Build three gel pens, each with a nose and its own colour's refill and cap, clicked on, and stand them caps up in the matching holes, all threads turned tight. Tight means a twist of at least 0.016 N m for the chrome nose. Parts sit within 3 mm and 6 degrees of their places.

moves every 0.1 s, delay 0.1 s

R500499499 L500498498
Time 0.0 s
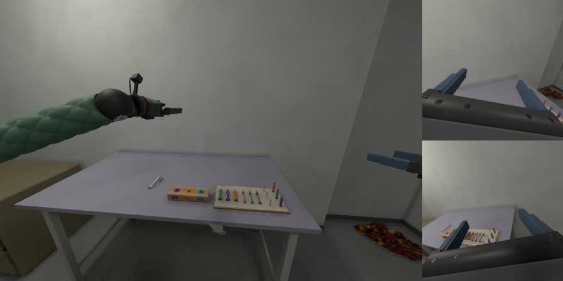C517 R622537346473507596596505527110e672629220 L455506403545507589586523455110e321546310 E522517

R500497498 L500497498
R501494498e499496501 L500494498e500489499
R501490498e499492501 L500489498e500485499
R500485499e499487501 L500484498e500480499
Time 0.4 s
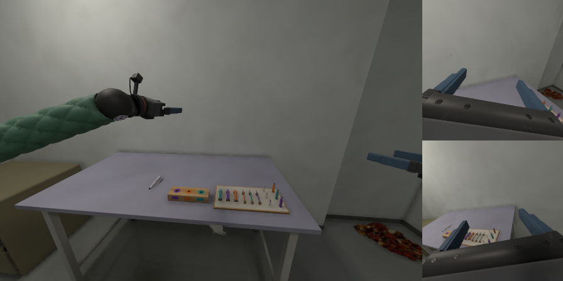C517 R622537346473507596596505527110e672629220 L455506403545507589586523455110e321546310 E522517

R500482499e499484501 L500482498e500476499
R501477498e499480502 L500477498e500471498
R501474498e500478504 L500473498e500467497
R500473499e501477505 L500473498e501466497
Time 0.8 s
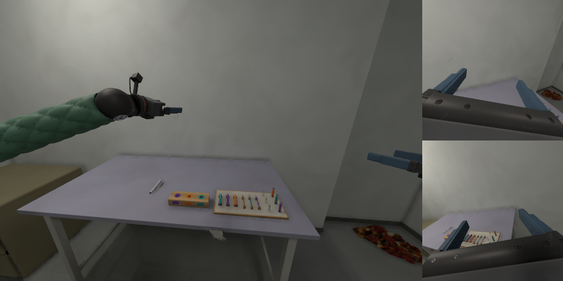C517 R622536346473507596596505527110e672630220 L455506403545507589586523455110e321547310 E522517

R500477499e500480503 L500477498e500471498
R500478499e500480502 L500477499e500471498
R500480498e499482501 L499479499e500474499
R501479498e499481501 L499479498e500474499
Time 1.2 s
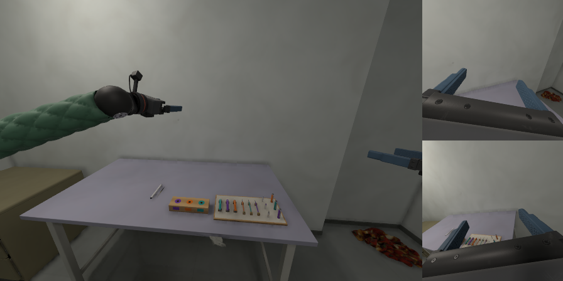C517 R622535346473507596596505527110e673629221 L455504403545507589586523455110e321544309 E522517

R501478498e499481501 L500478498e501473499
R500479498e499481501 L500478498e501473499
R500479499e499481502 L500478498e501472499
R501479499e499481501 L500479498e501473499
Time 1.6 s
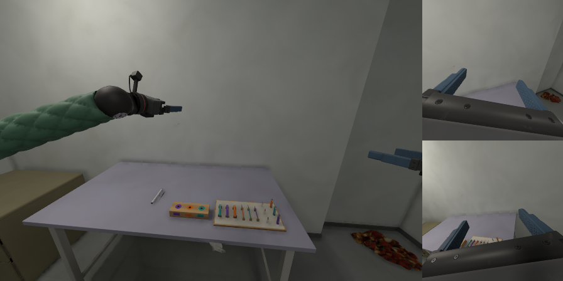C517 R622535346473507596596505527110e673629221 L455505403545507589586523455110e321545309 E522517

R501479498e499481501 L500478498e501473499
R500479498e499481502 L500478498e501473499
R500478498e499480503 L500477498e501471498
R500479499e499482502 L500479498e500473499
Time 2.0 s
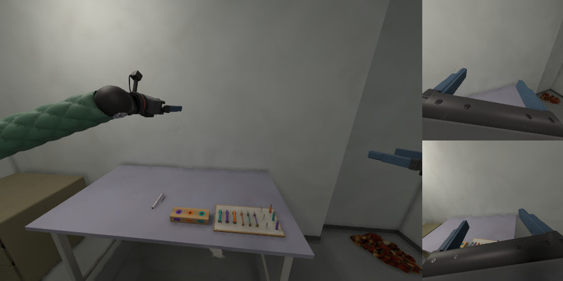C517 R622535346473507596596505527110e673628221 L455504403545507589586523455110e321544309 E522517

R501479499e499481501 L500479498e500473499
R501478498e499480501 L500478498e500473499
R500478498e499481501 L500478498e501473499
R500479498e499481502 L500478498e500472498
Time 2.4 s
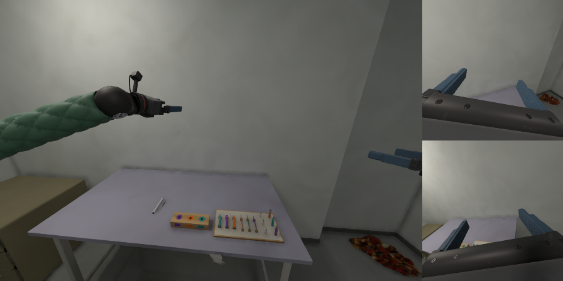C517 R622536345473507596596505527110e673629221 L455505403545507589586523455110e321545309 E522517

R501479498e499482502 L499479498e500472498
R501478498e499481502 L499478498e500471498
R500478499e499480502 L500477498e501471499
R500477499e499479502 L500477498e501470499
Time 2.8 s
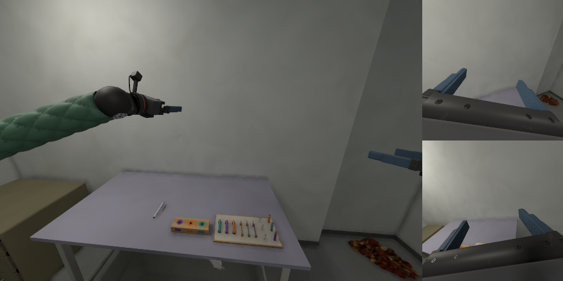C517 R622536345473507596596505527110e673629221 L455505403545507589586523455110e321545309 E522517

R501479498e499480501 L500478497e501473500
R501483498e498484499 L500481497e501477500
R500487498e497487499 L500486498e500481501
R500491498e498492500 L500491498
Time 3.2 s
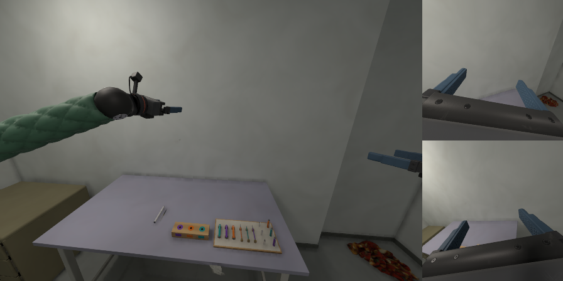C517 R622537346473507596596505527110e673629220 L455506403545507589586523455110e321546310 E522517

hold
hold
B500499501
R501497498 B501494509
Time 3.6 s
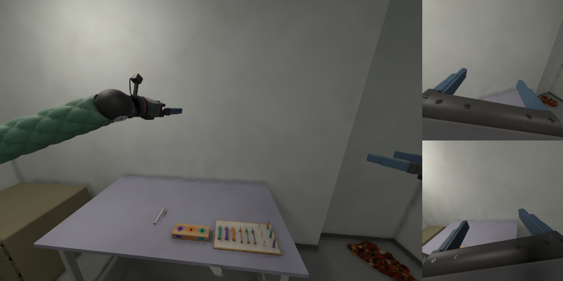C517 R622538345473507596596505527110e672629219 L455507403545507589586523455110e321546310 E522517

B502483525
B504472541
B506464553
B507457562
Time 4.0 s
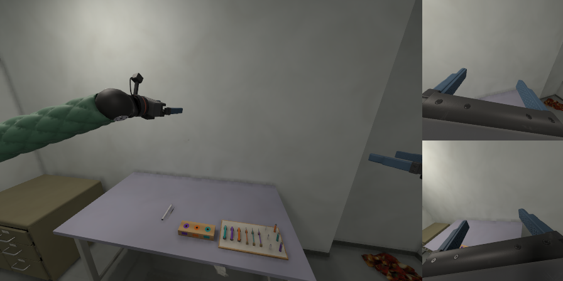C517 R623537345473507596596504526110e672629215 L456506402545507589586523455110e323545313 E522517

B507456564
B507459561
B505465552
B504474539
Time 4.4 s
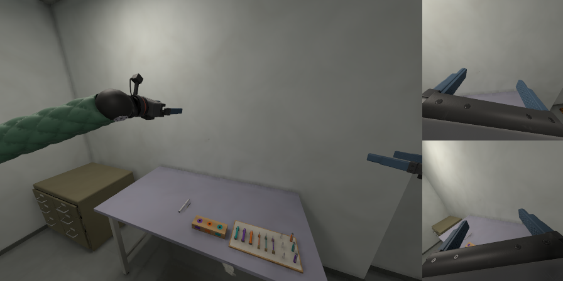C517 R622538346473507596596505527110e669629218 L455506403545507589586523455110e320546315 E522517

B502485522
hold
hold
hold
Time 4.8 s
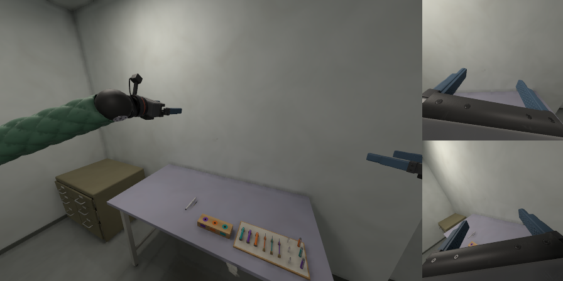C517 R621537345473507596596505527110e672629220 L455506403545507589586523455110e320547310 E522517

hold
hold
hold
E496509
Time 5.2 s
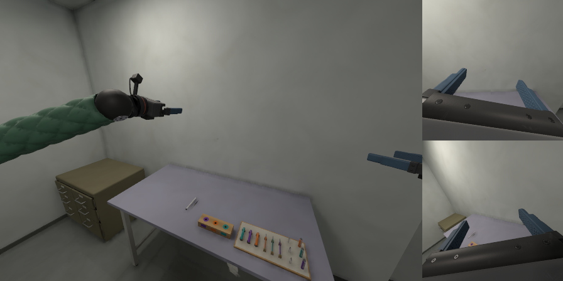C517 R622537345473507596596505527110e672629220 L455506403545507589586523455110e321546310 E522517

E484532
E468562
E457585
E455589
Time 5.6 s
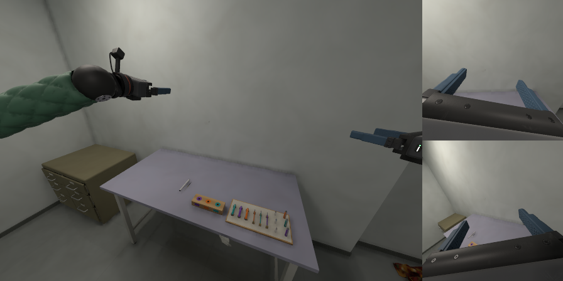C526 R612534356465507594594505534110e672625235 L441503400537507593590523462110e315543296 E518526

E464571
hold
hold
hold
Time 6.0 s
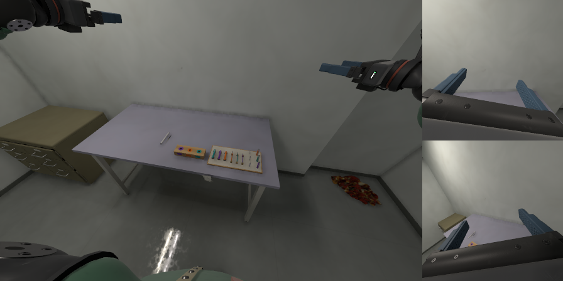C542 R592528374452507587588505548110e670620263 L417497392523507597594523476110e307537271 E509542

hold
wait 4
L500498499501500499500
L498496502502501497500
L497495505503501494500
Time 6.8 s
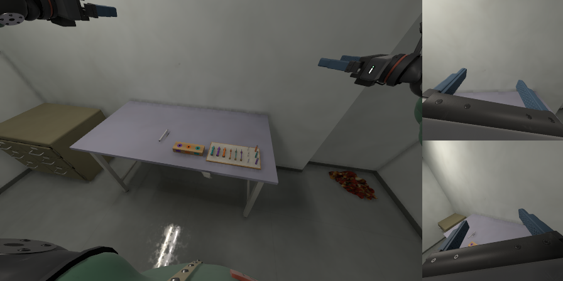C543 R591528375451507587587505548110e670619264 L416497392523507597595523476110e307537270 E509543

L495494507504502492500e500503501
L494493509505503491500e500507502
L493492511507504488500e500512504
L493494513507505487500e500515505
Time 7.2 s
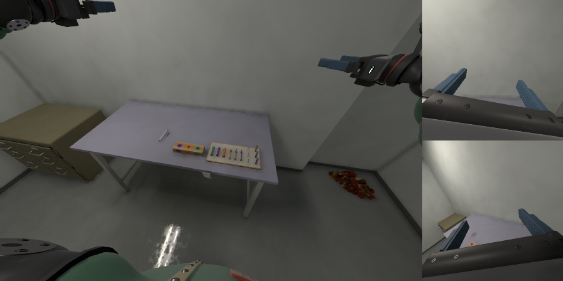C543 R591528375451507587587505548110e670619264 L414495396526498597596513474110e306543272 E509543

L493494514508506486500e501518506
L493498515508508485500
L495500515508510485500e503526510
L497504516507511485500e505526513
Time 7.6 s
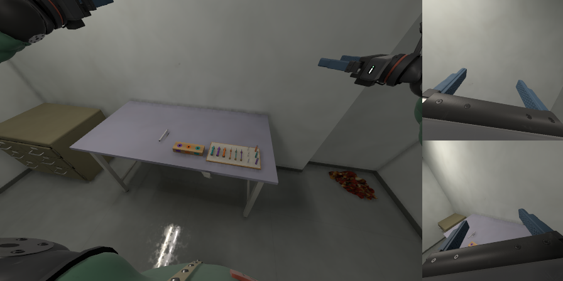C543 R591528375451507587587505548110e670619264 L411493403533481593594496466110e307554276 E509543

L502509514506513486500e506532515
L508515514506516487500e510540521
L514520515504518489500e513541525
L521527515502519491500e515541527
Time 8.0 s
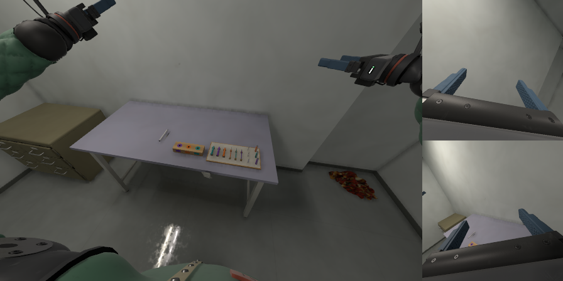C543 R591528375452507587587505548110e670619264 L412498412545465582582481447110e310568281 E509543

L529533514500521493500e518541530
L536540512498522496500e521540531
L542547511495523499500e523537532
L548554510492524502500e525534533
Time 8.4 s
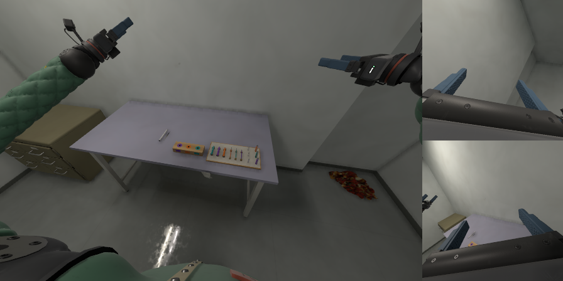C543 R591528374452507587587505548110e670619264 L424513419564459565559473424110e317585292 E509543

L554561508489524505500e528532535
L557565505487523508500e530530535
L559570503485522511500e532528535
L558571501484520514500e533523535
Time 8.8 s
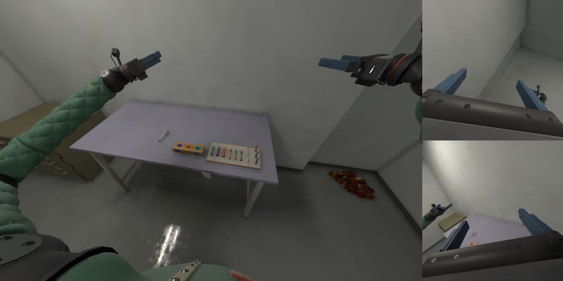C543 R591528374452507587587505548110e670619264 L447540423586472543531462413110e328599305 E509543

L557572498483518516500e534520535
L555574496482516518500e534518534
L549570495483513519500e534515532
L544567494483511520500e534513531
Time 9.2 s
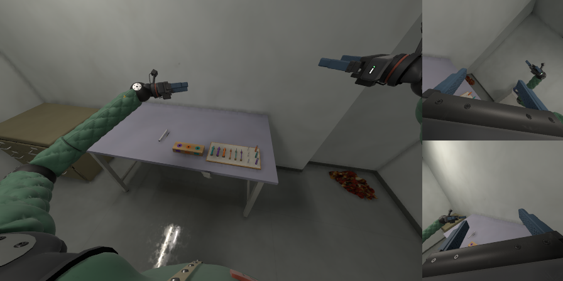C543 R591528374452507587587505548110e669619263 L472573423598502520517445418110e341609319 E509543

L539564493483509521500e534511529
L533559493485507521500e533509527
L528554493487505520500e531507525
L522547494489503519500e529505523
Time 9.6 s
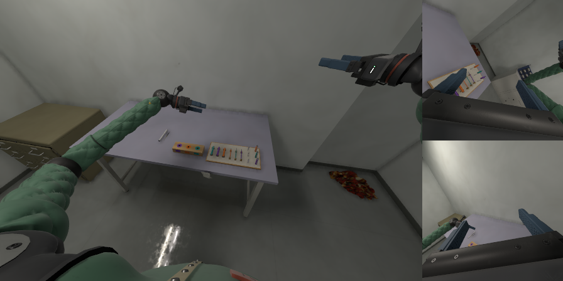C543 R591528374452507587587505548110e669619263 L490602420594534501525432431110e354614330 E509543

L517539495491502518500e526504520
L513532495493501515500e524503517
L510528496494500513500e521503514
L506520497495499511500e517502512
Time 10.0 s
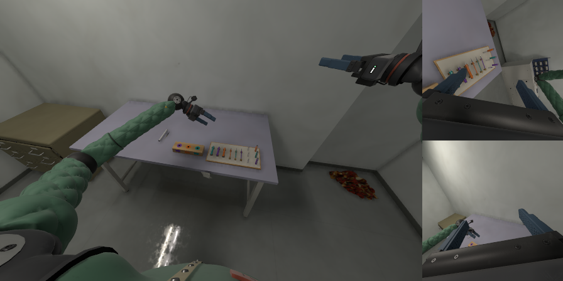C543 R591528374452507587587505548110e669619263 L498621418582557491541431440110e364615337 E509543

L504513497497500508500e514502510
L502507499499500504500
hold
L499499499
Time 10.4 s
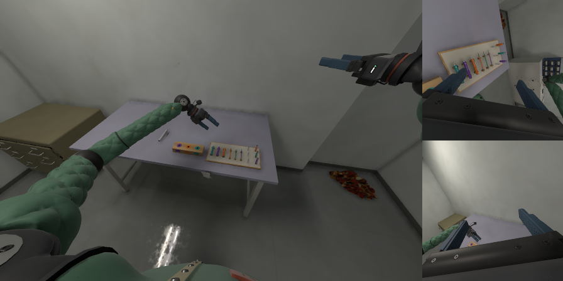C543 R591528374451507587587505548110e669619263 L501628418575566488549434444110e368615340 E509543

L498498499500500500500
hold
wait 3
L498497498
hold
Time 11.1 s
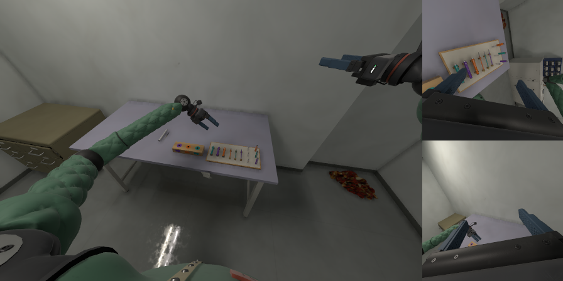C543 R591528374451507587587505548110e669619263 L500628418574566488550434444110e368615340 E509543

hold
hold
R497504501497499500460 L500503498500498503460
R494510505494497500460 L502509497500496506460
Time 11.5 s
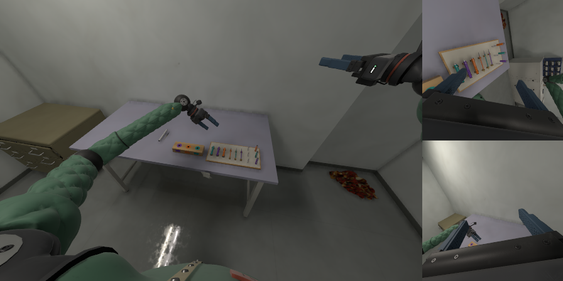C543 R591528374451508587587505548110e669619263 L500628418574566489550434444110e367615340 E509543

R490519510489494499460 L504517496500494511460
R487529515484491499460 L506525495500492517460
R485537519479489500460 L508532494499490521460
R483542520476488499460 L509535494499488523462
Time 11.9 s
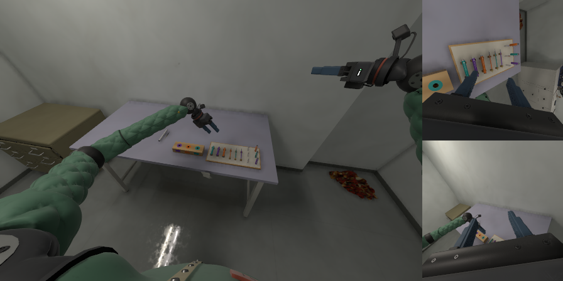C543 R586539380443524578582515555055e670616266 L503637416560580495568446451053e369612343 E509543

R482543520476488499474 L509534495497488525500
R481543520475488499500 L509533497495489525500
R482541520476488499500 L508529499493490524500
R482541520475487499500e478501540 L509528499491490524500
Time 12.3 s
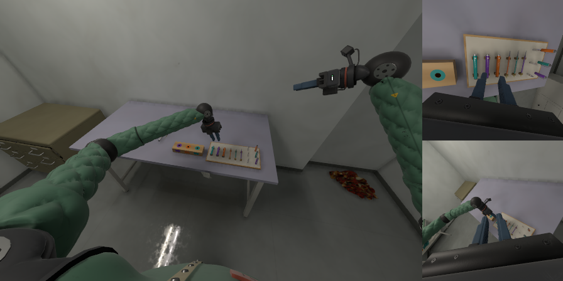C543 R579558389431550552571536560019e667613276 L507653415528596497590473467026e380610351 E509543

R483540519475487499500e475502540 L507525500492492521500
R482540519475487499500e473500541 L506523500493494517500
R483539518476489498500e473500539 L503519500496496510500
R484539517477490497500 L501514499498498505500
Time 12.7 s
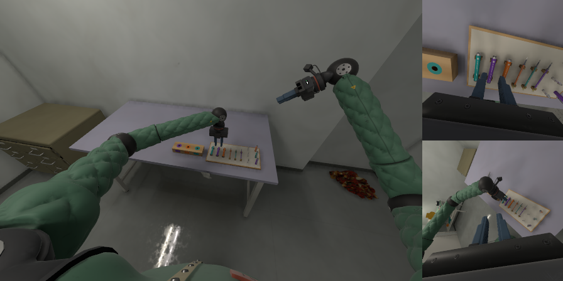C543 R571577398424563516560558555019e657613292 L510665414500599487598497479026e398609359 E509543

R485542516479494494500 L499509498
R488544514482499491500 L499504499
R491549511485505486500 L499502498500500500500
R493551510488510482500
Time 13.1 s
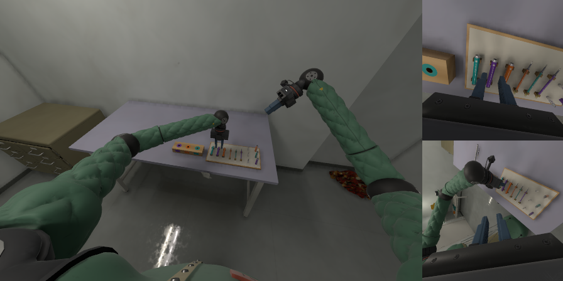C543 R566597405431571490563567539019e649612304 L511669414497599486598500481026e401610359 E509543

R495552509490513479500 L500498499
R495553508490513478500e486501514
R495553507490514477500e482502517
R494551508491514478500e482499518
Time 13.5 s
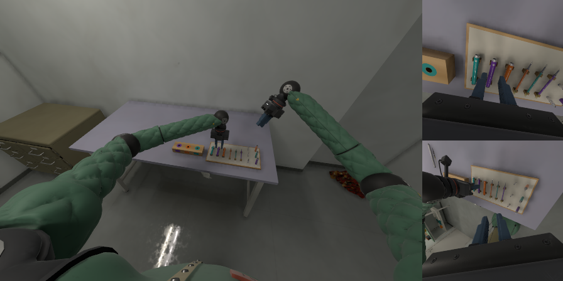C543 R564621409454588487587548515019e645611308 L511669414497599486598500481026e402610359 E509543

R495553507491514477500e485488522
R495552506491513478500e482488524
R497543505492511481500e478492524
R497537504493510483500e479489524
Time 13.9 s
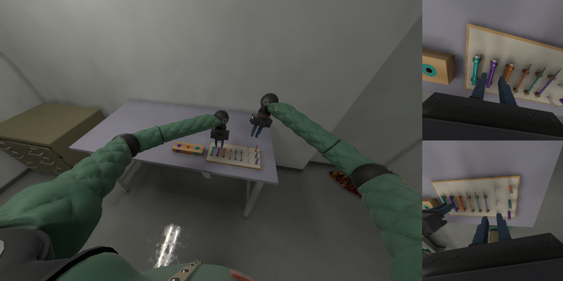C543 R562645412481596480598517491019e640608315 L511669414497599486598500481026e402610359 E509543

R497526503495507488500e483490519
R498516502497505492500
R499506500
hold
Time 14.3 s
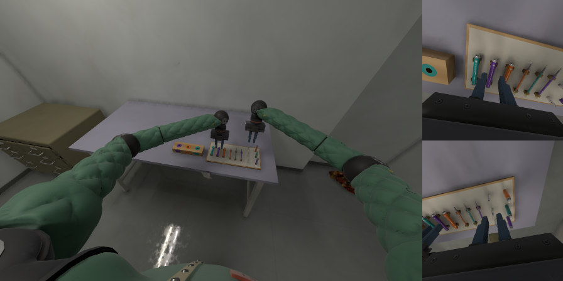C543 R562656414495597474598500481019e635604321 L511669414497599486598500481026e402610359 E509543

hold
hold
hold
R498497499
hold
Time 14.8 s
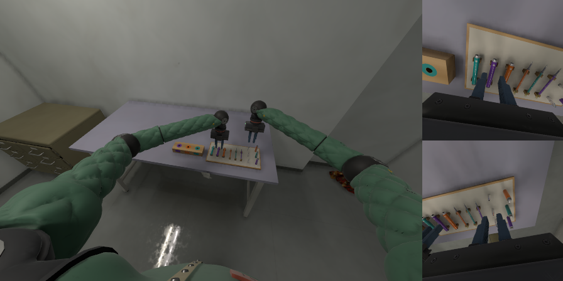C543 R562656414495597475598500481019e635604322 L511669414497599486598500481026e402610359 E509543

hold
R499498498
hold
hold
hold
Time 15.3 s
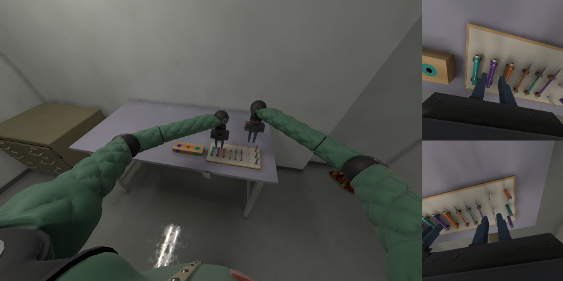C543 R561655413495597475598500481019e635604322 L511669414497599486598500481026e402610359 E509543

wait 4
L499500499
L499502500
L499504500
L498507500
L498509500
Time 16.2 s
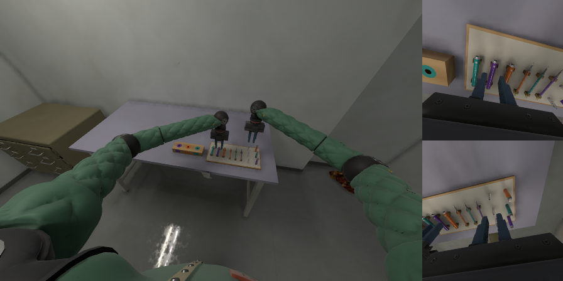C543 R561655413495597475598500481019e635604322 L511671414497599486598500481026e402610359 E509543

L499510500
L500510499
L499509499
L499505499
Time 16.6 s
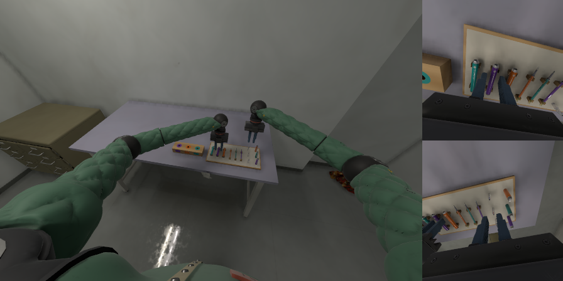C543 R561655413495597475598500481019e635604322 L510676415497599486598500481026e402612358 E509543

L500502499
L500500499
hold
L499498499500500500474
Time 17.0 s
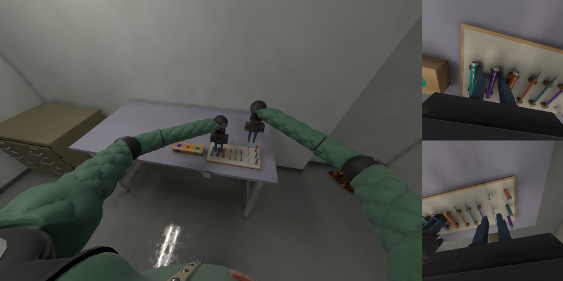C543 R561655413495597475598500481019e635604322 L510678415497599486598500481026e403613358 E509543

hold
hold
hold
hold
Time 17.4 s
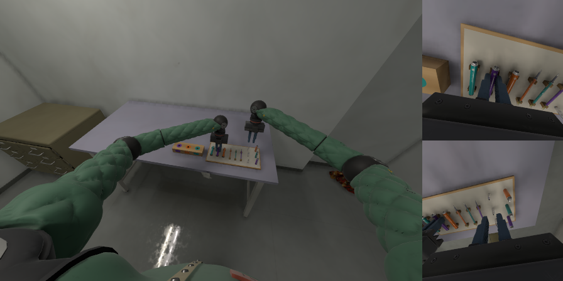C543 R561655413495597475598500481019e635604322 L510678415497599486598500481011e403613358 E509543

hold
L500499499
L500497499
L500494499
L500489499501500499500
L499484499501500498500
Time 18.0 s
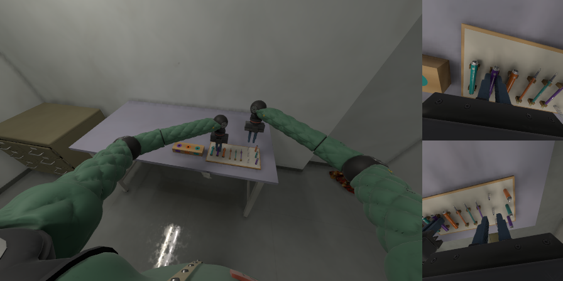C543 R561655413495597475598500481019e635604322 L510676415497599486598500481011e402613358 E509543

L496481500501501495500
L494480500503502490500
L491483499504504484500
L488487498505505479500
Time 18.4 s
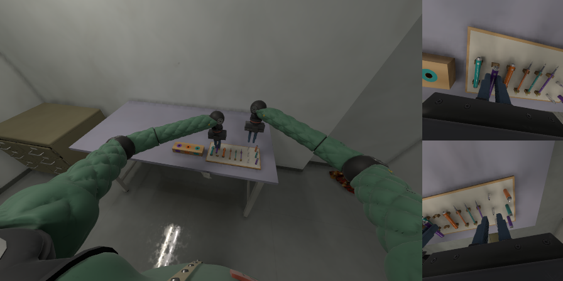C543 R561655413495597475598500481019e635604322 L509669415508599490597490478011e396611357 E509543

L486488500506506476500
L486488500507506474500
L486488499507506474500
L486488498507506474500
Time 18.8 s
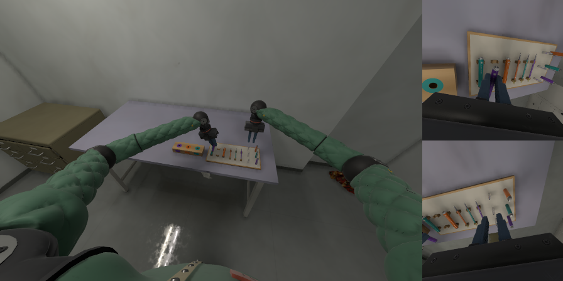C543 R562655414495597475598500481019e635604322 L503664415542590496585459467011e378615346 E509543

L486487499507506474500
L486486499507506473500
L485485498507506474500
L485486498507506474500
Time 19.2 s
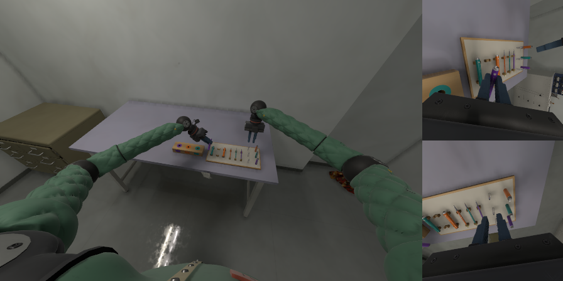C543 R562655414495597475598500481019e635604322 L497658415574568499560434454011e364622331 E509543

R499500500 L485486498507506475500
R495504501 L484486497508505475500e504534471
R489509501 L482488497510503480500e505531472
R483514502 L478493498513500486500
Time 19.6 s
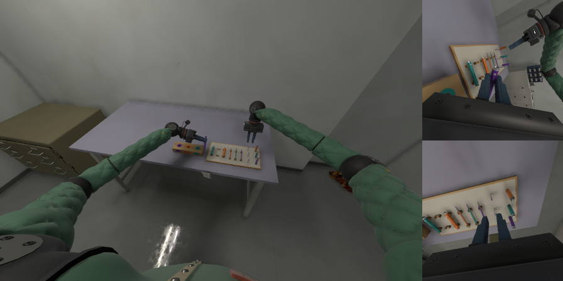C543 R560657414495597475598500481019e634605323 L489652414593537499530424442011e359632317 E509543

R481517503 L476495499517495493500
R481520503 L475499499519491499500
R486518502500501500500 L473501500521488503500
R493514500 L472501500522487505500
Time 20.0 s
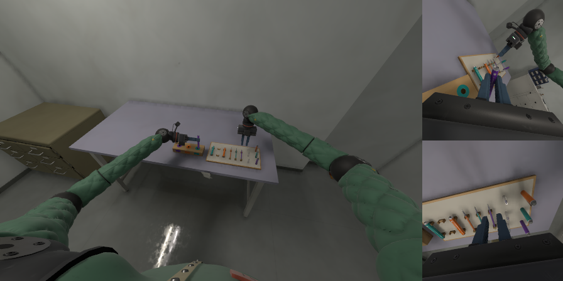C543 R552665416495597474598500481019e628608325 L478651415595528516530439427011e354638304 E509543

R499511499 L470501501523486506500
R501507499 L471501501523486506500
L471501500522486506500
R500500500 L470501500522486506500
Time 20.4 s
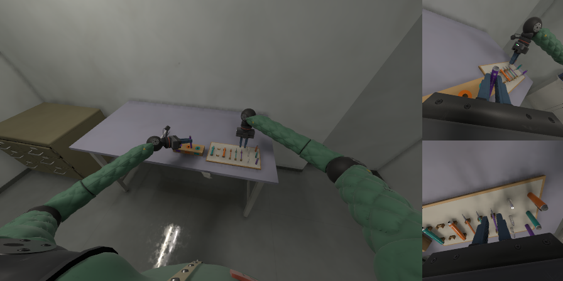C543 R551670416495596474598500480019e626611326 L465653416586526544551470419011e345637290 E509543

L472501501520487505500
L474502501516489504500
L479503502511493503500
L484504503507496502500
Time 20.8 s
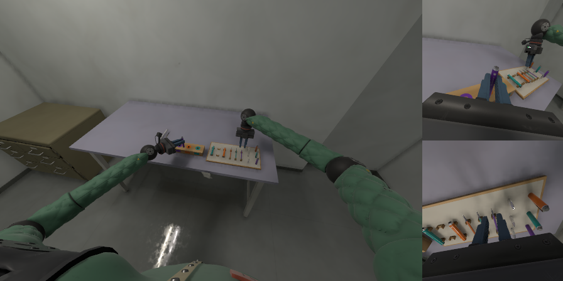C543 R551670417495597474598500480019e626611326 L453654416575517564566496425011e340637278 E509543

L489504502503498501500
L494502501501499500500
L497501500
hold
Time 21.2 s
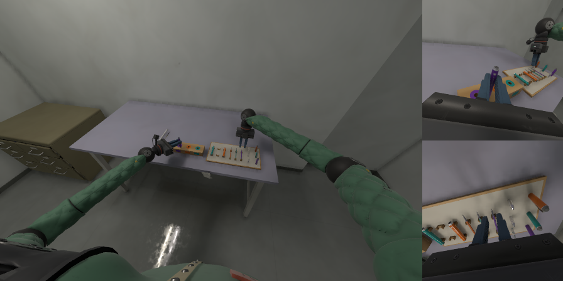C543 R551670417495597474598500480019e626611326 L448656418573515567568500427011e342641273 E509543

hold
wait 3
R502499498 L502497499
hold
hold
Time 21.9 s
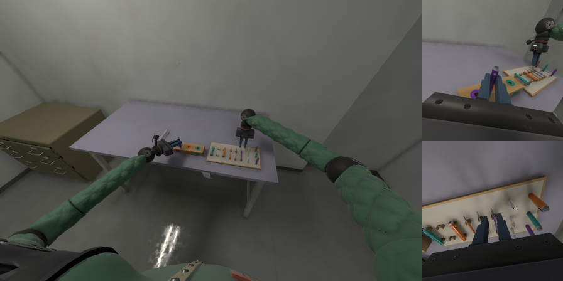C543 R551670417495597474598500480019e626611326 L448656418573515567568500427011e342642273 E509543

R501498499
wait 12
R501500499
R500502499 L500498500
R500504499 L500499502
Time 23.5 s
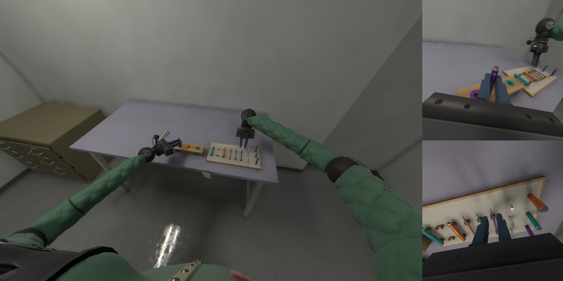C543 R551670417495597474598500480019e626611326 L448656418573515567568500427011e342642273 E509543

R500504499 L499499504
R500503499 L498499504
R500503499 L498499503
R501503499 L498499503
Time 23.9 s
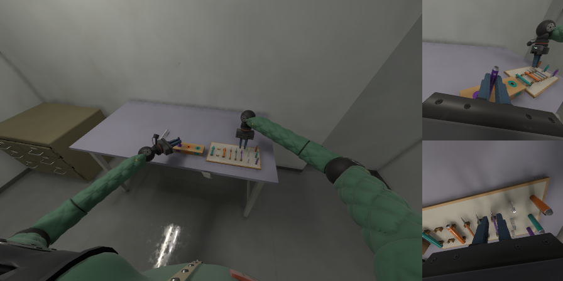C543 R551672417495597474598500480019e625612326 L448656420573515567568500427011e343643273 E509543

R501504499 L498499504
R501504499 L498499504
R500504499 L498499504
R500503499 L498499504
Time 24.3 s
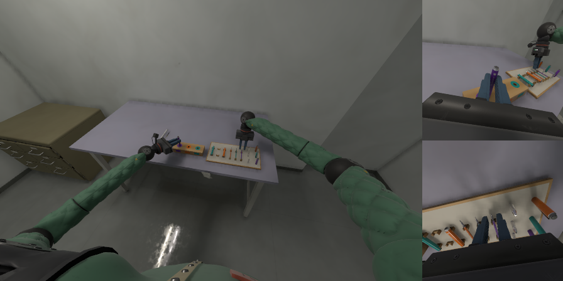C543 R551674417495597474598500480019e625612326 L447657422573515567568500427011e345644274 E509543

R501503498 L498500503
R501503498 L499500502
R501504499 L500501501
L500502501
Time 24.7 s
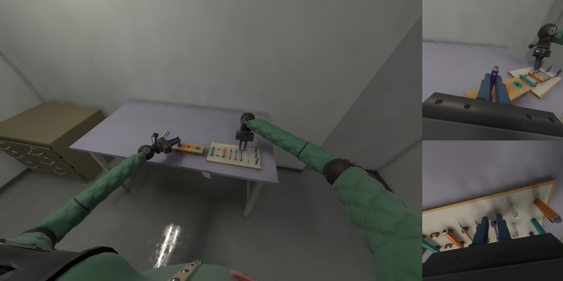C543 R551677417495597474598500480019e625613326 L445658424573515567568500427011e346645274 E509543

R500500499500500500481 L500503500
L500504499
L501504499
L501504499
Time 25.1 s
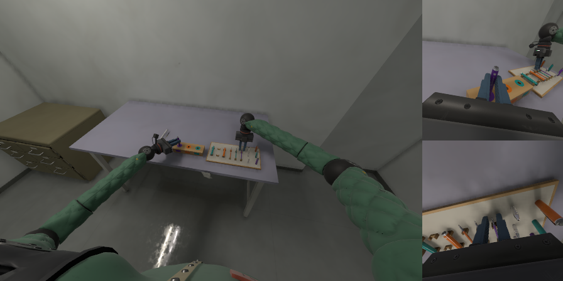C543 R551678417495596474598500480006e624613326 L445660424573515567568500427011e348647274 E509543

L501503498
L501504498
L501504499
L501504499
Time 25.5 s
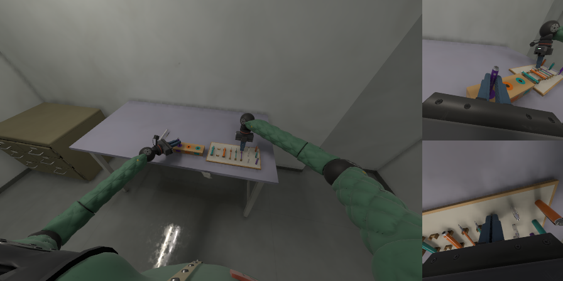C543 R551678417495596474598500480002e624613326 L445662424573515567568500427011e350649273 E509543

L500504499
L500504499
L501504499
L501502499
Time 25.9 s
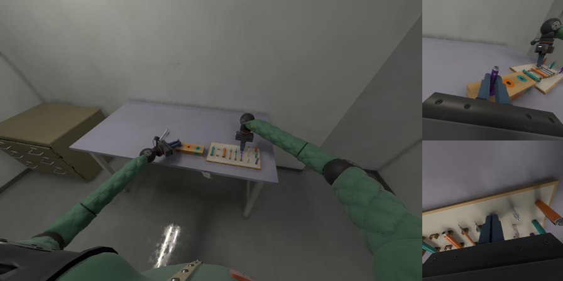C543 R551678417495596474598500480002e624613326 L445665424573515567568500427011e351651272 E509543

L501501499
hold
L500499499
hold
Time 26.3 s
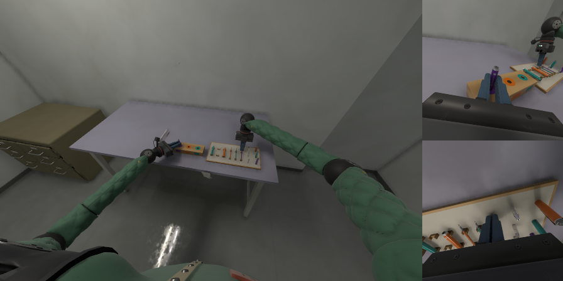C543 R551678417495596474598500480002e624613326 L445666424573515567568500427011e352652272 E509543

hold
R501495499
R501491499
R499485499501499500500
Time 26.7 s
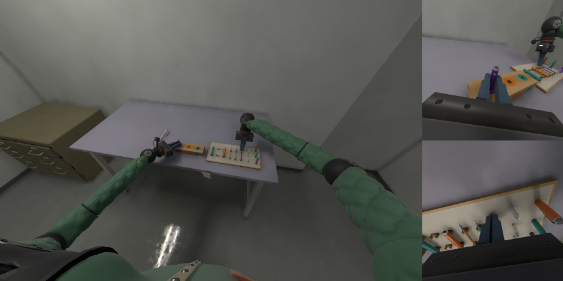C543 R551677417495597474598500480002e624613326 L445666424573514567568500427011e353652272 E509543

R495480499503498501500
R487475501507496503500
R477472502511493505500
R467473503515490507500
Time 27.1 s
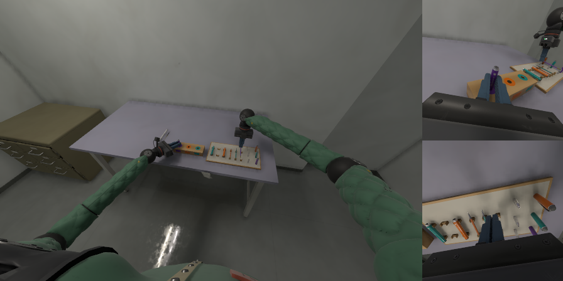C543 R546668417493598481599504485002e626611326 L445666424573514567568500427011e353652272 E509543

R459473504519488509500
R454472504521487510500
R453472504521486510500
R452473504521486510500
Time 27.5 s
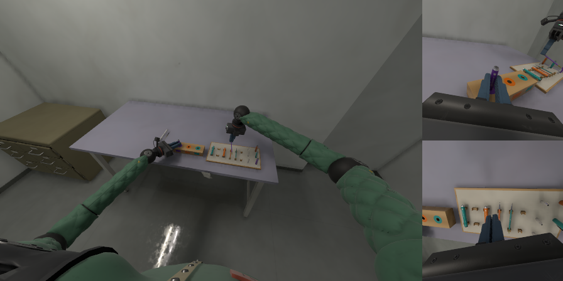C543 R528656420482598507598518507002e627611326 L445666424573514567568500427011e353652272 E509543

R451473504522486511500
R450475503522486511500
R450478503522486510500
R448480503522486510500
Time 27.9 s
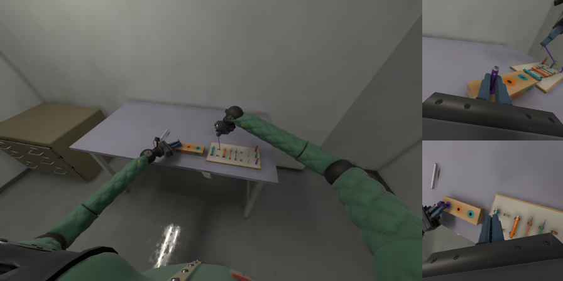C543 R506646422463587532590525535002e625614326 L445666424573514567568500427011e353652272 E509543

R448481502522486511500
R447483502522486511500
R446483501522486511500
R447483500522486511500
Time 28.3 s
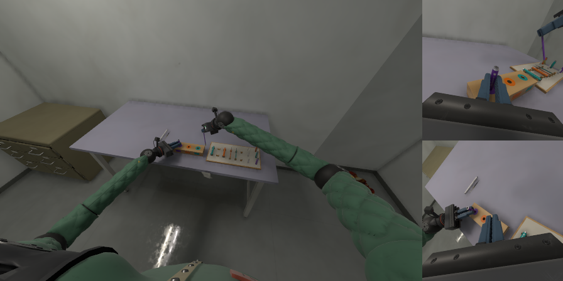C543 R483638423442567548576522561002e618620326 L445666424573514567568500427011e353652272 E509543

R446483500522486511500
R448484500522487510500
R451486499520488509500e474503510
R458490498516490508500e477497512
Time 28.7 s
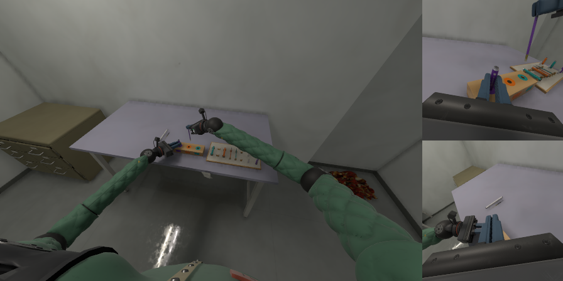C543 R462632424426543551561511579002e607627326 L446666424573514567568500427011e353652272 E509543

R465495499512492506500e478496512
R475501499507495503500
R483504498503498501500
R492504498
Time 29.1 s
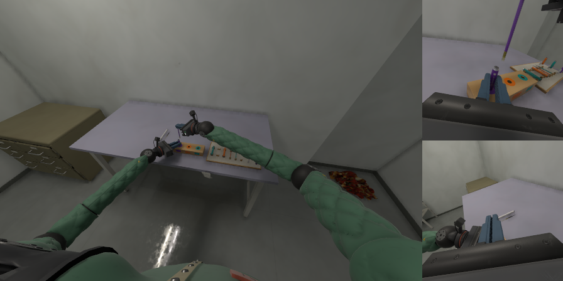C543 R445630424417527548550500587002e598627330 L446666424573514567568500427011e353652272 E509543

R495502498
hold
hold
hold
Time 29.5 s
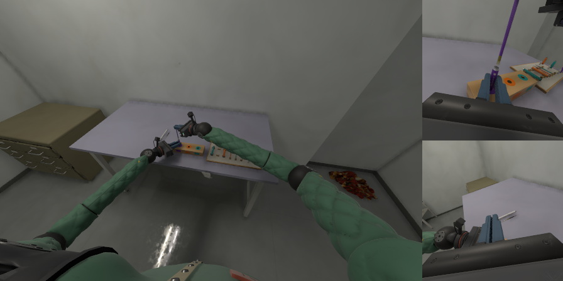C543 R443632423417527548550500587002e596629330 L446666424573514567568500427011e353652272 E509543

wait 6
R500500499
R500501499
R500503499
R500503499
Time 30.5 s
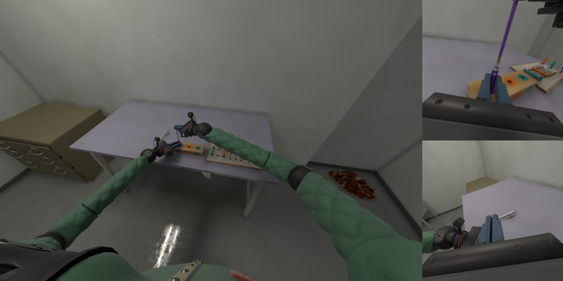C543 R443632424417527548550500587002e596629330 L446666424573514567568500427011e353652272 E509543

R500503498
R501503498
R501502499
R501500499
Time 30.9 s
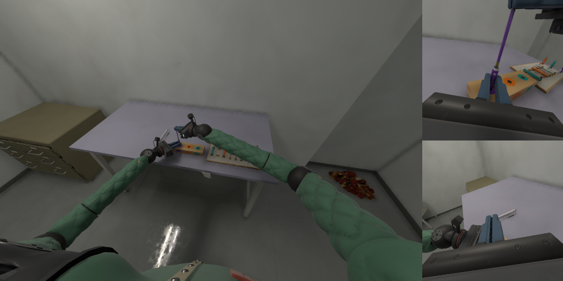C543 R443635424417527548550500587002e595629329 L446666424573514567568500427011e353652272 E509543

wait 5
R500498498
hold
hold
R501498498
hold
hold
R500501498
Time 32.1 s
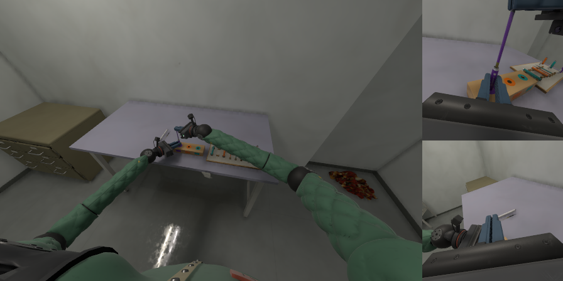C543 R443635424417527548550500587002e595630329 L446666424573514567568500427011e353652272 E509543

R500503498
R501507498
R501511498
R501515498
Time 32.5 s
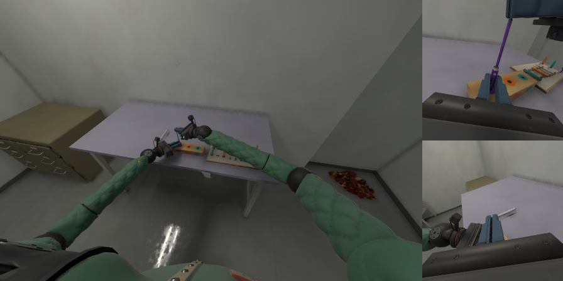C543 R443638424417527548550500587002e595631329 L446666424573514567568500427011e353652272 E509543

R500516499e498496503
R500517499e498496504
R501517498e497498503
R501516498e497499502
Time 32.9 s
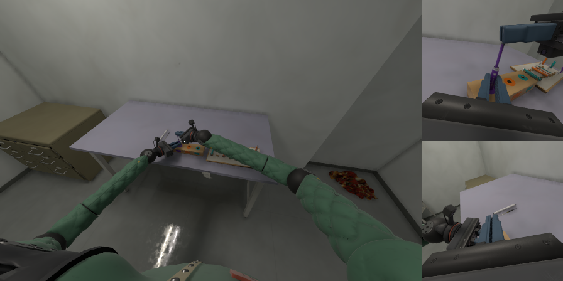C543 R443646424417527548550500587002e595631328 L446666424573514567568500427011e353652272 E509543

R501512499e496497503
R500508499e497496504
R500505498e497496504
Re497496504
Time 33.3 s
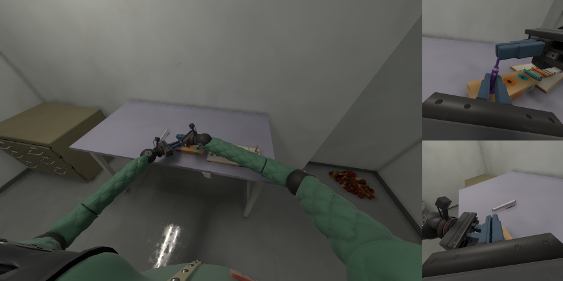C543 R443651424417527548550500587002e594633327 L446666424573514567568500427011e353652272 E509543

R500499498501500500520
hold
hold
hold
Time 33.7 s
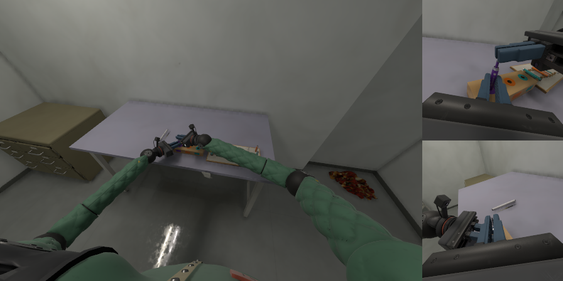C543 R443652424417527548550499587017e594634327 L446666424573514567568500427011e353652272 E509543

hold
hold
R502494498
R505490497
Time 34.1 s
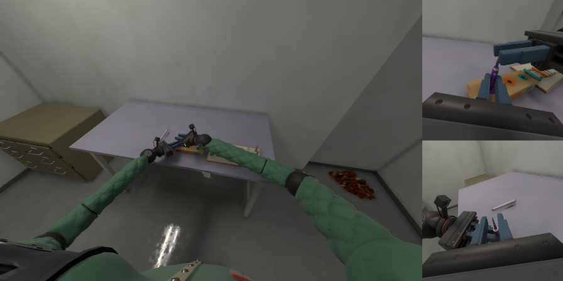C543 R443652424417527548550499587022e594633327 L446666424573514567568500427011e353652272 E509543

R511487494500500498500
R518485492499501495500
R529487490499502491500
R540492488499503486500e529488497
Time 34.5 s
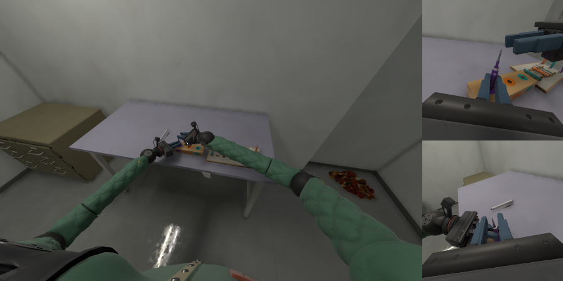C543 R449647421419532549551497586022e598633325 L446666424573514567568500427011e353652272 E509543

R549497487499503482500e534481499
R554500487499504479500e536477500
R557503486499504477500e535474500
R557502486499504477500e533472501
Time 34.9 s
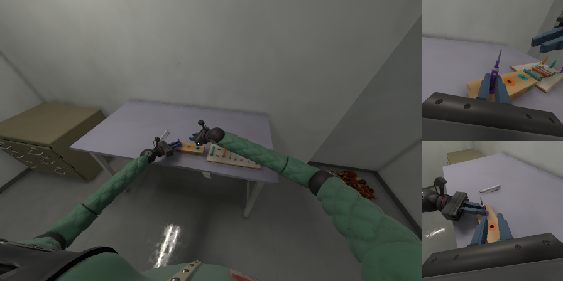C543 R471646416434553553553484583022e613627323 L445666424573515567568500427011e353652272 E509543

R556502486499504477500e530472501
R557503487498504477500e528472501
R557503486497502478500e527470500
R558504485496500479503e527469499
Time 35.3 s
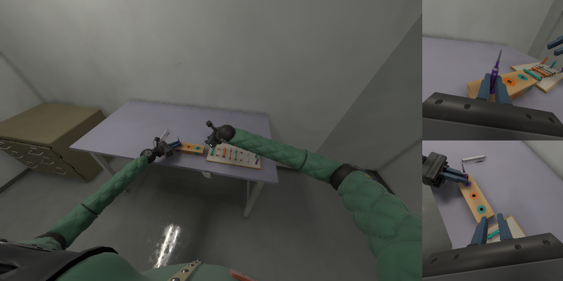C543 R495648411458572555550467581022e628615322 L445666424573514567568500427011e353652272 E509543

R556506484493495481500
R556509483490490482500
R554511482487485483500
R553512481485483485500
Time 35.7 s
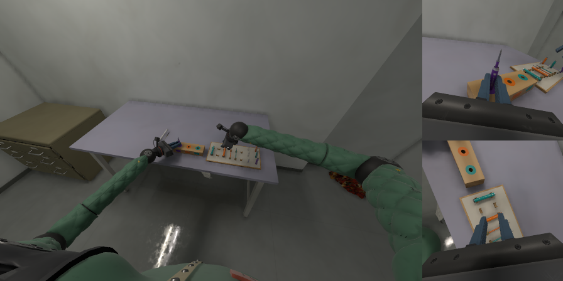C543 R519651404476587543531465588025e642602320 L445666424573515567568500427011e352652272 E509543

R554512482484482486500
R554512482484482486500
R553512483484483486500
R546512484486484488500
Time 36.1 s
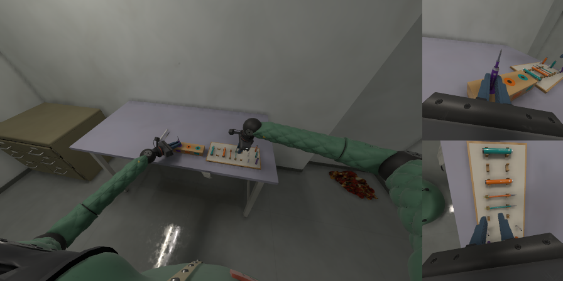C543 R542657396488598517500483599025e651591316 L445666424573515567568500427011e352652272 E509543

R537514487488487490500e503489501
R526515491492491493500
R515514495496496496500
R507514497498499499500
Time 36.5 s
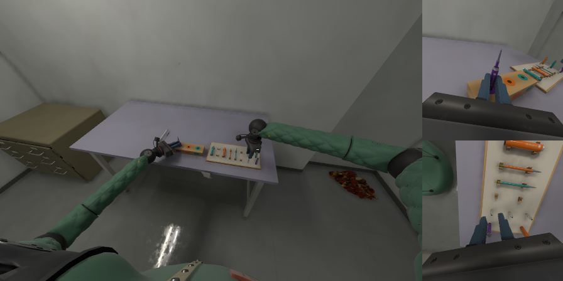C543 R556663392499600501483499598025e654586314 L445666424573515567568500427011e352652272 E509543

R502510498
R500505499
hold
hold
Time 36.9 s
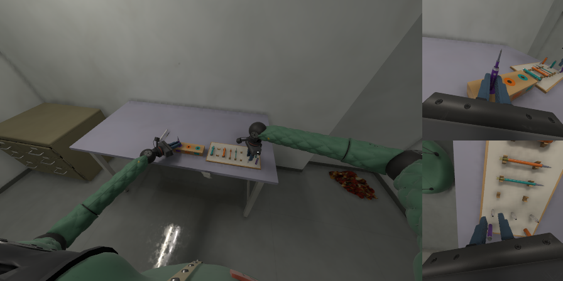C543 R557667391500600500482500598025e654588314 L445666424573515567568500427011e352652272 E509543

R501499499
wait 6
R501499500
hold
hold
R500499499
hold
hold
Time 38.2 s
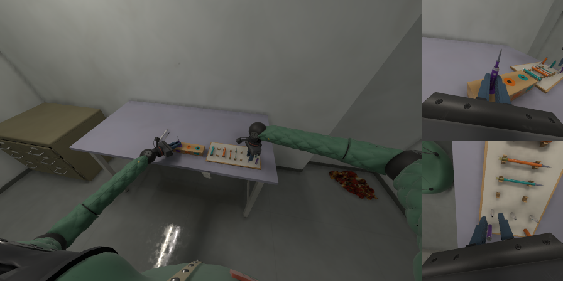C543 R557668392500600500482500598025e654588314 L445666424573514567568500427011e352652272 E509543

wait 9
R501500499
R501502499
R500505499
R500508499
R500511498
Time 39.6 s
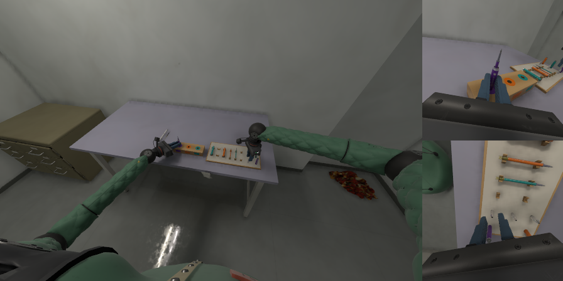C543 R557669392500600500482500598025e654588314 L445666424573514567568500427011e352652272 E509543

R501512498
R501510499
R501509499
R500506499
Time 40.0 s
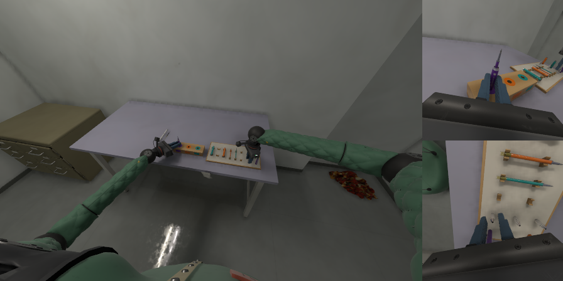C543 R557674392500600500482500598025e653591314 L445666424573514567568500427011e352652272 E509543

R500503499
hold
R501500499
R501499499500500500475
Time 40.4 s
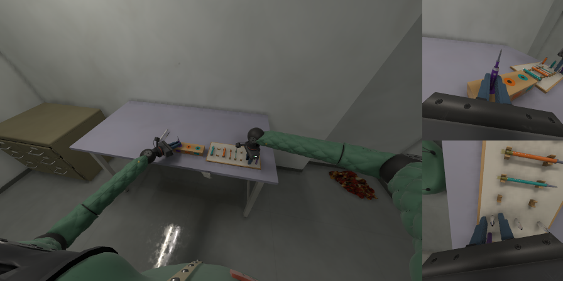C543 R557676392500600500482500598025e653592314 L445666424573514567568500427011e352652272 E509543

hold
hold
R500499499
hold
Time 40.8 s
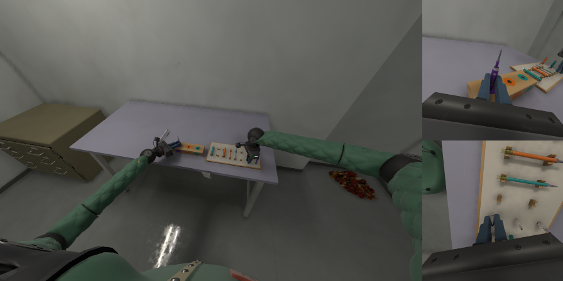C543 R557677392500600500482500598009e653592314 L445666424573514567568500427011e352652272 E509543

hold
R501495499
R501491499
R501484499
R500478499500499500500
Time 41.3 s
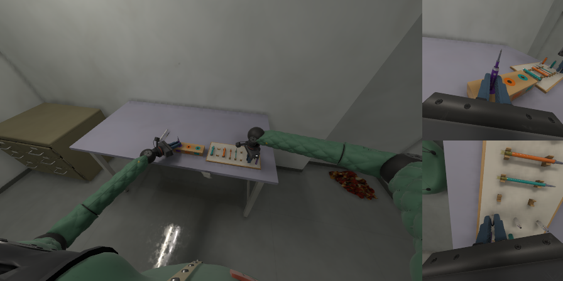C543 R557675392500600500482500598009e653591314 L445666424573514567568500427011e352652272 E509543

R495473501500498500500
R489470502500495500500
R478472505500491500500
R468474508500487500500
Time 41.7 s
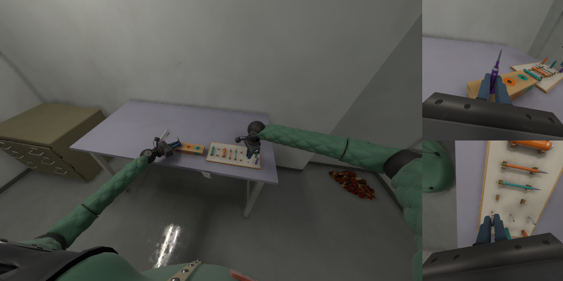C543 R554664392500600500478500598009e653587316 L445666424573514567568500427011e352652272 E509543

R459477510500484500500
R455478512500482500500
R451477513500480500500e461490534
R451478512500480500500e459489533
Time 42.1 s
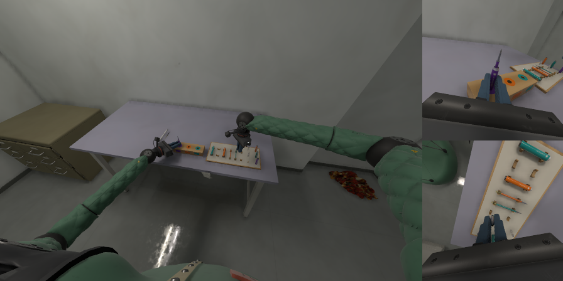C543 R538654397500600500456500590009e642583327 L445666424573514567568500427011e353652272 E509543

R452481512501481500500
R451484512501481500500
R449488513500480500500
R449492513500481501500
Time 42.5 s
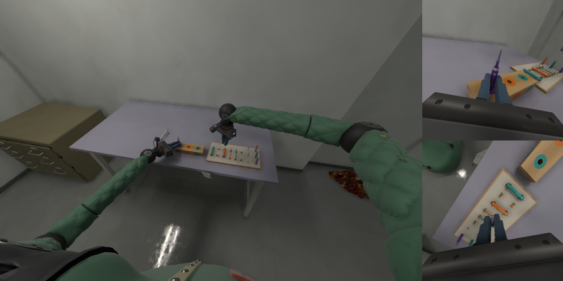C543 R516646403500600500432500573009e625579340 L445666424573514567568500427011e353652272 E509543

R450494513501481501500
R448495513501480500500
R449496513500481500500
R448495513500481500500
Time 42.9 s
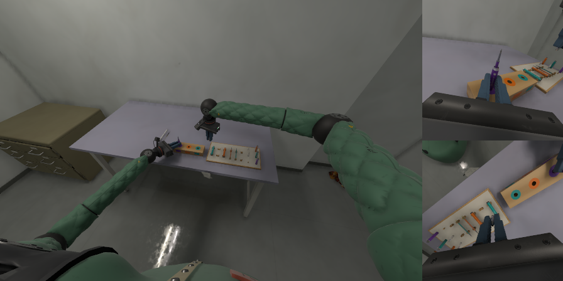C543 R493644409500600500413500549009e604577350 L446666424573514567568500427011e353652272 E509543

R448495513501481500500
R447496513501480501500
R449496513501481501500
R450496513501482500500
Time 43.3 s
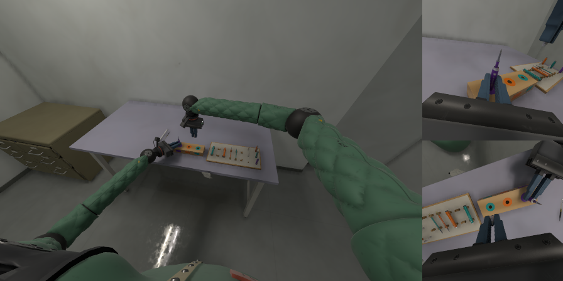C543 R470643415500600500402500522009e581575356 L446666424573514567568500427011e353652272 E509543

R456498511501484500500
R464501509500488500500
R475503507500493501500
R482504504501497501500
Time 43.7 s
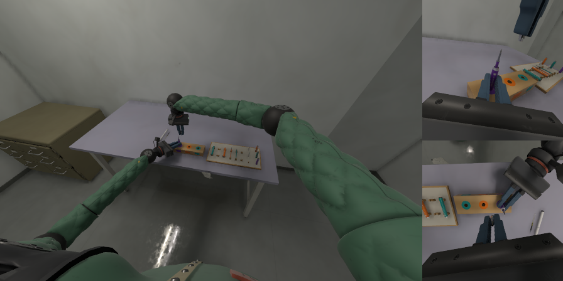C543 R451643421501600499400501498009e560574358 L446666424573514567568500427011e354652272 E509543

R491503502501499500500
R496502500
hold
hold
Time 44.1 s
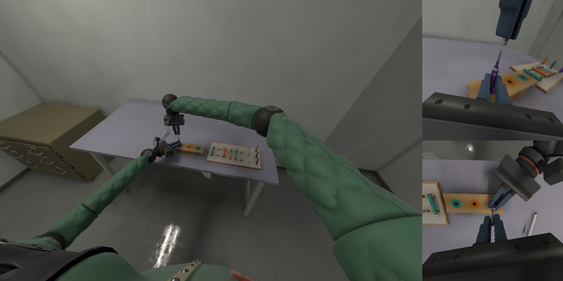C543 R445645422500600500400500495009e553575357 L446666424573514567568500427011e353652272 E509543

hold
R500498499
hold
hold
hold
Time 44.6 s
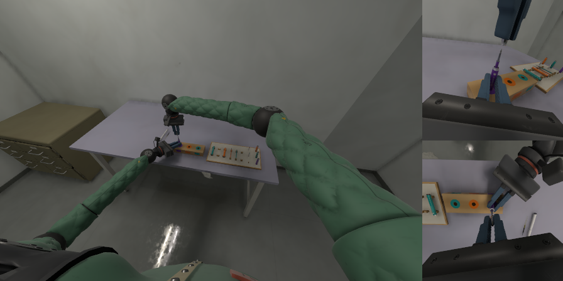C543 R444646422500600500400500495009e553575357 L446666424573514567568500427011e353652272 E509543

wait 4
R502498498
hold
hold
hold
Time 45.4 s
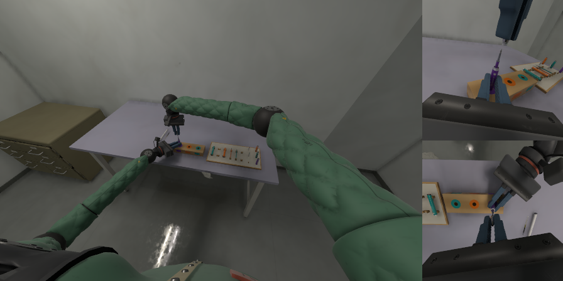C543 R445646422500600500400500495009e554575357 L446666424573514567568500427011e353652272 E509543

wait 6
R500500499500495500500
R501502500500489500500
R501503500500486500500
R501503499500485500500
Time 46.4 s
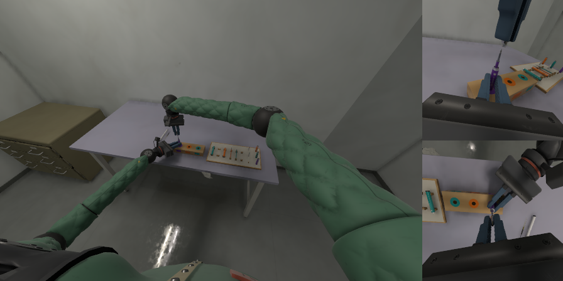C543 R445646422500600500401500487009e553575357 L446666424573514567568500427011e353652272 E509543

R501503498500486500500
R501504499500486500500
R501504499500486500500
R501503499501486501500
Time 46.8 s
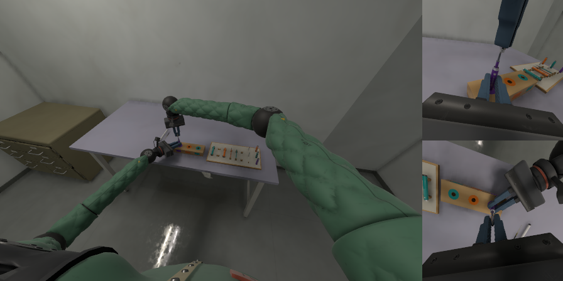C543 R445649422501600500406500465009e553576357 L446666424573514567568500427011e353652272 E509543

R501503499501486501500
R501503499500486500500
R501503498500486500500
R501503499500487500500
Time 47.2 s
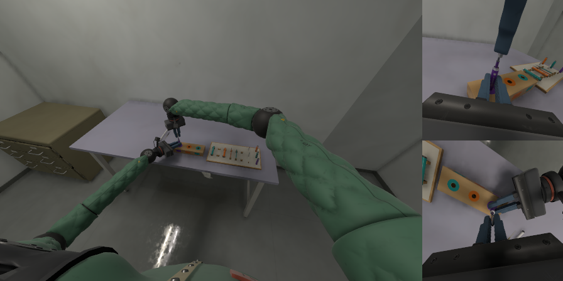C543 R445651422500600500416500446009e553576357 L446666424573514567568500427011e353652272 E509543

R501502500500491500500
R501500500
R500499499
R499499498
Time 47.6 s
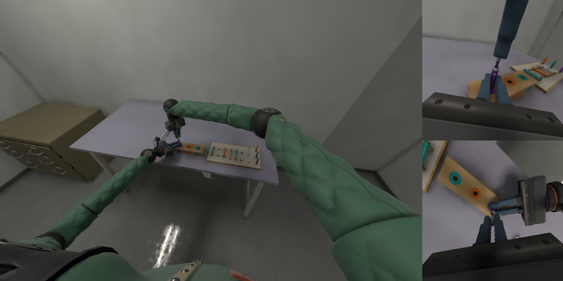C543 R445652423500600500424500435009e552577357 L446666424573514567568500427011e353652272 E509543

R500499497
R501498496
R502498497
R503498499
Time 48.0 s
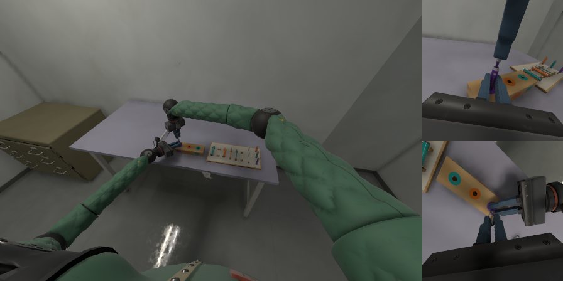C543 R445653422500600500424500435009e552577357 L446666424573514567568500427011e354652272 E509543

R502499500
R500499501
R498499500
R498498498
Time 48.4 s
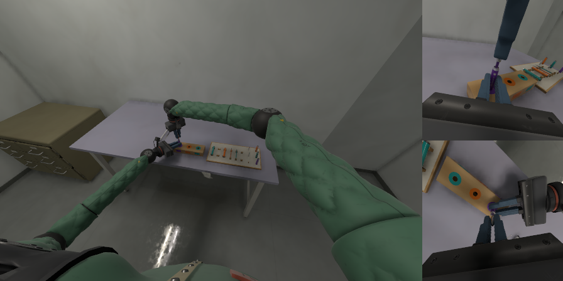C543 R445653423500600500424500435009e552577357 L446666424573514567568500427011e353652272 E509543

R500498496
R502498495
R503498497
R504499500
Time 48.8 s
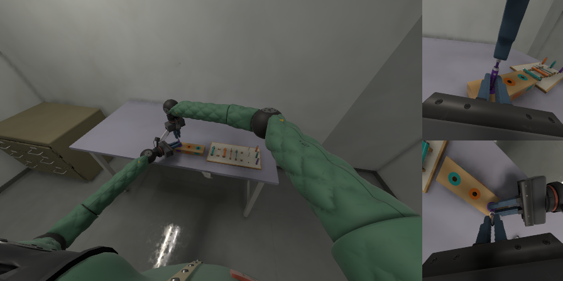C543 R445653422500600501424500435009e553577357 L446666424573514567568500427011e354652271 E509543

R502499500
R500499499
R499500499
R500502499
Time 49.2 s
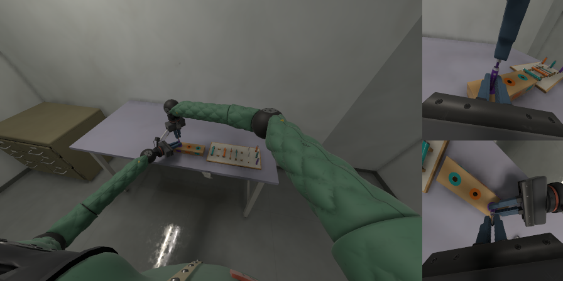C543 R445653422500600500424500435009e553577357 L446666424573514567568500426011e353652272 E509543

R501503499
R501503499
R501503498
R501503498
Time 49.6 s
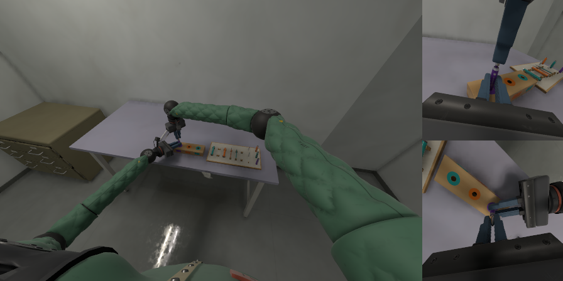C543 R445655423500600500424500435009e552578357 L446666424573514567568500427011e353652272 E509543

hold
hold
R501499499500523500500e491510497
R501499499500547500500
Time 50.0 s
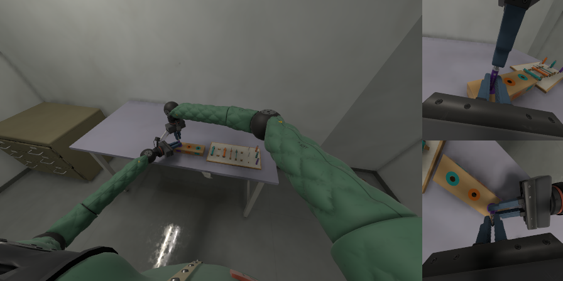C543 R445656422500600500424500435009e552578357 L446666424573515567568500427011e353651272 E509543

R501499499500554501500
R501499499500556501500
R501499499500556500500
R501499499500556500500
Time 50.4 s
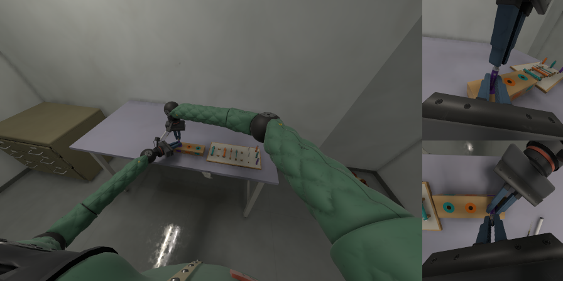C543 R445656423500600500400500505009e552581356 L446666424573515567568500427011e353651272 E509543

R501499499500555500500
R501499499500554500500
R501499499500555500500e491513496
R501499499500556500500
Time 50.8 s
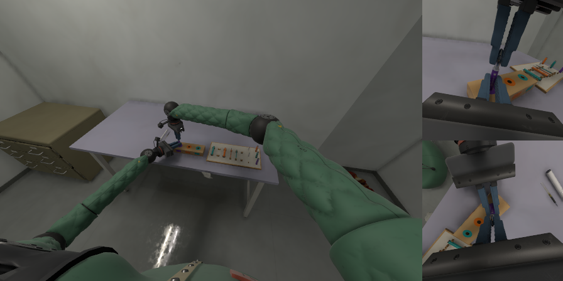C543 R445656423500600500437500578009e552583356 L446666424573515567568500427011e353651272 E509543

R501499498500556500500
R501499498500555500500
R501499498500555500500
R501499499500555500500
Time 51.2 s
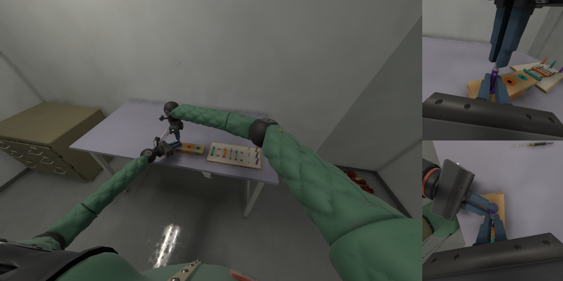C543 R445656422500600500516500599009e552587355 L446666424573515567568500427011e353651272 E509543

R501499499500556500500e489513495
R501499498500555500500
R501499498500555501500
R501499498500556501500
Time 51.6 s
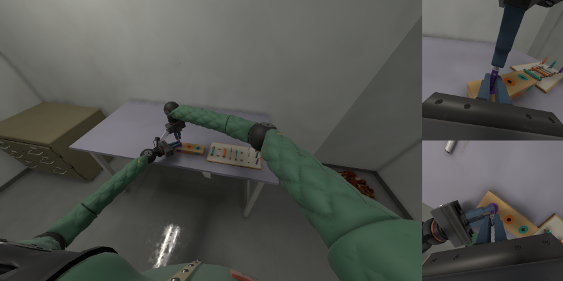C543 R445656422500600500584499554009e551591353 L446666424573515567568500427011e353651272 E509543

R501499498499555500500
R500499499499555500500
R500499499500554500500e487514494
R501499498500556500500
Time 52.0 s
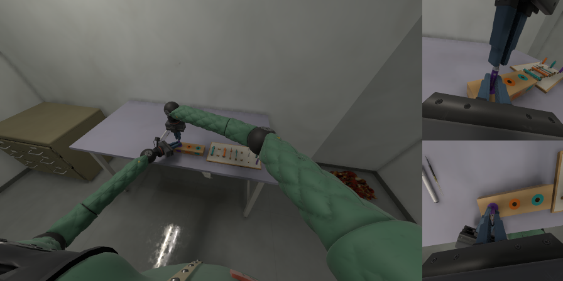C543 R445656423500600500597500474009e551595352 L446666424573515567568500427011e353651272 E509543

R501499498500556501500
R501499499500554501500
R500499499499555500500
R500499499499550500510
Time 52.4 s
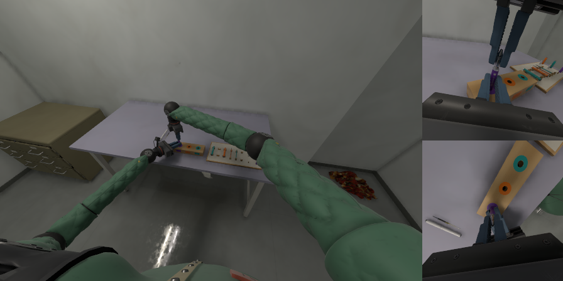C543 R445656423500600501544501410009e550601350 L446666424573515567568500427011e353651272 E509543

R500499498500533500506
hold
hold
R501498499500496501500
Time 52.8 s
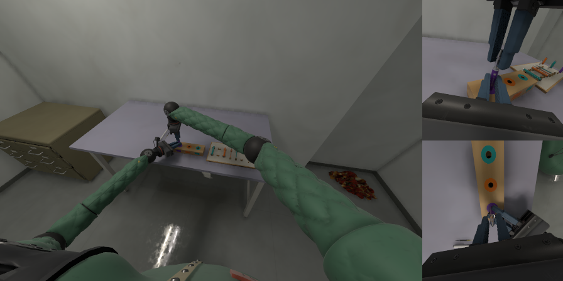C543 R445656422501600500497500400015e548604349 L446666424573514567568500427011e353652272 E509543

R501497499500477500500e493496500
R501497499500456500500
R500498499500446500500
R501498499500444500500
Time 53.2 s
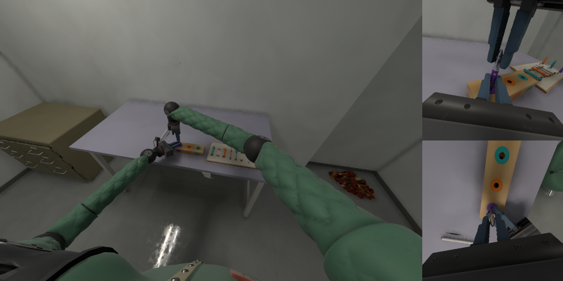C543 R445656422500600500530500405015e549603349 L446666424573515567568500427011e353652272 E509543

R501498498500444500500
R501498499500444500500
R501498499500445500500
R501498499500445501500
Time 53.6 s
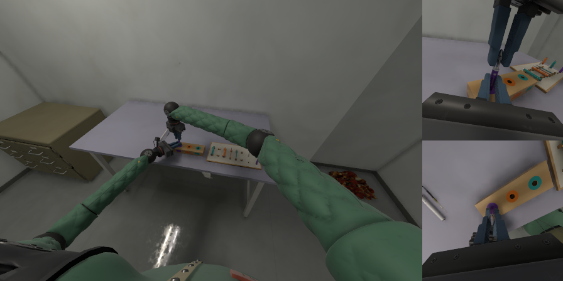C543 R445656422501600500591499459015e550597352 L446666424573514567568500427011e353652272 E509543

R501498499500444500500e492493502
R501498499500445500500
R500498499500445500500
R501498498500444500500
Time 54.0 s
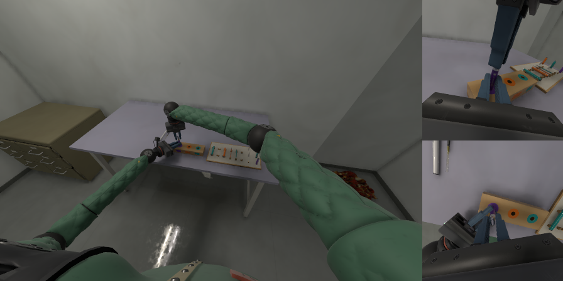C543 R445656423500600500592500540015e551592353 L446666424573514567568500427011e353652272 E509543

R501498498500446500500
R501498499500446500500
R501498499500444500500
R501498499499445500500e490497500
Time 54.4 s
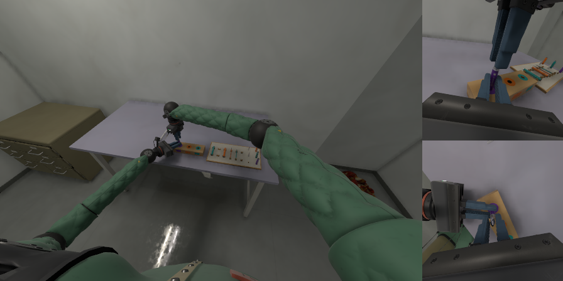C543 R445656422501600500531499595015e552587355 L446666424573514567568500427011e353652272 E509543

R501498499500445500500
R501498498500445500500
R501498499500445500500
R501498499500445500500
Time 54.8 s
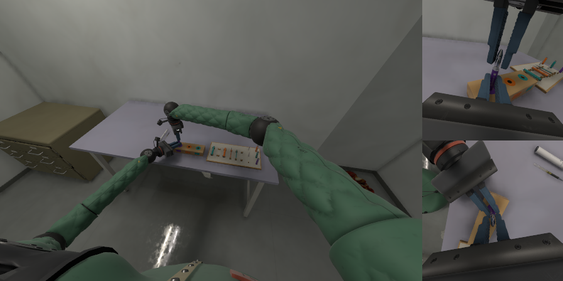C543 R445656422501600500450500587015e552584355 L446666424573514567568500427011e353652272 E509543

R501498499499445500500
R501498499499445500500
R500498498500445500500
R501498498500448500500
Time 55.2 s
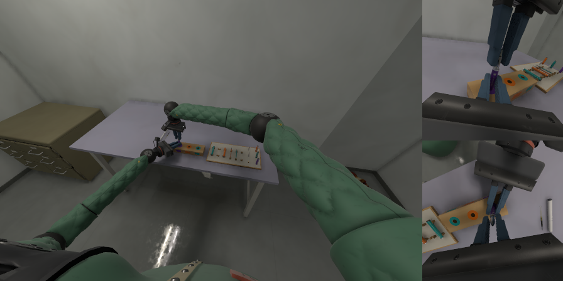C543 R445656423500600500402500521015e552581356 L446666424573514567568500427011e353652272 E509543

R501498499500467500500
hold
hold
R501498499500500500493
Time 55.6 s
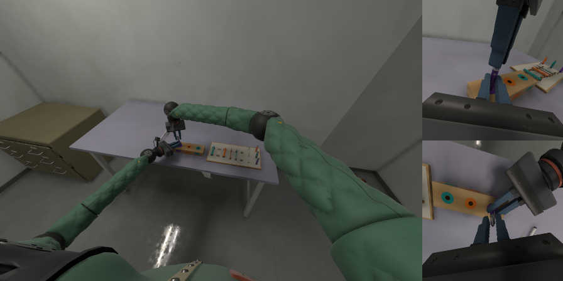C543 R445656422500600500404500472015e552579356 L446666424573514567568500427011e353652272 E509543

hold
hold
hold
R501498499500504501500e492508498
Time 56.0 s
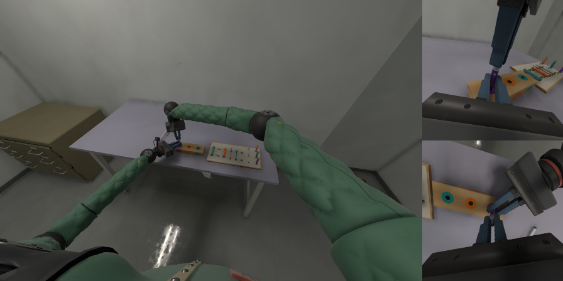C543 R445656422501600500404500472009e551579356 L446666424573515567568500427011e353651272 E509543

R501498499500523501497e493510497
R501498499500544500505
R501498499500554500500
R501498498501555500500
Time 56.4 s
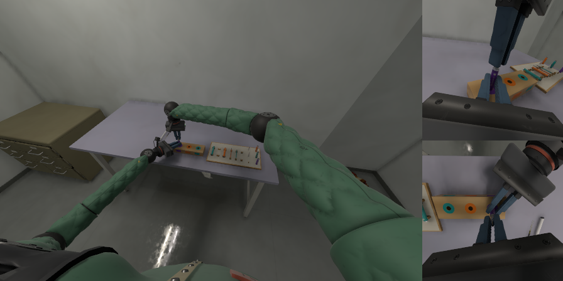C543 R445656422500600500400500506008e552581356 L446666424573515567568500427011e353651272 E509543

R501498498500555500500
R501498499500554500500
R501498499500555500500e490513496
R501498499500554500500
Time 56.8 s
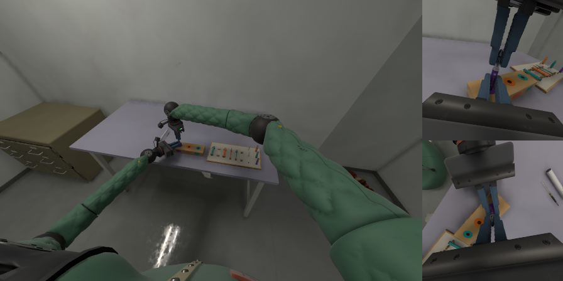C543 R445656422500600500438500579009e552583356 L446666424573515567568500427011e353652272 E509543

R501498498500554500500
R501498498500555500500
R501498499500555500500
R501498499500555500500
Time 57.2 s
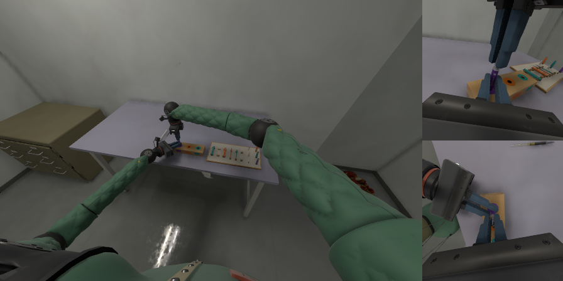C543 R445656422500600500517500599009e552587354 L446666424573514567568500427011e353652272 E509543

R501498498500555500500
R501498498500556500500e489512496
R501498498500555500500
R501498499500554500500
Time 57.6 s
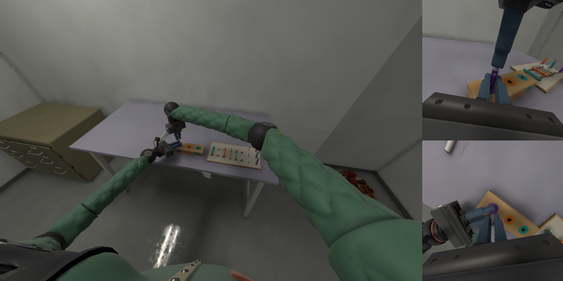C543 R445656422500600500585500553009e552591353 L446666424573514567568500427011e353652272 E509543

R501498499500555500500
R501498498500555500500e488514494
R500498498500556501500
R500498498500555501500
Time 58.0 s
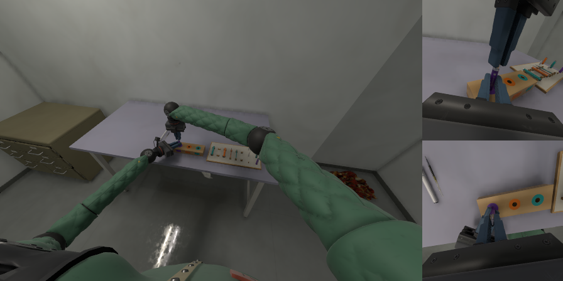C543 R445656422500600500596500473009e551596352 L446666424573515567568500427011e353651272 E509543

R501498499500555500500
R501498499499555500500
R501498499500555500500
R500498499500550500510
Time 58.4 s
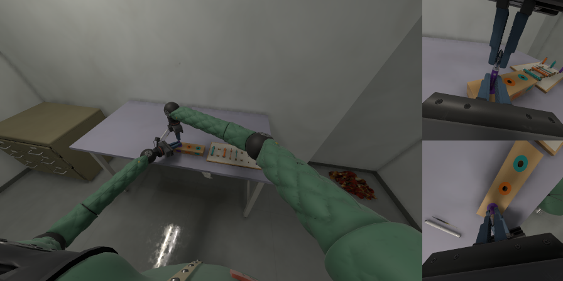C543 R445657422500600500544500410009e549601350 L446666424573515567568500427011e353652272 E509543

R501498498500531500506
R501498498500512500500
hold
hold
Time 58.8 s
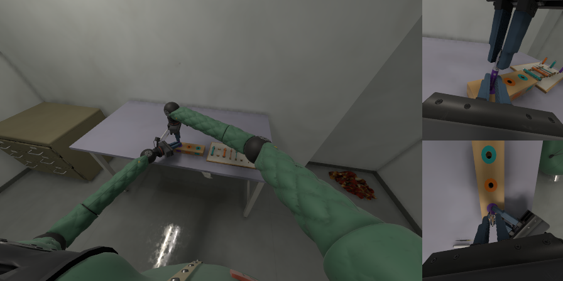C543 R445657422501600500497500400015e548604349 L446666424573514567568500427011e354652272 E509543

hold
R500499499500477501500
R501498499500453501500e495491504
R502498499500445500500
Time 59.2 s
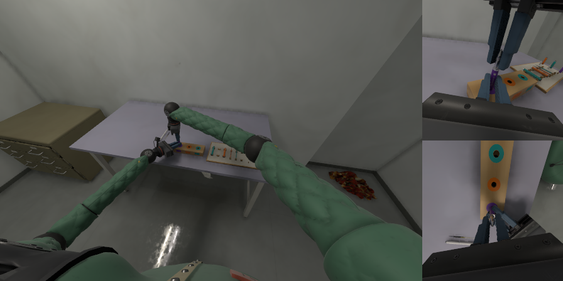C543 R445657423500600500521500402015e549603349 L446666424573514567568500427011e354652272 E509543

R500498499500446500500
R500498499500445500500
R501498499500445500500
R501498499500446500500
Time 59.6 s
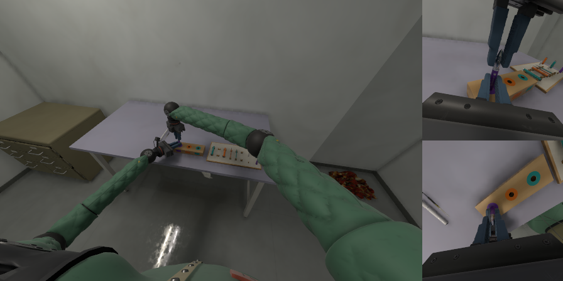C543 R445657423500600500587499450015e550597351 L446666424573514567568500427011e353652272 E509543

R501497499500445500500
R501498498500444501500e494494502
R501498499500444501500
R501499499500444500500
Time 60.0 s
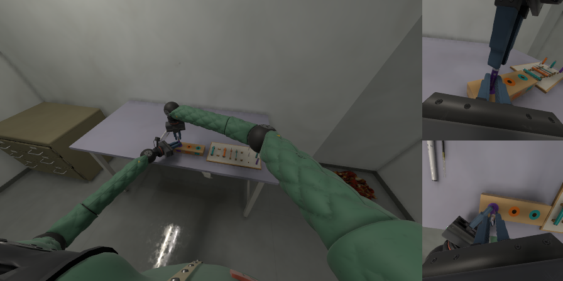C543 R445656422500600500595500531015e551593353 L446666424573514567568500427011e353652272 E509543

R501498499500445500500
R501498498500444500500
R501497499500446500500
R501498499500445500500
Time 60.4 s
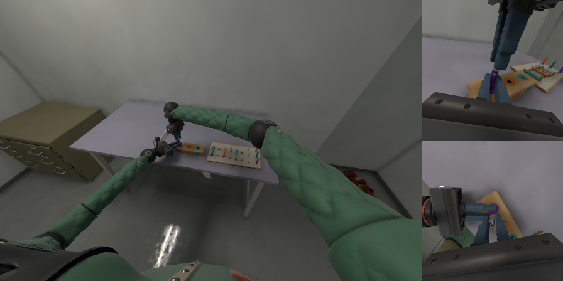C543 R445656422501600500540500592015e551588354 L446666424573514567568500427011e353651272 E509543

R501498499500445501500
R501498499500446501500e492499500
R501498499500446500500
R501499498500445500500
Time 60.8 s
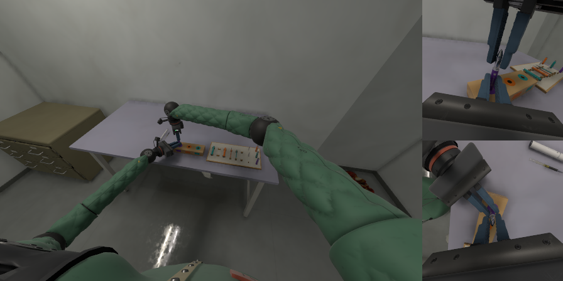C543 R445656423500600500460500592015e552585355 L446666424573514567568500427011e353652272 E509543

R501498498500444500500
R501498499500446500500
R501497499500444500500
R501498499500445500500
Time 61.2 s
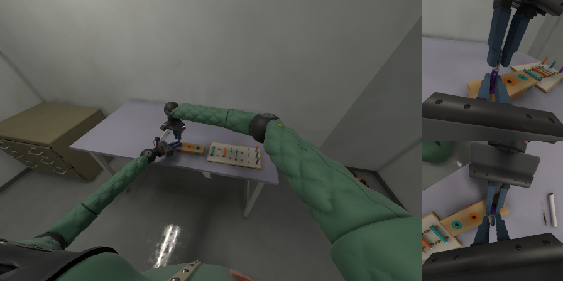C543 R445656423500600500405500531015e552582356 L446666424573514567568500427011e353652272 E509543

R501499499500449500500
R500498499500469500500
R500498498500489500500
R501498498
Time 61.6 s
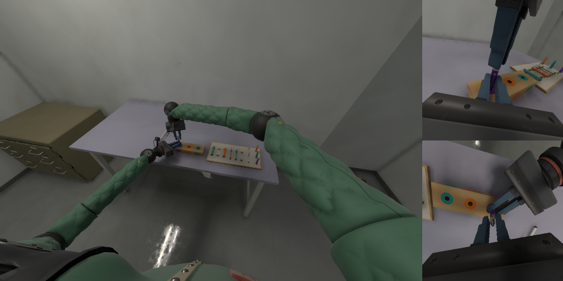C543 R445656423500600500404500472015e552579356 L446666424573514567568500427011e353652272 E509543

R501498499500500500493
hold
hold
hold
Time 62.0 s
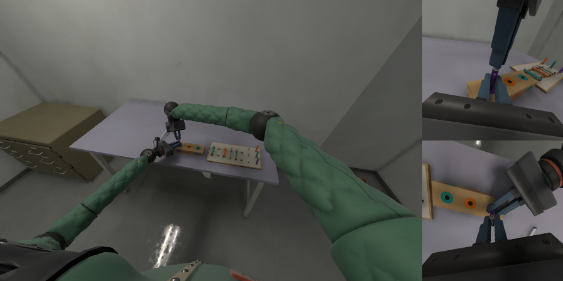C543 R445656423500600500404500471009e552579356 L446666424573514567568500427011e353651272 E509543

R501498499500504500500
R501498499500524500497e491509497
R501498499500544500500
R501498498501553500500
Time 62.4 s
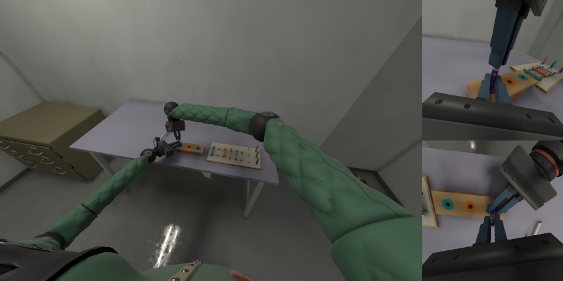C543 R445656422500600500400500496009e551580356 L446666424573514567568500427011e353652272 E509543

R501499498501555500500
R501499498500556501500
R501499499500555501500
R501499499500555500500
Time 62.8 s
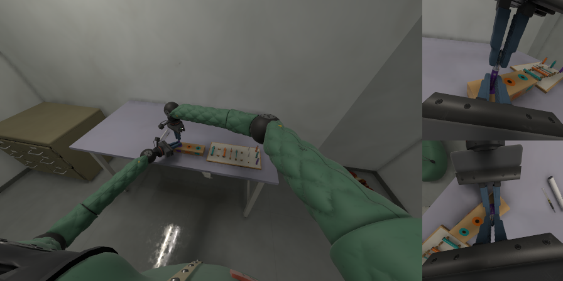C543 R445657422500600500429500571009e552583356 L446666424573514567568500427011e353652272 E509543

R501499499500556500500e490513496
R501498499500555500500
R501499498500556500500
R501499498500556500500
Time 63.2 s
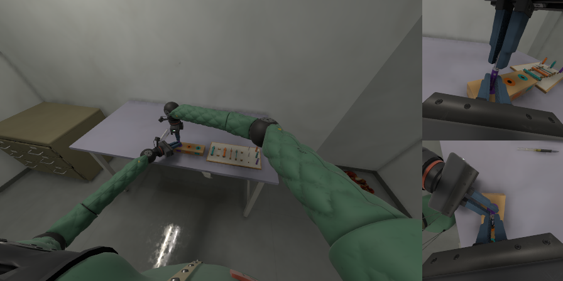C543 R445656422501600500505500600009e552586355 L446666424573515567568500427011e353651272 E509543

R501498499500556501500
R501499499500555501500
R501499498500555500500
R501498498500555500500e489514495
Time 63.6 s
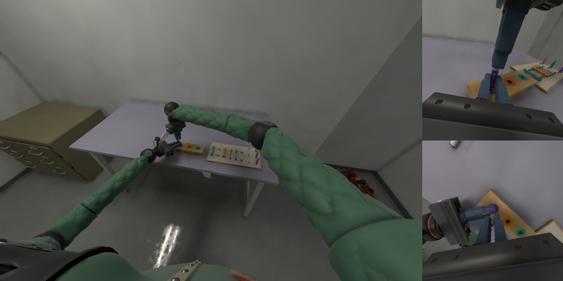C543 R445656423500600500571500570009e552589354 L446666424573515567568500427011e353651272 E509543

R501498499500554500500
R501498499500554500500
R501498498500556500500
R501498498500556501500
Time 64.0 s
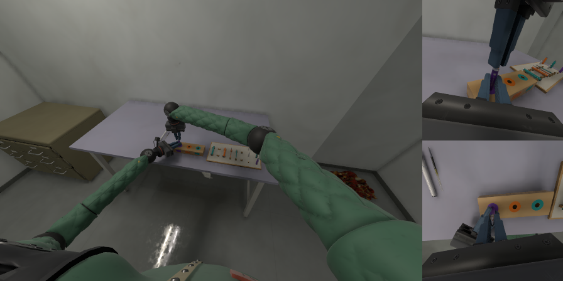C543 R445657422501600501599500484009e551594352 L446666424573515567568500427011e353651272 E509543

R500499498500556501500
R501499499499556500500
R501499499499555500500e485514493
R500499499500556500500
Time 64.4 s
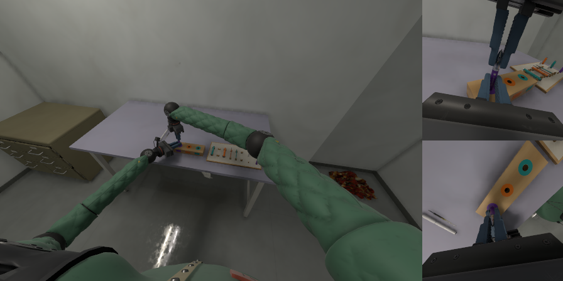C543 R445657423500600500554500416009e550599351 L446666424573515567568500427011e353652272 E509543

R500498498500551500506
R501498498500533500500
hold
hold
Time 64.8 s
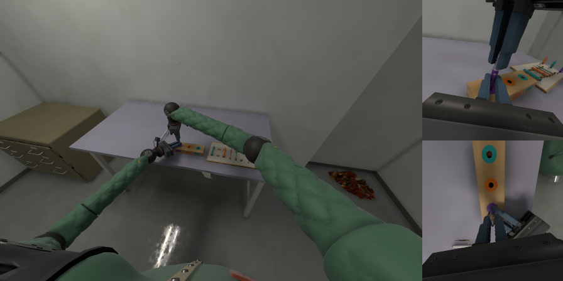C543 R445657422501600500497500400015e548604349 L446666424573514567568500427011e354652272 E509543

R500499499500496501500
R500499499500477501500
R501498499500456500500
R501497499500446500500
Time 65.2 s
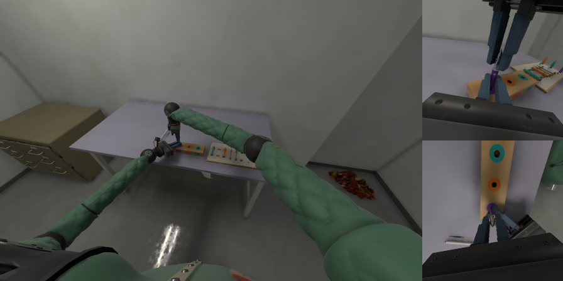C543 R445657422500600500521500402015e549603349 L446666424573514567568500427011e353652272 E509543

R501498499500444500500
R501498499500446500500
R501498499500446500500
R501498499500444500500e493492502
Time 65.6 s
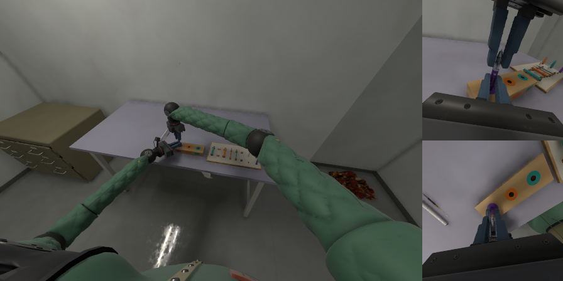C543 R445657423500600500586500450015e550597351 L446666424573514567568500427011e353652272 E509543

R501498499500445500500
R501499498500446500500
R501497499500444501500
R501498499500445501500
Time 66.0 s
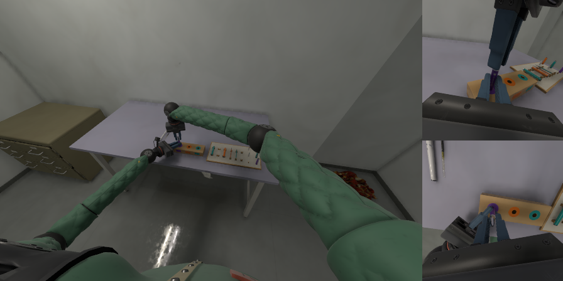C543 R445657422501600500595499531015e551593353 L446666424573514567568500427011e353652272 E509543

R501498499500446500500
R501498498500444500500
R501498499500446500500
R501499499500446500500e491498500
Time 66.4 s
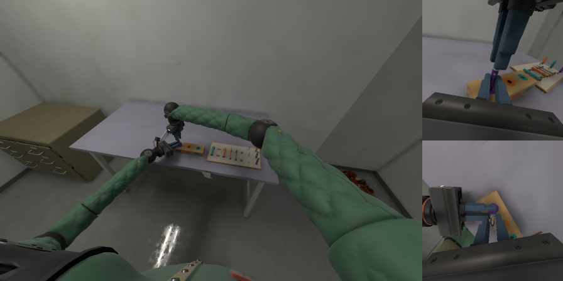C543 R445657422500600500541500591015e552588354 L446666424573514567568500427011e353652272 E509543

R500497499500445500500
R501498498500445500500
R501498499500444500500
R501498499500445500500
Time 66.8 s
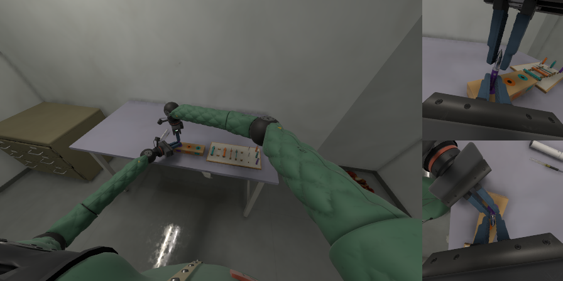C543 R445657422500600500459500591015e552585355 L446666424573514567568500427011e353652272 E509543

R500498499500445500500
R501498499500444500500
R501498499500445500500
R501498498500445500500
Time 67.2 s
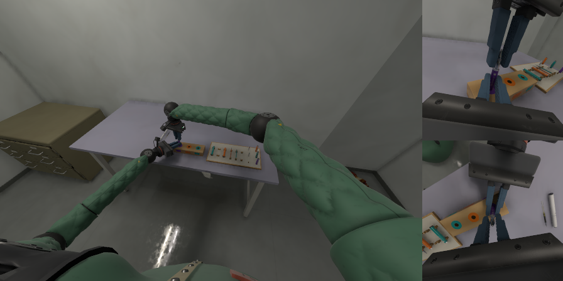C543 R445657423500600500405500532015e552581356 L446666424573514567568500427011e353652272 E509543

R501498498500448500500
R501498499500468500500e491505498
hold
hold
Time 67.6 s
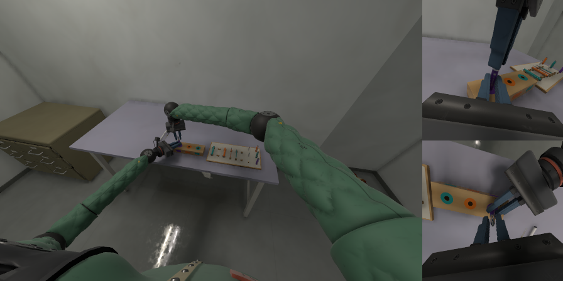C543 R445657422500600500404500472015e552580356 L446666424573514567568500427011e353652272 E509543

R501498499500500500493
hold
hold
hold
R501498499500500500497
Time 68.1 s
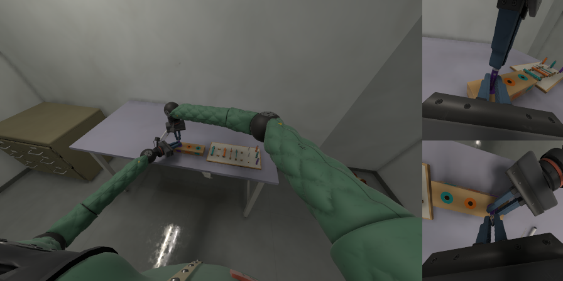C543 R445657422500600500404500472009e552580356 L446666424573515567568500427011e353652272 E509543

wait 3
R501498499500524500500
R501499499500547500500
R501499498500555500500
R501499498500554500500
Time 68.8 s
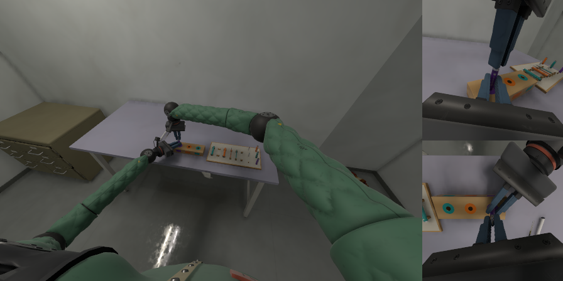C543 R445657423500600500400500507009e551581356 L446666424573515567568500427011e353651272 E509543

R501499498500555500500
R501499499500556500500
R501499499500556500500
R501499499501556500500e491513496
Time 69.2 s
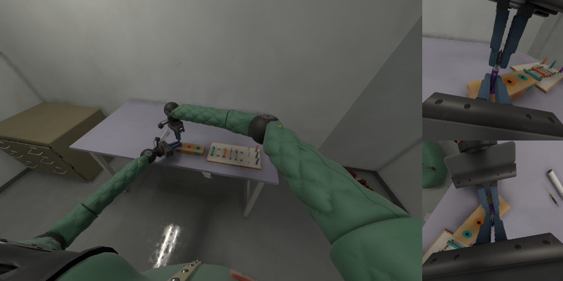C543 R445657422500600500437500578009e551583356 L446666424573514567568500427011e353652272 E509543

R501499499501555500500
R501499498500555501500
R501499498500555501500
R501499499500555500500
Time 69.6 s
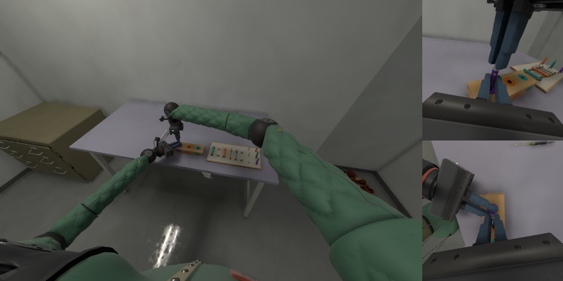C543 R445657423500600500517500599009e552587355 L446666424573514567568500427011e353652272 E509543

R501499499500555500500
R501499498500555500500
R501499498500555500500
R501499499500555500500e488514495
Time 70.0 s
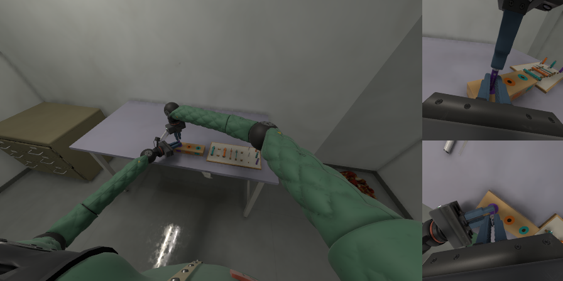C543 R445657423500600501584500554009e552590354 L446666424573514567568500427011e353652272 E509543

R501499499500555500500
R501499498500554501500
R500499499500555501504
R500499499500556500500
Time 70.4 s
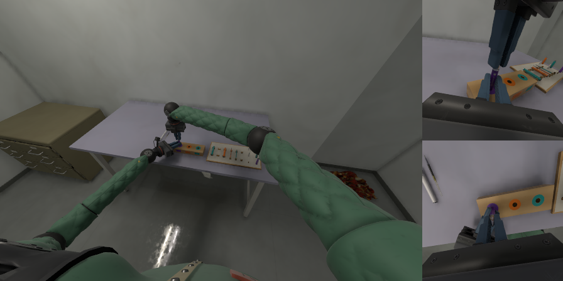C543 R445657422500600500597500474009e551595352 L446666424573515567568500426011e353652272 E509543

R500499498500555500500
R500499498500556500500
R501499499500555500500e487515492
R501499499500551500500
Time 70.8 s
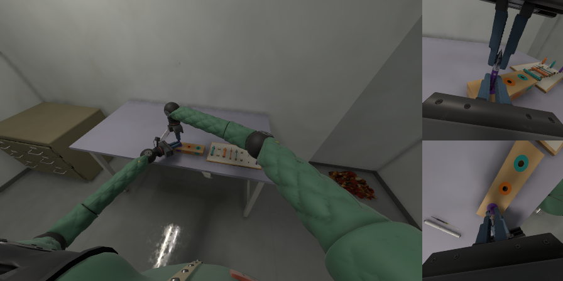C543 R445657423500600500545500410009e550600350 L446666424573514567568500426011e353652272 E509543

R500499498500532500500
R500499498500511500500
hold
hold
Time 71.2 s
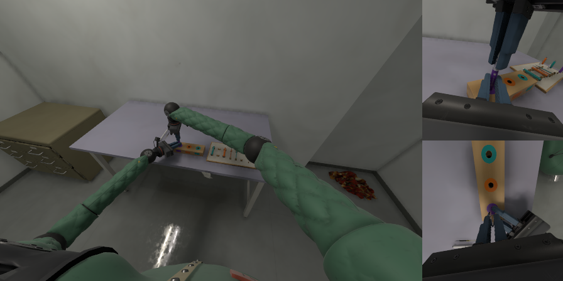C543 R445657423500600500497500400009e548604349 L446666424573514567568500426011e354652272 E509543

R501499499500500500517
hold
hold
hold
hold
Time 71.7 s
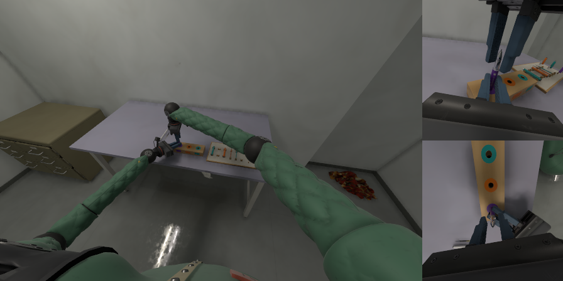C543 R445657423500600500497500400026e548604349 L446666424573514567568500427011e353652272 E509543

hold
R500495498
R500491498
R503487498
R507482497500498501500
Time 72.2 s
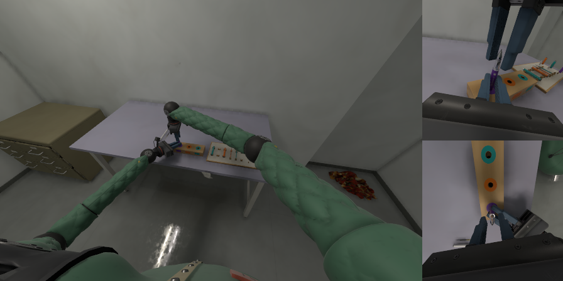C543 R445655422500600500497500400026e548604349 L446666424573514567568500427011e353652272 E509543

R515480495500494502500
R525482491500490502500
R536488487500485503500
R544494484501482504500
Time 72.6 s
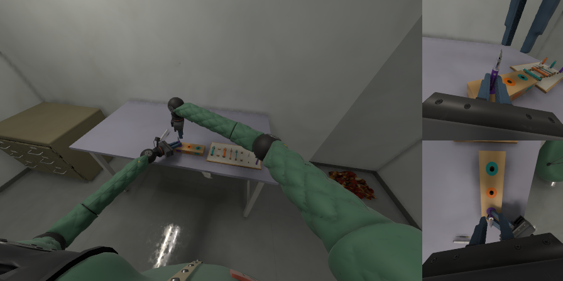C543 R453648420498600500509500400026e558602350 L446666424573514567568500427011e353652272 E509543

R548498483500480504500
R550499482500479504500
R551499481500479504500
R551499481500479505500
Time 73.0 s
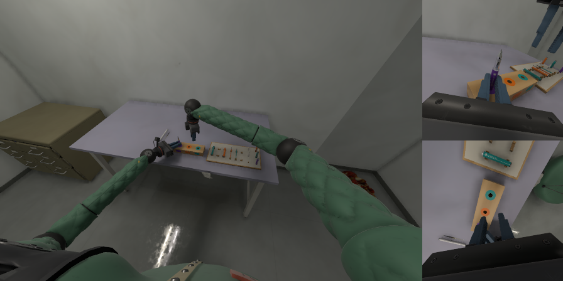C543 R473648412492600500538503408026e582605347 L446666424573515567568500427011e353652272 E509543

R549499482500480505500
R550499482500479504500
R550500482501480503504
R551501482503481501500
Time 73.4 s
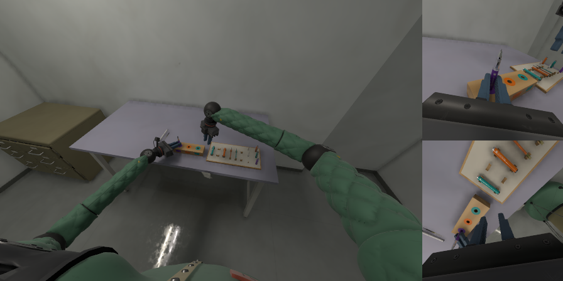C543 R495648405485599497565507424026e606607339 L446666424573515567568500427011e353652272 E509543

R551502482505483498500
R551503483508484496500
R551505483511485494500
R551506483512487493500
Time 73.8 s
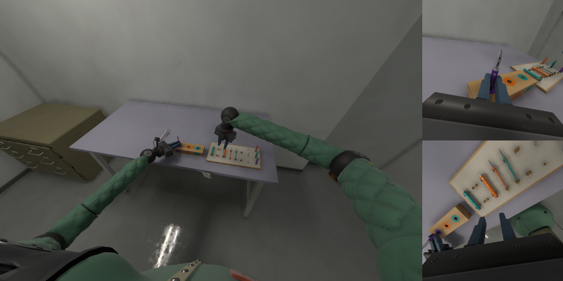C543 R517649398489599504582511444030e627605329 L445666424573515567568500427011e352652272 E509543

R552506483512487492500
R551506484513487492500
R550506484513487492500
R551506484513487492500
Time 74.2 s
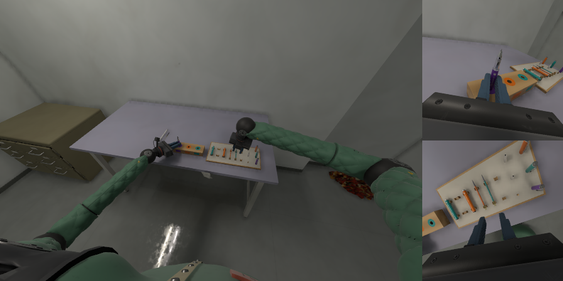C543 R539653391498597522593510464030e646600316 L445666424573515567568500427011e352652272 E509543

R550506484512487492500
R547505485512487493500
R543507487511488494500e531490462
R534509491509491495500e522492471
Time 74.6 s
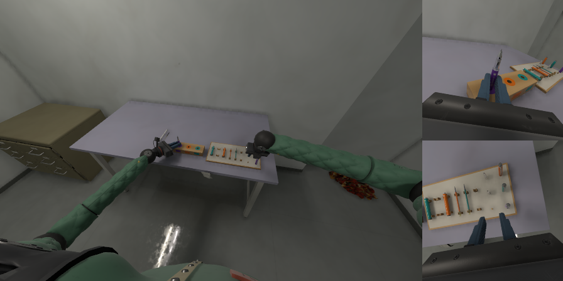C543 R560656385503592540599504485030e663596298 L445666424573515567568500427011e352652272 E509543

R523510497506494496500
R513511501503497498500
R505509503
R501506502
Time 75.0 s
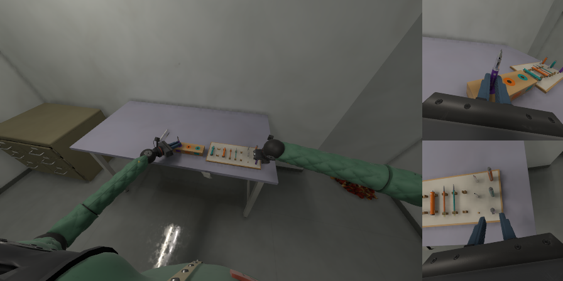C543 R569660384503588547600500493030e670594289 L445666425573515567568500427011e352652273 E509543

R500503501
hold
hold
hold
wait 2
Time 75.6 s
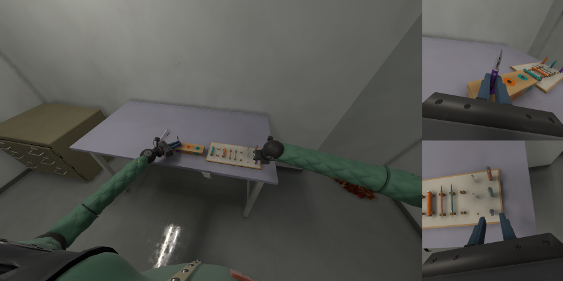C543 R569662385503588547600500492030e670595289 L445666425573515567568500427011e352652273 E509543

R499499500
hold
hold
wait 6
R501501501
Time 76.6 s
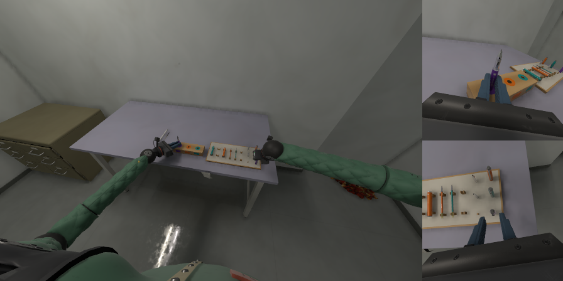C543 R569662385503588547600500492030e670595289 L445666425573515567568500427011e352652273 E509543

R501504502
R501508504
R501511506
R501514507
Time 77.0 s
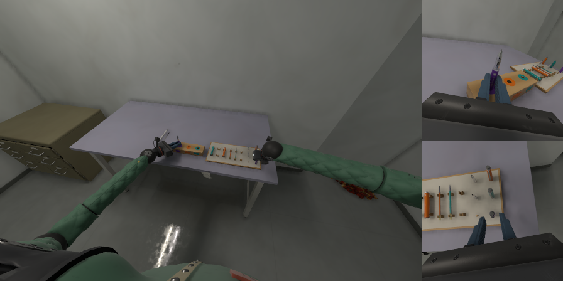C543 R569665387503588547600500492030e669596289 L445666425573515567568500427011e352652273 E509543

R501514507
R500512506
R500509505
R501506503
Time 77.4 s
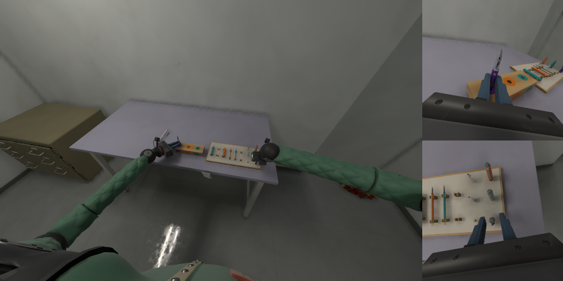C543 R569671390503588547600500492030e667599290 L445666425573515567568500427011e352652273 E509543

R501503501
hold
R500499500
R500499500501500500470
Re499498504
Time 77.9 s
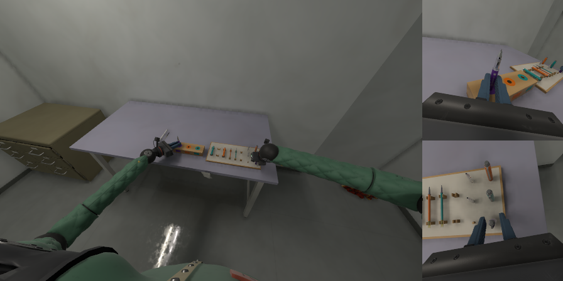C543 R569673391503588547600500492030e666600291 L445666425573515567568500427011e352652273 E509543

hold
hold
hold
hold
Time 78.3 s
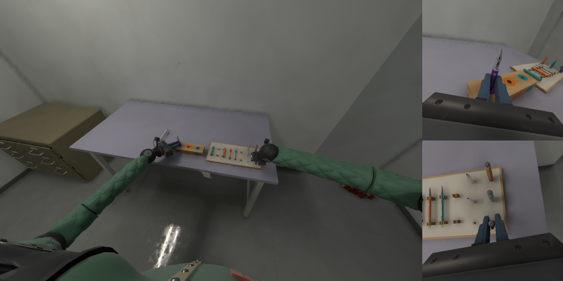C543 R569673391503588548600500492012e667599291 L445666425573515567568500427011e352652273 E509543

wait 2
R501495499
R501490499
R500482499
R499475499
R496470500500499500500
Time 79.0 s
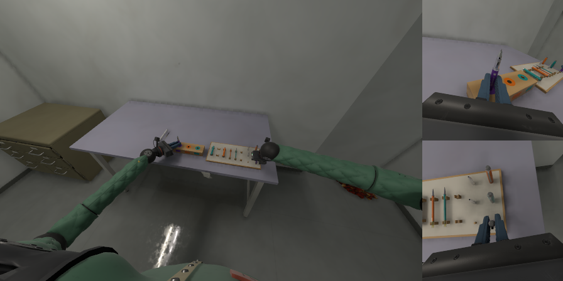C543 R569669391503588548600500492012e667598291 L445666425573515567568500427011e352652273 E509543

R491469502500498500500
R480471504500496500500e491491519
R470474507500494500500e485493526
R460478510500493500500e478498532
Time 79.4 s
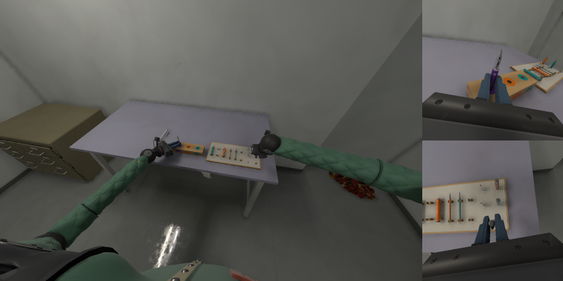C543 R564657392502588548600500496012e667594295 L445666425573515567568500427011e352652273 E509543

R454481512500492500500e473501535
R451482512500491500500e470501536
R450481512500490500500e469500536
R449483512500490500500e468500535
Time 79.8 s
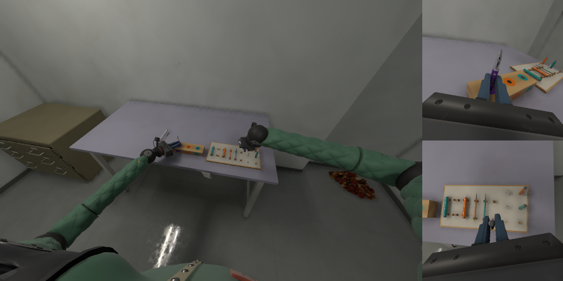C543 R546649398496588547600500508012e657593309 L445666424573515567568500427011e352652272 E509543

R450485512501491501500e466500533
R449487513501491501500e464500532
R449491513500491500500e462501532
R450493512500490500500e461501530
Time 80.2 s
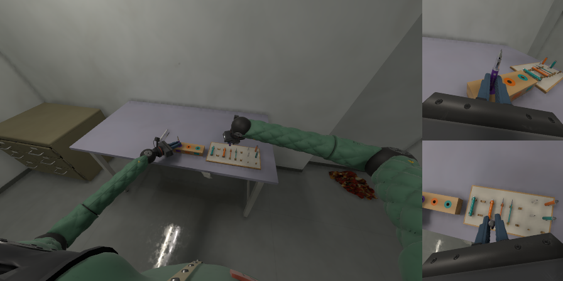C543 R523643403489588547598500522012e642592323 L445666424573514567568500427011e353652272 E509543

R449495512501490500500e461502527
R449496512501491501500e458502526
R448496512500491501500
R449495512500491500500
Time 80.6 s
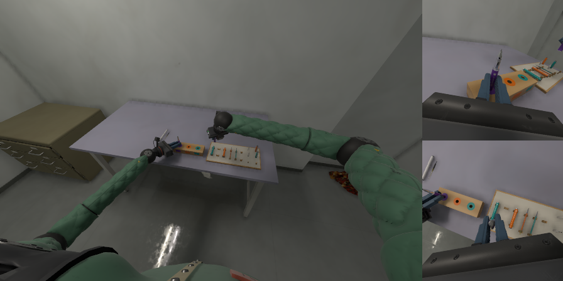C543 R500641409483588545593500536012e626592335 L445666424573514567568500427011e353652272 E509543

R450495512501491500500
R449495512501491501500
R450496512500491501500e454497519
R449496512500491500500
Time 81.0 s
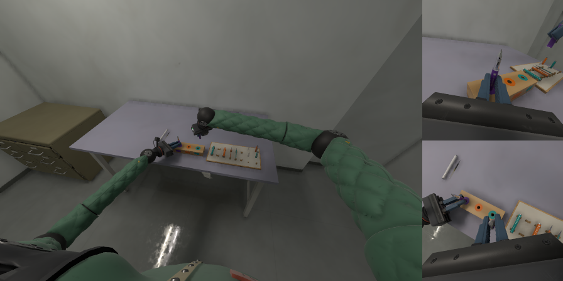C543 R478639415477588542588500548012e608592344 L446666424573514567568500427011e353652272 E509543

R452496512501491500500
R457498510501493501500
R465500508501495501500
R475503505501497500500
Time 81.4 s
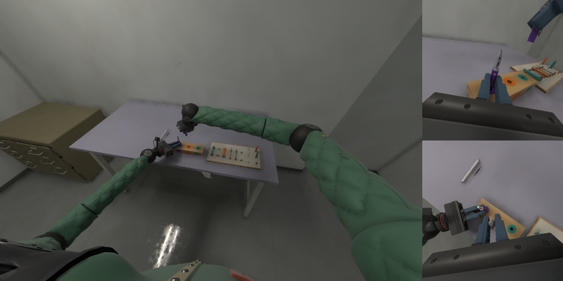C543 R456639421472588539581500559012e589590351 L446666424573514567568500427011e353652272 E509543

R483504503500498500500
R491503502
R496501501
R499500500
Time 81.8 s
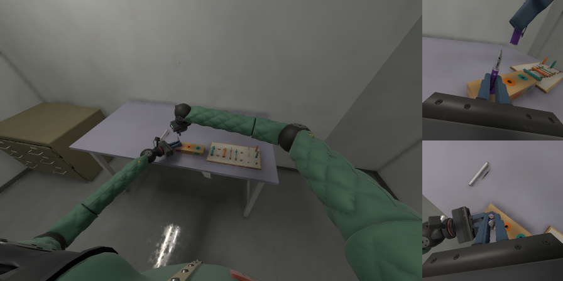C543 R448641423470588538579500562012e581591352 L446666424573514567568500427011e353652272 E509543

hold
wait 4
R501498498
hold
R501498498
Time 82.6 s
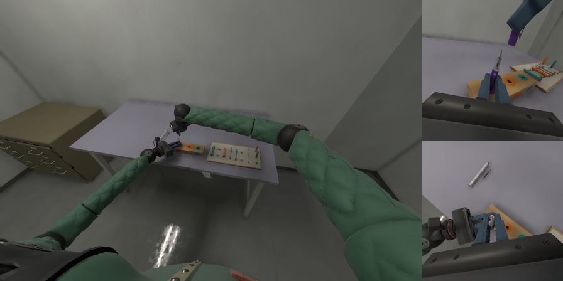C543 R447642423470588538579500562012e580591352 L446666424573514567568500427011e353652272 E509543

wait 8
R500498499
R499498500
R497499500
R496499500
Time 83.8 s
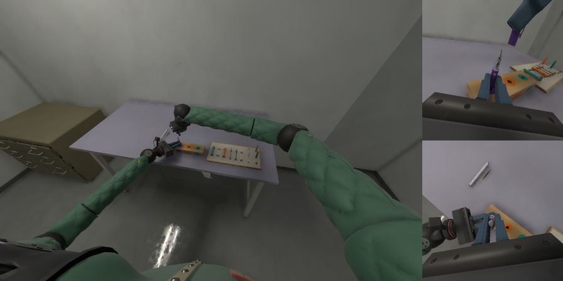C543 R447641423470588538579500562012e580591352 L446666424573514567568500427011e353652272 E509543

R495499500
R496499500
R496499500
R497500501
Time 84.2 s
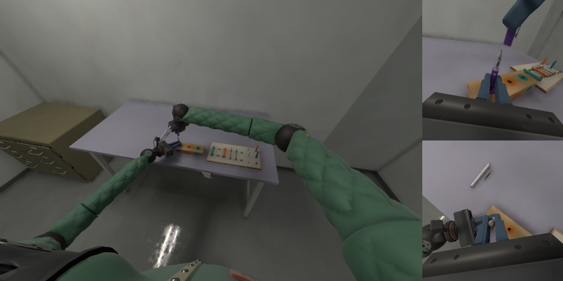C543 R445642423470588538579500562012e578591353 L446666424573514567568500427011e353652272 E509543

R498501500
R500502499
R500503499
R500504499
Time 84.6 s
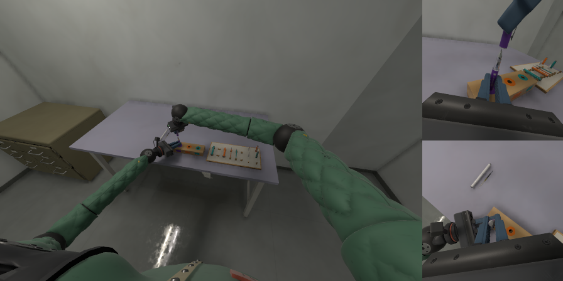C543 R444643424470588538579500562012e576592353 L446666424573514567568500427011e353652272 E509543

R501504498
R501504498
R501503499
R501503499
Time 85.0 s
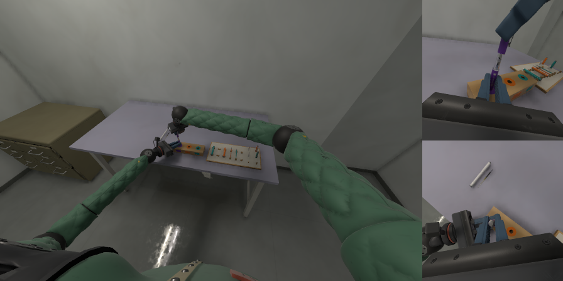C543 R443645424470588538579500562012e576593352 L446666424573514567568500427011e353652272 E509543

R501504499
R501504499
R500503499
R500503499
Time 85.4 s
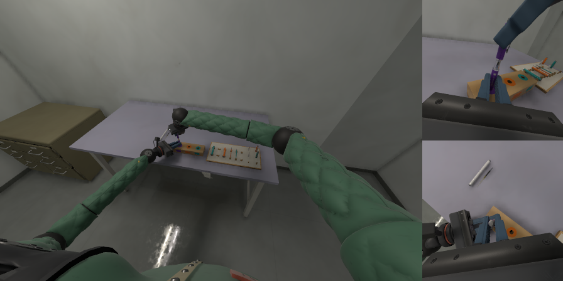C543 R444648424470588538579500562012e576594352 L446666424573514567568500427011e353652272 E509543

R501504499
R501504499
R501503499
R501503498
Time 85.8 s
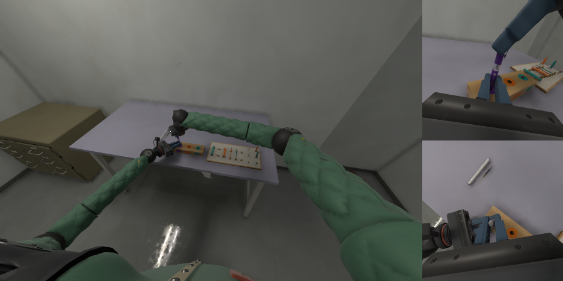C543 R443650424470588538579500562012e575595351 L446666424573514567568500427011e353652272 E509543

R501503498
hold
R501500499
hold
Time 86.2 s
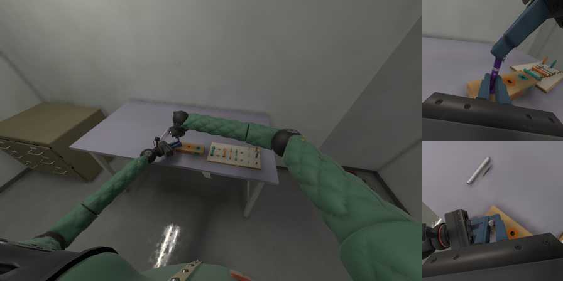C543 R443652424470588538579500562012e575596351 L446666424573514567568500427011e353652272 E509543

hold
R500501499
R500503499
R501505498
R501507499
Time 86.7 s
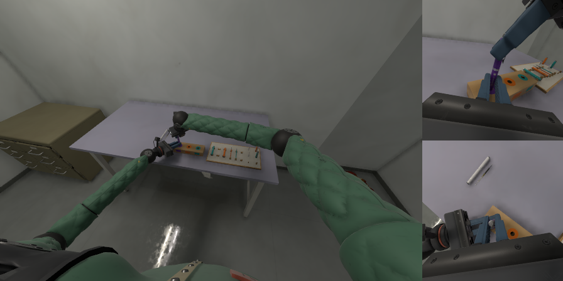C543 R443652424470588538579500562012e575597351 L446666424573514567568500427011e353652272 E509543

R500510499
R500512499
hold
hold
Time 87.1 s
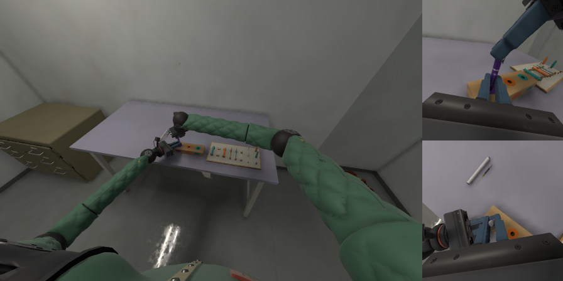C543 R443653425470587539579500562012e575597352 L446666425572515567568500427011e353652273 E509543

R500508499
R500504499
R500500499
R500496499
hold
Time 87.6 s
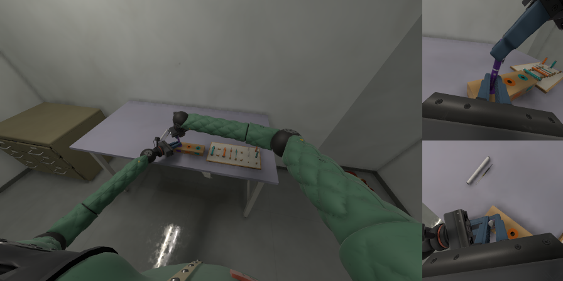C543 R443652425470588538579500562012e575597352 L446666424573515567568500427011e353652273 E509543

hold
hold
hold
hold
R501498499
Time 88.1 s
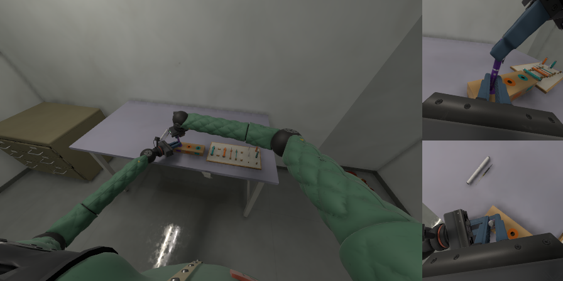C543 R443652424470588538579500562012e575597351 L446666424573515567568500427011e353651272 E509543

hold
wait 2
R501498498500500500518
hold
hold
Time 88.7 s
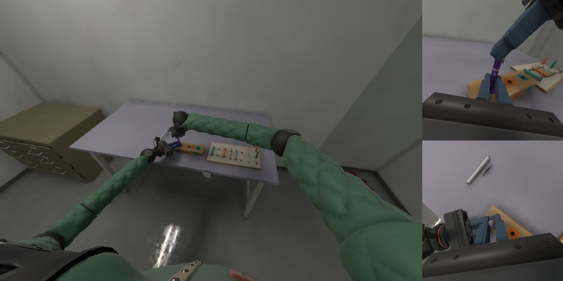C543 R443652424470588538579500562015e575597351 L446666424573515567568500427011e353651272 E509543

R501498499
R501497499 L501499499500500500514
R502493497
R504488494 L501498499
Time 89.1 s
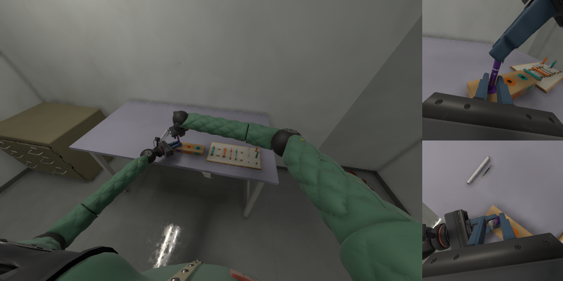C543 R443652424470588538579500562030e575596351 L446666424573515567568500427025e353652272 E509543

R509482491
R516481490499502500489 L500497498
R526484491497504499500 L497497495
R536489492494505499500 L493495491
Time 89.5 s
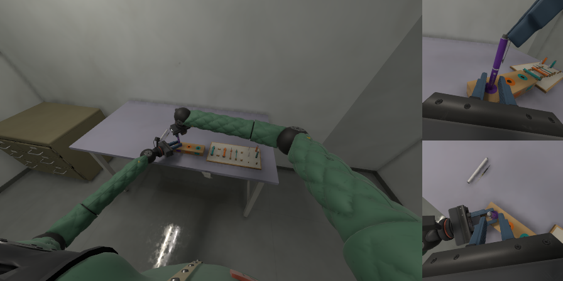C543 R448645421471588537580501560019e580594351 L446666423573515567568500427025e353651272 E509543

R546496494492508498500 L490493487499500501500
R548502496492509498500 L492492484497499502500e480482497
R543504497493508498500 L499491483494498503500e473472505
R539504497493507498500 L504490483493497504500e474469510
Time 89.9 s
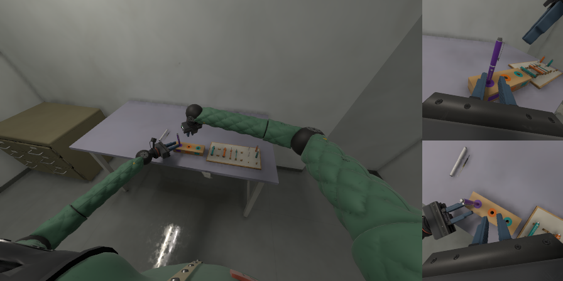C543 R467644419477593530586505550019e593593349 L442664418572518567569499427025e346646269 E509543

R536503497493506498500 L509490484492497505500e486483507
R531502497495505499500 L515492488491497505500e508509502
R528501497495505499500 L519494490490497506500
R527501498495505499500 L519494492490496506500
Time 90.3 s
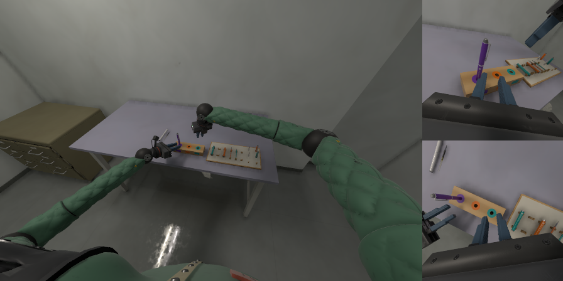C543 R482646418482595524591507542019e603593346 L447660412567532567572495431025e340639270 E509543

R528502498495505499500 L520495493489496506500
R539504497494507498500 L531497495484495509500
R550504496492510498500 L542499499480493511500e540521543
R556505496491510498500 L548502502479492512500e544515556
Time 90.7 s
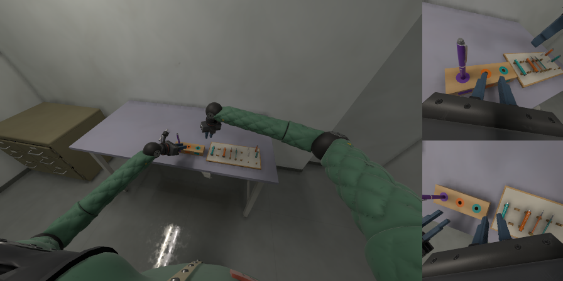C543 R497648417486598517594508532019e611593343 L459659410557553562578489438025e352651273 E509543

R554505496490510498500 L547504503478492513500
R553504496490510497500 L547504502478492513500
R553503495491510497500 L546503502478492513500
R554504495491510497500 L548503501478492513500
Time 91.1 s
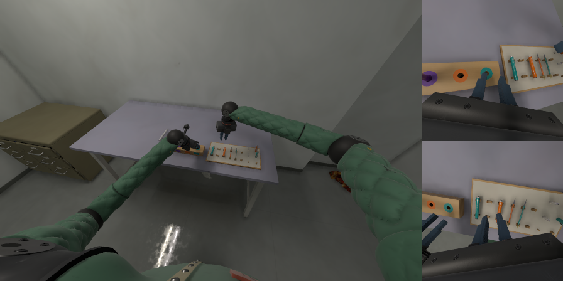C543 R520651416491600504598508516019e623593336 L478662412538580546587487452025e371657296 E509543

R554505495490510498500 L547503500478493513500
R555504495490510498500 L548502500477493512500
R554504495491510498500 L549501501478492512500e557477560
R553504496491510497500 L548500500478492513500e545461564
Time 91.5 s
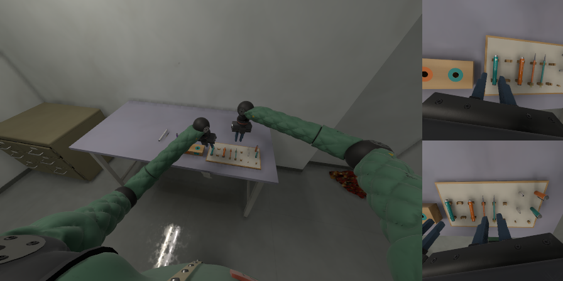C543 R543653414494599491600506499019e634592329 L499664412517597519594490467025e398655320 E509543

R551503496491510497500 L542500500480493512500e540456558
R546502496492509498500 L536503500483494509500e536461546
R539502496493507498500 L528506499486495507500e530468535
R526501496495505498500 L516507499492497504500e520480521
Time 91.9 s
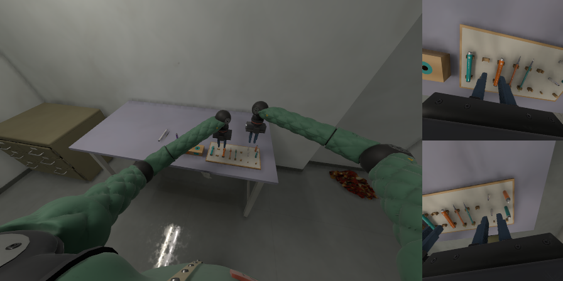C543 R564655412494598479599502485019e642591322 L516666413500600492598499479025e414639343 E509543

R514499498497503499500 L507508500496499502500e511488511
R505498498 L501507500e505492507
R501498499 L499504499e502494505
Le502496503
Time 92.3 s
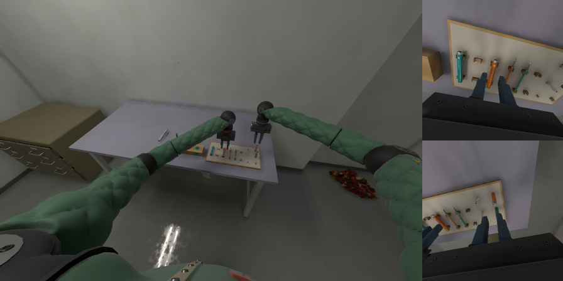C543 R570656412494597475598501481019e644590320 L520669413496599486598501480025e418632349 E509543

hold
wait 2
L499499499
hold
R497498500 L498499500
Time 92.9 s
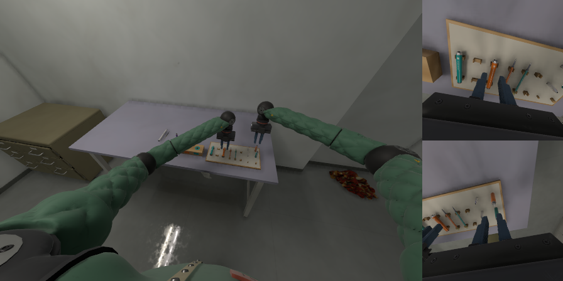C543 R571656412495597475598500481019e644590320 L520670413497599486598501480025e417631350 E509543

L497499500
hold
hold
hold
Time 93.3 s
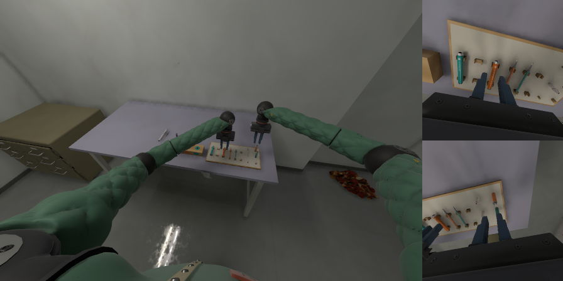C543 R570656412495597475598500481019e644590321 L519670413497599486598500480025e417631350 E509543

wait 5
L499500499e504497503
L500502499e502493505
L500504499e501492506
L500506499e502493505
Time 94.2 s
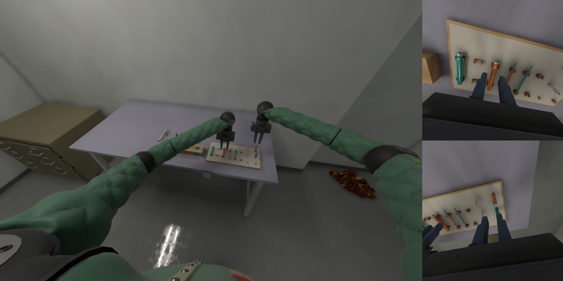C543 R570656412495597475598500481019e644590321 L519671413497599487598501480025e416630351 E509543

L499508499e504498502
L499509499e505501500
L500509499
L500507499
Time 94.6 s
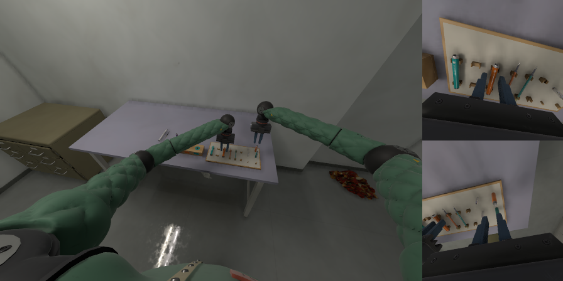C543 R570656412495597475598500481019e644590321 L520675413497599486598500480025e415629351 E509543

L499505499
L499502499
L499500499
L499499499500499500474
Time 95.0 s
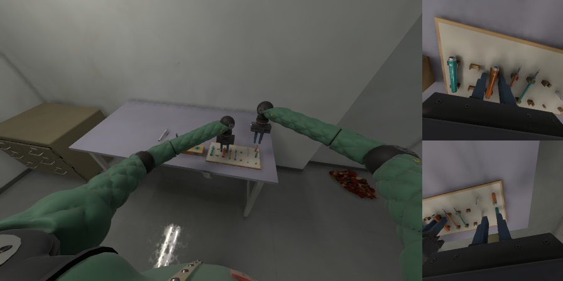C543 R570656412495597475598500481019e644590321 L520677413497599486598501480025e415630351 E509543

hold
hold
hold
hold
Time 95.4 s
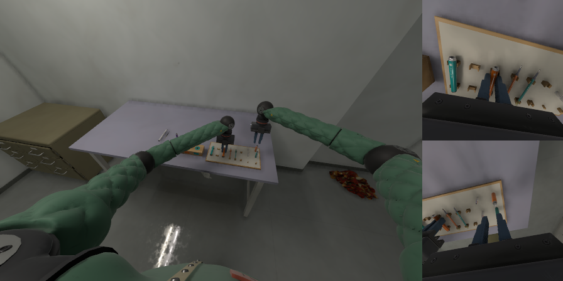C543 R570656412495597475598500481019e644590321 L520677413497599486598501481011e415630351 E509543

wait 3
L500498499
hold
hold
L500498499500500499500
hold
hold
L499496499500500500500
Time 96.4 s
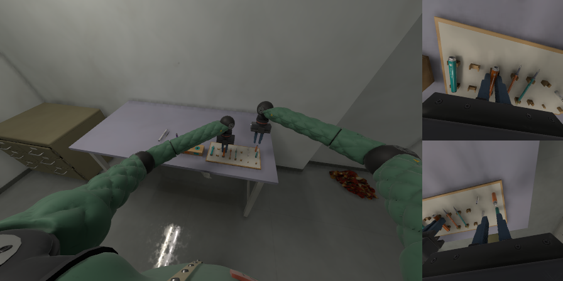C543 R570656412495597475598500481019e644590321 L520677413497599486598500481011e415630351 E509543

L499492499
L498486499501500499500
L497482499501501497500
L494480500503503494500
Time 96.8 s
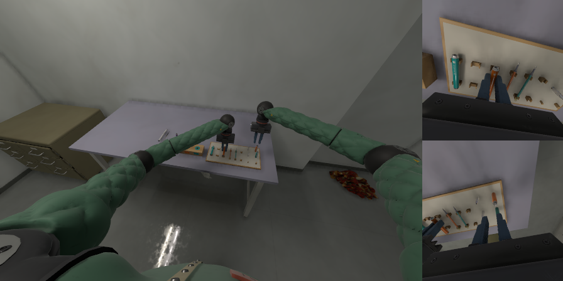C543 R570656412495597475598501481019e644590321 L520673412498599487598499480011e414629351 E509543

L491480500505505490500
L488483500508508484500
L485487500509510480500
L483488500510510479500
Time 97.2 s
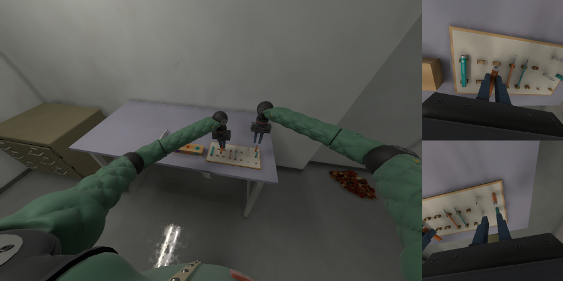C543 R570656412495597475598501481019e644590321 L516666413516599496594484470011e404629348 E509543

L484488499510510479500
R499499500 L484487499511511478500
L484486499511511477500
R494500500 L484486498510511478500e472515470
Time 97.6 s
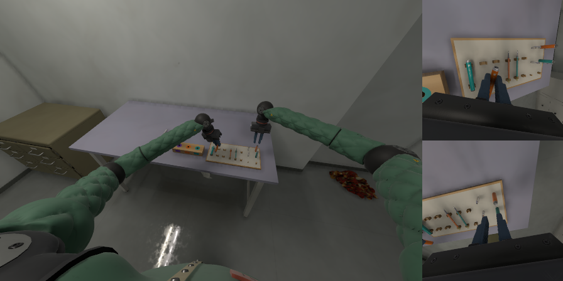C543 R570656412495597475598500481019e644590321 L509661413547588506578462451011e385633337 E509543

R488501501 L483486498510510478500
R477503503 L482486498511510478500
R467505506 L482486498512509479500
R460507507 L480489498514506482500
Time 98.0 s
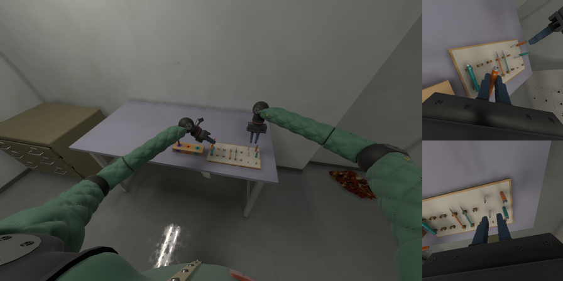C543 R563657414495597475598500481019e641591324 L502655413573567509555449433011e372638323 E509543

R454508508 L476492498517503485500
R453509508 L472495498520498490500
R454509508500501500500 L469498499522494493500
R463510506 L468499499523491494500
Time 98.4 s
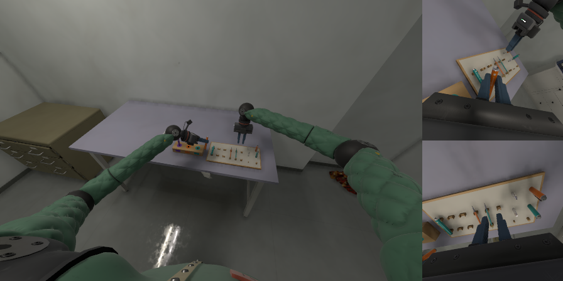C543 R544662418495597475598500481019e628595332 L491652412585548524545460420011e362642308 E509543

R472512505 L468499498524490495500
R484512502 L468499498524490496500
R493511500 L468500499523490496500
R498508500 L472501499519492496500e499513467
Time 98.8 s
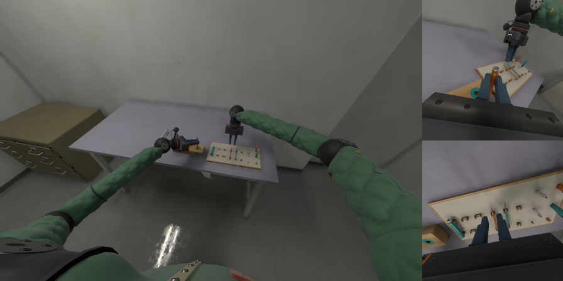C543 R534667420495597474598500480019e618598337 L476652412582528549554486417011e353645289 E509543

R500505500 L475502500514494497500
L480504502509496498500
R501500499 L486505502505498499500
L492503501
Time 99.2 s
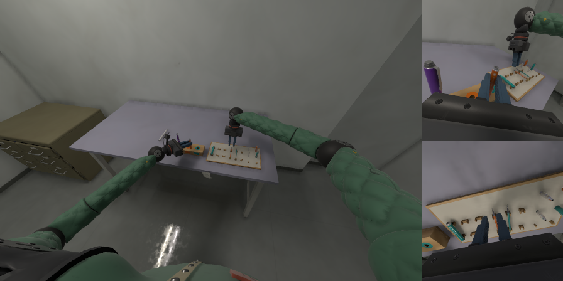C543 R533669420495597475598500480019e616599337 L466654413579515560560499420011e351649276 E509543

L495501501501499500500
L499499500
L500499499500500500500
hold
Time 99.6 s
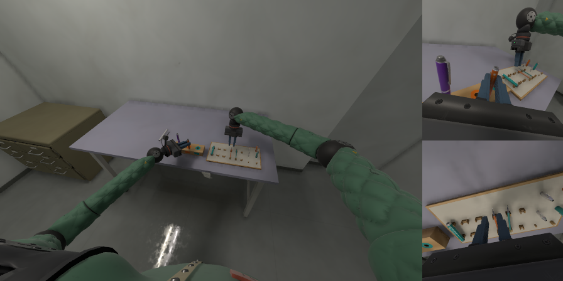C543 R533670420495597475598500480019e616599337 L464656414578514561561500421011e352651274 E509543

hold
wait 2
R501498499 L502498499
R503498498 L503497499
hold
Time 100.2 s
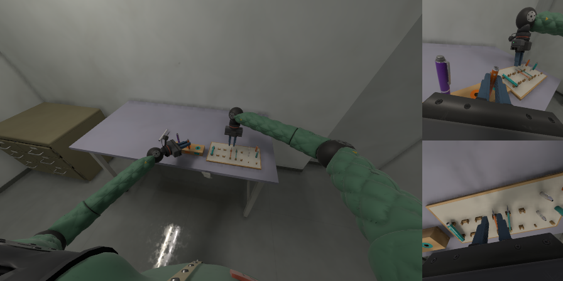C543 R533669420495597475598500480019e616599337 L464656414578514560561500421011e352651274 E509543

hold
hold
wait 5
R501499499
R501501499 L501499500
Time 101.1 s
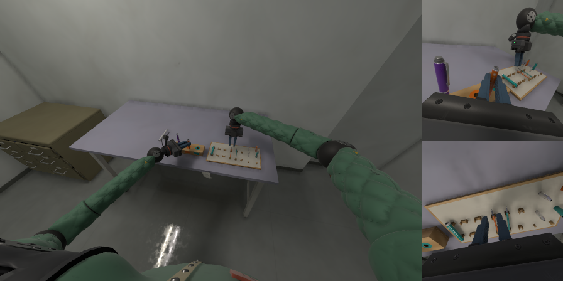C543 R534669420495597475598500480019e617599337 L464655414578514560561500421011e352651274 E509543

R500503499 L500499501
R500504499 L499499502
R500504499 L499499504
R501504499 L499499504
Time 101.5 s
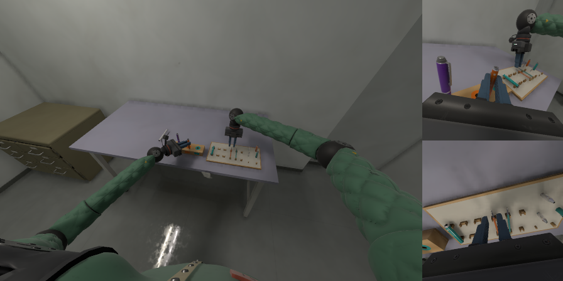C543 R533671420495597475598500480019e616600337 L464656415578514560561500421011e352651275 E509543

R501504499 L499499504
R501504499 L498500504
R501505499 L498500504
R501504498 L499499504
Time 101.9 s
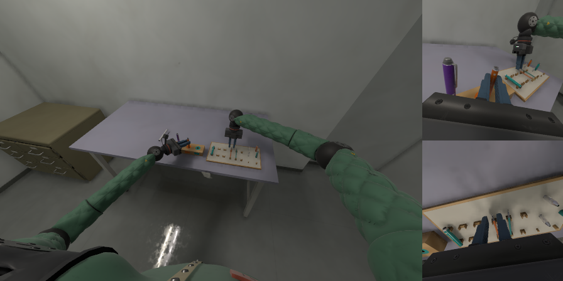C543 R533674420495597475598500480019e616601337 L463656417578514560561500421011e354652276 E509543

R500504498 L499499504
R500504499 L498499504
R501504499 L498499503
R501502499 L499500502
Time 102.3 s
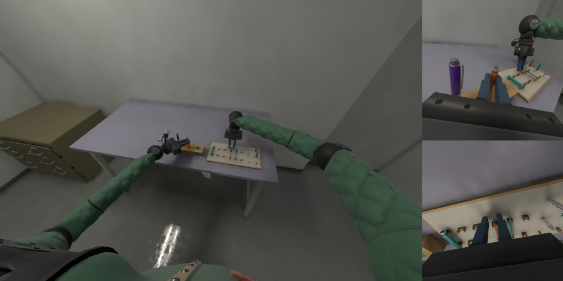C543 R533676420495597475598500480019e615602337 L462657420578514560561500421011e355652277 E509543

R500500499500500500481 L500502501
R500498499 L500503500
L501503499
L501505499
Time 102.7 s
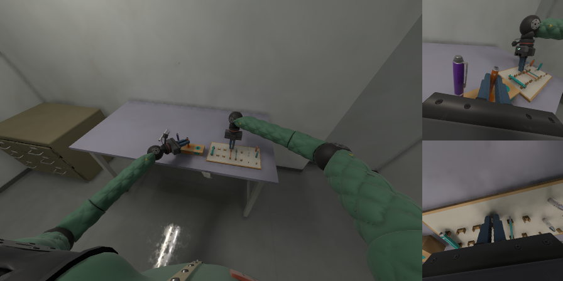C543 R533677420495597474598500480002e615602337 L461658420578513560561500421011e356653277 E509543

L501498499
hold
hold
hold
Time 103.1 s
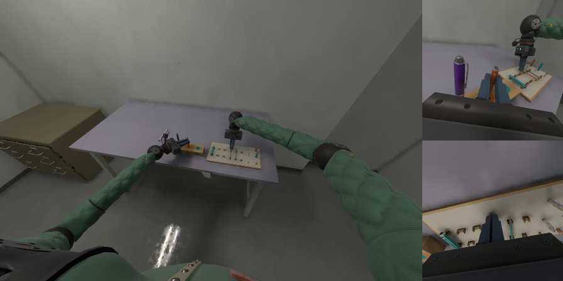C543 R533677420495597474598500480002e615602337 L461658420578514560561500421011e356653277 E509543

hold
hold
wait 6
L501497499
hold
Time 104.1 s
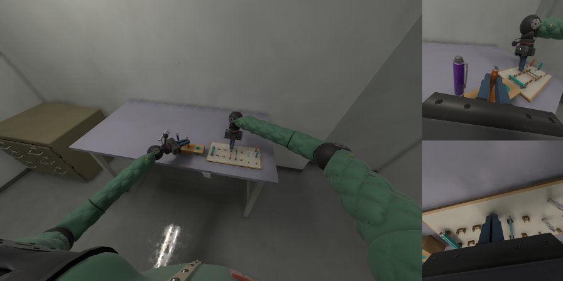C543 R533677420495597474598500480002e615602337 L461658420578514560561500421011e356653277 E509543

hold
L500498500
L500500500
L501502499
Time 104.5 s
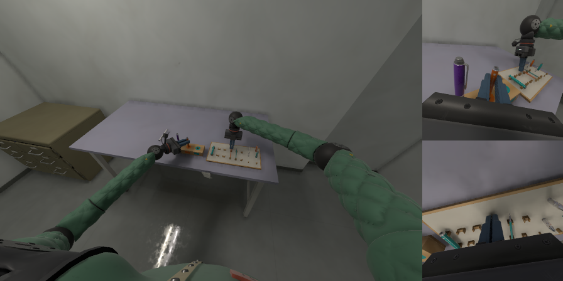C543 R533677420495597474598500480002e615602337 L461658421578514560561500421011e356653277 E509543

L501503499
L501506499
L501498499
hold
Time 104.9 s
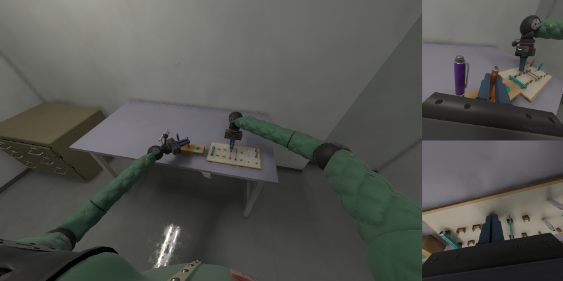C543 R533677421495597475598500480002e615602337 L461658421578513561561500421011e357654277 E509543

hold
hold
hold
hold
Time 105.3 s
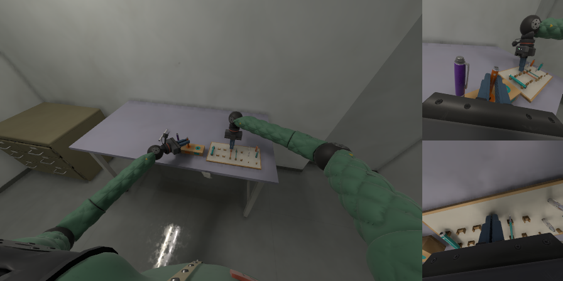C543 R533677420495597474598500480002e615602337 L461658421578514561561500421011e356653277 E509543

hold
L501497499
hold
L500497498
L500498497
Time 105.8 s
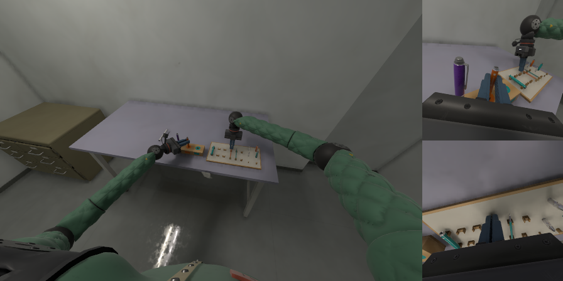C543 R533677420495597474598500480002e615602337 L461658421578514560561500421011e356653277 E509543

L500501498
L500503499
L501503499
L501503499
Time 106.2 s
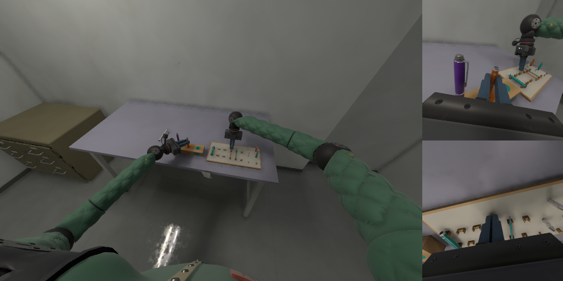C543 R533677420495597474598500480002e615602337 L461659420578514560561500421011e356653276 E509543

L501504499
L500504499
L500504498
L500504498
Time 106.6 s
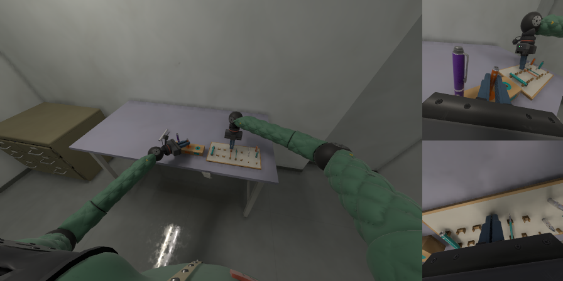C543 R533677420495597474598500480002e615602337 L461661420578514560561500421011e357655276 E509543

L501504499
L501503499
L501503499
L501503499
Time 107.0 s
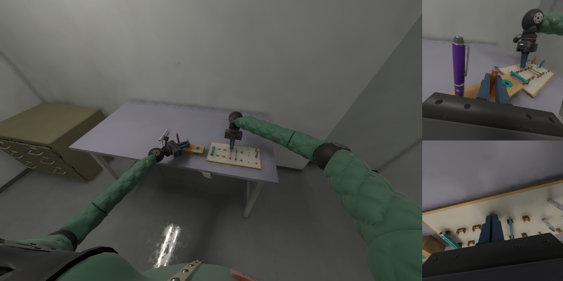C543 R533677420495597474598500480002e615602337 L461663420578514560561500421011e359656275 E509543

L501504499
L500503499
hold
hold
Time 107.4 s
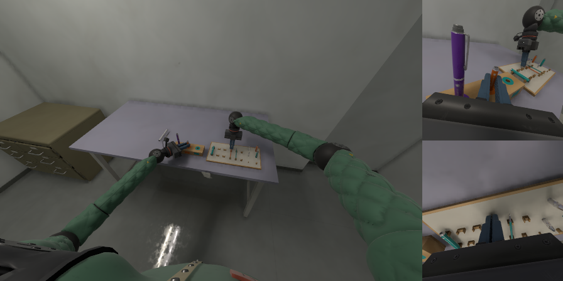C543 R533677420495597474598500480002e615602337 L461666420578514560561500421011e360657274 E509543

R501495499
R501491499
R500485499501499501500
R498481499502498501500
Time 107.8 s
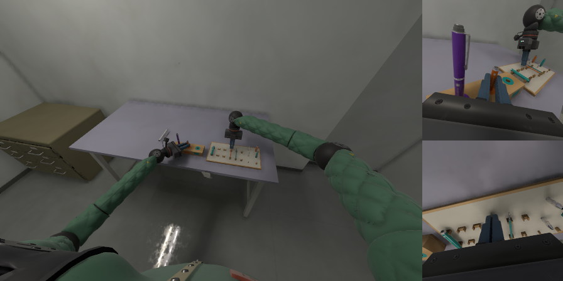C543 R533675420495597475598500480002e615602337 L461666420578514560561500421011e360657274 E509543

R493477500505496503500
R487474500510493506500
R482475500514489508500
R477477501517486510500 L501499499
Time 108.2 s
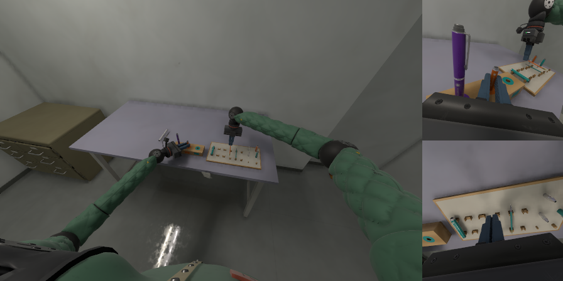C543 R530666421491598482599506487002e619598336 L461666420578514560561500421011e360657274 E509543

R474478501518485511500
R472477501519484512500
R472477501520484512500
R473477500520485512500
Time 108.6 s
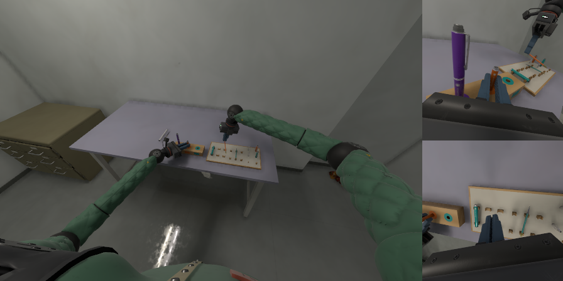C543 R518657422477597506597522514002e625599333 L461666420578514561561500421011e360657274 E509543

R471476500520485512500
R470476499520485512500
R468477499521486511500
R465477499522487511500
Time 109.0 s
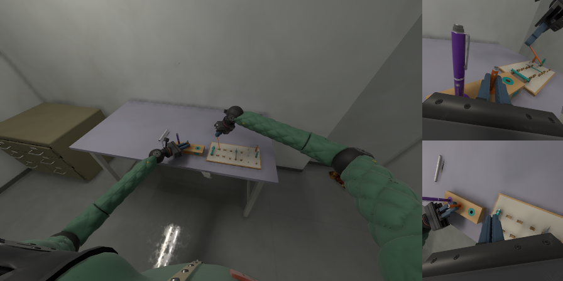C543 R506647422457587526586529543002e628602329 L461666421578514561561500421011e360657274 E509543

R461479498523489511500
R459480498524490512500
R457480498524490512500
R459480497523491511500e483522498
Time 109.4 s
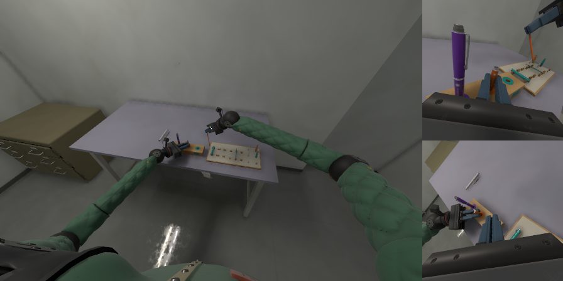C543 R488638422438566544571523567002e626610327 L461666421578514561561500421011e360657275 E509543

R459481496523492511500e481521499
R462483496522492510500
R466487496518493509500
R471493496513495507500
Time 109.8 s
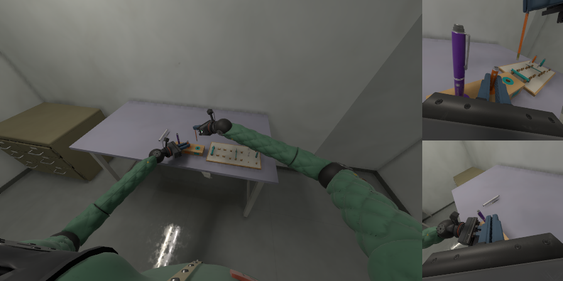C543 R471630421424538552559507580002e619619326 L461665421578514561561500421011e360657275 E509543

R479499497507498504500
R485503497503499501500
R491504498e490501504
R495503498e494499504
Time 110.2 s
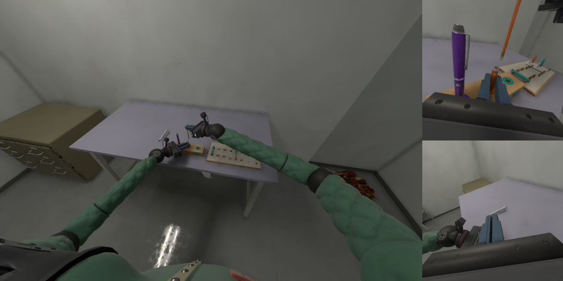C543 R460630420419526553555500584002e612626325 L461665421578514561561500421011e360657275 E509543

Re497498503
hold
hold
hold
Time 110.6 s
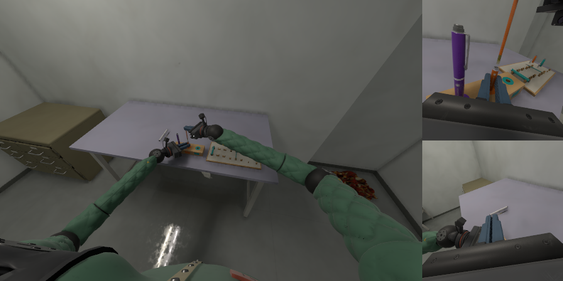C543 R459631420419527552554500584002e610627325 L461666421578514561561500421011e360657275 E509543

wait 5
R500500499
R500502499
R500503499
R500503499
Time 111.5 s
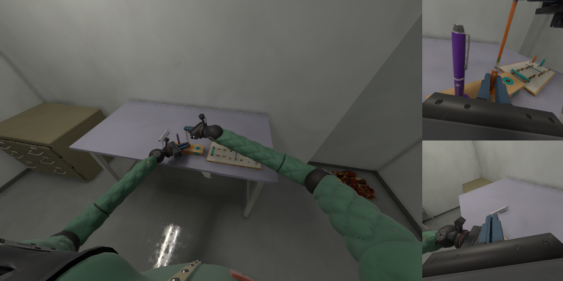C543 R459632420419527552554500584002e610627325 L461666421578514561561500421011e360657275 E509543

R500503498
R501504498e498498502
R501502499e499497503
R501500499e499496504
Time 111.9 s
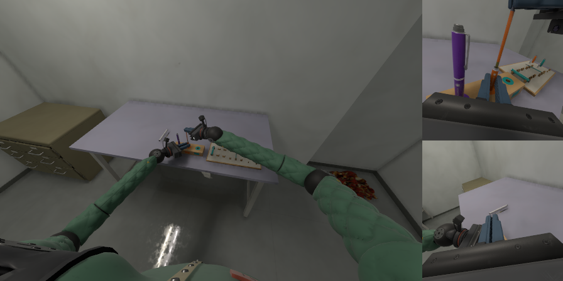C543 R459634420419527552554500584002e610628324 L461666421578514561561500421011e360657275 E509543

Re498496504
hold
hold
R500500499
R500503499
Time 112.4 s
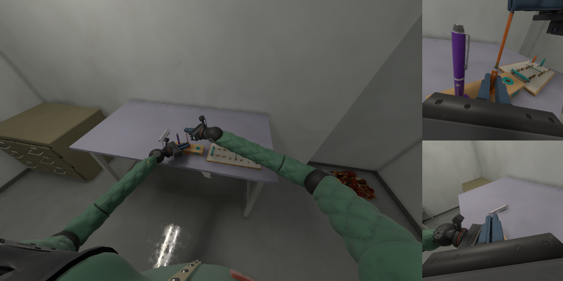C543 R459635420419527552554500584002e610628324 L461666421578514561561500421011e360657275 E509543

R501507498
R501511498
R501515499e497502500
R500517499e496502500
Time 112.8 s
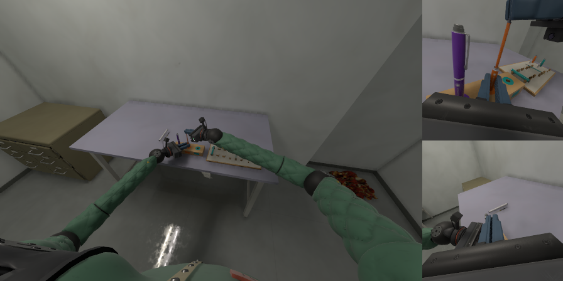C543 R459638420419527552554500584002e610629324 L461666421578514561561500421011e361657275 E509543

R500518498e496503500
R501517498e496503500
R501515499e497501501
R500512499e497499502
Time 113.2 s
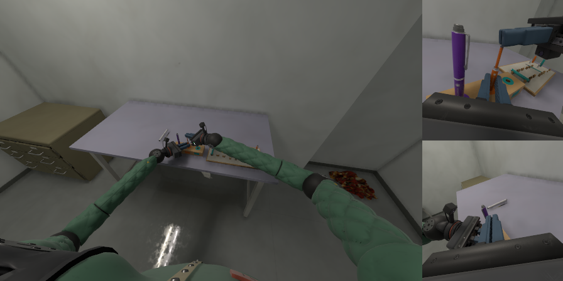C543 R459646420419527552555500584002e609632322 L461665421578514561561500421011e360657275 E509543

R500509498e497499502
R501505498e497498503
R501502499e498497504
R501499499500500500520e498496504
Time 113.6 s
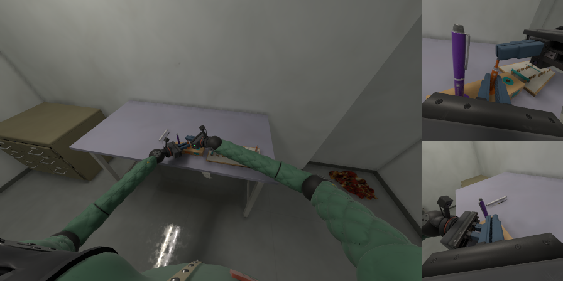C543 R459651420419527553554500584002e608633321 L461666421578514561561500421011e360657275 E509543

Re498496504
hold
hold
hold
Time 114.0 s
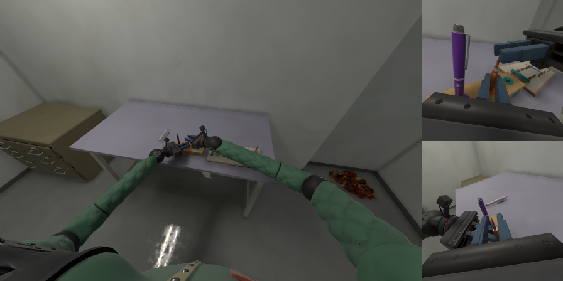C543 R459651420419527552554500584022e608633321 L461666421578514561561500421011e361657275 E509543

R500499498
hold
hold
hold
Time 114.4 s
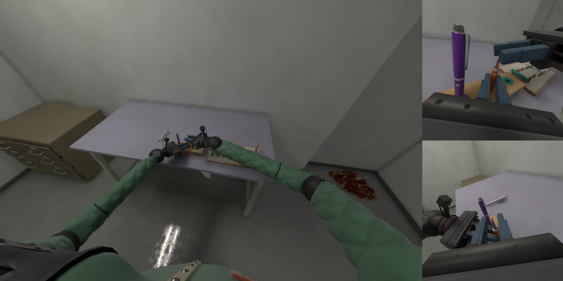C543 R459651420419527552555500584022e608633321 L461666421578514561561500421011e361657275 E509543

R502494498
R504491497
R510487495500501498500e508491503
R518485494500502495500
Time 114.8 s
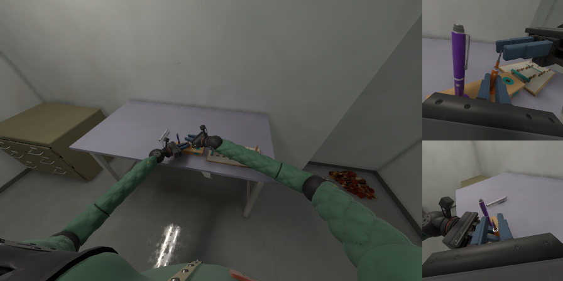C543 R460649420419527553555500584022e609633321 L461666421578514561561500421011e361657275 E509543

R529487494498503490500
R539492493497504484500
R548497494497505479500e530471505
R553501494496506477500e530466507
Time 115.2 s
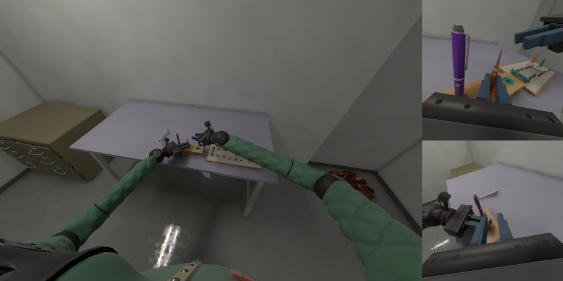C543 R474645417429543556558492581022e618628319 L461666421578514561561500421011e360657275 E509543

R555503494495507476500e527464507
R557503494495507474500
R558503493495506474500
R557503493495504475503
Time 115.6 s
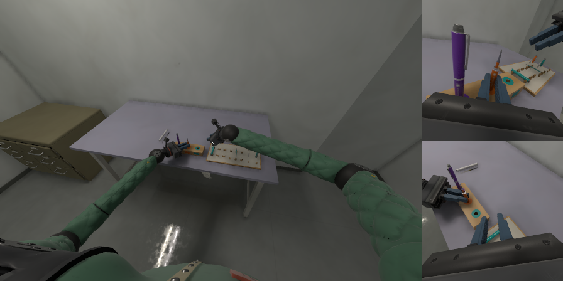C543 R498647415456568558560474576022e631614321 L461666421578514561561500421011e360657275 E509543

R553504493494500478500
R551506492492496480500e517467503
R547508492489490483500
R545509491487484486500
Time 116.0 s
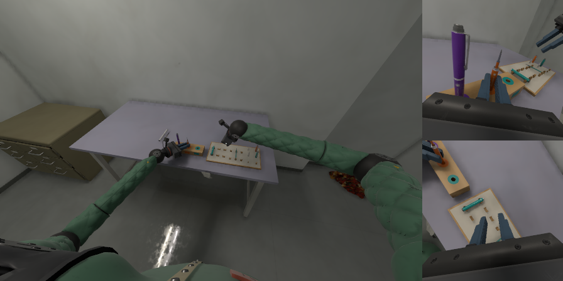C543 R521650412479584550548464580025e640600321 L461666421578514561561500421011e360658275 E509543

R544511490486481488500
R543511491485481488500
R541510491485481488500
R542510490485481489500
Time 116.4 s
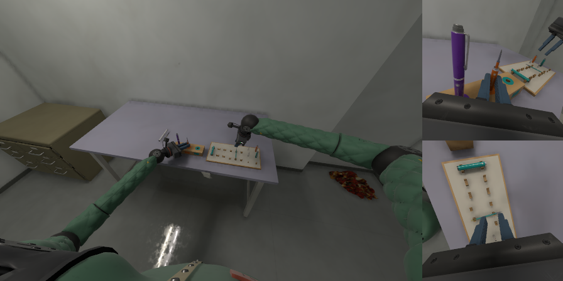C543 R539655409486596526517477596025e648589320 L461666421578514561561500421011e360658275 E509543

R540509491487482490500
R537511492488484490500
R528512494490487492500
R519514496493491495500
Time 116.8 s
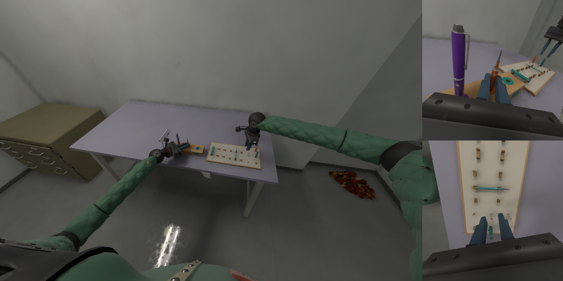C543 R554659406495600507492493599025e650583319 L461666421578514561561500421011e360658275 E509543

R510514497
R504512498499499499500
R501509499
R500505499
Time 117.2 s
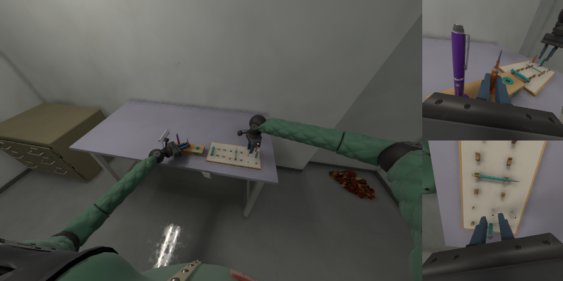C543 R560666405500600500484500599025e650584319 L461666421578514561561500421011e360658274 E509543

R501502499
hold
hold
R500498499
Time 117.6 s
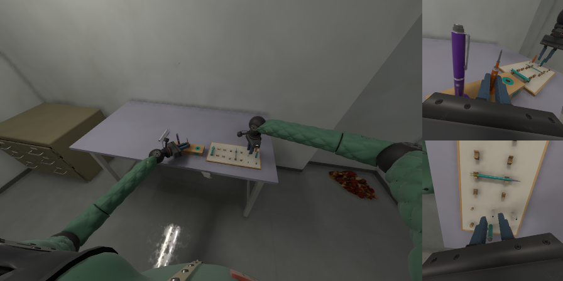C543 R560667405500600500484500599025e649585319 L461666421578514561561500421011e360658274 E509543

hold
hold
hold
R501500499
R501502499
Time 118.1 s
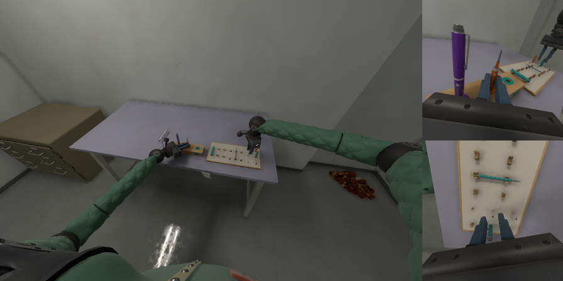C543 R560667405500600500484500599025e649585319 L461666421578514561561500421011e360658274 E509543

R500505499
R500508499
R500510499
R501512499
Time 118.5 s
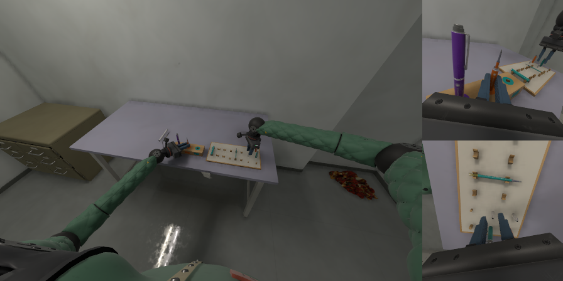C543 R560670405500600500484500599025e649586319 L461666421578514561561500421011e360658274 E509543

R501511499e494505504
R501509499
R501505499
R501504498
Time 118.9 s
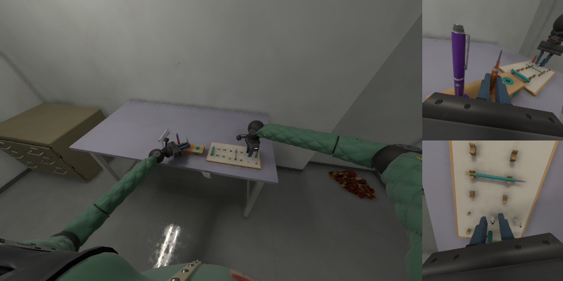C543 R560675405500600500484500599025e648587320 L461666421578514561561500421011e360658274 E509543

R500501499
hold
hold
R501498499500500500475
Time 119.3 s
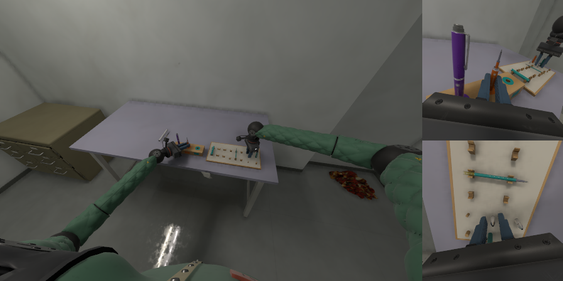C543 R560676405500600500484500599025e648588320 L461666421578514561561500421011e360658274 E509543

hold
hold
hold
hold
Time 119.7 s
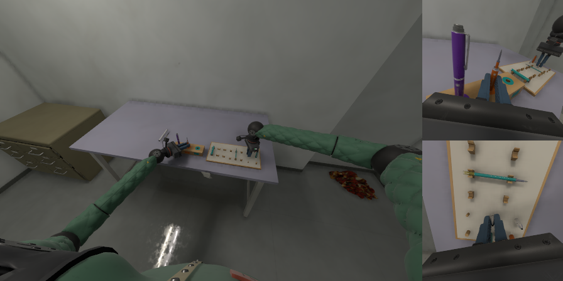C543 R560676405500600500484500599009e648588320 L461666421578514561561500421011e360658274 E509543

hold
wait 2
R500496499
R500491499
R501484499
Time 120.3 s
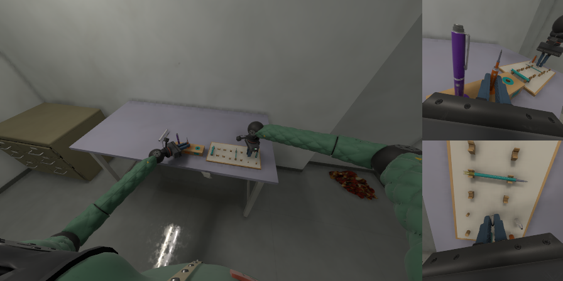C543 R560676405500600500484500599009e648588320 L461666421578514561561500421011e360658274 E509543

R500479499
R496474499500498500500
R490470501500495500500
R480471502500490500500
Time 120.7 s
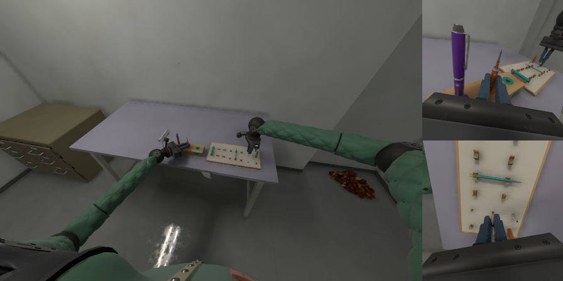C543 R559667405500600500483500599009e649584320 L461666421578514561561500421011e360658275 E509543

R470473503500485500500
R461474505500481500500
R455475506500479500500
R452476506500478500500
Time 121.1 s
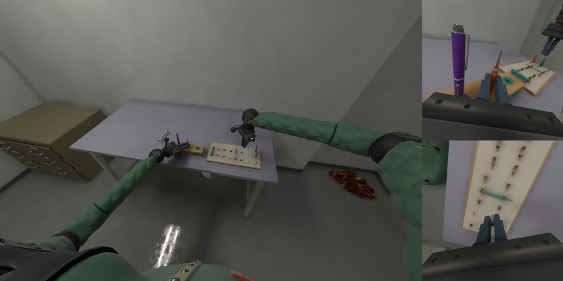C543 R546656407500600500462500593009e643579327 L461666421578514561561500421011e360658275 E509543

R452477506500477500500
R451481506500477500500
R451485506501477501500
R450490506501477501500e458495524
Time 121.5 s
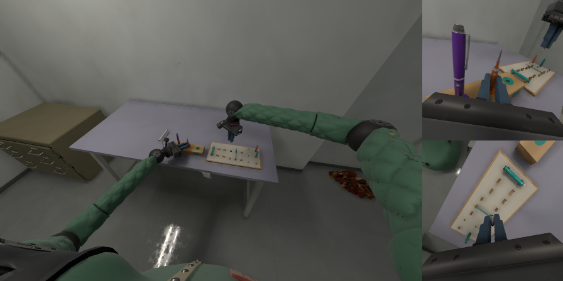C543 R525647410500600499433501574009e628575338 L461666421578513561561500421011e360658274 E509543

R449493506500477500500
R449494507500478500500
R448495507500478500500
R448496506501477500500
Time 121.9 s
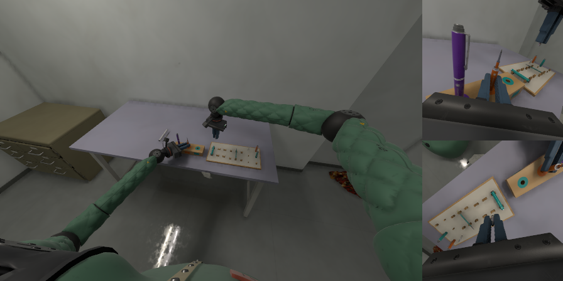C543 R503644413500600499412500547009e610573348 L461666420578513560561500421011e361658274 E509543

R448496506501477501500
R449495506500478501500
R450496506500479500500
R457498505501483500500
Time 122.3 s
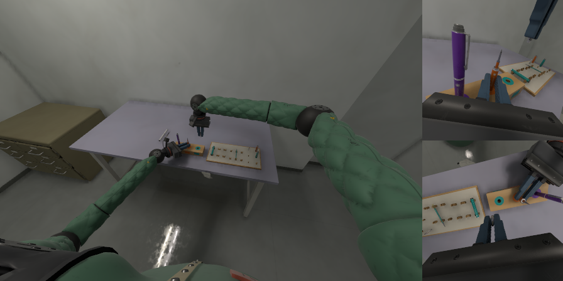C543 R479643416500600499401500514009e589572355 L462666420578513561561500421011e361658274 E509543

R464501504501487501500
R475503503501492501500
R484504502500496500500
R491503501
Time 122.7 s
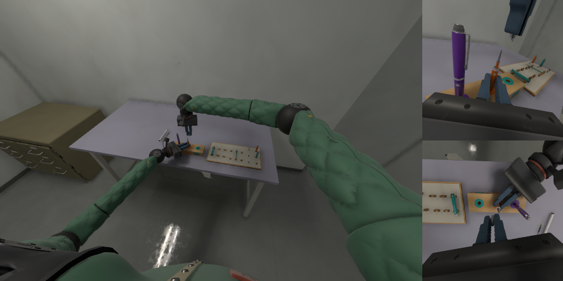C543 R464643419500600500400500493009e574572357 L462666420578513561561500421011e361657274 E509543

R495502500
hold
R500499498
hold
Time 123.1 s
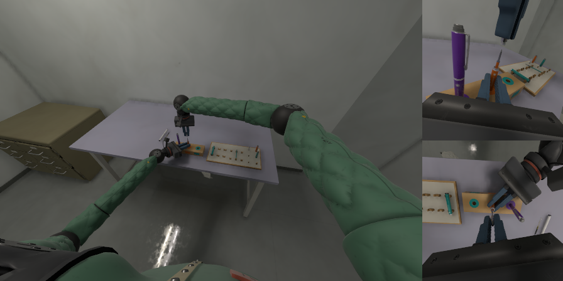C543 R460645419500600500400500492009e570573357 L462666420578513560561500421011e361657274 E509543

hold
hold
hold
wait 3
R501500499501496500500
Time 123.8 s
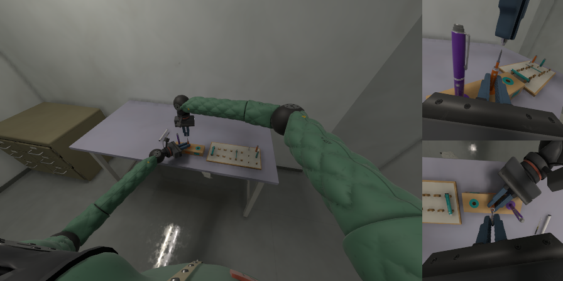C543 R460645419500600500400500492009e570573357 L462666420578513561561500421011e361657274 E509543

R501502499501491500500
R501503499500487500500
R501503499500486500500
R501503499500486500500
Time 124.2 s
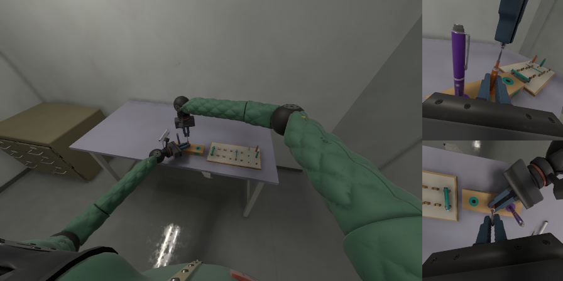C543 R460647419500600500403500477009e570573357 L462666420578513561561500421011e361657274 E509543

R501503499500486500500
R501503499500486500500
R501503499500486500500
R501504499500486500500
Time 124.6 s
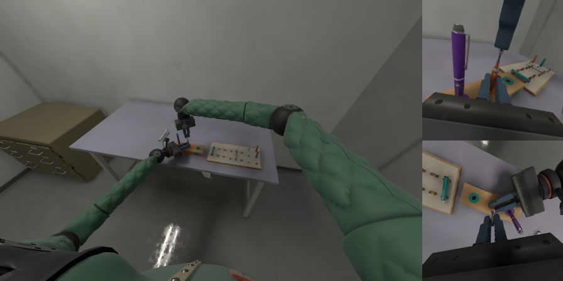C543 R460649419500600500410500457009e570574357 L462666420578513561561500421011e361657274 E509543

R501504498500486500500
R501503498500486500500
R501503499500486500500
R501503500500489501500
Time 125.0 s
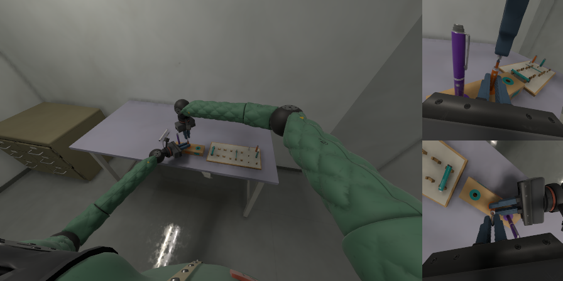C543 R460651419500600500421500439009e569574357 L462666420578513561561500421011e361657274 E509543

R501501500
R501500500500499500500
R499500499
R499500498
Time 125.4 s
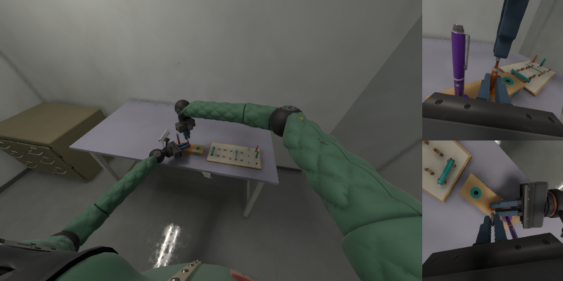C543 R460652420500600499426500433009e569575357 L462666420578514561561500421011e361657275 E509543

R501500496
hold
R503500498
R503499500
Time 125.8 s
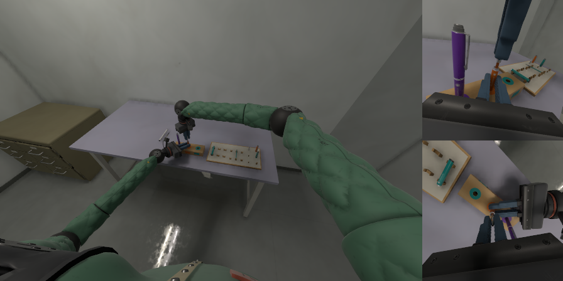C543 R460652419500600500426500433009e569575357 L462666420578513561561500421011e361657274 E509543

R501498502
R499498501
R498498499
R499498497
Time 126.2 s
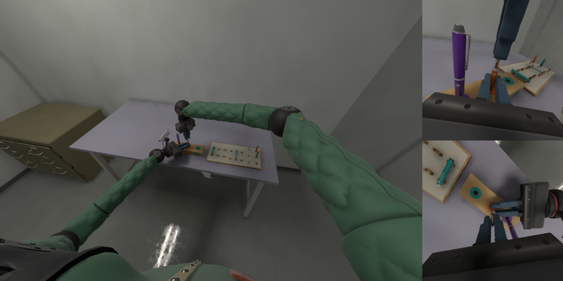C543 R460652420500600499426499433009e569575357 L462666420578514561561500421011e361657275 E509543

R501498496
R503498497
R504498499
R503499500
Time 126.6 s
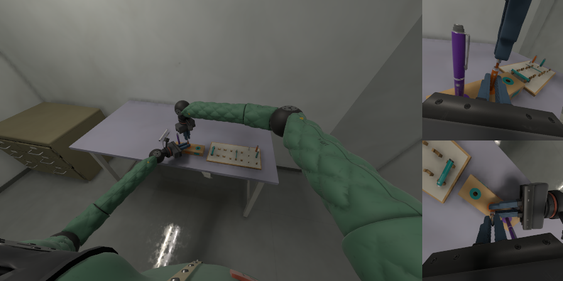C543 R461652419500600500426500433009e569575357 L462666420578513561561500421011e361657274 E509543

R500499500
R499500499
R500502499
R501503499
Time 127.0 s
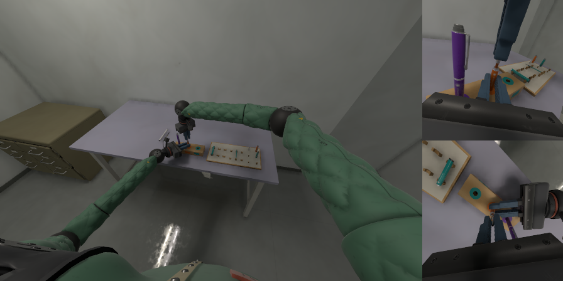C543 R460653419500600500426500433009e569575357 L462666420578514560561500421011e361657274 E509543

R501503499
R501502499
R500502499
R500502499
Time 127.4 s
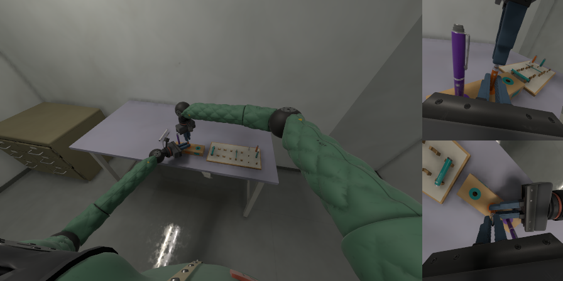C543 R460655419500600500426500433009e569576357 L462666420578514561561500421011e361657274 E509543

hold
hold
R501500499501523500500
R501500499501546500500
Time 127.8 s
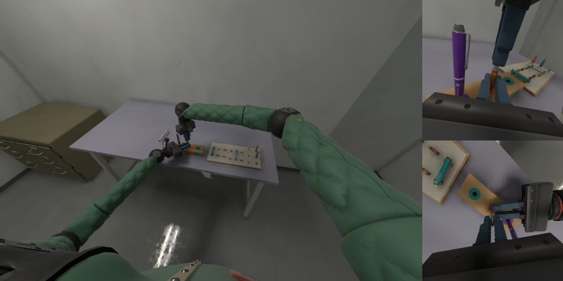C543 R460655419500600500423500436009e569576357 L462666420578513561561500421011e361658274 E509543

R501500499500555500500
R501500499500555500500
R501500499500556500500e492515498
R501500499500556500500
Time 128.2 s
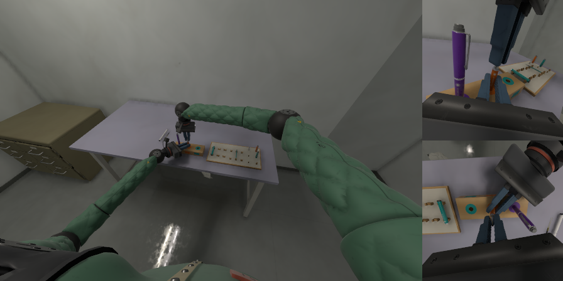C543 R460655419500600500400500502009e569578357 L462666420578513561561500421011e361658274 E509543

R501500499501557500500
R501500499501556500500
R501500499500555500500
R501500499500555500500
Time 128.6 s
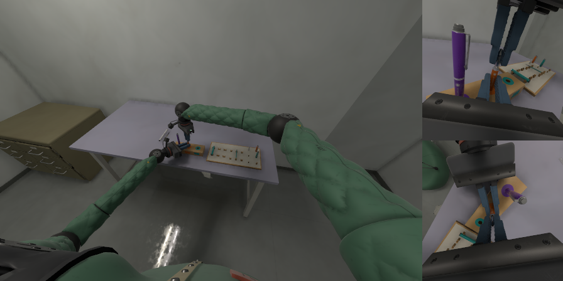C543 R460655419500600500443500582009e569582356 L462666420578513561561500421011e361658274 E509543

R501500499501556500500
R501500499501555500500
R501500499500556500500
R501500499500556500500e492516496
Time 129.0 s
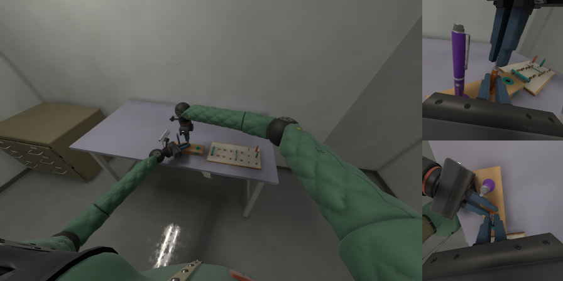C543 R460655419500600500522500597009e569585355 L462666420578513561561500421011e361658274 E509543

R501500499501556500500
R501500499501555500500
R501500499500555500500
R501500499500557500500
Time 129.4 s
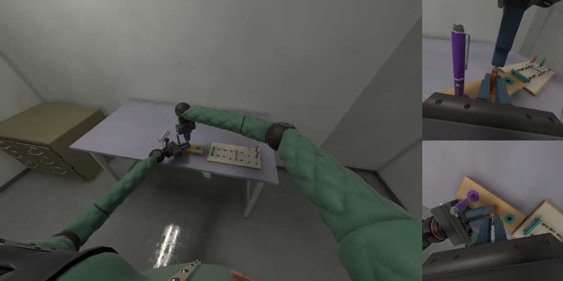C543 R460656419500600500588500548009e569590354 L462666420578513561561500421011e361658274 E509543

R501500499501555500500
R501500499501555500500
R501500499500556500500e490518494
R501500499500556500500
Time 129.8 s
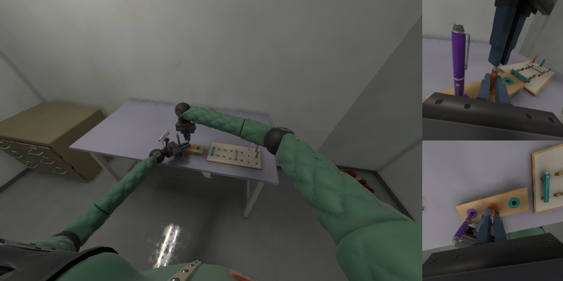C543 R460656419500600500597500477009e568595352 L462666420578513561561500421011e361658274 E509543

R500500499500556500500
R500500499500555500500
R500500499500556500500
R501500499500552500510
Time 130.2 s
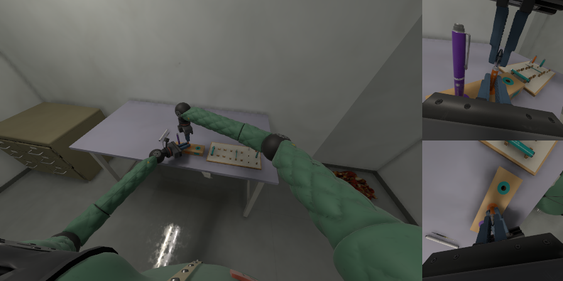C543 R460656419500600500539500408009e566602350 L462666420578513561561500421011e361658274 E509543

R501500499501533500506
hold
hold
R500498498500496500500
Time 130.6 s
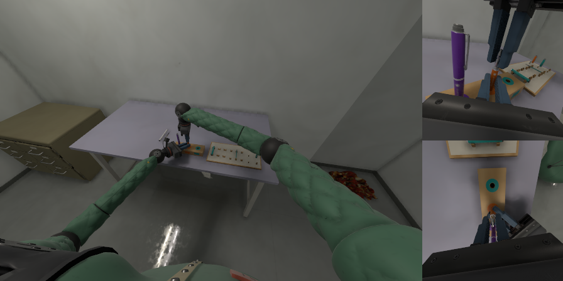C543 R461656419500600500500500400015e565606348 L462666420578513561561500421011e361658274 E509543

R500498498500477500500
R500498499500456501500
R501497499500447501500
R501498499500445500500e496489505
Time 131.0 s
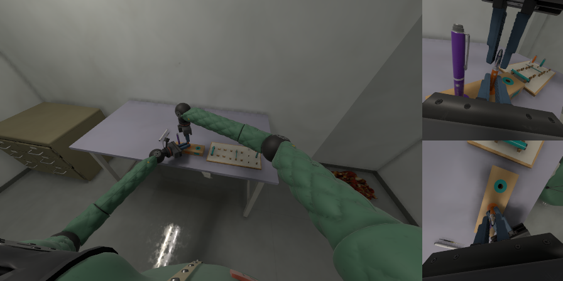C543 R460656419500600500544500410015e566603349 L462666420578513561561500421011e361658274 E509543

R501498499500445500500
R501498499500446500500
R501498499500446500500
R501498499500444500500
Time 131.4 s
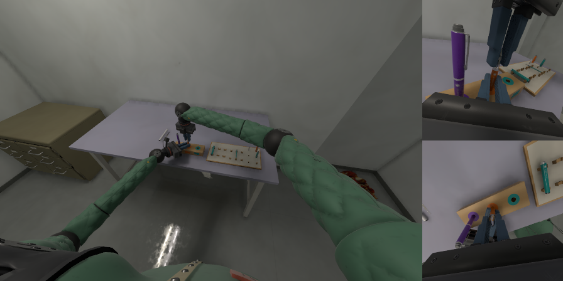C543 R460656419500600500596500472015e568597352 L462665420579513560561500421011e361657274 E509543

R501498499500444500500
R501498499500445501500
R501498499500445501500
R501498499500445500500
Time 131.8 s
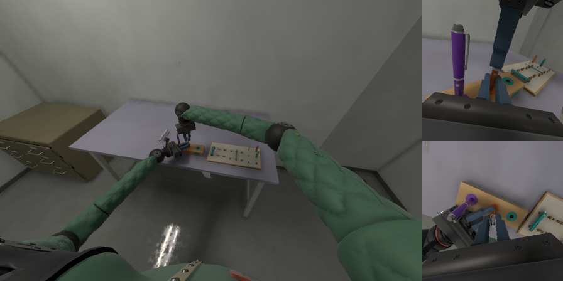C543 R460656419500600500590500544015e569591354 L462665420578513561561500421011e361657274 E509543

R500498499500446500500
R501499498500445500500
R501498499500446500500
R501498499500445500500e493497501
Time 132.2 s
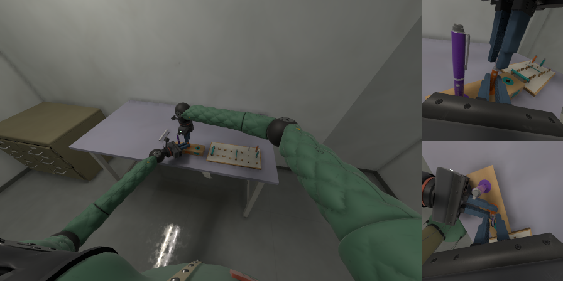C543 R461656419500600500518500598015e569586355 L462665420579513560561500421011e361657274 E509543

R501498498500445501500
R501498498500445501500
R501498499500444500500
R500498499500444500500
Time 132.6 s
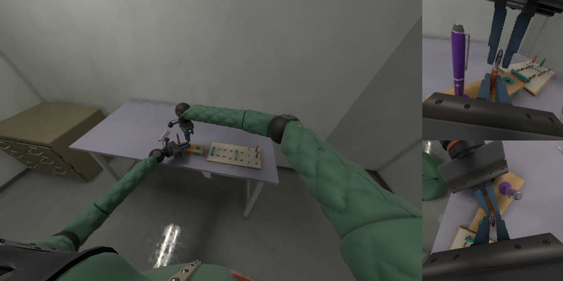C543 R460656419500600500439500579015e569583356 L462665420578513561561500421011e361657274 E509543

R500498499500445500500
R501498499500444500500
R501498499500444500500
R501498499500449500500
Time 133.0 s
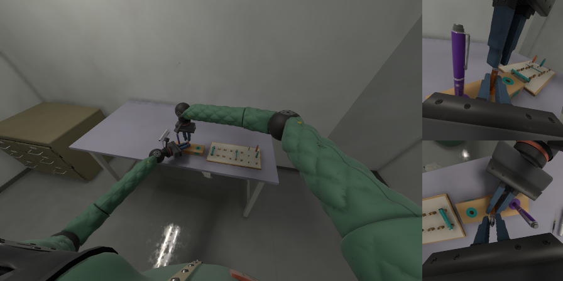C543 R460656419500600500400500507015e569579356 L462665420578513560561500421011e361657274 E509543

R501498499500469500500
R501498499
hold
R501499498500500500493
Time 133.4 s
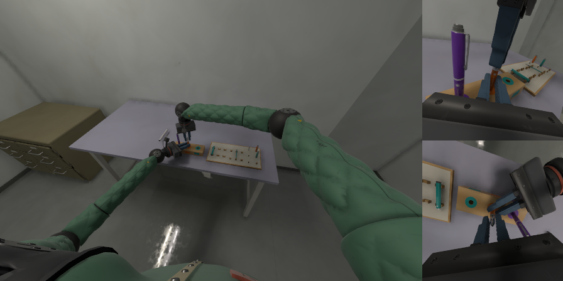C543 R460656419500600500405500469015e569577357 L462665420578513561561500421011e361657274 E509543

hold
hold
hold
R500498499500504500500
R500498499500523500500
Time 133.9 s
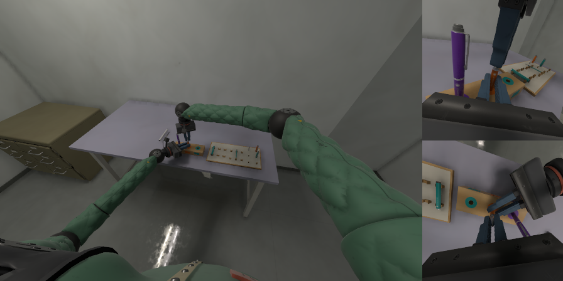C543 R460656419500600500405500469009e569577357 L462665420578513561561500421011e361657274 E509543

R501498499500544500500
R501498499500554500500e494514497
R501498499501555500500
R501498499501556500500
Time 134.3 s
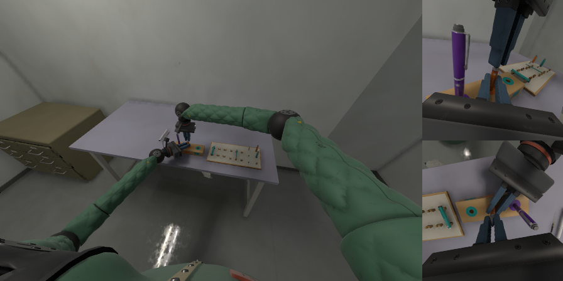C543 R460656419500600499403500523009e569580356 L462665420578513561561500421011e361657274 E509543

R501499499500554500500
R501499499500555500500
R501498499500555500500
R501498499500555500500
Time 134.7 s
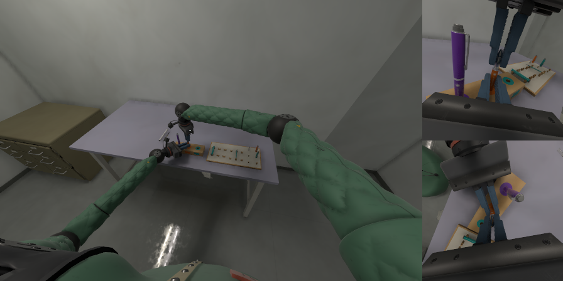C543 R460656419500600500452500588009e569583356 L462666420578513561561500421011e361657274 E509543

R501499499501555500500
R501499499501556500500
R501499499500556500500
R501499499500555500500e492515496
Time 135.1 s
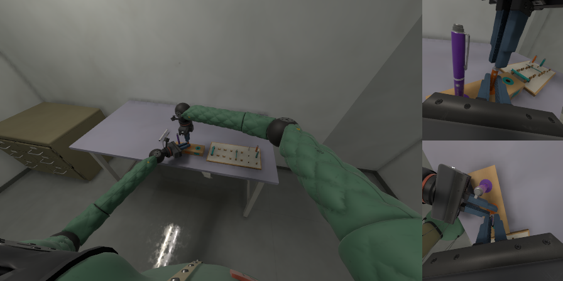C543 R460656419500600500534500594009e569586355 L462666420578513561561500421011e361657274 E509543

R500499499501555500500
R501499498501554500500
R501499498500555500500
R501499499500556500500
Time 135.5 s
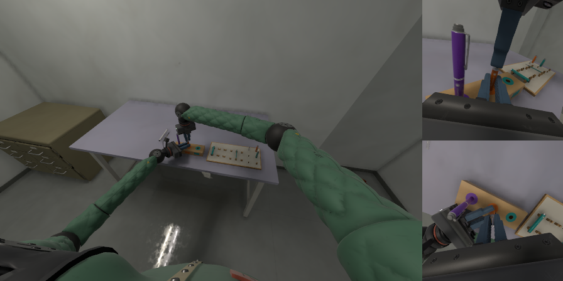C543 R460656419500600500592500539009e569591353 L462666420578513561561500421011e361658274 E509543

R500499499500555500500
R500499499500555500500
R500499499500554500500e490517494
R500499498501555500500
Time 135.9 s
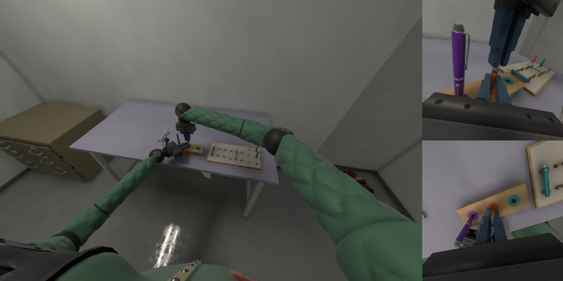C543 R460656419500600500590500457009e568596352 L462666420578513561561500421011e361658274 E509543

R501499498501556500500
R501499499500556500500
R500499499500551501506
R500498499500532501500
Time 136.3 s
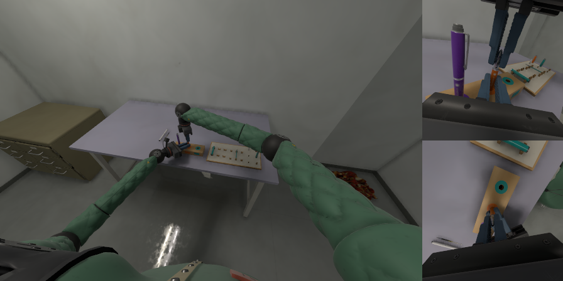C543 R461656419500600500528500404009e566603349 L462666420578513561561500421011e361658274 E509543

R500498499500511500500
hold
hold
hold
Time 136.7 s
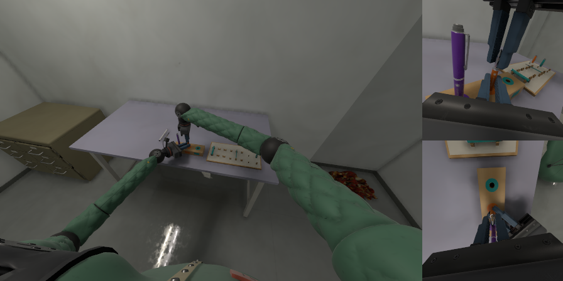C543 R460656419500600500499500400015e565606348 L462666420578513561561500421011e361657274 E509543

R501498498500476500500
R501498498500453500500
R501498499500445501500
R501499499500446500500
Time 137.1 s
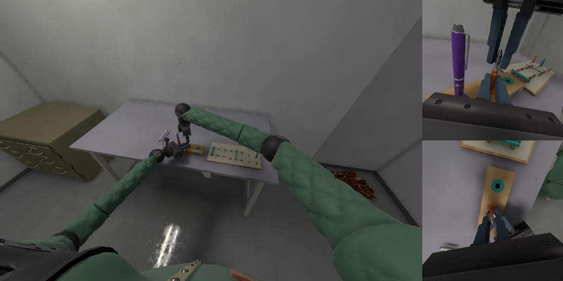C543 R460656419500600500534500406015e567602350 L462666420578513561561500421011e361657274 E509543

R501498499500445500500
R501498499500444500500e495490504
R501498499500444501500
R501498498500444500500
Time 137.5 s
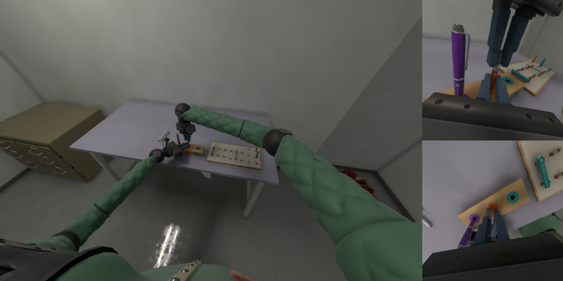C543 R460656419500600500592500461015e568596352 L462666420579513560561500421011e361657274 E509543

R501498499500446500500
R500498499500446500500
R501498499500446500500
R501498499500446501500
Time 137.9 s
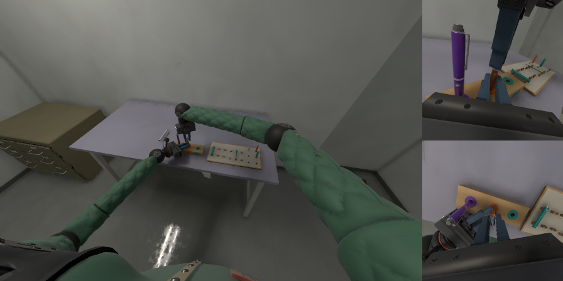C543 R460656419500600500590500544015e568591354 L462666420578513560561500421011e361657274 E509543

R501498499500445501500
R501498499500445500500
R501498499500446500500
R500498499500444500500
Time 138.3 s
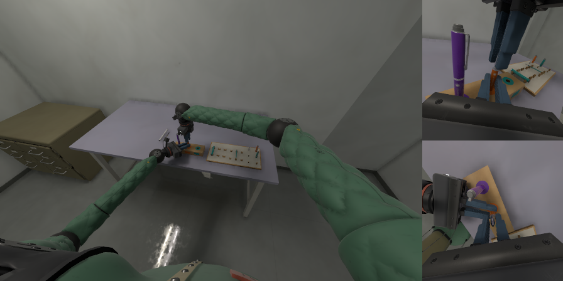C543 R460656419500600500529500596015e569586355 L462666420578513561561500421011e361657274 E509543

R501498499500445500500e493498501
R501498499500445500500
R501498499500445500500
R500498499500445500500
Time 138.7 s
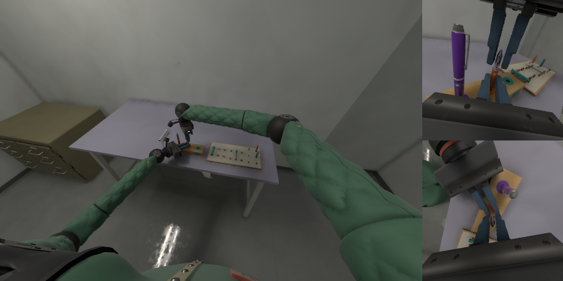C543 R461656419500600500448500585015e569582356 L462665420578513561561500421011e361657274 E509543

R501499498500444500500
R501498498500444500500
R501498499500444500500
R501498499500449500500
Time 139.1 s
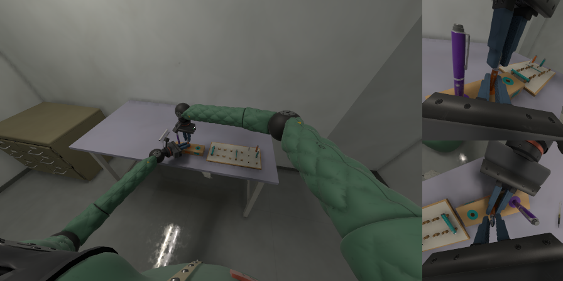C543 R460656419500600500402500518015e569579356 L462665420579513560561500421011e361657274 E509543

R501498499500469500500
R500498499500489500500
hold
R501499499500500500493
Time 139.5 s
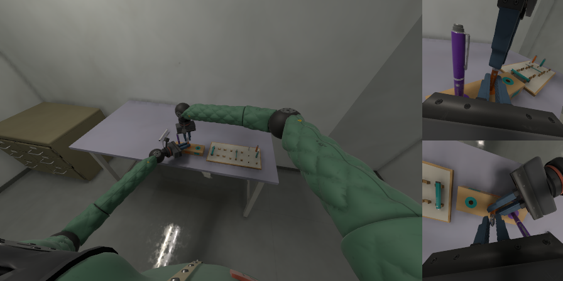C543 R460656419500600500405500469015e569577357 L462665420578513560561500421011e361657274 E509543

hold
hold
hold
R501498498500504500500
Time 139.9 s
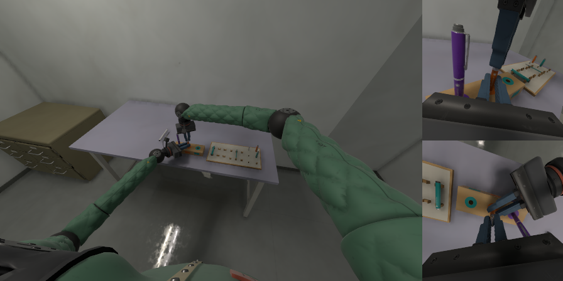C543 R460656419500600500405500469009e569577357 L462665420578513560561500421011e361657274 E509543

R501498498500523500500
R501498499500544500497
R500498499500553500500
R501498499500556500500e494513497
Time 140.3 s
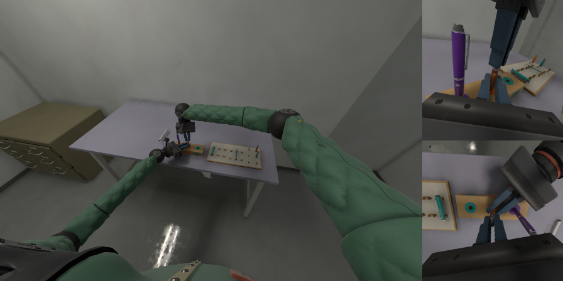C543 R460656419500600500400500502009e569578357 L462665420578513561561500421011e361657274 E509543

R501498499500555500500
R501498499501556500500
R501498499501555500500
R501498499500555500500
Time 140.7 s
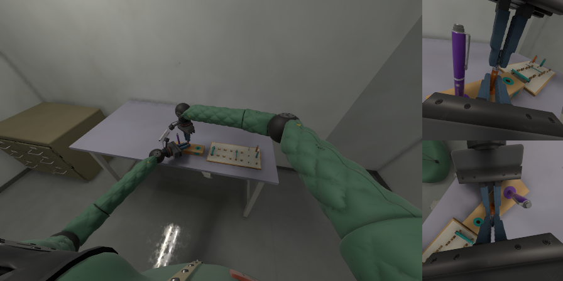C543 R460656419500600500435500576009e569582356 L462666420578513561561500421011e361657274 E509543

R501498499500555500500
R500498499500555500500
R501498499501555500500e493514497
R501498499501556500500
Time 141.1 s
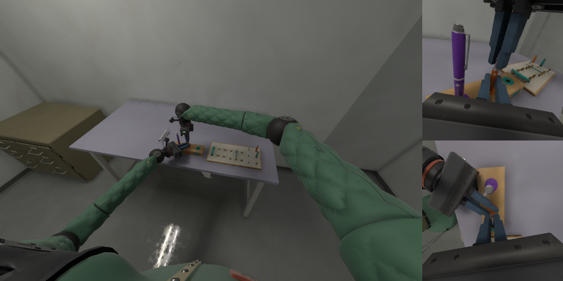C543 R460656419500600499513501599009e569585355 L462666420578513561561500421011e361657274 E509543

R501498499500555500500
R501498499500555500500
R500498498500556500500
R501498498501555500500
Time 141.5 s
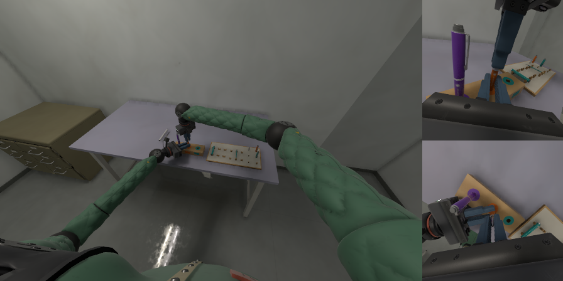C543 R460656419500600499583500556008e569590354 L462665420578513561561500421011e361657274 E509543

R501498499501554500500
R501498499500554500500
R500498499500555500500e489516495
R500498499500556500500
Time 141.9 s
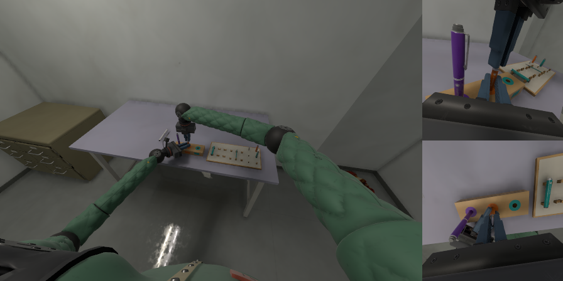C543 R461656419500600500597500477009e568595352 L462665420578513561561500421011e361657274 E509543

R501498499500556500500
R501498499500555500500
R501498499500555500500
R500498499500550500506
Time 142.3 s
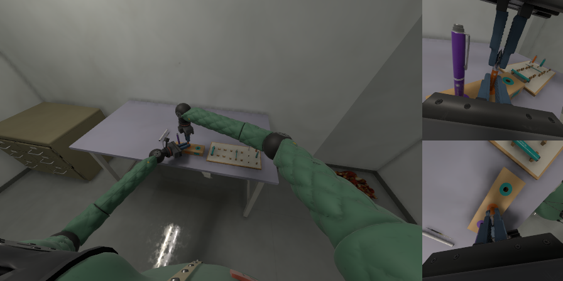C543 R461657419500600500547500412008e567601350 L462666420578513561561500421011e361657274 E509543

R500498499500532500500
hold
hold
R501498498500496500500
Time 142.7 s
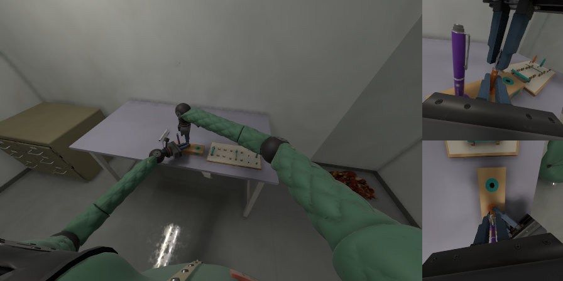C543 R460657419500600500500500400014e566605349 L462666420578513561561500421011e361657274 E509543

R501498498500477500500
R501498499501456500500
R501499499501446500500e496489505
R501499499500445500500
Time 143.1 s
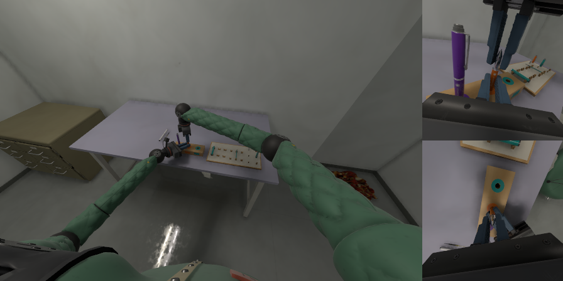C543 R460657419500600500534500406014e567602350 L462666420578513561561500421011e361657274 E509543

R501498499500446500500
R501498499500444500500
R501498499500445500500
R501498499500446500500
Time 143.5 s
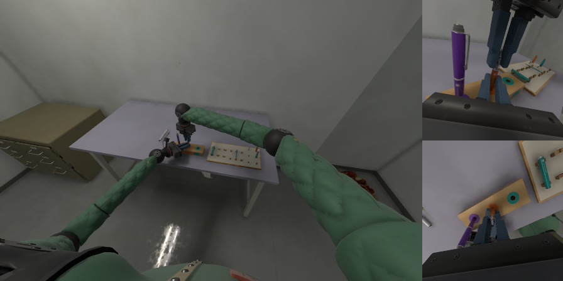C543 R460657419500600500593500463014e568596352 L462666420578513561561500421011e361657274 E509543

R501498499500445500500
R501498499500445500500
R501498498500445500500
R501497499500444500500
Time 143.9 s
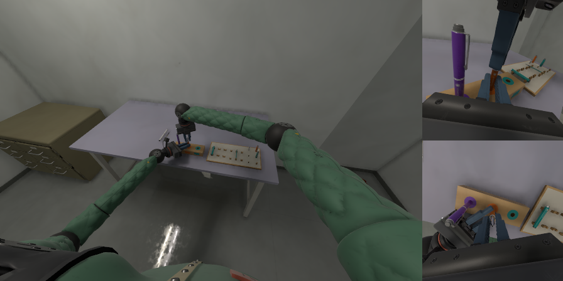C543 R460657419500600500590500543014e569590354 L462666420578513561561500421011e361657274 E509543

R501498499499446500500e493496501
R500498499500445501500
R500498499500444501500
R501498499500445500500
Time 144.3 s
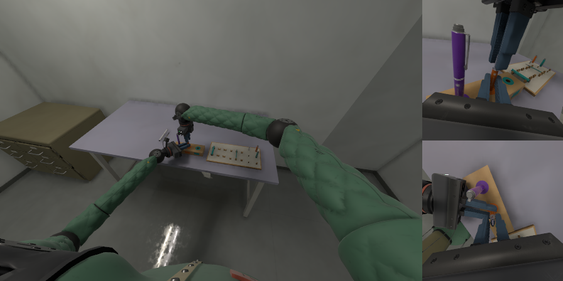C543 R460657419500600500528500596014e569586355 L462666420578513561561500421011e361657274 E509543

R501498499500445500500
R501499498500445500500
R501498499500444500500
R501498499500445500500
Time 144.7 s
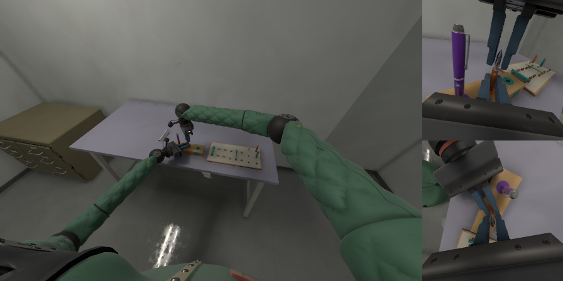C543 R460657419500600500457500590014e569582356 L462666420578513561561500421011e361657274 E509543

R500498499500444500500
R500498499500446500500
R501498499500445500500
R501498498500449500500
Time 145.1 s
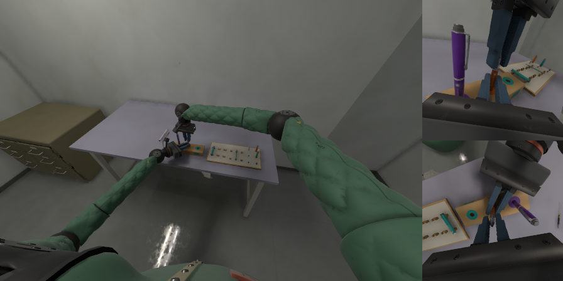C543 R460657419500600500402500518014e569579357 L462666420578513561561500421011e361657274 E509543

R501498498500467500500
R501499499500489500500
hold
R501498499500500500494
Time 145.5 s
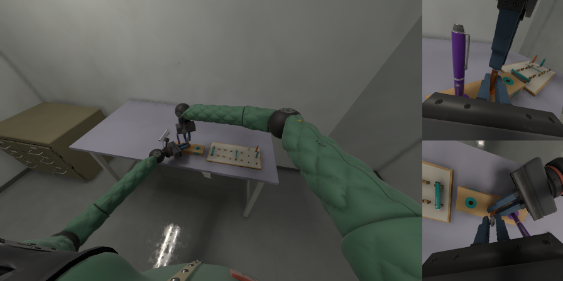C543 R460657419500600500405500469014e569577357 L462666420578513561561500421011e361657274 E509543

hold
hold
R501498499500500500497
hold
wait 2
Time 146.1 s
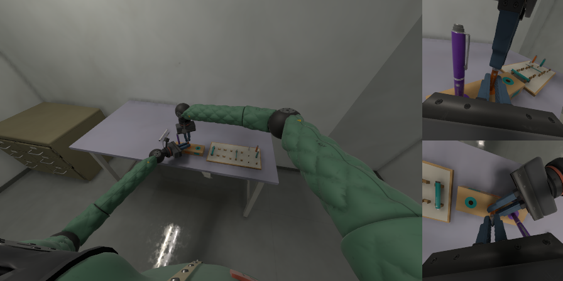C543 R460657419500600500405500469009e569577357 L462666420578513561561500421011e361657274 E509543

hold
R501498499500524500500
R501498499500547500500e493513498
R501498499501555500500
R501498499501556500500
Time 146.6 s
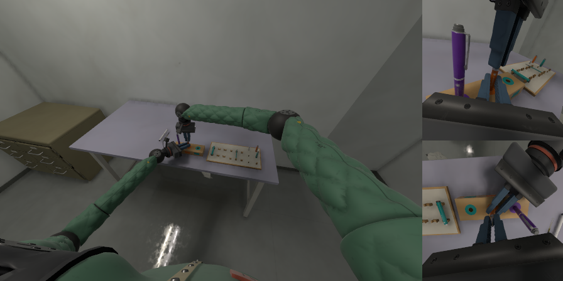C543 R460657419500600500401500513009e569579356 L462666420578513561561500421011e361657274 E509543

R501498499500555500500
R501498499500555500500
R500498499500556500500
R501498499500556500500
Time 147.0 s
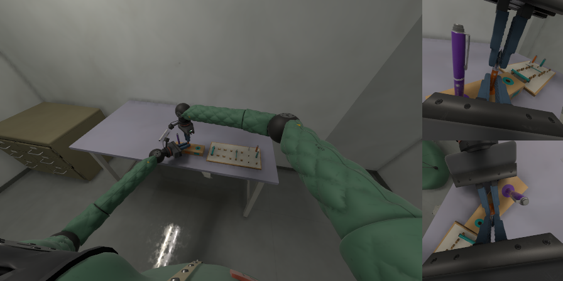C543 R460657419500600500443500582009e569582356 L462666420578513560561500421011e361657274 E509543

R501498498501555500500
R501498499501555500500
R501498499500555500500
R501498499500555500500e491515497
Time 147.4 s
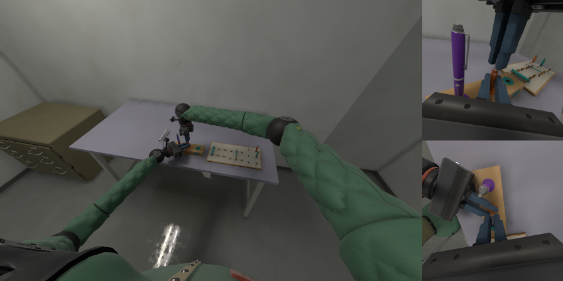C543 R460657419500600500524500597009e569585355 L462666420578513561561500421011e361657274 E509543

R500498499500554500500
R500498499501555500500
R501498499501555500500
R501498498500554500500
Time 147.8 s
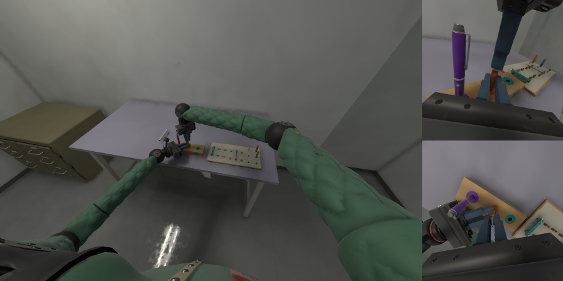C543 R460657419500600500588500548009e569590354 L462666420578513561561500421011e361657274 E509543

R501498499500555500500
R500498499500555500500
R501498499500556500500
R501499499501556500500e490517495
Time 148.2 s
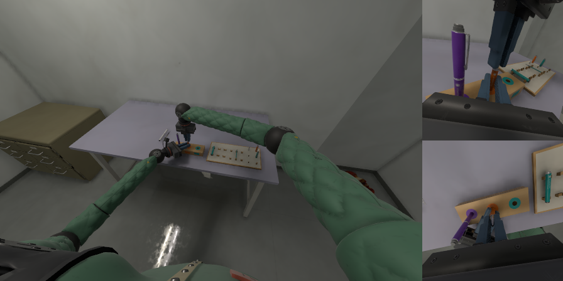C543 R460657419500600499594500467009e568594352 L462666420579513560561500421011e361657274 E509543

R501499498501556500500
R500499498500555500500
R500499499499554500505
R500499499500551500500
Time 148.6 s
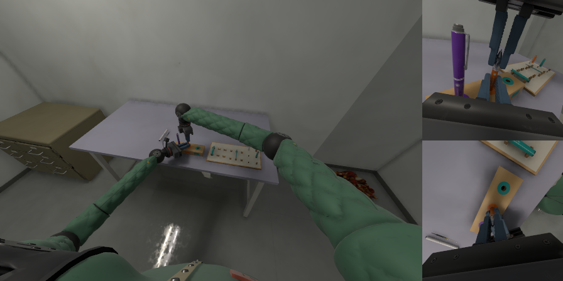C543 R460657419500600500538500408009e567601350 L462666420579513560561500421011e361657274 E509543

R500499499500532500500
R500499498500511500500
hold
hold
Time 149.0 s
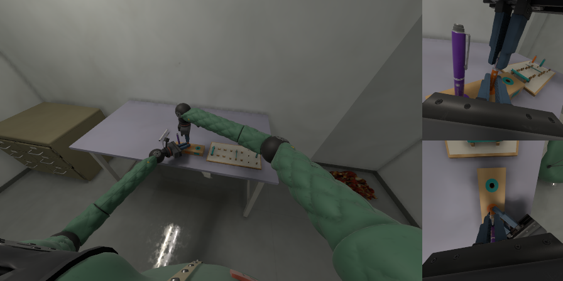C543 R461657419500600500500500400009e566604349 L462666420579513560561500421011e361657274 E509543

hold
hold
R500499499500500500517
hold
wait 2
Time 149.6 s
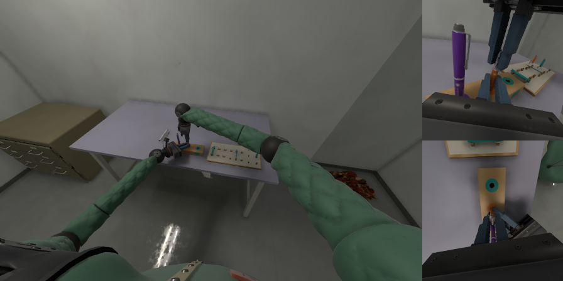C543 R460657419501600500500500400023e566604349 L462666420578513561561500421011e361658274 E509543

hold
hold
R501496499
R501492499
R504486498501499501500
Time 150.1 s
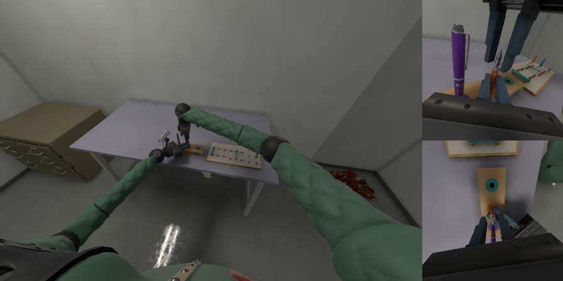C543 R460656419500600500500500400026e566604349 L462666420578513561561500421011e361657274 E509543

R508481498501497501500
R517480497501493502500
R529483497501489503500
R540489496502484504500 L501499499
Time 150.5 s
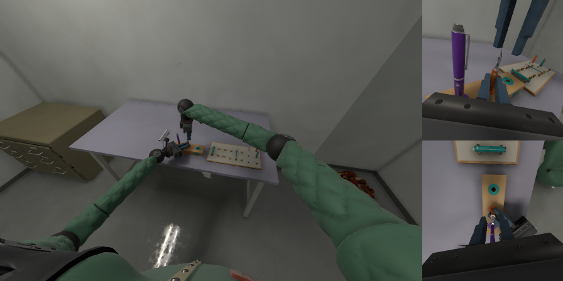C543 R466649419498600501508501400026e572602349 L462666420578513561561500421011e361657274 E509543

R548494494503480506500
R554497493503478506500
R553498493502477506500
R553499493502477506500
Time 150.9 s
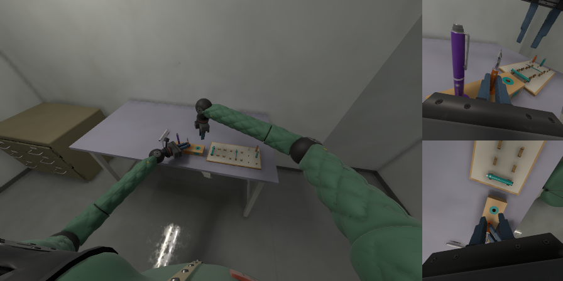C543 R486647417489599504537507407026e594602345 L461666420578514561561500421011e360657274 E509543

R555499493503477506500
R555499493504478504504
R554501493505479501500
R555503493507480498500
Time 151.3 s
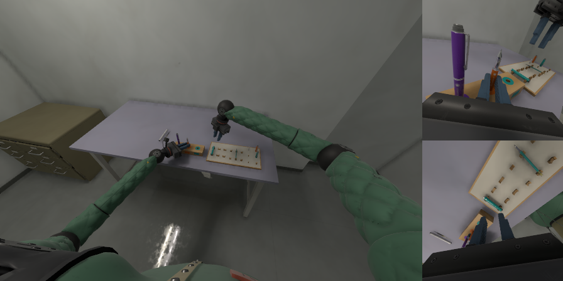C543 R507647414481598503562515423026e617603336 L461666420578514561561500421011e360657274 E509543

R556505493510482494500
R557506494513483491500
R557507494515484489500
R556508494515485488500
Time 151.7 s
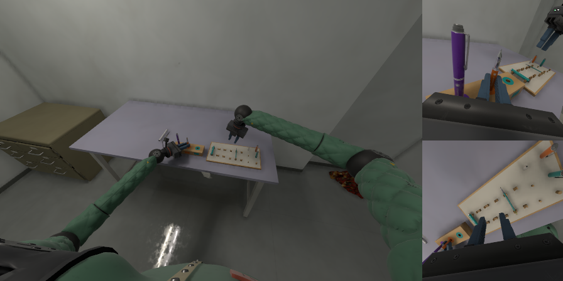C543 R534650412489598516585518450030e637599325 L461666420578514561561500421011e360657274 E509543

R557507494515484487500
R557507494516484487500
R553507494515485488500
R547508496513487490500
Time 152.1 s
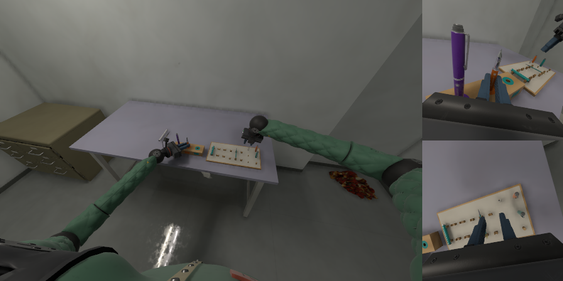C543 R558654410501593538596509475030e654594311 L461666421578514561561500421011e360658274 E509543

R539510499511489492500e520496476
R527510502508493494500e511498486
R516511504504496496500
R506509504
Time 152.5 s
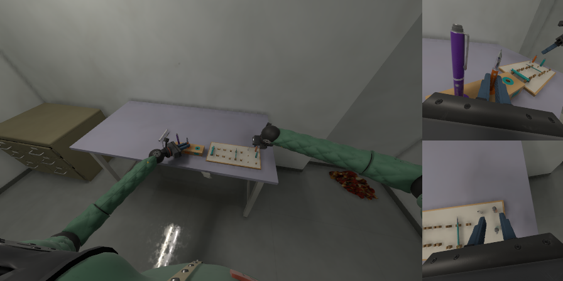C543 R572658410504586550599501489030e664592299 L461666421578514561561500421011e360658275 E509543

R502506503501500500500
R500503501
hold
hold
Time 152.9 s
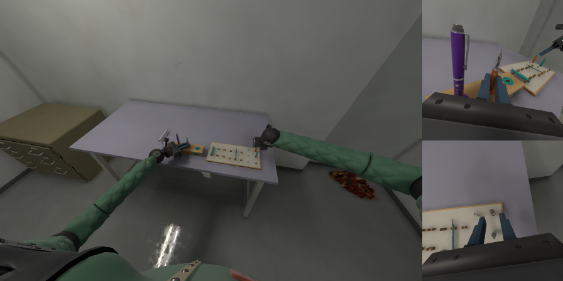C543 R574662411504585552600500491030e664594299 L461666421578514561561500421011e360658275 E509543

hold
hold
R500499500
R499499500
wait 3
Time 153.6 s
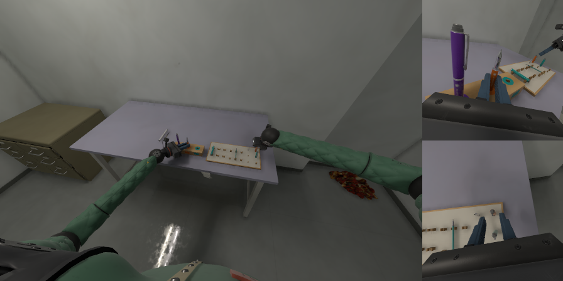C543 R574662412505585552600500491030e664594299 L461666421578514561561500421011e360658275 E509543

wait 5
R500501501
R501504502
R501508504
R501511506
R501513508
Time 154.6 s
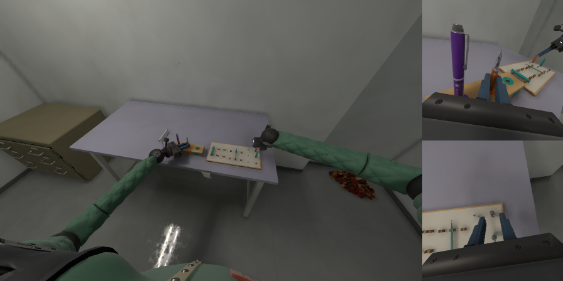C543 R574664413505585552600500491030e663595300 L461666421578514561561500421011e360658275 E509543

R501513508
R501512506
R501509505
R500505503
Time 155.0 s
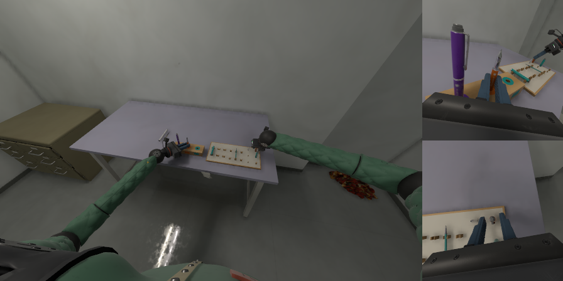C543 R574670416504585552600500491030e660598301 L461666421578514560561500421011e360658275 E509543

R500502502
Re496499506
hold
R500499499
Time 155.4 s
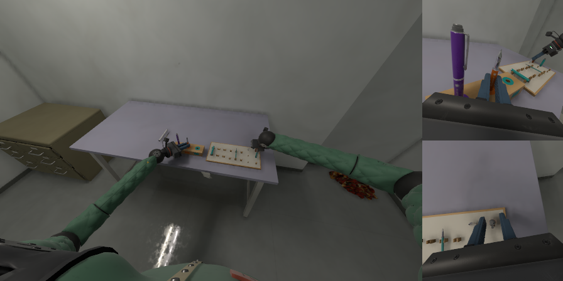C543 R575672418505585552600500491030e660598302 L461666421578514561561500421011e360658275 E509543

hold
R501499499500500500470
R501498499
hold
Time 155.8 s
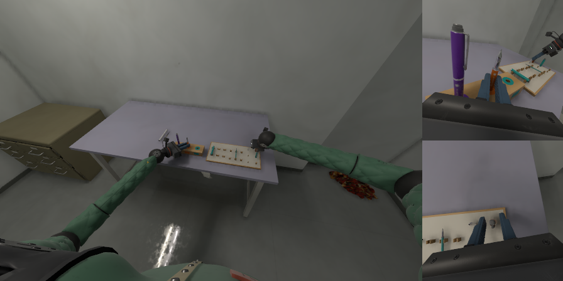C543 R575672418505585552600500491024e660598302 L461666421578514561561500421011e360658275 E509543

hold
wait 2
R500495499
R500490499
R500482499
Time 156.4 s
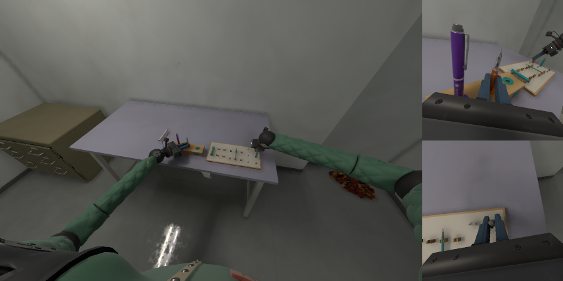C543 R575672418505585552600500491012e660598302 L461666421578514561561500421011e360658275 E509543

R499476499
R496471499500499500500
R491469499500498500500e498488509
R481470500500496500500e493490514
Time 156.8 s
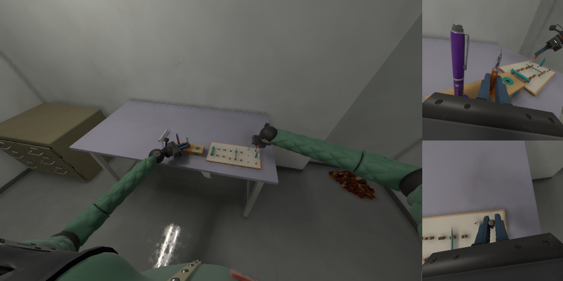C543 R574662418504585552600500491012e661594302 L461666421578514561561500421011e360658275 E509543

R471474500500494500500e488493518
R460477500500492500500e483496522
R454479500500491500500e479498525
R449480500500491500500e476500527
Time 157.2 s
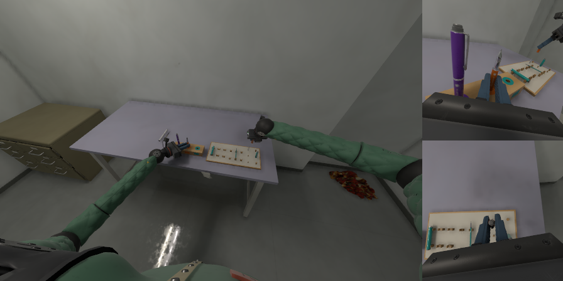C543 R562652418500585552600500500012e658590308 L461666421578514560561500421011e360658275 E509543

R450481500500491500500e475498527
R449482500500490500500e473499527
R449485500500490500500e472498527
R448490499500490501500e470501526
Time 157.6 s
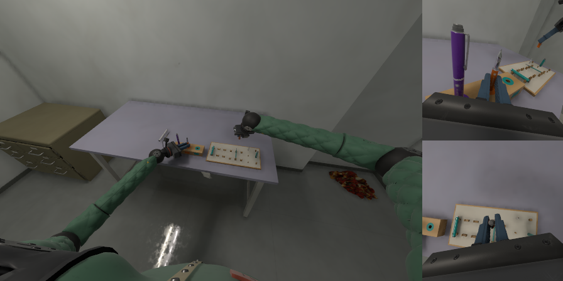C543 R540644419493586551599500514012e648589319 L461666421579514560561500421011e360658275 E509543

R447492500500490501500e467502526
R448494500500490500500e466503525
R448495500501490500500e465503524
R446496499501490501500e462503524
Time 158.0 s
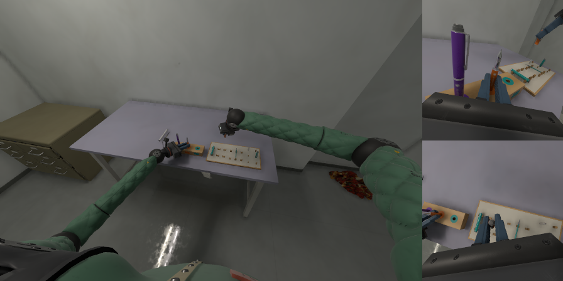C543 R517640419485586549596500529012e635589330 L461666421579513560561500421011e360658274 E509543

R447496499500490500500
R448495499500490500500
R448495499500490501500
R450496500500491501500
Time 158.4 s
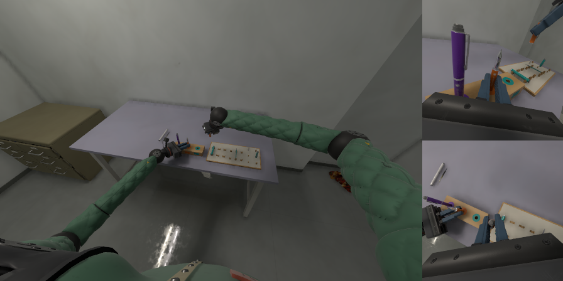C543 R493639419478586547590500543012e619589340 L461666421579513560561500421011e361658274 E509543

R451496500501491500500e460500517
R456498499501492500500e463499515
R463501498500494500500
R475504499500497500500
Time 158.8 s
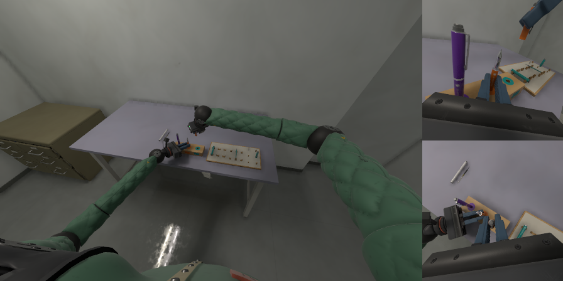C543 R472639419472585543584500555012e604589347 L461666420579513560561500421011e361658274 E509543

R484504499
R491503499
R496501499
hold
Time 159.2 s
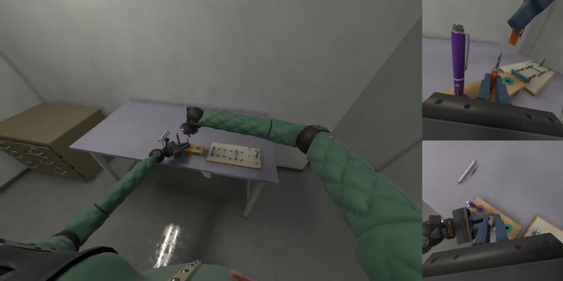C543 R463641419471586543582500557012e597590349 L462665420578513560561500421011e361657274 E509543

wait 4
R501498498
hold
hold
R501499499
hold
hold
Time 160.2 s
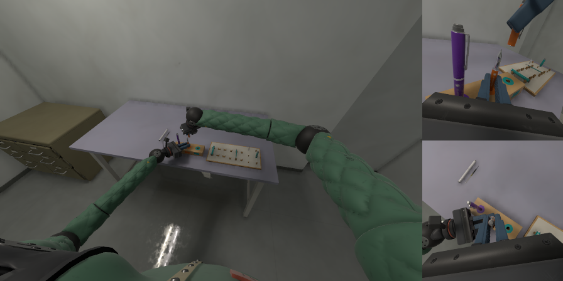C543 R463641419471586543582500557012e596590349 L462665420578513560561500421011e361658274 E509543

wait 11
R499498499
R497499500
R496499501
R496499501
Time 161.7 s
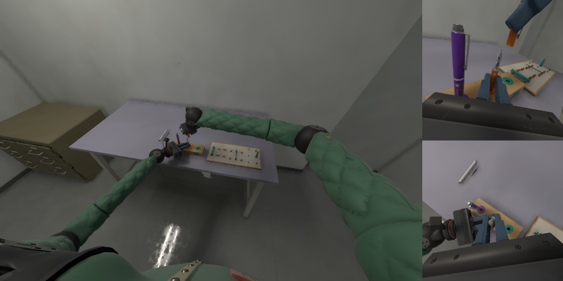C543 R462641420471586543582500557012e595590349 L462665420578513561561500421011e361657274 E509543

R496499501
R497500501
R497500501
R498501500
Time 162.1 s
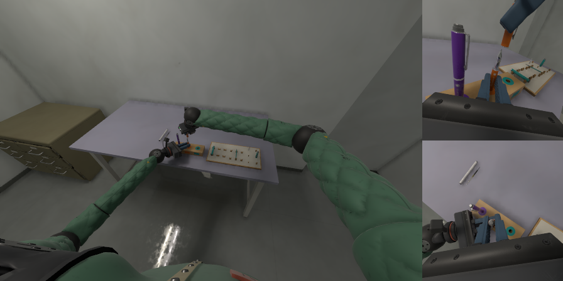C543 R460642421471586543582500557012e593591349 L462665420578513560561500421011e361658274 E509543

R499502499
R500503499
R501503499
R501504499
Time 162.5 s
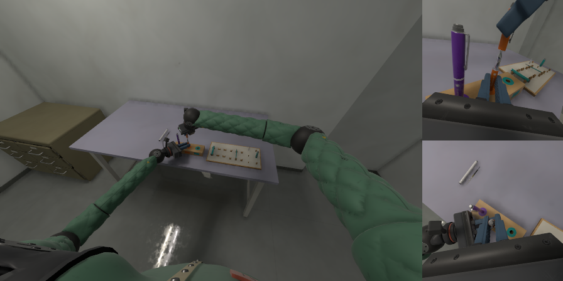C543 R459644421471586543582500557012e592592349 L462665420578513561561500421011e361657274 E509543

R501504499
R501504499
R501504499
R501504498
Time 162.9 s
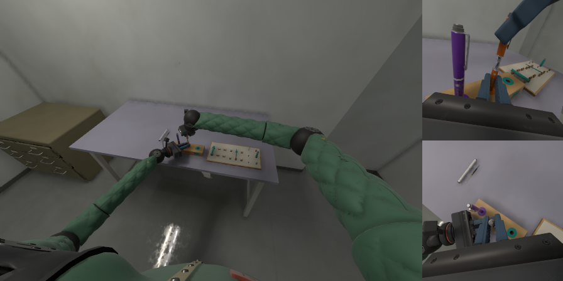C543 R459646421470586543582500557012e592593349 L462665420578513560561500421011e361657274 E509543

R501503498
R501503499
R501504499
R500504499
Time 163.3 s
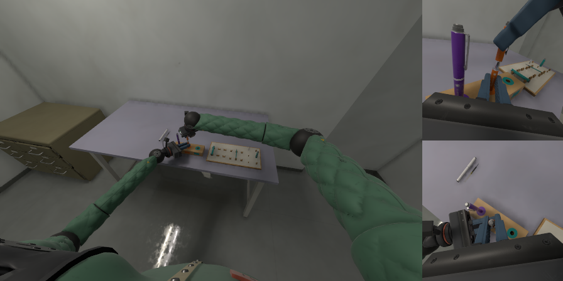C543 R459648421470585543582500557012e592594349 L462666420578513561561500421011e361657274 E509543

R500504499
R501503498
R501503498
R501503499
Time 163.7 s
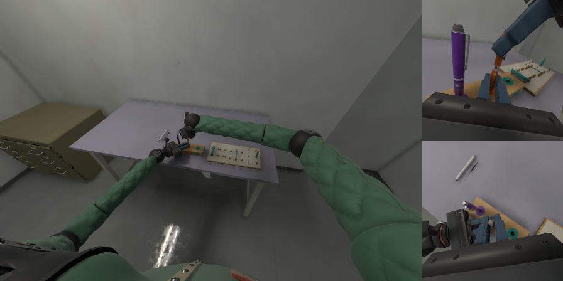C543 R459651421470585543582500557012e592595348 L462666420579513560561500421011e361657274 E509543

R501502499
hold
hold
R501501498
R500504498
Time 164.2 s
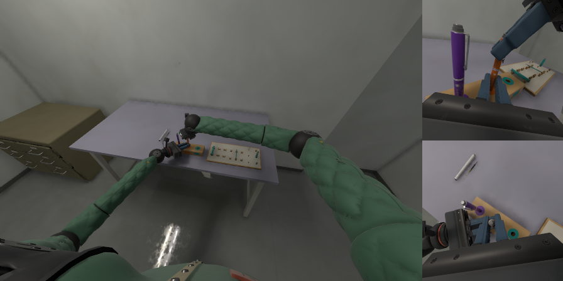C543 R459652421470585543582500557012e592596348 L462666420578514560561500421011e361657275 E509543

R500506499
R500508499
R500510499
R500511499
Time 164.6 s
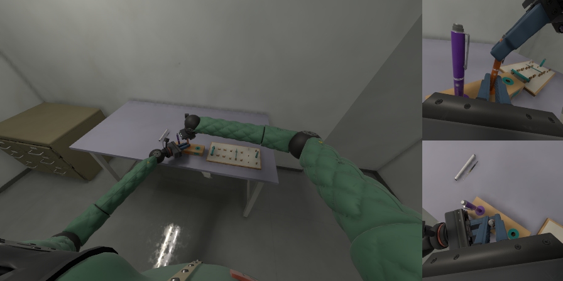C543 R459652421470585543582500557012e591597348 L461666421578513561561500421011e361658275 E509543

R500512499
hold
hold
R500508499
R501504499
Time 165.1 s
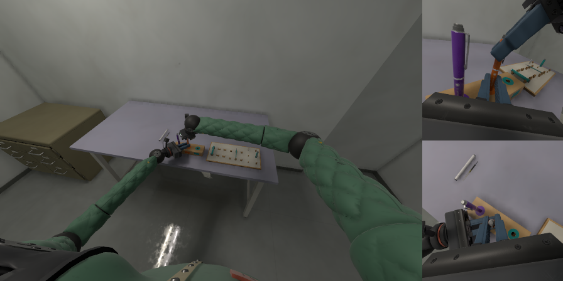C543 R459652422470585543582500557012e591597349 L461666421578513561561500421011e362658275 E509543

R501500499
R500497499
R500496498
hold
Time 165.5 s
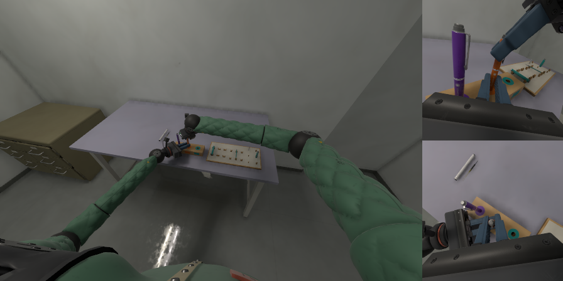C543 R459652421471586543582500557012e591597348 L462665421579513561561500421011e361658275 E509543

hold
hold
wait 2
R501498499
hold
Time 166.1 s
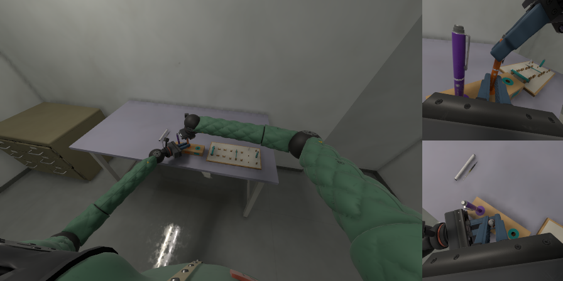C543 R459652421471585543582500557012e591597348 L462665420578513561561500421011e361658274 E509543

hold
hold
R501498498500500500518
hold
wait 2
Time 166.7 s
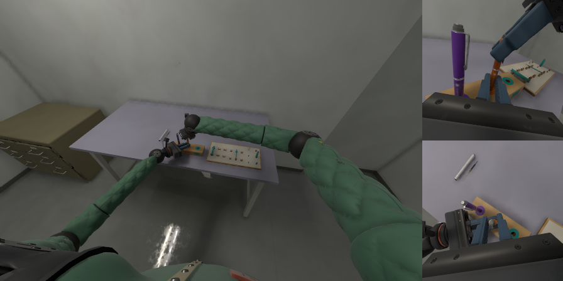C543 R459652421470585543582500557029e592597348 L462665420578514560561500421011e361657274 E509543

L500499499500500500514
R501495498
R503491496
R507486492
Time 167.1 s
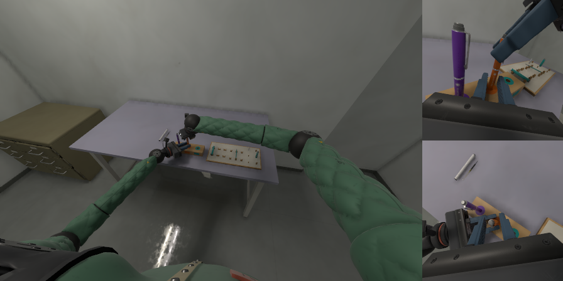C543 R459651421470586543582500557030e592596348 L461666420579513560561500421025e361658274 E509543

R512482490499501500489
R522482491496503499500 L499497497
R531487492493506499500 L495496495
R541495495491509498500 L491495490499500501500
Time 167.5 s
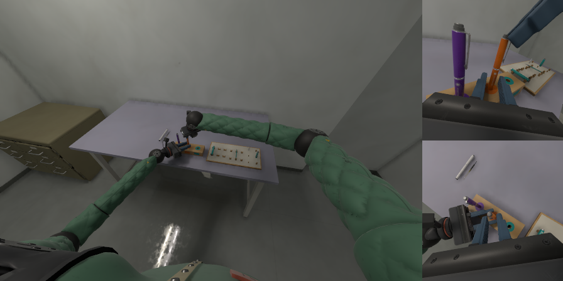C543 R465645417472587541583501555019e597593347 L461666420579514560561500421025e360657274 E509543

R550503498488511497500 L488493486498499502500
R552506499487512497500 L492492484495498504500e476480500
R551506499487512498500 L498491483491497505500e475477505
R546506499488511498500 L505490484489496507500e487486506
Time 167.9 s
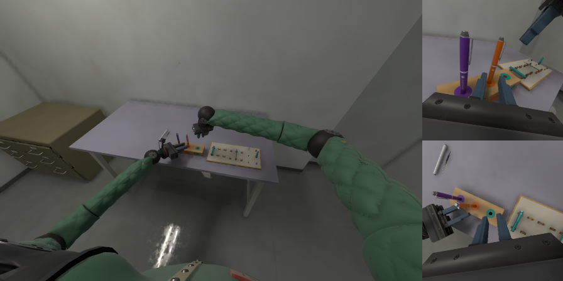C543 R484646416480593530591506541019e609592344 L457664415577519561562499422025e351651272 E509543

R539505499490509497500 L511492487488495508500e505503505
R536504500491508497500 L514493489487494508500e516513505
R538504499490509498500 L516494491486494509500e523517511
R546505499488511498500 L521495493482493511500e530519522
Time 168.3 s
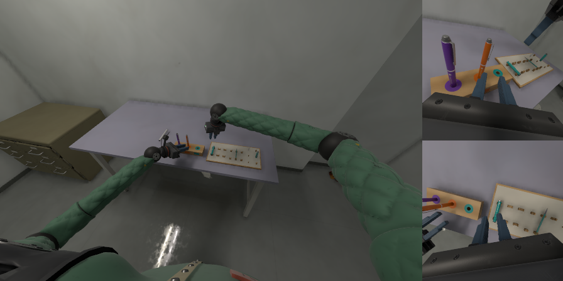C543 R502649417487598517596508526019e617592340 L460661409570538561568492427025e350649272 E509543

R553507499487513497500 L525497497479491513500e535517536
R555507499486513497500 L527500502479490514500
R554506500486513497500 L527503506479491514500
R554506499486513497500 L528504507478491513500
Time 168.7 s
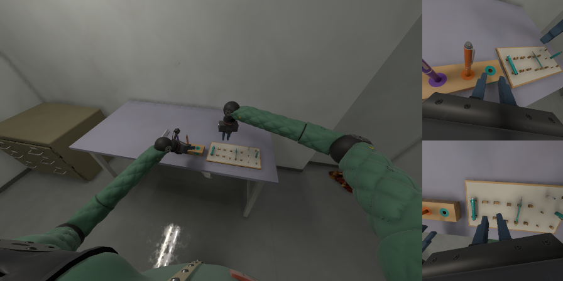C543 R524652417492600499600508506019e625591336 L470660409553566554579486440025e364656285 E509543

R549505498487512497500 L527503507478491513500
R545504498488511497500 L528502507478492514500
R535503498491509498500 L527502506478492514500
R525502499494506498500 L529502506478491514500e548483557
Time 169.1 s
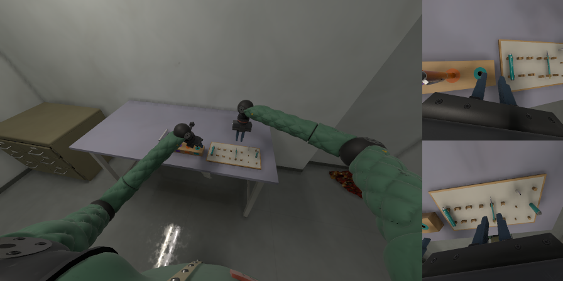C543 R545655416494598481599503487019e631591331 L481662412531589534589485456025e381656308 E509543

R514500499497503499500 L528501505479491513500e538472558
L527500506479492513500e535464559
L524502505481492513500e533465552
L519504504484493510500e530471539
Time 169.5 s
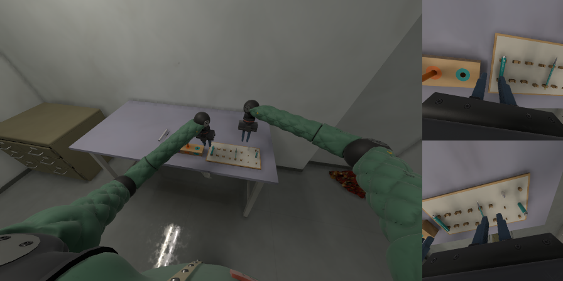C543 R552656416494597475598501480019e633591330 L494664415509599505596493472025e398645332 E509543

L515506503488495507500e524479527
L508507501494498504500e515486517
L504508499497499501500e507491510
L501506499e502492507
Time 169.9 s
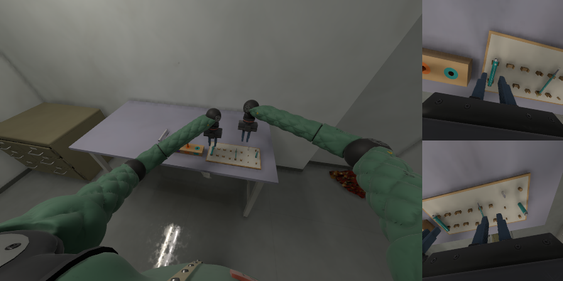C543 R551656416494597475598501480019e632591329 L500667416497599487598500480025e406636343 E509543

L499503500500500500500e502494505
Le504497503
L500499499
hold
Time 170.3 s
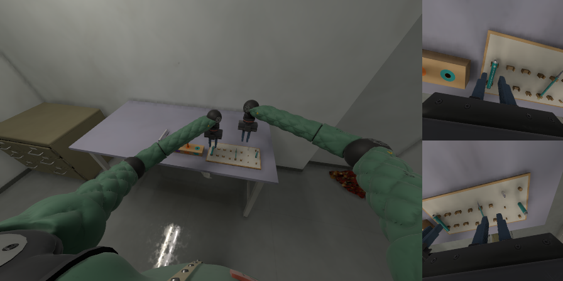C543 R552656416494597475598501480019e633591330 L501669417497599486598500480025e405634345 E509543

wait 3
R499499499 L498499499
R498499499
hold
hold
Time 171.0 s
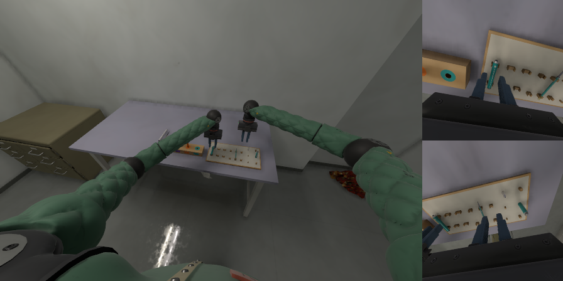C543 R551656416494597475598501480019e632591330 L500670416497599486598500480025e405634345 E509543

hold
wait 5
L499500499e502496504
L500501499e500493506
L500504499e500493506
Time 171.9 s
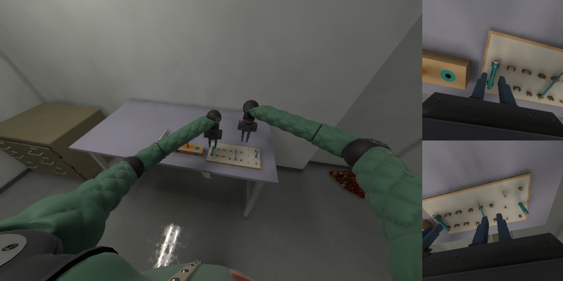C543 R551656416494597475598501480019e632591330 L500670417497599486598500481025e404633345 E509543

L500506499e501494505
R500498499 L500508499e504497503
L500509499
L500510499
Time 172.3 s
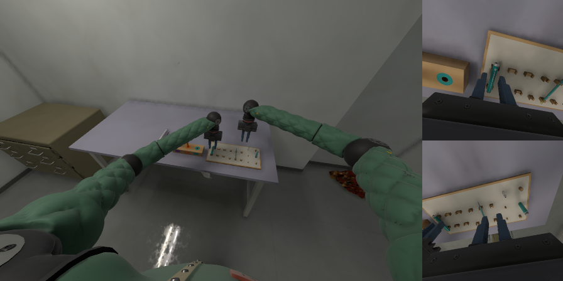C543 R551656416494597475598501480019e632591330 L500673416497599486598500480025e402631346 E509543

L500508499
L500505499
L500502499
hold
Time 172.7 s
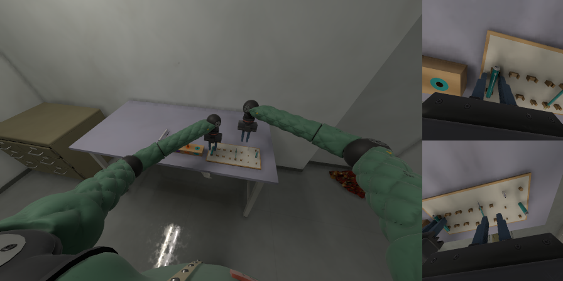C543 R551656416494597475598501480019e632591330 L500677416497599486598500481025e402632346 E509543

hold
L500498499500500500474
hold
hold
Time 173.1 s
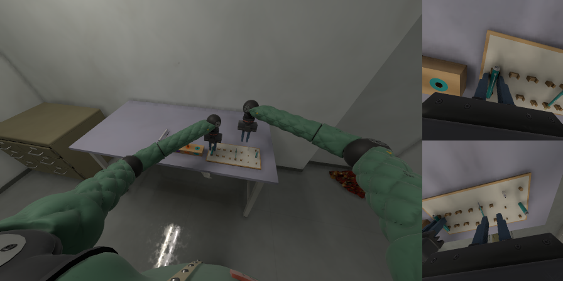C543 R551656416494597475598501480019e632591330 L500677416497599486598500480012e403632346 E509543

hold
hold
hold
L500496499
L500492499
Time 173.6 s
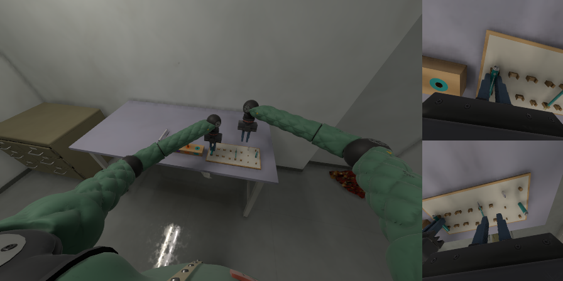C543 R551656416494597475598501480019e632591330 L500677416497599486598500480011e403632346 E509543

L500486499501500499500
L499481499502501497500e496489507
L497480499504503494500e485484506
L496480499506504489500e478490499
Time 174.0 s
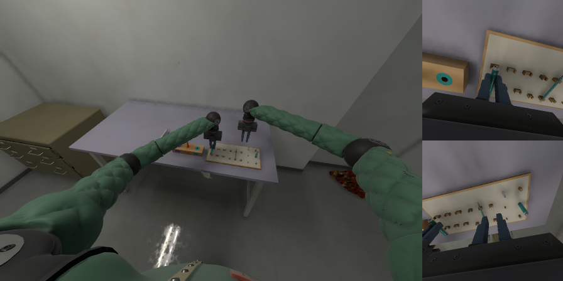C543 R551656416494597475598501480019e632591330 L500671416500599489598498479011e400629347 E509543

L495482497508506484500
L493484497510508481500
L493485497512509479500
R499499499 L494485496512509478500
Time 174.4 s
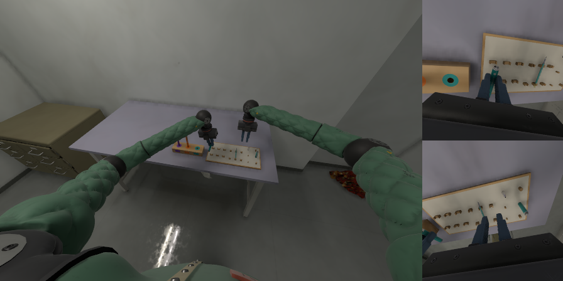C543 R551656416494597475598501480019e633591330 L498664416523597501592478468011e386628342 E509543

R497502500 L493484496512509477500
R493505501 L493484496512509478500
R487511501 L493485496513508479500
R482516502 L493485496514508480500
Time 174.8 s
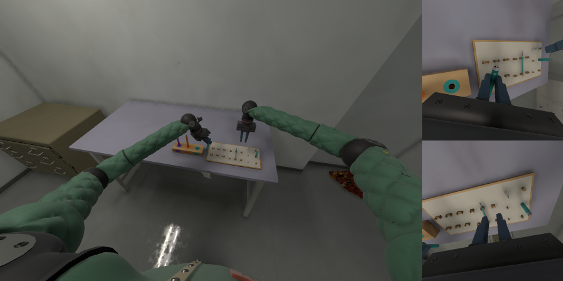C543 R549658417495597475598500480019e631592331 L495658415554583512576458450011e371632329 E509543

R482518502 L492488496517507483500
R485518502500500500500 L492492496520505485500e489521465
R493515501 L491495495522503488500e493524463
R498511500 L491498495524501491500
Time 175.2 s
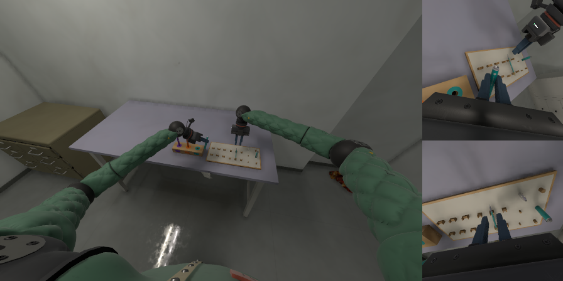C543 R542666418495597474598500480019e625596333 L492654413574562526559457432011e362637314 E509543

R500507499 L491498496525500492500
R500504499 L491499495525500492500
R501501499 L490499495525501491500
R501500499 L490499494525501491500
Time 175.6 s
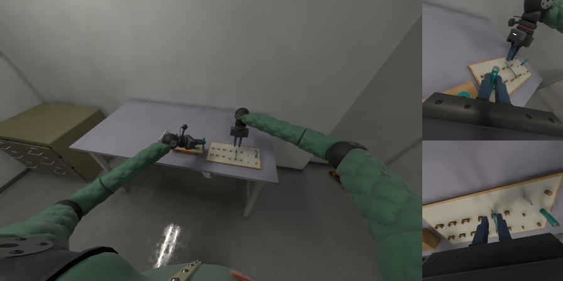C543 R542669418495597475598500480019e623598334 L487653412581539544554479419011e356643299 E509543

L489500495521500493500
L489502496516500495500
L489503497511500497500
L490504498506500498500e505510490
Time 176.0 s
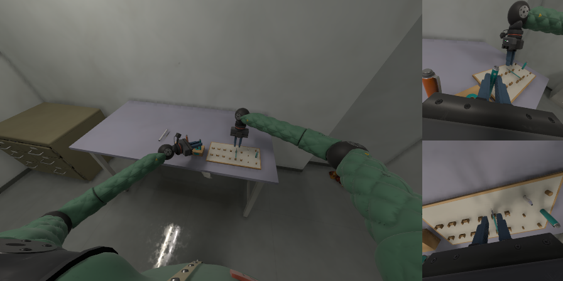C543 R542670418495597475598500480019e624598334 L482654410584517552553497415011e352645288 E509543

L493503498503500499500e506508494
L497501499
L499500499
hold
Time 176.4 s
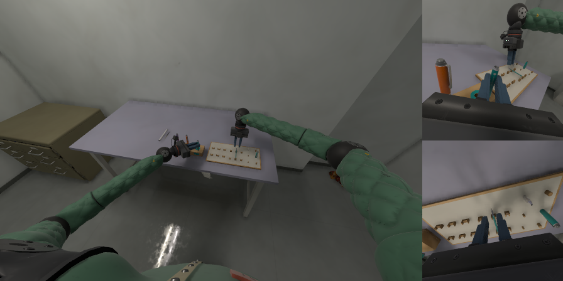C543 R542670418495597475598500480019e624598334 L479656410584514552553500415011e352647284 E509543

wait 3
R501498499
R502498499 L502498498
L503498498
L502498499
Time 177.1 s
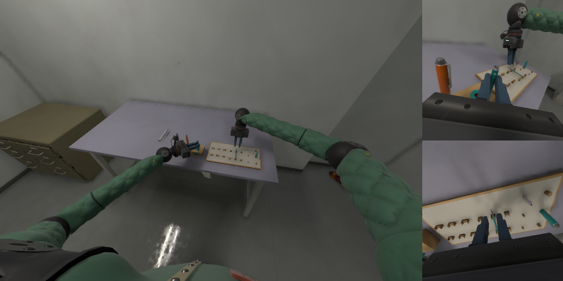C543 R542670418495597475598500480019e624598334 L479656410584514552553500415011e352647284 E509543

hold
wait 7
R501501499 L501498500
R500503499 L500498501
R500504499 L499499502
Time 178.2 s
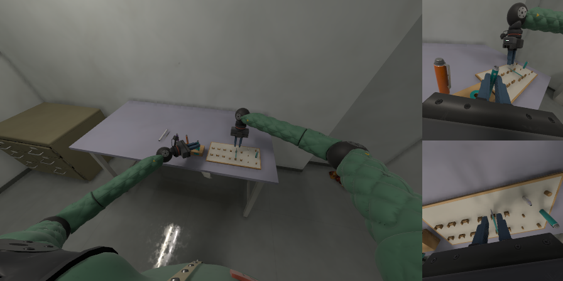C543 R542670418495597475598500480019e624598334 L479656410584514552553500415011e352647284 E509543

R500504499 L499499503
R500504498 L499499504
R500504498 L499499505
R501504499 L499499504
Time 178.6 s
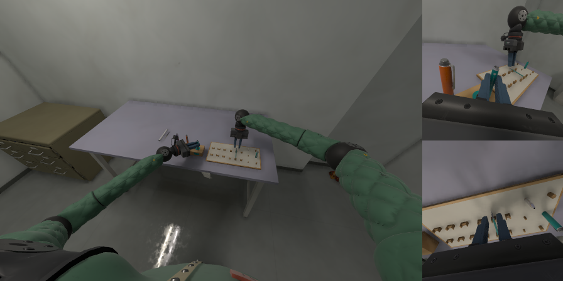C543 R542672418495597475598500480019e623599334 L478656412584514552553500415011e353647285 E509543

R501504499 L499499504
R500504499 L499499504
R500504499 L499499504
R501504499 L499499504
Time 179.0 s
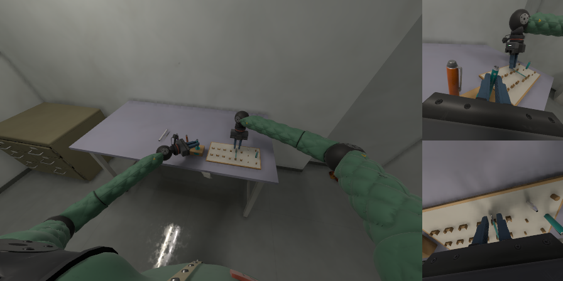C543 R542675418495597475598500480019e622600334 L478657414584514552553500415011e354648285 E509543

R501504499 L499499504
L500500503
R500500499500500500481 L500502501
L500503499
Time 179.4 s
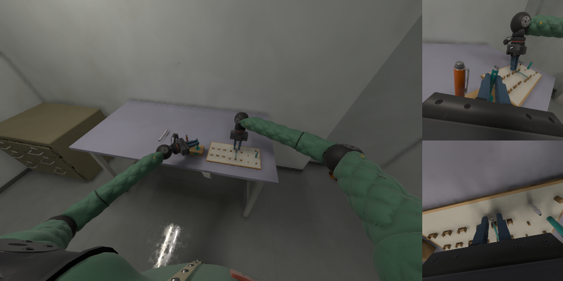C543 R542677418495597475598500480019e622601333 L477657416584514552553500415011e355649286 E509543

L501504499
L501504499
L501504499
L500503499
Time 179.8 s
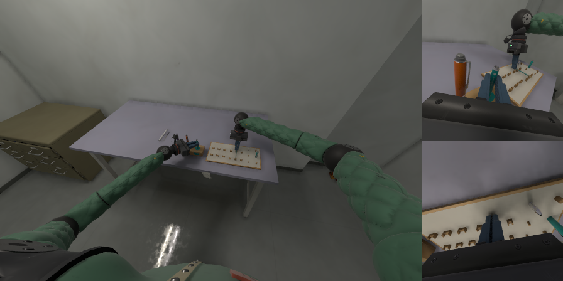C543 R542677418495597475598500480002e622601333 L477659417584514552553500415011e357651285 E509543

L500504499
L501504499
L501504499
L501504499
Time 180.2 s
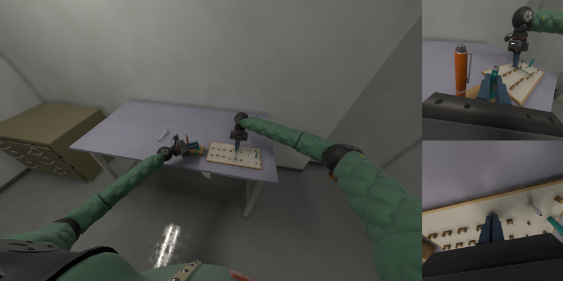C543 R542677418495597475598500480002e622601333 L477662417584514552553500415011e358652284 E509543

L501504499
L501504499
L500504498
L500502498
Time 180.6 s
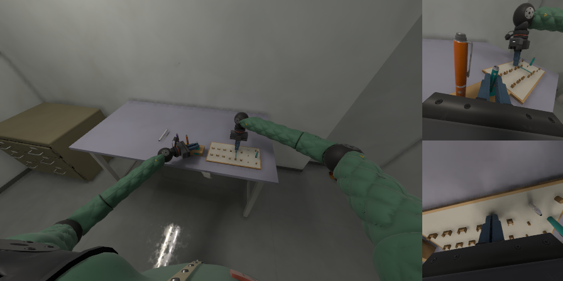C543 R542677418495597475598500480002e622601333 L477665417584514552553500415011e359654283 E509543

L501501499
hold
hold
R501495499
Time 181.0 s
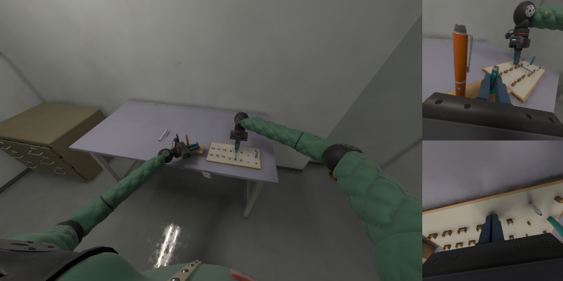C543 R542677418495597475598500480002e622601334 L477666417584514552553500415011e360654283 E509543

R501491499 L500499499
R500485499501499500500
R498480499502498501500
R494476500505496503500
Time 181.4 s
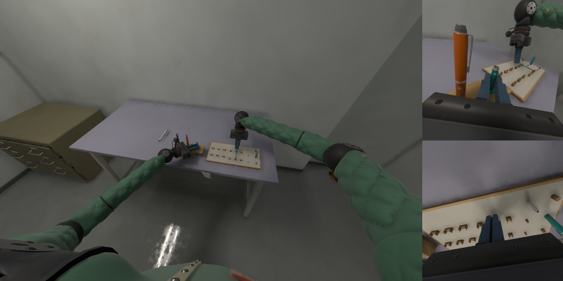C543 R542674418495597475598500481002e623599334 L477666417584514552553500415011e360655283 E509543

R489475500509493505500
R483476500514489508500
R479477500518487510500
R477478500519486511500
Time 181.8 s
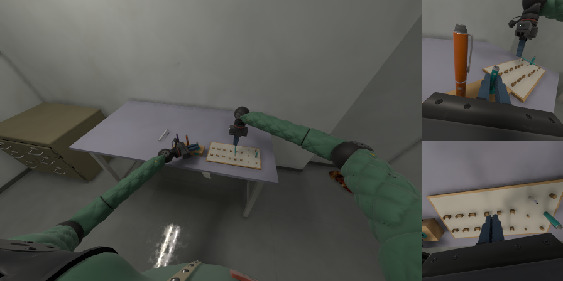C543 R537664419490599488599509492002e627596332 L477666417584514552553500415011e360655283 E509543

R475478500520484512500
R475477500520484512500
R475476500520485511500e509506491
R474476500520485511500e508505492
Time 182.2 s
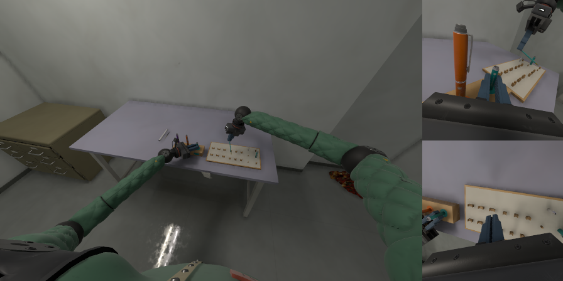C543 R526655420473596512595524520002e634598327 L477666417584514552553500415011e360655283 E509543

R474477499520486511500
R472478498521487511500
R469478498522488511500
R465479498523489511500
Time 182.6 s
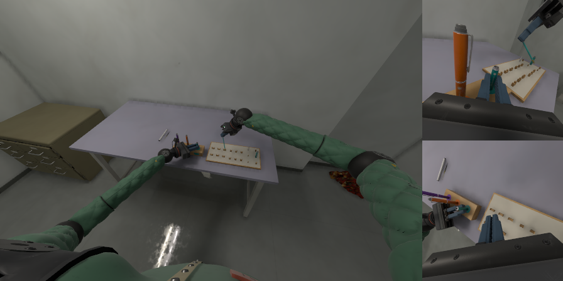C543 R514645420454583533584527548002e638600323 L477666417584514552553500415011e360655283 E509543

R464480498524491511500
R463480497524492510500
R461479496524492510500
R462480496523492510500e484525497
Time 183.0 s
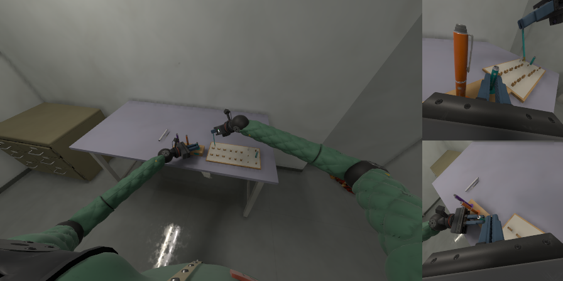C543 R498636419437559550571518568002e636610320 L477666417584514552553500415011e360655283 E509543

R464483495522492510500e483525497
R469488495518494508500e481524498
R474493495513496506500e481520499
R480499496508498504500
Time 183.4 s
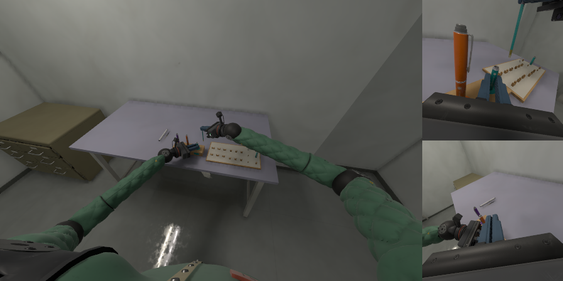C543 R482629418425533557561504579002e629621318 L477665417584514552553500415011e360654283 E509543

R485504496503499502500
R491504498
R496502498
hold
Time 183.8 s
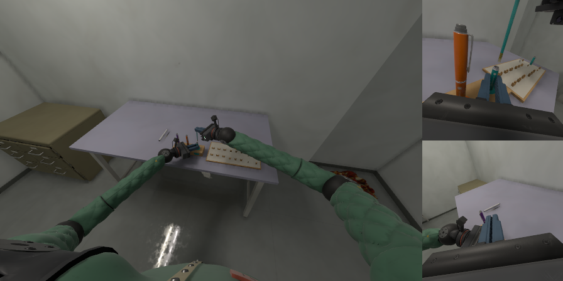C543 R475631417422526557559500580002e623627317 L477666417584514552553500415011e360655283 E509543

R500499498
hold
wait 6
R501500499
R500502500
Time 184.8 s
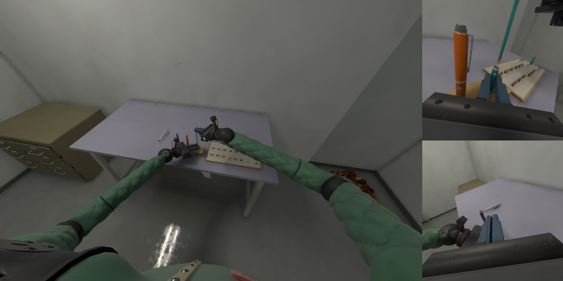C543 R475631417422526557559500580002e623628317 L477666417584514552553500415011e360655283 E509543

R500503500
R500503499
R501503498
R501503498501500500500
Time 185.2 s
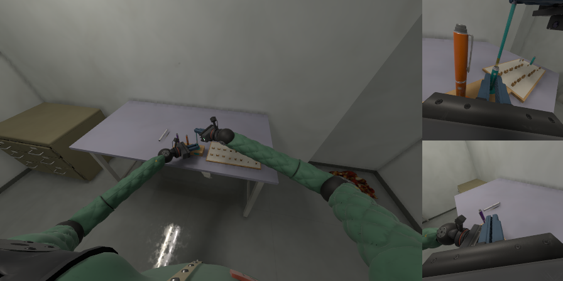C543 R474633417422526557559500580002e622628317 L477666417584514552553500415011e360655283 E509543

R501502499
hold
hold
hold
R501501499
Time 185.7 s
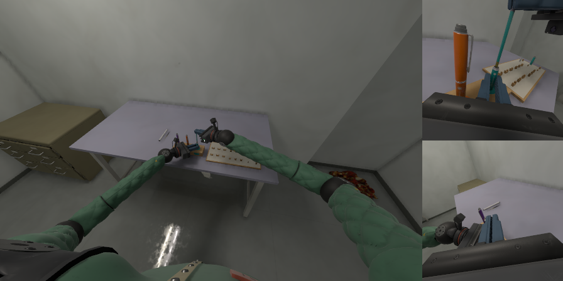C543 R474634417422526557559500580002e622629316 L477666417584514552553500415011e360654283 E509543

R501503499
R500507498
R500512498
R501515499e498500502
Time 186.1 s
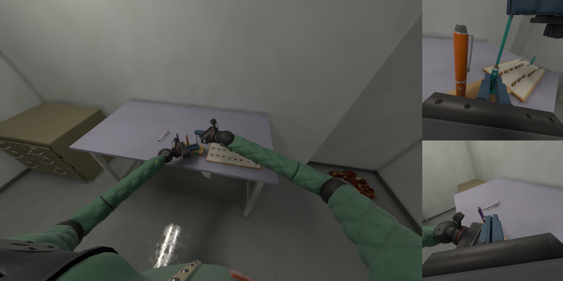C543 R474636417422526557559500580002e622630315 L477666417584514552553500415011e360654283 E509543

R501516499
R501517499
R501518499
R501516499
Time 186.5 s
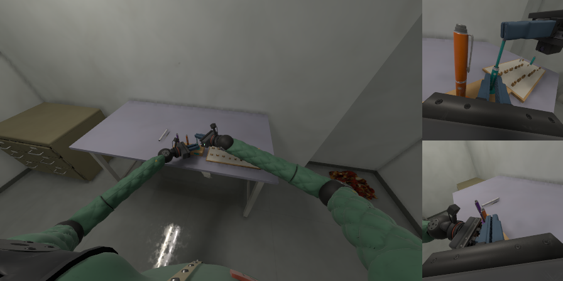C543 R474644417422526557559500580002e621632314 L477666417584514552553500415011e360654283 E509543

R501512499
R501508499
R501505499
hold
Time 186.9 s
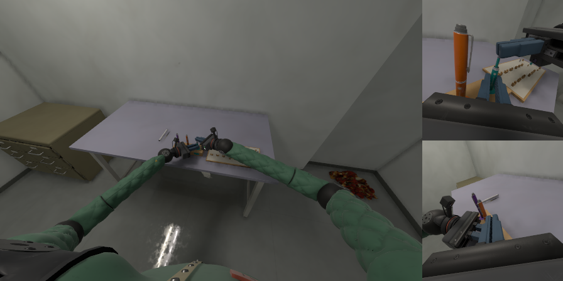C543 R475650417422526557559500580002e620635312 L477666417584514552553500415011e360654283 E509543

R501499499500500500520
hold
hold
hold
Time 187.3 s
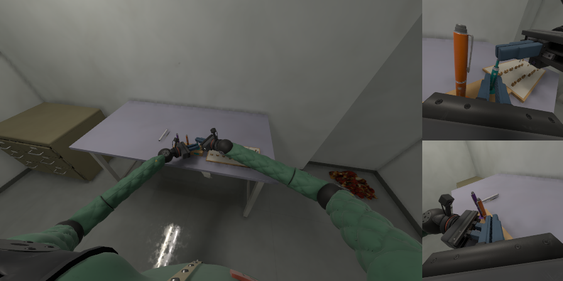C543 R475651417422526557559500581008e620635312 L477666417584514552553500415011e360654283 E509543

hold
hold
R501495498
R504491496
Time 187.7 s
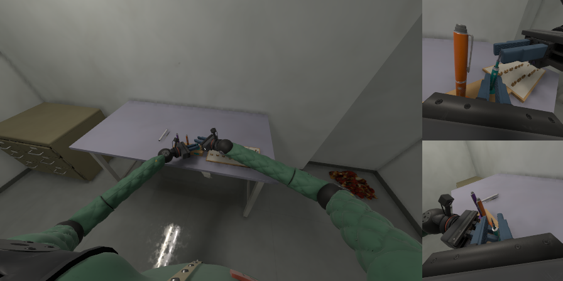C543 R475651417422526557559500580022e620635312 L477666417584514552553500415011e360654283 E509543

R510487496499501497500
R517485496499502494500e513483506 L501499499
R526487497498503489500e518476507
R534493499496505484500e521472508
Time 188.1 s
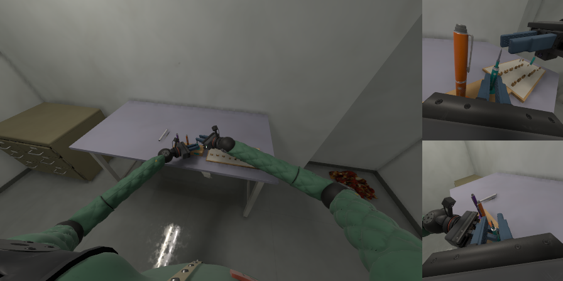C543 R479646416425530558561498579022e624632312 L477666417584514552553500415011e360654283 E509543

R542498502495506479500
R547502503494507476500
R550503504493508474500
R551503504493508474500e512463515
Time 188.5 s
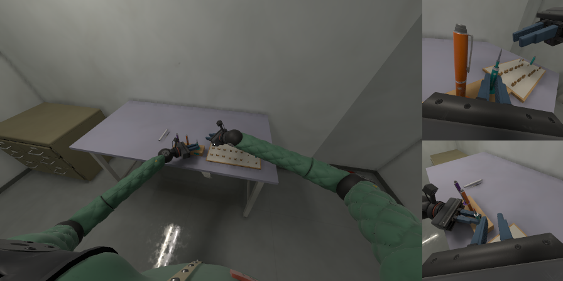C543 R496646417442554561565485574022e634619315 L477666417584514552553500415011e360654283 E509543

R550502502493507474500e510463515
R550502502493505475503e508466513
R547504502492500478500e507468511
R543506501491495481500
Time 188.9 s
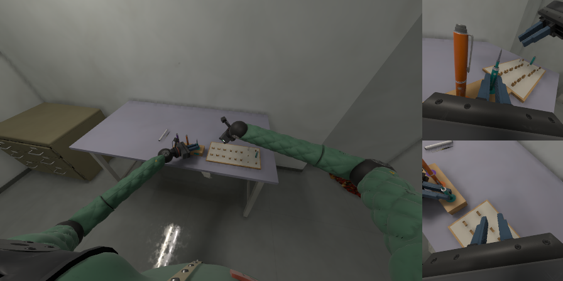C543 R515647419470574560564469570022e640604320 L477666417584514552553500415011e360654283 E509543

R540507500489488484500
R537509499487483487500
R535509498485481489500
R535510497485480490500
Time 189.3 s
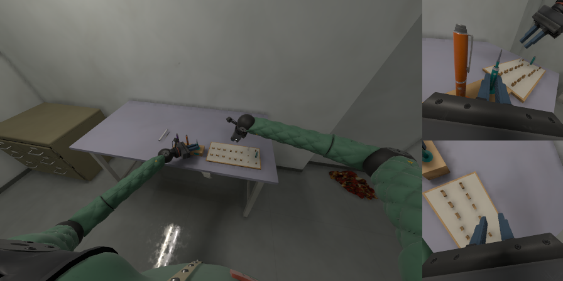C543 R534651419486588546545464582025e645591321 L477666417584514552553500415011e360654283 E509543

R535509498485479491500
R534509498485479491500
R534509498486480490500
R531510498487482491500
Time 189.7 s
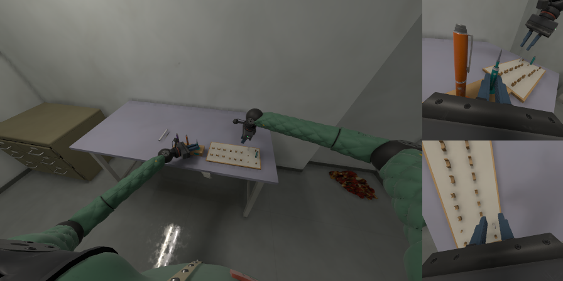C543 R551656419491598518509483598025e646584322 L477666417584514552553500415011e360655283 E509543

R524512498490486493500
R517513499494491496500
R510514499497495497500
R504513499
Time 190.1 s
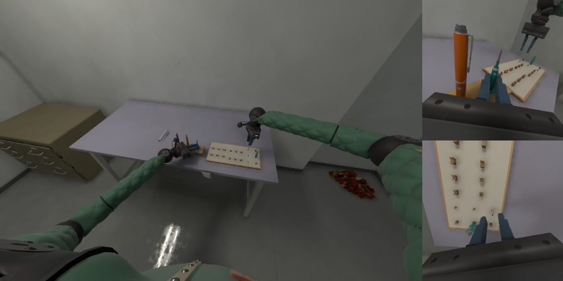C543 R561662418499600502486498599025e645582324 L477666417584514552553500415011e360654283 E509543

R501509499
R501505499500500500500
R500502499
R500500499
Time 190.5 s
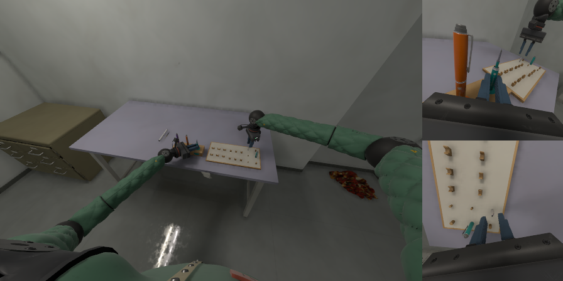C543 R562667418500600500485500599025e644584325 L477666417584514552553500415011e360654283 E509543

hold
hold
hold
hold
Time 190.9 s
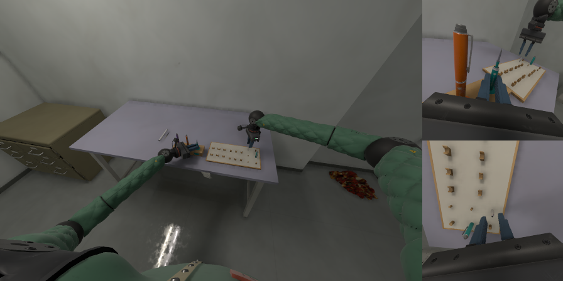C543 R562667418500600500485500599025e643584325 L477666417584514552553500415011e360655283 E509543

hold
R501500499
R501502499
R501505498
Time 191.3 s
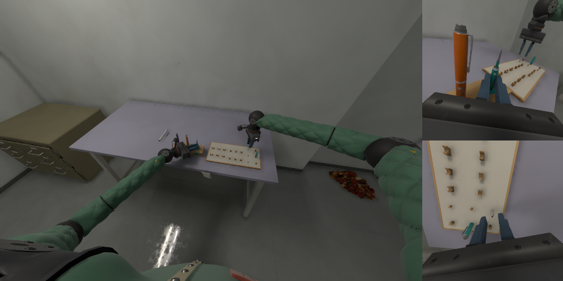C543 R562668418500600500485500599025e643584325 L477666417584514552553500415011e360655283 E509543

R500508498
R500510499
R500512499
R501511499
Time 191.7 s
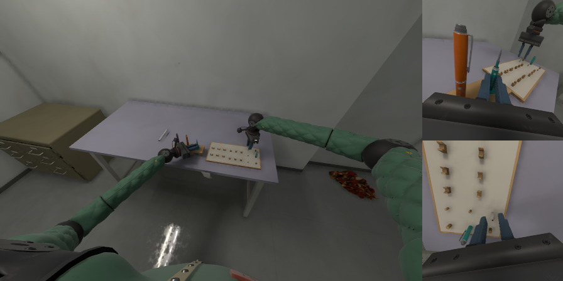C543 R562672418500600500485500599025e643586325 L477666417584514552553500415011e360655283 E509543

R501509498
R501506499
R501503499
hold
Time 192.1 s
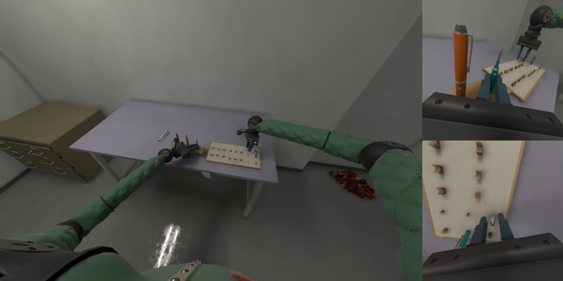C543 R562676418500600500485500599025e642588325 L477666417584514552553500415011e360655283 E509543

R501499499500500500475
hold
hold
hold
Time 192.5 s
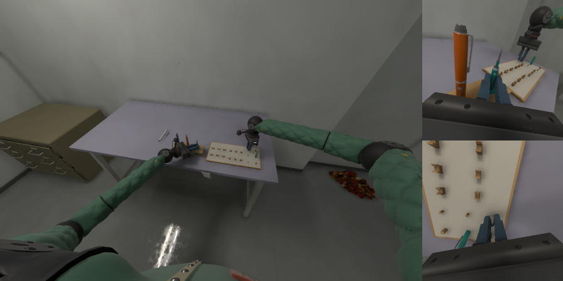C543 R562676418500600500485500599009e642589325 L477666417584514552553500415011e360655283 E509543

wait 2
R500495499
R500491499
R501484499
R500479498
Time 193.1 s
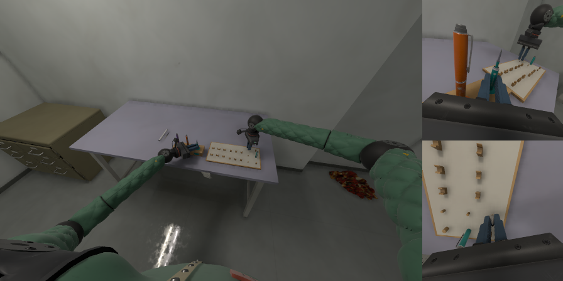C543 R562675418500600500485500599009e642588325 L477666417584514552553500415011e360655283 E509543

R496474498500498500500
R491470499500494500500
R482469499500489500500e490485513
R471471498500484500500e484486517
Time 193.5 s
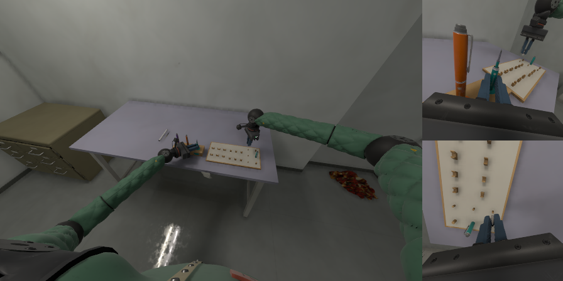C543 R559663418500600500478500598009e643583325 L477666417584514552553500415011e360655283 E509543

R463472498500479500500
R457473498500475500500
R455476498500474500500
R452477498500473501500
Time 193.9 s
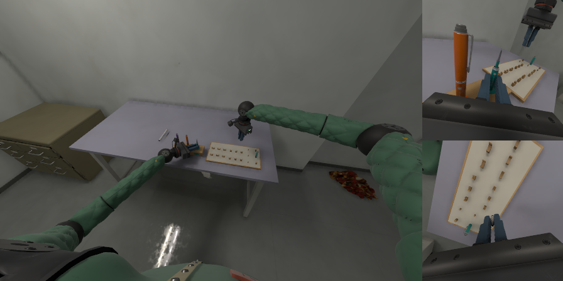C543 R542651418500600500447500585009e637577332 L477666417584514552553500415011e360655283 E509543

R452481498500473500500
R451486497500473500500
R451491497500474500500
R449493498500474501500
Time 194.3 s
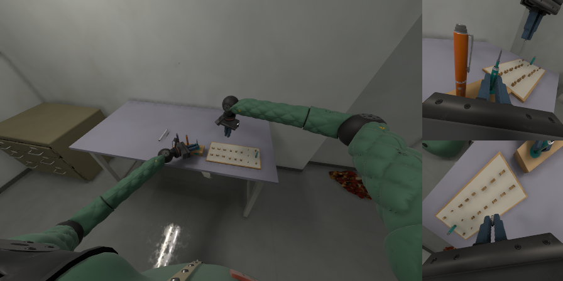C543 R521644417500600500418500557009e624573341 L477666417584514552553500415011e360655283 E509543

R447494498500474501500
R449495498500475500500
R449496497501474500500
R452496497501475500500
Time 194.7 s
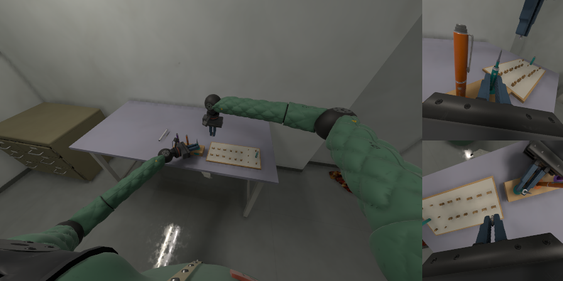C543 R498643416500600500402500521009e607572349 L477666417584514552553500415011e360655283 E509543

R457498497500480500500
R464500498500485500500
R473503498501490501500
R483504498501496501500
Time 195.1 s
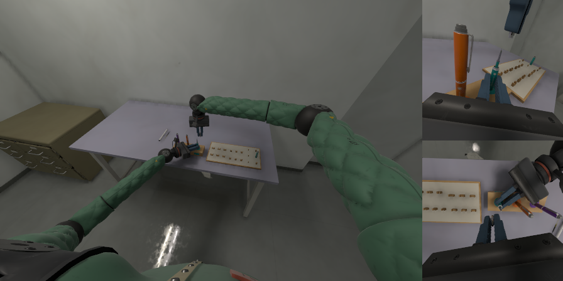C543 R480643416500600500400500492009e591572354 L478666417584514552553500415011e361654283 E509543

R491504499500499500500
R496502499
hold
R500499499
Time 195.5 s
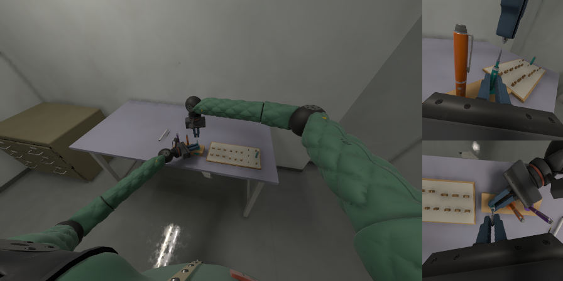C543 R476645416500600500400500490009e586573355 L478666417584514552553500415011e361654283 E509543

hold
hold
hold
hold
hold
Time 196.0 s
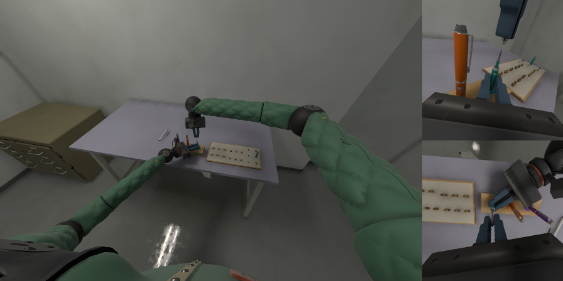C543 R476645416500600500400500490009e586573355 L478666417584514552553500415011e361654283 E509543

hold
hold
R501499498500497500500
R501501498500491500500
R501503499500487500500
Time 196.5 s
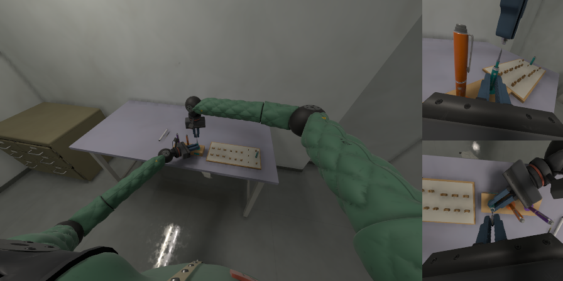C543 R476645416500600500401500489009e586573355 L478666417584514552553500415011e361654283 E509543

R501504499500486500500
R501504499500486500500
R501503499500486500500
R501503499501486500500
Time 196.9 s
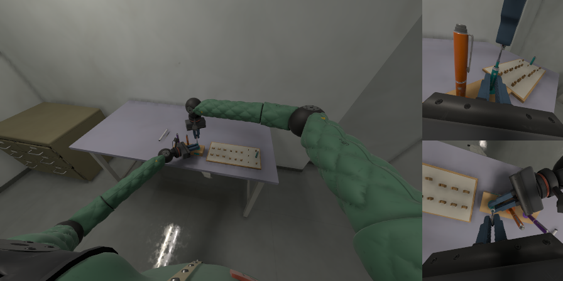C543 R476647416500600500405500469009e586573355 L477666417584514552553500415011e361654283 E509543

R501503499501486500500
R501504499500486500500
R500504498500486500500
R500503498500486500500
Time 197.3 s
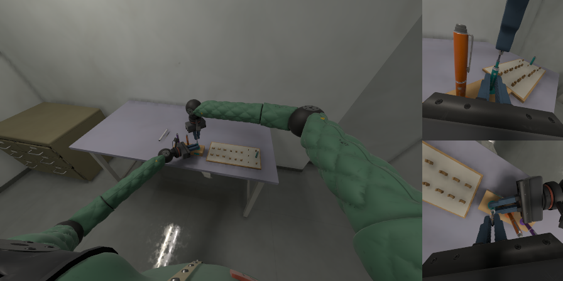C543 R476649416500600500414500449009e586574355 L477666417584514552553500415011e361654283 E509543

R501503499500487500500
R501502500500490500500
R502501500500495500500
R501500500
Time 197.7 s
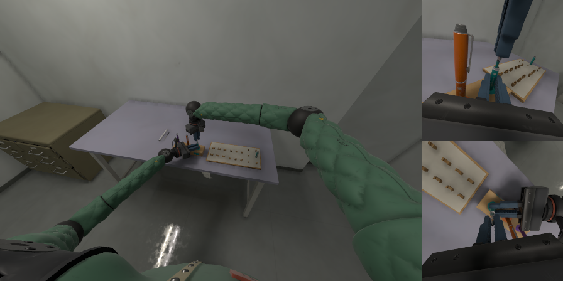C543 R476652416500600500426500433009e585574355 L477666417584514552553500415011e361654283 E509543

R499499499
R499499498
R500499496
R502499496
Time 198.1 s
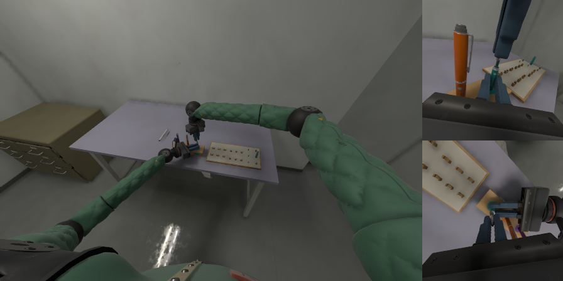C543 R476652416500600500426500432009e585574355 L477666417584514552553500415011e361654283 E509543

R504499499
R503499501
R501499502
R499500501
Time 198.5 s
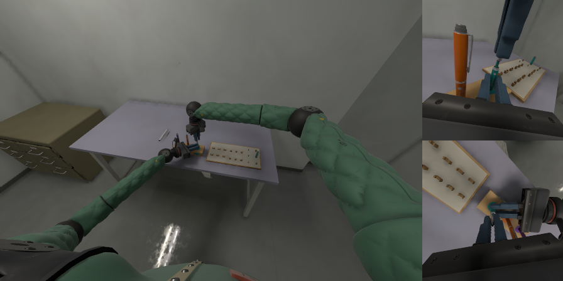C543 R476652416500600500426500432009e586574355 L477666417584514552553500415011e361654283 E509543

R498500498
R498500496
R501500495
R503500497
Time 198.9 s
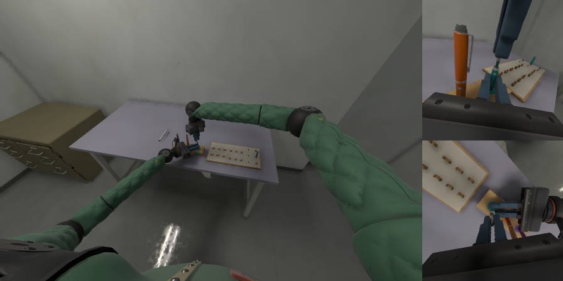C543 R476652416501600500426501433009e585574355 L477666417584514552553500415011e361655283 E509543

R504499499
R503498500
R500498500
R499500499500500500500
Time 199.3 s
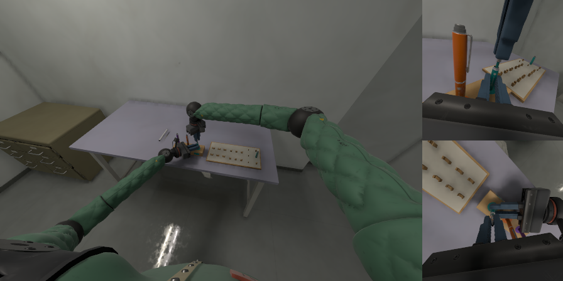C543 R476652415500600500426500432009e586574355 L478666417584514552553500415011e360654283 E509543

R500502499
R501502499
R501502499
R500503499
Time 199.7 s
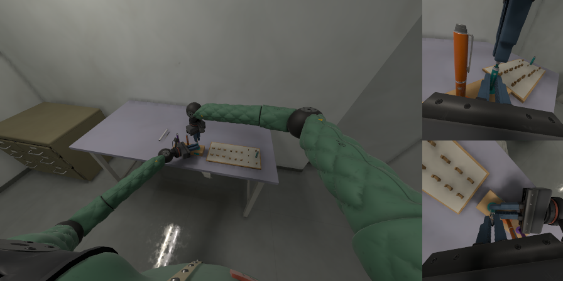C543 R476654416500600500426500432009e585575355 L478666417584514552553500415011e361654283 E509543

R500503499
R501502499
hold
hold
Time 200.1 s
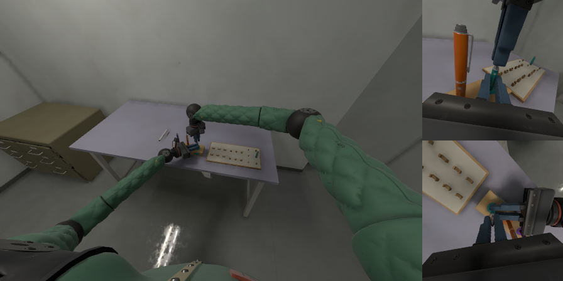C543 R476655416500600500426500432009e585576355 L478666417584514552553500415011e361654283 E509543

R501499498500523500500
R501499498500546500500
R501499499500554500500
R501499499500556501500
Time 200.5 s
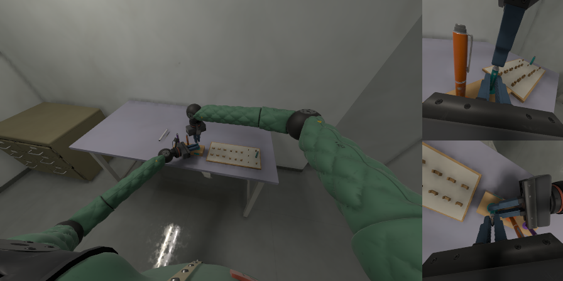C543 R476655416500600500413500452009e585577355 L478666417584514552553500415011e361654283 E509543

R501499499500555501500
R501499498500554500500
R500499499500555500500
R500499499500555500500
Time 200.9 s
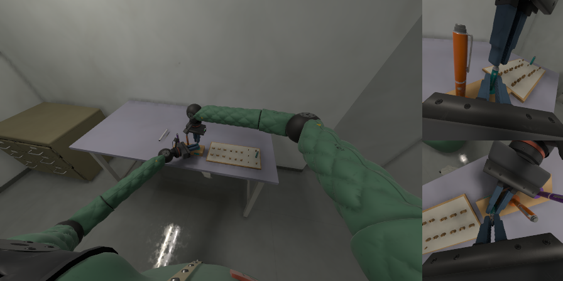C543 R476656416500600500409500542009e585580354 L478666417584514552553500415011e361654283 E509543

R501499499500556501500e495516497
R501499498500555501500
R501499498500554501500
R500499499500555500500
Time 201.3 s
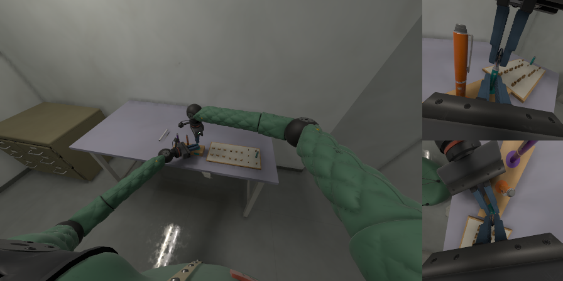C543 R476656416500600500461500592009e586585353 L478666417584514552553500415011e361654283 E509543

R500499499500555500500
R500499499500555501500
R501499499500555501500
R501499499500554500500e492518496
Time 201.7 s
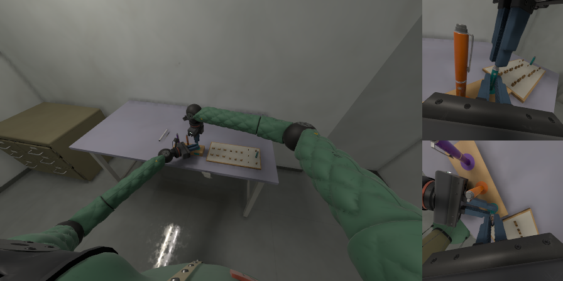C543 R476656416500600500552500585009e585590352 L477666417584514552553500415011e361655283 E509543

R501499499500554500500
R501499498500555501500
R501499499500555501500
R501499499500556500500
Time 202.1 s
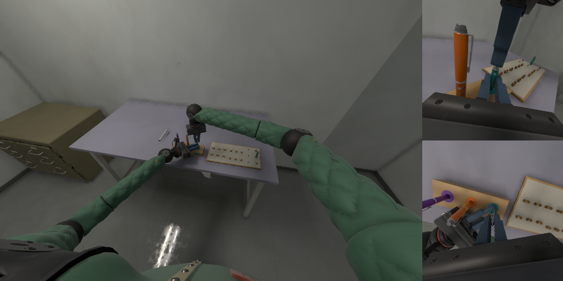C543 R476656416500600500598500520009e585596350 L478666417584514552553500415011e361654283 E509543

R500499499500556500500
R500499499500554500500
R501499498500555500500
R501499499500555501500
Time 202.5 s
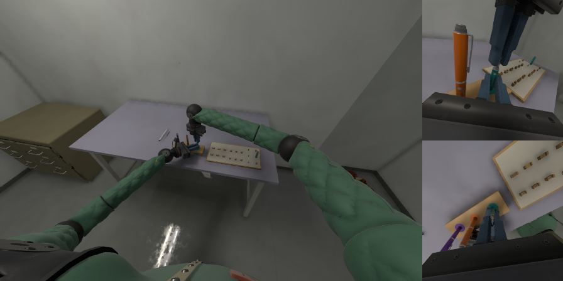C543 R476656416500600500580500440009e583602347 L478666417584514552553500415011e361654283 E509543

R500499499500555501500e487521493
R500499499500551500510
R500499498500531500506
R501499499500511500500
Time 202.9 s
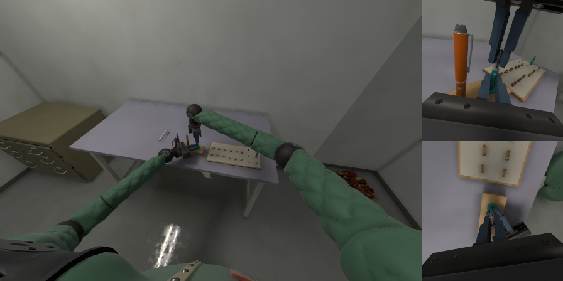C543 R476656416500600500511500401009e580610344 L477666417584514552553500415011e361655283 E509543

R501498499
R501498499500496501500
R500498499500477500500
R501498499500456500500
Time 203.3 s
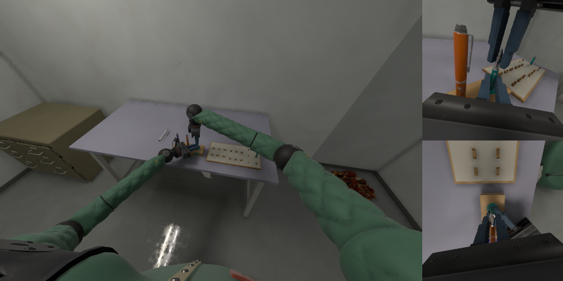C543 R476656416500600500503500400015e580611344 L478666417584514552553500415011e361654283 E509543

R501498499500447500500
R501498499500445500500
R500498498500445500500
R500498499500444500500
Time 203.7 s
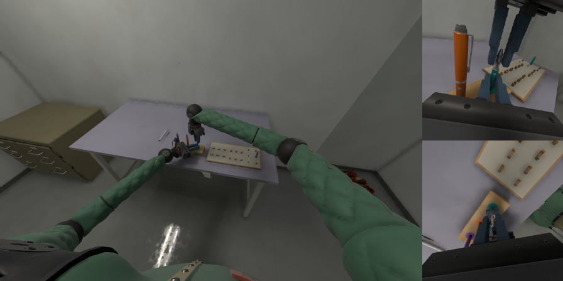C543 R476656416500600500570500428015e583604347 L478666417584514552553500415011e361654283 E509543

R501498499500444500500
R501498499500446500500
R501498499500446501500e497491504
R501498499500445501500
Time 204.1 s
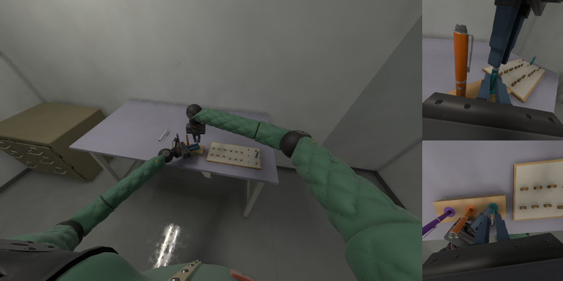C543 R476656416500600500600500504015e584596350 L478666417584514552553500415011e361654283 E509543

R501498498500444500500
R500498499501444500500
R500498499500446500500
R501498499500445500500
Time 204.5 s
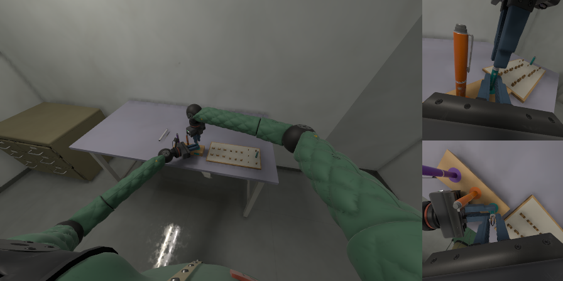C543 R476656416500600500564500577015e585591351 L477666417584514552553500415011e361654283 E509543

R501498499500445500500
R501499499500445500500
R501498499500444500500
R501498498500446500500
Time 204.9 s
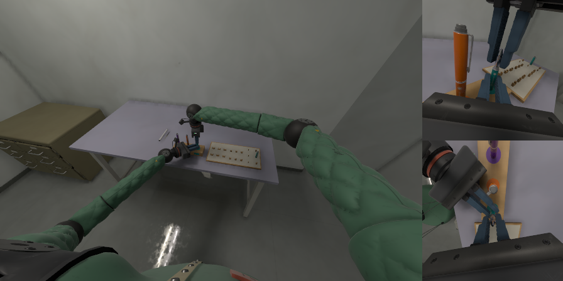C543 R476656416500600500485500599015e585585353 L477666417584514552553500415011e361654283 E509543

R501498499500445500500
R501498499500445500500
R501498499500444500500
R501499499500444500500
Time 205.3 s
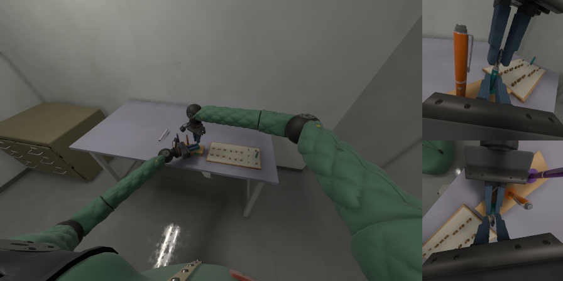C543 R476656416500600500417500556015e585581354 L477666417584514552553500415011e361654283 E509543

R500498499500445500500
R500498499500449500500
R501498499500468500500
hold
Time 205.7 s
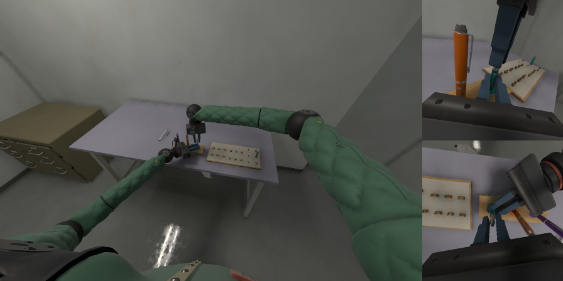C543 R476656416500600500403500477015e585577355 L477666417584514552553500415011e361654283 E509543

R501498498500498500500
R500498498500500500493
hold
hold
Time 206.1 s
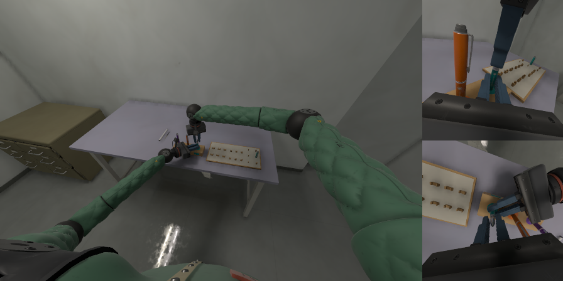C543 R476656416500600500405500468015e585577355 L477666417584514552553500415011e361654283 E509543

R501499499
hold
hold
R501498499500504500500
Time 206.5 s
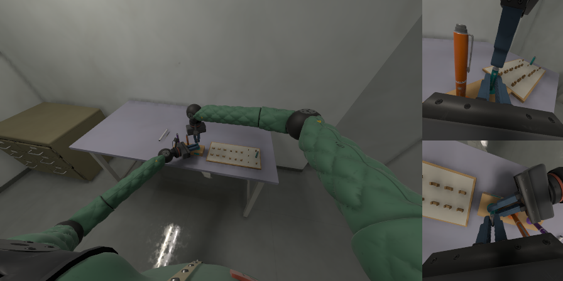C543 R476656416500600500405500468009e585577355 L477666417584514552553500415011e361654283 E509543

R501498499500523500500e495510499
R501498499501544500497
R501498499501552500500
R501498499500555501500
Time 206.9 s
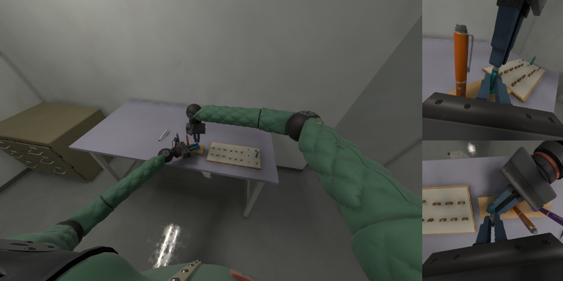C543 R476656416500600501401500512009e585578354 L478665417584514552553500415011e360654283 E509543

R501498499500555501500
R501498499500556500500
R501498499500555500500
R501498499500556500500
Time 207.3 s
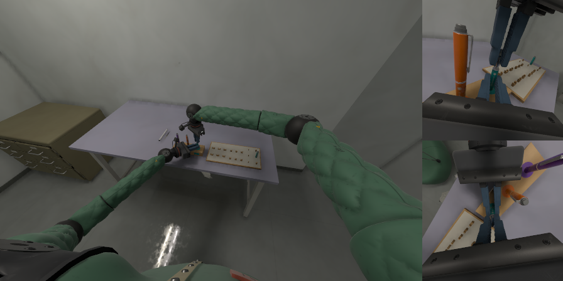C543 R476656416500600500434500575009e585582354 L478665417584514552553500415011e360654283 E509543

R501498499500554501500
R501498499500556501500e495517496
R501498498500555500500
R501498498500555500500
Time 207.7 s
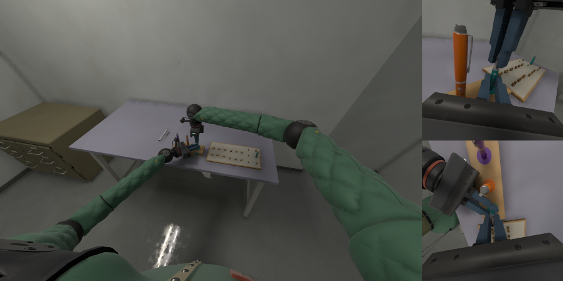C543 R476656416500600500522500598009e585587352 L478666417584514552553500415011e360654283 E509543

R501498499500556500500
R501498499500556500500
R501498499500555500500
R501498498500555500500
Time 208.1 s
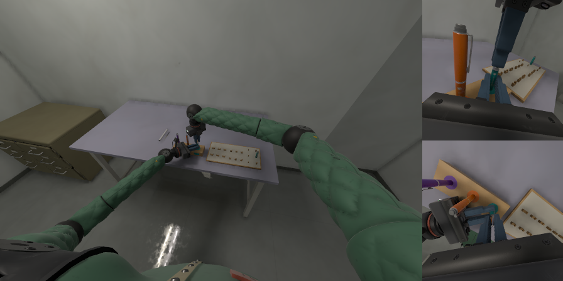C543 R476656416500600500588500548009e585592351 L478666417584514552553500415011e361654283 E509543

R501498498500555500500
R500498498500556500500e491520494
R500498499500556500500
R500498499500555501500
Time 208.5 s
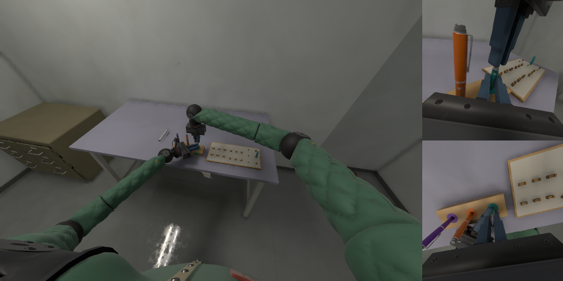C543 R476656416500600500595500468009e584599349 L477666416584514552553500415011e361654283 E509543

R501498498500555501500
R501498498500555500500
R500498499500556500500
R500498499500551501506
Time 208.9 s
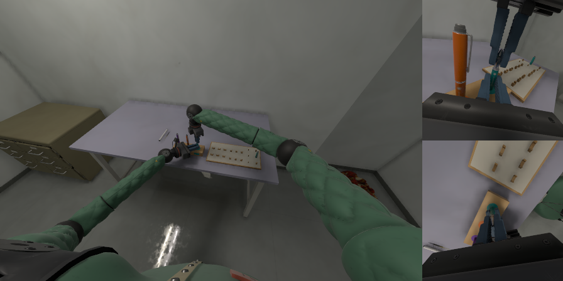C543 R476656416500600501539500408009e582606346 L477666417584514552553500415011e361654283 E509543

R500498498500532501500
hold
R501500499
R501499499500500500500
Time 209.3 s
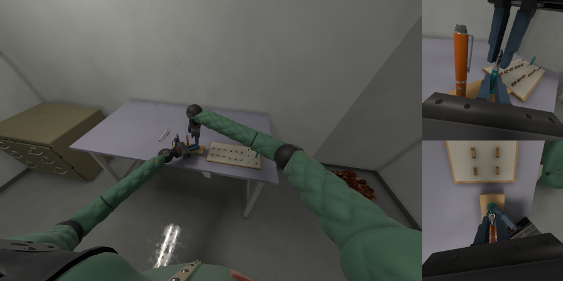C543 R476656416500600501501501400015e581611344 L477666417584514552553500415011e361654283 E509543

R501499499
hold
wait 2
R501498499500477500500
R501498499500453500500
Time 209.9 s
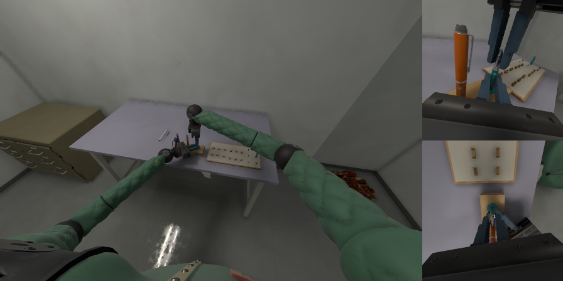C543 R476656416500600500501500400015e581611344 L477666417584514552553500415011e361654283 E509543

R501498499500446500500
R500498499500445500500
R500498499500444500500
R501497499500445500500
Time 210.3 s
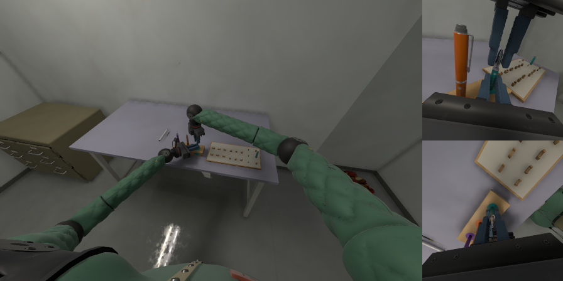C543 R476656416500600500570500429015e583603347 L477666417584514552553500415011e361654283 E509543

R501497499501444500500
R501498498501446500500
R501498499500445500500e496491504
R501498499500445500500
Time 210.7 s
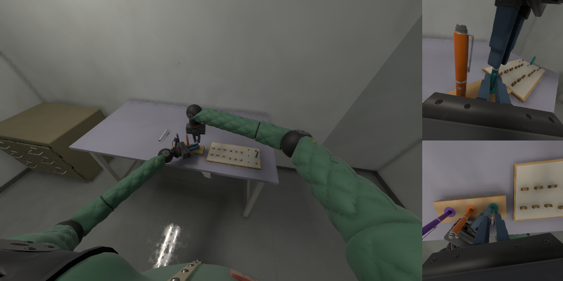C543 R476656416500600501600500504015e585596350 L477666417584514552553500415011e361654283 E509543

R500499499500444500500
R501498499500444500500
R501498498500446500500
R501498499500445500500
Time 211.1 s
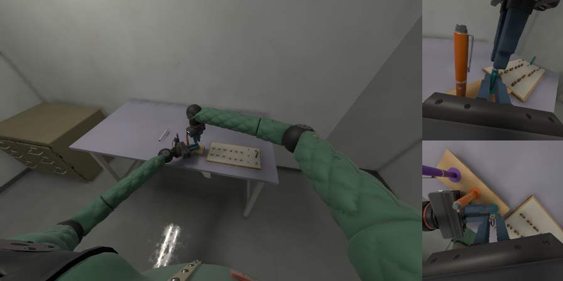C543 R476656416500600500564500577015e585591351 L477666417584514552553500415011e361654283 E509543

R501499499500444500500
R501498499500446500500
R501498499500445500500
R500498499500445500500
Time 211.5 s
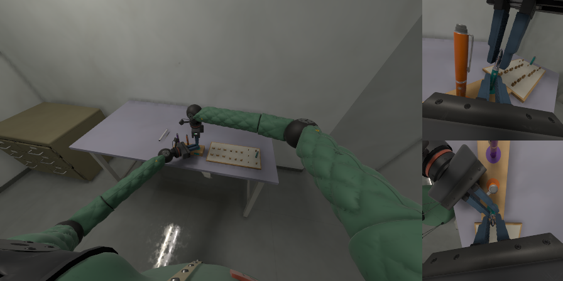C543 R476656416500600500485500599015e585585353 L477666417584514552553500415011e361654283 E509543

R500498499500445500500
R501497499500445500500
R501499499500446500500
R501499499500445500500
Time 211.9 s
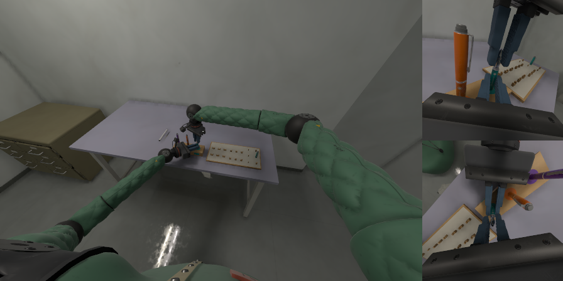C543 R476656416500600500416500555015e585580354 L477666417584514552553500415011e361654283 E509543

R501498499500445500500
R501498499500448500500
R500498498500468500500
hold
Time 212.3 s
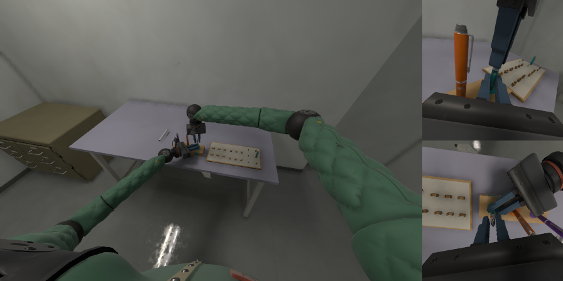C543 R476656416500600500403500477015e585577355 L477666417584514552553500415011e361654283 E509543

hold
R501498499500500500494
hold
hold
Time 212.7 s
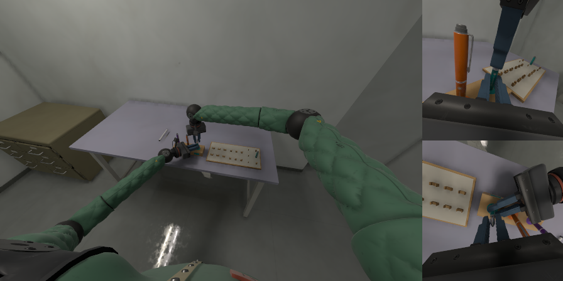C543 R476656416500600500405500468015e585577355 L477666417584514552553500415011e361654283 E509543

R501499499501500500497
hold
hold
R501499499500504500500
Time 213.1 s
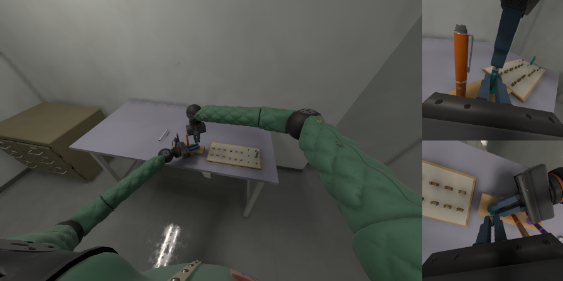C543 R476656416500600501405500468009e585576355 L477666417584514552553500415011e361654283 E509543

R501499499500523500500
R501499499500544500500e495513498
R501499499500554501500
R501499499500556501500
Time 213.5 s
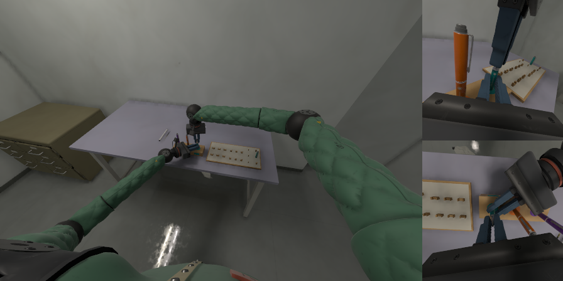C543 R476656416500600500400500501008e585578354 L478666417584514552553500415011e361654283 E509543

R501499499500555500500
R501499499500555500500
R501499499500555500500
R501499499500554500500
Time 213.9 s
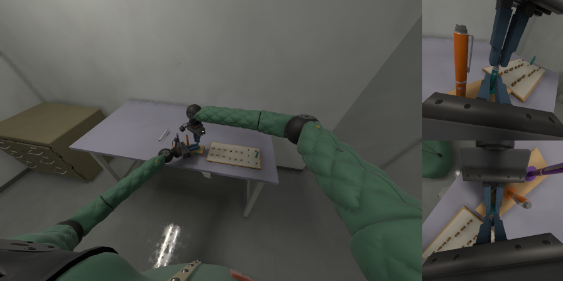C543 R476656416500600500435500576008e585582353 L478666417584514552553500415011e360654283 E509543

R501499499500555500500
R501499499500556500500
R501499498500556500500
R501499498500554501500e495518496
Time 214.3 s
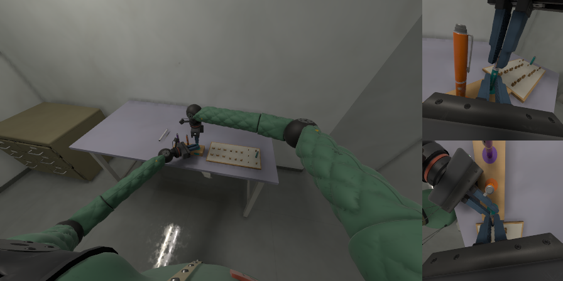C543 R476656416500600500513500599008e585586353 L478666417584514552553500415011e360654283 E509543

R501499498500555500500
R501499499500556500500
R501499499500555500500
R501499498500555500500
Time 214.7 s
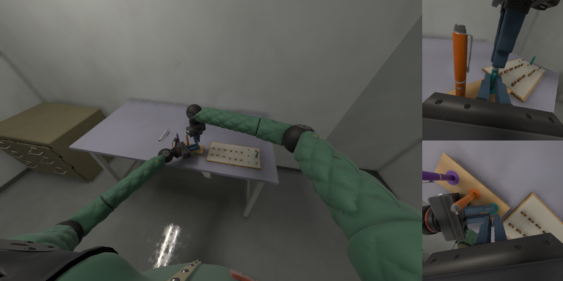C543 R476656416500600500582500557008e585592351 L478666417584514552553500415011e361654283 E509543

R501499498500556500500
R500499498500554501500
R500499499500555501500
R500499499500555500500e489520494
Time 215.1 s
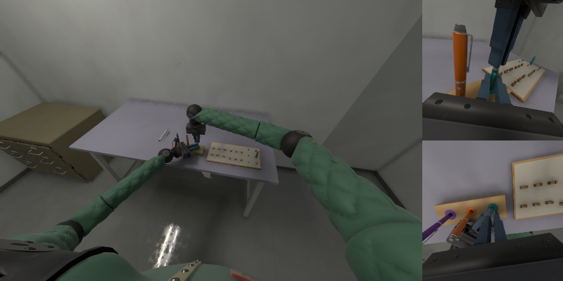C543 R476656416500600500597500478008e584598349 L478666417584514552553500415011e361654283 E509543

R500499499500555500500
R500499498500556501500
R500499498500555501500
R500499499500551500507
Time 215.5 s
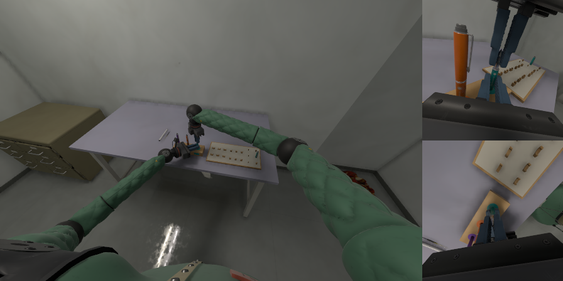C543 R476656416500600501548501412008e582606346 L478666417584514552553500415011e361655283 E509543

R500499499500533500500
R500499499500511501500
hold
R501498498500496500500
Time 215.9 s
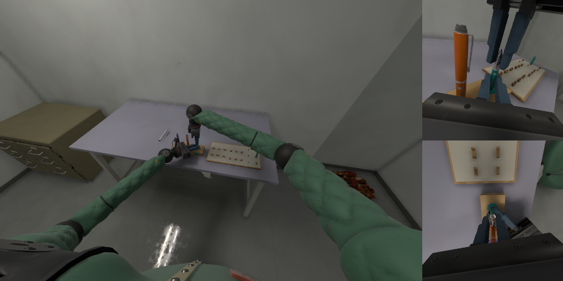C543 R476656416500600501501501400015e581610345 L478666417584514552553500415011e361654283 E509543

R501498498500477500500
R501498499500456500500
R501498500500446500500
R500498499500445500500
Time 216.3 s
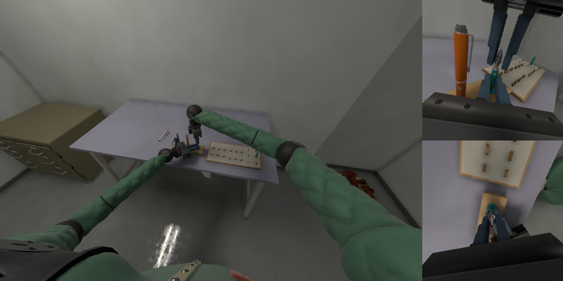C543 R476656416500600501535500406015e582607346 L478666417584514552553500415011e361654283 E509543

R500498499500444500500
R501498499500444500500
R501498499500444500500
R501498498500445500500
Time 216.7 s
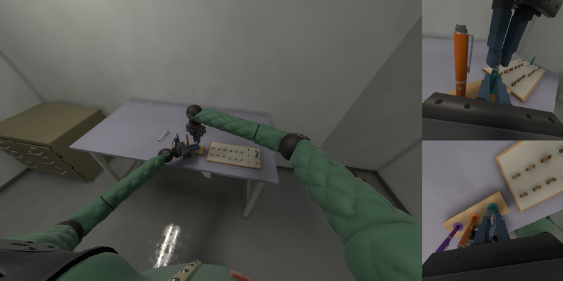C543 R476656416500600500593500463015e584599349 L478666417584514552553500415011e361654283 E509543

R501498499500445500500
R501498499500446500500
R501498499500445500500e496492503
R501498498500444500500
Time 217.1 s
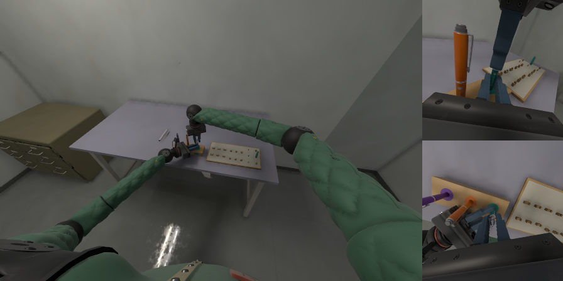C543 R476656416500600500590500543015e585592351 L477666417584514552553500415011e361654283 E509543

R500498499500446500500
R501498500500445500500
R501499499500445500500
R501498499500444500500
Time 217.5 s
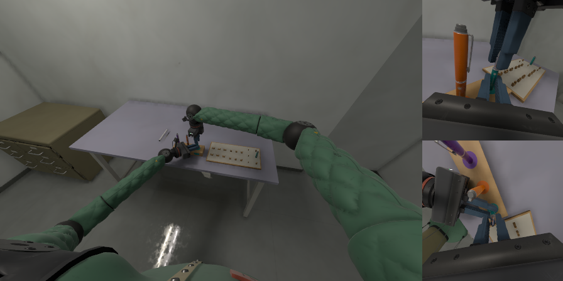C543 R476656416500600500538499593015e585587352 L477666417584514552553500415011e361654283 E509543

R500498498500446500500
R501498499500445500500
R501498499500446500500
R501498499500445500500
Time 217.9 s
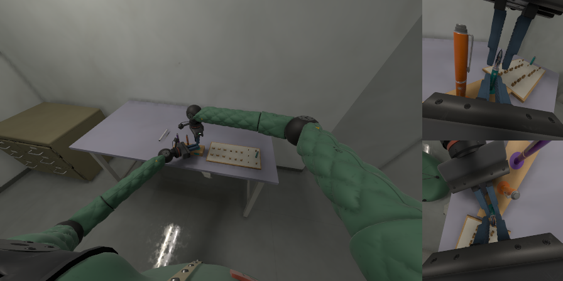C543 R476657416500600501446500584015e585582353 L477666417584514552553500415011e361654283 E509543

R501499499500444500500
R500498499500445500500
R500498499500445500500
R501498499500449500500
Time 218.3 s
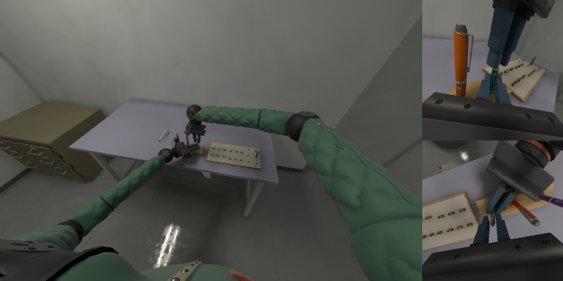C543 R476657416500600500401500516015e585578354 L477666417584514552553500415011e361654283 E509543

R501498499500469500500
R501498498500489500500
hold
R501499499500500500493
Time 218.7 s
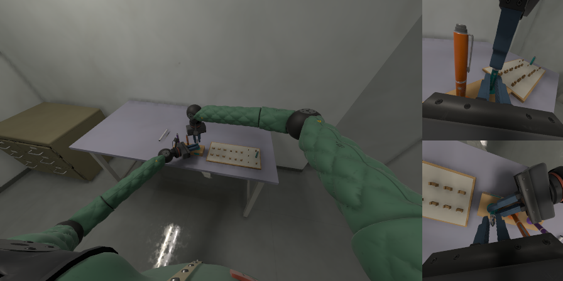C543 R476656416500600500405500468015e585576355 L477666417584514552553500415011e361654283 E509543

hold
hold
hold
R501498499500500500497
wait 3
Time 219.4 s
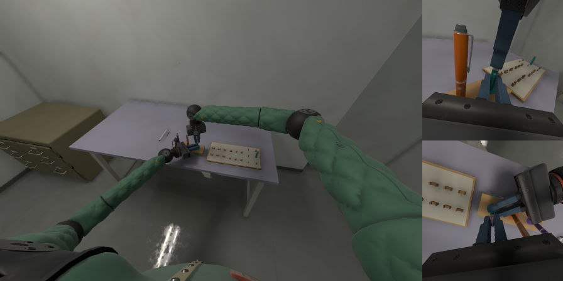C543 R476657416500600500405500468009e585576355 L478666417584514552553500415011e360654283 E509543

R501498499500523500500e495509499
R501498499500547500500
R501498499500555500500
R501498499500554500500
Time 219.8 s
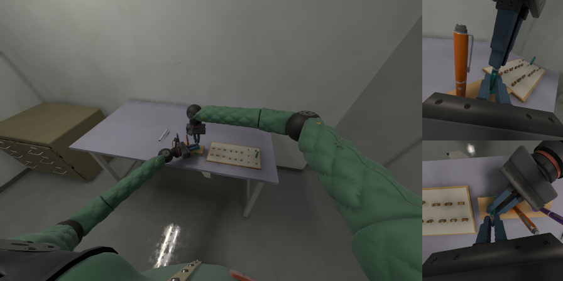C543 R476657416500600500401500512009e585578354 L478666417584514552553500415011e360654283 E509543

R501498499500555500500
R501498499500556500500
R501498499500556500500
R501498498501554500500e495515497
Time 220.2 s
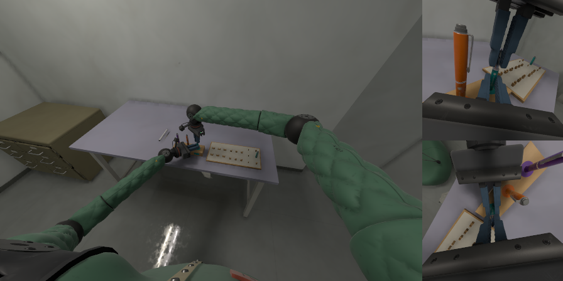C543 R476657416500600500443500582009e585582354 L478666417584514552553500415011e360654283 E509543

R501498498501554500500
R501498499500556501500
R501498499500556501500
R501498499500556500500
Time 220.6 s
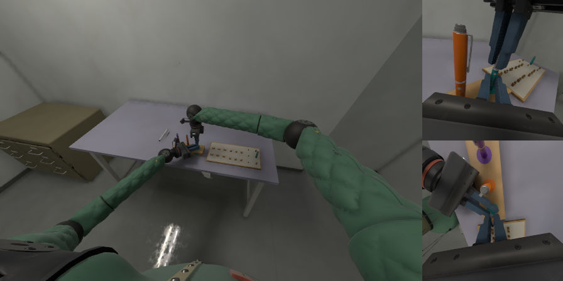C543 R476657416500600500522500598009e585587352 L478666417584514552553500415011e361654283 E509543

R500498499500556500500
R500498498500555500500
R501498498500556500500
R501498499500555501500
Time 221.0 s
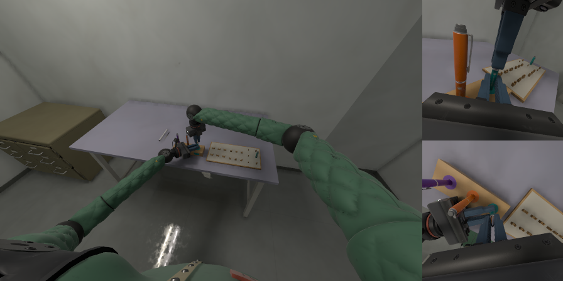C543 R476657416500600500588500548009e585592351 L478666417584514552553500415011e361655283 E509543

R501498499500555501500
R501498499500555500500
R500498498500556500500e490519495
R500498498500555500500
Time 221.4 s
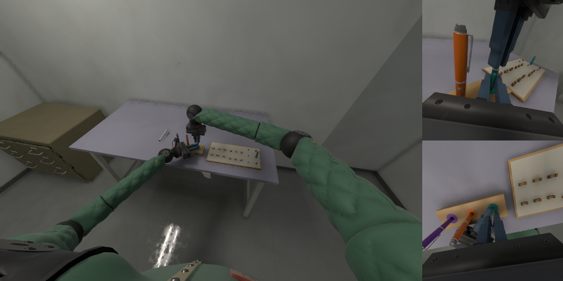C543 R476657416500600500595500468009e584597349 L478666417584514552553500415011e361654283 E509543

R500498499500555500500
R501499499500555500505
R501499499500555500500
R500499498500551501500
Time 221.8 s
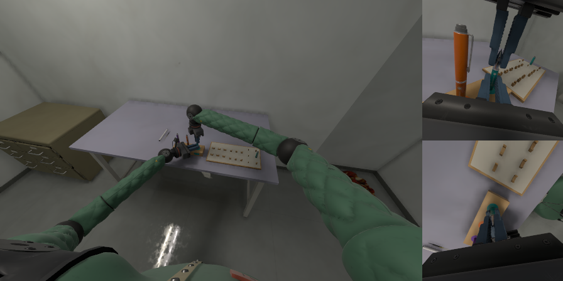C543 R476657416500600500538500408009e582605347 L478666417584514552553500415011e361654283 E509543

R500499498500531500500
R500499499500511500500
R500499499
hold
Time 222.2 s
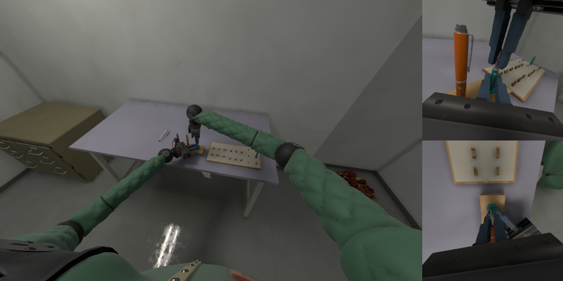C543 R476657416500600500501500400009e581609345 L477666417584514552553500415011e361655283 E509543

hold
hold
R501499499500500500517
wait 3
R501496499
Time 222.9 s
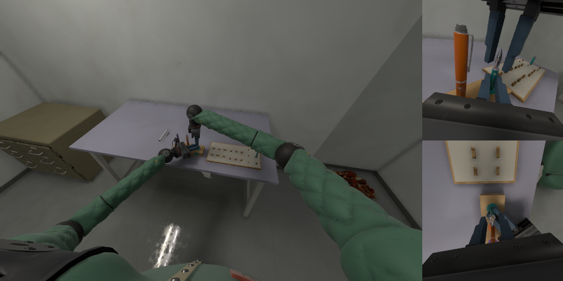C543 R476657416500600500501500400026e581609345 L478666417584514552553500415011e361654283 E509543

R500492499
R503486498501499500500
R507481497501497501500
R516480496501493502500
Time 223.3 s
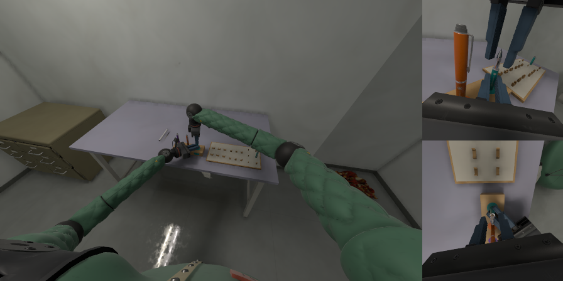C543 R476654416500600501502501400026e582608345 L478666417584514552553500415011e361654283 E509543

R526483493501487502500
R538489491501481502500
R546494489501477503500
R551498487502475504500
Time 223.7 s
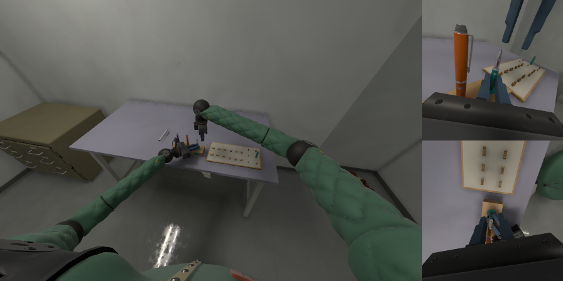C543 R487647413497600502521503402026e594606343 L478666417584514552553500415011e361654283 E509543

R553499487502474505500
R552499487502473504500
R552499487503474503500
R551501487505476500504
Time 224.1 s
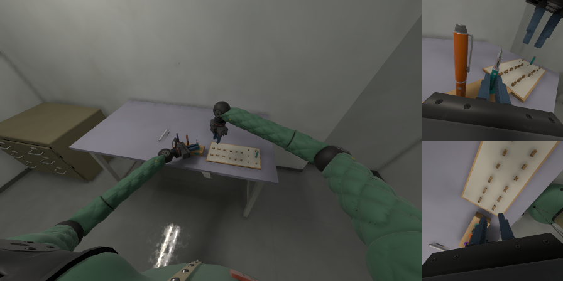C543 R509647408490599503557508418026e618604334 L477666417584514552553500415011e360654283 E509543

R554504487507477497500
R554505487510478494500
R553507488513480491500
R554508488515482490500
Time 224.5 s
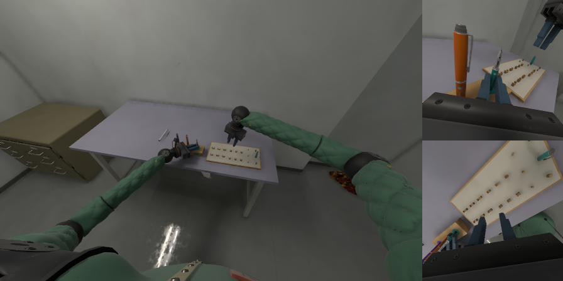C543 R531649403491599510582513444030e638601323 L477666417584514552553500415011e360654283 E509543

R552508488516483490500
R552508488516482489500
R550508489515483489500
R544509492513485491500
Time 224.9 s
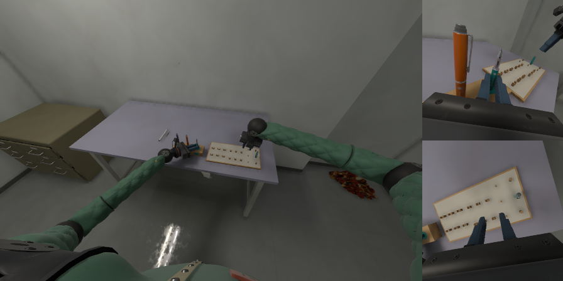C543 R554653398501594533595509472030e656596307 L477666417584514552553500415011e360655283 E509543

R535510495511488493500
R524511499507492495500
R513511502504496498500e504500494
R505509504
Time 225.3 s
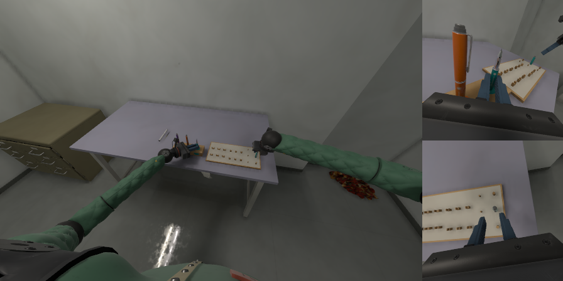C543 R570658397504588548600501491030e667594294 L476666417584514552553500415011e360655284 E509543

R502506503
R500502501500500499500
R500500500
hold
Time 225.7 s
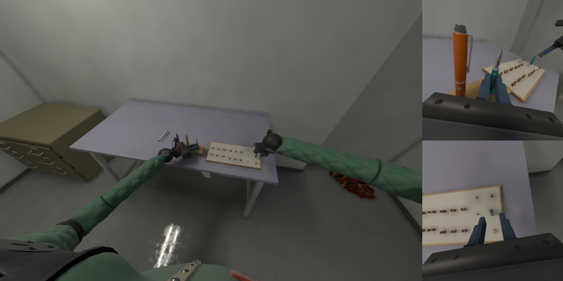C543 R572661398504587549600500492030e667594293 L477666417584514552553500415011e360654283 E509543

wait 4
R499499499
hold
hold
hold
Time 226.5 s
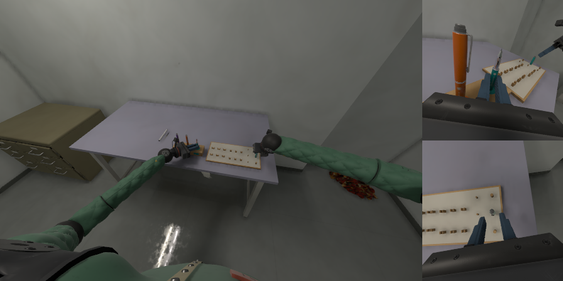C543 R571661398504587549600500492030e667595294 L477666417584514552553500415011e360654284 E509543

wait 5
R500501501
R500504502
R500508504
R500511507
R500513508
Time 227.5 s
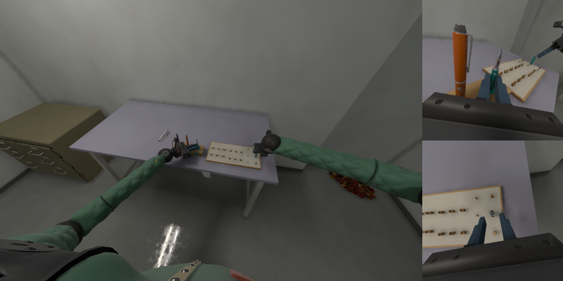C543 R571664399504587549600500492030e666596294 L477666417584514552553500415011e360655284 E509543

R501513508
R501512506
R501510505
R500506503
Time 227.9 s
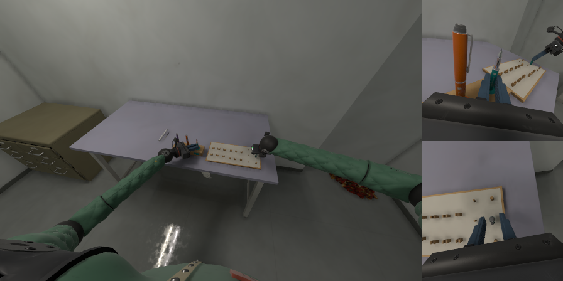C543 R572670403504587549600500492030e664599296 L477666417584514552553500415011e360654283 E509543

R500503502
hold
hold
R500498499500500501470
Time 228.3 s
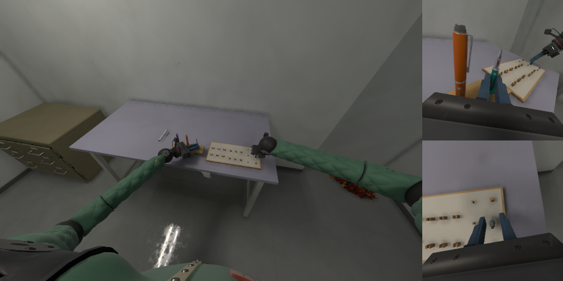C543 R572672404504587549600500492030e663600296 L477666417584514552553500415011e360654283 E509543

hold
R500499499
hold
hold
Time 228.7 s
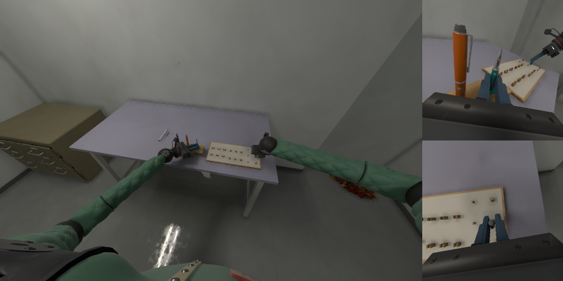C543 R572672404504587549600500492012e663600296 L477666417584514552553500415011e360655283 E509543

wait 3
R500495499
R500490499e499495504
R500481499e500491505
R500474499e501490505
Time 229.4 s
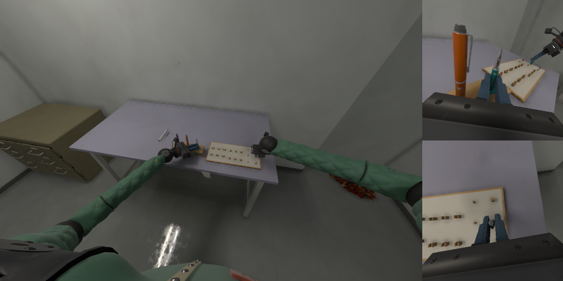C543 R572671404504587549600500492012e663599296 L477666417584514552553500415011e360655283 E509543

R496470499500499500500e500489507
R490467501500497500500
R479468503500495500500
R468471503500493500500
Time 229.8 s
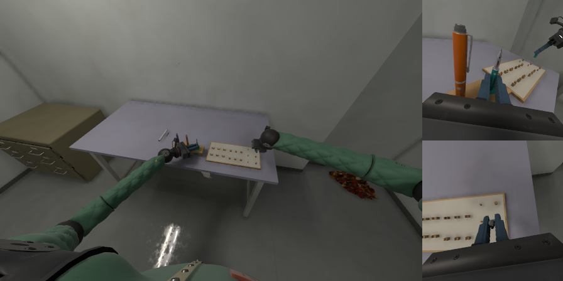C543 R569658405503587549600500494012e664593298 L477666417584514552553500415011e360655283 E509543

R458475504500492500500
R452476505500490500500e476495532
R448477506500489500500
R448480506500489500500
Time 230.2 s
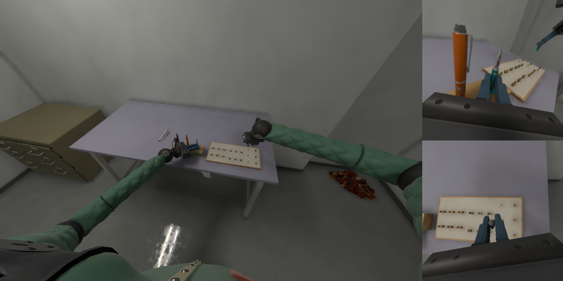C543 R552647407497587549600500506012e658591308 L477666417584514552553500415011e360655283 E509543

R446484506501489500500
R446489505501489500500e467500531
R446492505500489500500e465499531
R446493506500489501500e464501529
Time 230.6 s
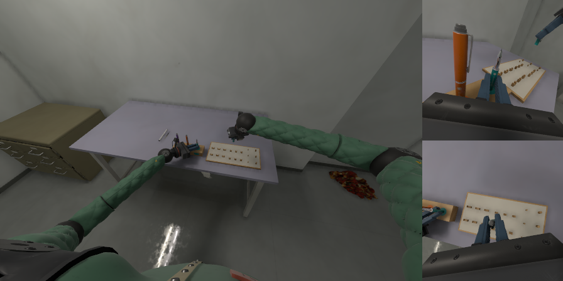C543 R529641410489587548597500523012e645590321 L477666417584514552553500415011e360655283 E509543

R444495505500489501500e461504528
R447495505500489500500e461503526
R446495505500489500500e459501526
R448495505501490500500e458501524
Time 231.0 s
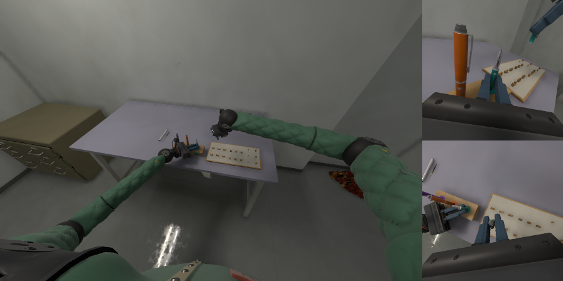C543 R505639413481587545592500539012e629590333 L477666417584514552553500415011e360655283 E509543

R455498504501491501500e463503519
R461501503500493501500
R473503502500496500500
R482503501
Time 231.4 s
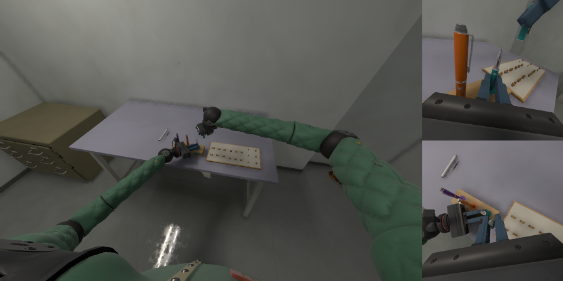C543 R484639415475587542586500551012e614590342 L477665417584514552553500415011e361654283 E509543

R490503501
R495502500
hold
R500499498
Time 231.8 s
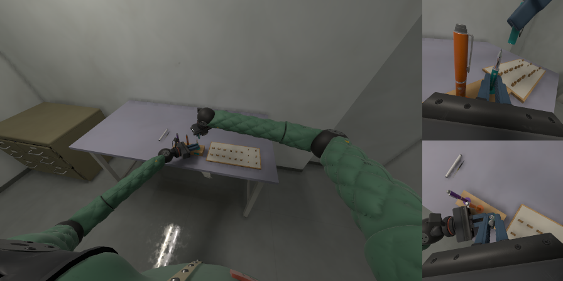C543 R479641416474587542585500552012e609592344 L477665417584514552553500415011e360654283 E509543

hold
hold
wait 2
R502498499
hold
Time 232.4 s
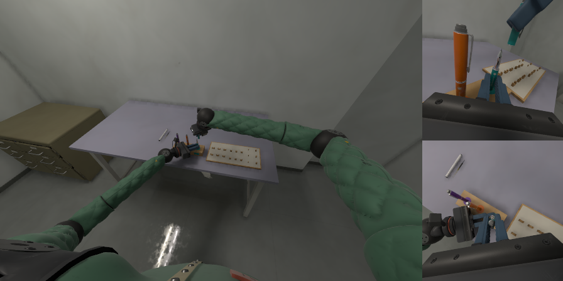C543 R478641416474587542585500552012e609592344 L477665417584514552553500415011e360654283 E509543

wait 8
R500499499
R498499500
R497499501
R496499501
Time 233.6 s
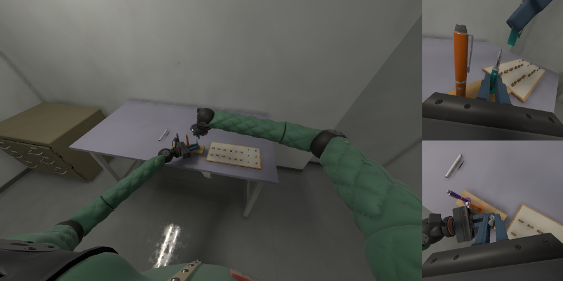C543 R478641416474587542585500552012e609592344 L477665417584514552553500415011e360654283 E509543

R496499501
R496499501
R496500501
R497501501
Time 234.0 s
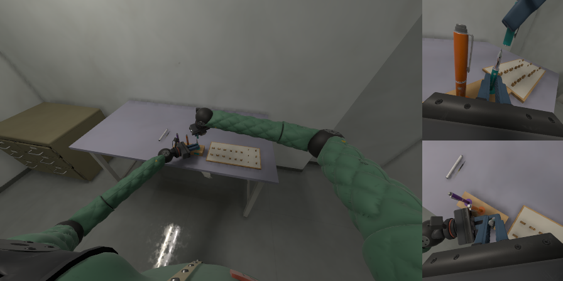C543 R476641417474587542585500552012e607592345 L477665417584514552553500415011e360654283 E509543

R498502500
R500502499
R501503499
R501504499
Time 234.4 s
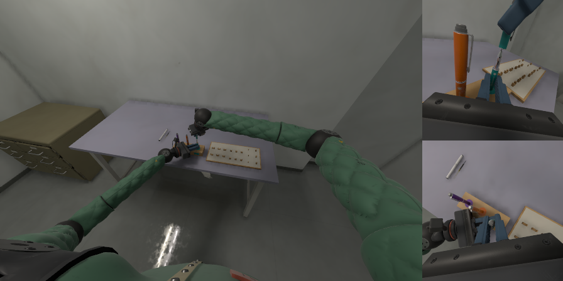C543 R475643417474587542585500552012e605593345 L477665417584514552553500415011e360654283 E509543

R501504499
R501504499
R501504499
R501504499
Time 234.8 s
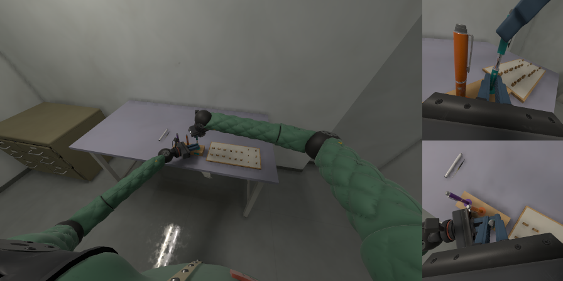C543 R475645417474587542585500552012e605594344 L477665417584514552553500415011e360654283 E509543

R501503499
R501504498
R501504498
R501504499
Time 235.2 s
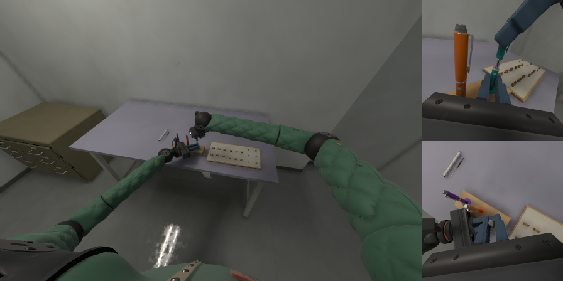C543 R475647417474587542585500552012e605595344 L477665417584514552553500415011e360654283 E509543

R501504499
R501504498
R501504498
R501503499
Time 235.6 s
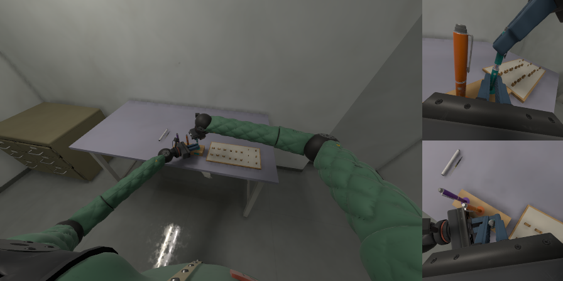C543 R475650417474587542585500552012e605597344 L477665417584514552553500415011e360654283 E509543

R501502499
hold
hold
hold
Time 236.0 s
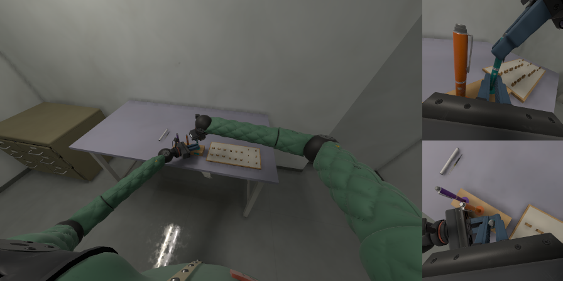C543 R475652417474587542585500552012e605598343 L477665417584514552553500415011e360654283 E509543

R501501499
R501503499
R501505499
R500508499
R500510499
R500511500
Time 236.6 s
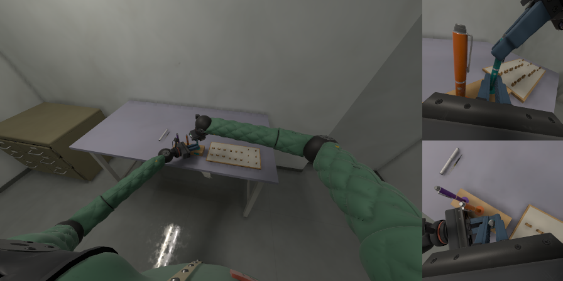C543 R475652418474587543585500552012e605598344 L477666417584514552553500415011e360654284 E509543

R500512500
hold
hold
R501508499e498501500
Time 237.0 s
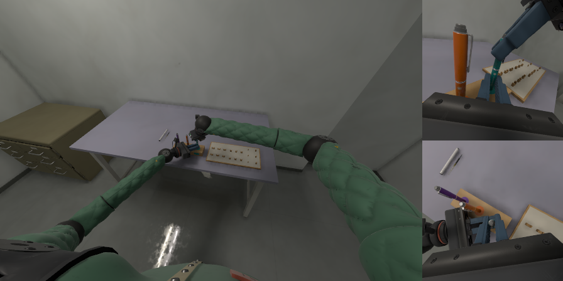C543 R475652418474587543585500552012e604598344 L477666418584514553553500415011e361655284 E509543

R501504499
R500500499
R500497499
R501496499
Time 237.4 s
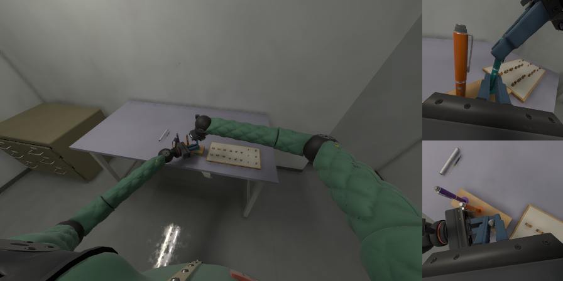C543 R475652418474587542585500552012e604597344 L477666417584514552553500415011e361655284 E509543

hold
hold
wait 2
R501498498
hold
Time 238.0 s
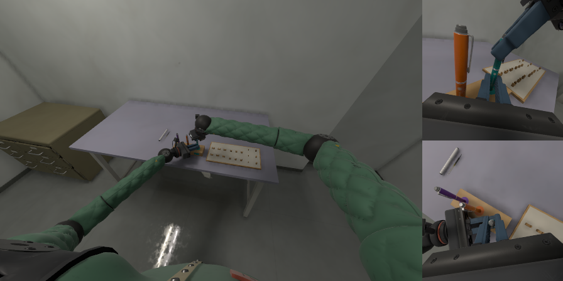C543 R475652417474587542585500552012e605597343 L477666417584514552553500415011e360654283 E509543

R501498499
hold
R501498499
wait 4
R501498499500500500518
hold
hold
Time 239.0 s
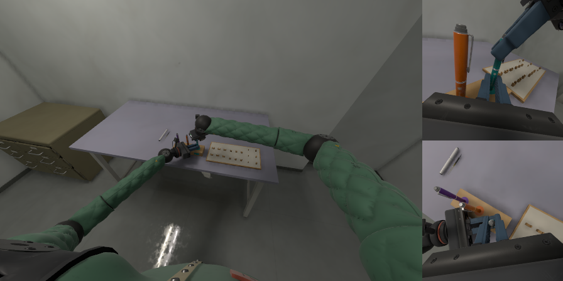C543 R475652418474587542585500552014e605597343 L477666417584514552553500415011e360654283 E509543

hold
R501497497 L500499499500500500514
R502493496
R503487494
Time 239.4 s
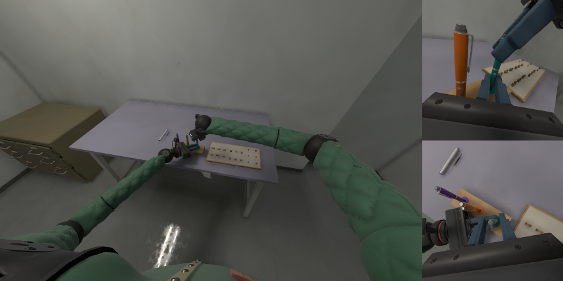C543 R475651417474587542585500552030e605597343 L477666417584514552553500415022e361655283 E509543

R505483492
R508480487 L499497498
R511476482500499500500 L496497496
R514474477 L491495492
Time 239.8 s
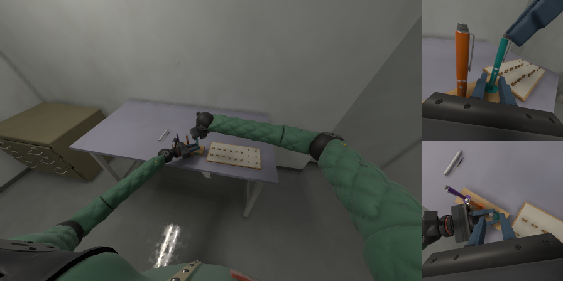C543 R477645414474587542585500552030e608594343 L477666417584514552553500415025e360654282 E509543

R516475474 L485492488
R516477472 L478488484
R516481474 L473483482
R514485479e514493495 L472478481
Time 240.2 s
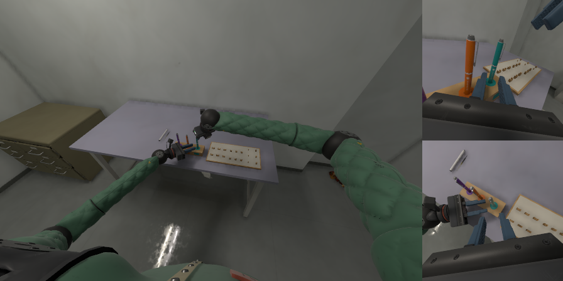C543 R484634402474587542585500553030e617590340 L468662411584514552553500415025e354652278 E509543

R509490486 L475476483
R505494492 L481479487
L488485492
L494491495
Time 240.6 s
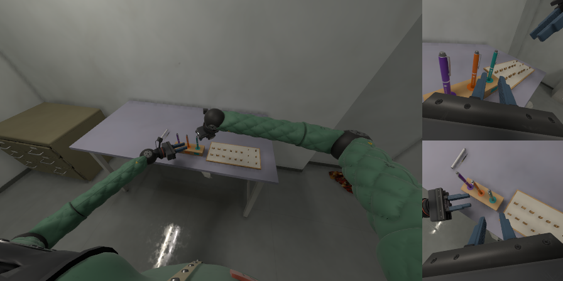C543 R488630397474587542585500553030e623588339 L458653405584514552553500415025e344644271 E509543

L498496497
R501498498
R501498498
hold
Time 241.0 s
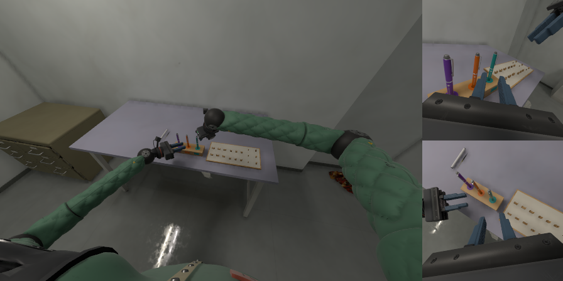C543 R488631397474587542585500553030e623588338 L457652404584514552553500415025e342642269 E509543

L501498499
hold
hold
hold
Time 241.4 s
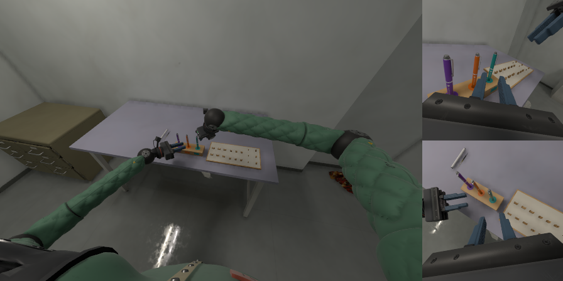C543 R488631397474587542585500553030e623588339 L457652404584514552553500415025e342642269 E509543

hold
hold
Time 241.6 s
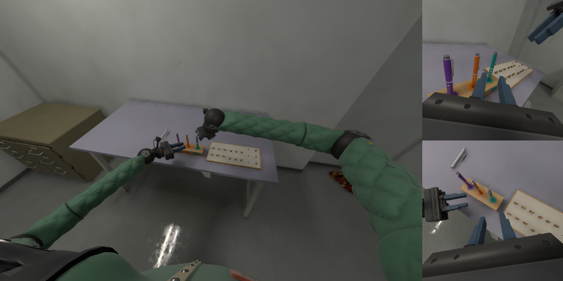C543 R488631397474587542585500553030e623588339 L457652404584514552553500415025e342642269 E509543

hold
hold
hold
hold
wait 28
done
